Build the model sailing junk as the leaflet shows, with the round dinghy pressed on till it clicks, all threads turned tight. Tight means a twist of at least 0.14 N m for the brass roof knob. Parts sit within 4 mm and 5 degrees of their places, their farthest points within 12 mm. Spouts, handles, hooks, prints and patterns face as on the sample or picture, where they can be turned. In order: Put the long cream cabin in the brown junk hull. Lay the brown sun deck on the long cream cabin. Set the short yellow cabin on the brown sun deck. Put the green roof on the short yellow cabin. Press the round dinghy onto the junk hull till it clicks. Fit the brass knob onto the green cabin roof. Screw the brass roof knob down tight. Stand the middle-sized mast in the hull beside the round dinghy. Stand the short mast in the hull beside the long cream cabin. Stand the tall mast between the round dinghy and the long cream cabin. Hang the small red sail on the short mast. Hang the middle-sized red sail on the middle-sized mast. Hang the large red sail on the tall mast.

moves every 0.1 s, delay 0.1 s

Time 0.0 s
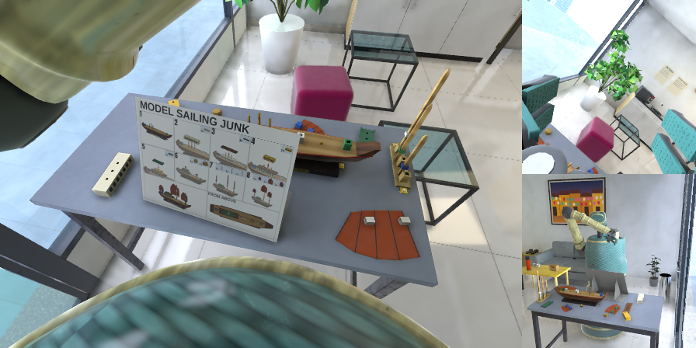C552 R470518338502507600592461501112e577462278 E527552

hold
R500498500
R500494500e500495500
R500489500e500489500
R500485500e499483501
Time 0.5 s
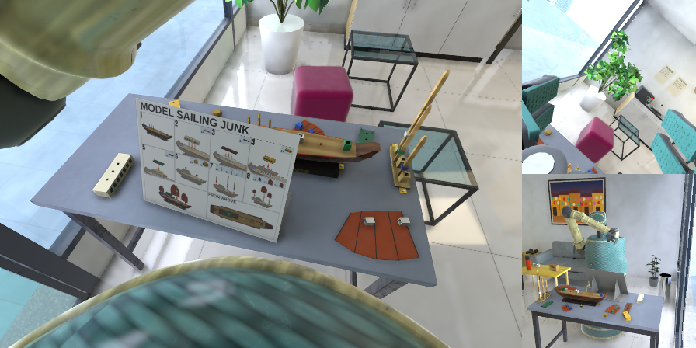C552 R470518338502507600592461501112e577462278 E527552

R500481500e500480500
R500476500e501479499
R500475500e502479498
R500476500e501479499
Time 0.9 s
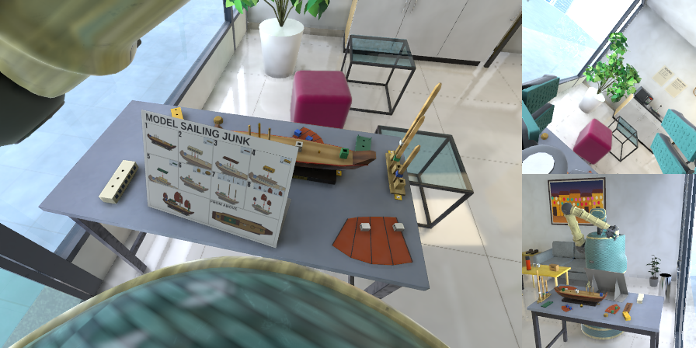C552 R470517338502507600592461501112e577462278 E527552

R499479500e500479500
R499480500e500480500
R500481500e500481500
R500482500e500481501
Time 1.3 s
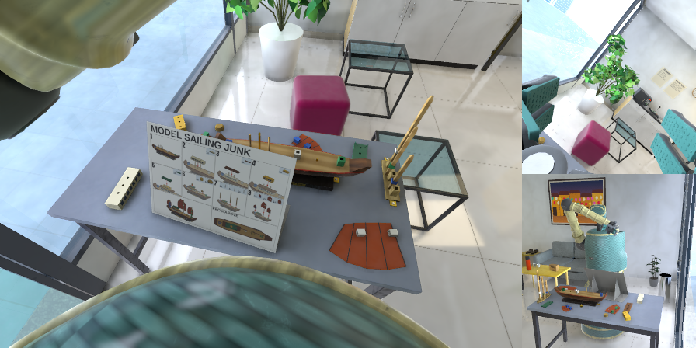C552 R470516338502507600592461501112e578462277 E527552

R500481500e500480500
R500481500e500480500
R500480500e500480500
R500479500e500480500
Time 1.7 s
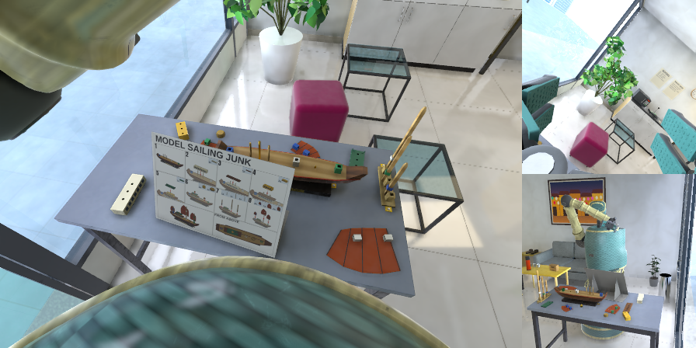C552 R470517338502507600592461501112e577462278 E527552

R500479500e500480500
R500480500e500480500
R500481500e499480500
R500480500e499480500
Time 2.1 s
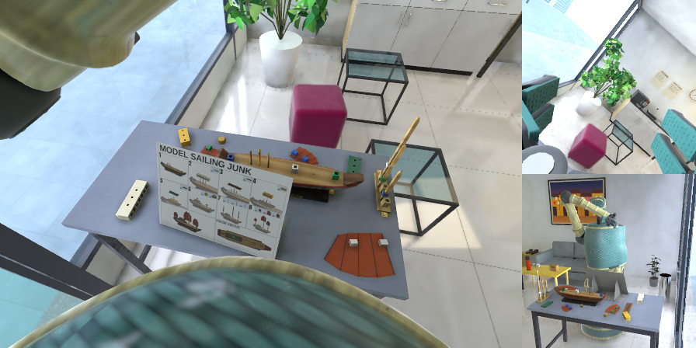C552 R470516338502507600592461501112e578462277 E527552

R499480500e499480501
R499480500e500480500
R500481500e500480500
R500483499e499480501
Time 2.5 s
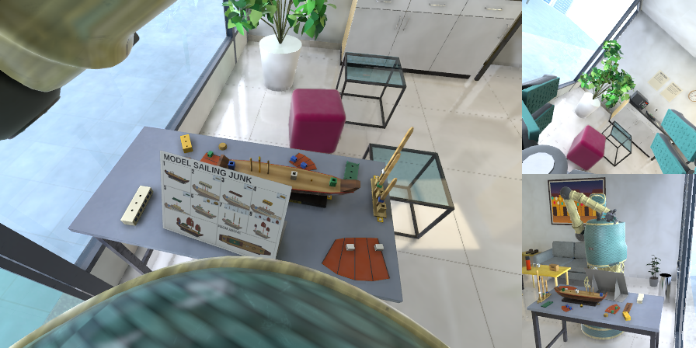C552 R470516338502507600592461501112e577463277 E527552

R500487500e497481503
R500492500e498488502
hold
hold
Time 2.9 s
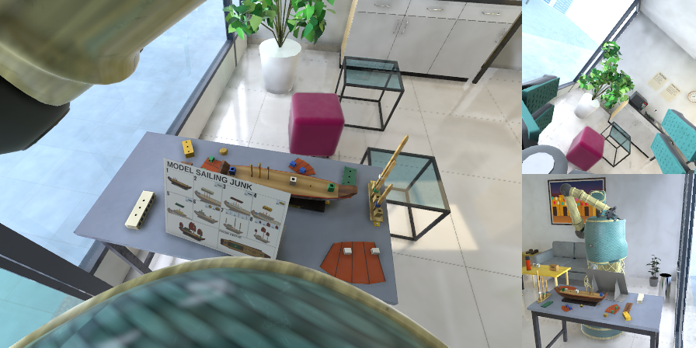C552 R470519338502507600592461501112e577462278 E527552

R500498500
hold
hold
B500500501
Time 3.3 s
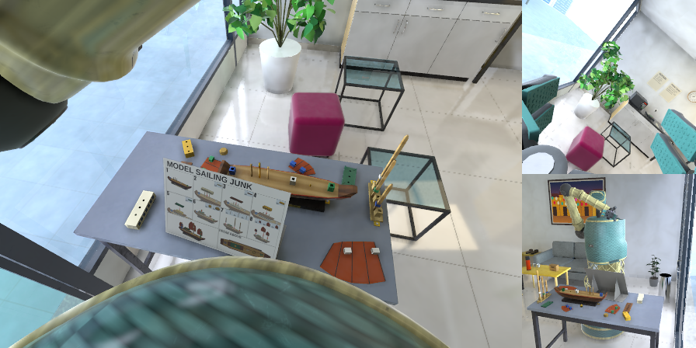C552 R470518338502507600592461501112e577462278 E527552

B501500506
B502500516
B502500527
B503500536
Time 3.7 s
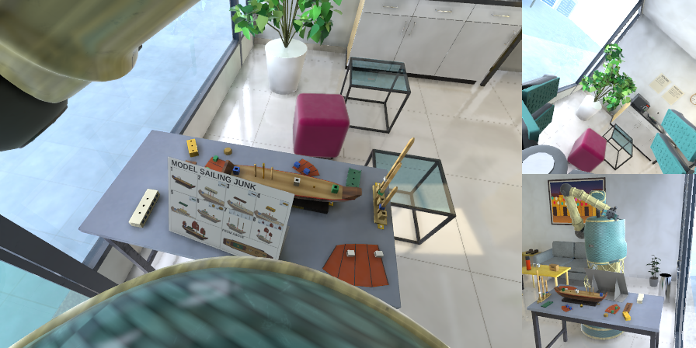C552 R470518338502507600592461501112e577462278 E527552

B504500545
R499500500 B505500554
B506500561
B507500567
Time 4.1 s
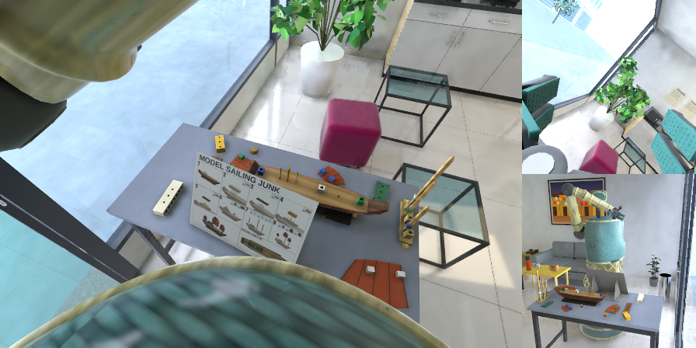C552 R470518338502507600592461501112e576462278 E527552

B507500572
B507501576
R499499499 B507501578
B507501578
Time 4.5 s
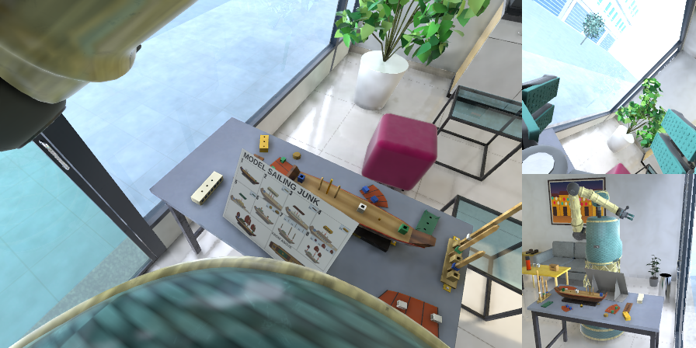C552 R469518338502507600592461501112e576462278 E527552

R499500500 B507501577
B507501575
B507501571
B507500565
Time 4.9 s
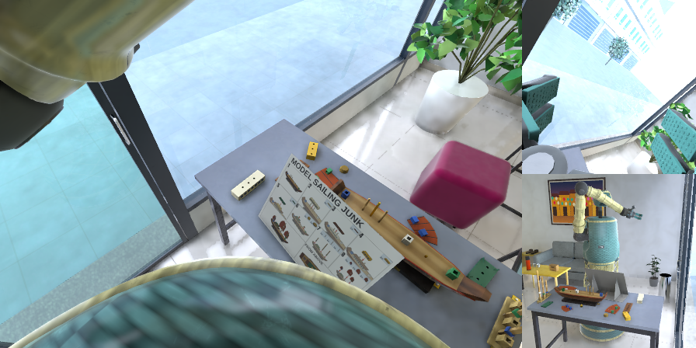C552 R469518338502507600592461501112e576462278 E527552

B506500559
B505500552
B504500544
R501500500 B503500534
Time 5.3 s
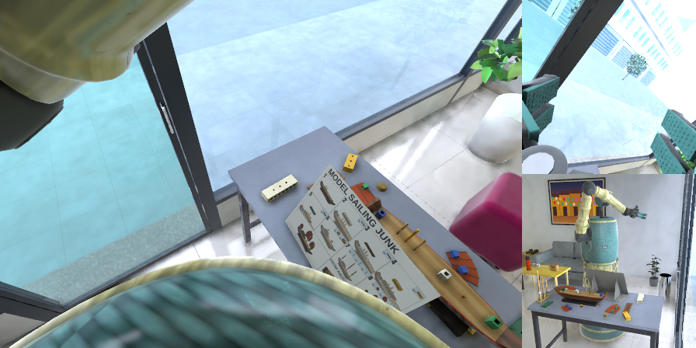C552 R469518338502507600592461501112e576462278 E527552

B502500524
B501500514
R501499499
hold
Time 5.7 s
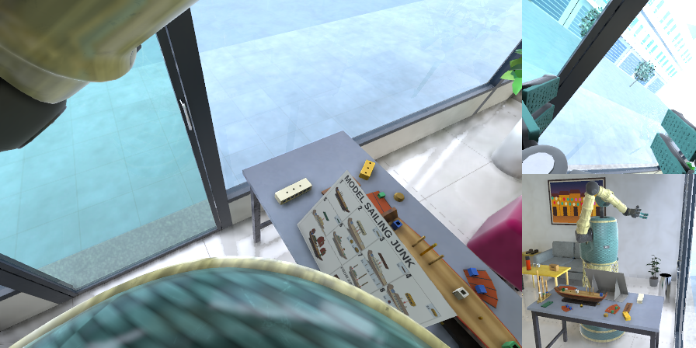C552 R470518338502507600592461501112e577462278 E527552

hold
hold
hold
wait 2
E488498
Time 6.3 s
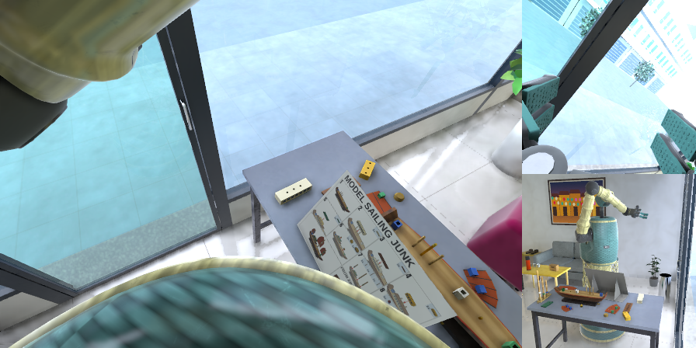C552 R470518338502507600592461501112e577462278 E527552

E462495
E429491
E397487
E375485
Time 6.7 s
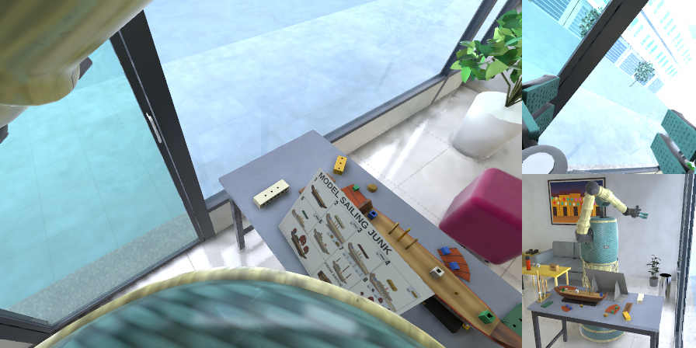C550 R444519325477507597589461524112e563463294 E513550

E365483
E368484
E385486
E414489
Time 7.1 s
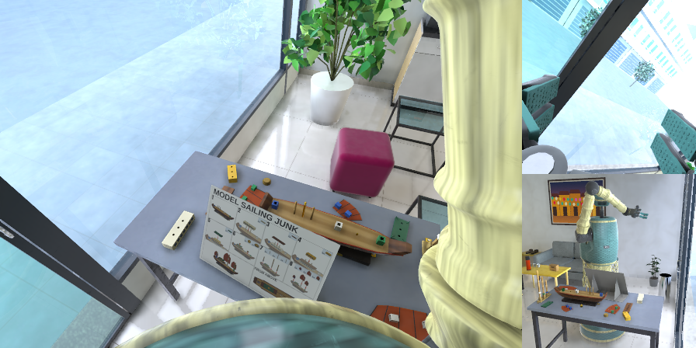C546 R403520275428507569562461568112e520464313 E480546

E449494
hold
hold
hold
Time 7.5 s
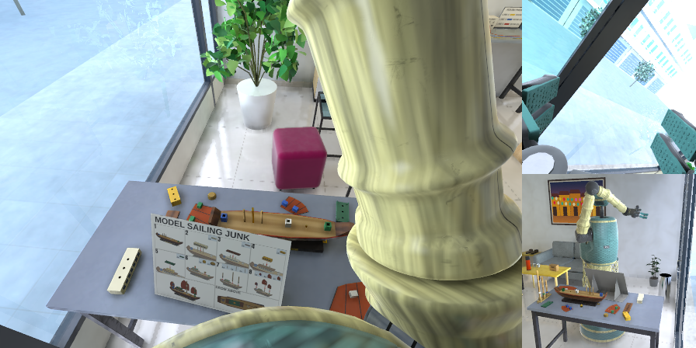C544 R397521256417507556549461578112e505464313 E470545

hold
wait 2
R500513507497502500500
R499527515495505499495
R498538521493507499500
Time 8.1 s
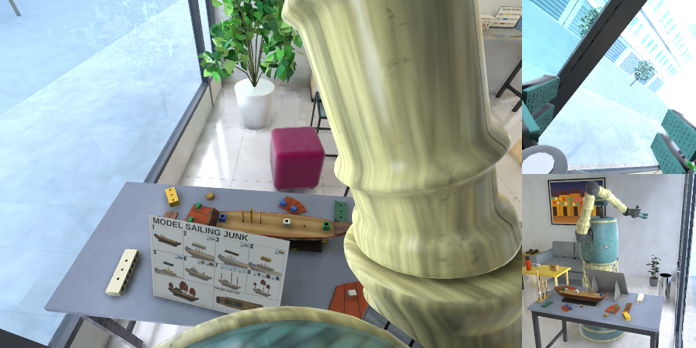C544 R397525257418509557550463578112e502467315 E470545

R498544523491508499495
R499547524490508498500
R500547525490508498497
R500547525491509499500
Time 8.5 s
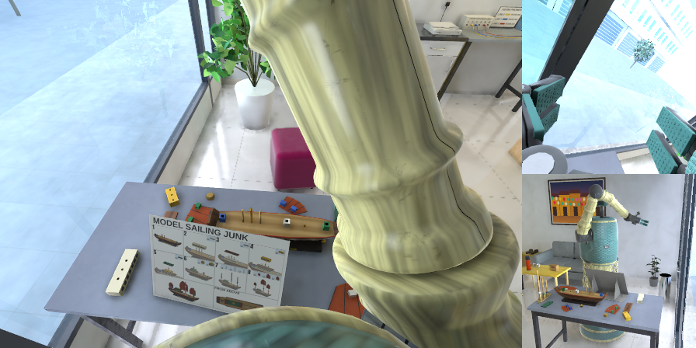C544 R396544268426519564559473576101e492475321 E470545

R499547525491509499497
R498547524490508498500
R499547525490508498497
R500547525490509498500
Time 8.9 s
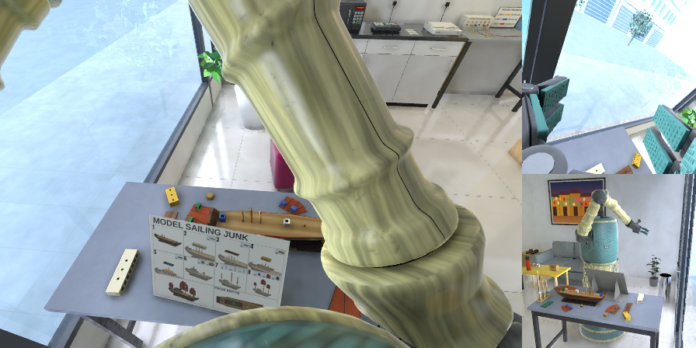C544 R396563278433529569567481572097e485484327 E470545

R499547524490509498497
R499547524491509499500
R499546525491509499497
R499546525491509499500e490530518
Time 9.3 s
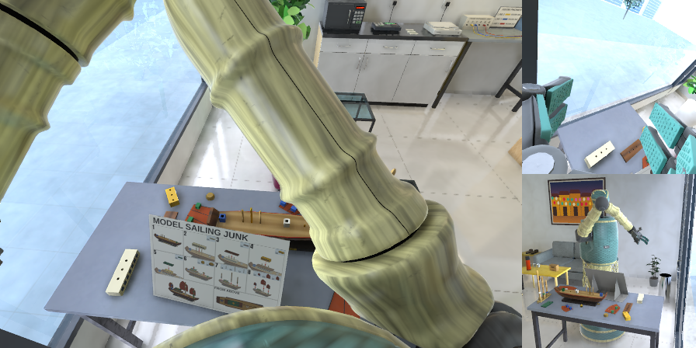C544 R395584289444540572576490565091e478498336 E470545

R499546525492509499497
R499546524492509499500
R500547524492510499497
R500547525493510499500
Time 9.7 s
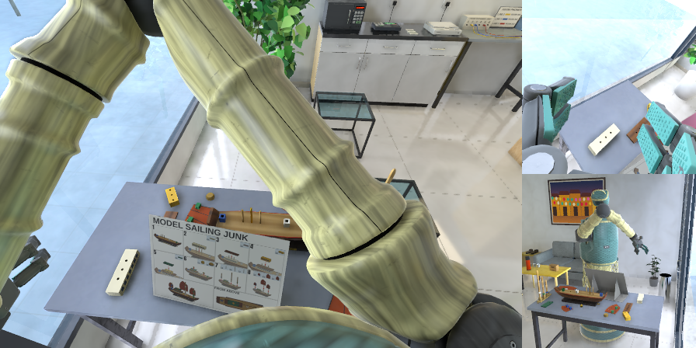C544 R394608302456552574585497552082e473516347 E470545

R499547524493510498497
R499546524493511499500
R499546524494511499497
R499546524494511499500
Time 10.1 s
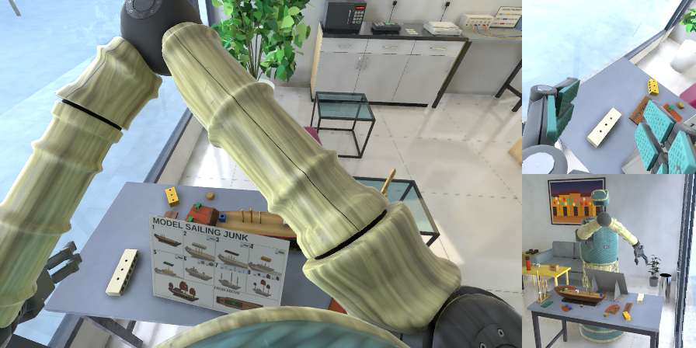C544 R394629313470560574593500538076e471532354 E470545

R499547524494511499497
R500546524494511499500
R500546524494511499497
R500546524494511499500
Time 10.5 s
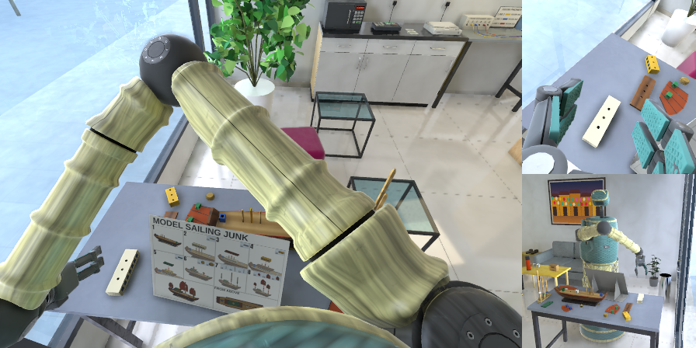C544 R394650324484567572598501521069e470549359 E470545

R499546524494511499497
R499546524494511500500e503534508
R499544522494510500500
R499536518495508499500
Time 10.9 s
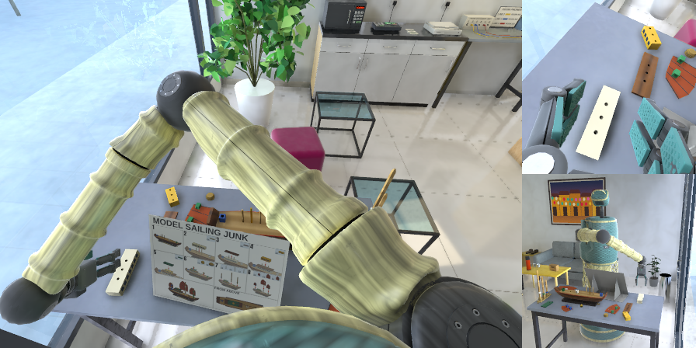C544 R393670335497573568600501503066e471565363 E470545

R499526513497506500500
R500513507498503500500
R500503502499501500497
hold
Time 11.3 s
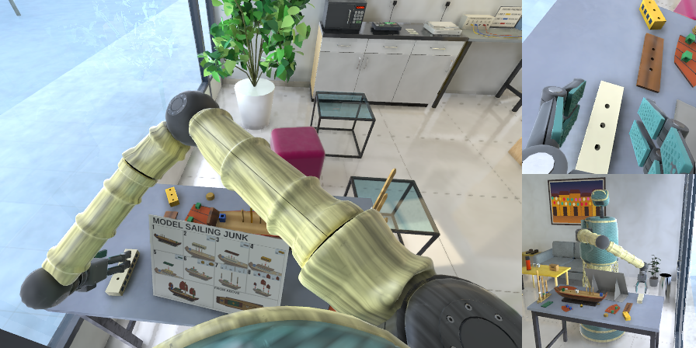C544 R393680340503577564600500496066e472571364 E470545

hold
hold
hold
R502511500
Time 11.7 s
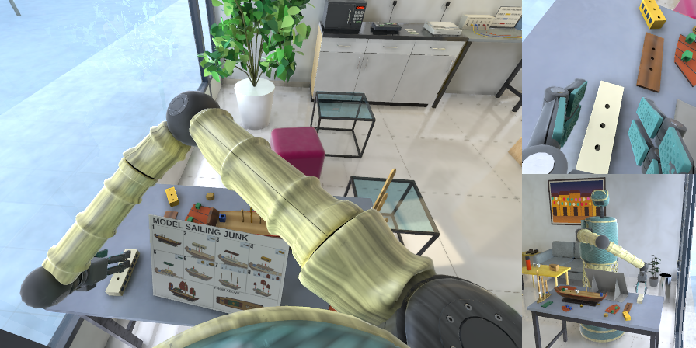C544 R393680340503577564600500495063e472571364 E470545

R502522501
R501525501
R500523500
R501518499
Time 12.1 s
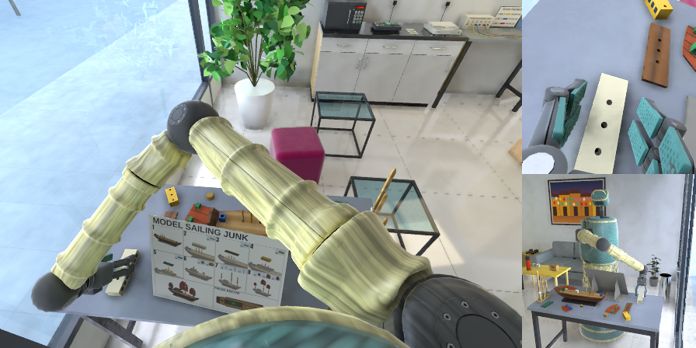C544 R394689341503577564600500495063e471576363 E470545

R500512500
R500506499
hold
hold
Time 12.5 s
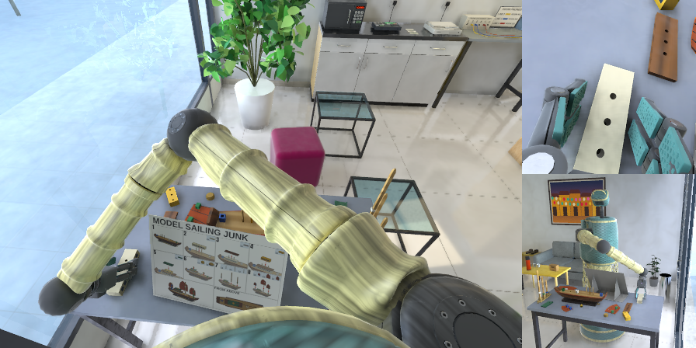C544 R394693340503576564600500496063e470580362 E470545

R500499500500500500460
R500500500500500500460
R500500500500500500460
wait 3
R500500500500500500460
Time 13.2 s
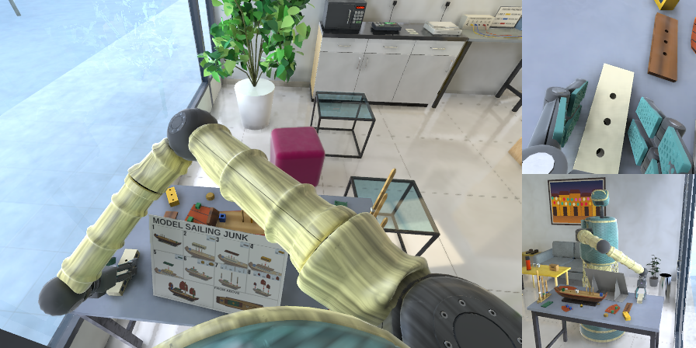C544 R394693341503576564600500496045e470580362 E470545

R500500500500500501490
R500500500500500500490
R500500500500500500490
hold
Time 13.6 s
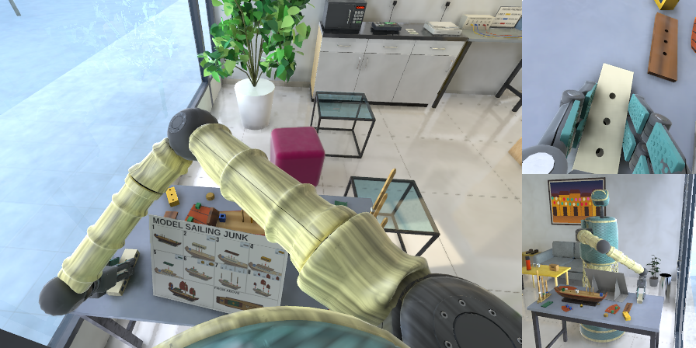C544 R394693341503576564600500496041e470580362 E470545

hold
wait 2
R500487501500499500500
R502473505500498500500
R505465516499495499500
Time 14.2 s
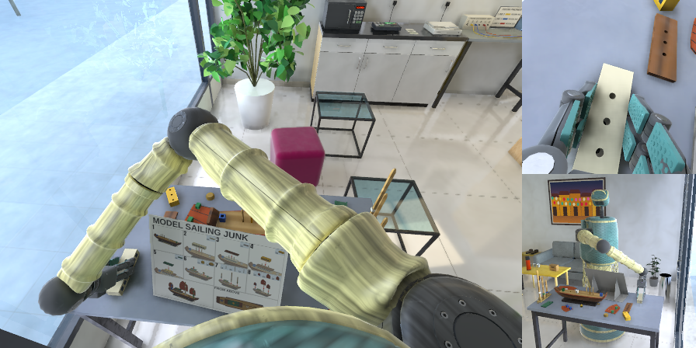C544 R394689341502576564600501497041e472575364 E470545

R509464527498491499500
R511464534497488499500
R512464535497488498500
R511464536497488498500
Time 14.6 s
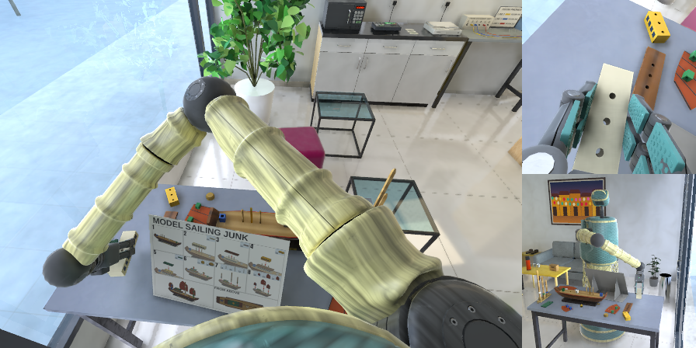C544 R397676351495578562600500509041e483564371 E470545

R511465536497487498500
R512465536497487498500
R513465536497487499500
R516466534497487499500
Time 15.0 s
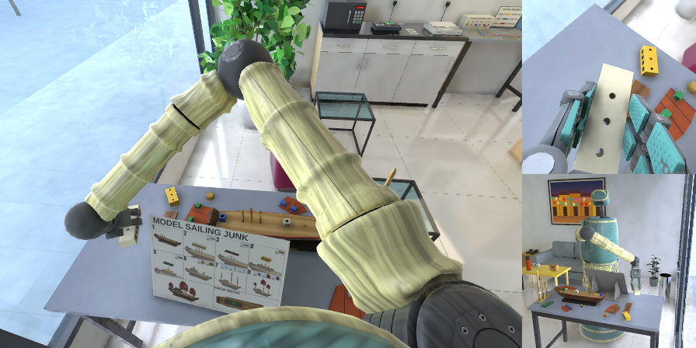C544 R403658369484581556595497531041e507546380 E470545

R520468533497486499500
R526470531498485499500
R533473527498484499500
R540480520499484500500
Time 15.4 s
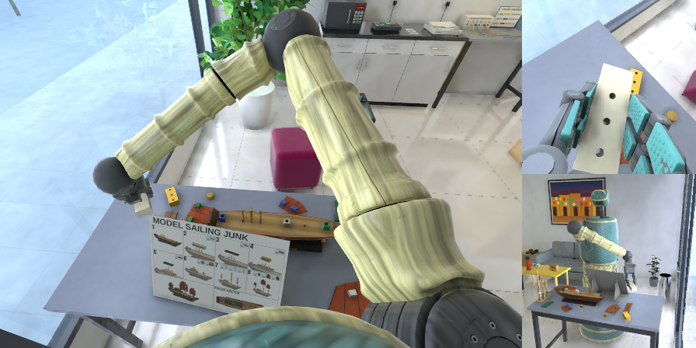C544 R411646382475583549587497549041e525538383 E470545

R545486515500484500500
R548492509500484500500
R550497503500485501500
R551502499500486501500
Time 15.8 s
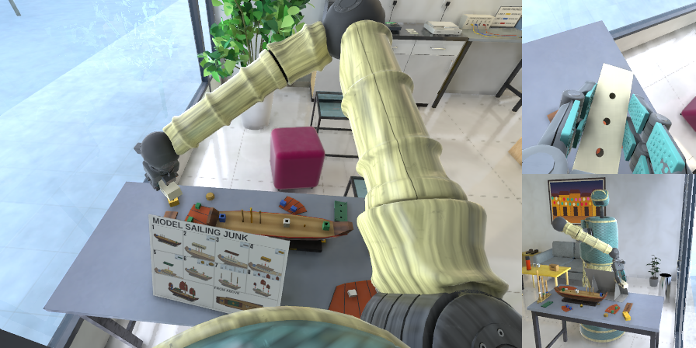C544 R433639389462583540570497571041e562533385 E470545

R551503497500487501500
R551504496501488501500
R550504496501488501500
R550505495500487501500
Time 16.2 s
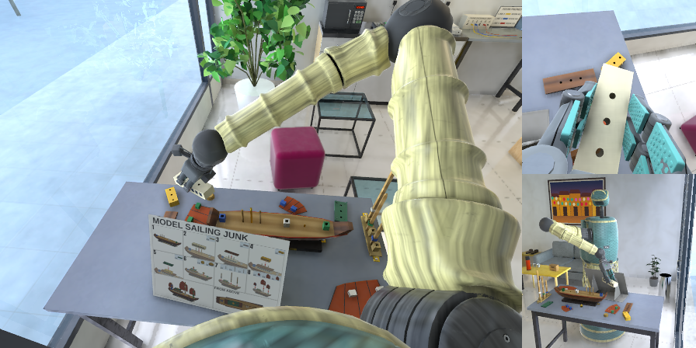C544 R456641388453582533555498584041e591536380 E470545

R550504495500487501500
R551504496501487501500
R551504496501487501500
R548504496501488500500
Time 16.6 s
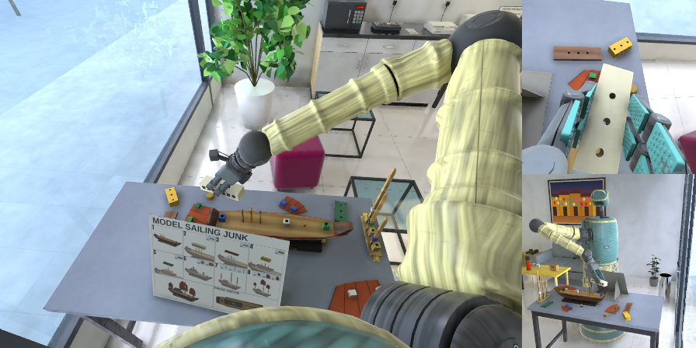C544 R479643386445580524536497593041e619539368 E470545

R545504496500489500500
R542504497500490500500
R539503498501490500500
R537503498501491500500
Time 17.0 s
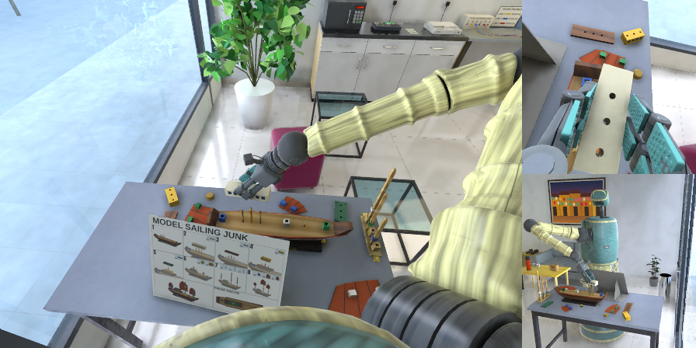C544 R499645384440579515520497598041e638541354 E470545

R533502499500492500500e533513472
R526502499500493500500
R514501499
hold
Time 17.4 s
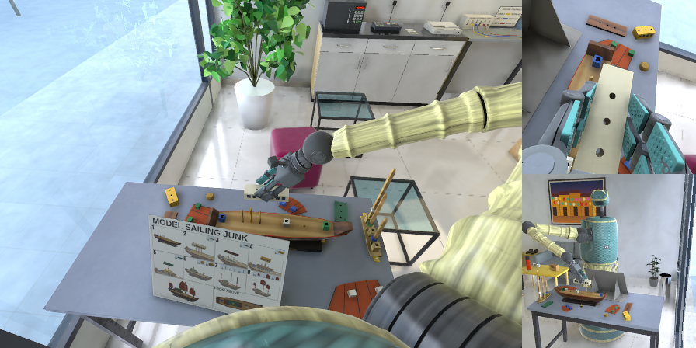C544 R511646383438578509509496600041e650549344 E470545

hold
R500500500
R499499499
R492501496
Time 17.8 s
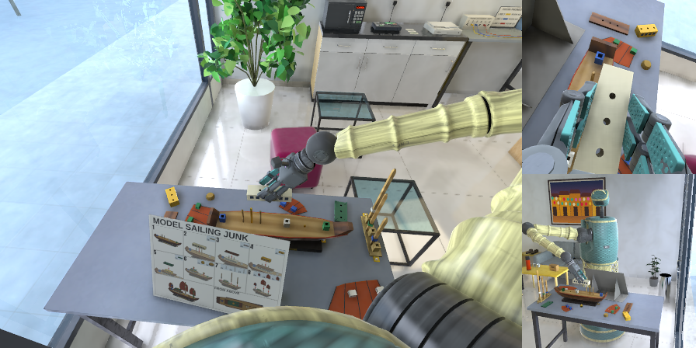C544 R512646383439578509509496600041e650549344 E470545

R482503492
R473505488
R469505486
R474504487
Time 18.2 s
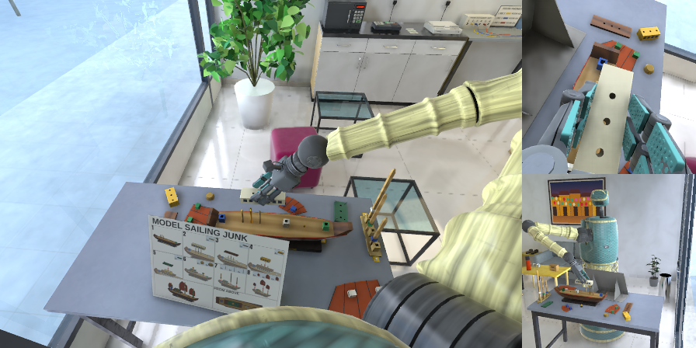C545 R503648379439579509509496600041e637540354 E470545

R482503491
R491504495
R497505498
R500505499
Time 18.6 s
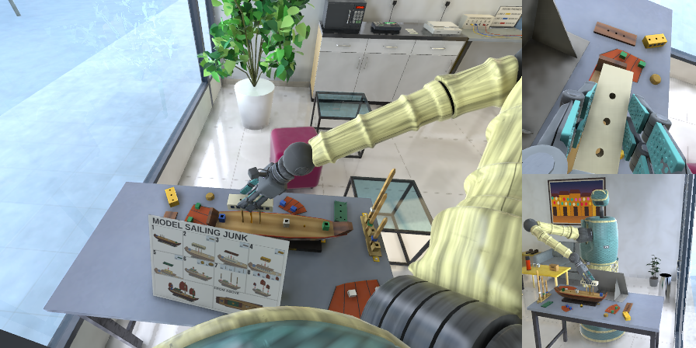C545 R496650376439578509509496600041e632541359 E470545

R500506500
R500507500
R500507500
R499506499
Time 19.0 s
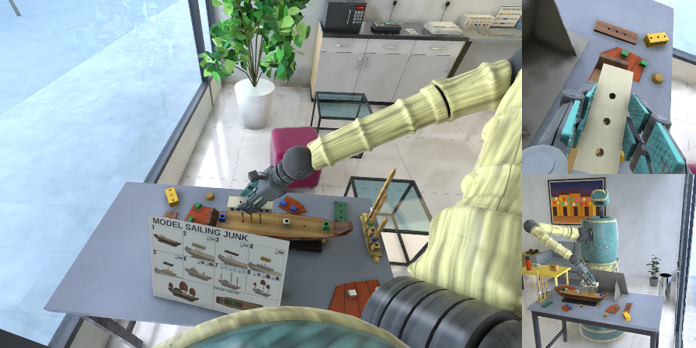C545 R496653376439579509509496600041e632543360 E470545

R499505499
R499506499
R499507499
hold
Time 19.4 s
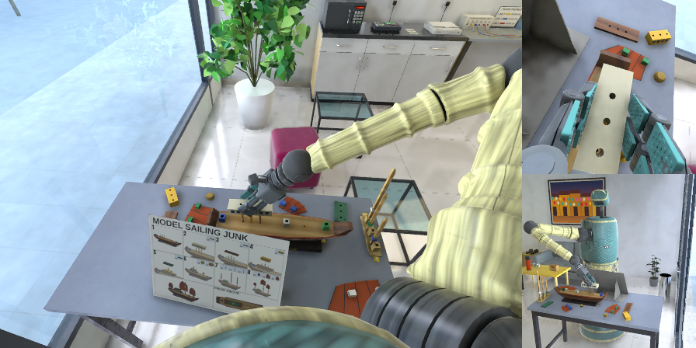C544 R496656376439579509509496600041e631544361 E470545

hold
R499500500
hold
hold
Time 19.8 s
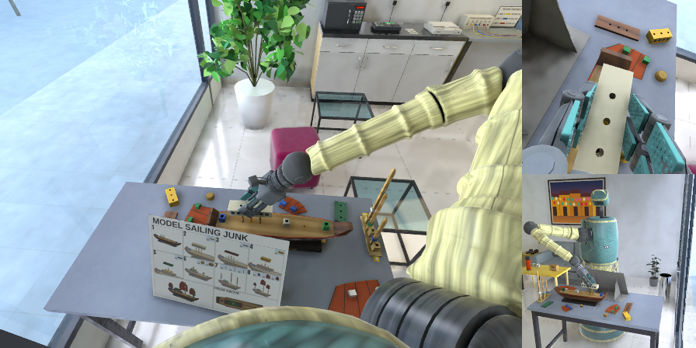C544 R496657376439579509509496600041e631545361 E470545

R500503500499500502500
R500507501498501503500
R500514501498501502500
R500519501499500502500
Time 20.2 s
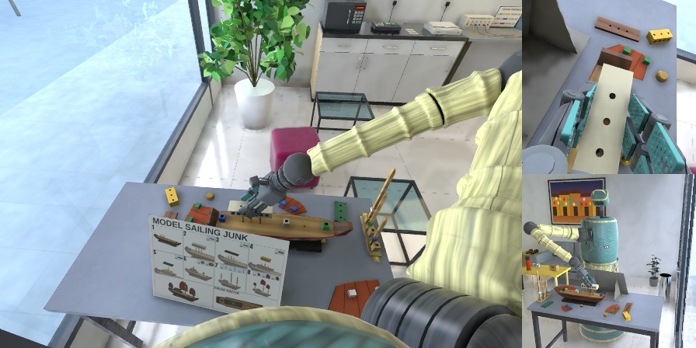C544 R496659376437577508510498600041e631547362 E470545

R500523500
R500525500
R499522500
R499517500
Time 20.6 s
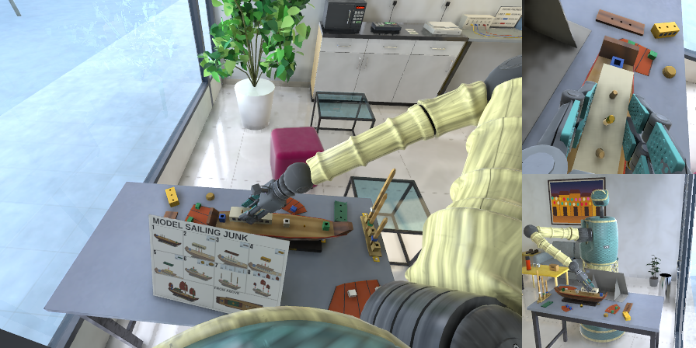C544 R497670376436576506509499600041e630555364 E470545

R499509500
R499504500501500500516
R500502500500500500500
hold
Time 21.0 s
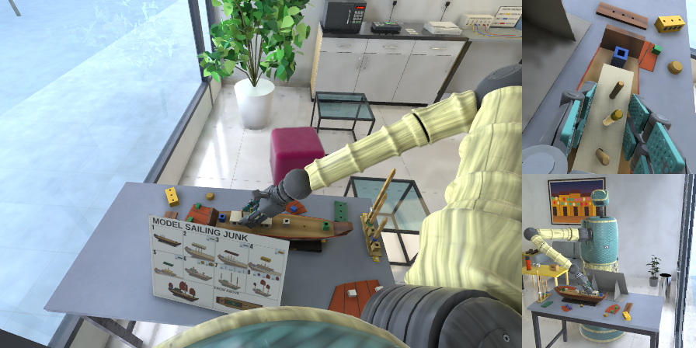C544 R497674376435576507509499600046e630558365 E470545

hold
hold
hold
R499486499
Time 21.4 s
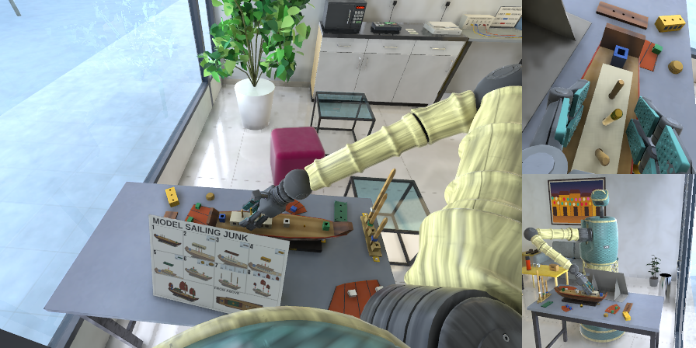C544 R497674376436576507509499600057e630558365 E470545

R499472499e506482492
R499462499e514486486
R500458499e517487483
R500453500e519488481
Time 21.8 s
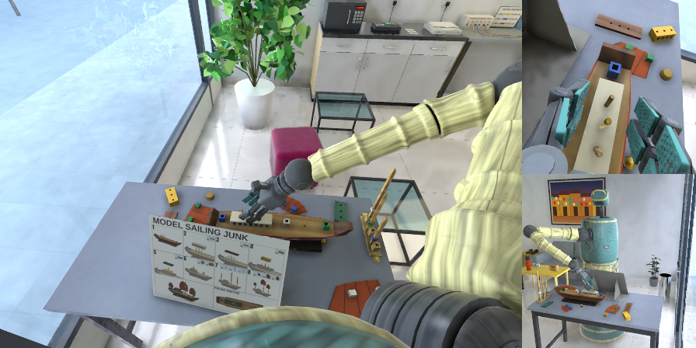C544 R497658376435576507509499600057e635551359 E470545

R499453500e517490482
R498460500e513493486
R499472499
R499486500
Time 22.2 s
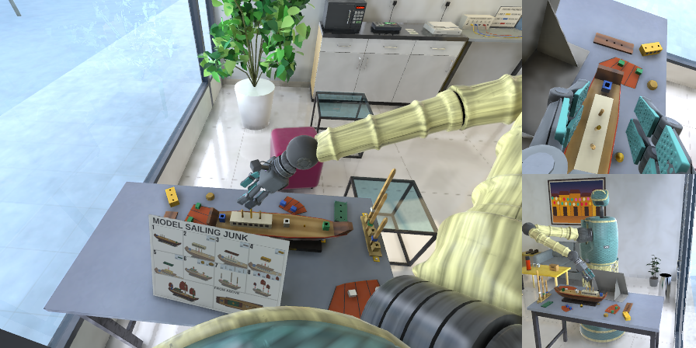C544 R497641376436576507509499600057e642548353 E470545

R499495500
hold
hold
R500500500
hold
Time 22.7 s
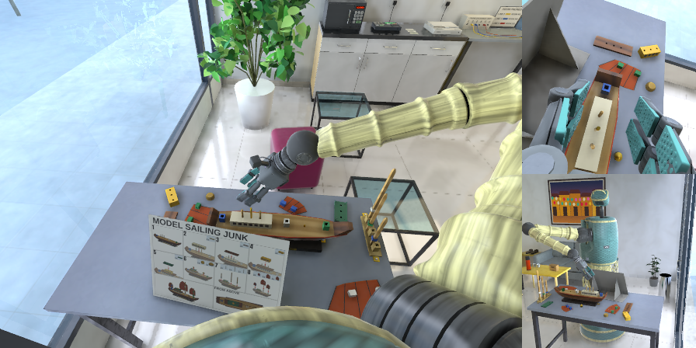C544 R496640376436576507509499600058e642548352 E470545

R499500501
R498500503501500500500
R497500507502500500500
R496499511503500501500
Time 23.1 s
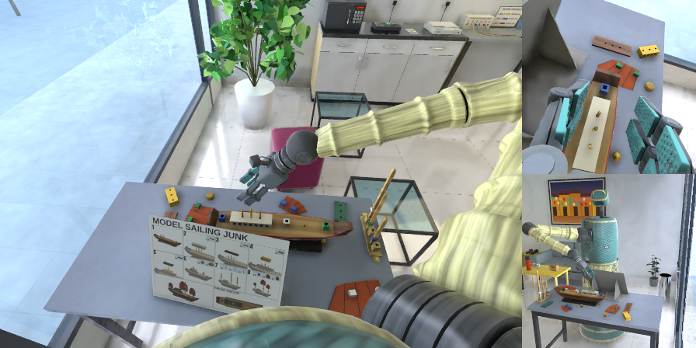C544 R496640378435576508509497600058e641547353 E470545

R495499514503500501500
R493499517504500501500e490490507
R491499521505500502500e486488509
R490499524506500502500e485489510
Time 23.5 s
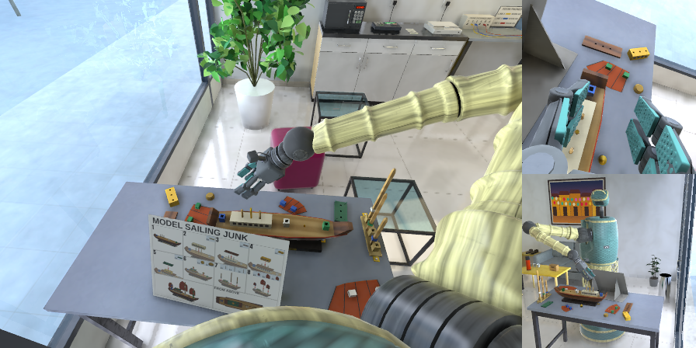C544 R493640386434574512509492599058e636543356 E470545

R488498525507500502500e483489511
R486498526508499503500e480489512
R484497528508497504500e479489512
R482496528508496504500e477489513
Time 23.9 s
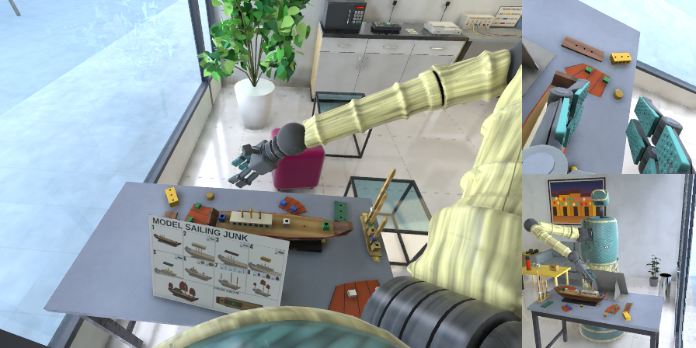C544 R487639397430569518507481598058e627538362 E470545

R479496527508496504500e475489514
R476496526508495504500e472490515
R474496524508493503500
R471496521508491504500
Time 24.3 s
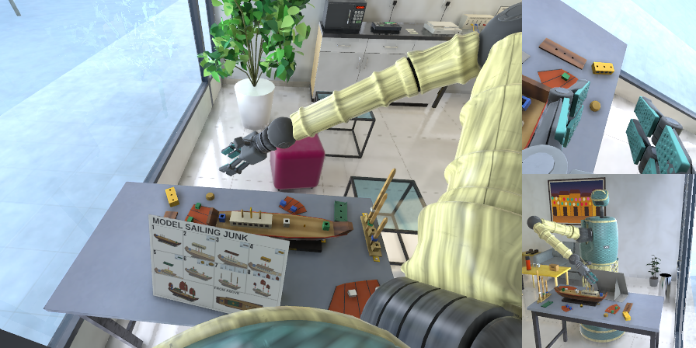C544 R477637409425563520500470595058e613531368 E470545

R469498517507490504500
R467499514507489504500e465497516
R465500510506487503500e464500516
R465503505505486502500
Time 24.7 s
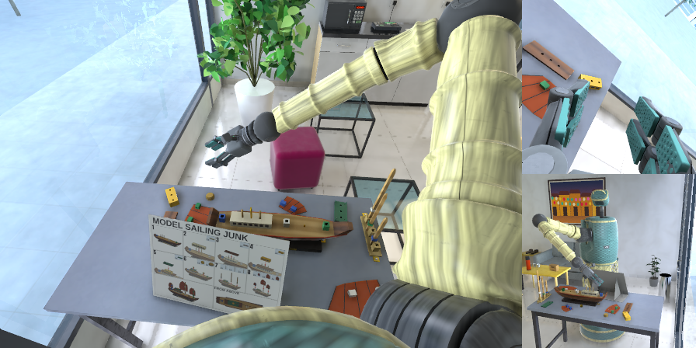C544 R464637415419558513487461591058e600529374 E470545

R464506500504485502500e458501514
R463508496503484501500e456502513
R464510492502483500500e455503512
R465512488501482499500e454505511
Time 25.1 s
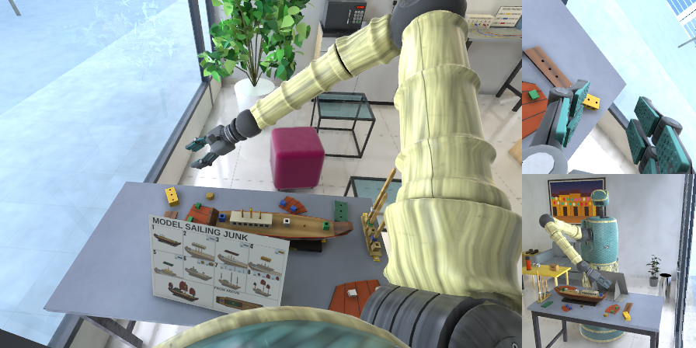C545 R448640414417556496466456583058e581528380 E470545

R467515484501481498500e453507510
R470517482500481497500e453508508
R472519480499482496500e453509506
R475520478499482495500e454512505
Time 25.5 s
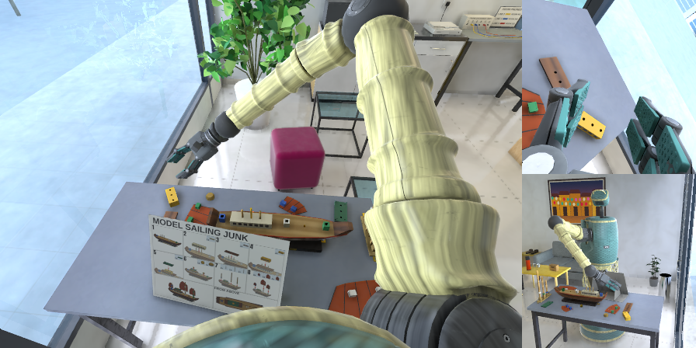C544 R433648406426560470439459568058e555532385 E470545

R477520478499482494500e455512503
R480522478499483493500e455512501
R483522477499483492500e457514500
R485521478499484491500e459513498
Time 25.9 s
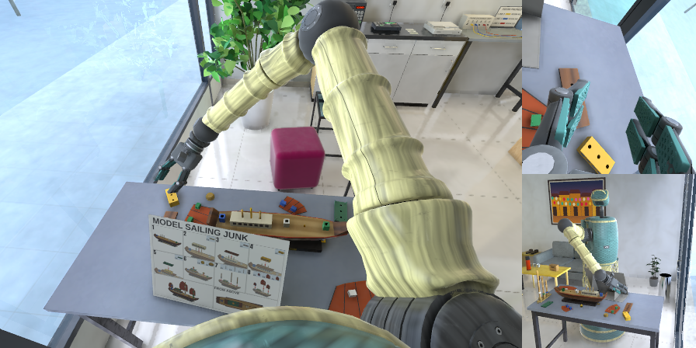C544 R424658396444566451419468549057e535538385 E470545

R487521480499486491500e461514497
R489519481499486491500e464514496
R491518482499487491500e467513495
R492517484500488492500e468514495
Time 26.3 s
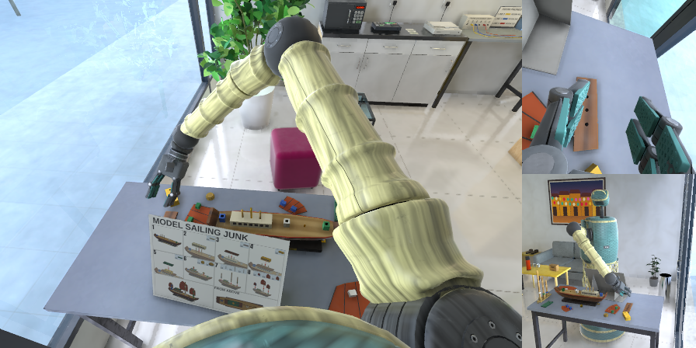C544 R419667388465572440407481531057e519544384 E470545

R493516485500489492500e471513494
R494514487500491492500e474512494
R496512488501492493500e479510495
R497510490501493494500e481509495
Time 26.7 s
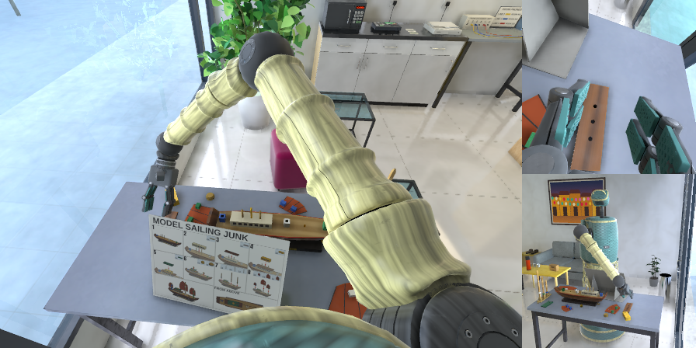C544 R417673382483575436402492517057e508550381 E470545

R497508492500494495500e481509495
R497507494500495496500e485506495
R498505495501496496500e491505497
R498503496501497497500e493505498
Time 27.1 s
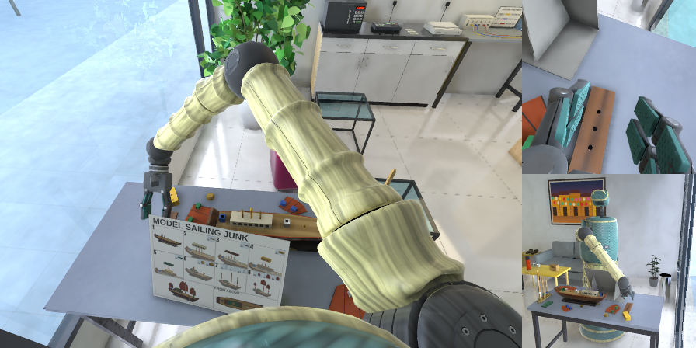C544 R416677379493576436400499509058e501553379 E470545

R499502497e496501498
hold
hold
hold
hold
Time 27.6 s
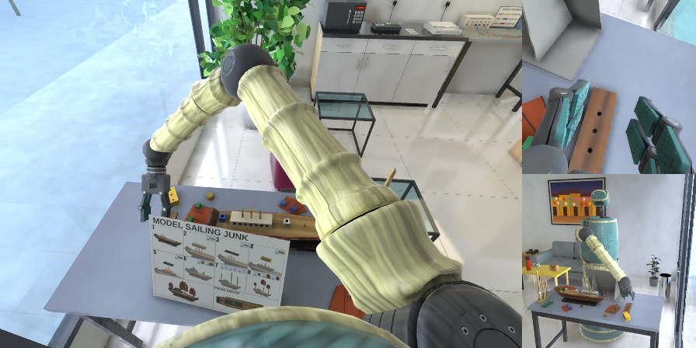C544 R415677378495577436400500507058e500553379 E470545

R501507501500500500507
R502514503500500499513
R502517503
R502514503
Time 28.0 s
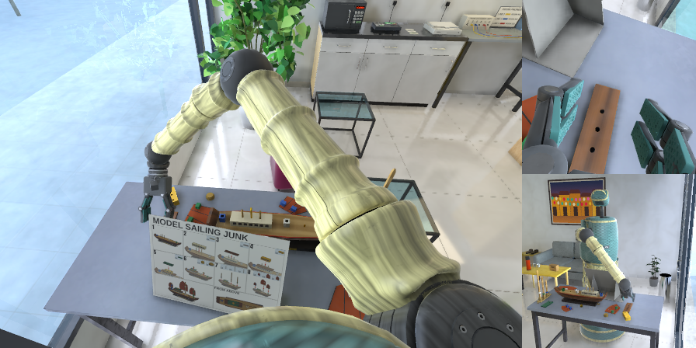C544 R416681379496577436400501507071e499556379 E470545

R502508501
hold
hold
hold
hold
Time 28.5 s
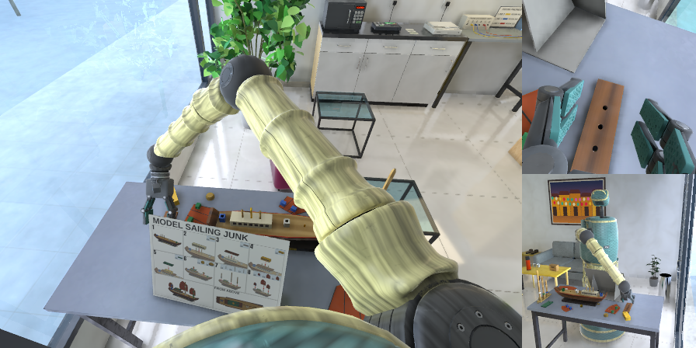C544 R416684380496577436400501507071e499559379 E470545

R500512500
R500524500
R499525499
R499518500
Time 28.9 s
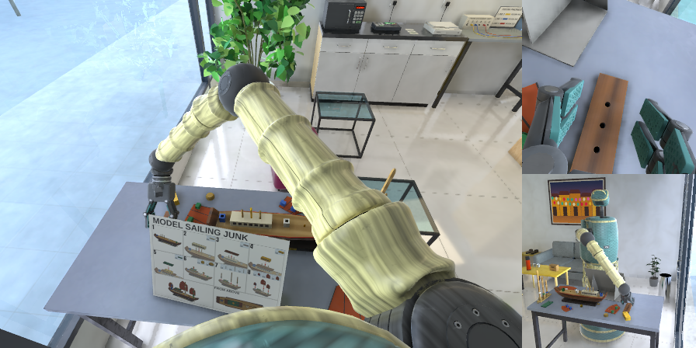C544 R416691380496577436400501507071e498563379 E470545

R500509499
hold
hold
R500499500500500500460
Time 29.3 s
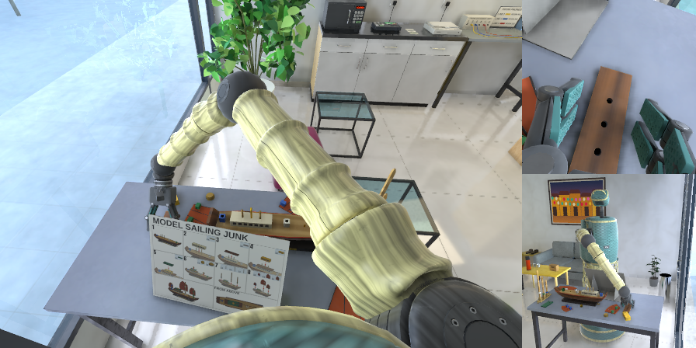C544 R416694380496577436400501507071e496567379 E470545

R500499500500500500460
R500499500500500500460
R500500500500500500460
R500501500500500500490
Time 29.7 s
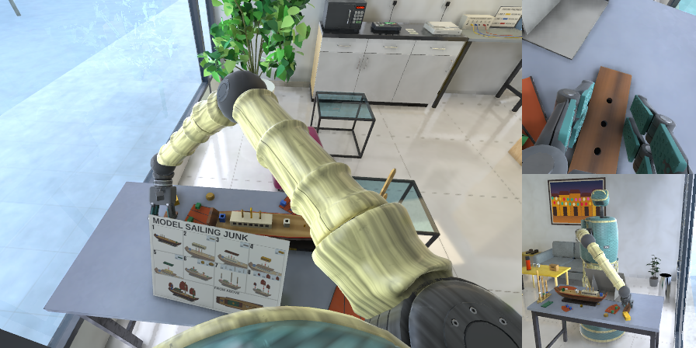C544 R416694380496577436400501507047e497567379 E470545

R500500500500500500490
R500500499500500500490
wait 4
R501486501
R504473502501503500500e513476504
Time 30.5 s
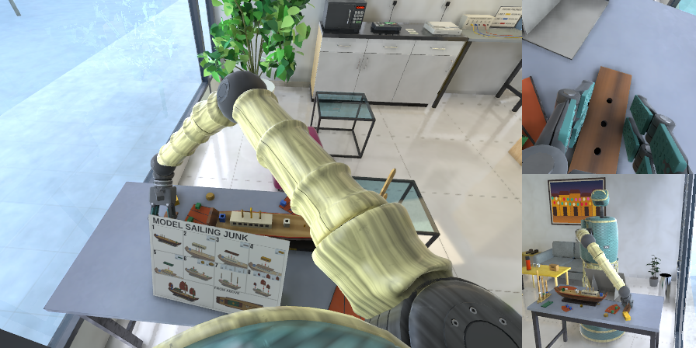C545 R417692380496577436400501507047e497565379 E470545

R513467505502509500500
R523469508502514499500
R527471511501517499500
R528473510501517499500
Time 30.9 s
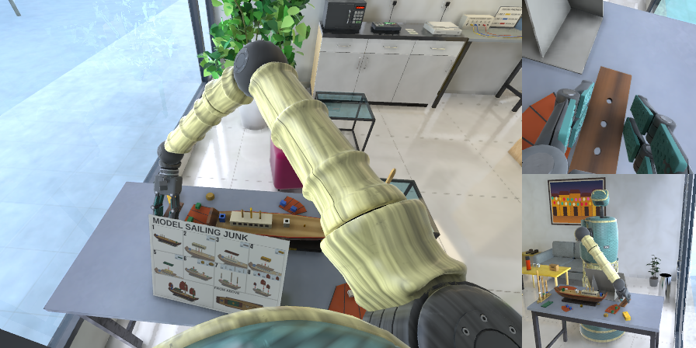C544 R425679383484579440404501526047e511548382 E470545

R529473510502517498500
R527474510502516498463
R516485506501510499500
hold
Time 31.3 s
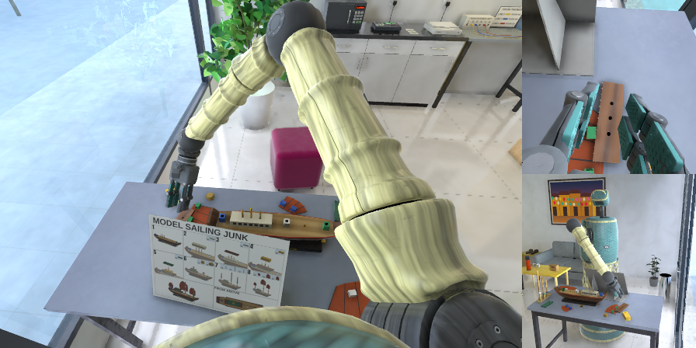C544 R435668387473581447412501547019e525535383 E470545

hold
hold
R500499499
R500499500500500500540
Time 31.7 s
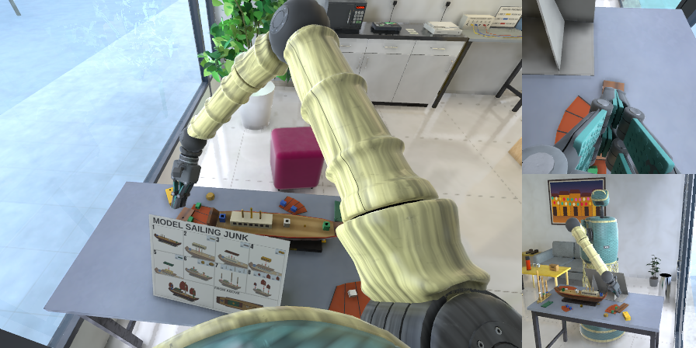C544 R435669387473580447412501547000e525535383 E470545

R500500500500500500540
R500500500500500500540
R500500499500500500540
R500500499500500500535
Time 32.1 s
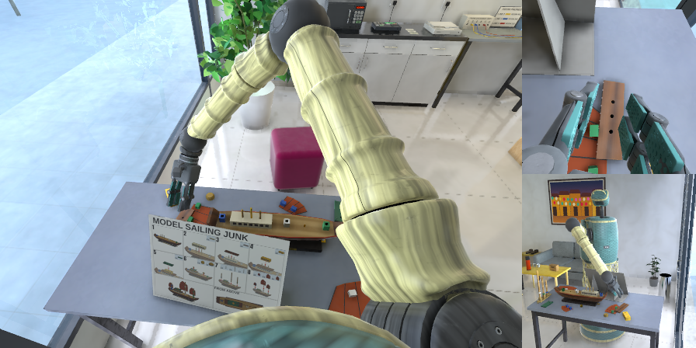C544 R435669387473580447412501547052e525535382 E470545

hold
hold
hold
hold
hold
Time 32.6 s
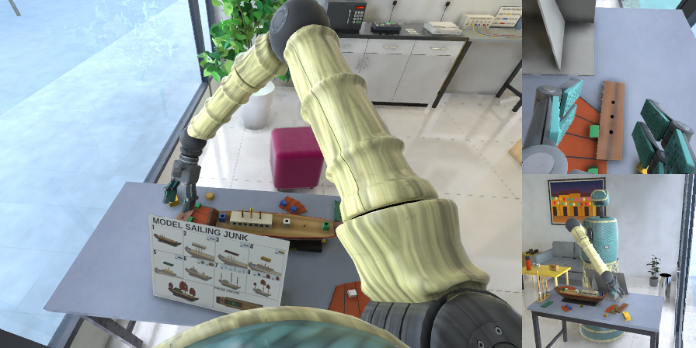C544 R435669387473580447412501547072e525535382 E470545

R495508499499497500500
R490517497498495500500
R486526495497493499500
R485528495497492499500
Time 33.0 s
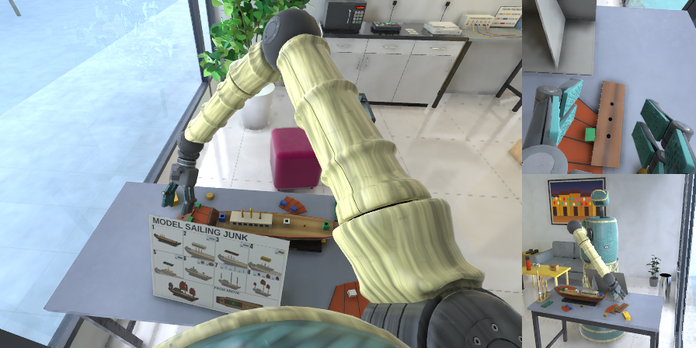C544 R432676386477579443409503541072e519542383 E470545

R487523495498493500500
R491516496499495500500
R495508498499497500500
R498503499
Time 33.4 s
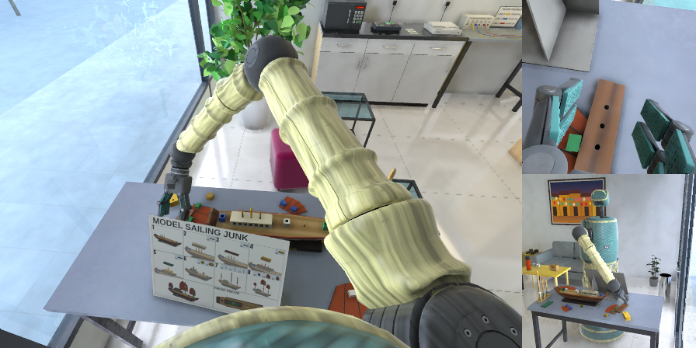C544 R427683384483577439406505533072e511552383 E470545

hold
hold
hold
hold
R500512500
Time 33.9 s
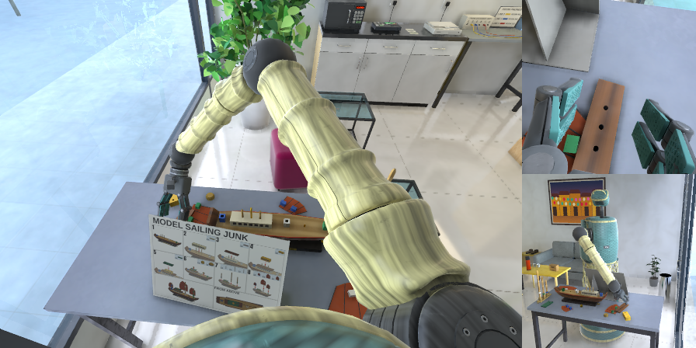C544 R427684384483577439406505533072e511552383 E470545

R501523500500500499500
R500525500
R499518500
R500509499
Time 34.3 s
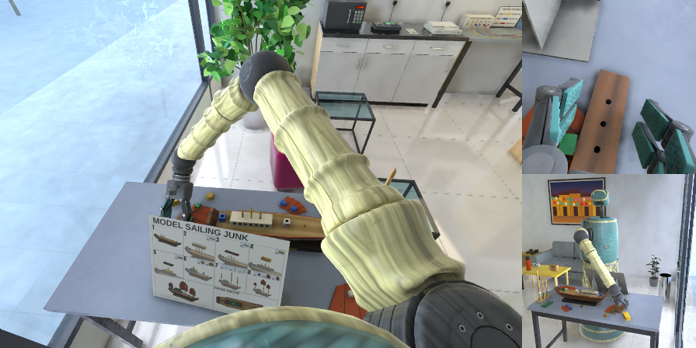C545 R427693384484577438406506533072e509559383 E470545

hold
R500500500
R500500500501500500460
R500500500501500500460
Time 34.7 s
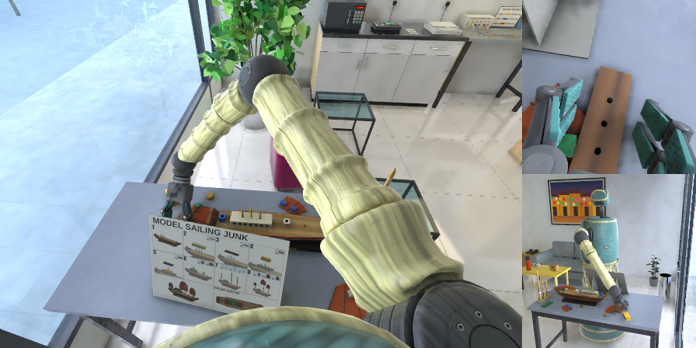C544 R428694384483578439406506533068e508560383 E470545

R500499500500500500460
R500499499500500500460
R500500500500500500490
R500500500500500500490
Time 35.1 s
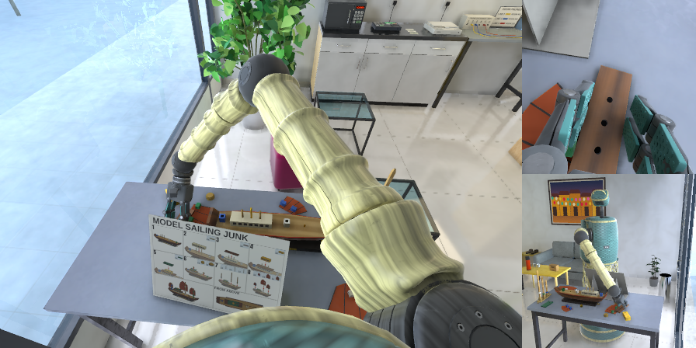C544 R428694384483578439406506533047e508559383 E470545

R500499499500500500490
hold
R500500500
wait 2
R500486500500501500500e507490501
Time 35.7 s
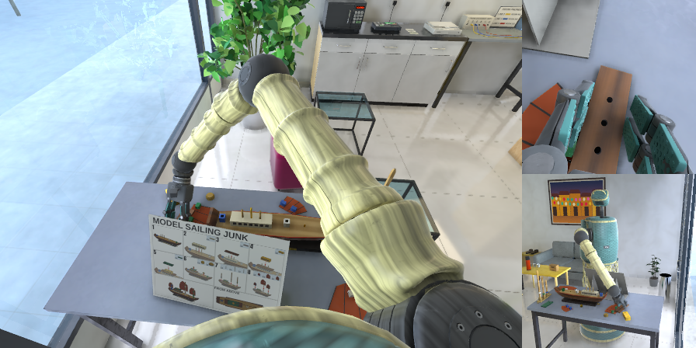C544 R428694384483578439406506533047e508559383 E470545

R502471500500502500500
R506460500502507499500
R510456499503513498500
R512454499504516498500
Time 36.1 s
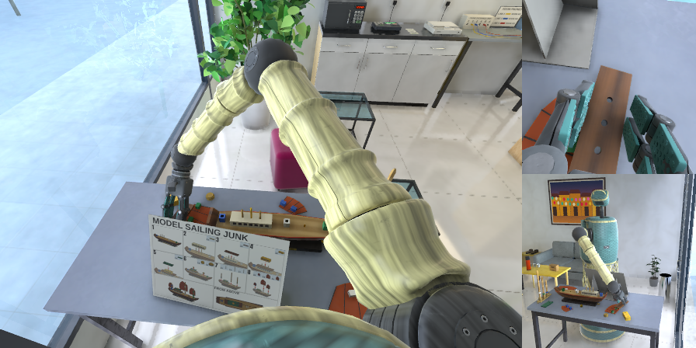C544 R429681384479579443409505541047e516543382 E470545

R513455499504517498500
R517459500504517498500e530452490
R521464499503517498500
R526471499502518499500
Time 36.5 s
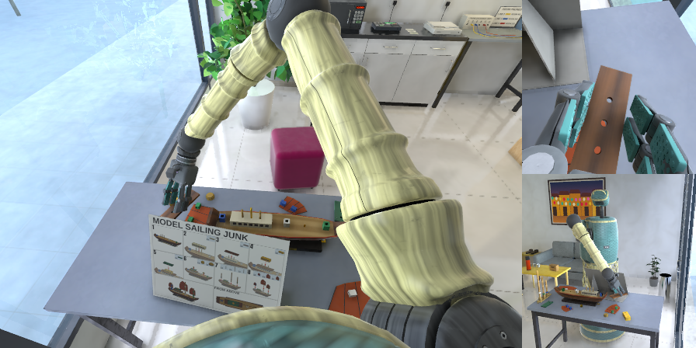C544 R436662384467583455423504564047e529521378 E470545

R529476499502518500500
R534481499502517501500
R537485499502518501500
R540490499501518501500
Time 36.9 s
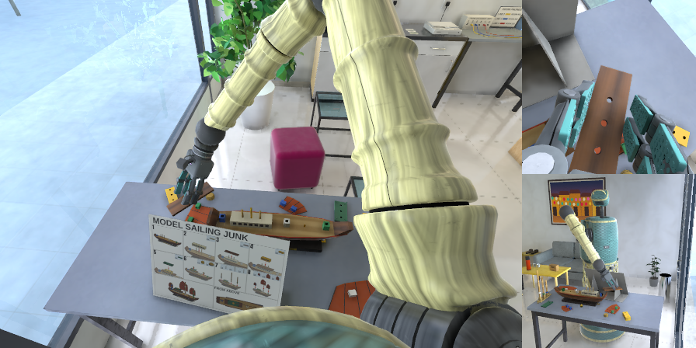C544 R450652384456584469443501582047e547508374 E470545

R543493499501517501500
R545496499501518502500
R546497499501518502500
R546498498501517502500
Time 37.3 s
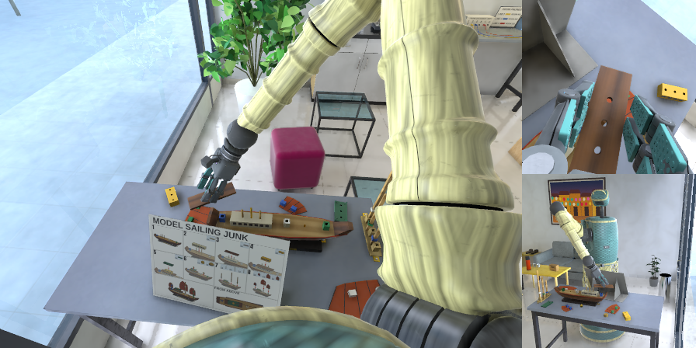C544 R469649383446583484469498595047e571504370 E470545

R546498498501517502500
R546498499501518502500
R544498499501517502500
R536499498501514502500
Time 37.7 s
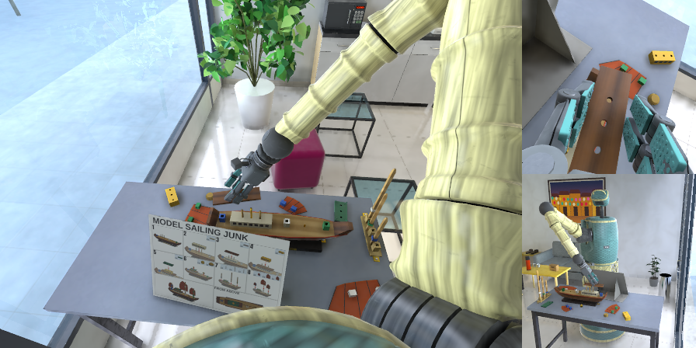C544 R487649383441581499492496600047e590505365 E470545

R525499499500510501500
R513500500500505500500
hold
hold
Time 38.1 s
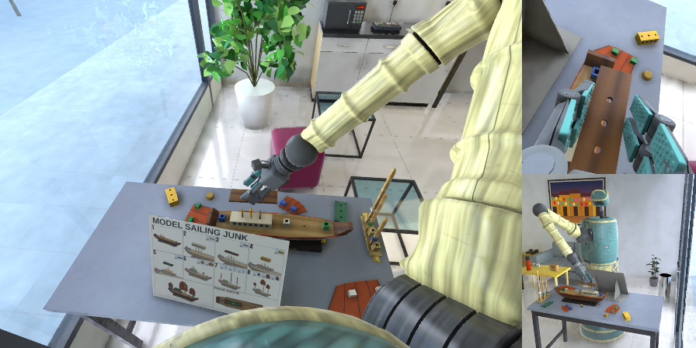C544 R499648382440579509508495600047e605508360 E470545

hold
R497501492
R494502485
R494503483
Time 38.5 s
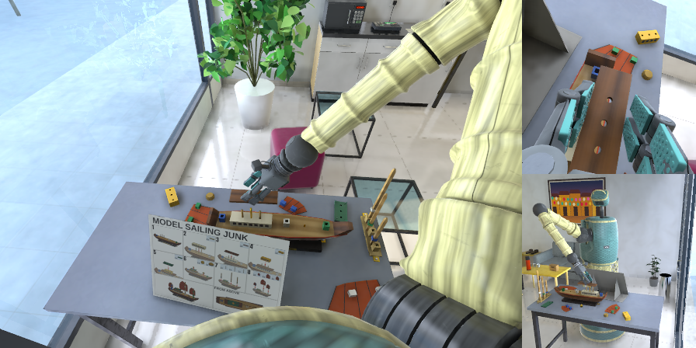C544 R498649380440580509508495600047e605508361 E470545

R495503485
R497504491500500500500
R498505497
R499506500
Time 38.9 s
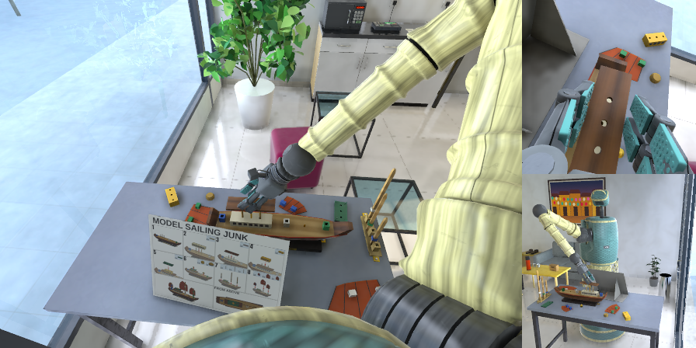C544 R497650375440580509508495600047e605510362 E470545

R500507500
R500507500
R500506500
R499506499
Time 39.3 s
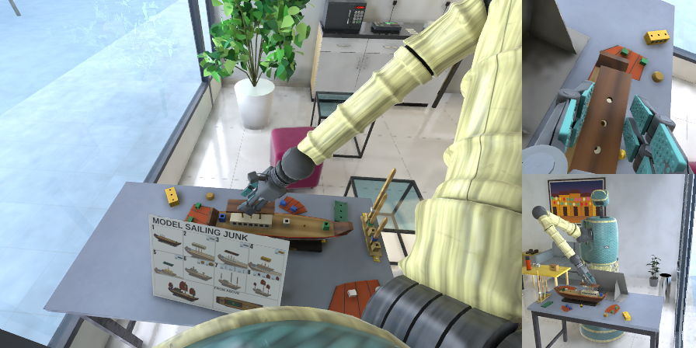C544 R496654375440580509508495600047e605514364 E470545

R499506499
R499506499
R499507499
hold
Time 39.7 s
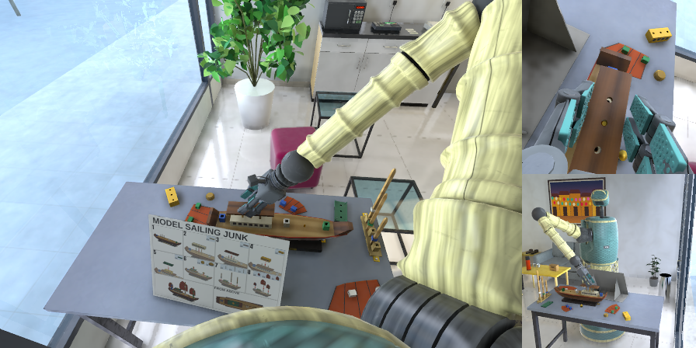C544 R496657375440580509508495600047e605517366 E470545

hold
hold
R500502500499500501500
R501506501497500503500
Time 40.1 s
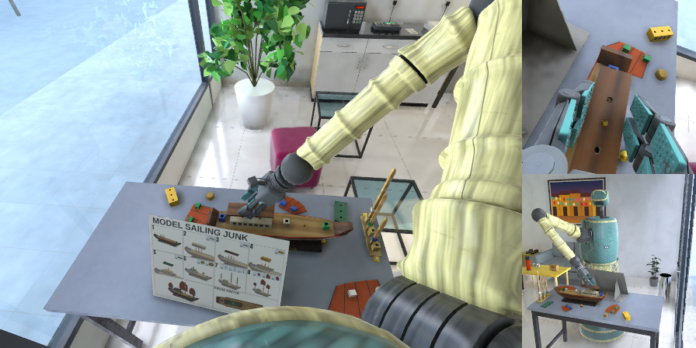C544 R496658375440580509508495600047e606518366 E470545

R501511501497500504500
R501514501498500503500
R501515500
R500516500
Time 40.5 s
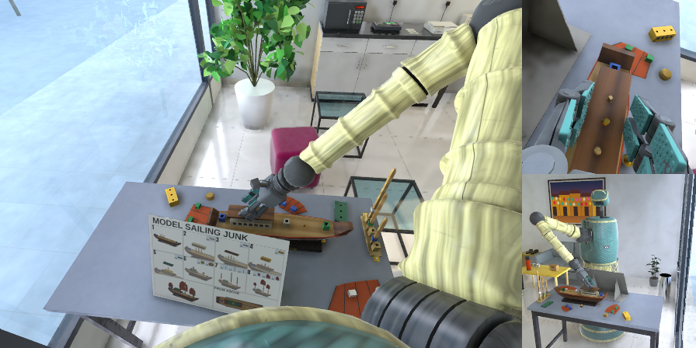C545 R497662376437577506508499600047e610526367 E470545

R499511500
R500505500500500500517
hold
hold
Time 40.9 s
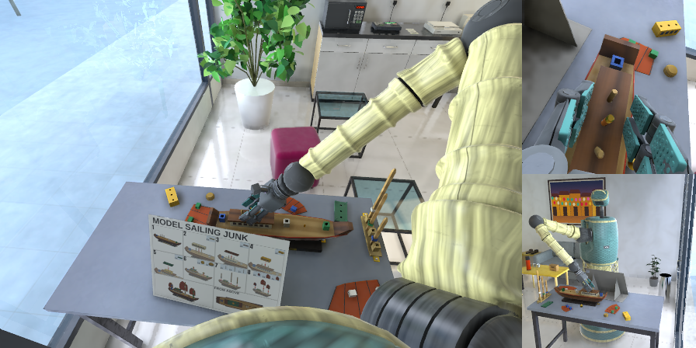C544 R497667376437577505508500600061e611531369 E470545

hold
hold
hold
R497486501500501500500
R492473503500503500500
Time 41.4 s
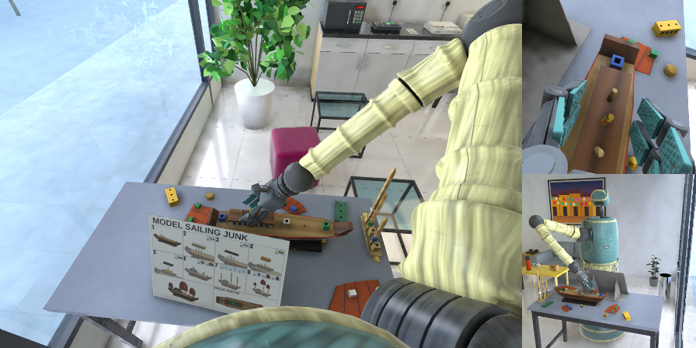C545 R497667376437577505509500600064e611529368 E470545

R477474510500507499500e474473501
R462481519500512498500e457479511
R453488524499514498500e448484515
R452490525499515498497
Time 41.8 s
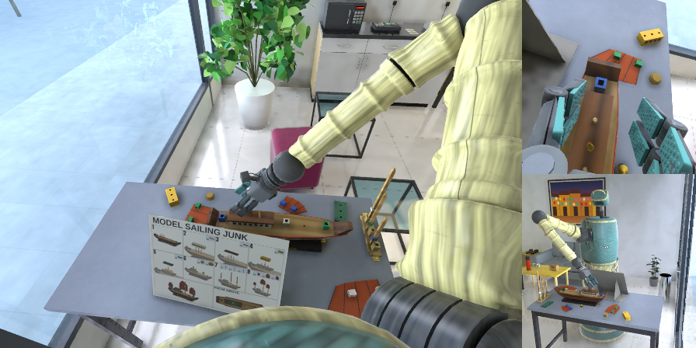C544 R485656382439578514522500598064e595519372 E470545

R453492523500515499500
R453495523501516499500
R453501525501516499500
R452506525500516500500
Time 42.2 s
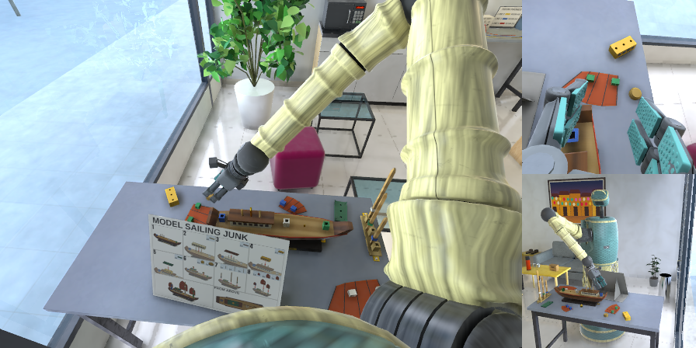C544 R464653393446580527544500590061e569516377 E470545

R453511524501516500500e445513512
R455515524501517500500e445518511
R456520523502517501500e447524510
R457524523502516502500
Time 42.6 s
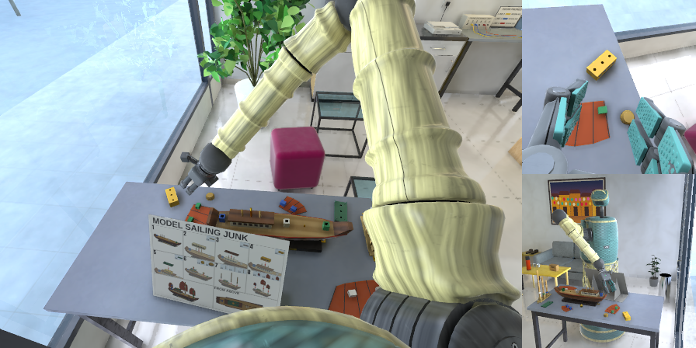C544 R446658402453580538562500578061e550520380 E470545

R459527522502515502500
R461529522502515501497
R461529521502515501500
R462528520502515502500
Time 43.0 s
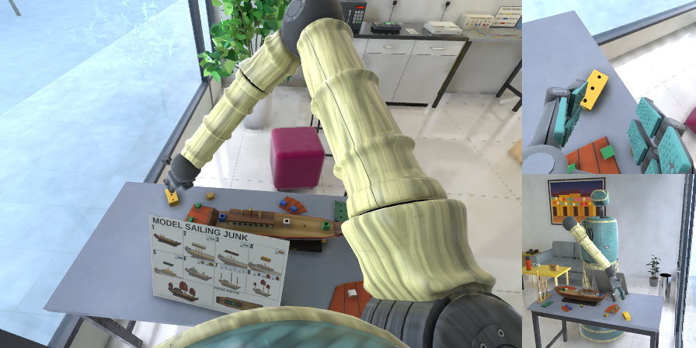C544 R425671413463578551581500559058e522538383 E470545

R470524517502512501500
R479517512502509501500e471521496
R489508507
hold
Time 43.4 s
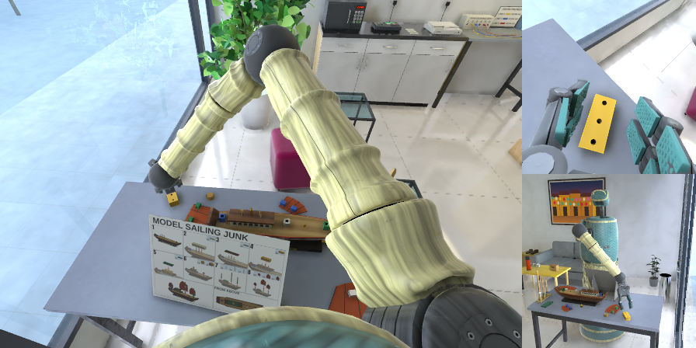C544 R413680419471576557589500545058e510547381 E470545

hold
R501500500
R500502500
R501511500
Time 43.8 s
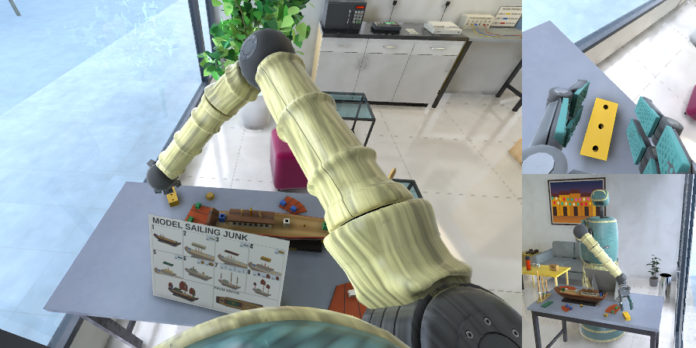C544 R412680420471576558589500545058e510547381 E470545

R502520500500501500500
R501524500
R500523500
R500518500
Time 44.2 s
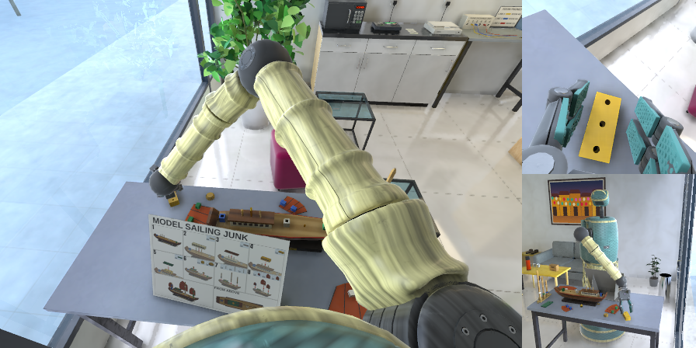C545 R413688420471576558590500544058e508556382 E470545

R500511499
R500505499
hold
hold
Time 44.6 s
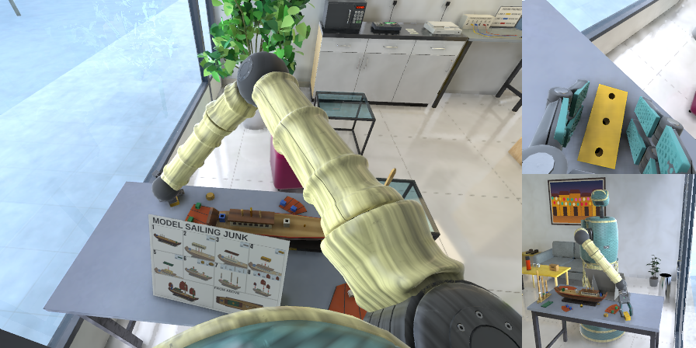C544 R413693420471576558590500544058e508558383 E470545

R500500500500500500460
R500500500500500500460
R500500500500500500460
R500499500500500500464
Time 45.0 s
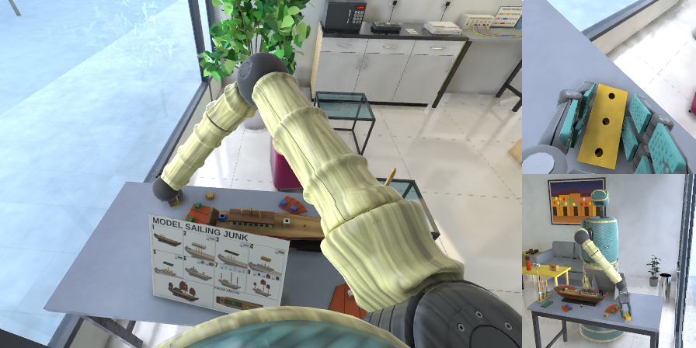C544 R413693420471576558590500544036e508558383 E470545

hold
hold
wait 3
R502487499500499500500
R505474497500498500500
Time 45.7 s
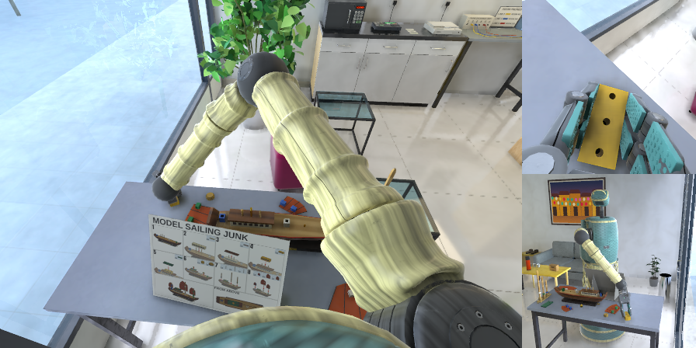C544 R413693420471576558590500544036e508558383 E470545

R514467492499494499500e518466500
R524466487499490498500e529461501
R532466484499488498500e537460501
R534467482499487498500
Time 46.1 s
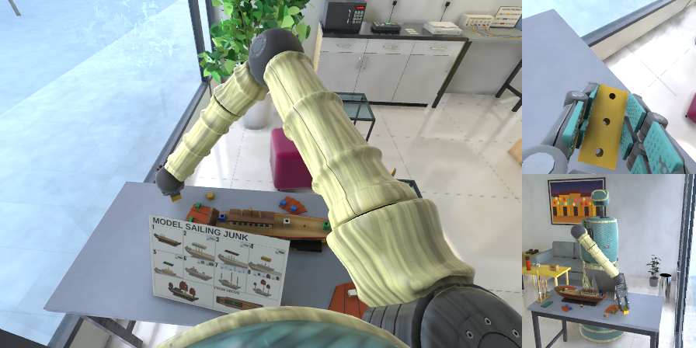C544 R421678416466577554584499554036e521541383 E470545

R535468481498486498500
R535469481498486498500
R536470481498486498500
R537472480499486498500
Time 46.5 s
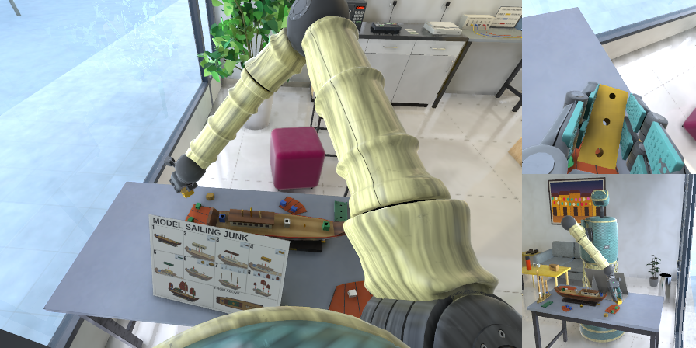C544 R434666409458578546573498569036e536529382 E470545

R538474479499485498500
R540477478499485499500e544471486
R542480478499485499500e547476486
R543483477499485499500e548479485
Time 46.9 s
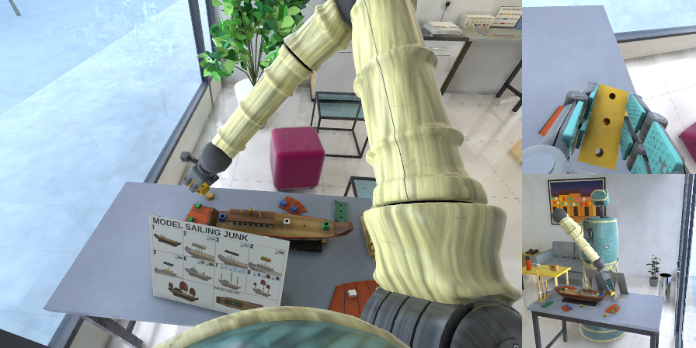C544 R453653398450580534553497585036e562514377 E470545

R543488477500485500500e548484485
R544492476500485500500e548490485
R545495476500486500500e550494484
R545497476500486500500e549497483
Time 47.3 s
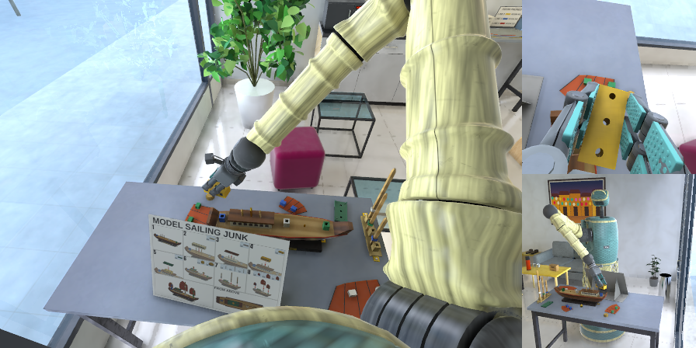C544 R473648388444579522533497594036e584510370 E470545

R545500476500486500500e547498482
R542501477500486500500
R534502481500489500500
R525501487500492500500
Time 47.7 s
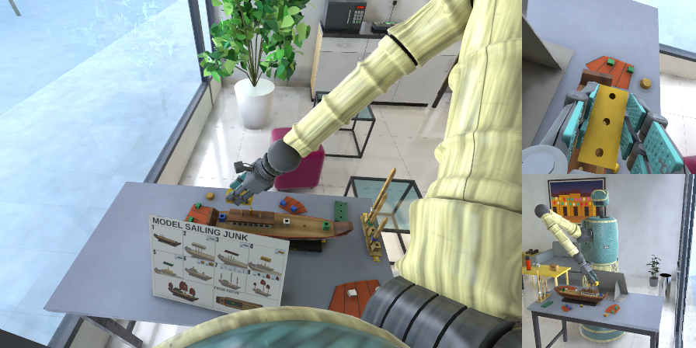C544 R491648378439579511514496599036e603510363 E470545

R513501493
R504501498
hold
hold
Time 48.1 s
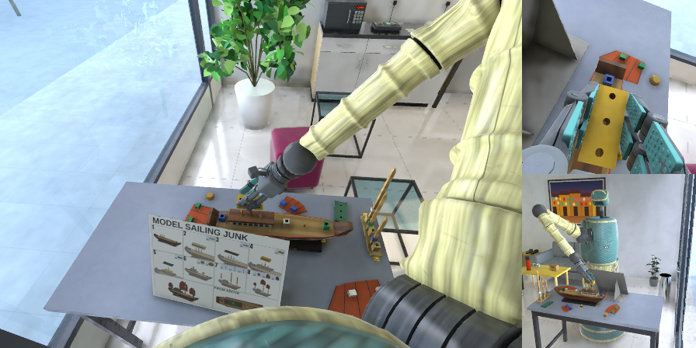C544 R496649375439579508508497600036e606509361 E470545

R500503500
R500507500501499500500
R500509500
R500508500
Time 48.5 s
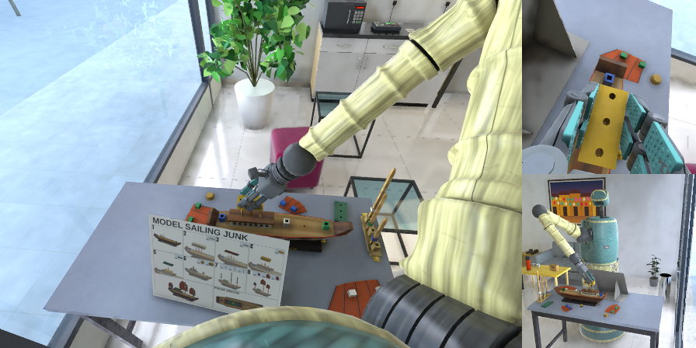C544 R496650375439579508508496600036e606511362 E470545

R500507500
R500506499
R500506499
R499507499
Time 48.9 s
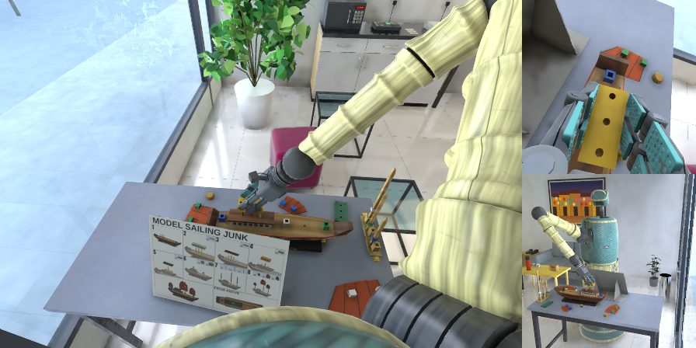C544 R497654375439579508507496600036e607515364 E470545

R499508499
R499507499
hold
hold
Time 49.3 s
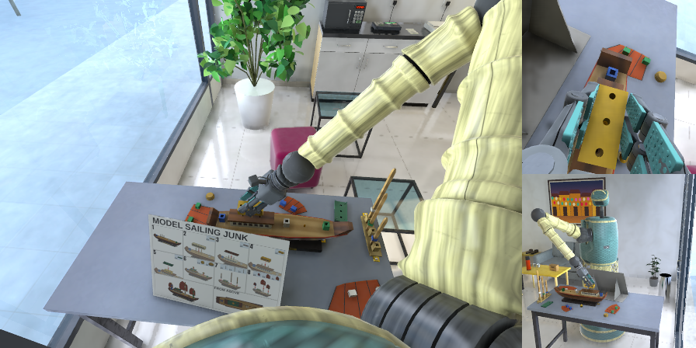C544 R496657375439579508507496600036e607518365 E470545

hold
hold
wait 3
R500503500498500502500
R501508501497500504500
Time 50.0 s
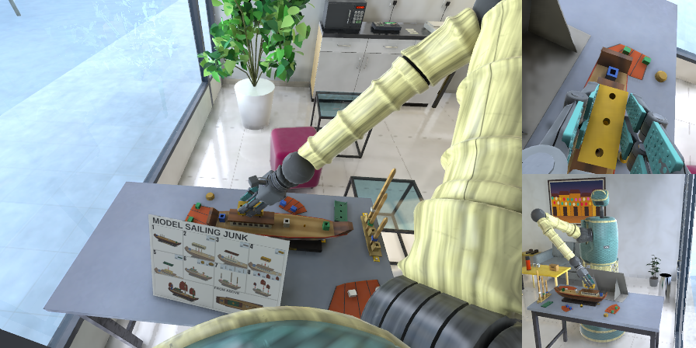C544 R496657375439579508508496600036e608520366 E470545

R501515501498501503500
R501518501
R500513500
R499505500500500500517
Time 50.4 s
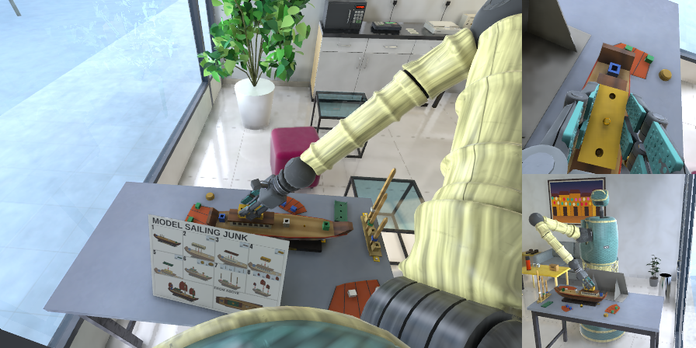C545 R497664375436577506508499600036e612529368 E470545

hold
R500500499
hold
hold
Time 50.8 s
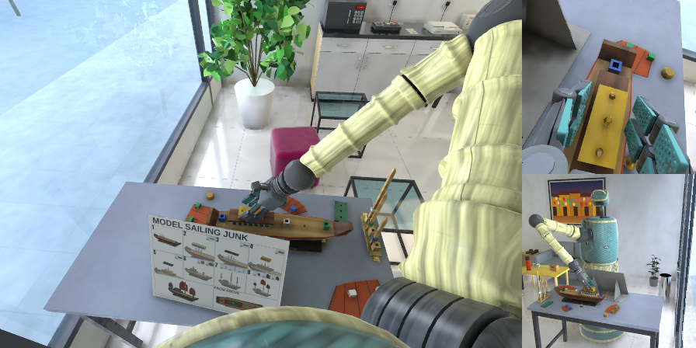C544 R497665375436577506508499600053e612529368 E470545

hold
R499486500
R499473500
R499469499
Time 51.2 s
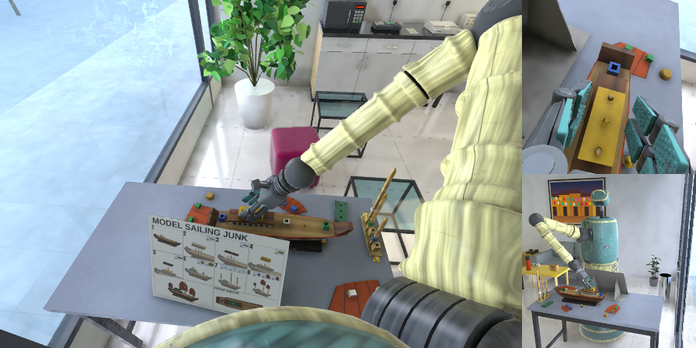C545 R497659376436577506508499600053e612523365 E470545

R499474499
R500485500
hold
hold
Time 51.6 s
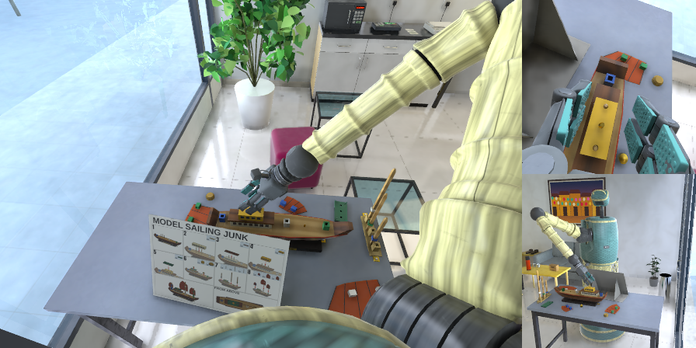C544 R497651376436577506508499600053e611516362 E470545

hold
B500500499
B496500491
B489500477
R502498499 B482501461
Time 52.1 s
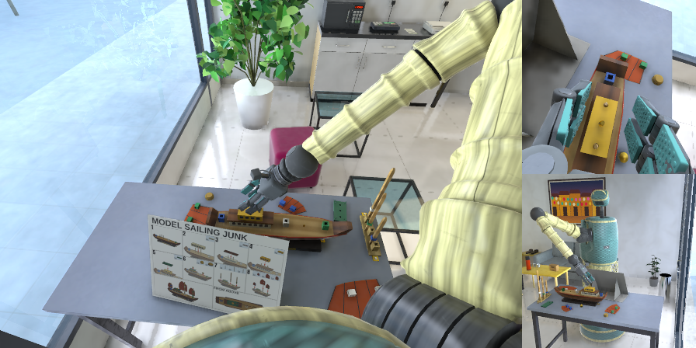C545 R497652375436577506508500600053e614516359 E470545

R503497498 B475501448
B471502440
B469502434
R500500499 B469502434
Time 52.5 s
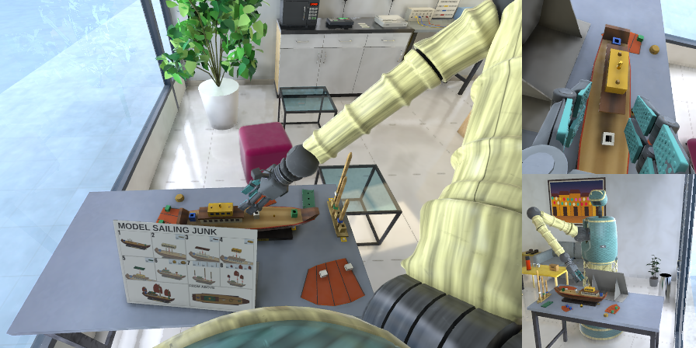C544 R497651376436577506508499600053e616515358 E470545

B470502439
B474501447
B479501459
B486500472
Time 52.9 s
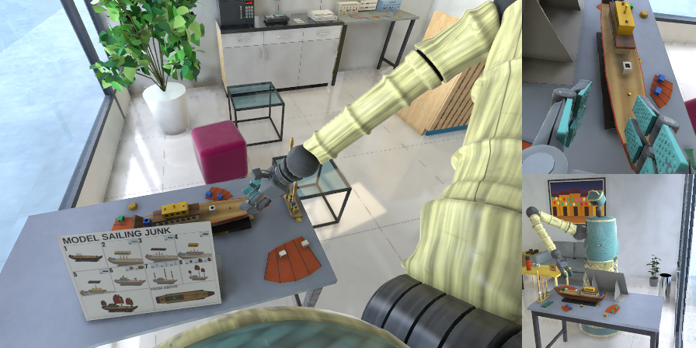C544 R497651376436576506508499600053e613516360 E470545

R497501501
R496501501
hold
hold
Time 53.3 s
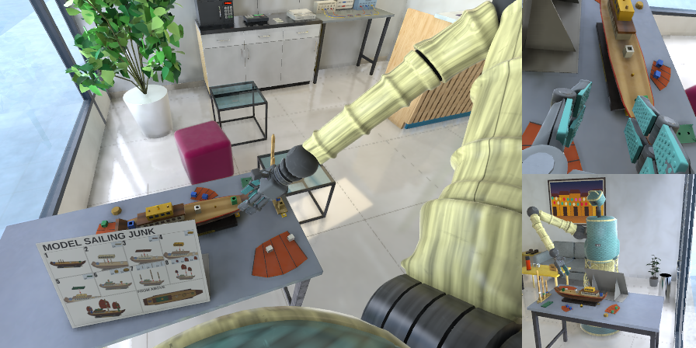C545 R497652375436577506508499600053e611516362 E470545

hold
hold
hold
hold
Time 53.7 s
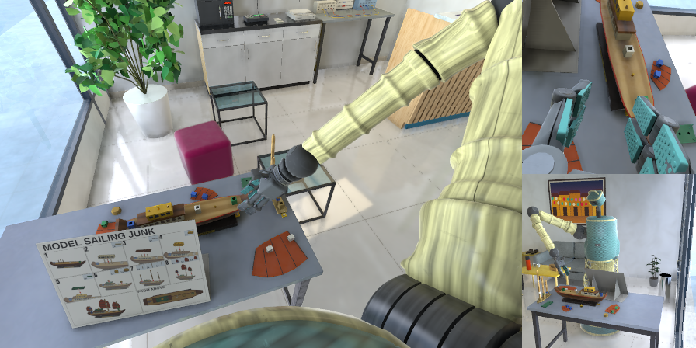C544 R497652376436577506508499600053e611516362 E470545

hold
R497501507501495498500
R493502515501490497503
R489503521501486495503
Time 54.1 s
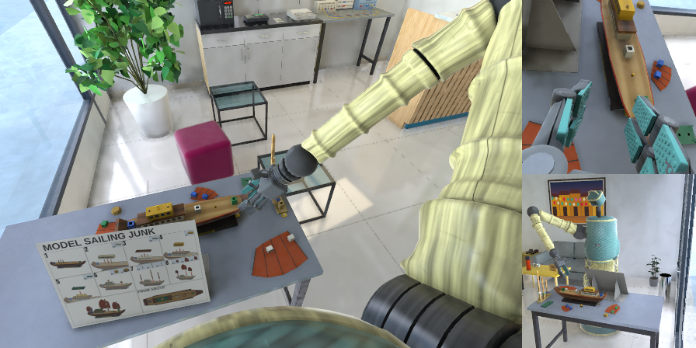C544 R496652377437577505505499600053e608514363 E470545

R489504524502483494500
R488504525503482494500
R488504526502483495500
R488504526502483495500
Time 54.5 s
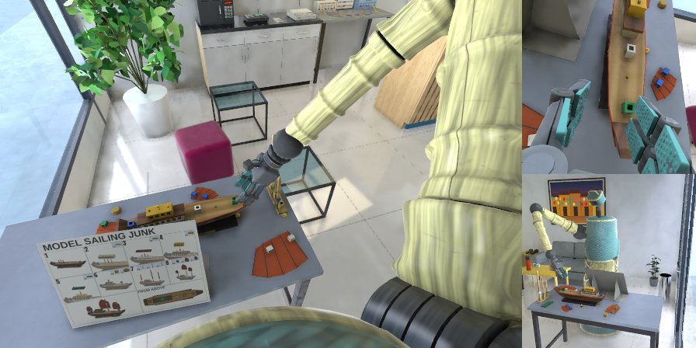C544 R491654388445583491478496597056e584507368 E470545

R489504526502482495503
R489504526502482496500
R488504526501482496500
R489504526501482496500e469512511
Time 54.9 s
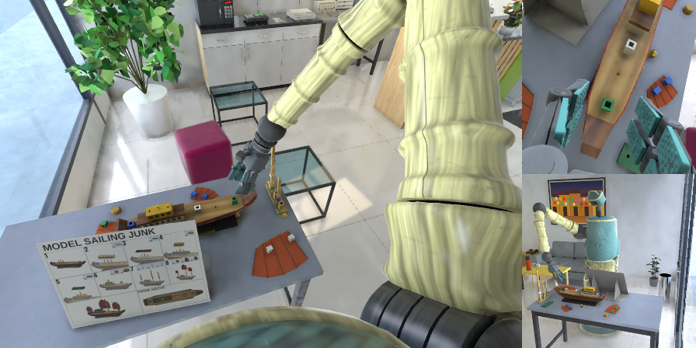C544 R487655399454586480455496589059e571507372 E470545

R488504526500482497503
R489504526500482498500
R490504525500482498500
R491506524499482498500
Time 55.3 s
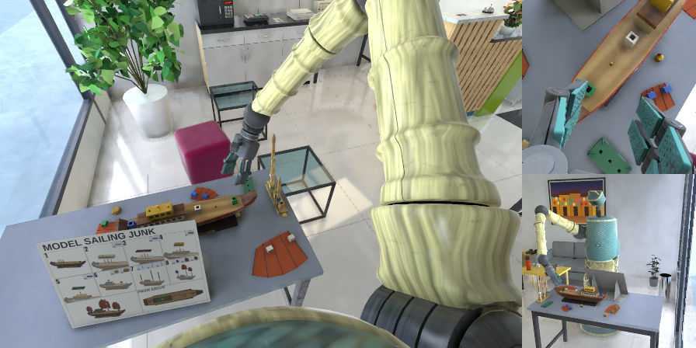C544 R482657412467588467429500570062e555515378 E470545

R494508522498482499500
R498511520498482500503
R502513519497482500504
R504515516497482500500
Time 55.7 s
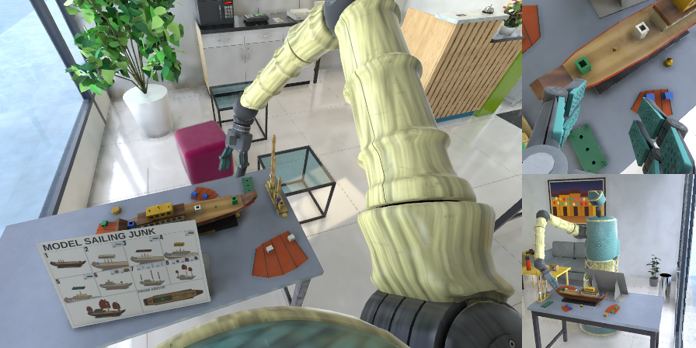C544 R480661422479587456412503548066e546528383 E470545

R506517514497482501500
R509518513496482501500
R513520512495482501500
R514522510495483501503
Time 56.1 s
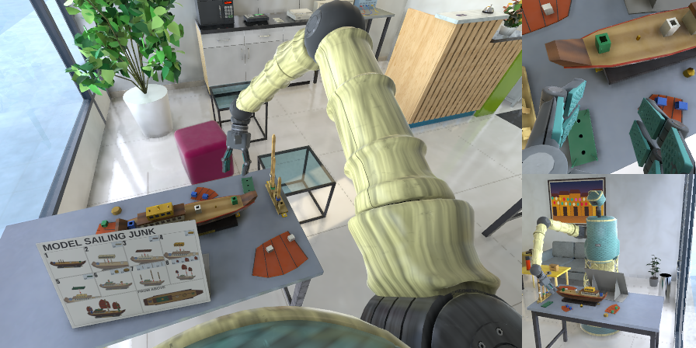C544 R483668428490585448403504524066e542538386 E470545

R515522509495483501504
R515522508495482501500
R515521508495483501500
R512518507496486501500
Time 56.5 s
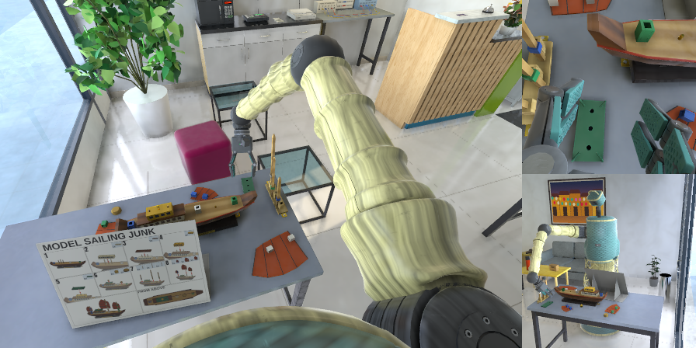C544 R491679433506579439400503494070e535558389 E470545

R509513505497490501500
R505506502
R501501500500498500500
hold
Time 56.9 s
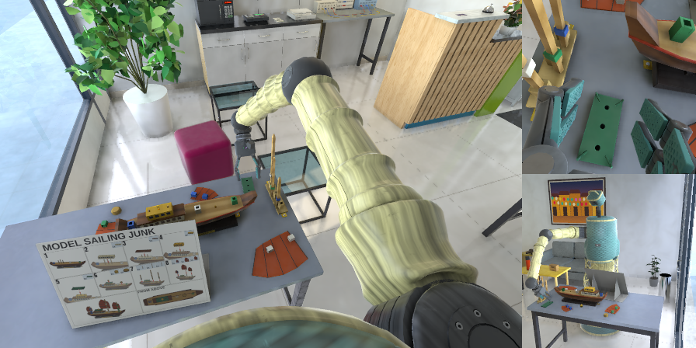C545 R494683435513577437402501482070e533563390 E470545

hold
R499512499
R498524498e497521501
R498525498
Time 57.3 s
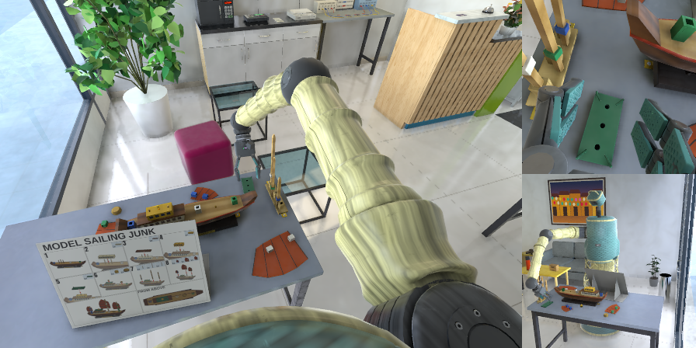C544 R494687435513577437402501481070e532568390 E470545

R499518500
R499509499
hold
hold
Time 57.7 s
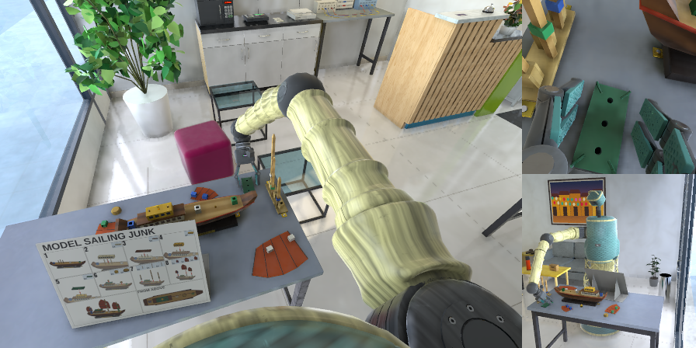C545 R493694434513577437402501481070e531572390 E470545

R500499500500500500460
R500499500500500500460
R500499500500500500460
R500499500500500500460
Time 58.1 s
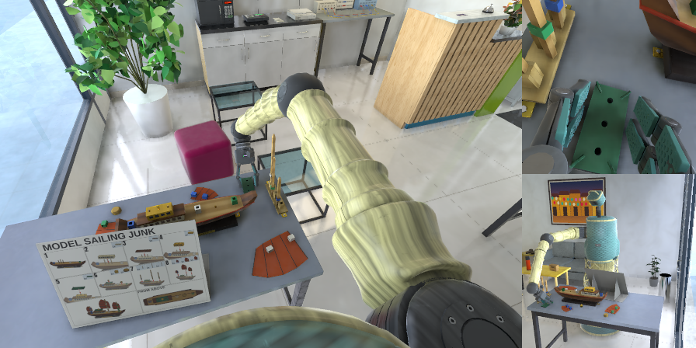C544 R493694434513577437402501481048e531572390 E470545

R500500499500500500490
R500500499500500500490
R500499500500500500490
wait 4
R498486499500501500500
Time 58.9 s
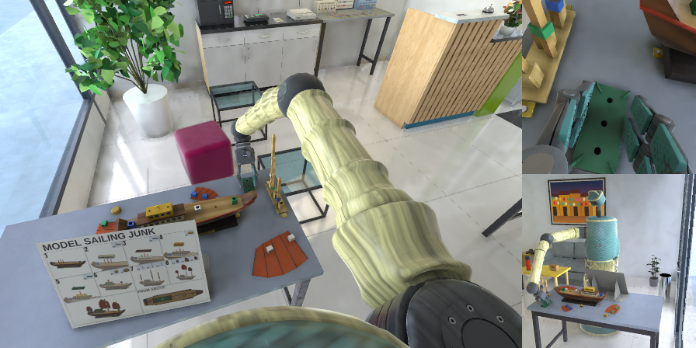C544 R493694434513577437402501481047e531572390 E470545

R494473498500503500500
R483466495501508500500
R472467491502514499500
R466468489502517499500
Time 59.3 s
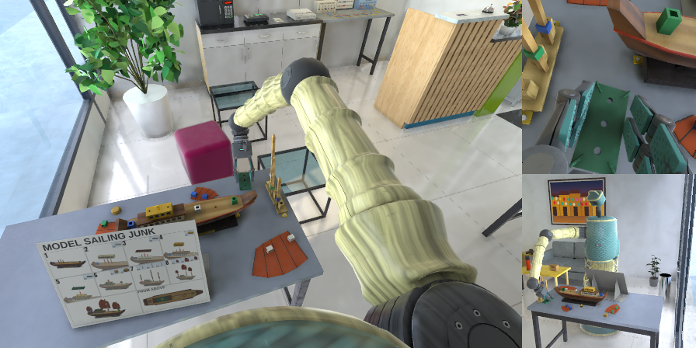C544 R486681432506578438400502493047e532560389 E470545

R464469489502518500500e506472498
R464470489502518500500
R464470489502518500500
R463471488502518500500
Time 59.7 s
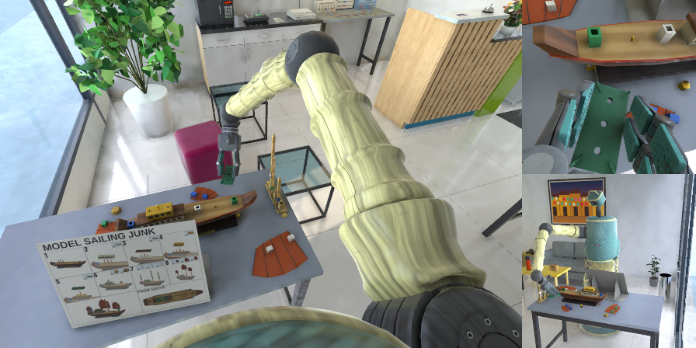C545 R470668427490580441402502520047e534546387 E470545

R464472487502518500500
R465474485501518500500
R466476483501518500500
R467480480500518501500
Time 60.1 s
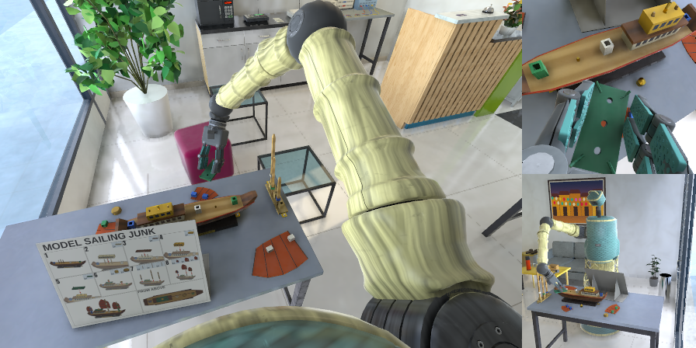C544 R455657421475582448411502546047e533533383 E470545

R468482476500518501500e505476492
R469485473499518501500
R470488471499518502500
R471492468498518502500
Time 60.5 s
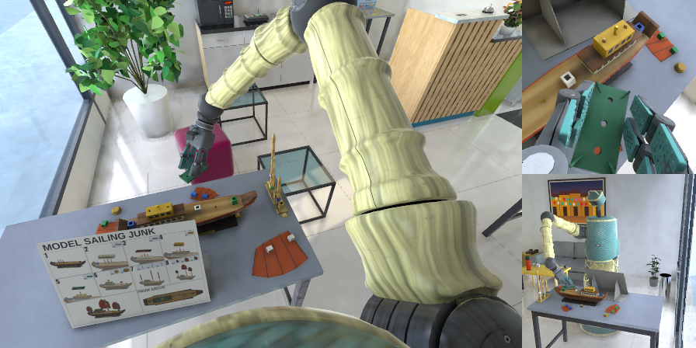C544 R441650409460581456427501569047e534523380 E470545

R473495465498518502500
R474498462497518503500
R475499461497517503500
R476501460497517503500
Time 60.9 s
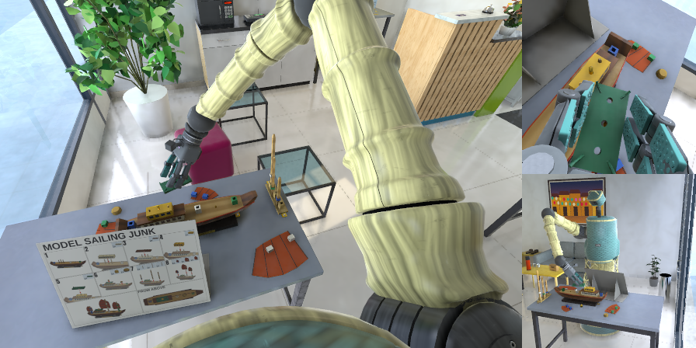C544 R429649393446577466448502586047e535517377 E470545

R476501461497517503500
R481501468497514502500
R487500477498510502500
R493500488
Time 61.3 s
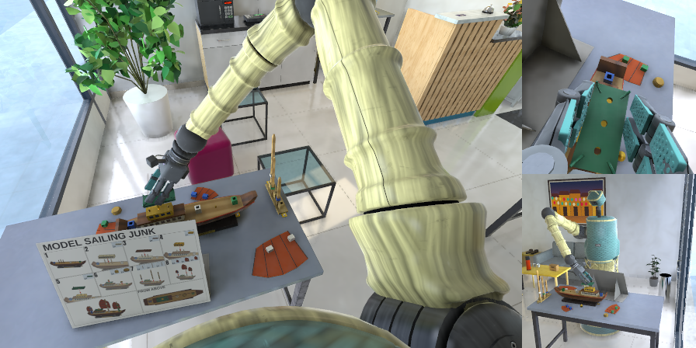C544 R420649379438574476468504595047e536517378 E470545

hold
hold
hold
hold
R500503499
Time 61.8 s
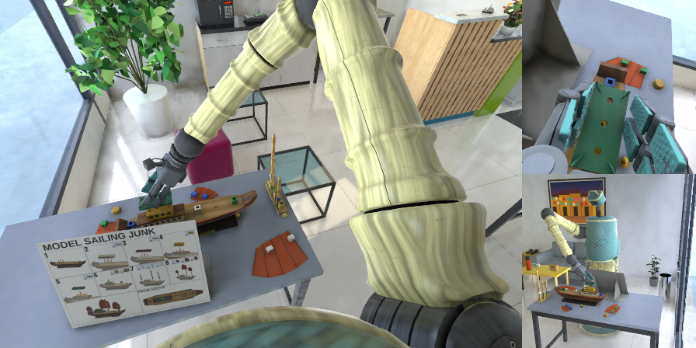C544 R420649378437574476468504595047e536518378 E470545

R499507499
R499508499
R500508499
R500507500
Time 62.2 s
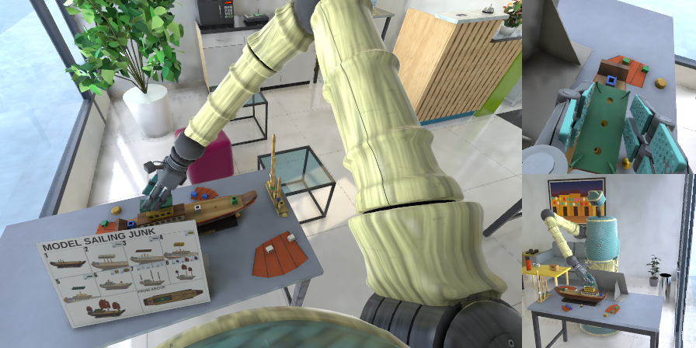C544 R420653378437574476468504595047e535521379 E470545

R500506500
R500506500
R500506501
R501507501
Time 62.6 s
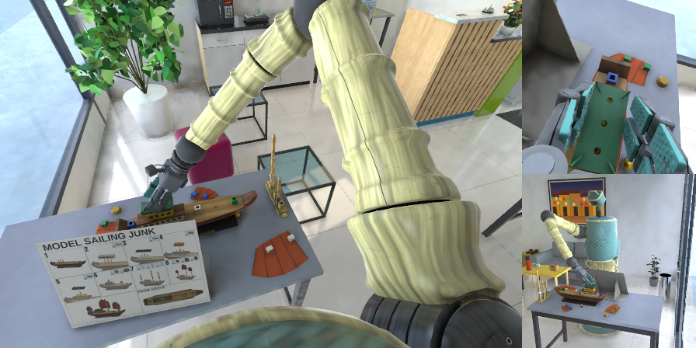C544 R420655378437574476468504595047e535523380 E470545

R500507501
R500505501
hold
hold
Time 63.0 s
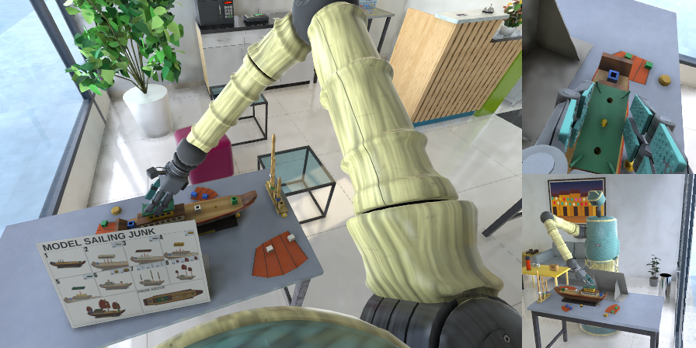C544 R420657378437574475468504595047e535525381 E470545

R500502499503500499500
R499503498506500497517
hold
hold
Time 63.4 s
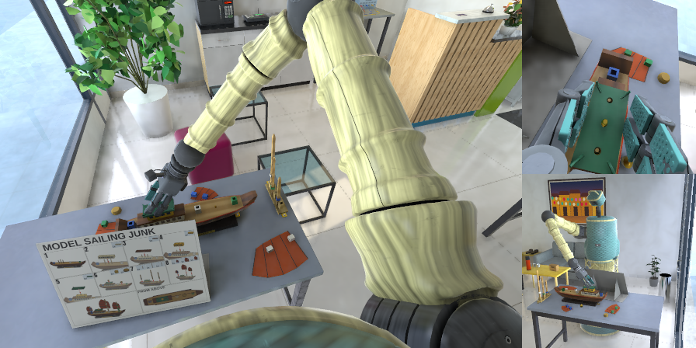C544 R420658377439577480468500595059e532522379 E470545

hold
R500500500
hold
hold
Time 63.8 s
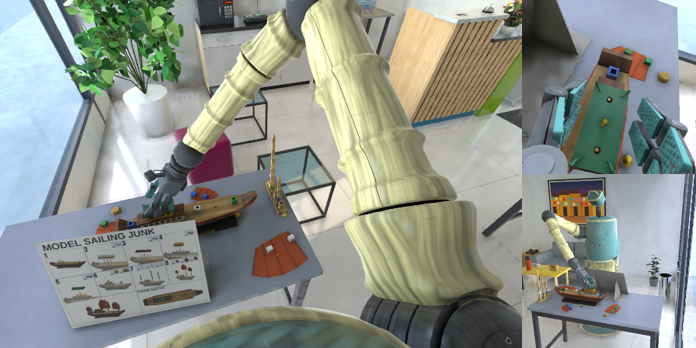C544 R419658377439577480468500595064e532523379 E470545

hold
hold
hold
R497486501501501500500
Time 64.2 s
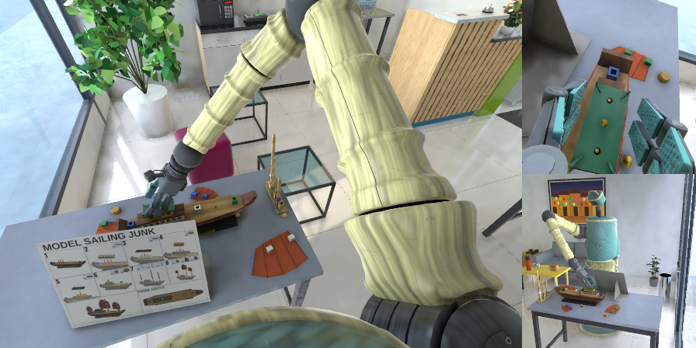C544 R419658377439577480468500595064e532523379 E470545

R492474503501503499500
R477476508500507498500
R460486515500512498497
R452495520500515498500
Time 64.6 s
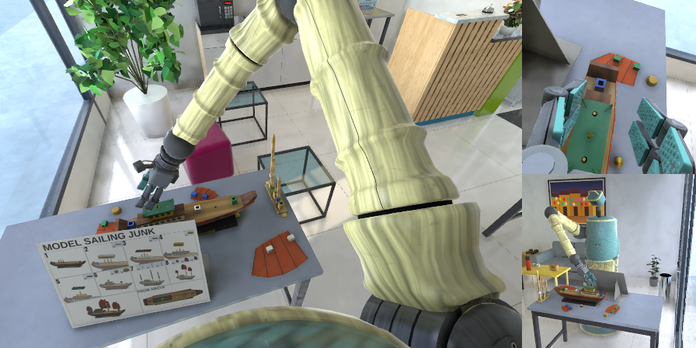C544 R409649382439578486479500598062e522514373 E470545

R451501521500516498500
R453510520501516499500
R454519518501517499500
R458528518501517499500
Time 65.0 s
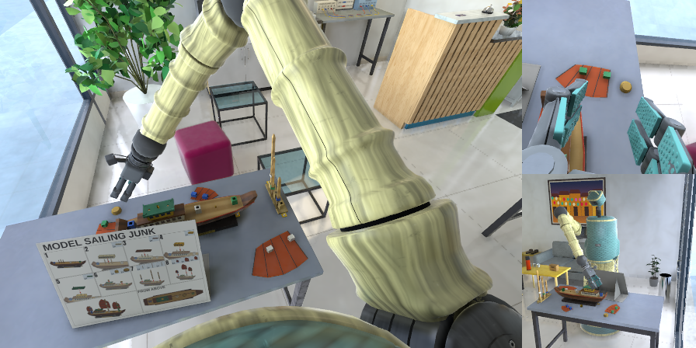C544 R391652389439579499499501600061e505515368 E470545

R461532517501517500497
R464536515501517501500
R465538515501517501497
R467540514501516501500
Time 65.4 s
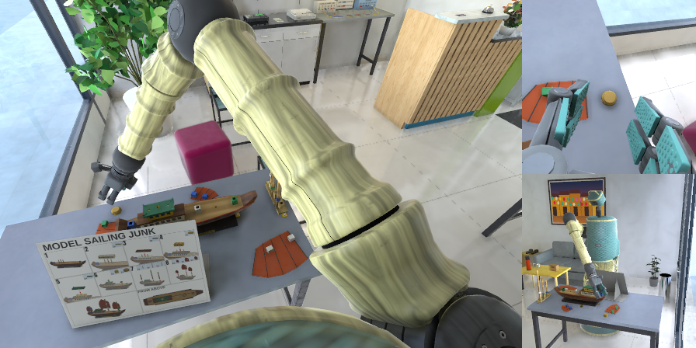C544 R374666396441579514524501597057e484527362 E470545

R469539513502515500500
R475533511501513500500
R482524507501509501500
R491513504501505501500
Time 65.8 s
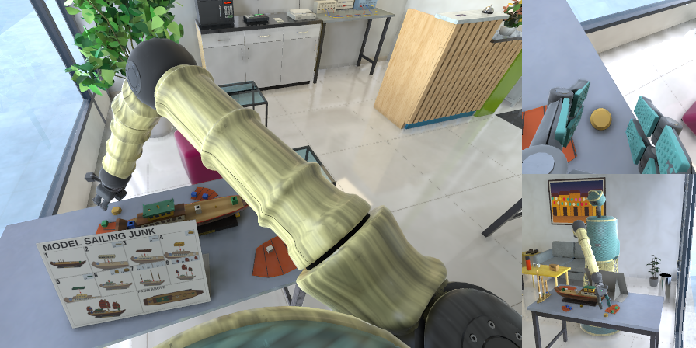C544 R361681402445579526543500590057e466543354 E470545

hold
hold
hold
hold
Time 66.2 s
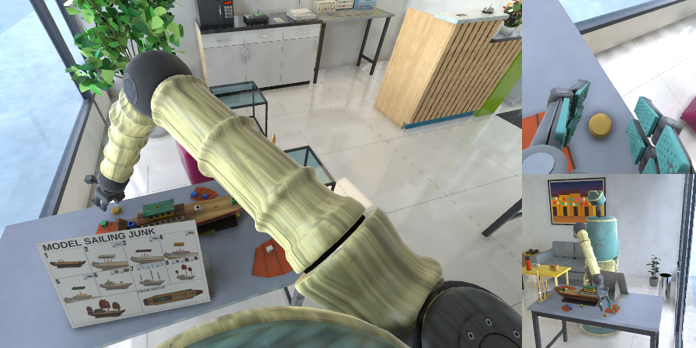C544 R360683402445579528546500589057e463547353 E470545

hold
R501500500
R501501500
R501501500
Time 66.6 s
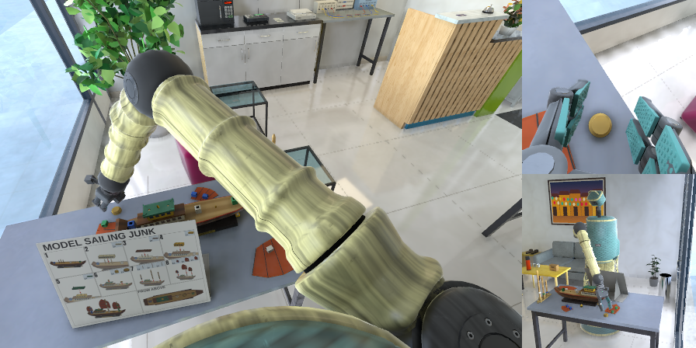C544 R360683402445579528546500589057e464548353 E470545

hold
hold
hold
R500511500
R499523500e499522505
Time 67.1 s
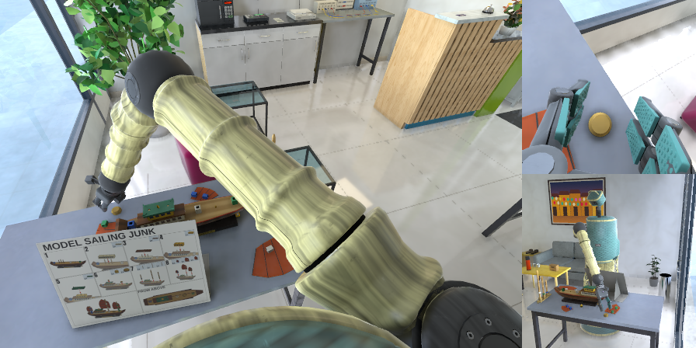C544 R360683402445578528546500589057e464549354 E470545

R499525500e500524506
R500518500e502517505
R501508499e501509503
R500501500e501502501
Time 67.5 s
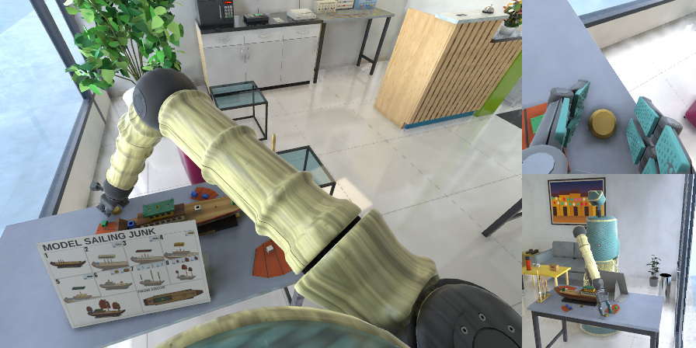C544 R360693402445579528546500589057e464557355 E470545

Re500501501
R500500500500500500460
R500500500501500500460
R500500499501500500460
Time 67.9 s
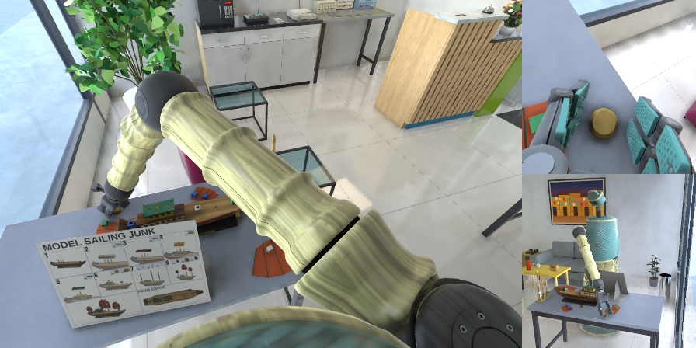C544 R360693402445579528546500589053e464557356 E470545

R500500499500500500460
R500500500500500500490
R500499500500500500490
R500499500500500500490
hold
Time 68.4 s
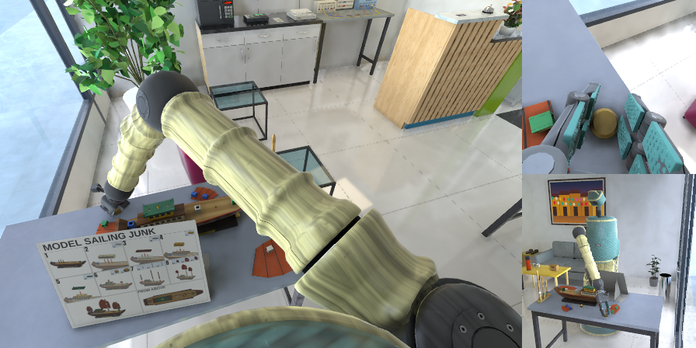C544 R360693402445578529546500589034e464557356 E470545

hold
R500500500
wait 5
R500499499
hold
hold
hold
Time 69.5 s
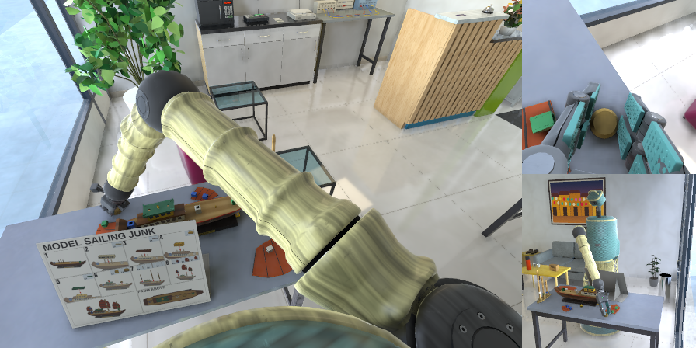C544 R360693402445578529546500589034e464557356 E470545

R502486501
R507473501500501500500
R523468503499505499500e512463502
R537471503499508499500e522461508
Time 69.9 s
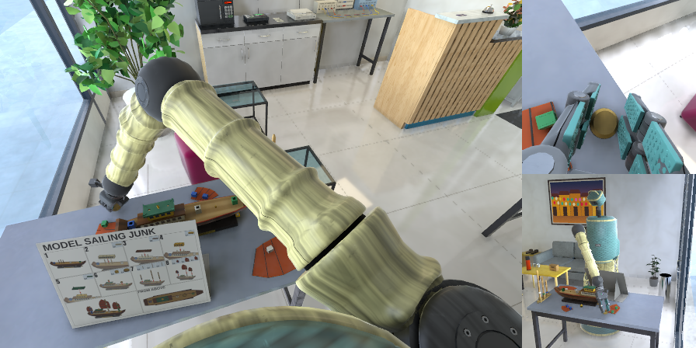C544 R364684403446579530549499587034e468547357 E470545

R544473505499509499500e529462512
R547475505499510499500e531464511
R549477506499511499500e531466509
R550479505499511499500
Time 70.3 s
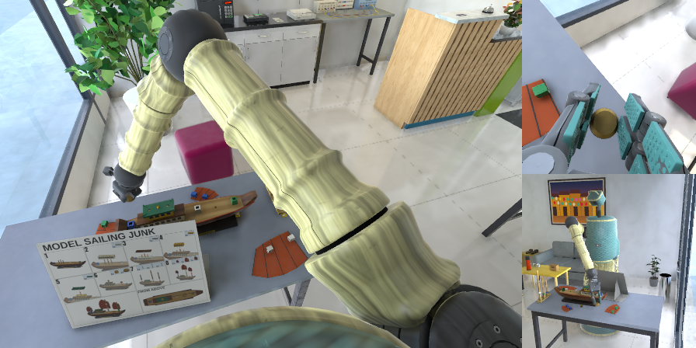C544 R385672405452579537561500579034e482532363 E470545

R551482506499511499500
R552486507499511499500
R553491507499511499500
R553494506499511499500e536486511
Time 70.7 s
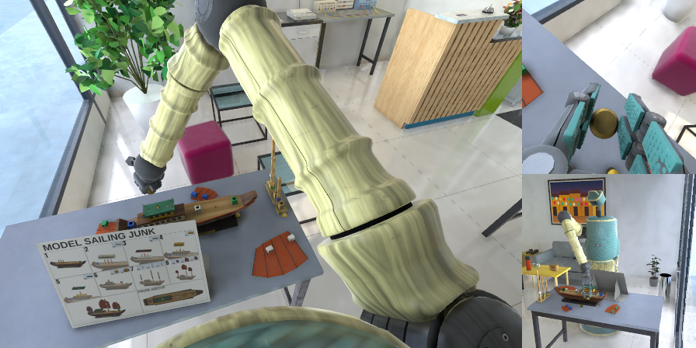C544 R407666408459580544573501568034e499522368 E470545

R554498506500511499500e535490511
R554501505500511499500e536494512
R554502501501511500500e538497512
R554502496501511500500
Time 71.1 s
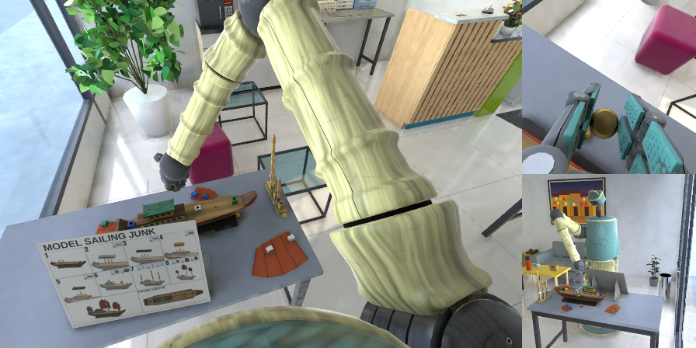C544 R431666410467580550583500555034e516520374 E470545

R552502488501511500500
R550502482501512500500
R547502475501512500500e526499505
R542501472501511500500e520499503
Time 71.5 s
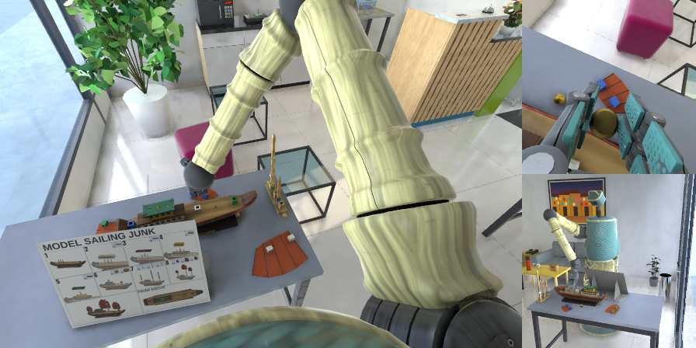C544 R451666404474579555591501542034e528520377 E470545

R533500475501509500500e513500502
R523500480500507500500
R511501489
R503501496
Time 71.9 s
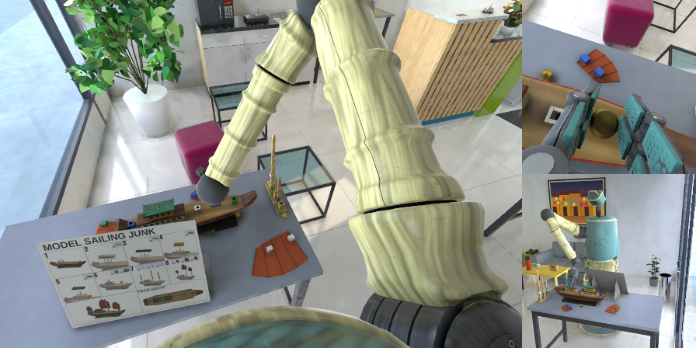C544 R464667394480578559595501531034e536520379 E470545

hold
hold
R500504500
R500508500
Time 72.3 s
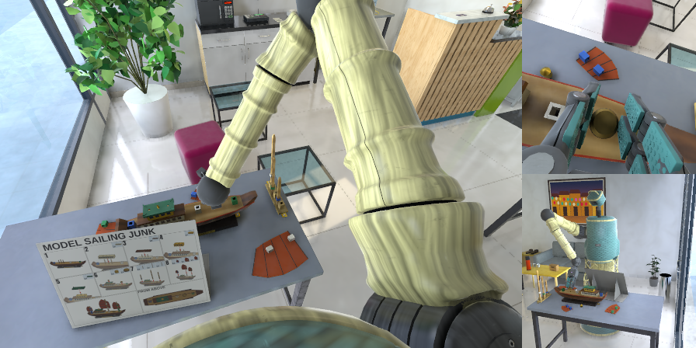C544 R464667394480579558595501531034e536520379 E470545

R500509500501500500500
R500508500
R500507499
R499506499
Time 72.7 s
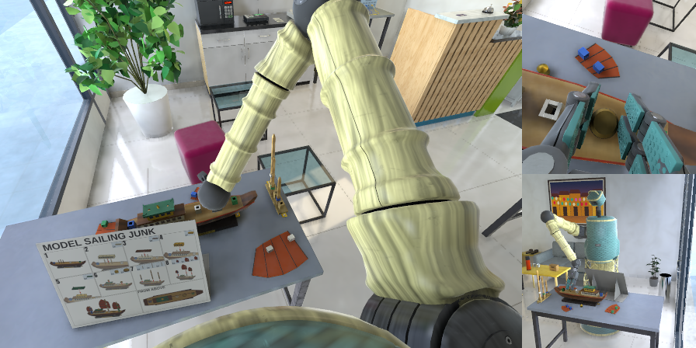C544 R464671393480578559595501531034e535524380 E470545

R499506500
R500505500
R500503500
hold
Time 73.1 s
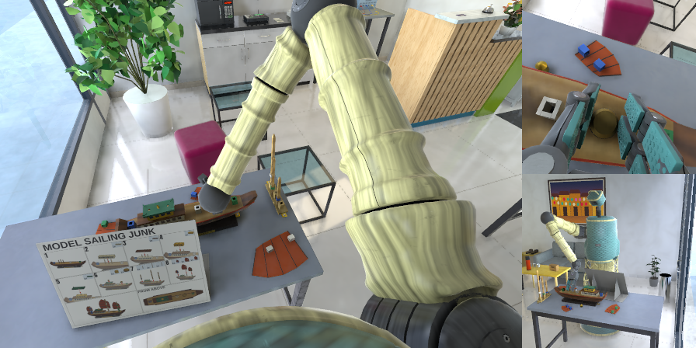C544 R464673393480578559595501531034e534526381 E470545

hold
R500504501
R499509502
R499513503
R499515504
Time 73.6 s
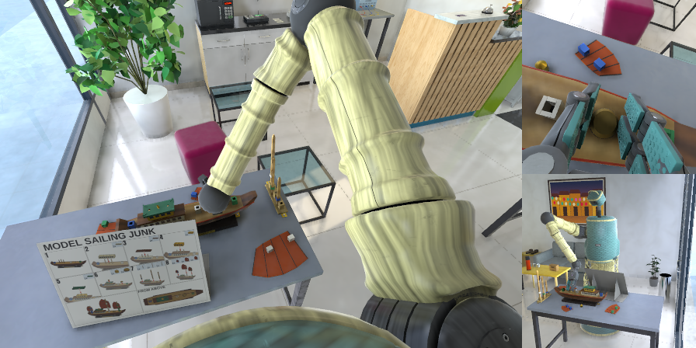C544 R463674394480578559595500531034e534527382 E470545

R499516505499500500500
R499515504
R500509503
R500503502e498500499
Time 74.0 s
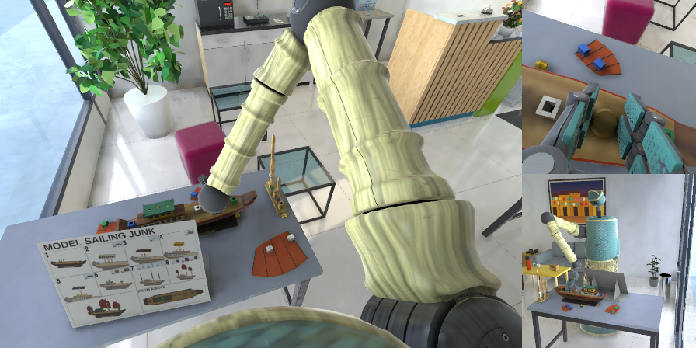C544 R463674394481578559595500531034e534527382 E470545

R500502501
hold
hold
R500500501
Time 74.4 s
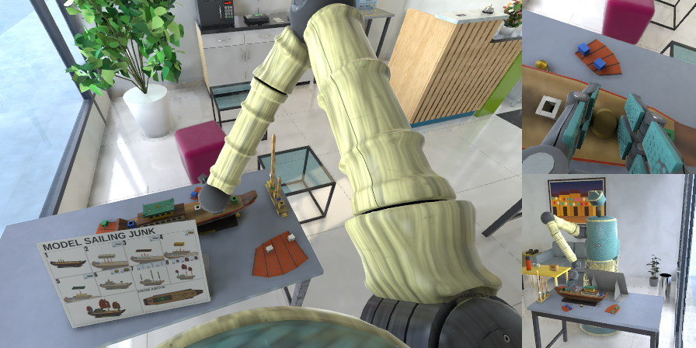C544 R464674394481578559595500531034e534526381 E470545

R500499501
R500498500
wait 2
R500498500500500500517
hold
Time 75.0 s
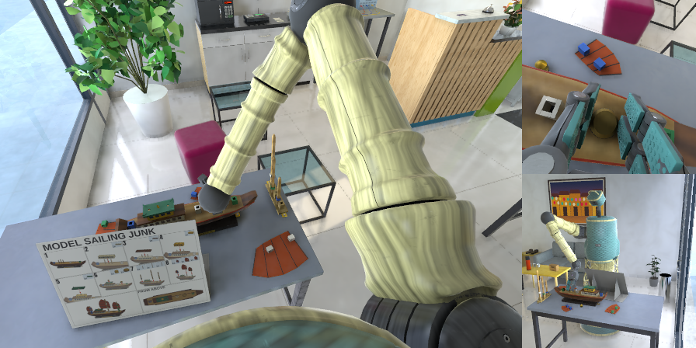C544 R464674393481579559595500531034e534526381 E470545

hold
hold
hold
hold
R500487500
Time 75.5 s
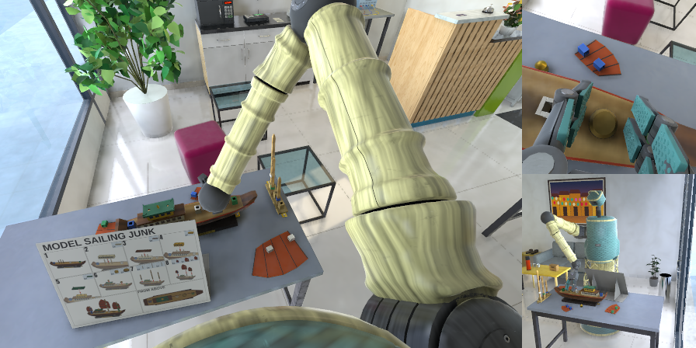C544 R464673393481579559595500531051e534525381 E470545

R498476503499500500500
R490475513495500498500
R482481523491500496497e486470483
R476491528488500496500e472474482
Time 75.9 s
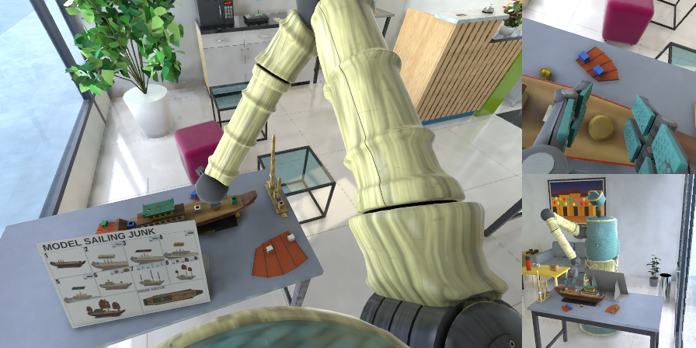C544 R461664398482582555595500531051e533514376 E470545

R474499528487500496496
R473505522487500496500e464495488
R470510513487500496500e480514502
R469516505486500496500e496532516
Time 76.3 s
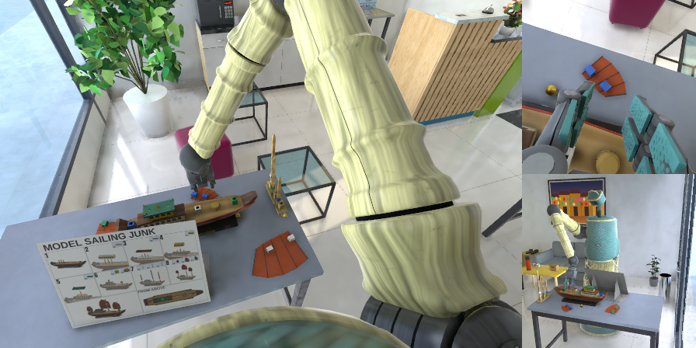C544 R449665408487592538595500531046e520513372 E470545

R468523498485500496500e500544522
R466528491484500495497
R465529486484499495500
R468527484486499496500
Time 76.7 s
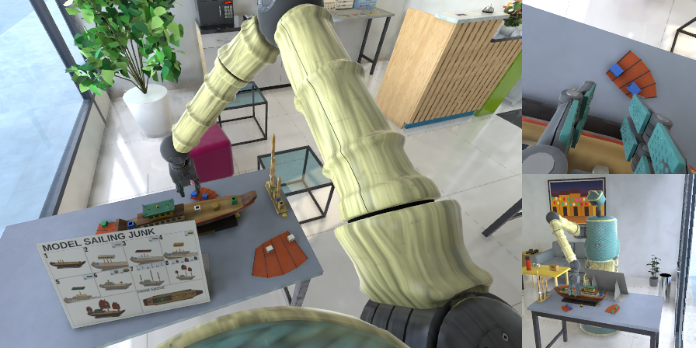C545 R434675407495599516595500531043e517534380 E470545

R475522486489500497500
R483516490493500498500
R492508495497500500500
hold
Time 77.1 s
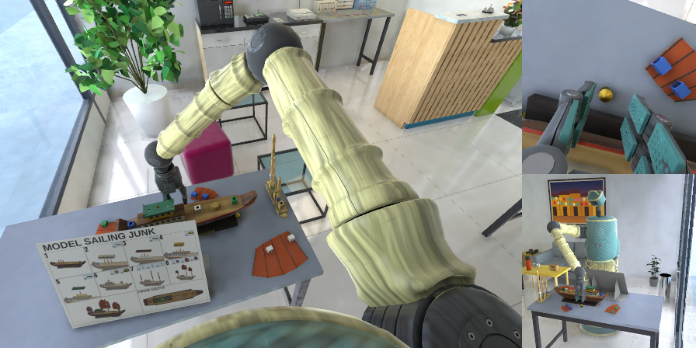C544 R425684402500600501595500531043e513547382 E470545

hold
R500499500500500500500
hold
hold
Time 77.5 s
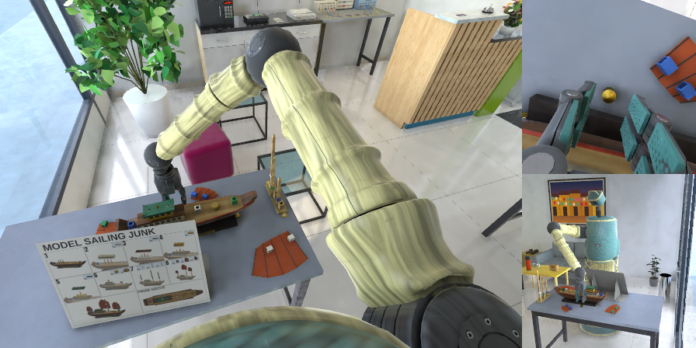C544 R425684402499600501595501531043e513547382 E470545

R500509500
R500518500
R500522500
R500521500
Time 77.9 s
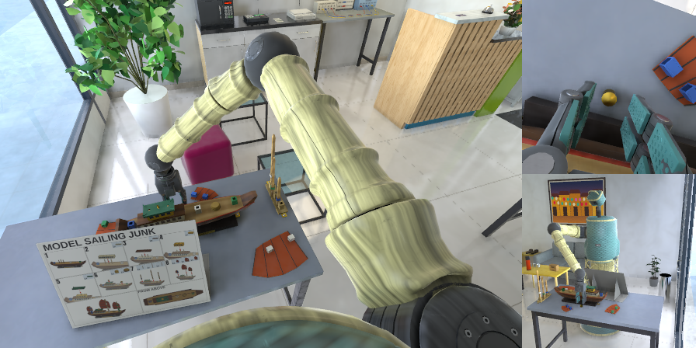C544 R425689402499600501595500531043e511551383 E470545

R500516500
R500511500
R500505500
hold
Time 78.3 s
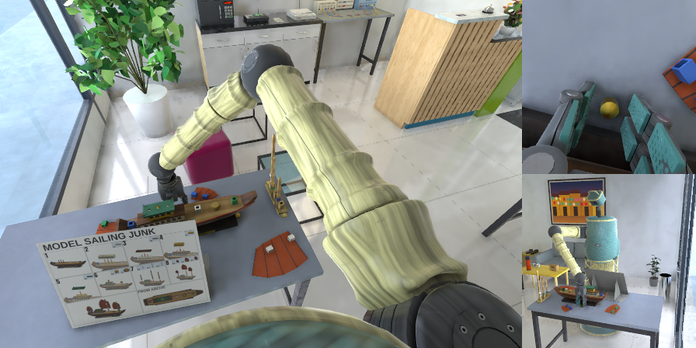C544 R425696402499600501595500531043e510555383 E470545

R501499499500500500460
R501500499500500500460
R500500500500500500460
R500500500500500500475
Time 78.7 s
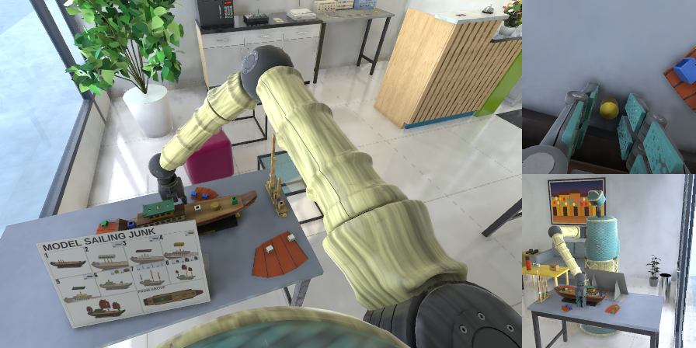C544 R425696402499600501595501531018e510555383 E470545

hold
hold
hold
hold
R499488501
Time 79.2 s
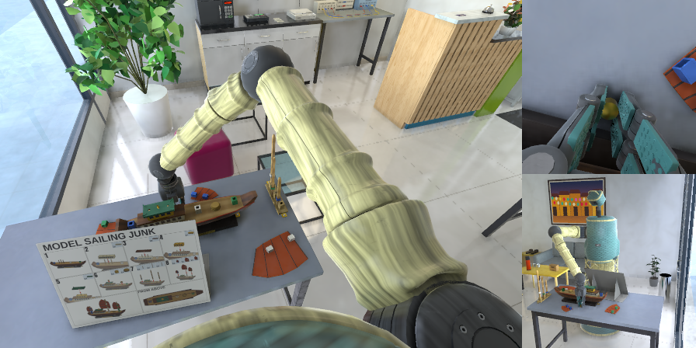C544 R425696402499600501595501531017e510555383 E470545

R498476503
R497465502500498500500
R496461499500495500500
R493456497500492500500
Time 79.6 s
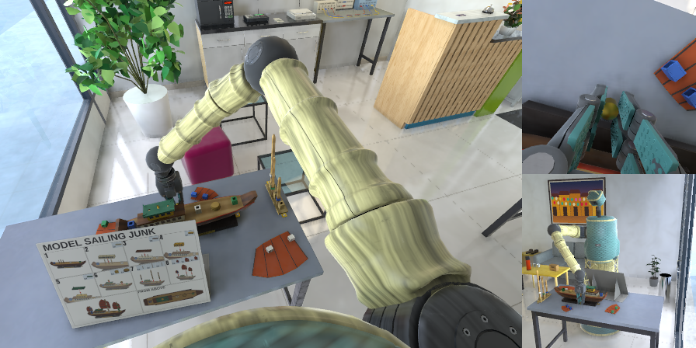C544 R424685403499600501594501533017e514547383 E470545

R492454494500491499500e507473495
R491453492500490499500e505471493
R492453490499489500500
R496456485499488500500
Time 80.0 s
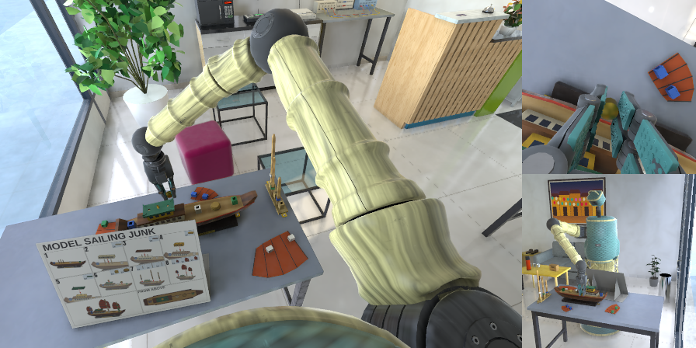C544 R421664400499600502588500547017e517534380 E470545

R500462477500487500500
R502477467500488500500
R503491460500490499500
R501499464500492499500
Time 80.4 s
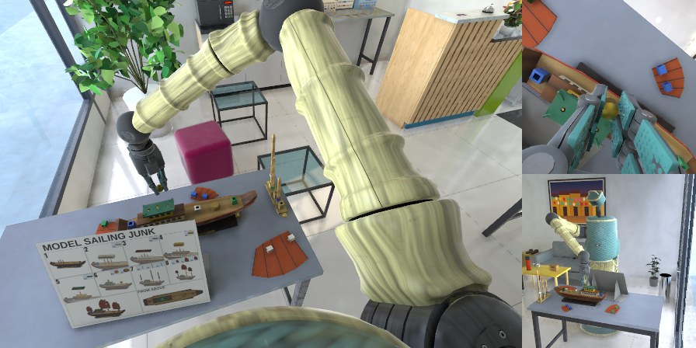C544 R421651388498600502578500562017e520525378 E470545

R499501473499490500500
R499501486499476500500
R499500496499460500500
R500500499499453500500e509514508
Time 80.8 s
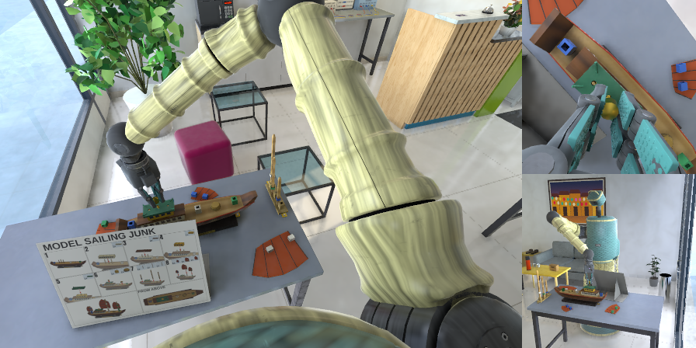C544 R421651378499600502563500577017e520525378 E470545

R500500500500452500500
R500499500500451500500
R500500500500451500500
R500500500500452500500
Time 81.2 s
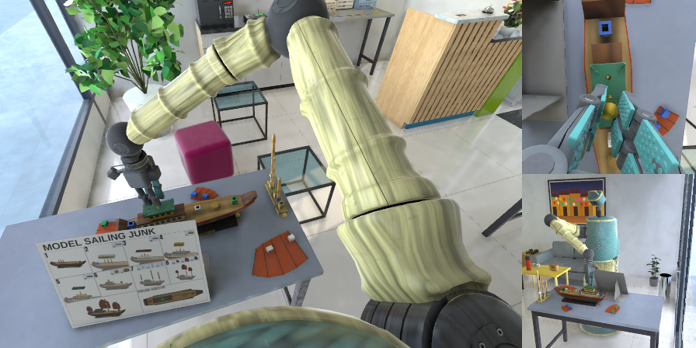C544 R420651378499600501495499600017e524532381 E470545

R500500499500451500500
R500500499500451500500
R500500500500451500500
R500500500500452500500
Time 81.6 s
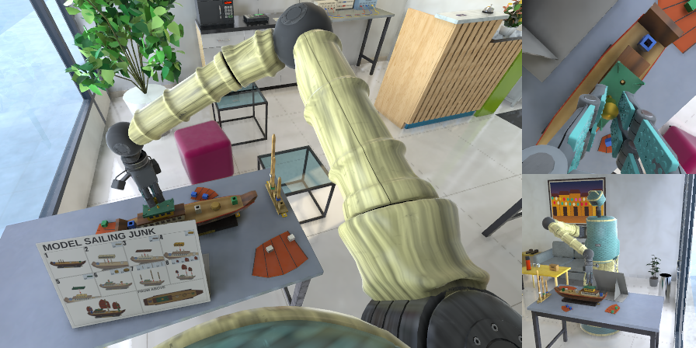C544 R421651378499600501428499570017e527538384 E470545

R500499500500452500500
R500499499500451500500
R500500500500451500500
R500500500500451500500
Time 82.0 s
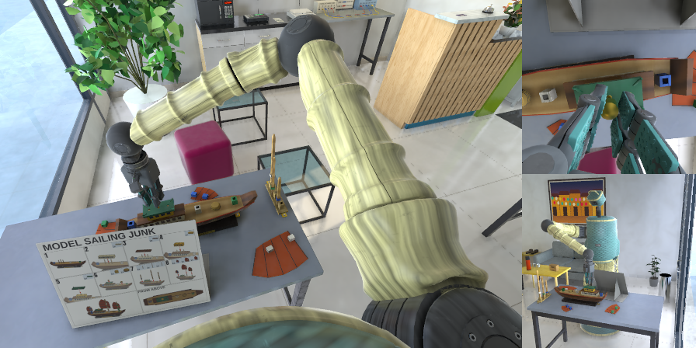C544 R421651378499600501400499493017e530544386 E470545

R500500500500451500500
R499500500500451500500
R500500500500451500500
R500500500500451500500
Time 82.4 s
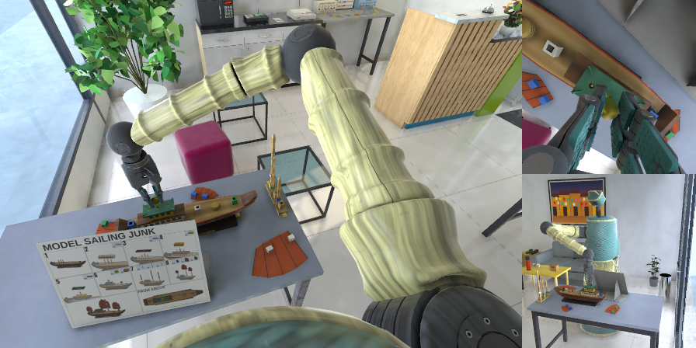C544 R421651378499600501432500427017e532548387 E470545

R500499500500455500500
R500499500501472500500
hold
R499499499500499500500
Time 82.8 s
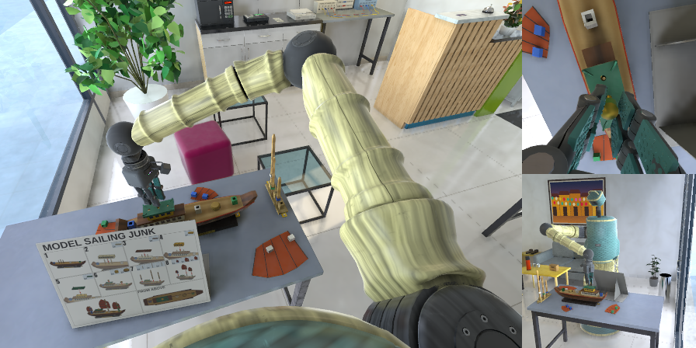C544 R421651378499600501477501403017e532550388 E470545

hold
R500501500
R500504500
R500507499
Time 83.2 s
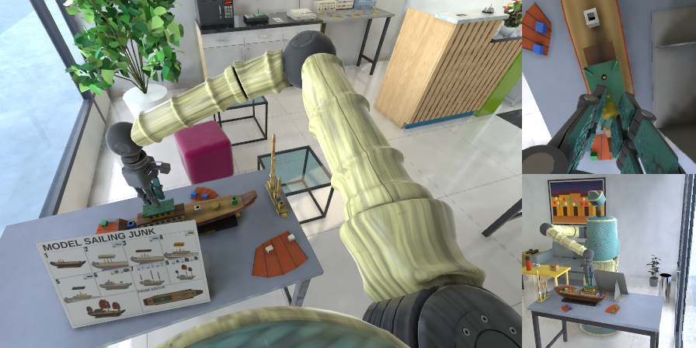C544 R421651378499600501478501402017e532550388 E470545

R500508499
R500508500
R500507500
R500507499
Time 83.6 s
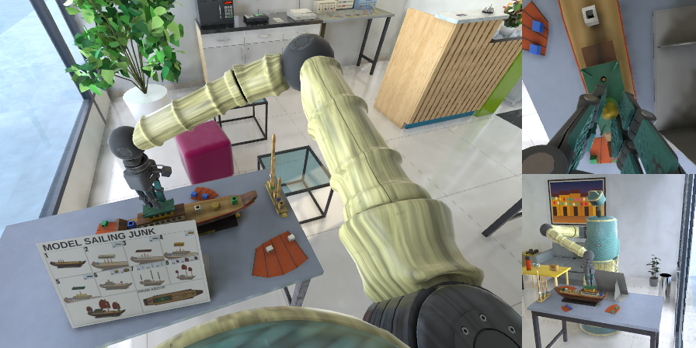C544 R421655378499600501478501403017e532551388 E470545

R500506499
R500506500
R500503500500499500500
R500501500
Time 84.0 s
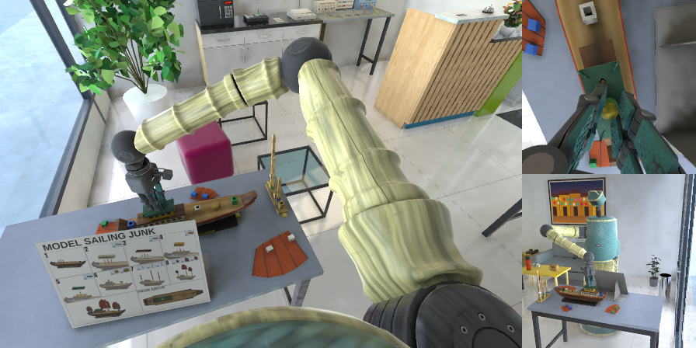C544 R421658378499600501478501403017e531553388 E470545

hold
hold
R500501500500522500508
R500501500500543500500
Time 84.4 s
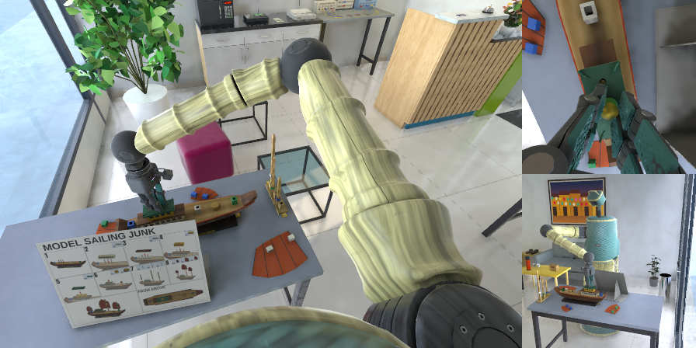C544 R421658378499600501466500406017e531553388 E470545

R500501500500550500500
R500501500500550500500
R500501500500550500500
R500501500500550500500
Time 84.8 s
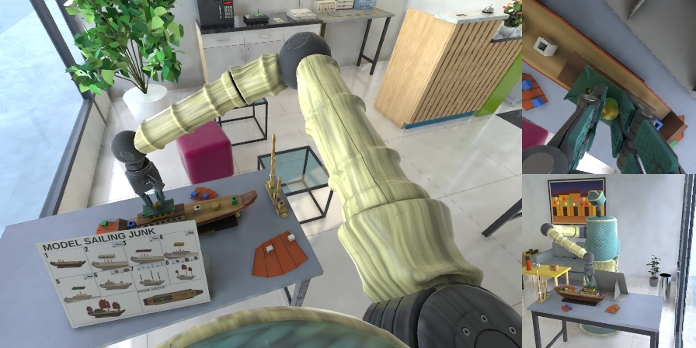C544 R421658378499600501415499447018e530550387 E470545

R500501500500550500500
R500501500500550500500
R500501500500550500500
R500501500500550500500
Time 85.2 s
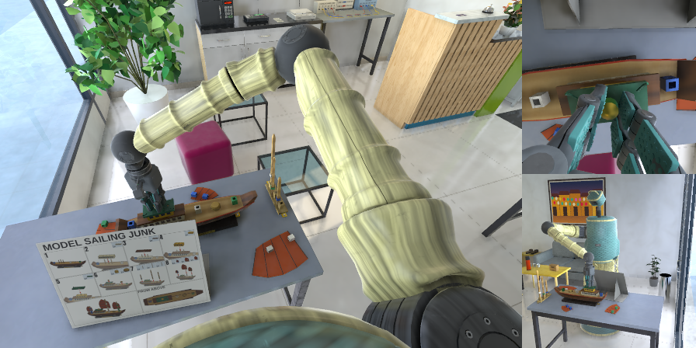C544 R421658378499600501405499530018e528546386 E470545

R500501500500550500500
R500501500500550500500
R500501500500549500500
R500501500500550500500
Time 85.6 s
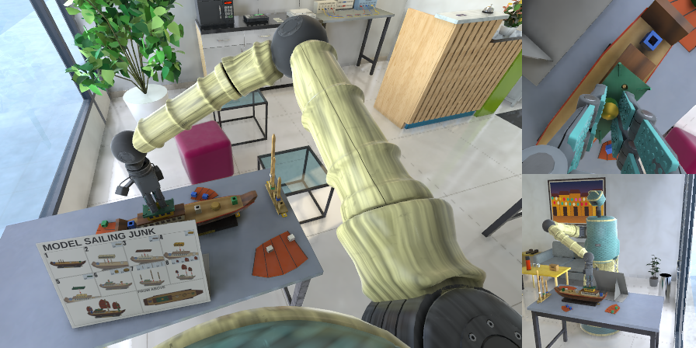C544 R420658378499600501452499588018e525541385 E470545

R500501500500551500500
R500501500500551500500
R500501500500552500500
R500501500500552500500
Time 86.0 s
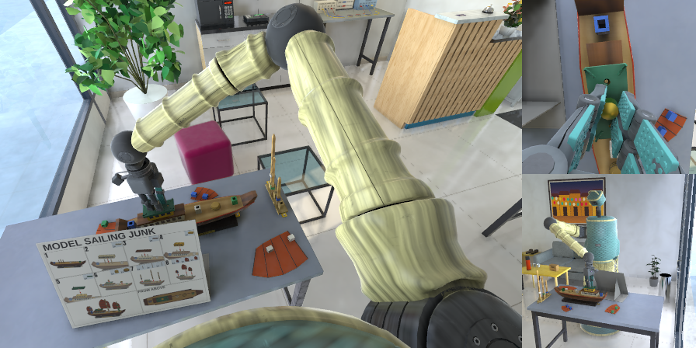C544 R420658378499600501528500596018e522536382 E470545

R500501500500552500500
R500501500500553500500
R500501500500553500500
R500501500500552500500
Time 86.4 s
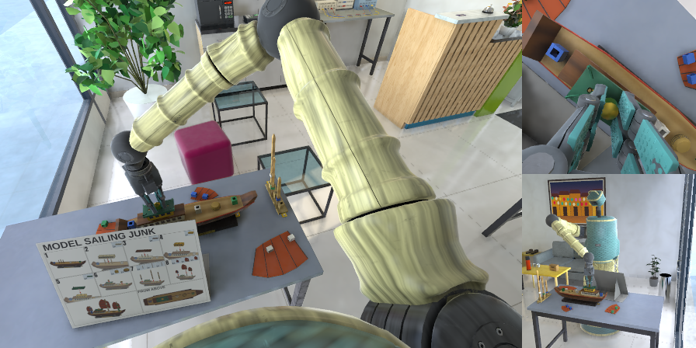C544 R420658378499600501589501546018e518529379 E470545

R500501500500552500500e484482488
R500501500500553500500
R500501500500553500500
R500501500500552500500
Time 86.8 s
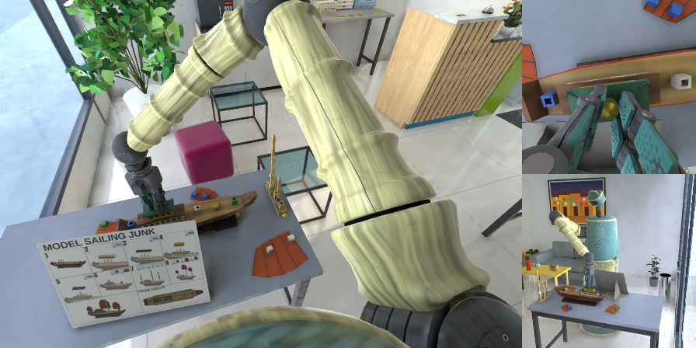C544 R420658378499600501595502468018e512521373 E470545

R500501500500552500500
R500501500500552500500
R500501500500544499500
R500501500500524499500
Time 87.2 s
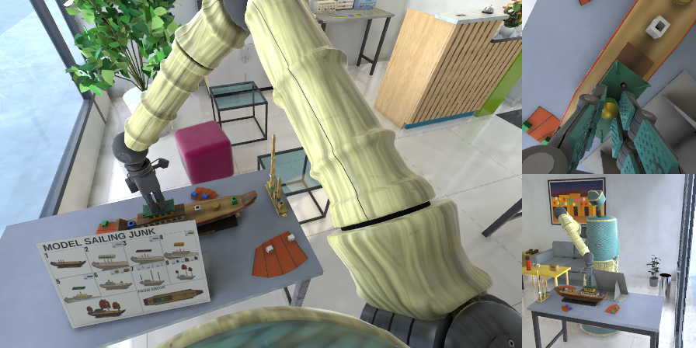C544 R420658378498600501554501416018e506516368 E470545

hold
hold
R500501500500499500513
hold
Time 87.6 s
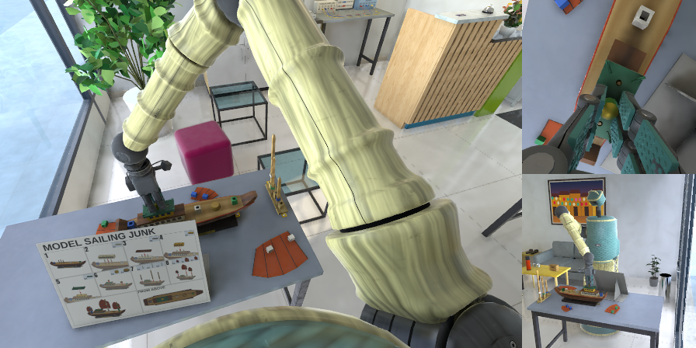C544 R420658378498600501542501409020e503513366 E470545

hold
hold
R500499500500498499500
R500500500500482499500
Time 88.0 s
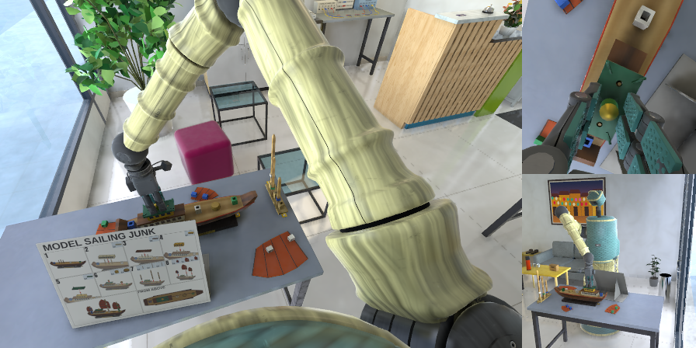C544 R420658378499600501543501410031e503514366 E470545

R500500500500460500500
R500500500500449501500e518516516
R500500500500447500500
R499500499500446500500
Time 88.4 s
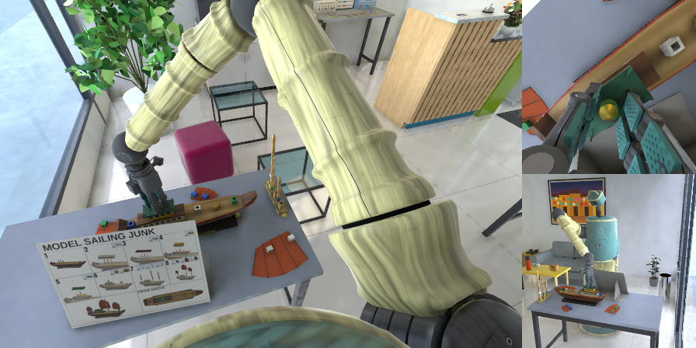C544 R420658378499600501591501459031e510521372 E470545

R499500500500446500500
R500500500500447500500
R500500500500447500500
R500500499500447500500
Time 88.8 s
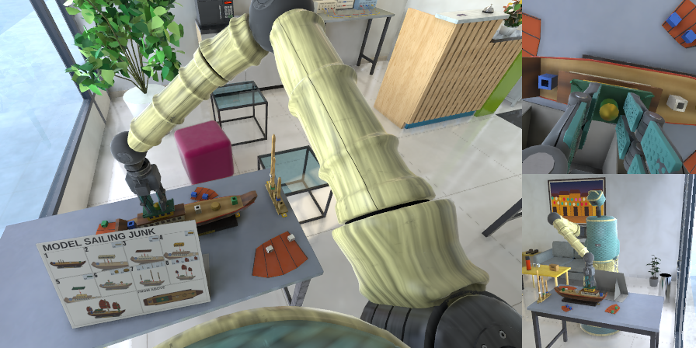C544 R420658378499600501592500539031e517529378 E470545

R500500500500448500500
R500500500500449500500
R500500499499449500500
R500500499499449500500
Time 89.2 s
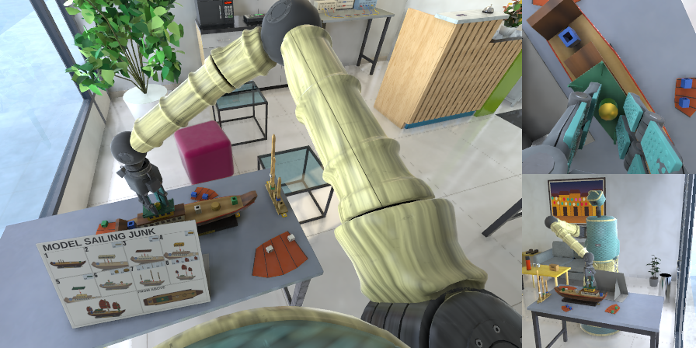C544 R420658378499600501537500593031e522536382 E470545

R500500500500449500500e506509504
R500500500500449500500
R500499499500449500500
R500500500500449500500
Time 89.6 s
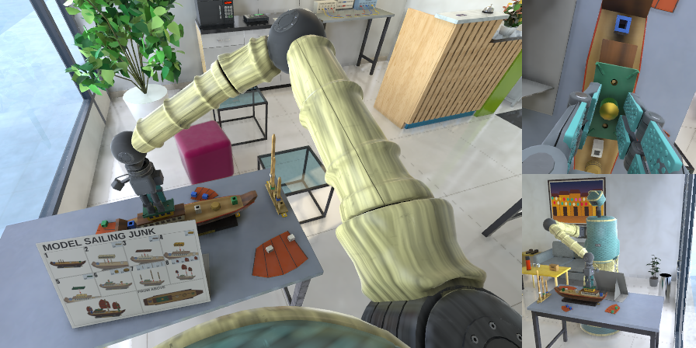C544 R421658378499600501461499592031e525541384 E470545

R500500500500449500500
R499500500500449500500
R500500499500449500500
R500500499500449500500
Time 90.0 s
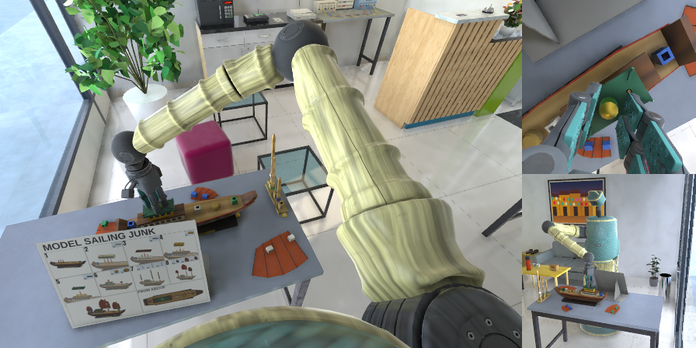C544 R421658378499600501407499538031e528546386 E470545

R500499500500449500500
R500500500500449500500
R500500500500449500500
R500500500500449500500
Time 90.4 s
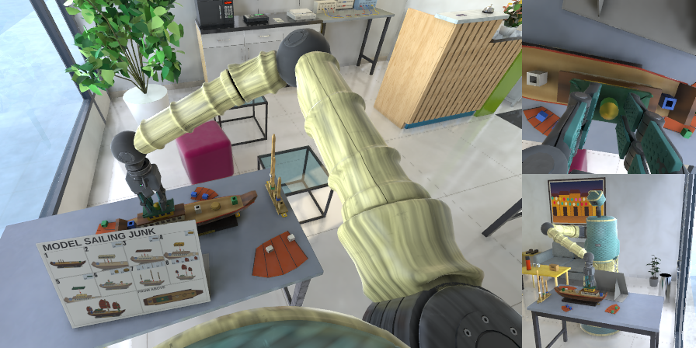C544 R421658378499600501408499461031e529549387 E470545

R500499500500449500500
R500500499500449500500
R500500499500449500500
R499500500500451500500
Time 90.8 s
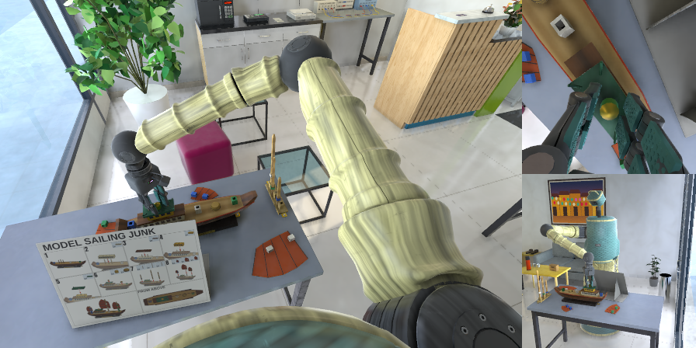C544 R421658378499600501462500407031e531553388 E470545

R499500500500467500500
R500500500500487500500
hold
R500500500500500500485
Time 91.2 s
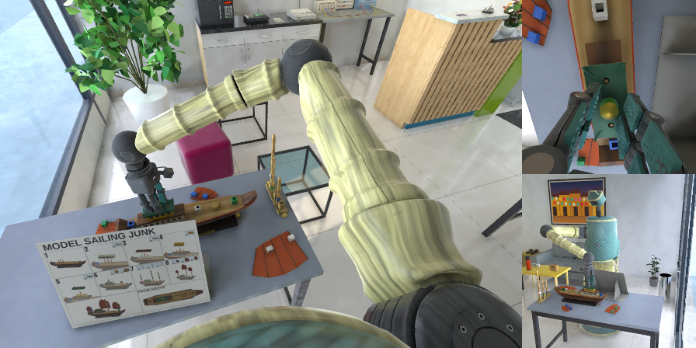C544 R421658378499600500491500400031e531554388 E470545

hold
hold
hold
R500499500501502500500
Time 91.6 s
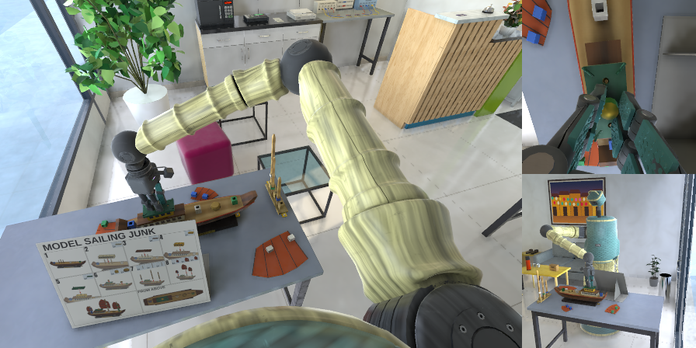C544 R421658378499600500491500400018e531554388 E470545

R500499500501518500497
R500499500500537500500
R500500500500547500500
R500499500500550500500
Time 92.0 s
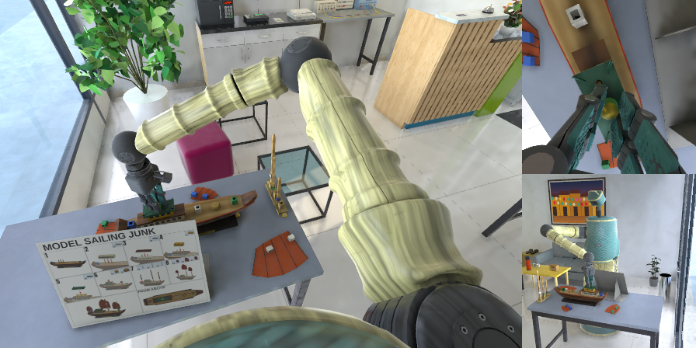C544 R421658378499600501447500415018e530552388 E470545

R500500500500551500500
R500500500500551500500
R500500500500551500500
R500500499500550500500
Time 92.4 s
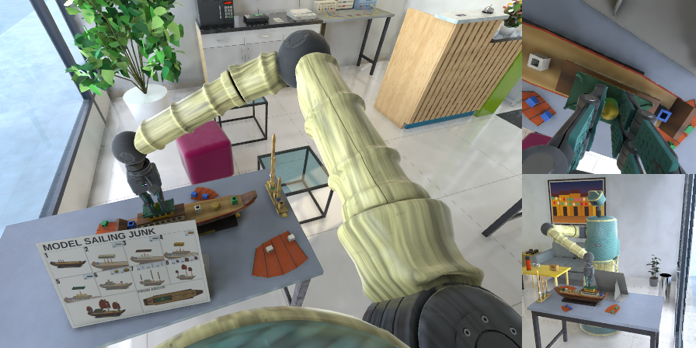C544 R421658378499600501403499477018e529548387 E470545

R500500499500550500500
R500500499500550500500
R500500500500550500500
R500500500500550500500
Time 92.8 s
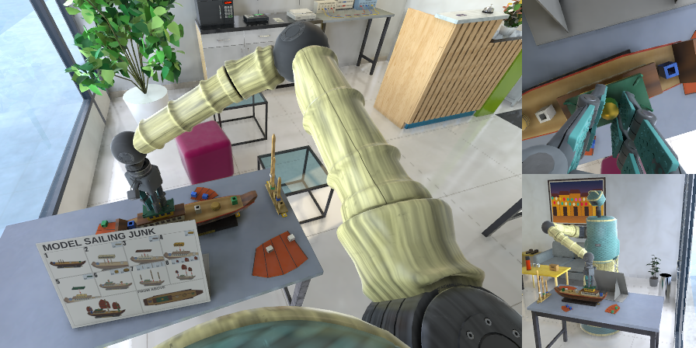C544 R421658378499600501414499551018e527544386 E470545

R500500500500551500500
R500500500500551500500
R500500500500550500500
R500500500500550500500
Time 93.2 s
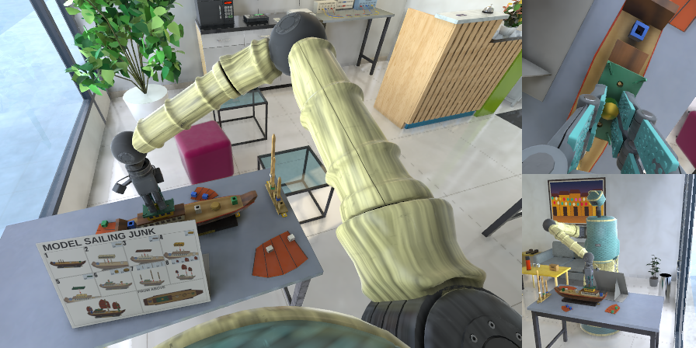C544 R421658378499600501474499597018e524540384 E470545

R500500500500550500500
R500500500500550500500
R500500500500551500500
R500500500500551500500
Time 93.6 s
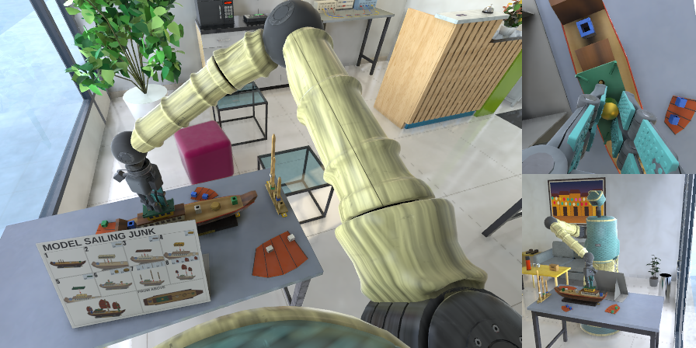C544 R420658378499600501549500587018e521534381 E470545

R500500500500550500500
R500500500500550500500
R500500500500550500500
R500500500500550500500
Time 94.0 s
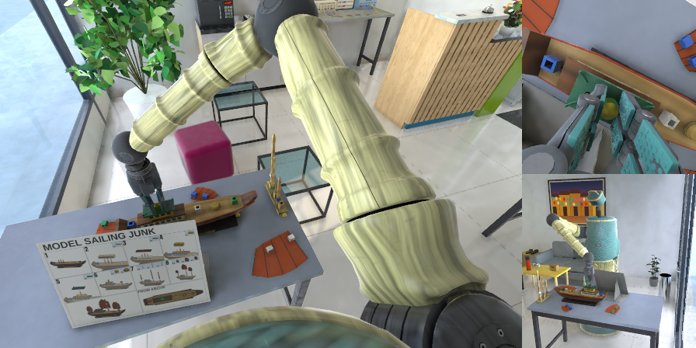C544 R420658378499600501593501538018e518529379 E470545

R500500500500550499500
R500500500500550499500
R500500500501550500500
R500500500501550499500
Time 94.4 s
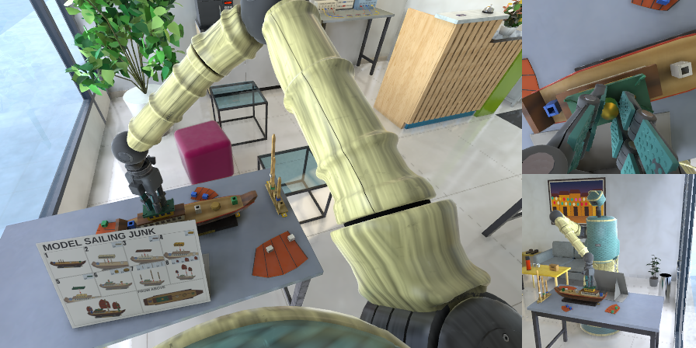C544 R420658378498600501589502454018e510520372 E470545

R500500500500551499500
R500500500500549500500
R500500501500533500500
hold
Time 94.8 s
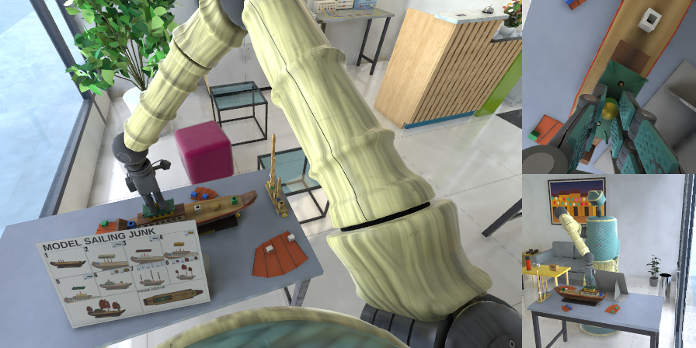C544 R420658378498600501541501409018e504514367 E470545

R500500500500502499500
hold
R500499500500499500513
hold
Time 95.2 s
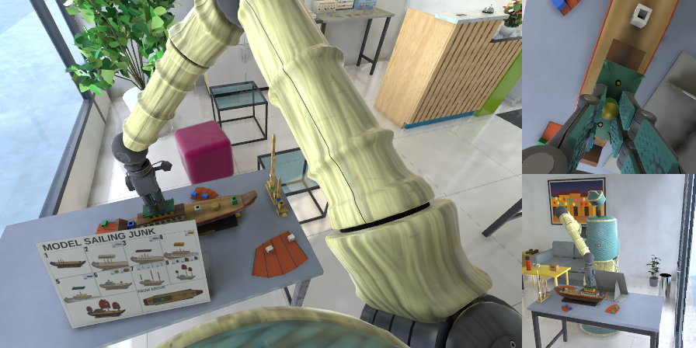C544 R420658378499600501539501408018e504514366 E470545

hold
R500500500
R500500500500499499500
R500500500500482500500
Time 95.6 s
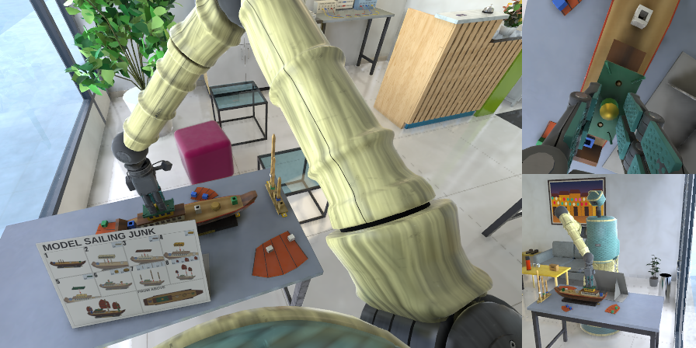C544 R420658378499600501540501408031e504514366 E470545

R500500499500460500500
R501501500500449500500
R500500500500447500500
R499500500500446500500
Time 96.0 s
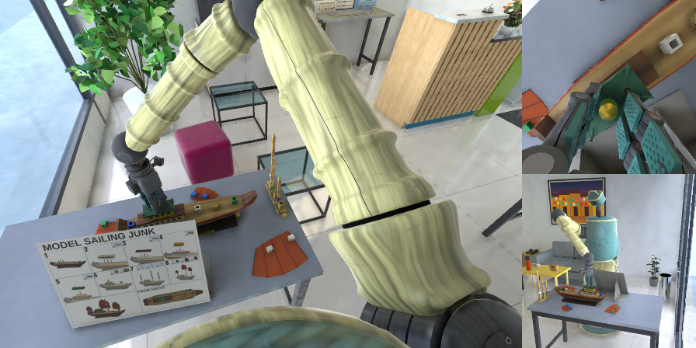C545 R420658378499600501590501456031e511522373 E470545

R499500500500446500500
R500500500500447500500
R500500500500447500500
R500500499500447501500
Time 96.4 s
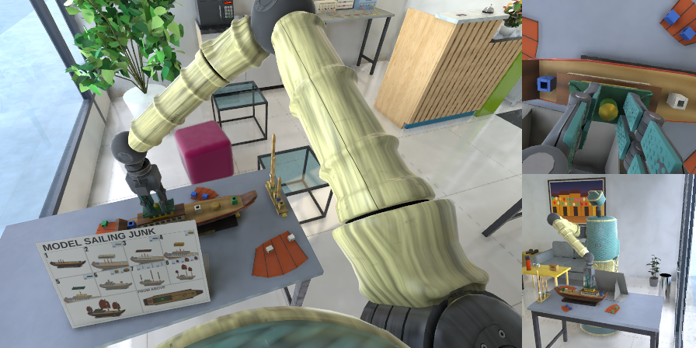C544 R420658378499600501597500526031e516528378 E470545

R500500499500448500500
R500500500500449500500e508512506
R500500500499449500500
R499500499500449500500
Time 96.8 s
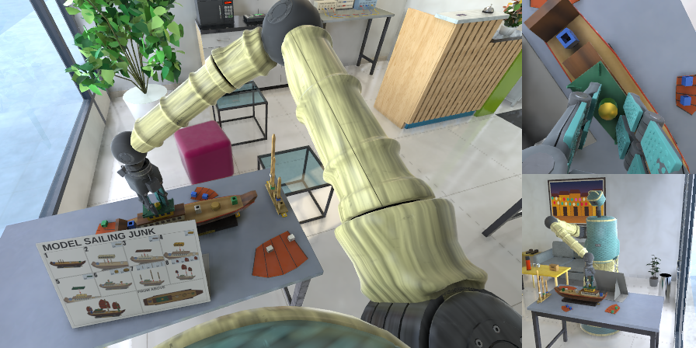C544 R421658378499600501540500592031e522536382 E470545

R500500499500449500500
R500500499500449500500
R500500500500449500500
R500500500500449500500
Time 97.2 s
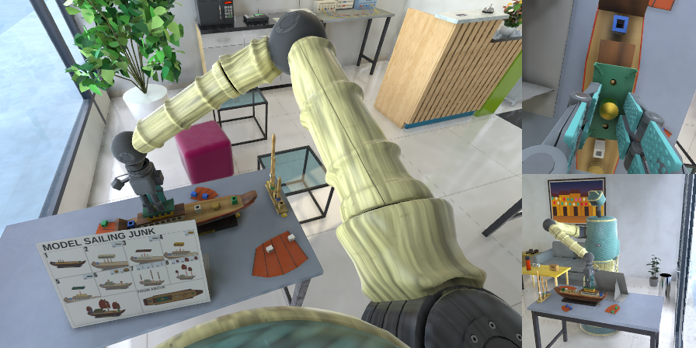C544 R420658378499600501464499593031e525542385 E470545

R500500500500449500500
R500500500500449500500
R500500499500449500500
R500500499500449500500
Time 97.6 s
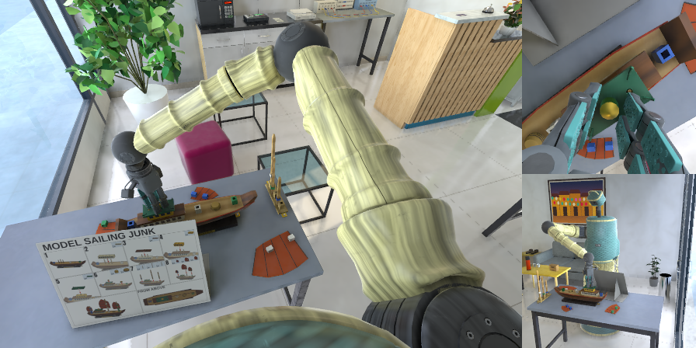C544 R421658378499600501409499541031e528546386 E470545

R500500500500449500500
R500500500500449500500
R500500500500449500500
R500500500500449500500
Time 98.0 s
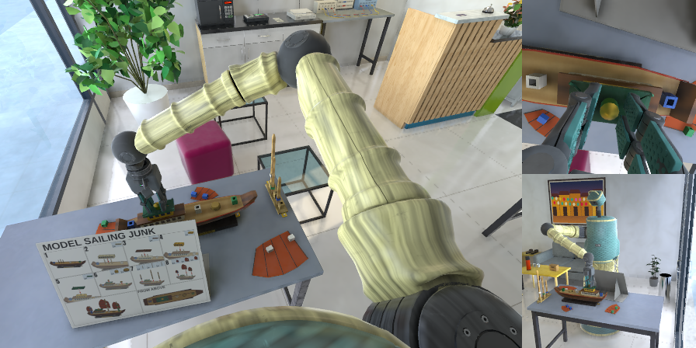C544 R421658378499600501407499464031e530550387 E470545

R499500500500449500500
R500500499500449500500
R500500499500449500500
R500499500501450500500
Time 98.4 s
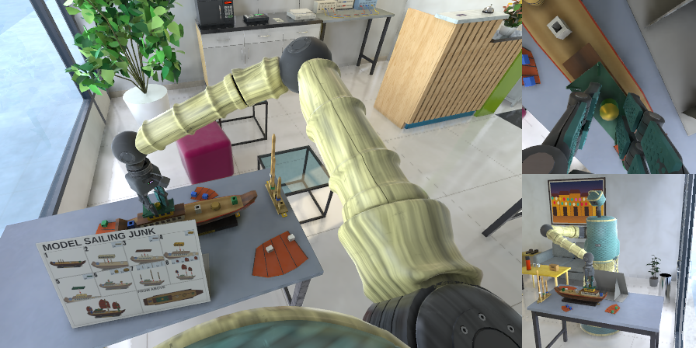C544 R421658378499600500459500409031e531553388 E470545

R500500500501467500500
R500500500500487500500
hold
R500500500500500500485
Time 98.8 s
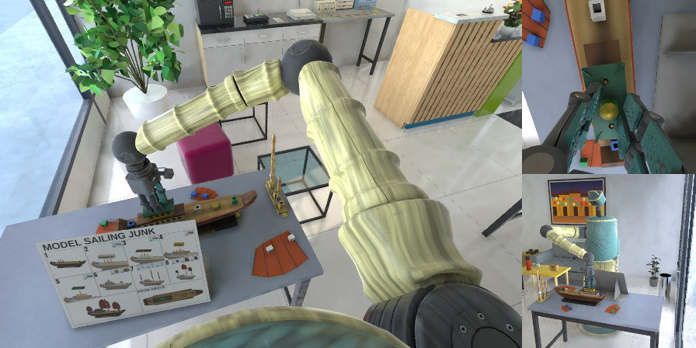C544 R421658378499600501489501401031e531554388 E470545

hold
hold
hold
R500500500500502500500
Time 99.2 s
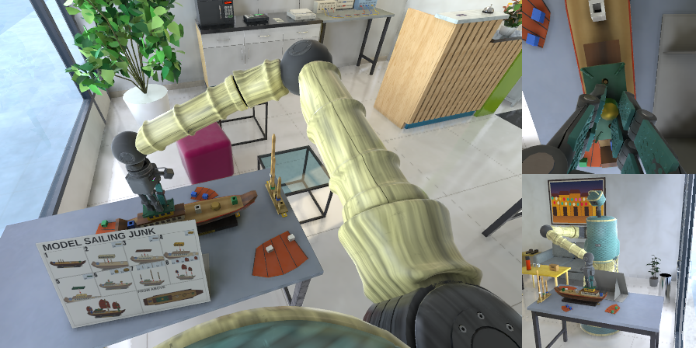C544 R421658378499600501488501401018e531554388 E470545

R500500500500518500500
R500500500500538500500
R500500500500548500500
R500500500500550500500
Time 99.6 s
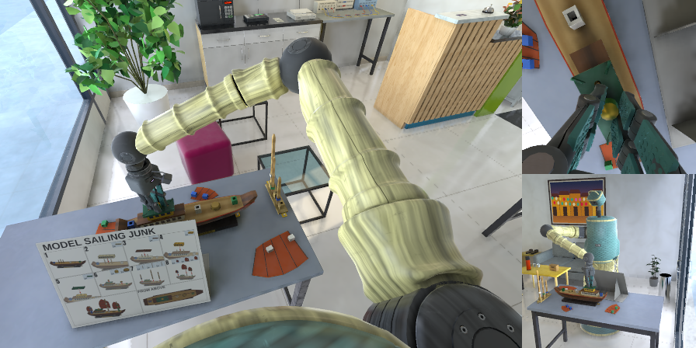C544 R421658378499600501444500417018e531552388 E470545

R500500500500551500500
R500500500500551500500
R500500500500550500500
R500500500500550500500
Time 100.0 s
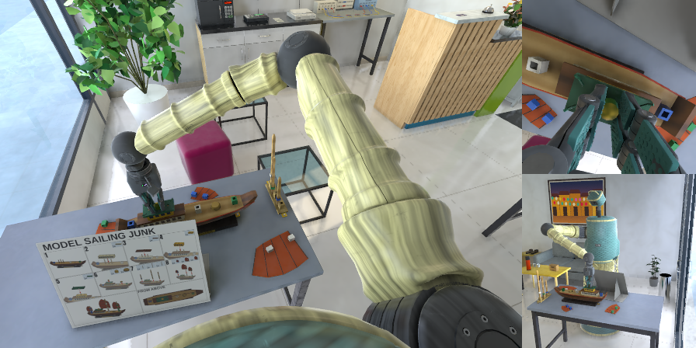C544 R421658378499600501402499480018e529549387 E470545

R500500500500551500500
R500500500500550500500
R500500500500550500500
R500500500500551500500
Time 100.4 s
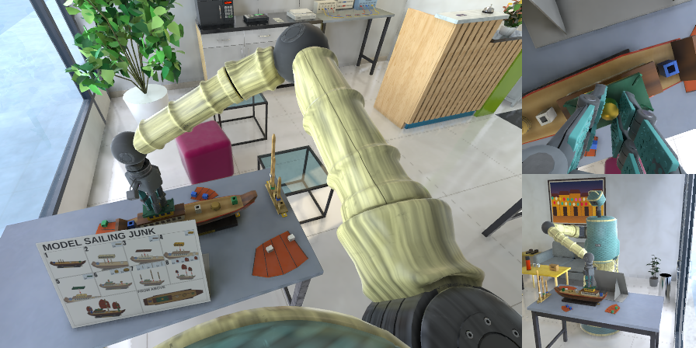C544 R421658378499600501411499546018e527546386 E470545

R500500500500551500500
R500500500500550500500
R500500500500550500500
R500500500500551500500
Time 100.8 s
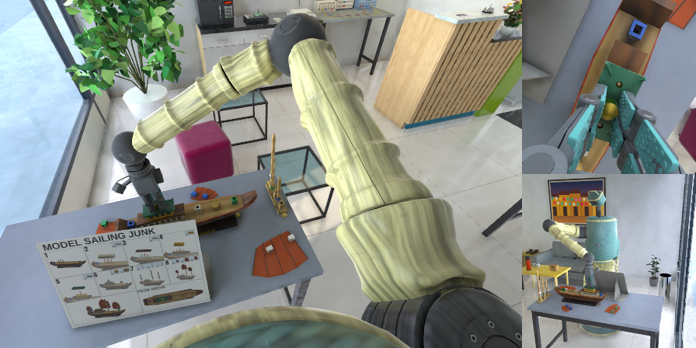C544 R420658378499600501478499597018e524540384 E470545

R500500500500551500500
R500500500500550500500
R500500500500550500500
R500500500500551500500e493489495
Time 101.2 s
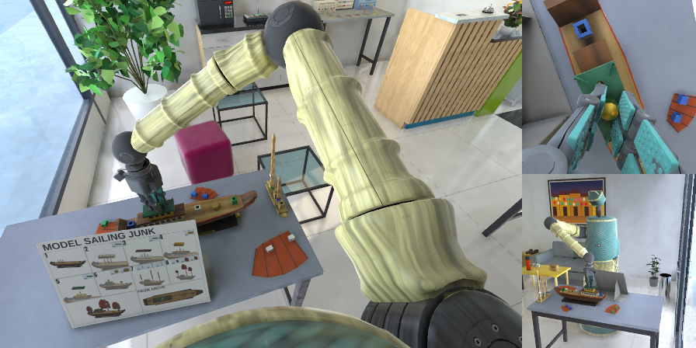C544 R420658378499600501552500585018e521535382 E470545

R500500500500553500500
R500500500500553500500
R500500500500553499500
R500500500500553499500
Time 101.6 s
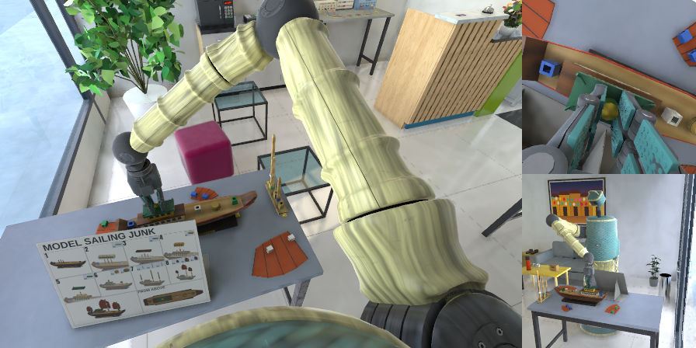C544 R420659378499600500598501521018e517529379 E470545

R500500500500553500500
R500500500501553500500
R500500500501553499500
R500500500500553499500
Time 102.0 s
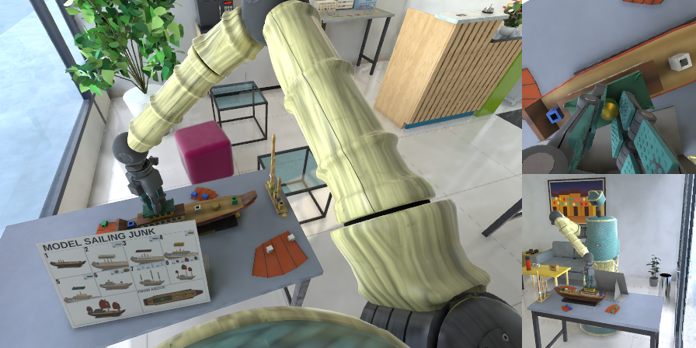C544 R420658378499600501582502443018e511521373 E470545

R500500500500550500500
R500500500500532500500
R500500500500512499500
hold
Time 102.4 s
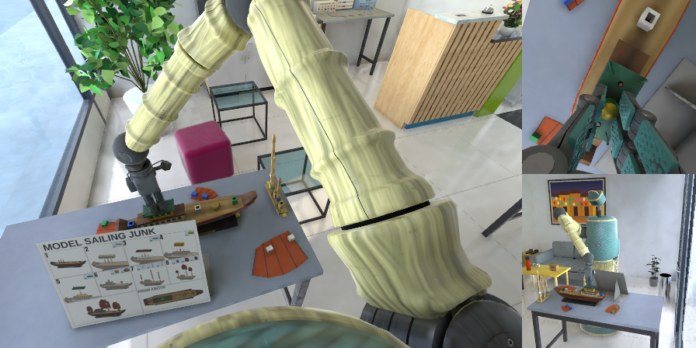C544 R420658378499600500545501411018e506517369 E470545

hold
R500500500501499500513
hold
R500500500500500500500
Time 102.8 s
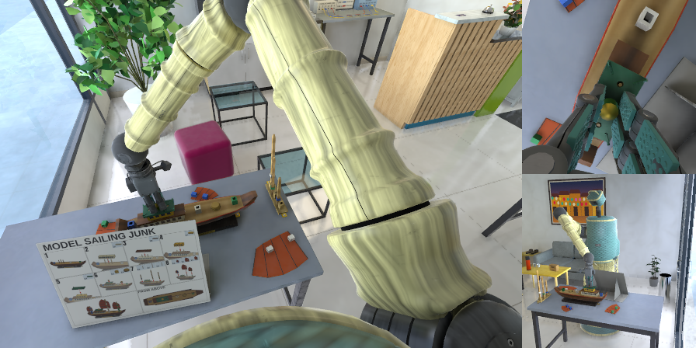C544 R420659378499600501546502411031e506516368 E470545

R500499500
R500499500500498500500
R500500500500480500500
R500500499500459500500
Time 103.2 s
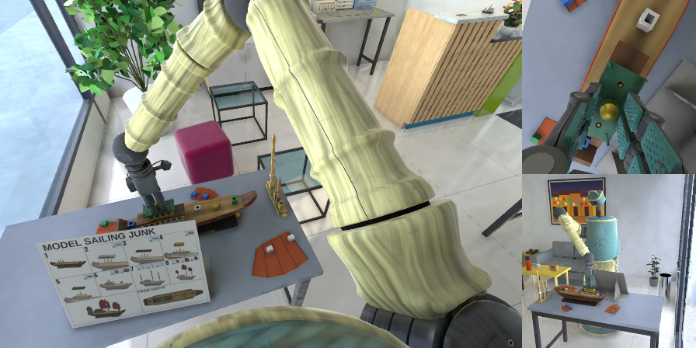C544 R420658378499600501551502414031e506517369 E470545

R500501500500449500500
R500500500500448500500
R500500500500448500500
R499500500500447500500e512515510
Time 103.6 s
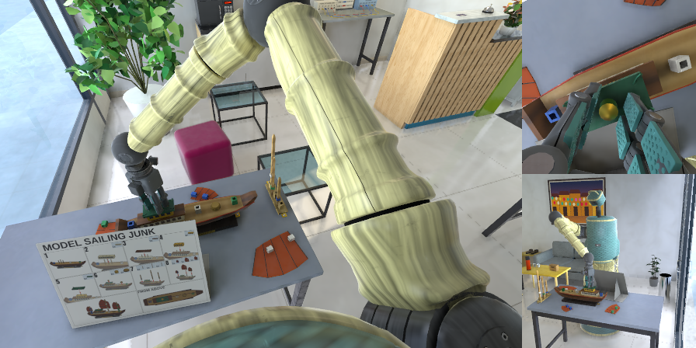C544 R421658378499600501598501482031e515526377 E470545

R500500500500447500500
R500500499500448500500
R500500499500448500500
R500500500500448500500
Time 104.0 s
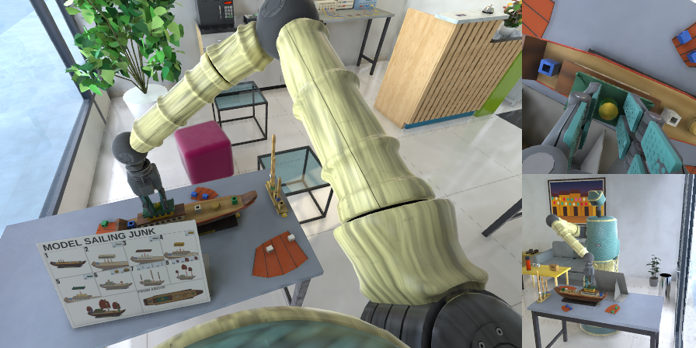C544 R420658378499600501581500559031e520533381 E470545

R500500500500448500500
R500500499500447500500
R500500499500448500500
R500500500500450500500
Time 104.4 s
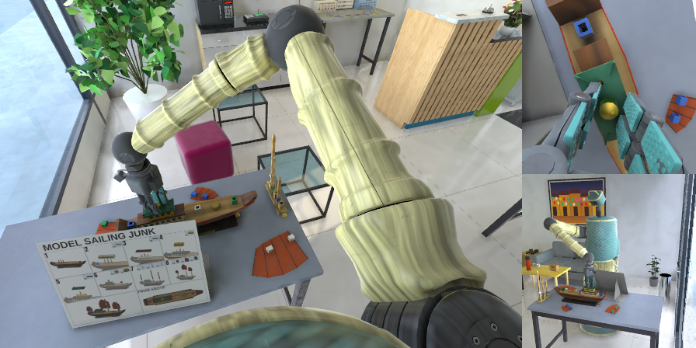C544 R421658378499600501514499599031e524539384 E470545

R500500500500450500500
R499500499500450500500
R500500500500450500500
R500500500500450500500
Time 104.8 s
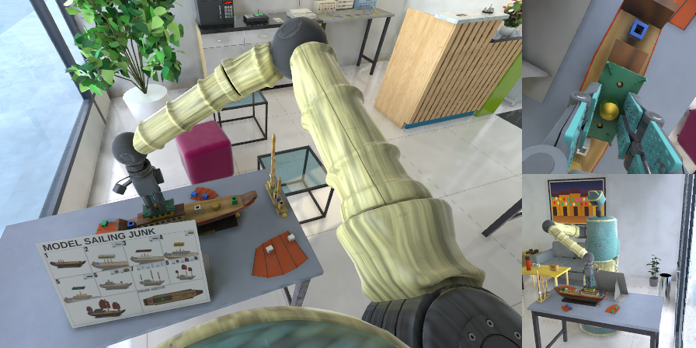C544 R421658378499600501442498581031e527544386 E470545

R500501499500450499500
R500500499500450500500
R500499500500450500500
R500500500500450500500
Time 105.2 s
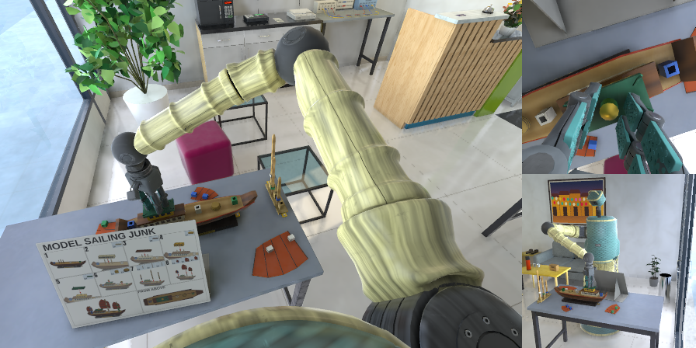C544 R421659378499600501402499518031e529548387 E470545

R500500500500450500500
R500500500500450500500
R499500500500450500500
R500500500500450500500
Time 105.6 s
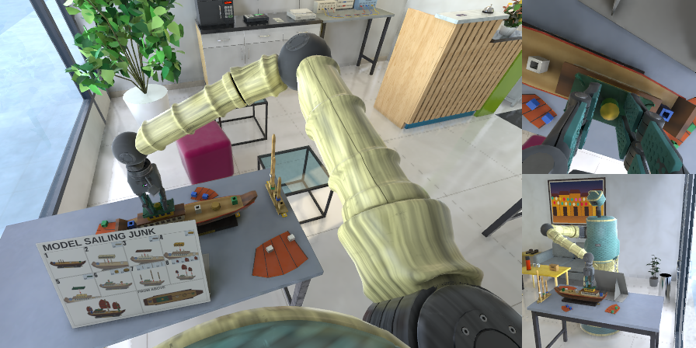C544 R421659378499600501417499445031e530552388 E470545

R500500500500457500500
R500500499500476500500
hold
R499499500500499500500
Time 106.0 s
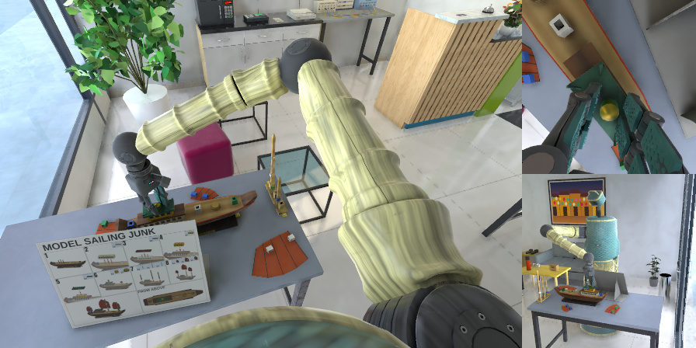C544 R421659378499600501445500416031e531553388 E470545

R499499500500500500485
R500500500
hold
hold
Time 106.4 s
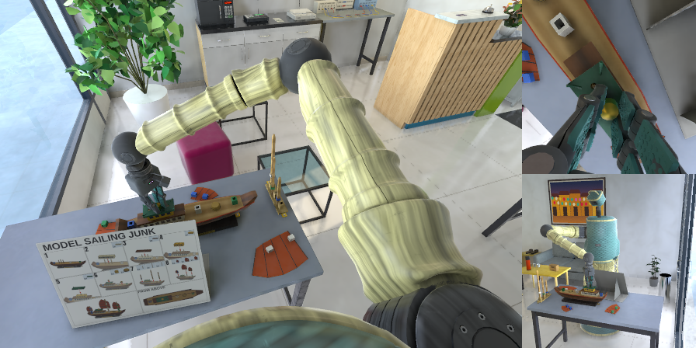C544 R421659378499600501446500416018e531553388 E470545

R500500500500506500500
R500500500500525500500
R500500500500542500500
R500500500500549500500
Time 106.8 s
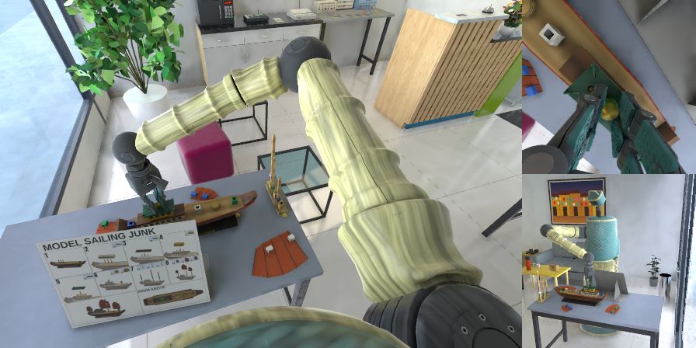C544 R421659378499600501420499440018e530552388 E470545

R500500500500550499500
R500500500500549499500
R500500500500550500500
R500500500500550500500
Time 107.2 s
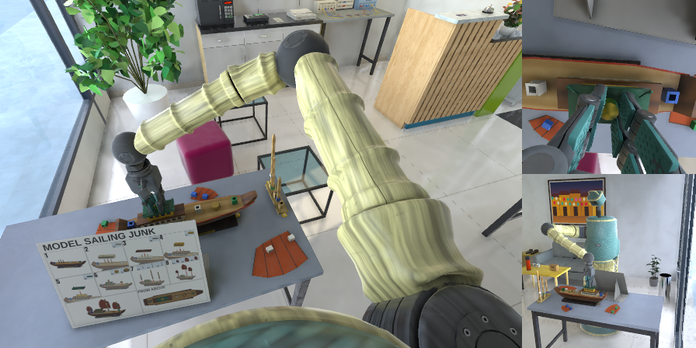C544 R421659378499600500401499512018e528548387 E470545

R500500500500550500500
R500500500501550500500
R500500500501550499497
R500500500500550500505
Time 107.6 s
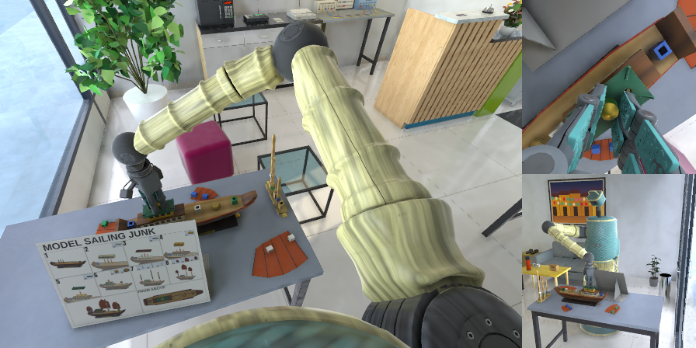C544 R420659378499600501436499577018e526544385 E470545

R500500500500551500500
R500500500500552500507
R500500500500552500500e496492497
R500500500500553500500
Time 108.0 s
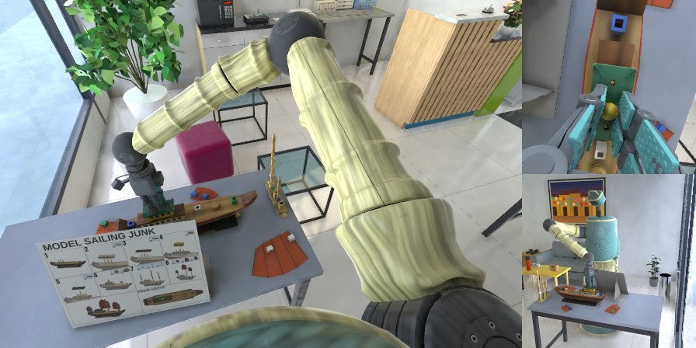C544 R421659378499600501494499600018e524541384 E470545

R500500500500554500500
R500500500500556500500
R500500500500557500500
R500500500500558500500
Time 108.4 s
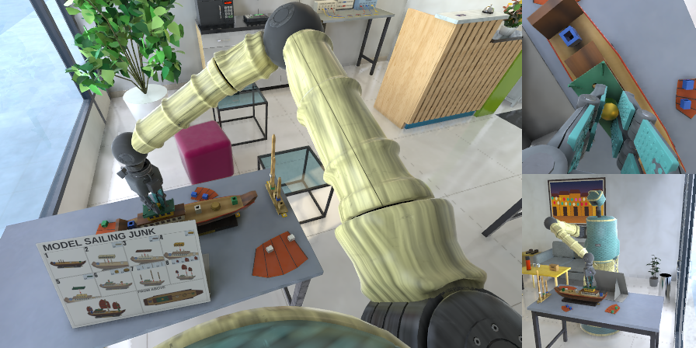C544 R421659378499600500571500570019e521535382 E470545

R500500500500554500500
R500500500501552500500
R500500500501545499500
R500500500500528499500
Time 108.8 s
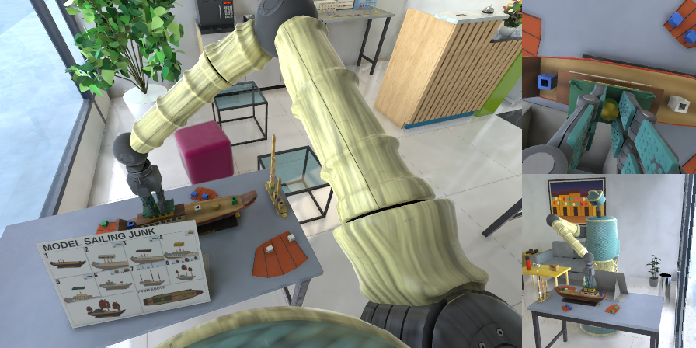C544 R420659378498600501599501511019e518530379 E470545

hold
hold
R500499500500515500490
R500499500500527500500
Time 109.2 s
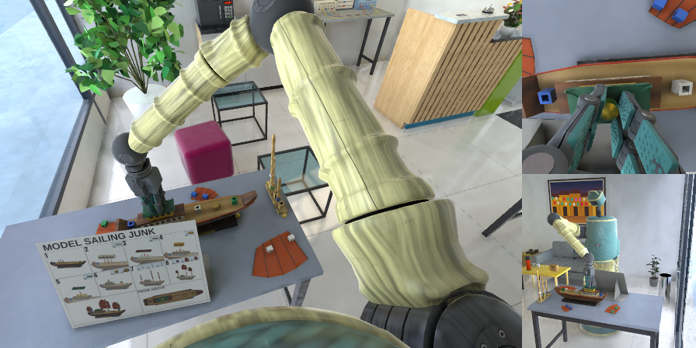C544 R420659378499600501599501487018e515527377 E470545

R500499500500519500500
R500499500500508500500
hold
hold
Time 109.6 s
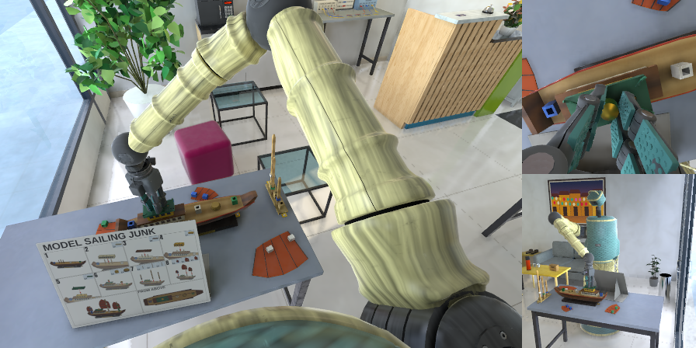C544 R420659378499600501596501472018e514526376 E470545

hold
hold
R500499500500502500513
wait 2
R500500500
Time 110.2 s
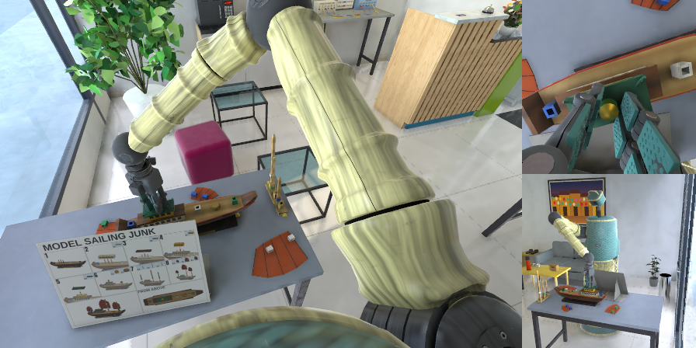C544 R420659378499600501596501471031e514526376 E470545

hold
hold
R500486499
R501473501
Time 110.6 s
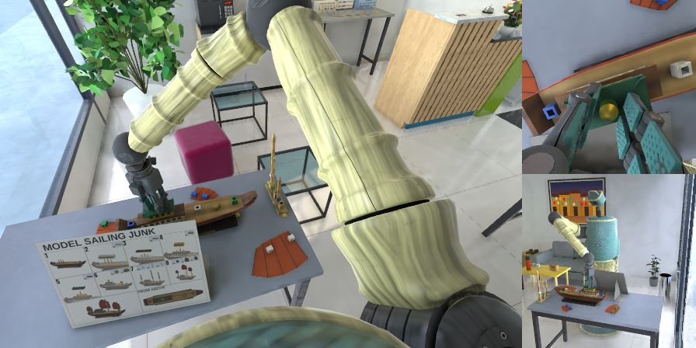C545 R421657378499600501595501470031e515524376 E470545

R507472508499495498500
R515480515498489496500
R519491522497486494500
R521499524497484494497
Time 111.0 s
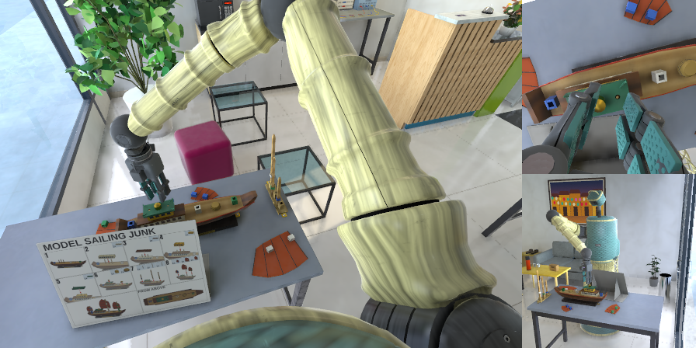C544 R425648383503600499598497480031e521522376 E470545

R522502524497483494500
R522502525498483493500
R522502525498483493500
R522502524497483493500
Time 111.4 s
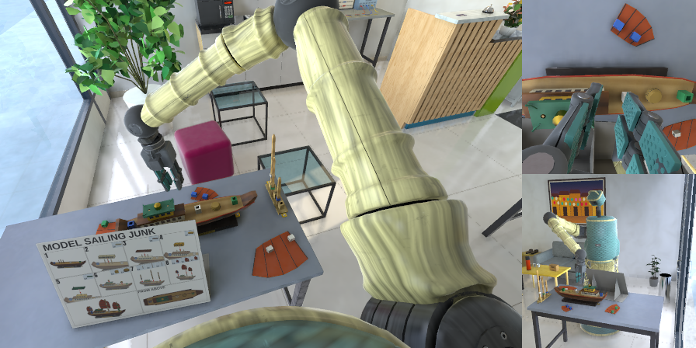C544 R435648394513599497599487506028e527527380 E470545

R522502524497483494500
R522502524497483494500
R523503523497483493500
R523505521497484493497
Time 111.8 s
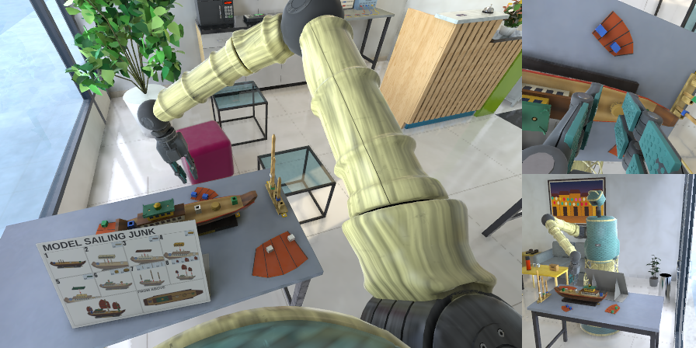C544 R446650406525597497591477536028e531531382 E470545

R524506518496484494500
R525506516495483494500
R526508515495484494500
R526510513494484494500
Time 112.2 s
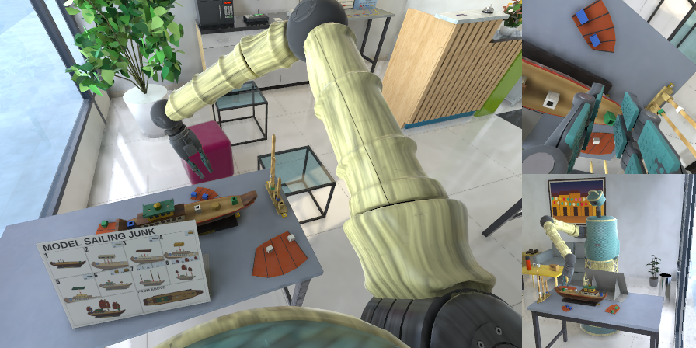C544 R457653414535594498576473559025e534535384 E470545

R527511510493484494500
R528512508493485494500
R529513506492485494497
R529514505492485493500
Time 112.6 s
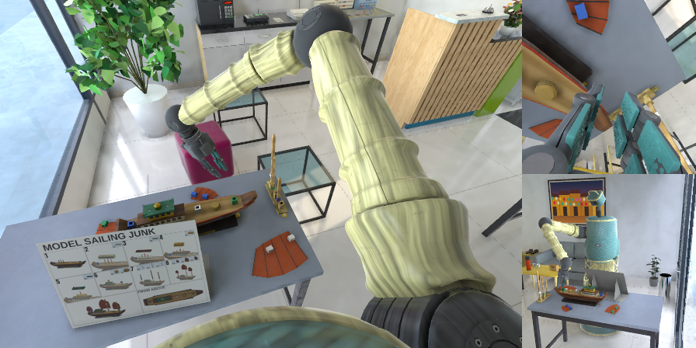C544 R470658418544590497557475578023e538539386 E470545

R529514504492485493500
R529514503491485493500
R529514503491486494500
R530515504492486494500
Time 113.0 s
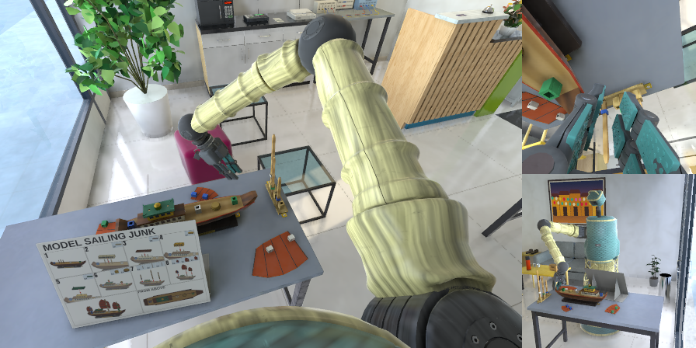C544 R483665420553585496535481592022e541543387 E470545

R529515504492485494500
R529514504491485494497
R529514504491485493500
R528514503492486494500
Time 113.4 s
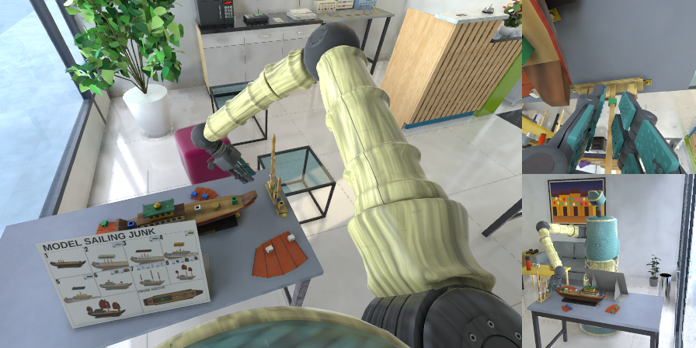C544 R496672422562579499512492599019e544547389 E470545

R522511502494489495500
R516508502495492496500
R508504501498495498500
hold
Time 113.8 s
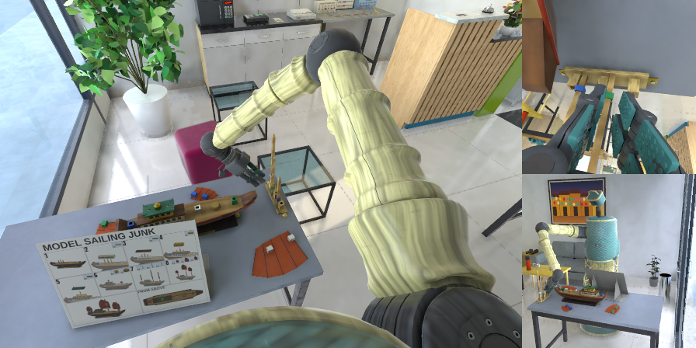C545 R504676423566575502499499600019e546549389 E470545

R500499499500500500500
hold
R502500500
R512502501
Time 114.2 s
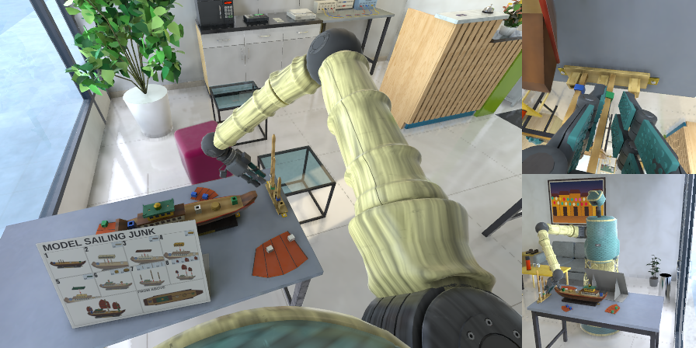C544 R504676423566575502499499600019e546549389 E470545

R523504501
R528505500
R526504499
R520503500
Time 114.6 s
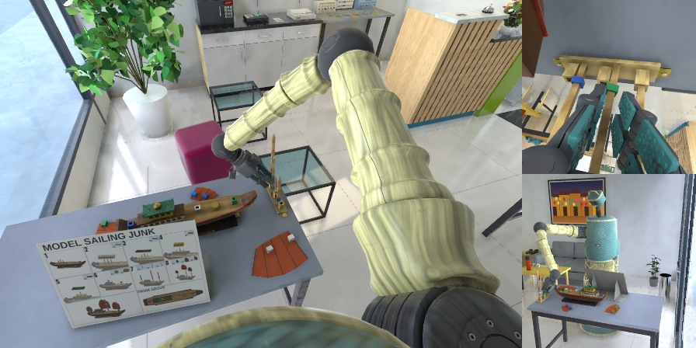C545 R515678423566575502499499600019e554548389 E470545

R513502500
R506501499
hold
R500499500
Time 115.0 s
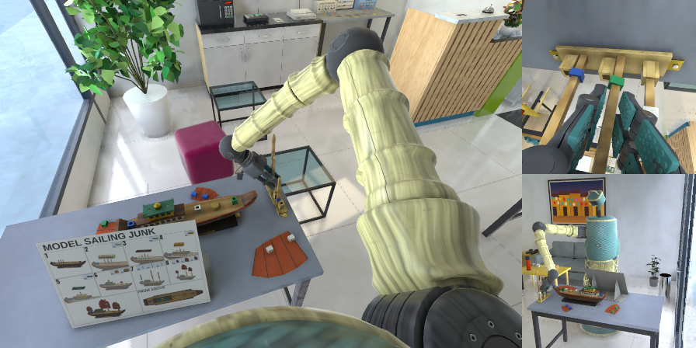C544 R519679423566575502499499600019e557548389 E470545

R500499500500500500481
hold
hold
hold
hold
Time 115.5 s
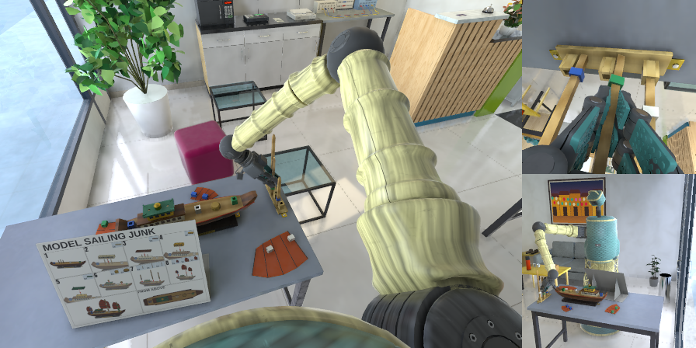C544 R519679423566575502499499600009e557548389 E470545

hold
R499487500
R498473500
R493466498500499500500
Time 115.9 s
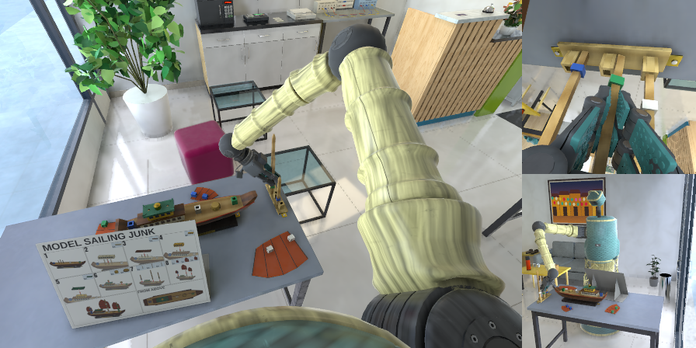C545 R519675423566575502498499600009e557547388 E470545

R485467496500498499500
R470471495500496499500
R457476493500494500500
R453478491500493500500
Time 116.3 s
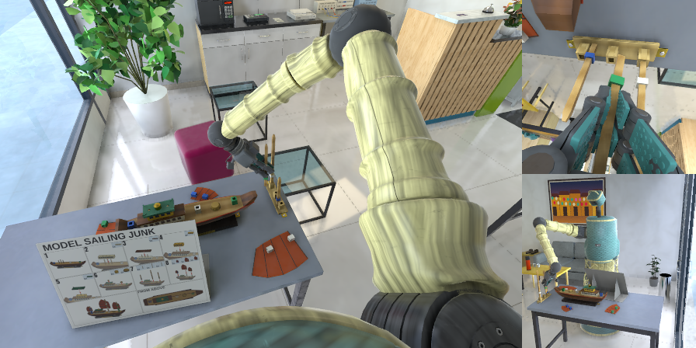C545 R507660421566575506492499600009e552537386 E470545

R453478490500493500500
R456480485500492500500
R459482479500492500500
R468486468500491500500
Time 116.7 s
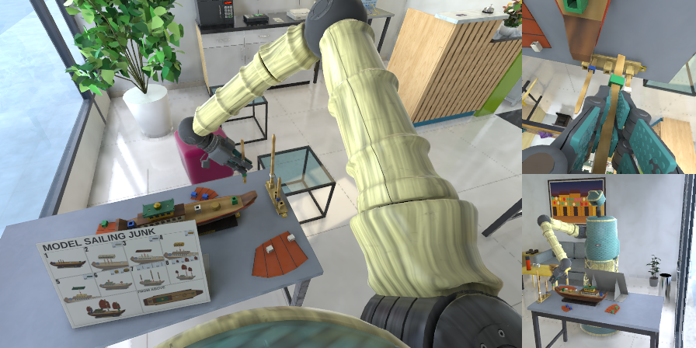C544 R487651414565575514480499598009e539531384 E470545

R479491460500491500500
R492497463500493500500
R501501472500496500500
R503502485
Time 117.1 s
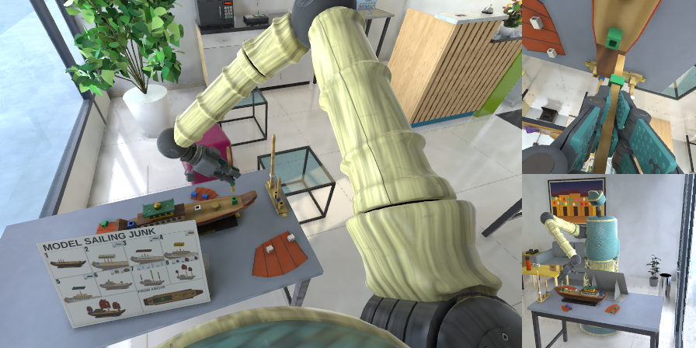C544 R482649399563575522469498595009e535526381 E470545

hold
hold
hold
R500503500
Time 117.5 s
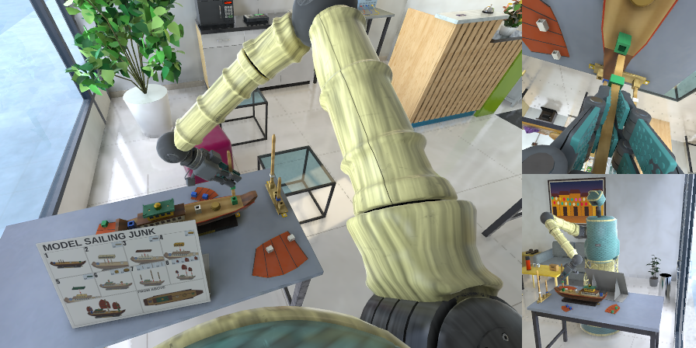C544 R482650398563575521470498595009e535526381 E470545

R500507499
R500509499
R500508500
R500507500
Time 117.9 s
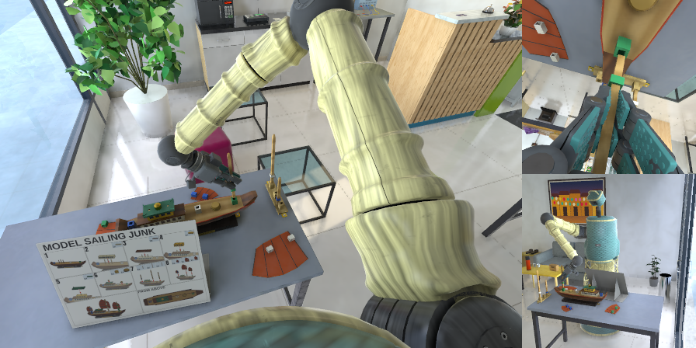C544 R482653398563575521470498595009e534528382 E470545

R500507500
R500507499
R500507500
hold
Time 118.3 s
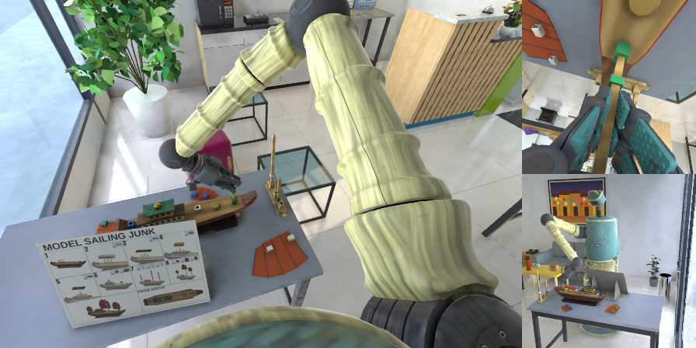C544 R482656398563575521470498595009e533530383 E470545

hold
hold
R501509500
R501516501
R502519501
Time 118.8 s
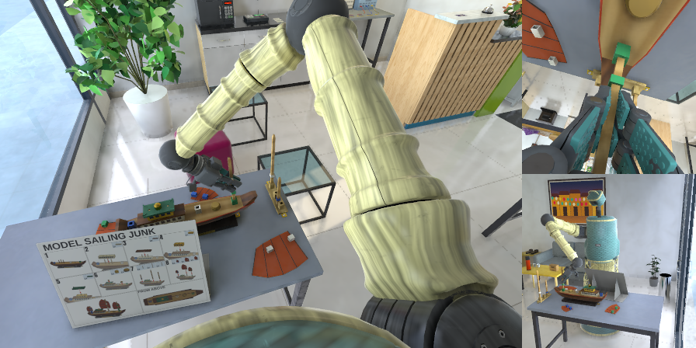C544 R482657398563575521470498595009e532532383 E470545

R503518501
R503513501
R502509501e502509503
R501505501e502505502
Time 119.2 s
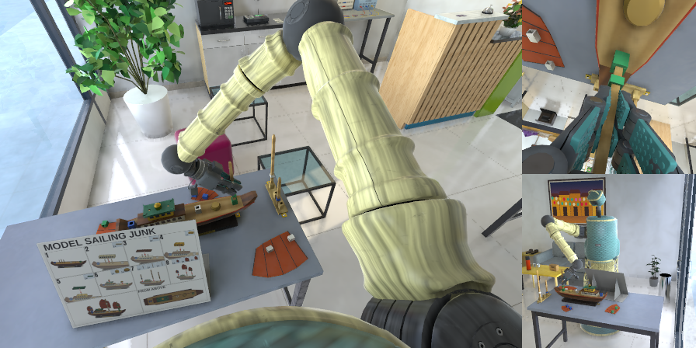C544 R482661399563575521470498595009e532534384 E470545

R500501500
R500500500
hold
hold
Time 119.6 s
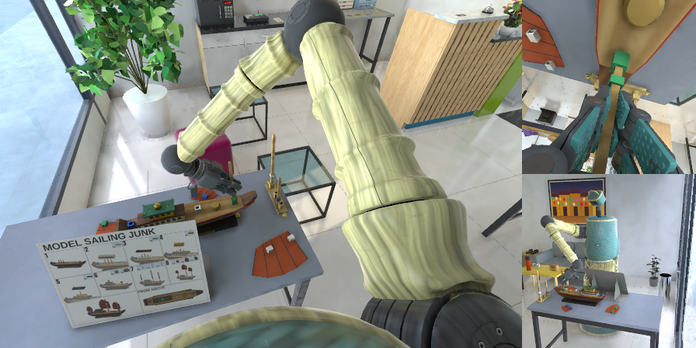C544 R482660398563575521470498595009e532534384 E470545

R500500500500500500510
hold
hold
hold
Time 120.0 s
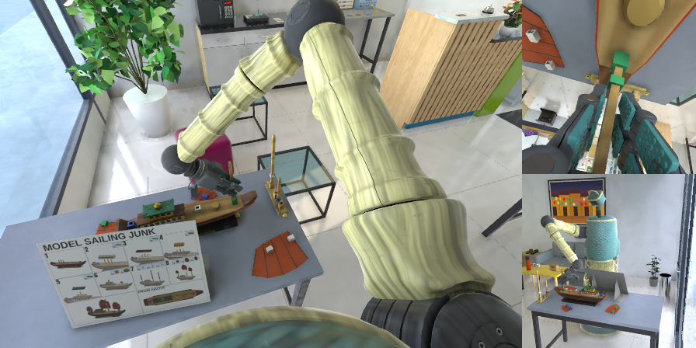C544 R482661398563575521470499595019e532534384 E470545

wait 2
R487496496
R473493491
R464491488500499500500
R463488486499498500500
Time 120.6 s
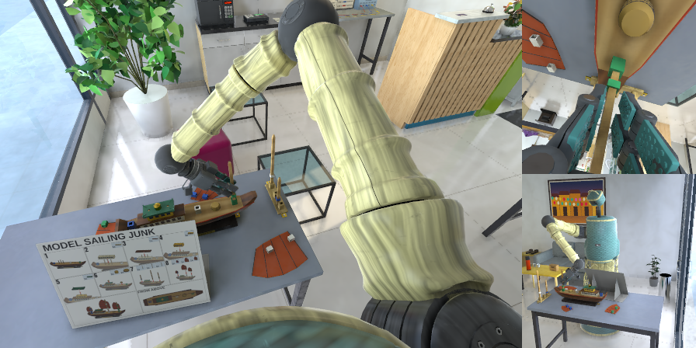C544 R474659395563575521470499595019e525534382 E470545

R475478482498493501500
R489468477498487503503
R502464477497484504500
R511466480497483504500
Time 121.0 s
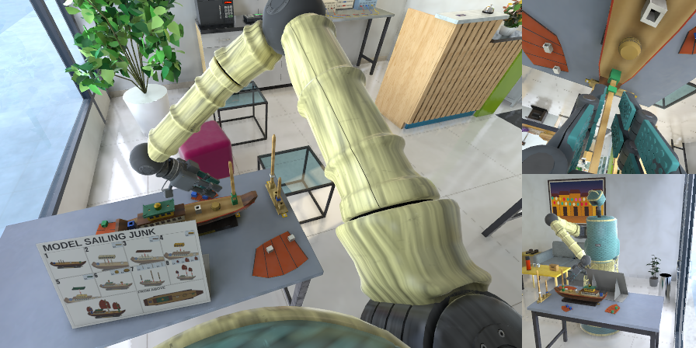C544 R465648387557577528456500590022e525524378 E470545

R520475486497482504500
R528482491497482503500
R536489495498482502500e549486498
R540494498499482502504e553491498
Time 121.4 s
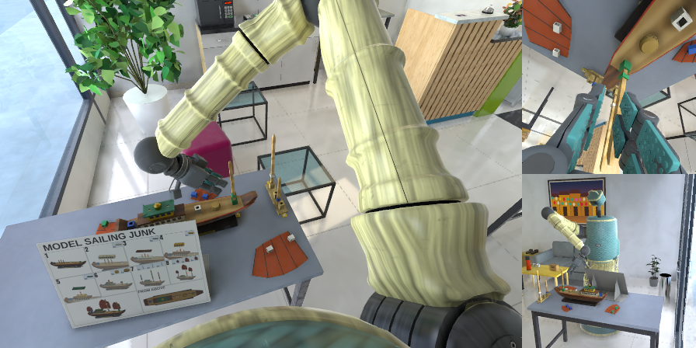C544 R473638381545581538436500577022e539515377 E470545

R542500501499482501500e555495497
R542506504500482501505e554500497
R540512506501482501500e551505498
R537517507501482500506e546509498
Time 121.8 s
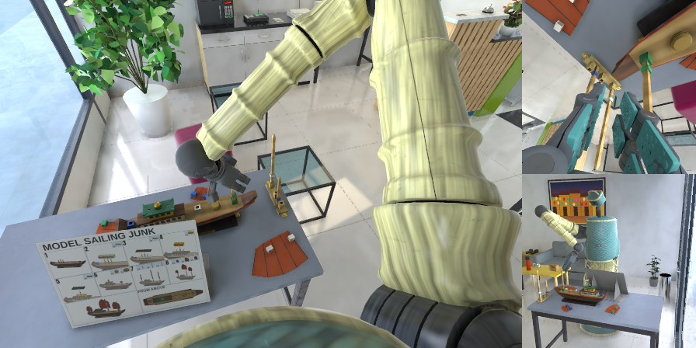C544 R494638382529582549415498552026e568513376 E470545

R533523508501482500500e541514499
R530527509502482500500e538518500
R528530510503482499500e534521501
R526533511504482499500e531524501
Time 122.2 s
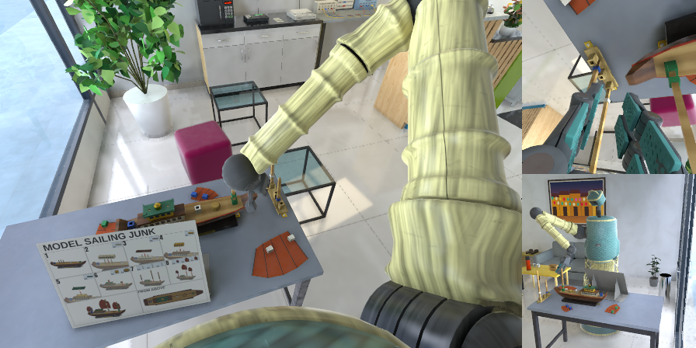C544 R507647386516581557405498530028e582518375 E470545

R524536512504482499503e530526502
R523538513504482500500e530528501
R523539513504482500500e529529499
R523538512504483499500e529528498
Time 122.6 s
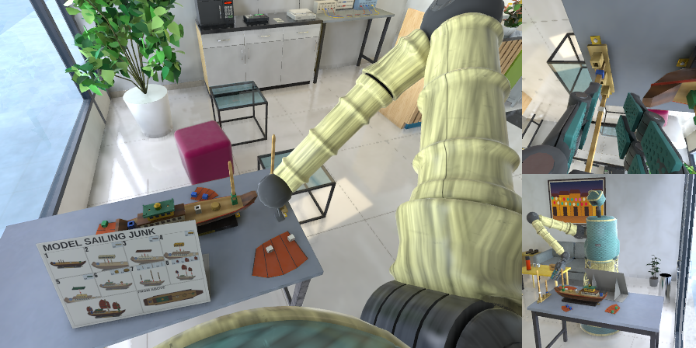C544 R518663391500577563400498502031e596530376 E470545

R518530510503486499500
R513522508502490500500
R506512504501494500500
hold
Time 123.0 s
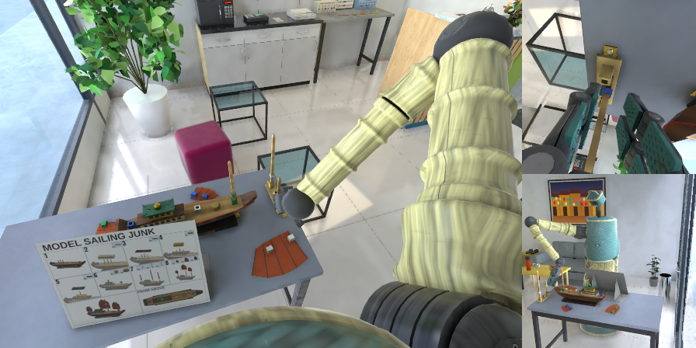C545 R527678395486574565402500479031e606540375 E470545

hold
hold
R500499500
R500500502
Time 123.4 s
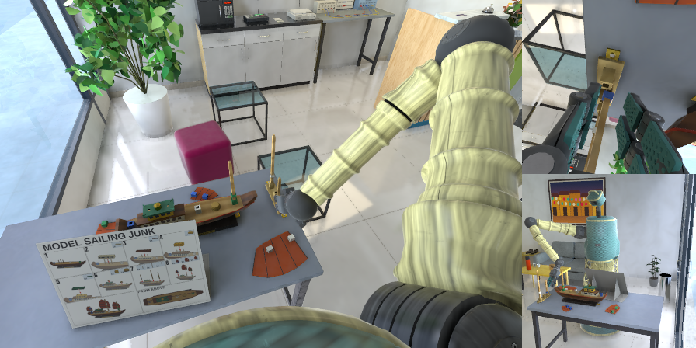C544 R527678396485574565402500478031e607540375 E470545

R497502512
R494504523501499500500
R493505527500498500500e494501503
R494504525
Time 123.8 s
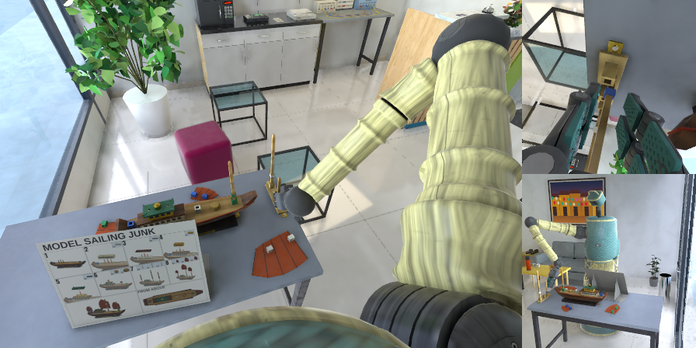C544 R525679403485574566403500478031e604540376 E470545

R496503519
R497502513
R498500506
hold
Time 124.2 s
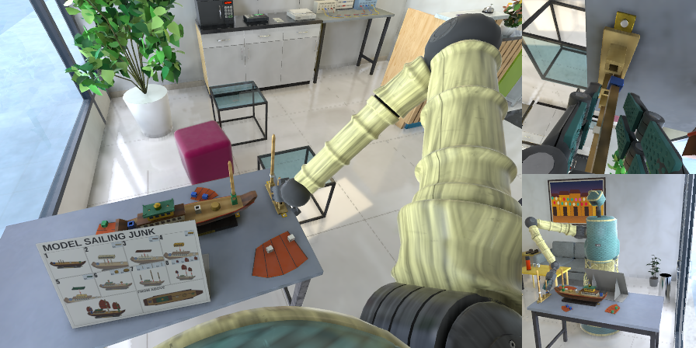C544 R524681410484574565403500477031e601540377 E470545

hold
R500500500500500500469
hold
hold
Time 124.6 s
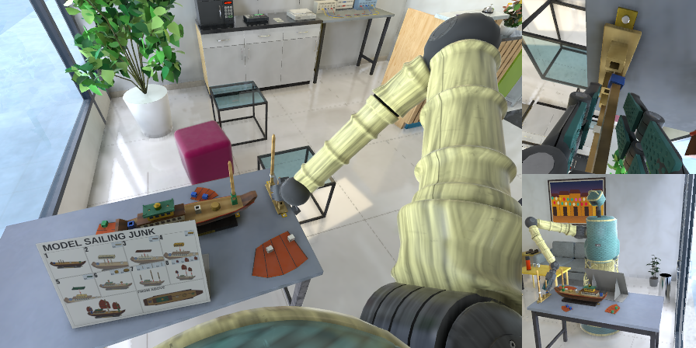C544 R524681411484574565403500477028e601540377 E470545

hold
hold
hold
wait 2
R499486499
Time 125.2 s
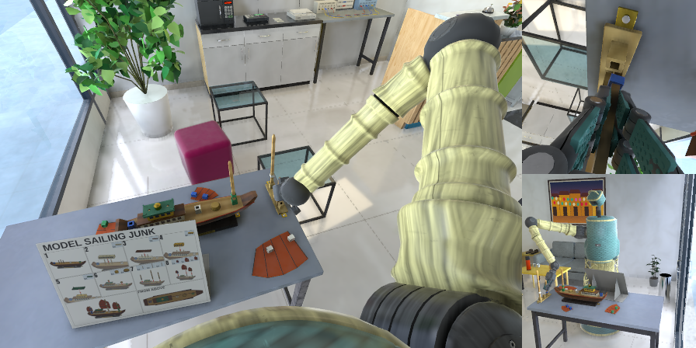C544 R524681411484574565403500477009e601540377 E470545

R498473500
R493465504500498499500e501470489
R485464508499495499500
R474468515497491498500
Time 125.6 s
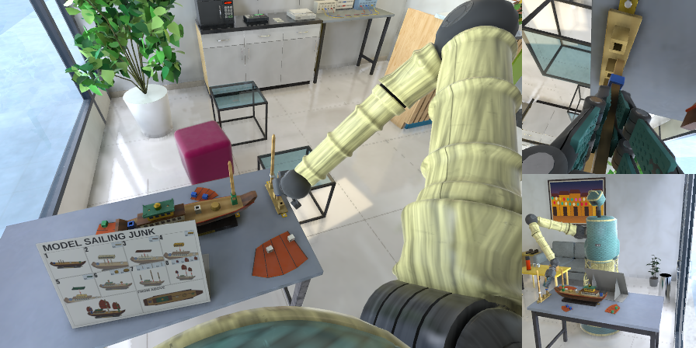C544 R522671411483574565403500475009e603531374 E470545

R465472522497488497500
R459472525496486497500
R458473523496485497500e452461494
R457475520497485497500e450466493
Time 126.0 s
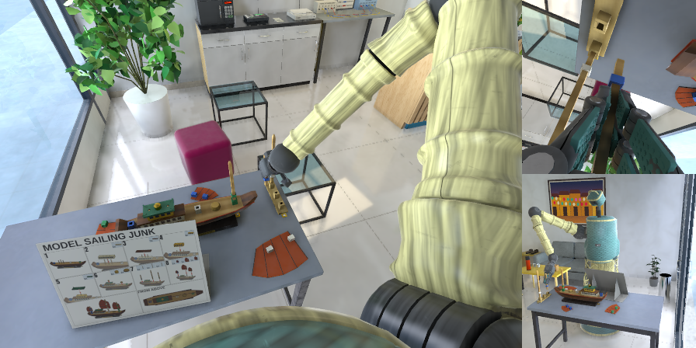C545 R506656421474579556410502456009e583510370 E470545

R454477517497485498500e447471493
R450481512497484498500e447477494
R448486507497484498500
R448490502498484499500
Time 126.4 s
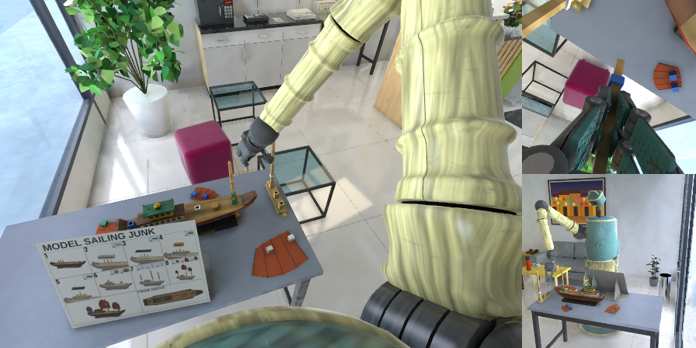C544 R485647428465582545423503436009e558499367 E470545

R447493499498484500500
R447496496499484500500
R446499492499485501500
R446501490499485501500
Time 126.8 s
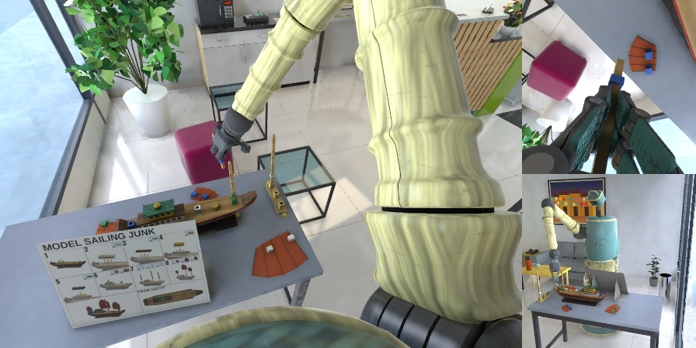C544 R461645427457584534441502419009e540499367 E470545

R447501489499485501500
R448502488499485501500
R448502487499485501500
R449502484499484502500
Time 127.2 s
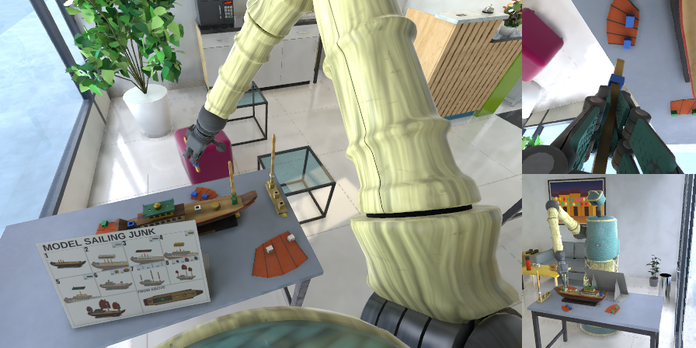C544 R441645422451584523458500409009e529502367 E470545

R451503479499484502500e478515504
R455503473499484503500e482515504
R457504467500483503500e488516506
R462504462500483504500e495517508
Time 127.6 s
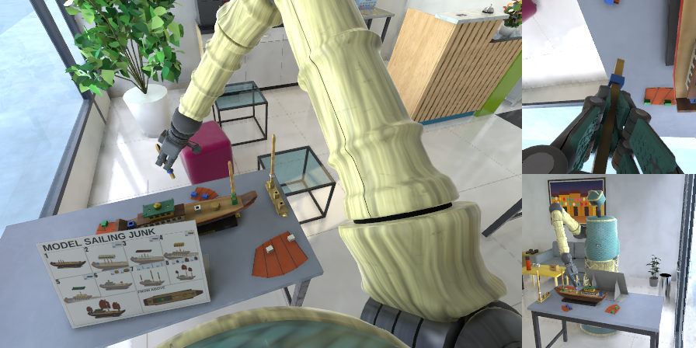C544 R419647413445583509482498402009e518508368 E470545

R468504458500484504500
R474504453500484505500
R479505450500484505500
R483505450500485505500
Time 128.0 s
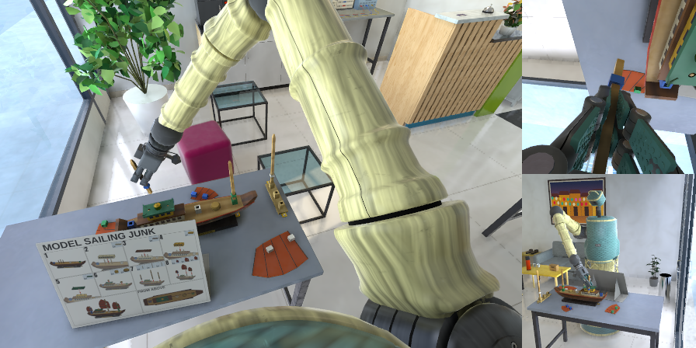C544 R403649392440579493510499401009e516516372 E470545

R486505450500486505500
R488504459500489504500
R492503470500492503500
R496501484500495502500
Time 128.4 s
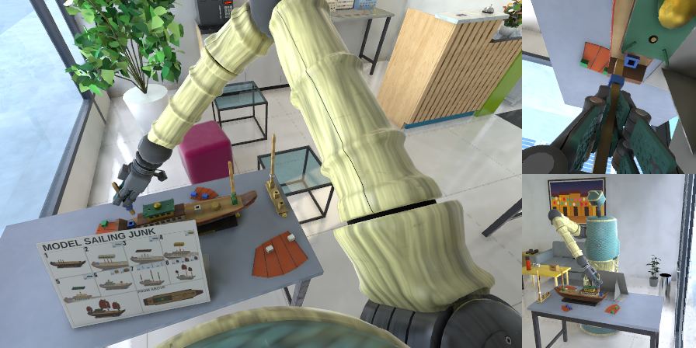C544 R396651372437576482528500404009e516522375 E470545

hold
hold
hold
R499504499
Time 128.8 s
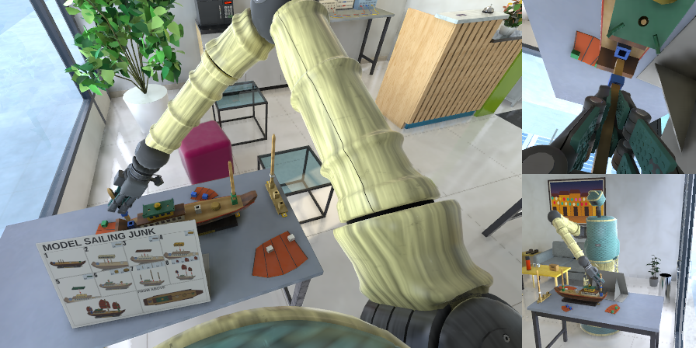C544 R396651370437575480531501405009e517523376 E470545

R499508499499500501500
R500509500
R501508501
R500507499
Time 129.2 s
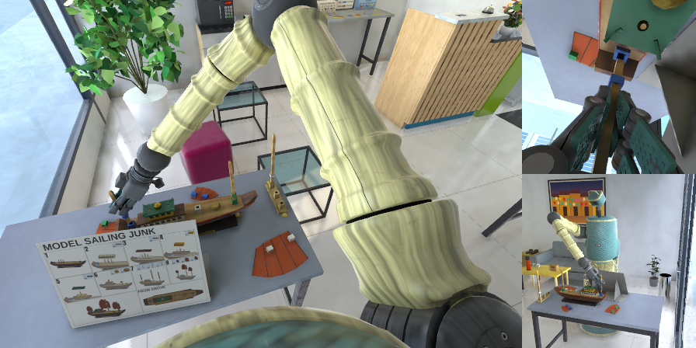C545 R396655370436574479531500405009e517527377 E470545

R499506499
R500507500
R500507500
R500506500
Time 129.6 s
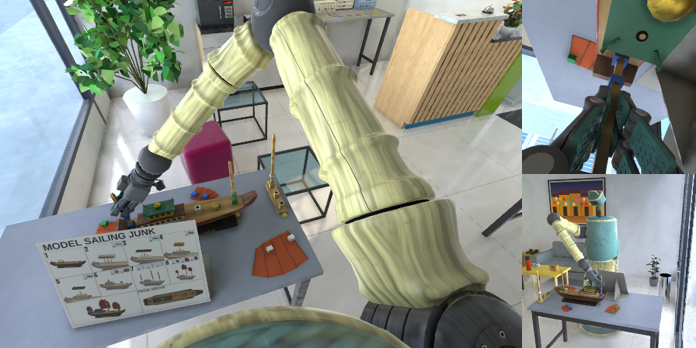C544 R396657370437574479531500405009e517529378 E470545

hold
hold
hold
R499509500
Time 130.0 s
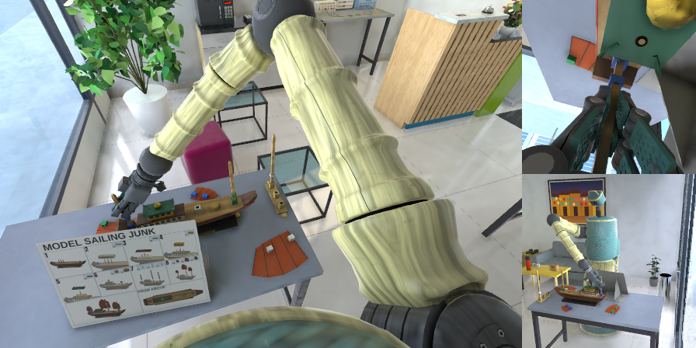C544 R396658370436574479531500405009e517530379 E470545

R499515500
R498518499
R497517499
R497512499
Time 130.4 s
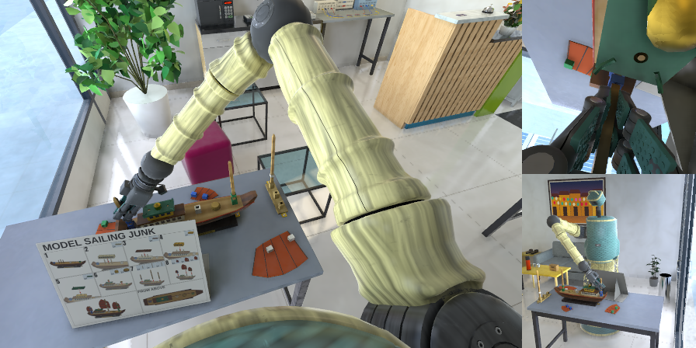C544 R395662370437574479531500405009e515533380 E470545

R498509499
R499505499
R500502500
R500501500
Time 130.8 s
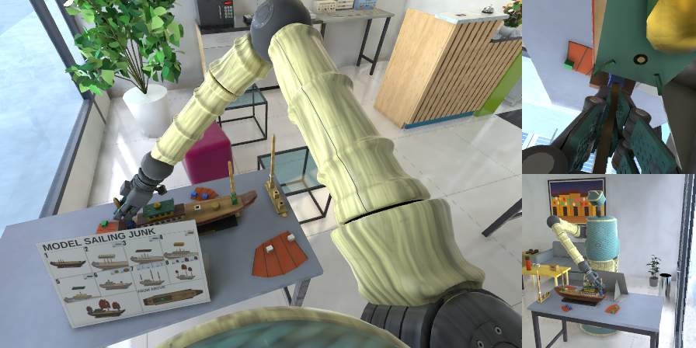C544 R396662370436574479531500405009e516533380 E470545

hold
hold
R500501500500500500517
hold
hold
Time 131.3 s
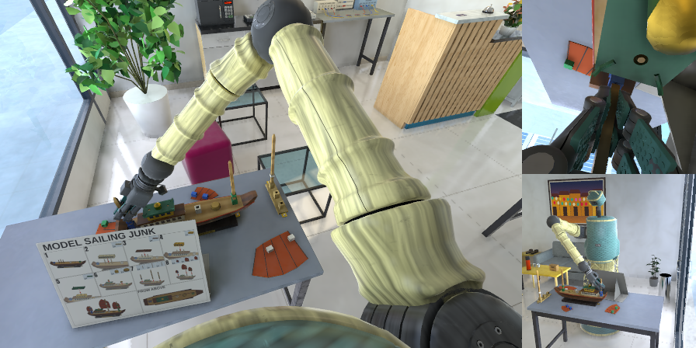C544 R396662370436574479531500405021e516534380 E470545

hold
R500499499
hold
hold
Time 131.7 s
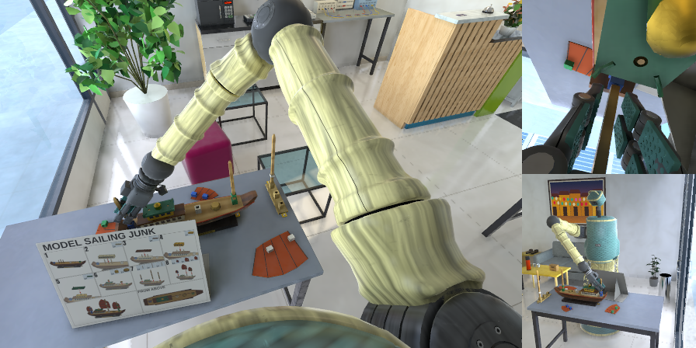C544 R396662370436574479531500405026e516534380 E470545

hold
R507488502
R516476505
R521467507e521469494
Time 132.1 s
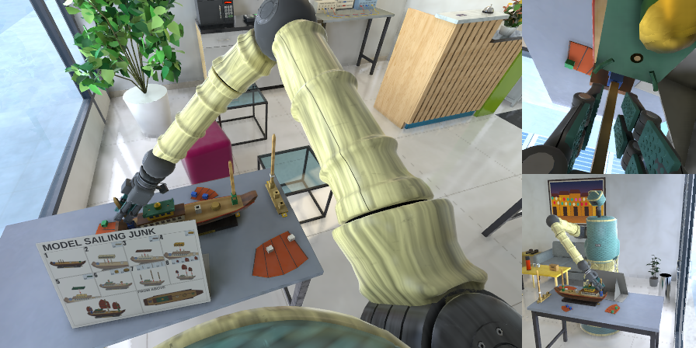C544 R400657371436574479531500405026e521529379 E470545

R523465507e522466491
R524465508
R527467508500502499500
R536475511500507497500
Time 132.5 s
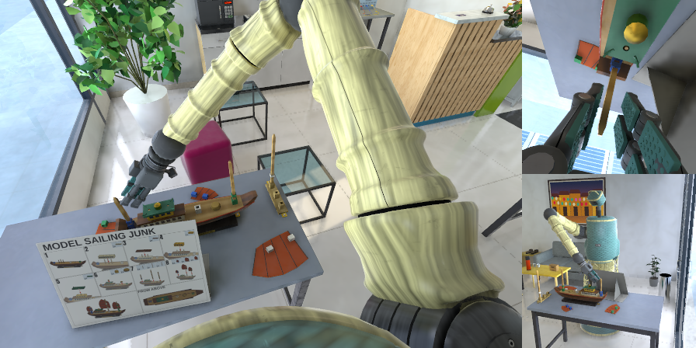C544 R411642374436574480530500405026e532514375 E470545

R545484512499511496500
R551493509499514496500
R554499506500517496500
R555501504500518496500
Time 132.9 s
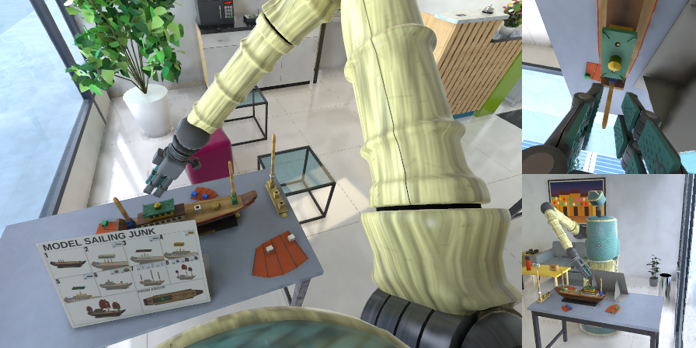C545 R432638378437577493509499400026e547503371 E470545

R555501502500518496503
R555502500500517497500
R555502500500517497500
R556502501500518497500e538491489
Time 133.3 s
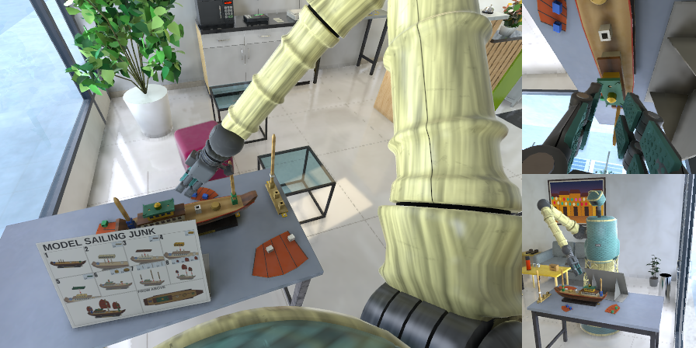C544 R456638379440580509483498402029e565498366 E470545

R556502500500518497500e539492488
R556504501500518497500e538496489
R554506504501518497500e538500490
R552508509501519497500e538505492
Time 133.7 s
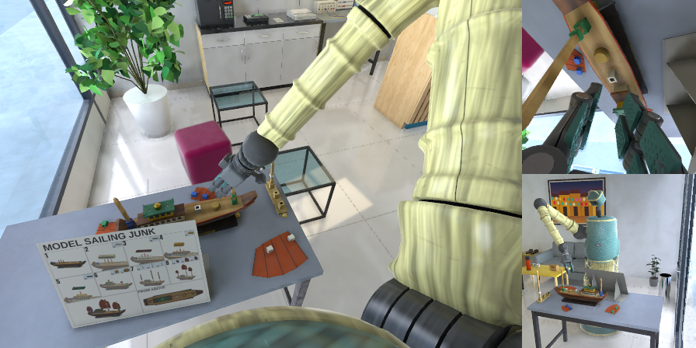C544 R481640380447581525457500410029e584497362 E470545

R550511513501520498500e537511494
R546514518501520499500e536518498
R542518523502519500503
R538522529503519500503
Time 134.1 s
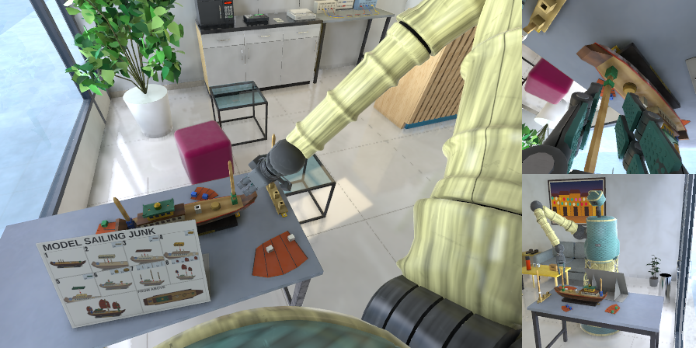C544 R499644386456581538435501424029e597502361 E470545

R534525534503519501503
R529527538503519502500e524540511
R525529540504519502500e519543513
R523529542504518502500e514542513
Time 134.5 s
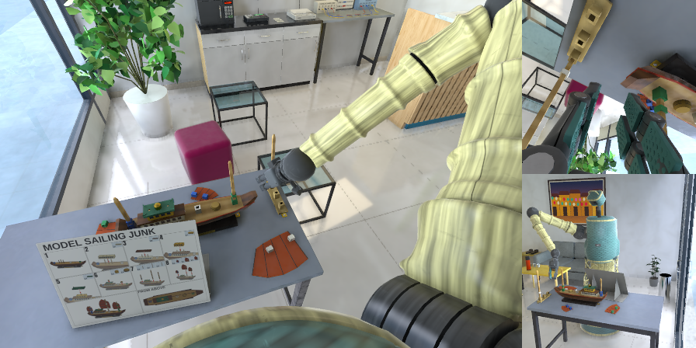C544 R514657404468578554415501448032e612522365 E470545

R521528541504517503500
R517523534504514502500
R513518525503510501500
R507509513502506501500
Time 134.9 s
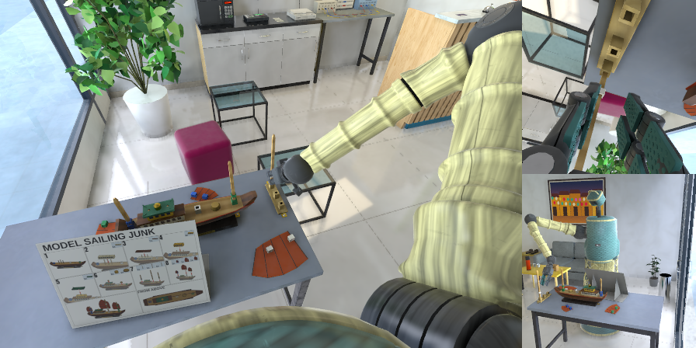C545 R522668419478574563406500467032e614535369 E470545

R502502504
hold
hold
hold
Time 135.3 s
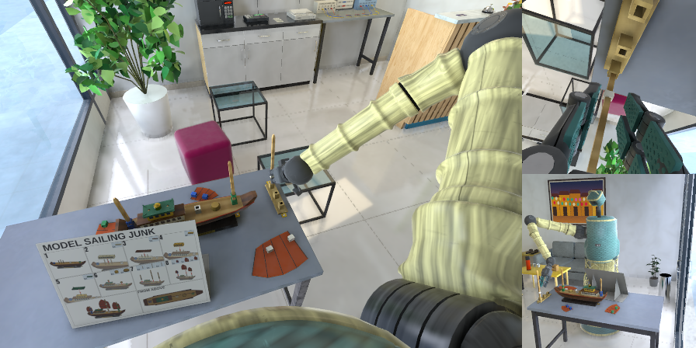C544 R522668420479574564405500469032e614537370 E470545

hold
R499500499
hold
hold
hold
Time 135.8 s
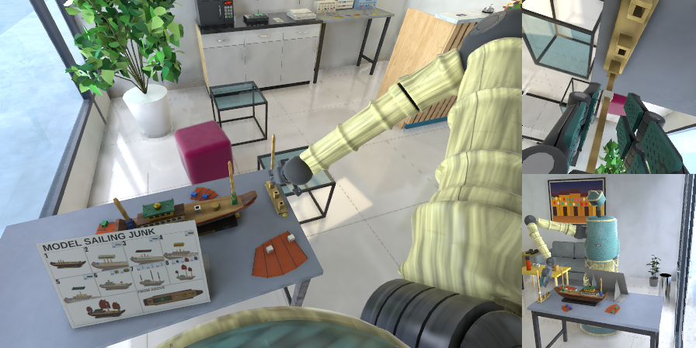C544 R522668420479574564405500469032e614537370 E470545

R496502511
R492504523e486501508
R491505527e484501509
R491505525e483501509
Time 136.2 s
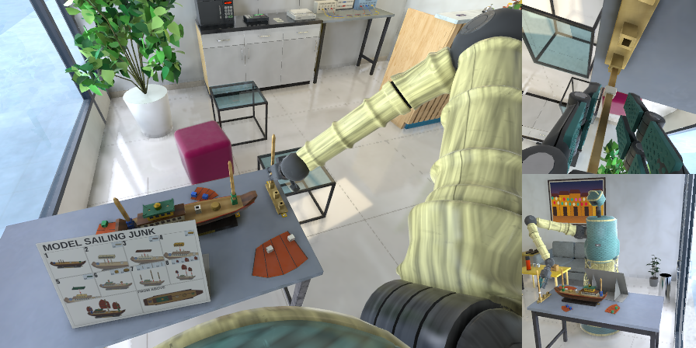C545 R520670428479574564405500468032e609537373 E470545

R494503519e486501507
R495501512e492501504
R497500506e496501502
hold
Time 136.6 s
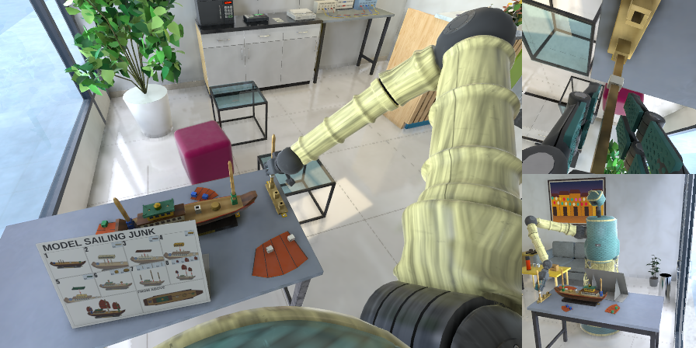C544 R518671434479574564405500468032e604537375 E470545

hold
R500499499500500500468
hold
hold
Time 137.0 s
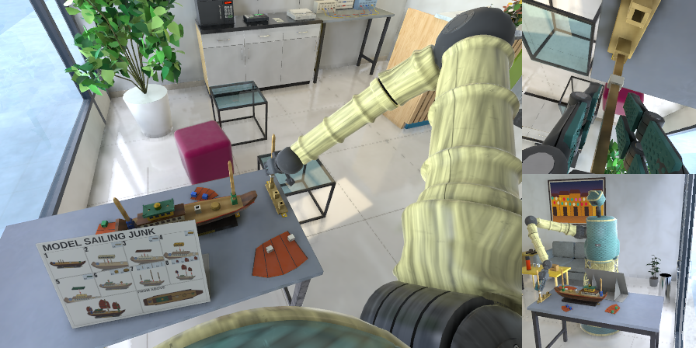C544 R518671434479574564405500468013e604537375 E470545

hold
hold
hold
R500486500
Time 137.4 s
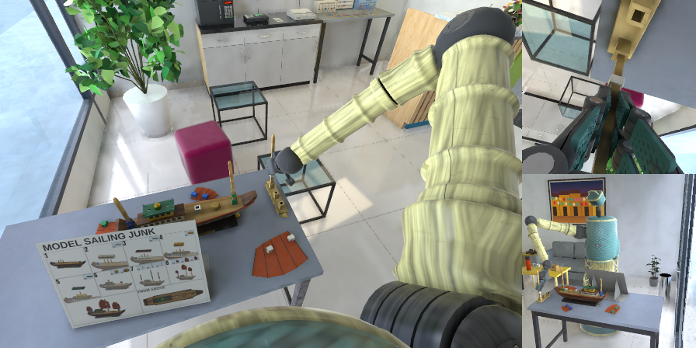C544 R518671434479574564405500468009e604537375 E470545

R499472500
R495462501499503500500e495469490
R490459503498507500500e485465492
R484460506497513500500e469458495
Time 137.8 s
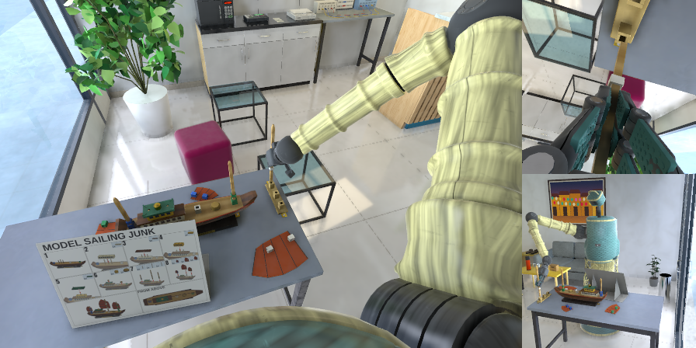C544 R516657435481575564404498473009e603525371 E470545

R479461508496517500500e455457497
R475461508495518499500e450459496
R475462507495519499500e451463495
R474467502496519500500
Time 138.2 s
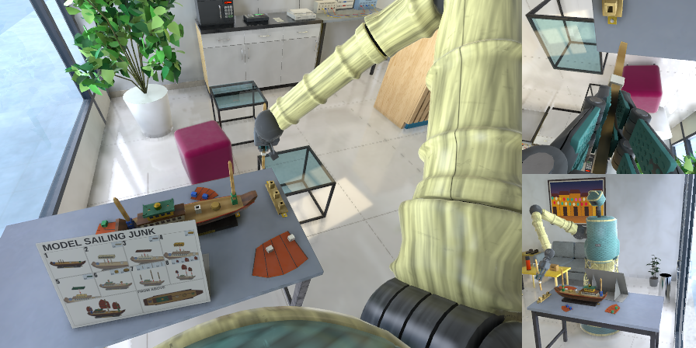C544 R506640438497579561400497499009e583508369 E470545

R473474497497519500500
R472481491498519499500
R472487485498519499500
R471493480499519499500
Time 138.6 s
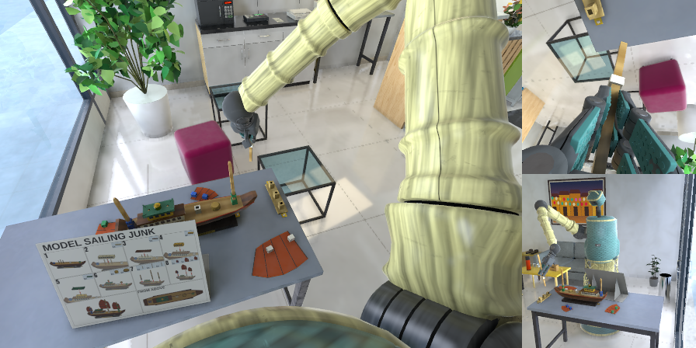C544 R494631435515581556404498528009e564500368 E470545

R471498476500519499500
R470502473501519498500
R470506469502519498500
R470509467502518498500
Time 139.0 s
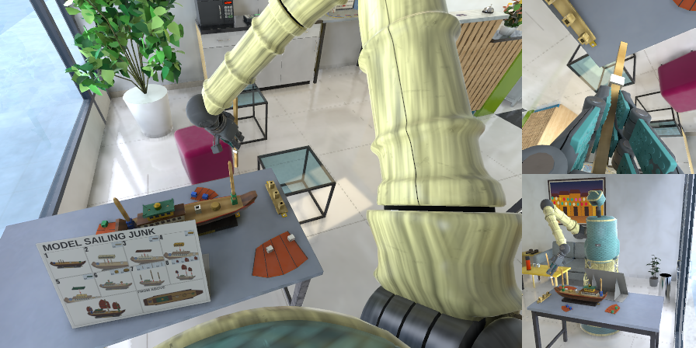C544 R481632423532580550417499555009e542500368 E470545

R470510467502518498500
R470510467502519498500
R470510466501519497500
R469509465501519498500
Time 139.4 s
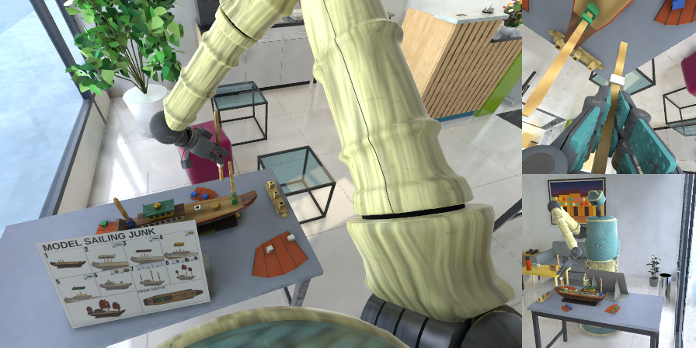C544 R469636410546578543433499574009e525503367 E470545

R470509466502519498500
R470510466502518498500
R471510468501517498500
R476508473501515498500
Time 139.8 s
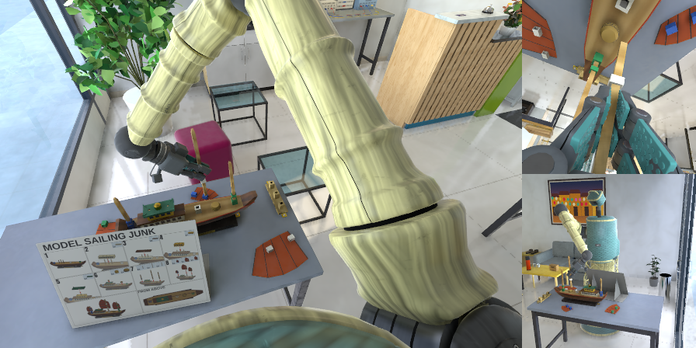C544 R456640394559576529456499590009e506509364 E470545

R483506481501511499500
R491502490501506500500
R498500497500502500500
hold
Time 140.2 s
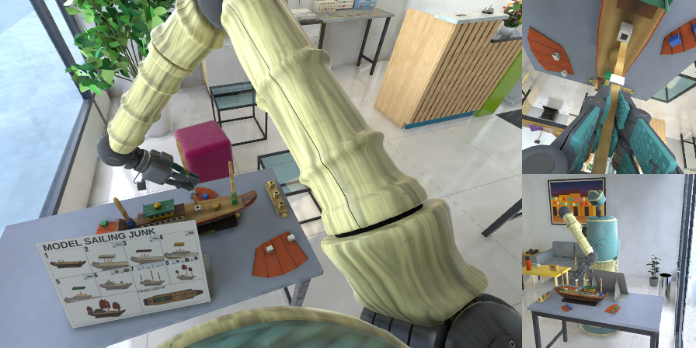C544 R450642388563574522470498595009e497514363 E470545

hold
hold
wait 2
R501500500
hold
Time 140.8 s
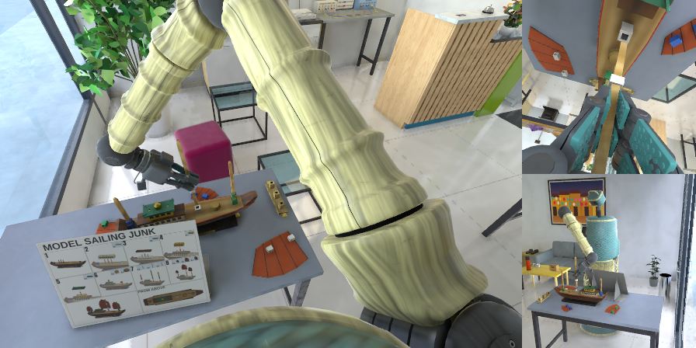C544 R450642388563574522469499595009e497514363 E470545

hold
hold
R500503500
R500507500
R499508500
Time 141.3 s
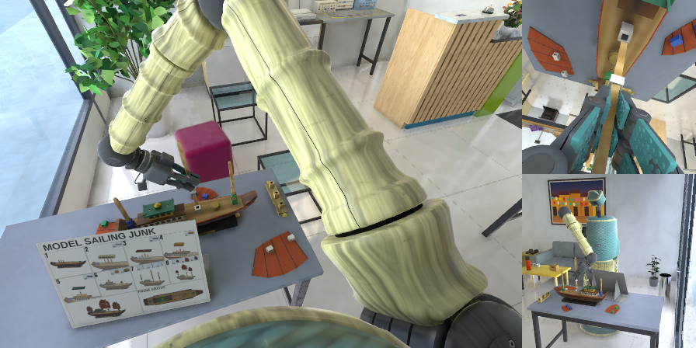C544 R450644388563574521469499595009e497516363 E470545

R499507500
R500507499500500501500
R500507499
R500507500
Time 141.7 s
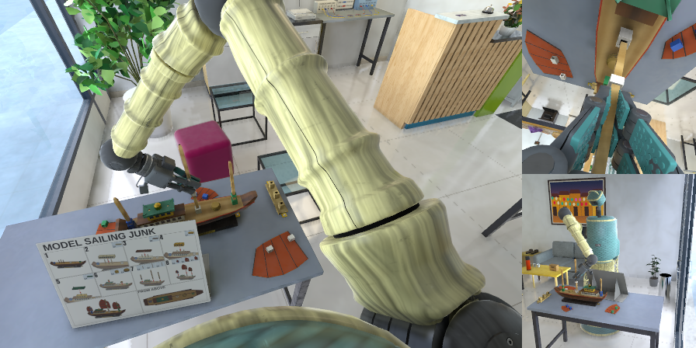C544 R450647388563575521470498595009e496518364 E470545

R500507500
R500505500
hold
hold
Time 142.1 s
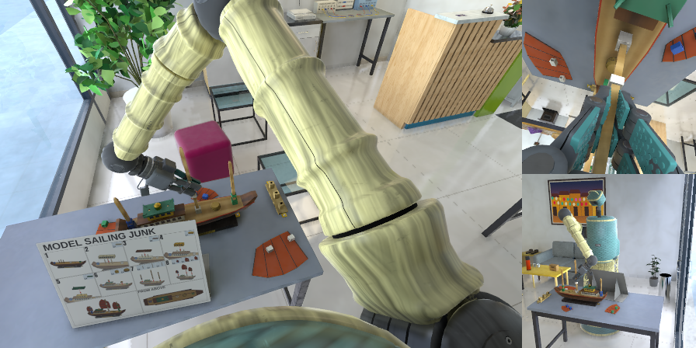C544 R450649388563575521469499595009e495519365 E470545

R500508500
R501514500
R501516501
R502514501
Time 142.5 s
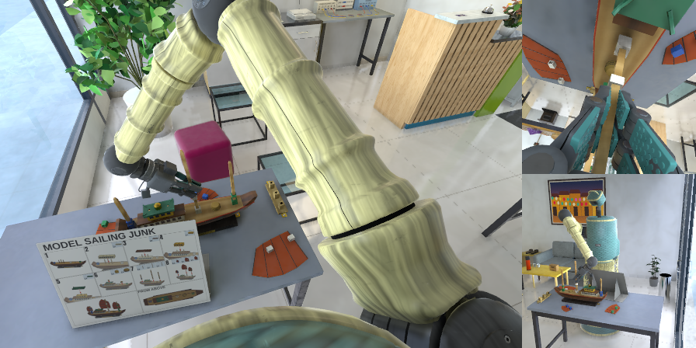C544 R450653388563575521469499595009e494521365 E470545

R502509500
hold
R501504501
R500501501
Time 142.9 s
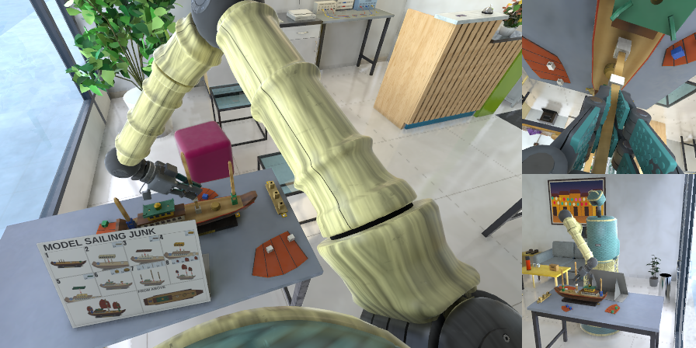C544 R450653388563574522469498595009e494522366 E470545

R500500500
hold
hold
hold
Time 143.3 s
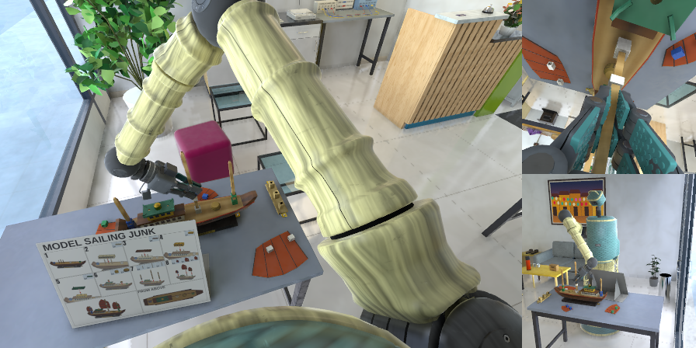C544 R450653388563575521469498595009e494522365 E470545

R500500500500500500517
hold
hold
hold
hold
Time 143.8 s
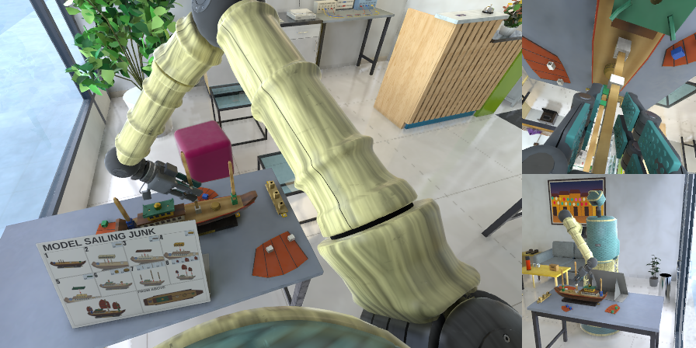C544 R450653388563575521469498595026e494522365 E470545

hold
R488497496
R475494492
R467492489
R466492491500501501500
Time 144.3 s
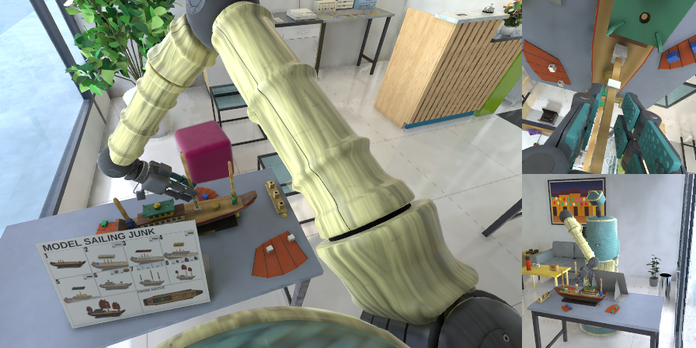C544 R443651385563575521469499595026e489523363 E470545

R477496503500503506500
R490502516501504512503
R502506526501506515500
R509508529501507516504
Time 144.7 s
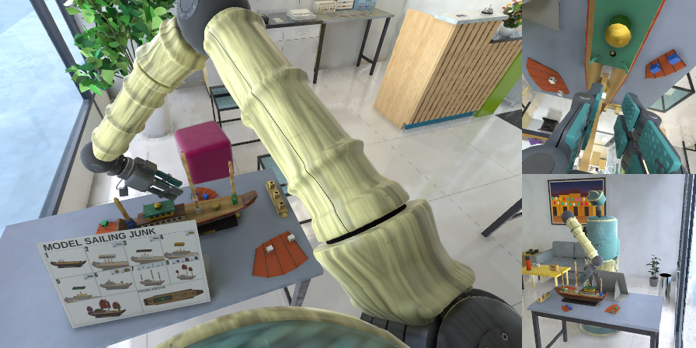C544 R434651388555581519475495597029e493524366 E470545

R511509530501506517500e538497518
R510509530501506517500
R510510528501507516500
R509513526500507516503
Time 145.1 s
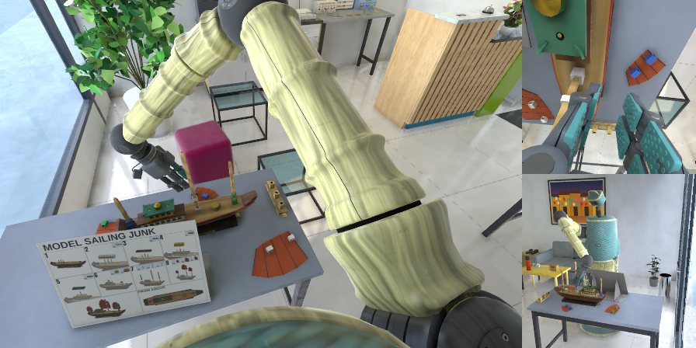C544 R439655402535592515487489598030e509524374 E470545

R508515524500507516500
R508517521500507517500
R507520518499507516500
R506523516499507516503
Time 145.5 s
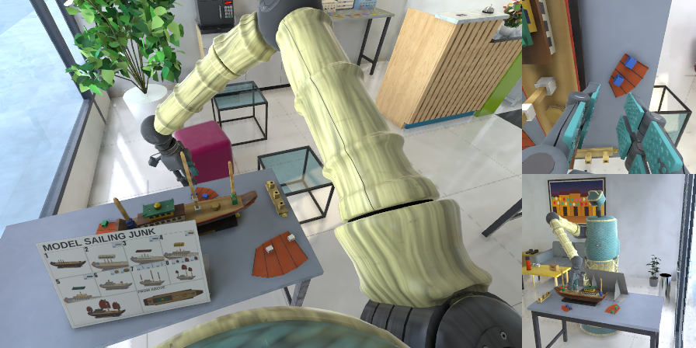C544 R442662412513598512500488599033e525529381 E470545

R504525514498507516500
R504527512498507516500
R503529510498507516500
R502529508497507515500
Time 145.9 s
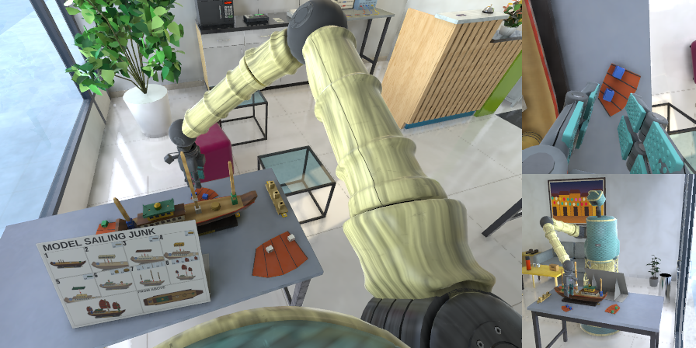C544 R444673418491599509514492599036e538540386 E470545

R501524506498506512500
R501518504499504509503
R500509501499502505500
R500502500
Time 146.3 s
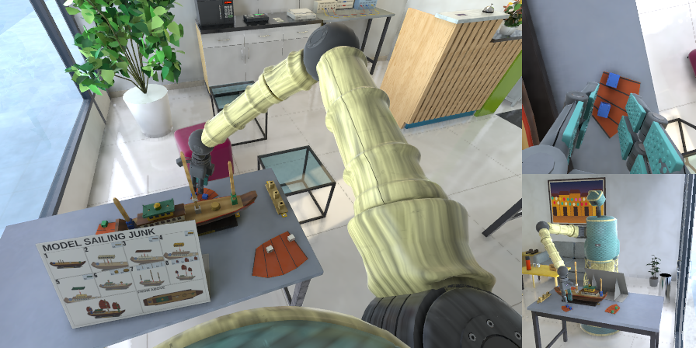C545 R445683421476597507522498598039e545548389 E470545

hold
hold
R500500499
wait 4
R499509500e495503500
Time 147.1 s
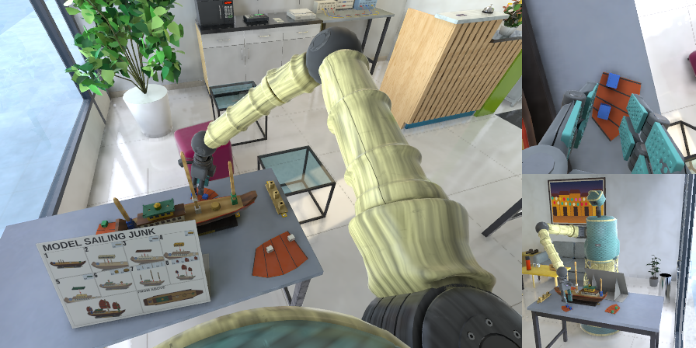C544 R445683421475597507522499598039e545548389 E470545

R499518500e492508501
R500521499
R500519500
R500515500
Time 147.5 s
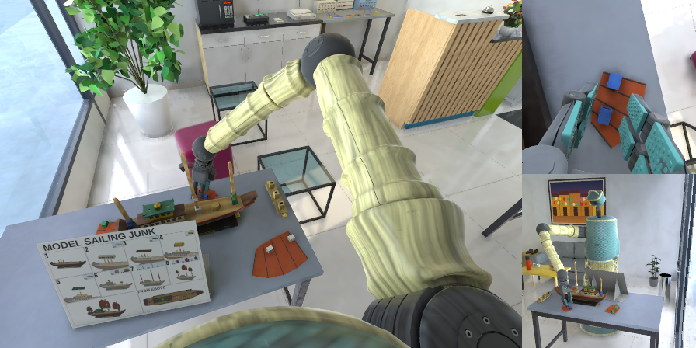C545 R445690421475597507522499598039e542553389 E470545

R500510500
R500505499
hold
hold
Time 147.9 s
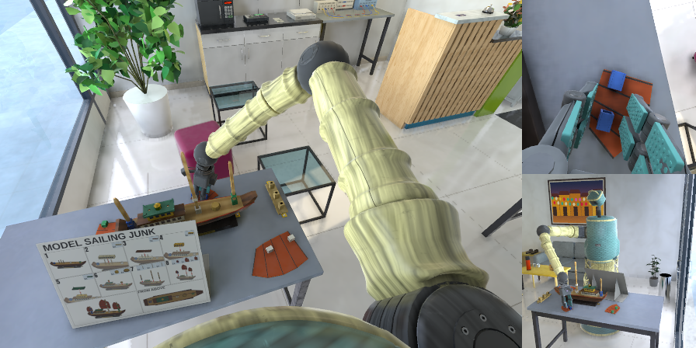C544 R445694421475597507522499597039e541555390 E470545

R499499500500500500461
hold
hold
hold
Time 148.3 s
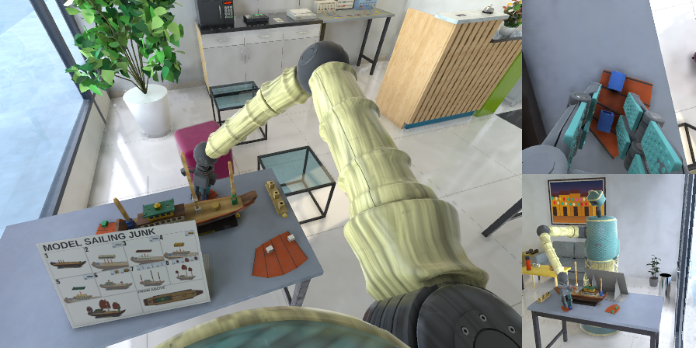C544 R445694421475597507522499597015e541555390 E470545

hold
hold
R500488500500499500500
R500478500500498501500
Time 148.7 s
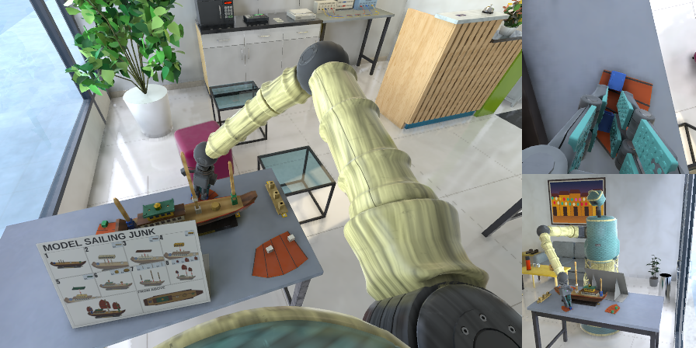C544 R445694421475597507522499598015e542554390 E470545

R499480503500493500500
R498489505500487500500
R497497506500484500500
R497500507500484501500
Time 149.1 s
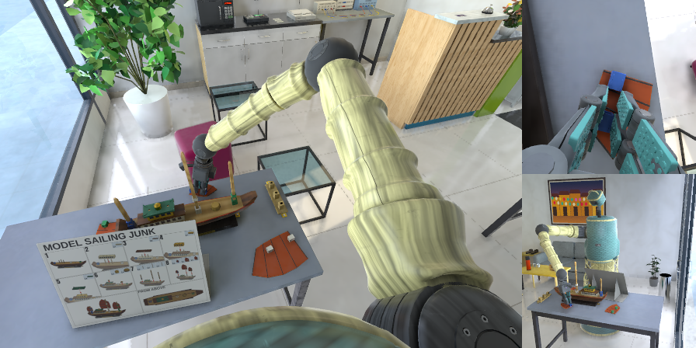C544 R444687422474597503508499600015e547556390 E470545

R497500506500484501500
R497500505500485500500
R498507505500488500500
R499513503500492500500
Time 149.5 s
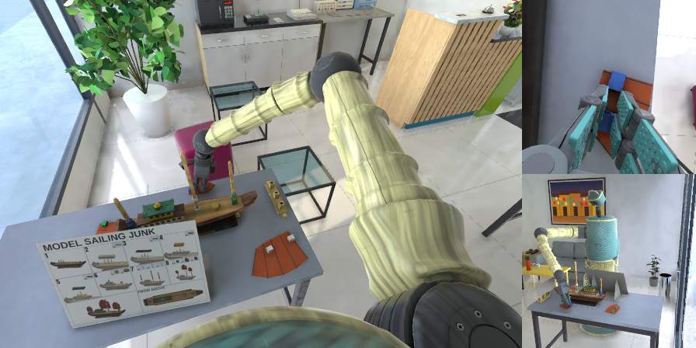C544 R443687425474596498487499599015e549562391 E470545

R499515501500496500500
R500513500
R500509500501500500500
R500505500501500500517
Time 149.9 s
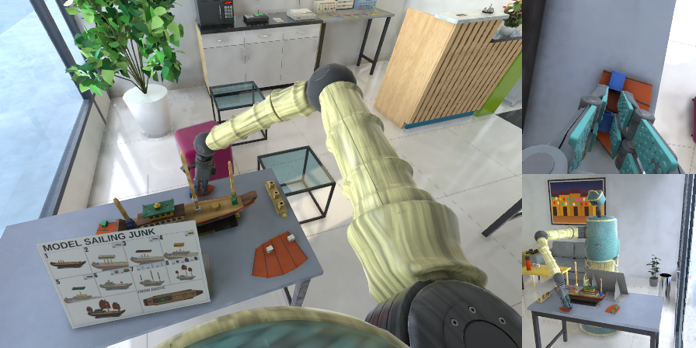C544 R443694426474597496479499598015e548568391 E470545

hold
hold
hold
hold
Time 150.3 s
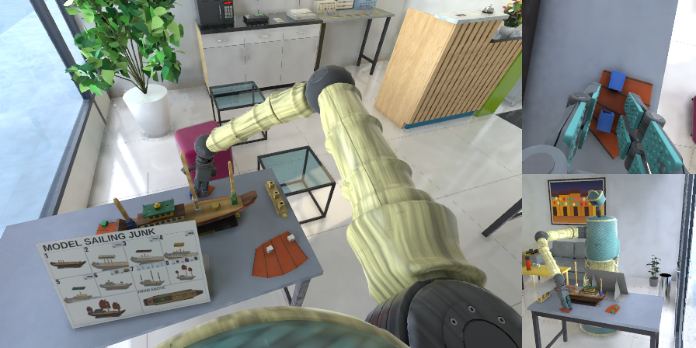C544 R443694426474597496479498598032e548569391 E470545

hold
R500485499
R500472499499500502500
R500471500498500507500e523490499
R502481500497500512500
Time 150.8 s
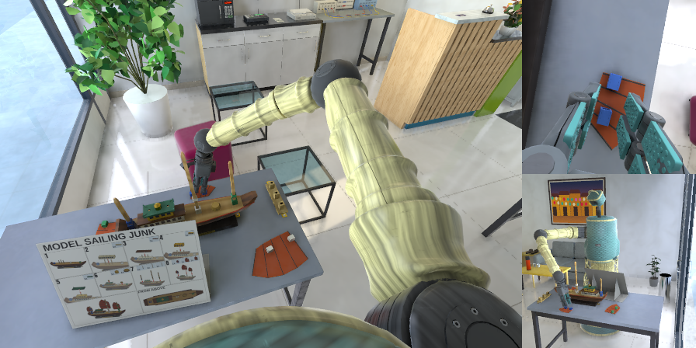C544 R443685426470595495479499598032e553564392 E470545

R502490501496500517500
R503497501496500519503
R503500500496500519500
R502500500496500519500
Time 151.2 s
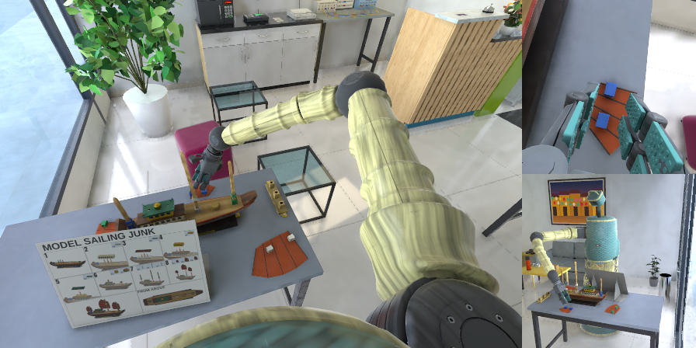C545 R444683426447584490480499598035e571576390 E470545

R502500501496500519500
R503500501496500520500
R503500501496500520500
R503500501496500520503
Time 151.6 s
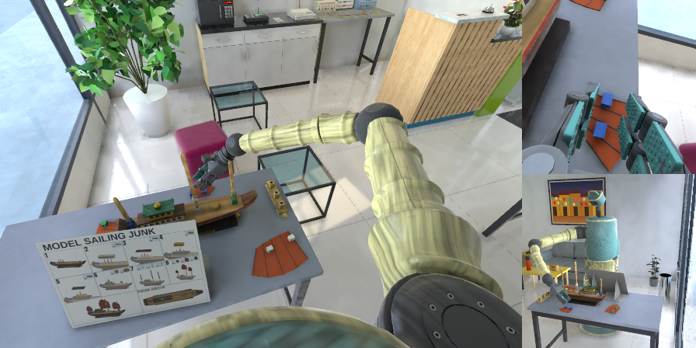C545 R445683426426565485479499598035e586595385 E470545

R503500501496500520500
R504500501496500520500
R503500500496500519500
R503501500496501519500
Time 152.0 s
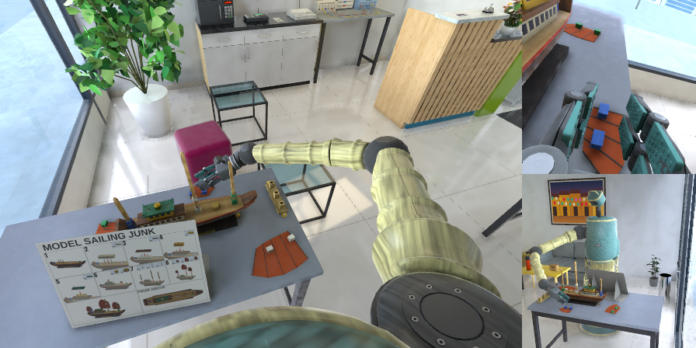C545 R447683426411541481479499598038e593616378 E470545

R502500500497501516500
R502500500498500512500e502534484
R501500500499500507500
hold
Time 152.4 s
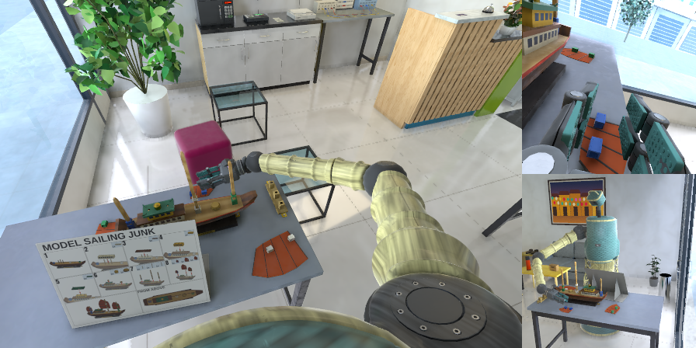C545 R448683427405525481480499598038e595629372 E470545

hold
hold
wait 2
R498499499
hold
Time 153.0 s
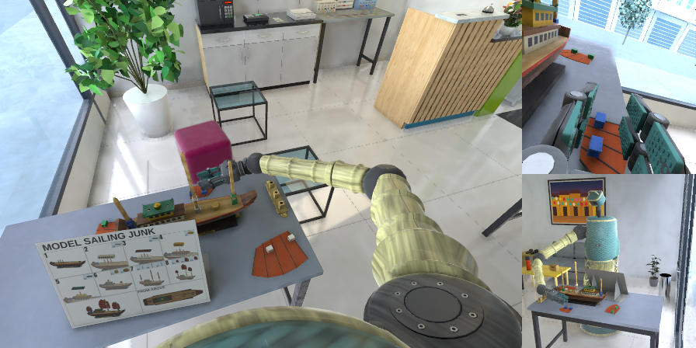C544 R448683427405524481480499598038e595629371 E470545

hold
hold
R500509499e497511495
R500518499e494521491
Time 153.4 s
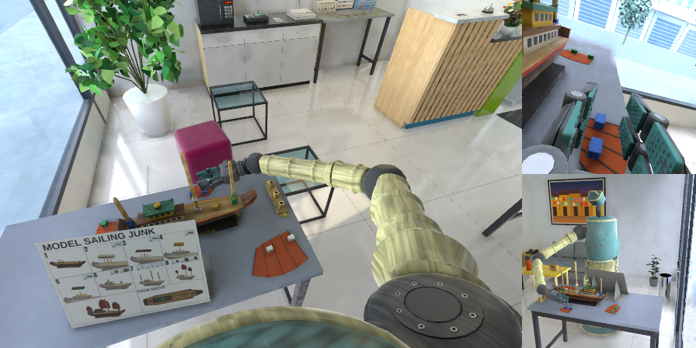C544 R448684427405524481480498598038e594631371 E470545

R499522499499500500500e492524490
R500519500e493522490
R500515499e494518491
R500511500e496512494
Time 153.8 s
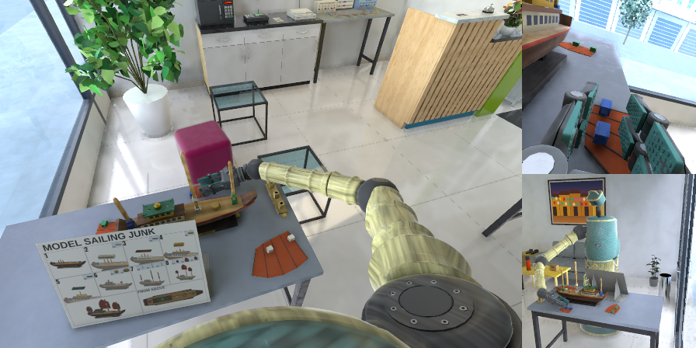C545 R448693426405524480480500598038e591641366 E470545

hold
R499501500
R500500499500500500462
hold
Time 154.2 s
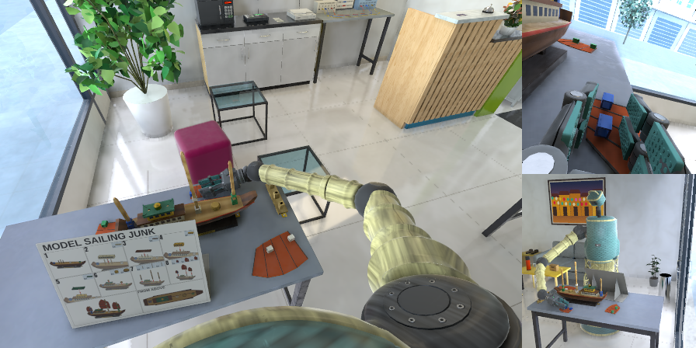C544 R448695426405524480480499598033e591642366 E470545

hold
hold
hold
hold
R498485499501500500500
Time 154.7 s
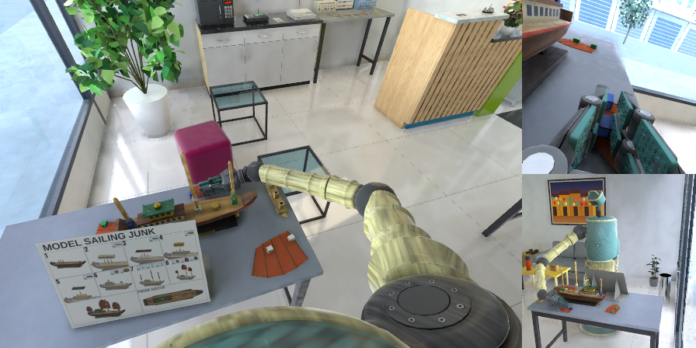C544 R448695426405524480480499598015e591642366 E470545

R496472498503499499500
R490468495509498496500
R484472492514497493500
R480475490516496492500
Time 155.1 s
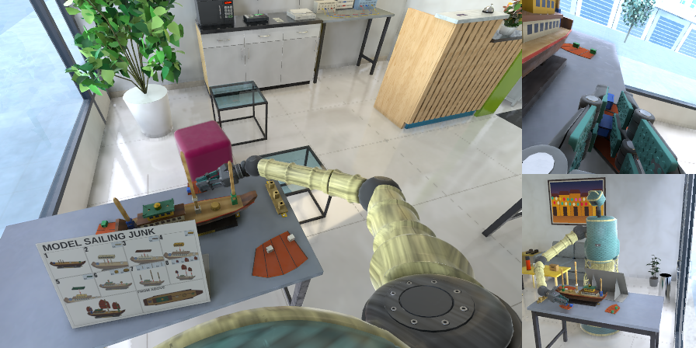C544 R445684425406529481478491597015e593633370 E470545

R480477490516496492500
R481477490516496492500
R481477490517496492500
R480478489517495492500
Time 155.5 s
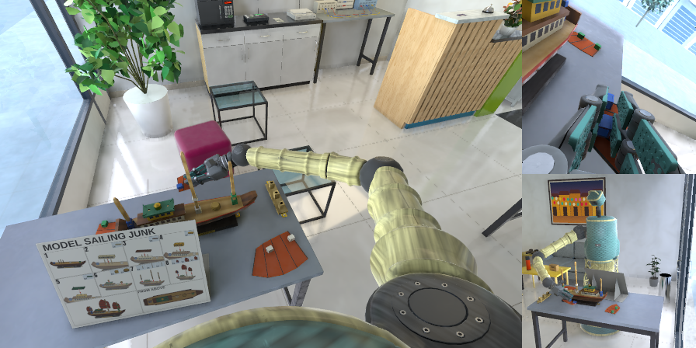C544 R436673421412544485470470591015e591619377 E470545

R480477489516494491500
R480477490515494491500
R480477490515494491500
R480477489515494491500
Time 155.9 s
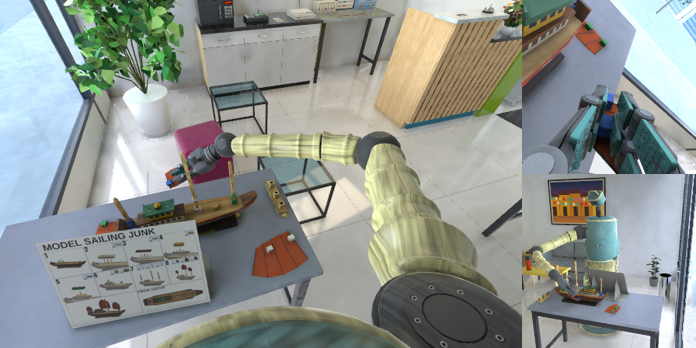C544 R427663416419558491458454578015e584603385 E470545

R480477489514493490500
R480477489514492490500
R481478490514492490500
R482479487513491490500
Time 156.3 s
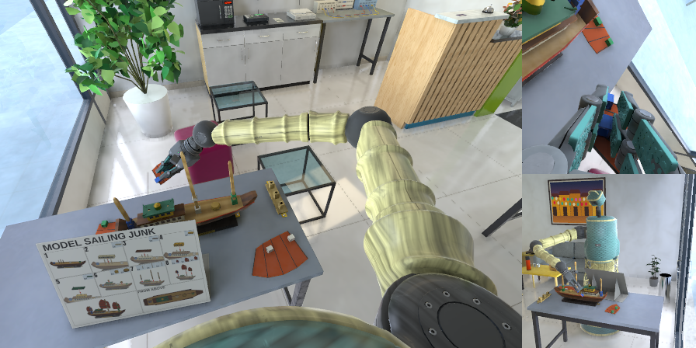C544 R418653411429570496443445561015e573588389 E470545

R483479485512490489500
R484479483512490489500
R485480481511490489500
R487481479511490489500
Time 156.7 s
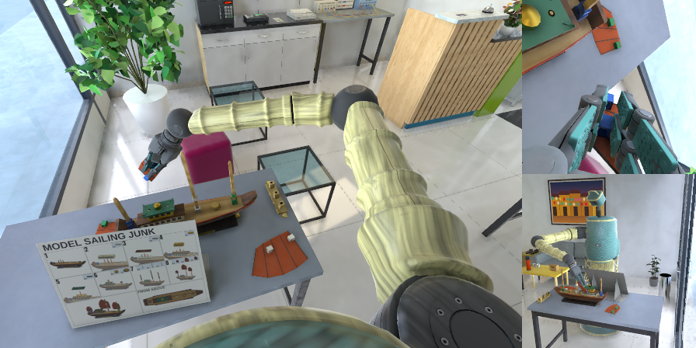C544 R411644405441581501427446541015e561576391 E470545

R488483478510489489500
R489484476509488489500
R491485474509488488500
R492485473508488488500
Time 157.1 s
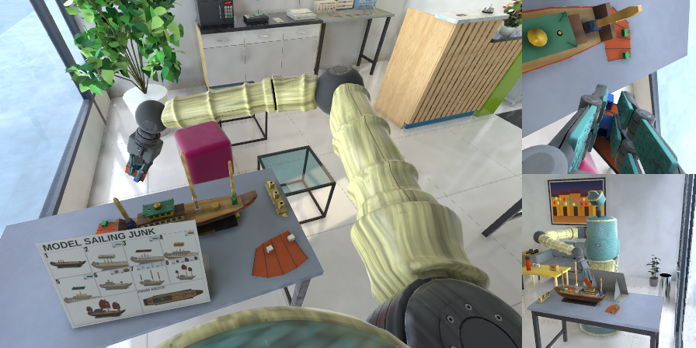C544 R406637395455589505413455520015e549564391 E470545

R492485473508488488500e469478496
R492486473508488488500e469479495
R492486472508489488500e469479494
R493485472508489488500e468476492
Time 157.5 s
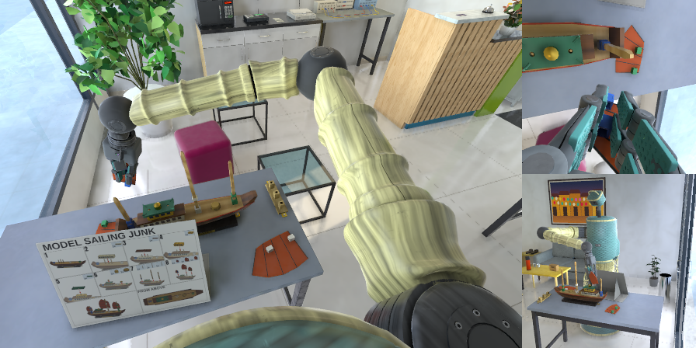C544 R403631384468594509405468501015e539557390 E470545

R493486472508488488500
R492486473507488487500
R492486474507489488500
R494488478506491491500
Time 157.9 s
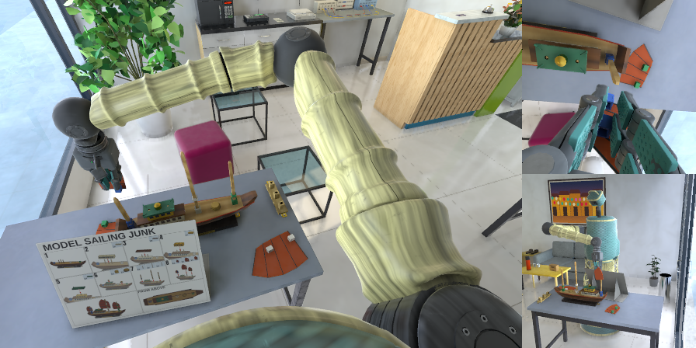C544 R399624371486597518403490478015e521544384 E470545

R496492484505493493500
R498495492502496496500
hold
hold
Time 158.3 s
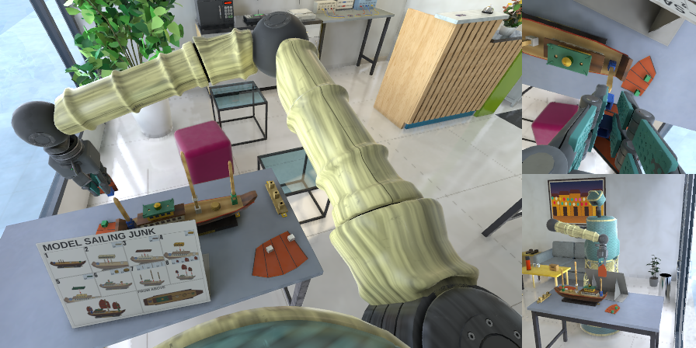C544 R398621365493597522405500470015e516540382 E470545

hold
R500505500
R500511500
R500514500
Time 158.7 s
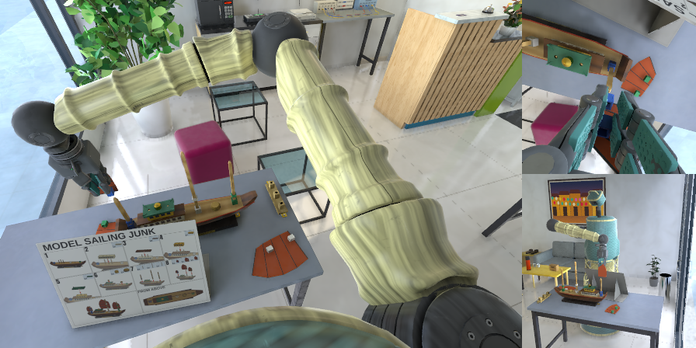C544 R398623365492597522405499470015e515542382 E470545

R500513500
R500513499
R500513499
R500508500
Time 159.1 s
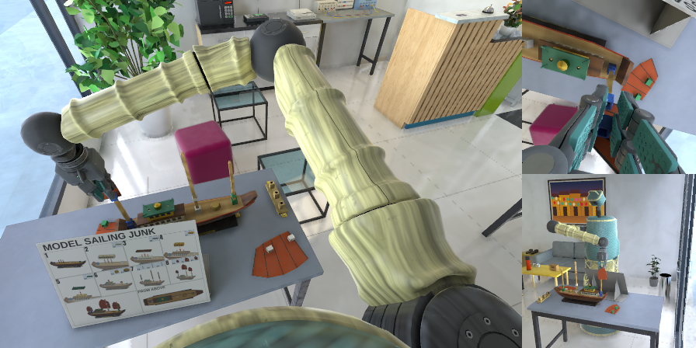C544 R398629365493597522405500470015e514544382 E470545

hold
hold
R500500499
hold
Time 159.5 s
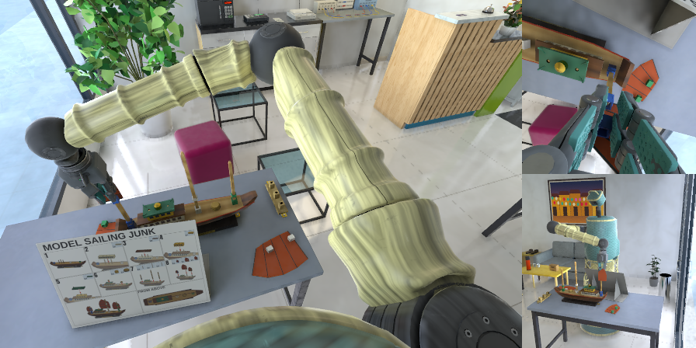C544 R398630365492597522405499470015e514545382 E470545

hold
hold
R501500500
hold
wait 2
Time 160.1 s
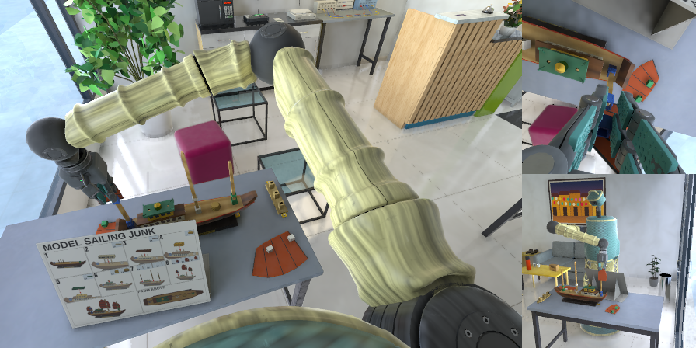C544 R398630365492597522405499470015e515545382 E470545

R500512500
R500524500e496515502
R500527499e495517502
R500525500e497514502
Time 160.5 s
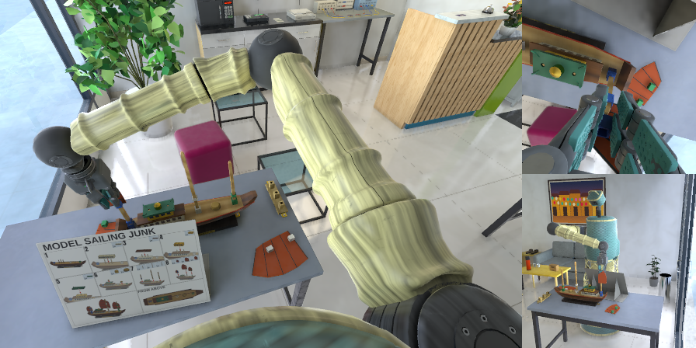C545 R398638365493597522405500470015e513549383 E470545

R500529499e494515501
R500532499e494518501
R500529500e495517501
R500521500
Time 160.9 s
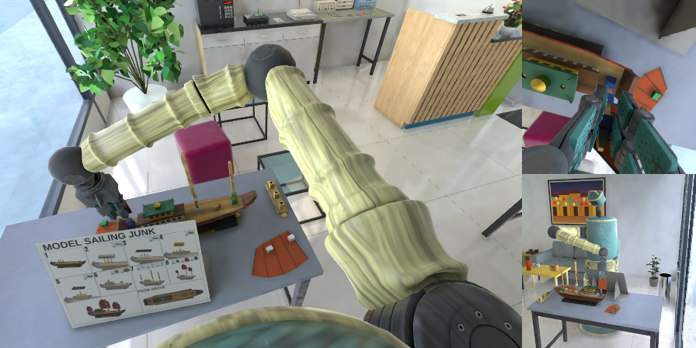C545 R398652365493597522405500470015e511556383 E470545

R500510500
R500504500501500500517
R500501500
hold
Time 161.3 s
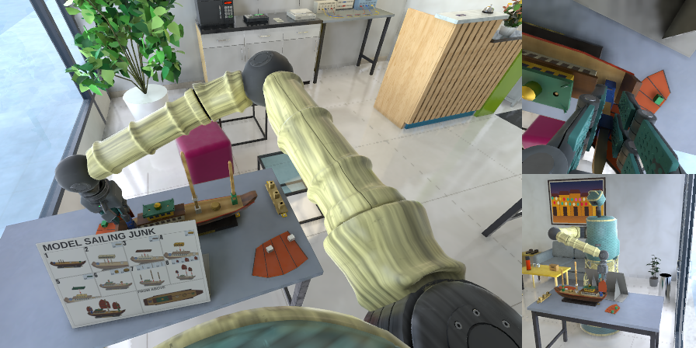C544 R398655365493597523405500470033e510558384 E470545

hold
hold
hold
R502489492
R505478485
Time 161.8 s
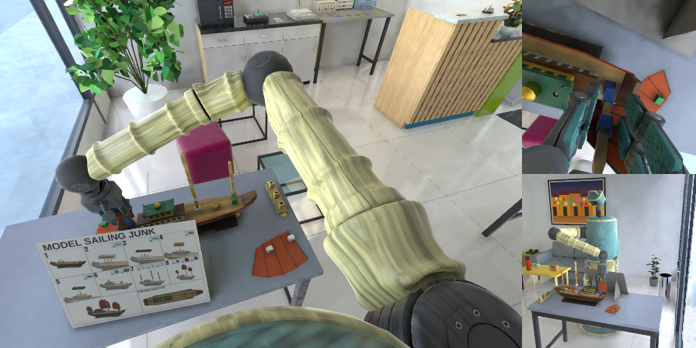C544 R398654365493597523405500470032e511557383 E470545

R506470480
R506469479
R505473482e505486499
R505479486
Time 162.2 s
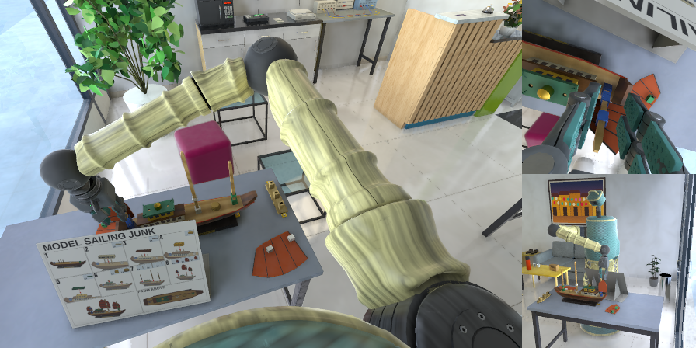C544 R401642356492597523405499470032e512549383 E470545

R503488492
hold
hold
hold
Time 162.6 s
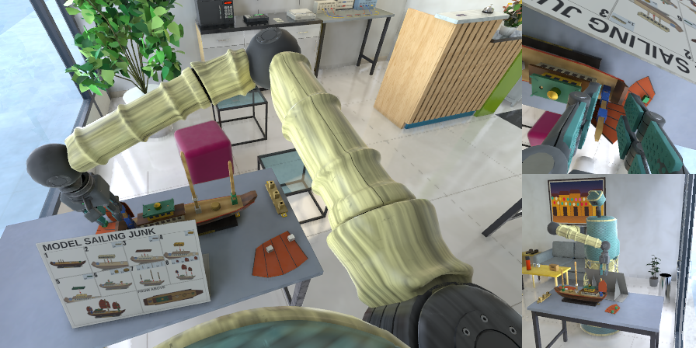C544 R402637353492597523405500470032e513547383 E470545

hold
R500496499e500497500
R500491500e500492500
R500485500e500485500
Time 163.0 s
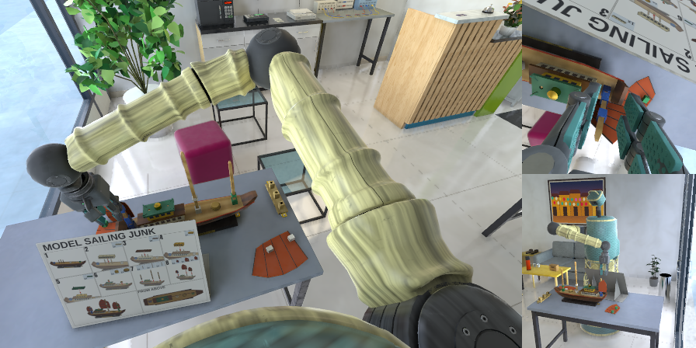C544 R402637353493597523405500470032e513547382 E470545

R500480500e500481500
R499476499e501478500
R500477500e501478500
R500478500e501478500
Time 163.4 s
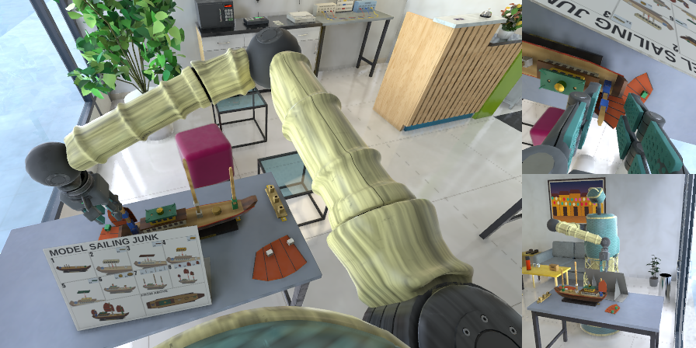C544 R402636353492597523405500470032e513545382 E470545

R500479500e500479500
R500479499e500480500
R500481499e500481500
R500481500e500481500
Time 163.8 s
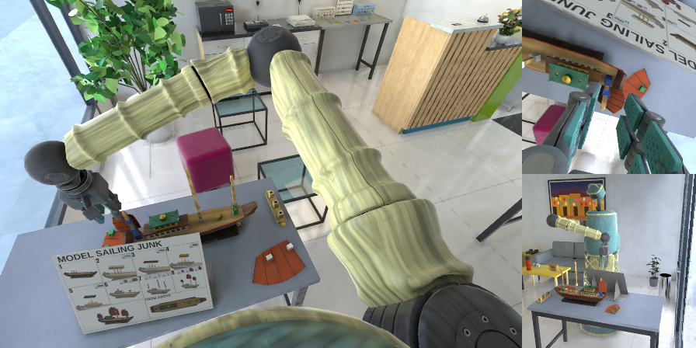C544 R402635353493597523405500470032e513545382 E470545

R499482500e500481500
R499483500e500482500
R500482499e500482500
R500480500e501481500
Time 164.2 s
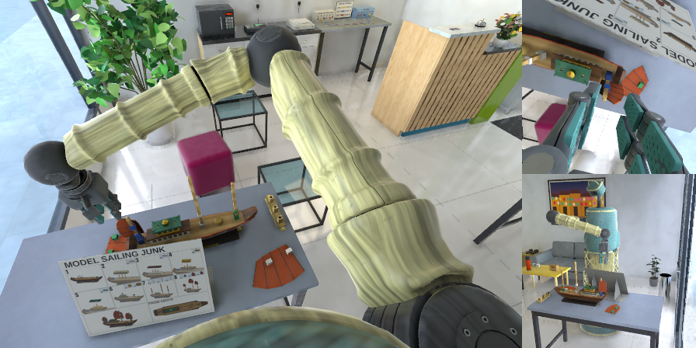C544 R401636353492597523405500470032e513545382 E470545

R500482500e501483500
R500486500e500485501
R500483500e500482501
R500480499e500479500
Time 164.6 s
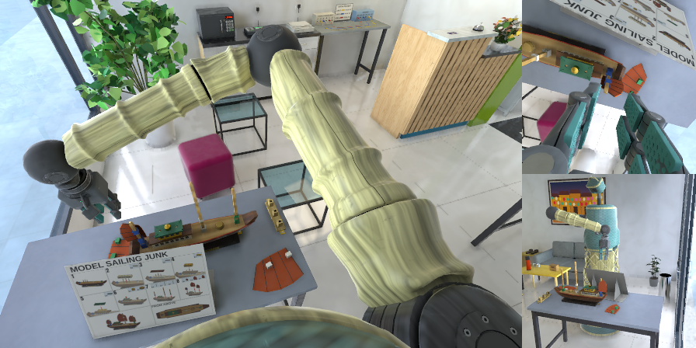C544 R402636353493597523405500470032e513545382 E470545

R500481499e500481500
R500487499e499485501
R500494500e500492501
Re500497500
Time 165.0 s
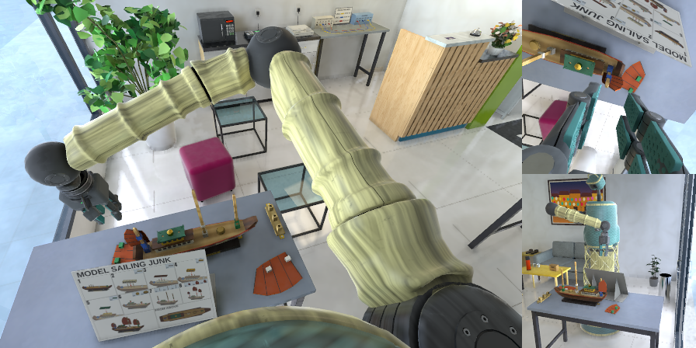C544 R402637353493597523405500470032e513547383 E470545

R500500500
hold
hold
R499501501
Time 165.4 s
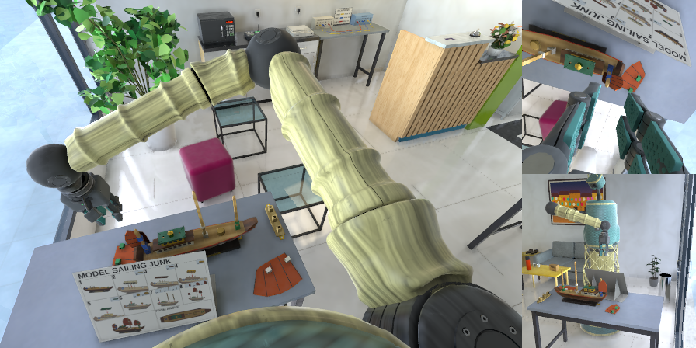C544 R402637353493597523405500470032e513547382 E470545

R492510504500501500500
R483520507
R476529509500502500500
R471535511500502501503
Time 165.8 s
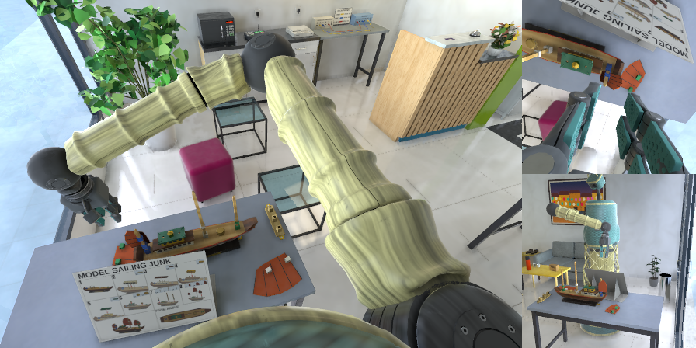C544 R397644356493597523404500471032e506552381 E470545

R469537512501502501500
R470538512501502501500e473529492
R470538511501502501500e474531491
R471540512501502501500
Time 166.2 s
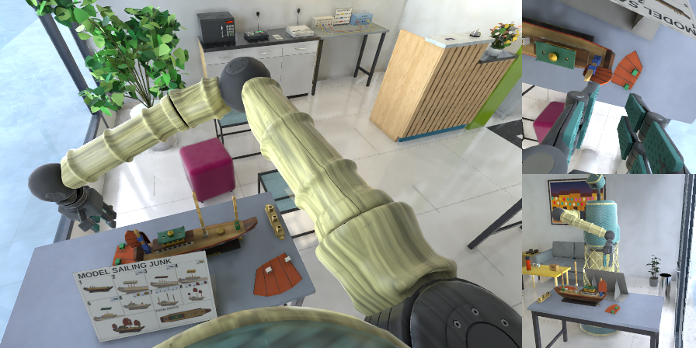C544 R384660361494597523403500474035e494565377 E470545

R473541511501502501500
R475542510501502501500
R477543509501502501500
R479544508501502501500
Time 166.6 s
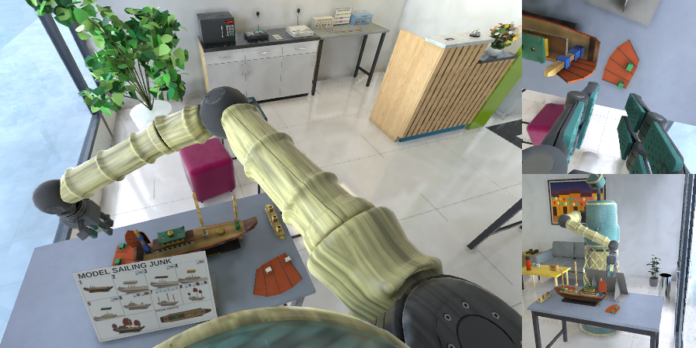C544 R372679366494597524403500478035e483578371 E470545

R481546508501502501500
R483547507501502501503
R487548505501503501500
R489548504e486538482
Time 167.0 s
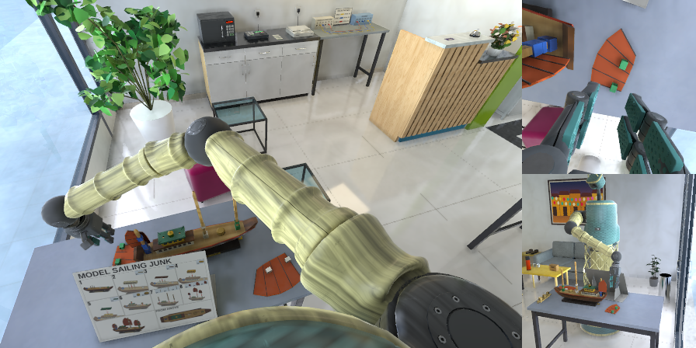C544 R364699370495597525402500481038e474594363 E470545

R490548503501502501500
R492547502501502501500
R494539501501502501500
R496527502
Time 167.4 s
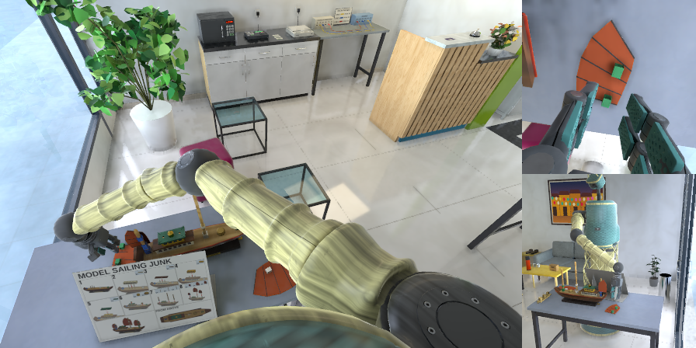C544 R361718371496597526401500484038e469606356 E470545

R498513501
R500504500
hold
hold
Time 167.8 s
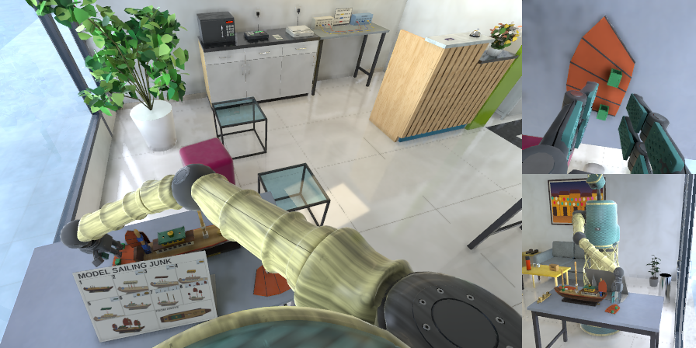C544 R360726372496596526401500485038e467612352 E470545

R500509500
R500518500
R500521499
R500519499
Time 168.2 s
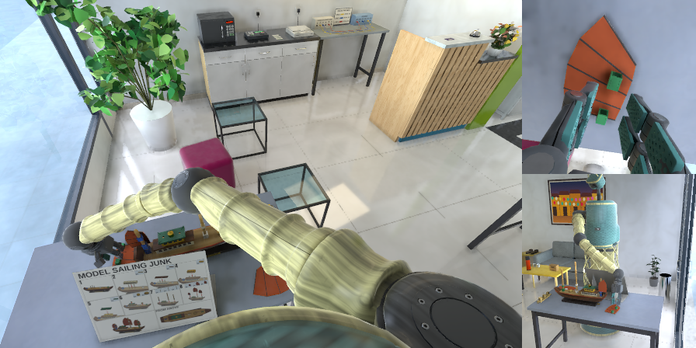C544 R360731372495596526401499485038e466616349 E470545

R500515500
R500511500
R500505500
hold
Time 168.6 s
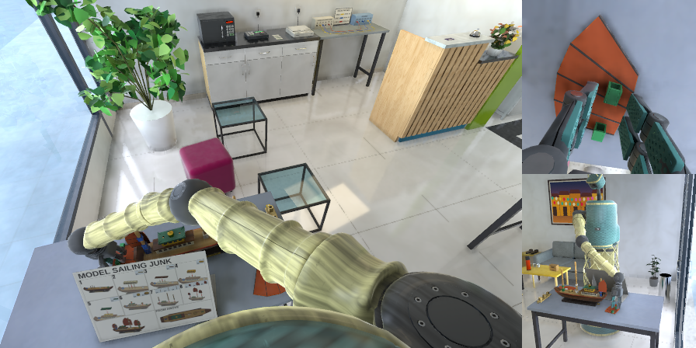C544 R360737372496596526401500485038e465620346 E470545

hold
R500500500500500500462
R500500500
hold
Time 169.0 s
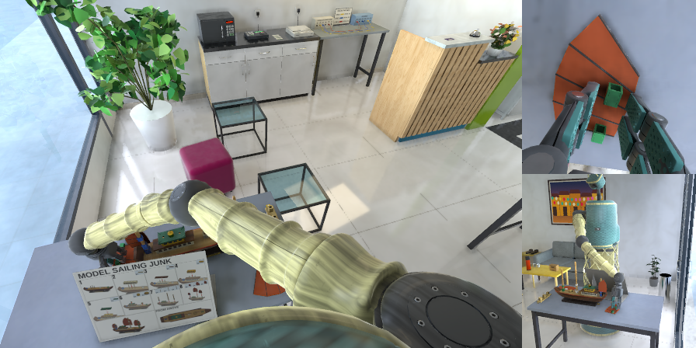C544 R360737372495596526401499485028e465620346 E470545

hold
hold
hold
R500486500500501501500
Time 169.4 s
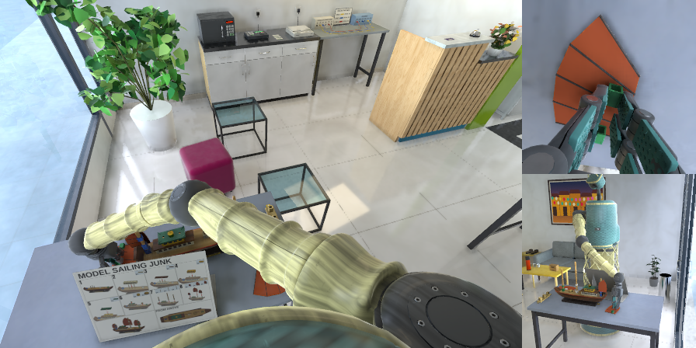C544 R360737372495596526401499485015e465620346 E470545

R500471503501502501500
R498460511502507503500
R497457517503512506500
R497456521503515507500
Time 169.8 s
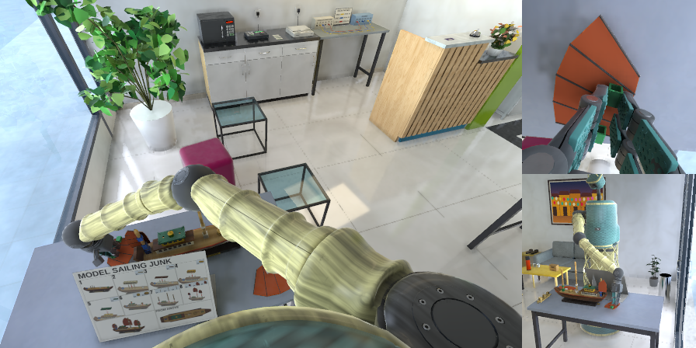C544 R359724375493595529400495493015e467612352 E470545

R497456523504516507500
R496456523504516508500e508476514
R496456523504515508500
R496456523504515508500
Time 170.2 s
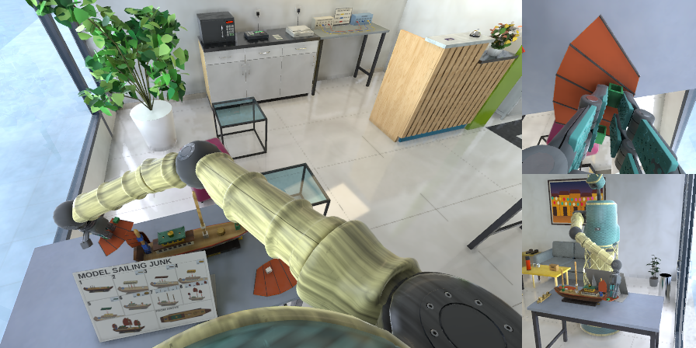C544 R357702386490592538403482518015e472597361 E470545

R495455522504516509500
R496456523504516509500
R497456523504515509500
R497457523504515509500
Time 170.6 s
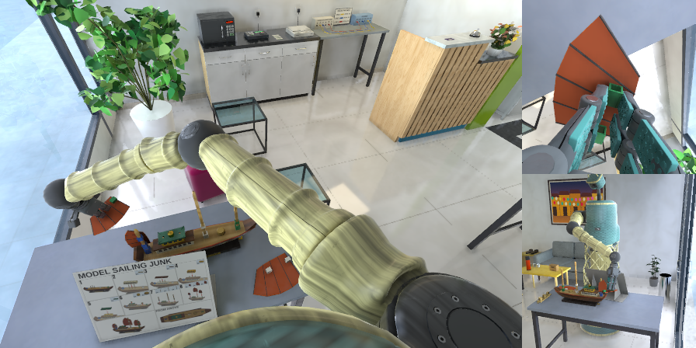C544 R356684395487589544412469537015e474588364 E470545

R496456523504515510500
R496456523503514511500e507482507
R496457522503514511500e508484506
R498458522503514511500
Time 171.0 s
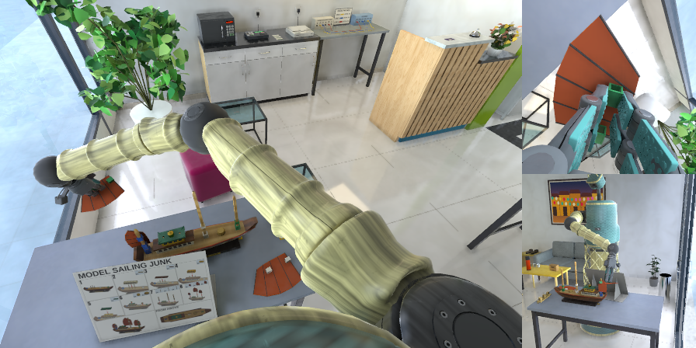C544 R354665405484584552429454553015e476579367 E470545

R500459521503514511500
R504463520504514511500
R509469517503513512500
R515474515503513513500
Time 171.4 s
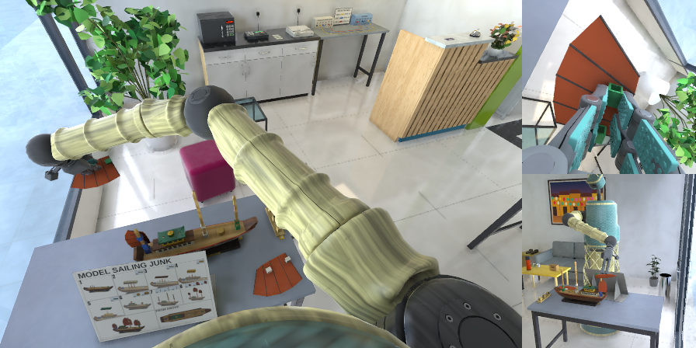C544 R355648414482578559451441564015e480571369 E470545

R521479514502513513500
R526485511502512513500
R531489509502512513500e535495518
R537495507502512513500e539500519
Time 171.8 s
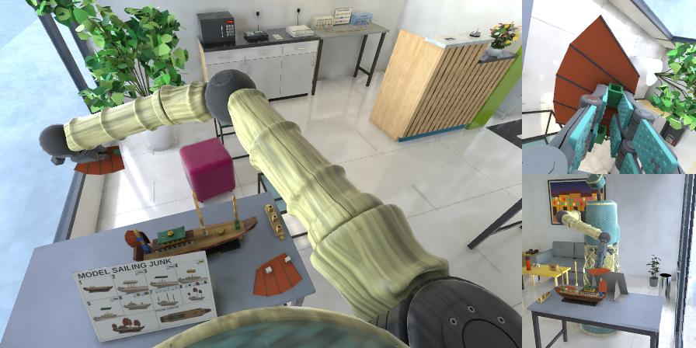C544 R367639420478571566480430569015e495565378 E470545

R541499506501511514500
R544503505501511514500
R547506503501511514500
R548507502502511514500
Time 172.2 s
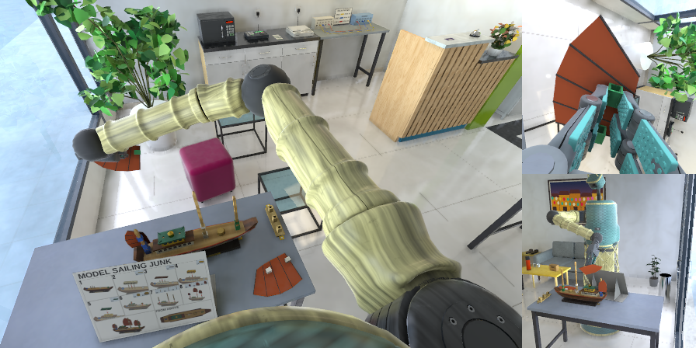C544 R386640422474565572508427568015e515566386 E470545

R549507502502511514500e546512512
R549507502501512514500e546516510
R548507501501511514500e547517508
R547506499502510514500e546516506
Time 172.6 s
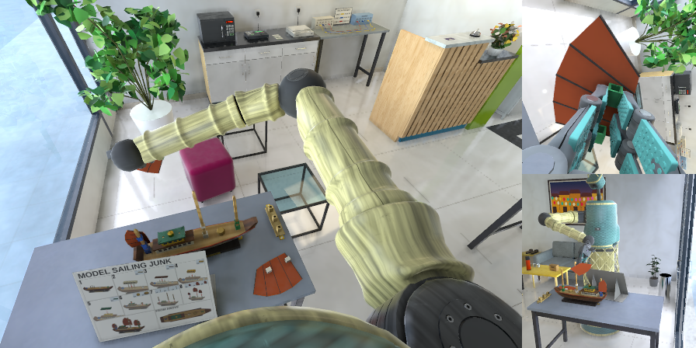C544 R408643422473558577535431564015e536572391 E470545

R547506496502510515500
R546505492501510516500
R546505490501510516500
R545506488501509515500
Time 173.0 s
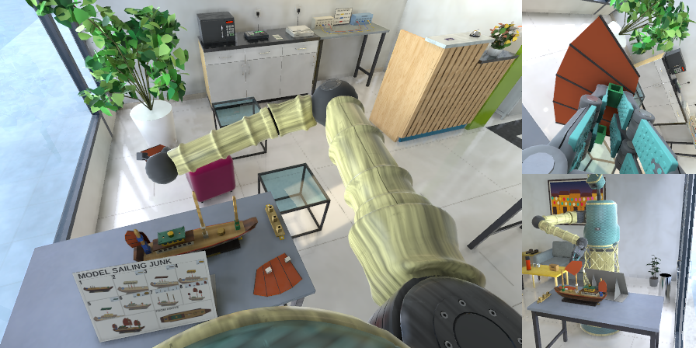C544 R429645419472550582559442556015e557579391 E470545

R544505486501508515500
R544505483501508516500e545522493
R544504480501508517500
R543504478501507517500
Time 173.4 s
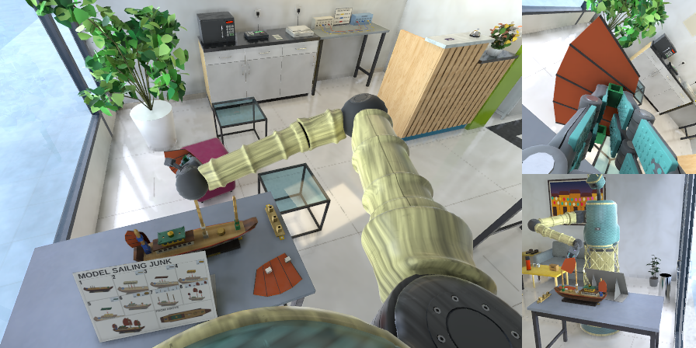C544 R449647412470542586578459547015e577588389 E470545

R542504477501507517500
R542505476501507517500
R542504476501507516500
R541504477501507516500
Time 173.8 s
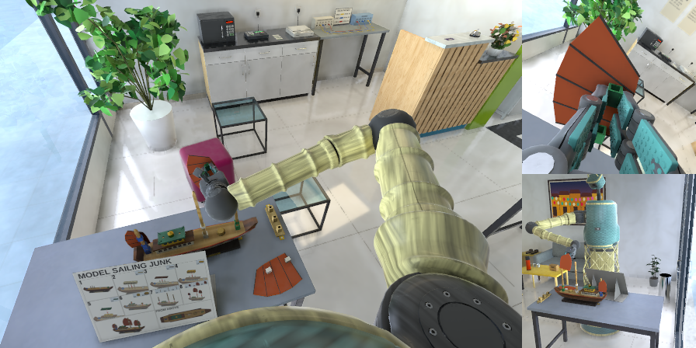C544 R465649403469534589589478540015e591593384 E470545

R540504478502506516500
R533504481502505513500
R524503486501504509500e520511488
R512502493500503505500
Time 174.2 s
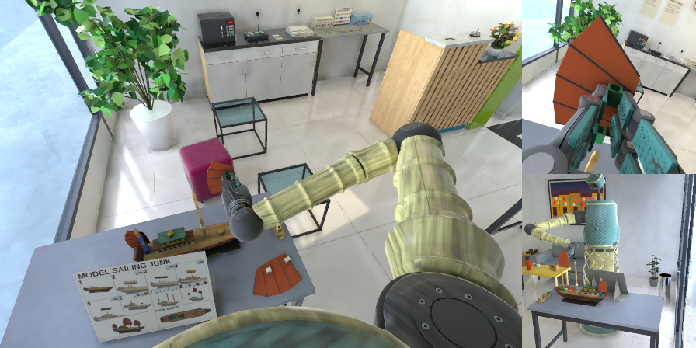C544 R481650394470526592595497532015e606598378 E470545

hold
hold
hold
hold
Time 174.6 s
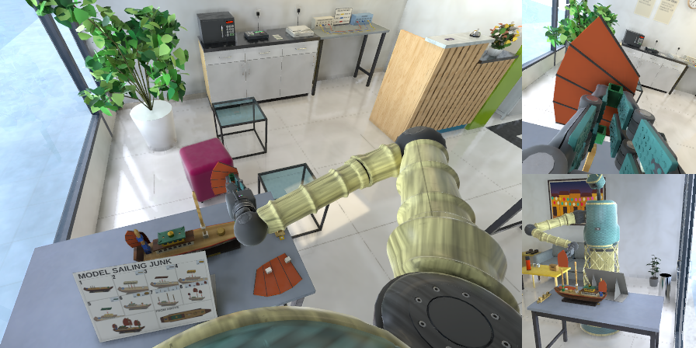C544 R483651392471525592595500530015e609600376 E470545

R500505500
R500510500
R500513500
R500513500
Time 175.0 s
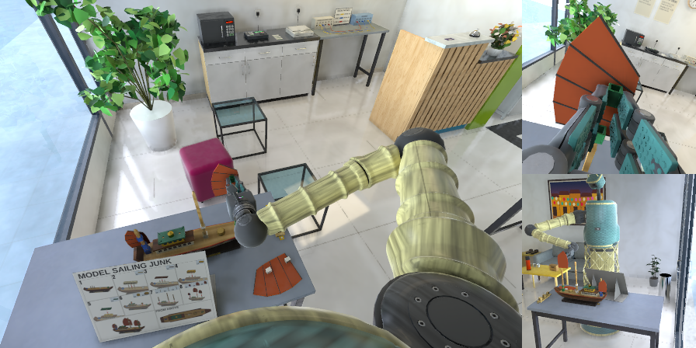C544 R484654393471525592595500530015e608602376 E470545

R499514500
R499514500
R499508499
R500502499
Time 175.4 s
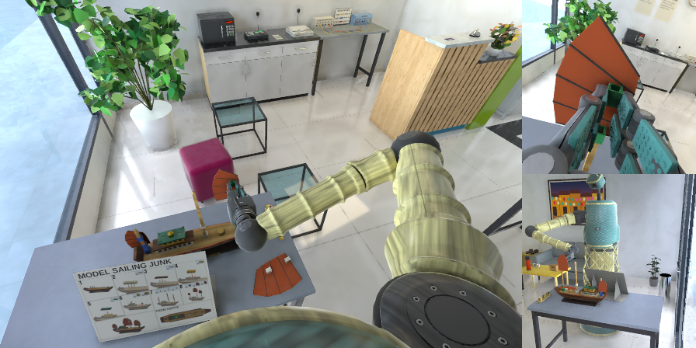C544 R483660393471525592595500530015e607604376 E470545

hold
hold
hold
hold
R499511500
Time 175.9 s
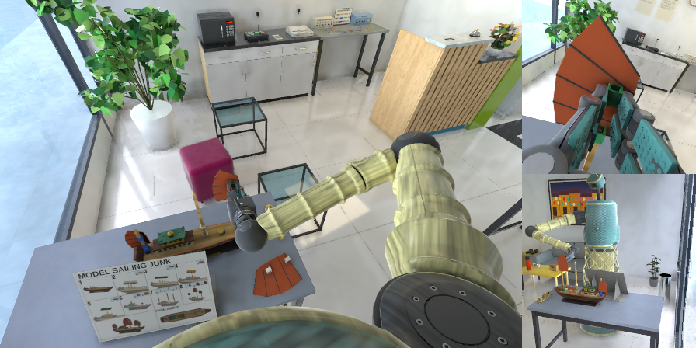C544 R484660393471525592595500530015e607604376 E470545

R499522500
R499527500
R500528499
R500525499
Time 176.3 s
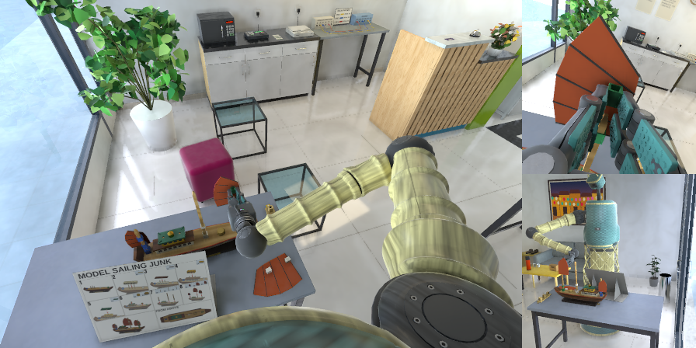C544 R483669393471525592595500530015e605608376 E470545

R500522499
R500525499
R500530500e495516497
R500533500
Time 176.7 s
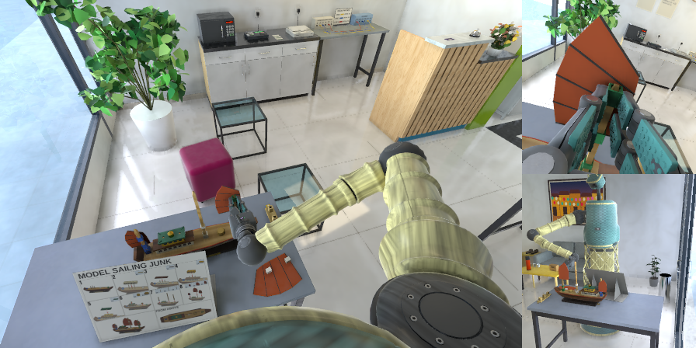C544 R483683393471525592595500530015e602615375 E470545

R500531499
R500525499
R499516499
R499509499
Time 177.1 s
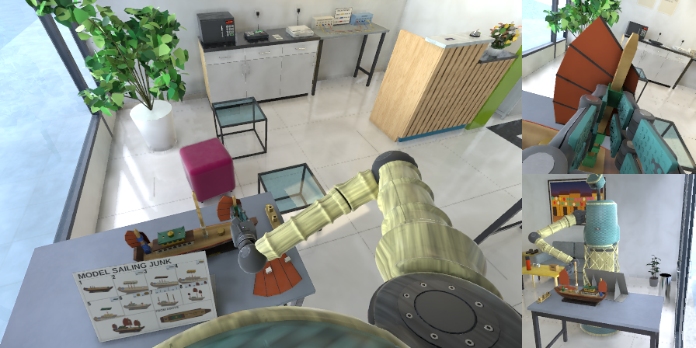C544 R483694393471525592595500530015e599620374 E470545

R500504500500500500517
R500501500
hold
hold
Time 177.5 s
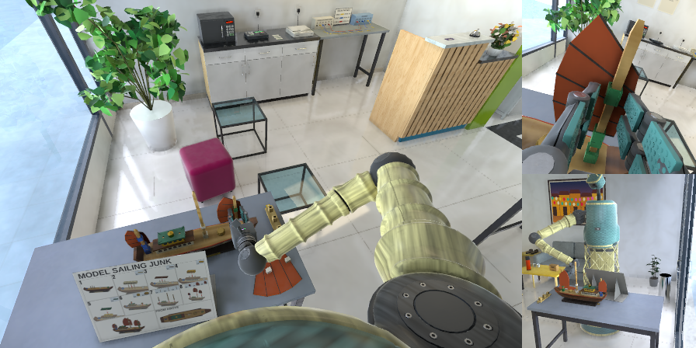C544 R483695393471525592595500530032e598620374 E470545

hold
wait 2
R504497487
R508494474
R511491465
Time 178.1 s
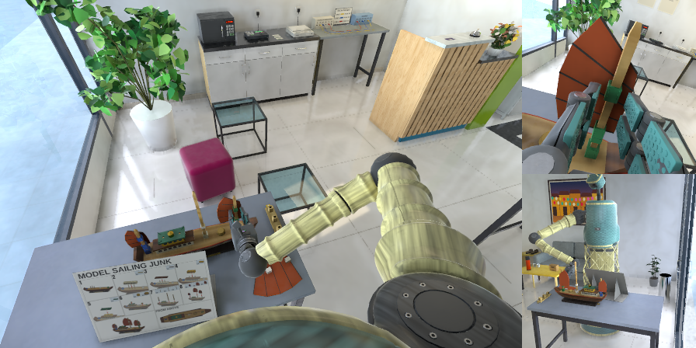C545 R485694387470525592595500530032e599621373 E470545

R512492463500499498500
R511498471498499492500
R509503482497498487500
R507507490497498484500e500497502
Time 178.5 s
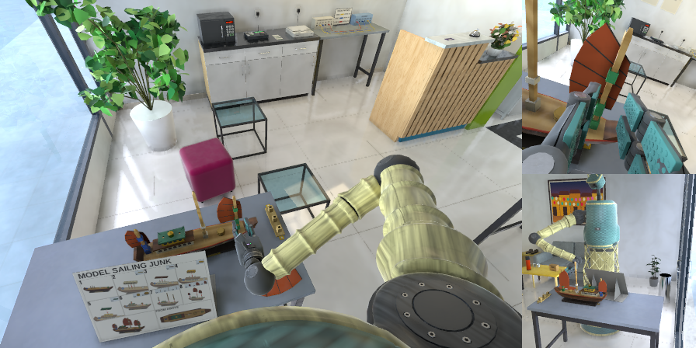C544 R490692375471529591595493532032e601621373 E470545

R507508494496498482500e499497502
R507509496496498482500
R506509497496498482500
R506509497495498482500
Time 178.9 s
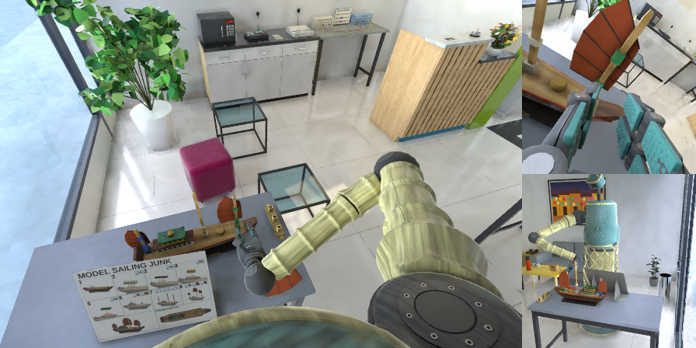C544 R493696373479542588587468537032e599619374 E470545

R506509496495497482500
R506508496495497483500
R507508496495497483503
R507509496495497483500
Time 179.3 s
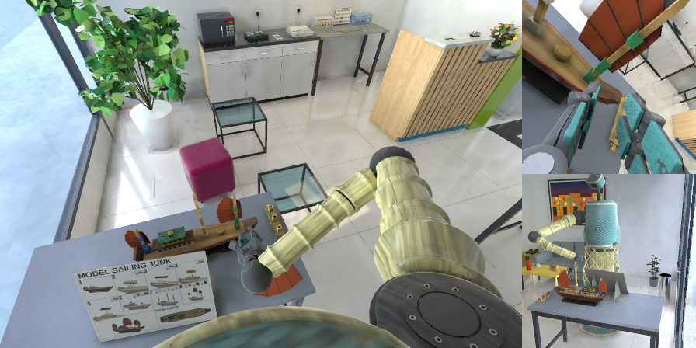C544 R496700371488553584574449543033e596616377 E470545

R507509496494496483500
R507509496493495483500
R506508496493495484500
R506508496493495484500
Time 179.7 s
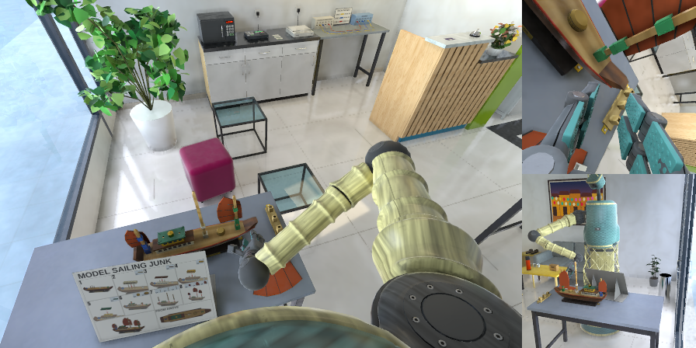C544 R499704370497563578556437553035e593613379 E470545

R507508496493494484500
R507508497492494485500
R507509496492494485500
R506509496492493485500
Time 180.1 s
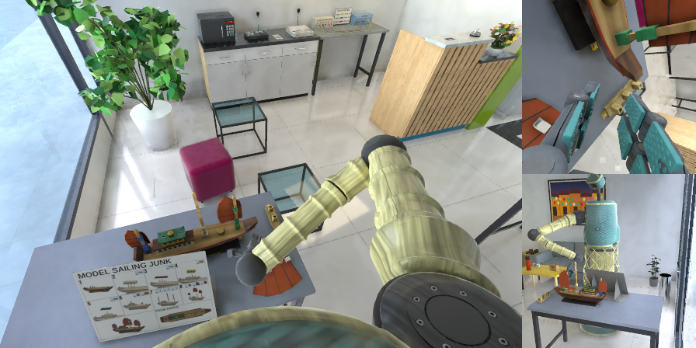C544 R503708368505571571535432565035e590609381 E470545

R506509496491493485500e495495503
R507508496491493486500
R507508496491493486500
R507508496490493487500
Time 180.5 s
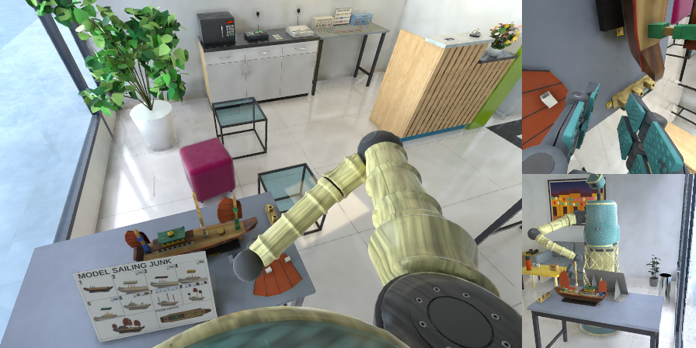C544 R506712366514577562512436576035e587607383 E470545

R507509496489492487500
R506508496489492487500
R506508496489492488503
R506509496489491489500
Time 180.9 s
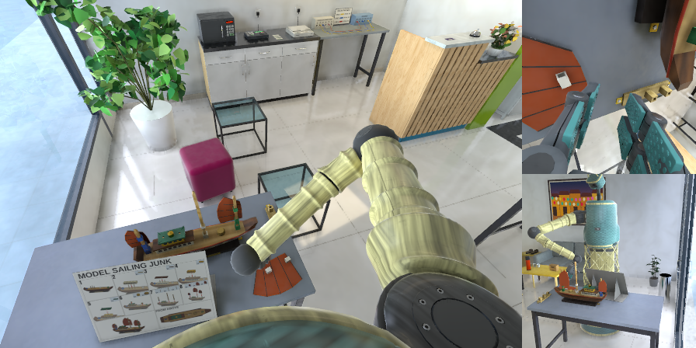C544 R509716365523583551490450586035e584604384 E470545

R507508496489491489500
R507508496488491489500e496496502
R507508496487491490500
R507508496488492490500
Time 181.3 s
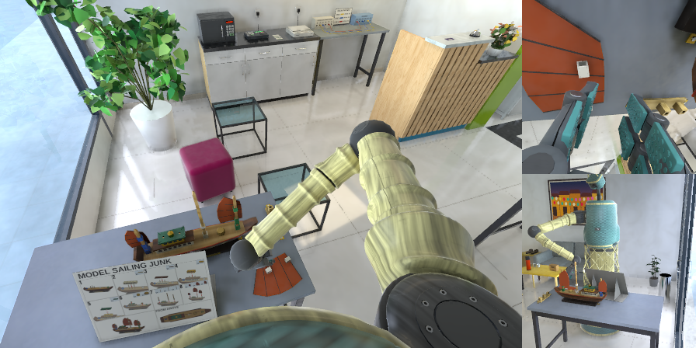C544 R512720363529586541473466590038e582602385 E470545

R506508496488491490500
R506508496488491490500
R506508496488492490500
R505506497490493492500
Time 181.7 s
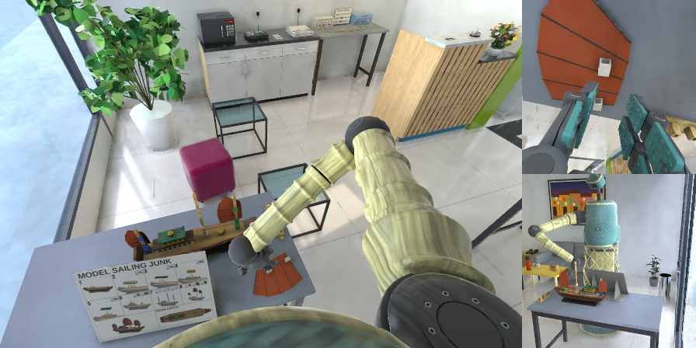C544 R515723361538587530457488589038e578600387 E470545

R503504498493495494500
R502502498
R501501499499499499500
hold
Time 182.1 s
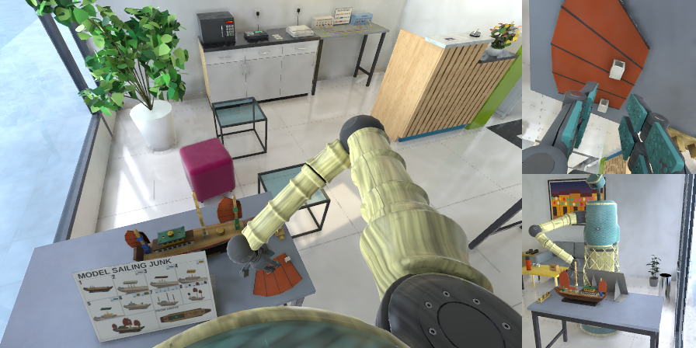C544 R516725361543587525451499587038e575599387 E470545

hold
R500508500
R499517500e496513498
R500521499
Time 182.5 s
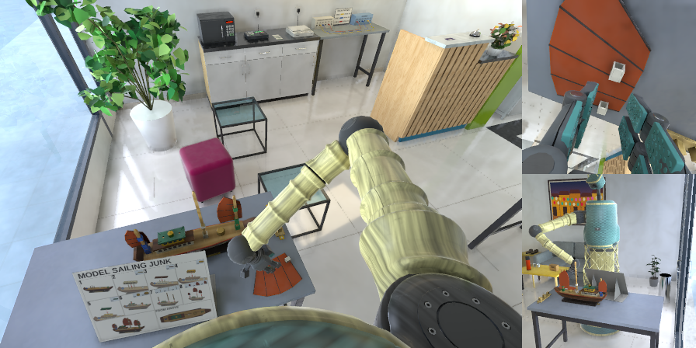C544 R516729361543587525451499587038e574602387 E470545

R500519499
R500515500
R499510500
R500505499
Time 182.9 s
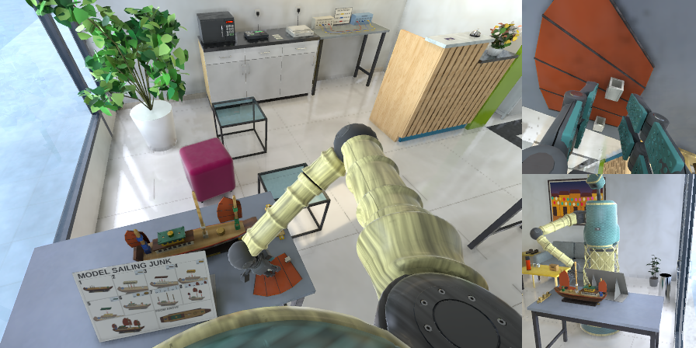C544 R516736361543587525451499587038e571606386 E470545

R500501499
hold
R500499500500500500462
hold
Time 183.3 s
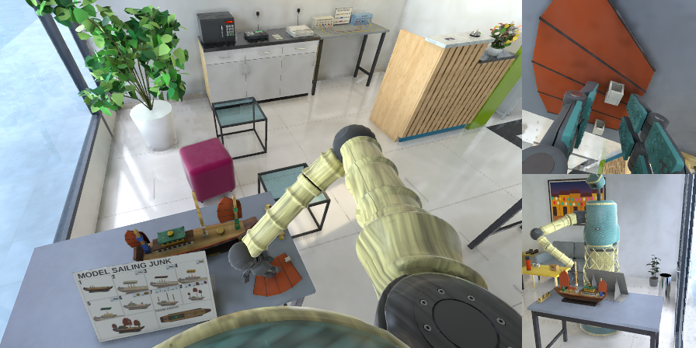C544 R516736361543587525451499587037e571606386 E470545

hold
hold
hold
hold
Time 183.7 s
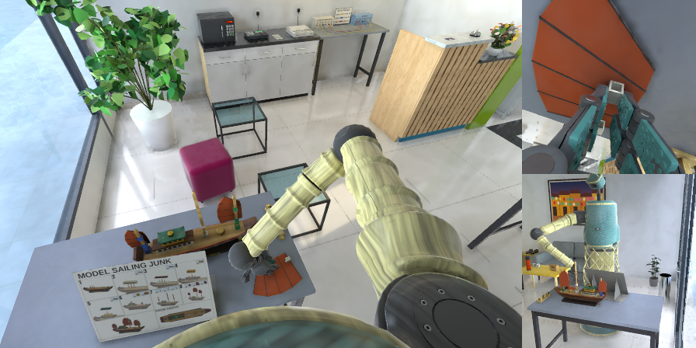C544 R516736361543587525451499587015e571606386 E470545

R499485500501501500500
R497470501502502502500e512483502
R493463502505505505500e517482501
R490462503509509508500e517484500
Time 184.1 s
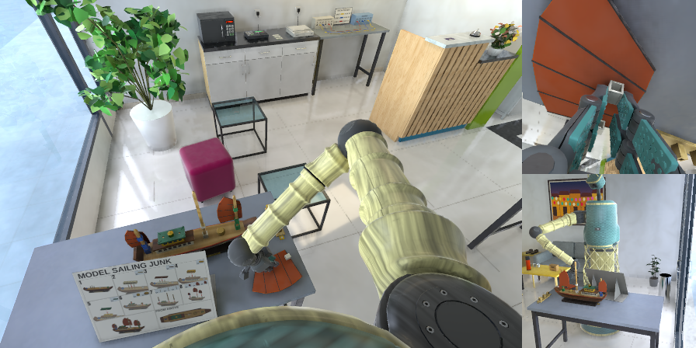C544 R515726361540588527454494589015e576600387 E470545

R488463504511511510500e516486499
R487464504511511511500e515486499
R487464504511511511500e513490498
R487464504511511510500
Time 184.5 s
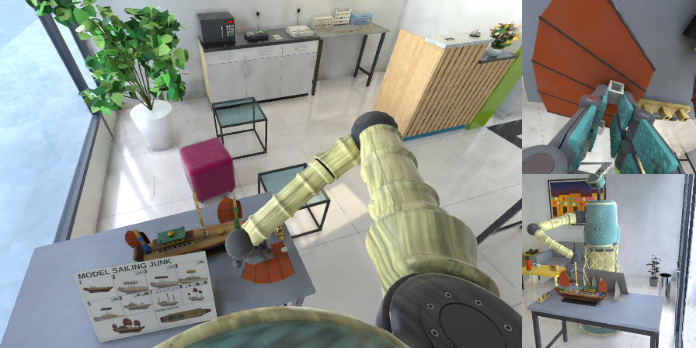C544 R509709363531588535473473592015e583594386 E470545

R487464504511510511500
R487464504511510511500
R487464504511511511500
R487464504510511511500e507493499
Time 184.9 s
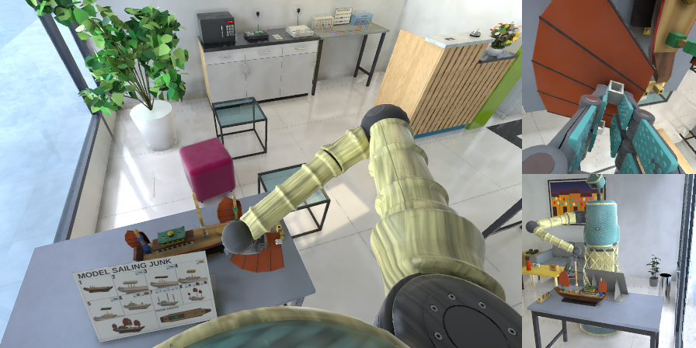C544 R504693365522586545494455589015e587589386 E470545

R487464504510510512500e508495498
R487464504510510513500e507495498
R487463504509510513500
R487464504508510513500
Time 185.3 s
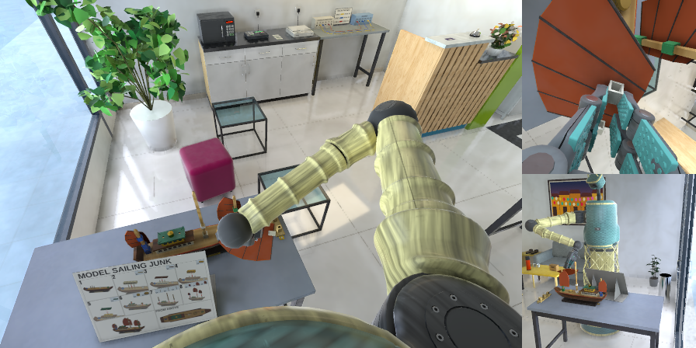C544 R499679366515583553515445582015e590588385 E470545

R487464504508510514500
R487464504508510515500
R487464505507509515500
R487464504507509515500e505495499
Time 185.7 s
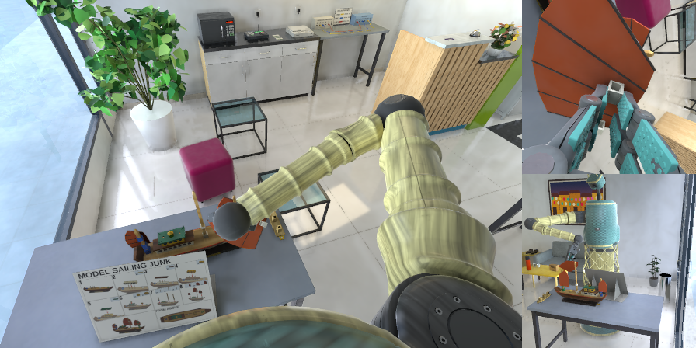C544 R492661368504578562542443570015e593582385 E470545

R486465504507509515500e503496500
R485467504507509515500e500498501
R483468506506509516500e498496501
R481471506506508516500e495498502
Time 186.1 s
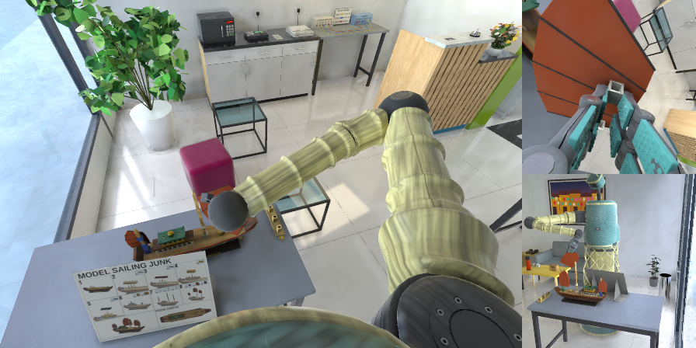C544 R486646371495572569565449557015e593581385 E470545

R478474506506507516500
R475476507505507516500
R473479508505508517500
R471482509505507517500
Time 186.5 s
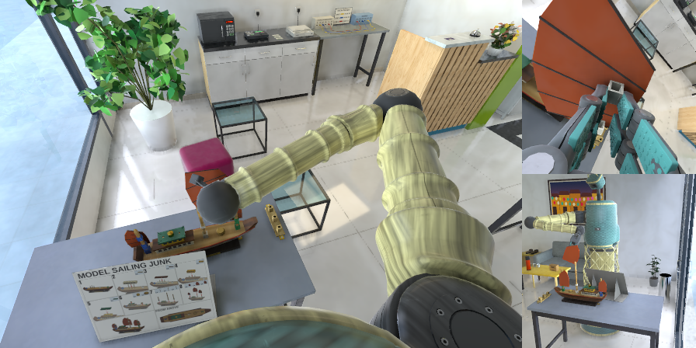C544 R475634374487564575582464545015e587581387 E470545

R469485510504506517500
R467488510503506518500
R466490510503506518500
R466491510504505517500
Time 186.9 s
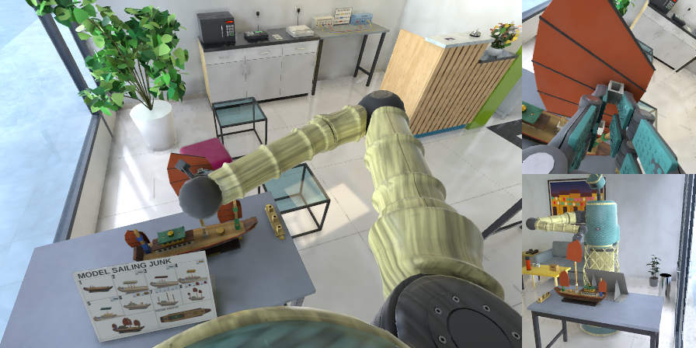C544 R463629378479557580592483536015e581583388 E470545

R471492509503504514500
R479495506502503511500
R489497503
R497499500501500502500
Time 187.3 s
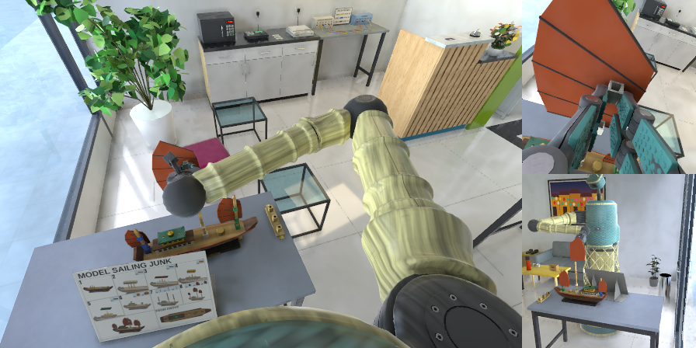C544 R452626381474550583595500530015e573586390 E470545

hold
hold
R500505499
R501510499e502508499
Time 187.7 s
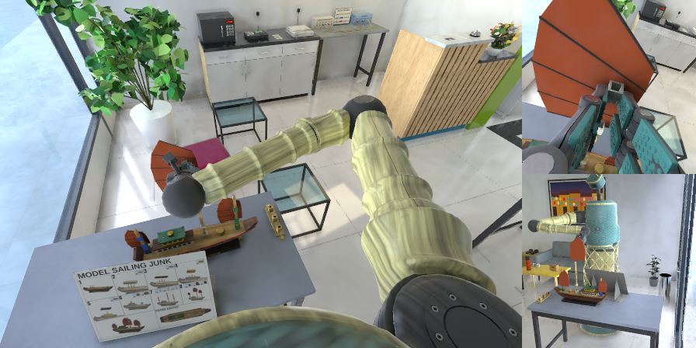C544 R452627381473549583595500530015e572587390 E470545

R501513500e501511498
R501514500
R500514500
R499513499
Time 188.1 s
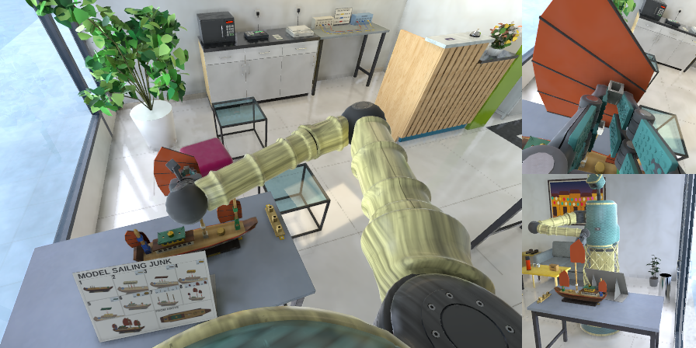C544 R452633382474549583595500530015e573591389 E470545

R499508499
hold
hold
hold
hold
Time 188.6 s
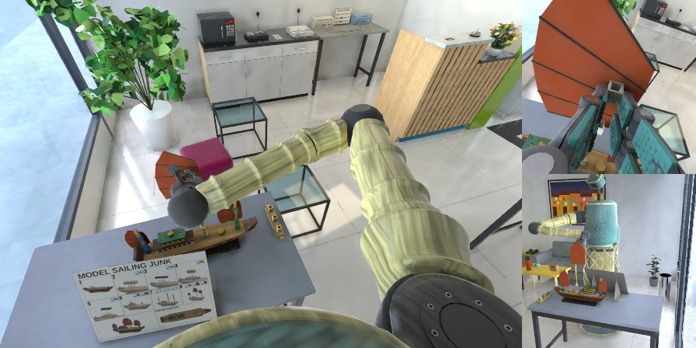C544 R452636381474549583595500530015e572592389 E470545

R500512499
R499524499
R499531500
R499532500
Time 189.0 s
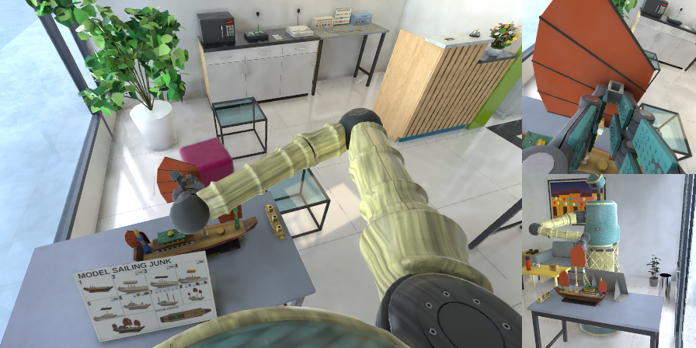C544 R452644381474549583595500530015e572597388 E470545

R500529499
R500526499
R500525500
R500527499
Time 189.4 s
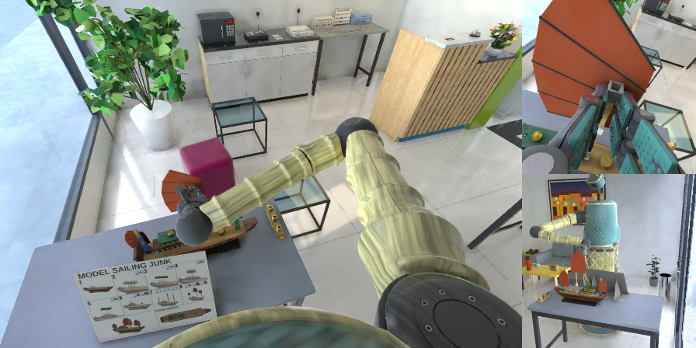C544 R452657382474549583595500530015e571602387 E470545

R499531499
R499535500
R500537499e499521495
R501534500
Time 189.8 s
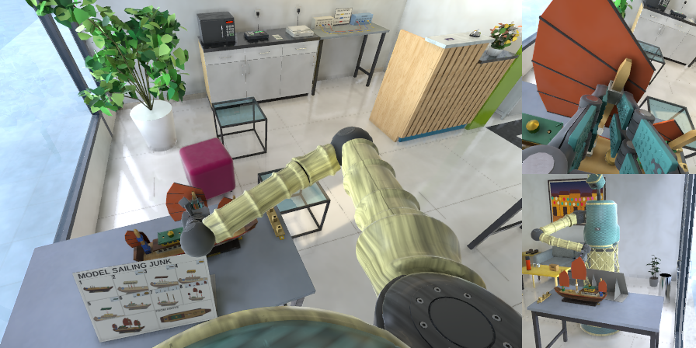C544 R452672381474549583595500530015e570610385 E470545

R501527499
R500518499
R499510499
R499505500500500500517
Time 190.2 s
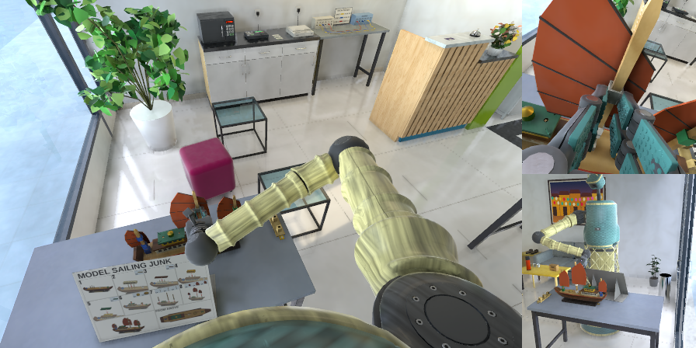C544 R452681381473549583595500531015e569614384 E470545

hold
hold
hold
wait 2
R503493490
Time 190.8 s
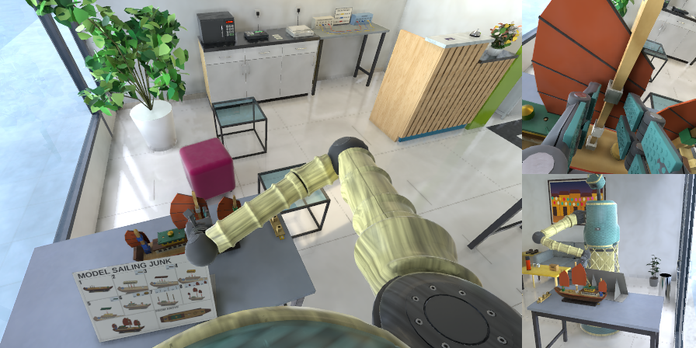C544 R452681382473549583595500531032e569615384 E470545

R506485480
R508481474
R508479472500500500511
R508475472
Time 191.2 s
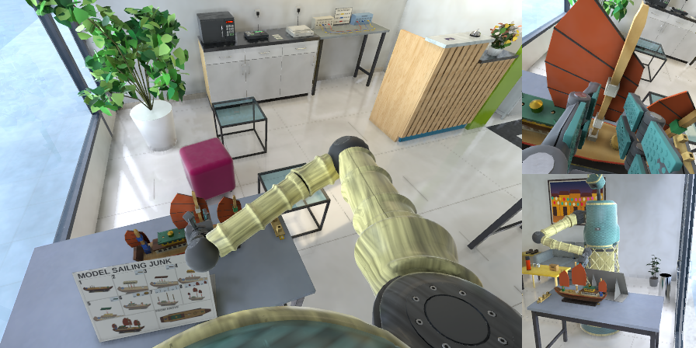C544 R455675373473549583595500531032e569614385 E470545

R507471474500501500533
R504467479
R501464485500500499533
R500464488
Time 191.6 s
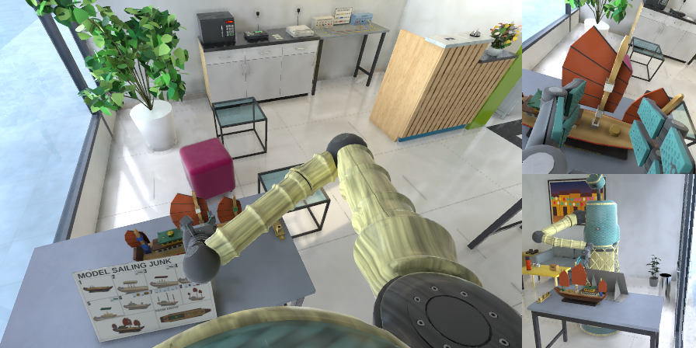C544 R457662362473549583595500531068e566610386 E470545

R500466489501501500524
R500473491
R499480494500500500500
R499489497
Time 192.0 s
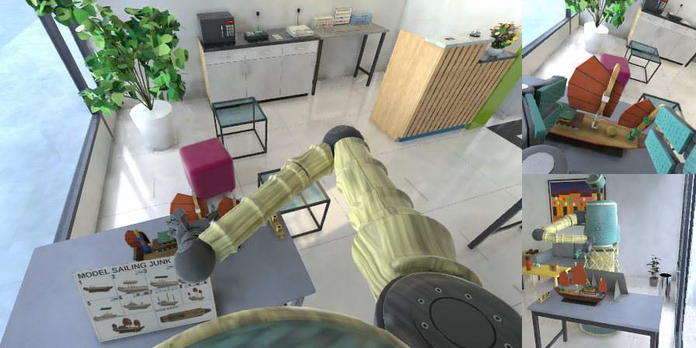C544 R457648358474549583595500530100e563606387 E470545

hold
hold
hold
hold
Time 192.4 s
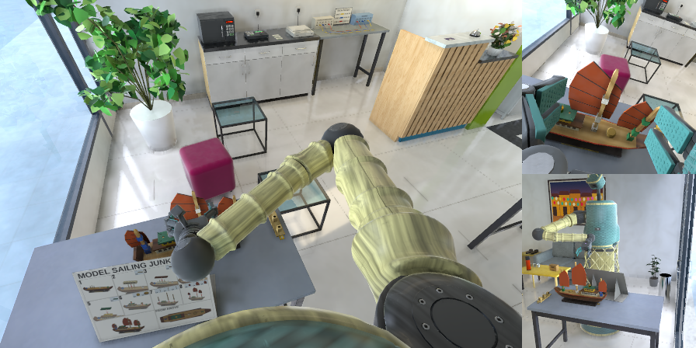C544 R457646357474549583595500530100e563606387 E470545

hold
hold
hold
hold
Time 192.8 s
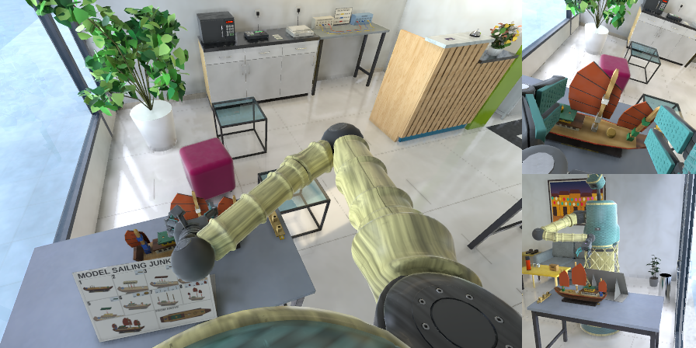C544 R457647357474549583595500530100e563606387 E470545

hold
hold
hold
hold
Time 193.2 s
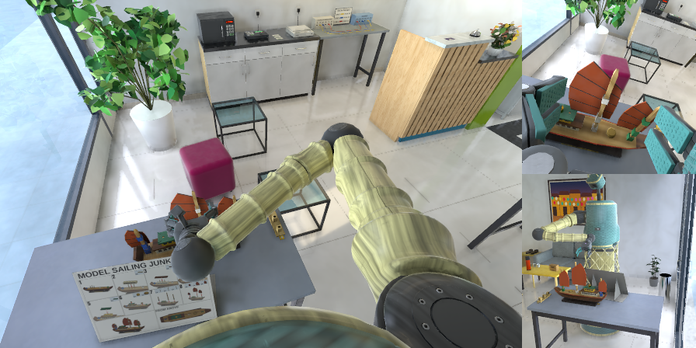C544 R457647357474549583595500530100e563606387 E470545

done
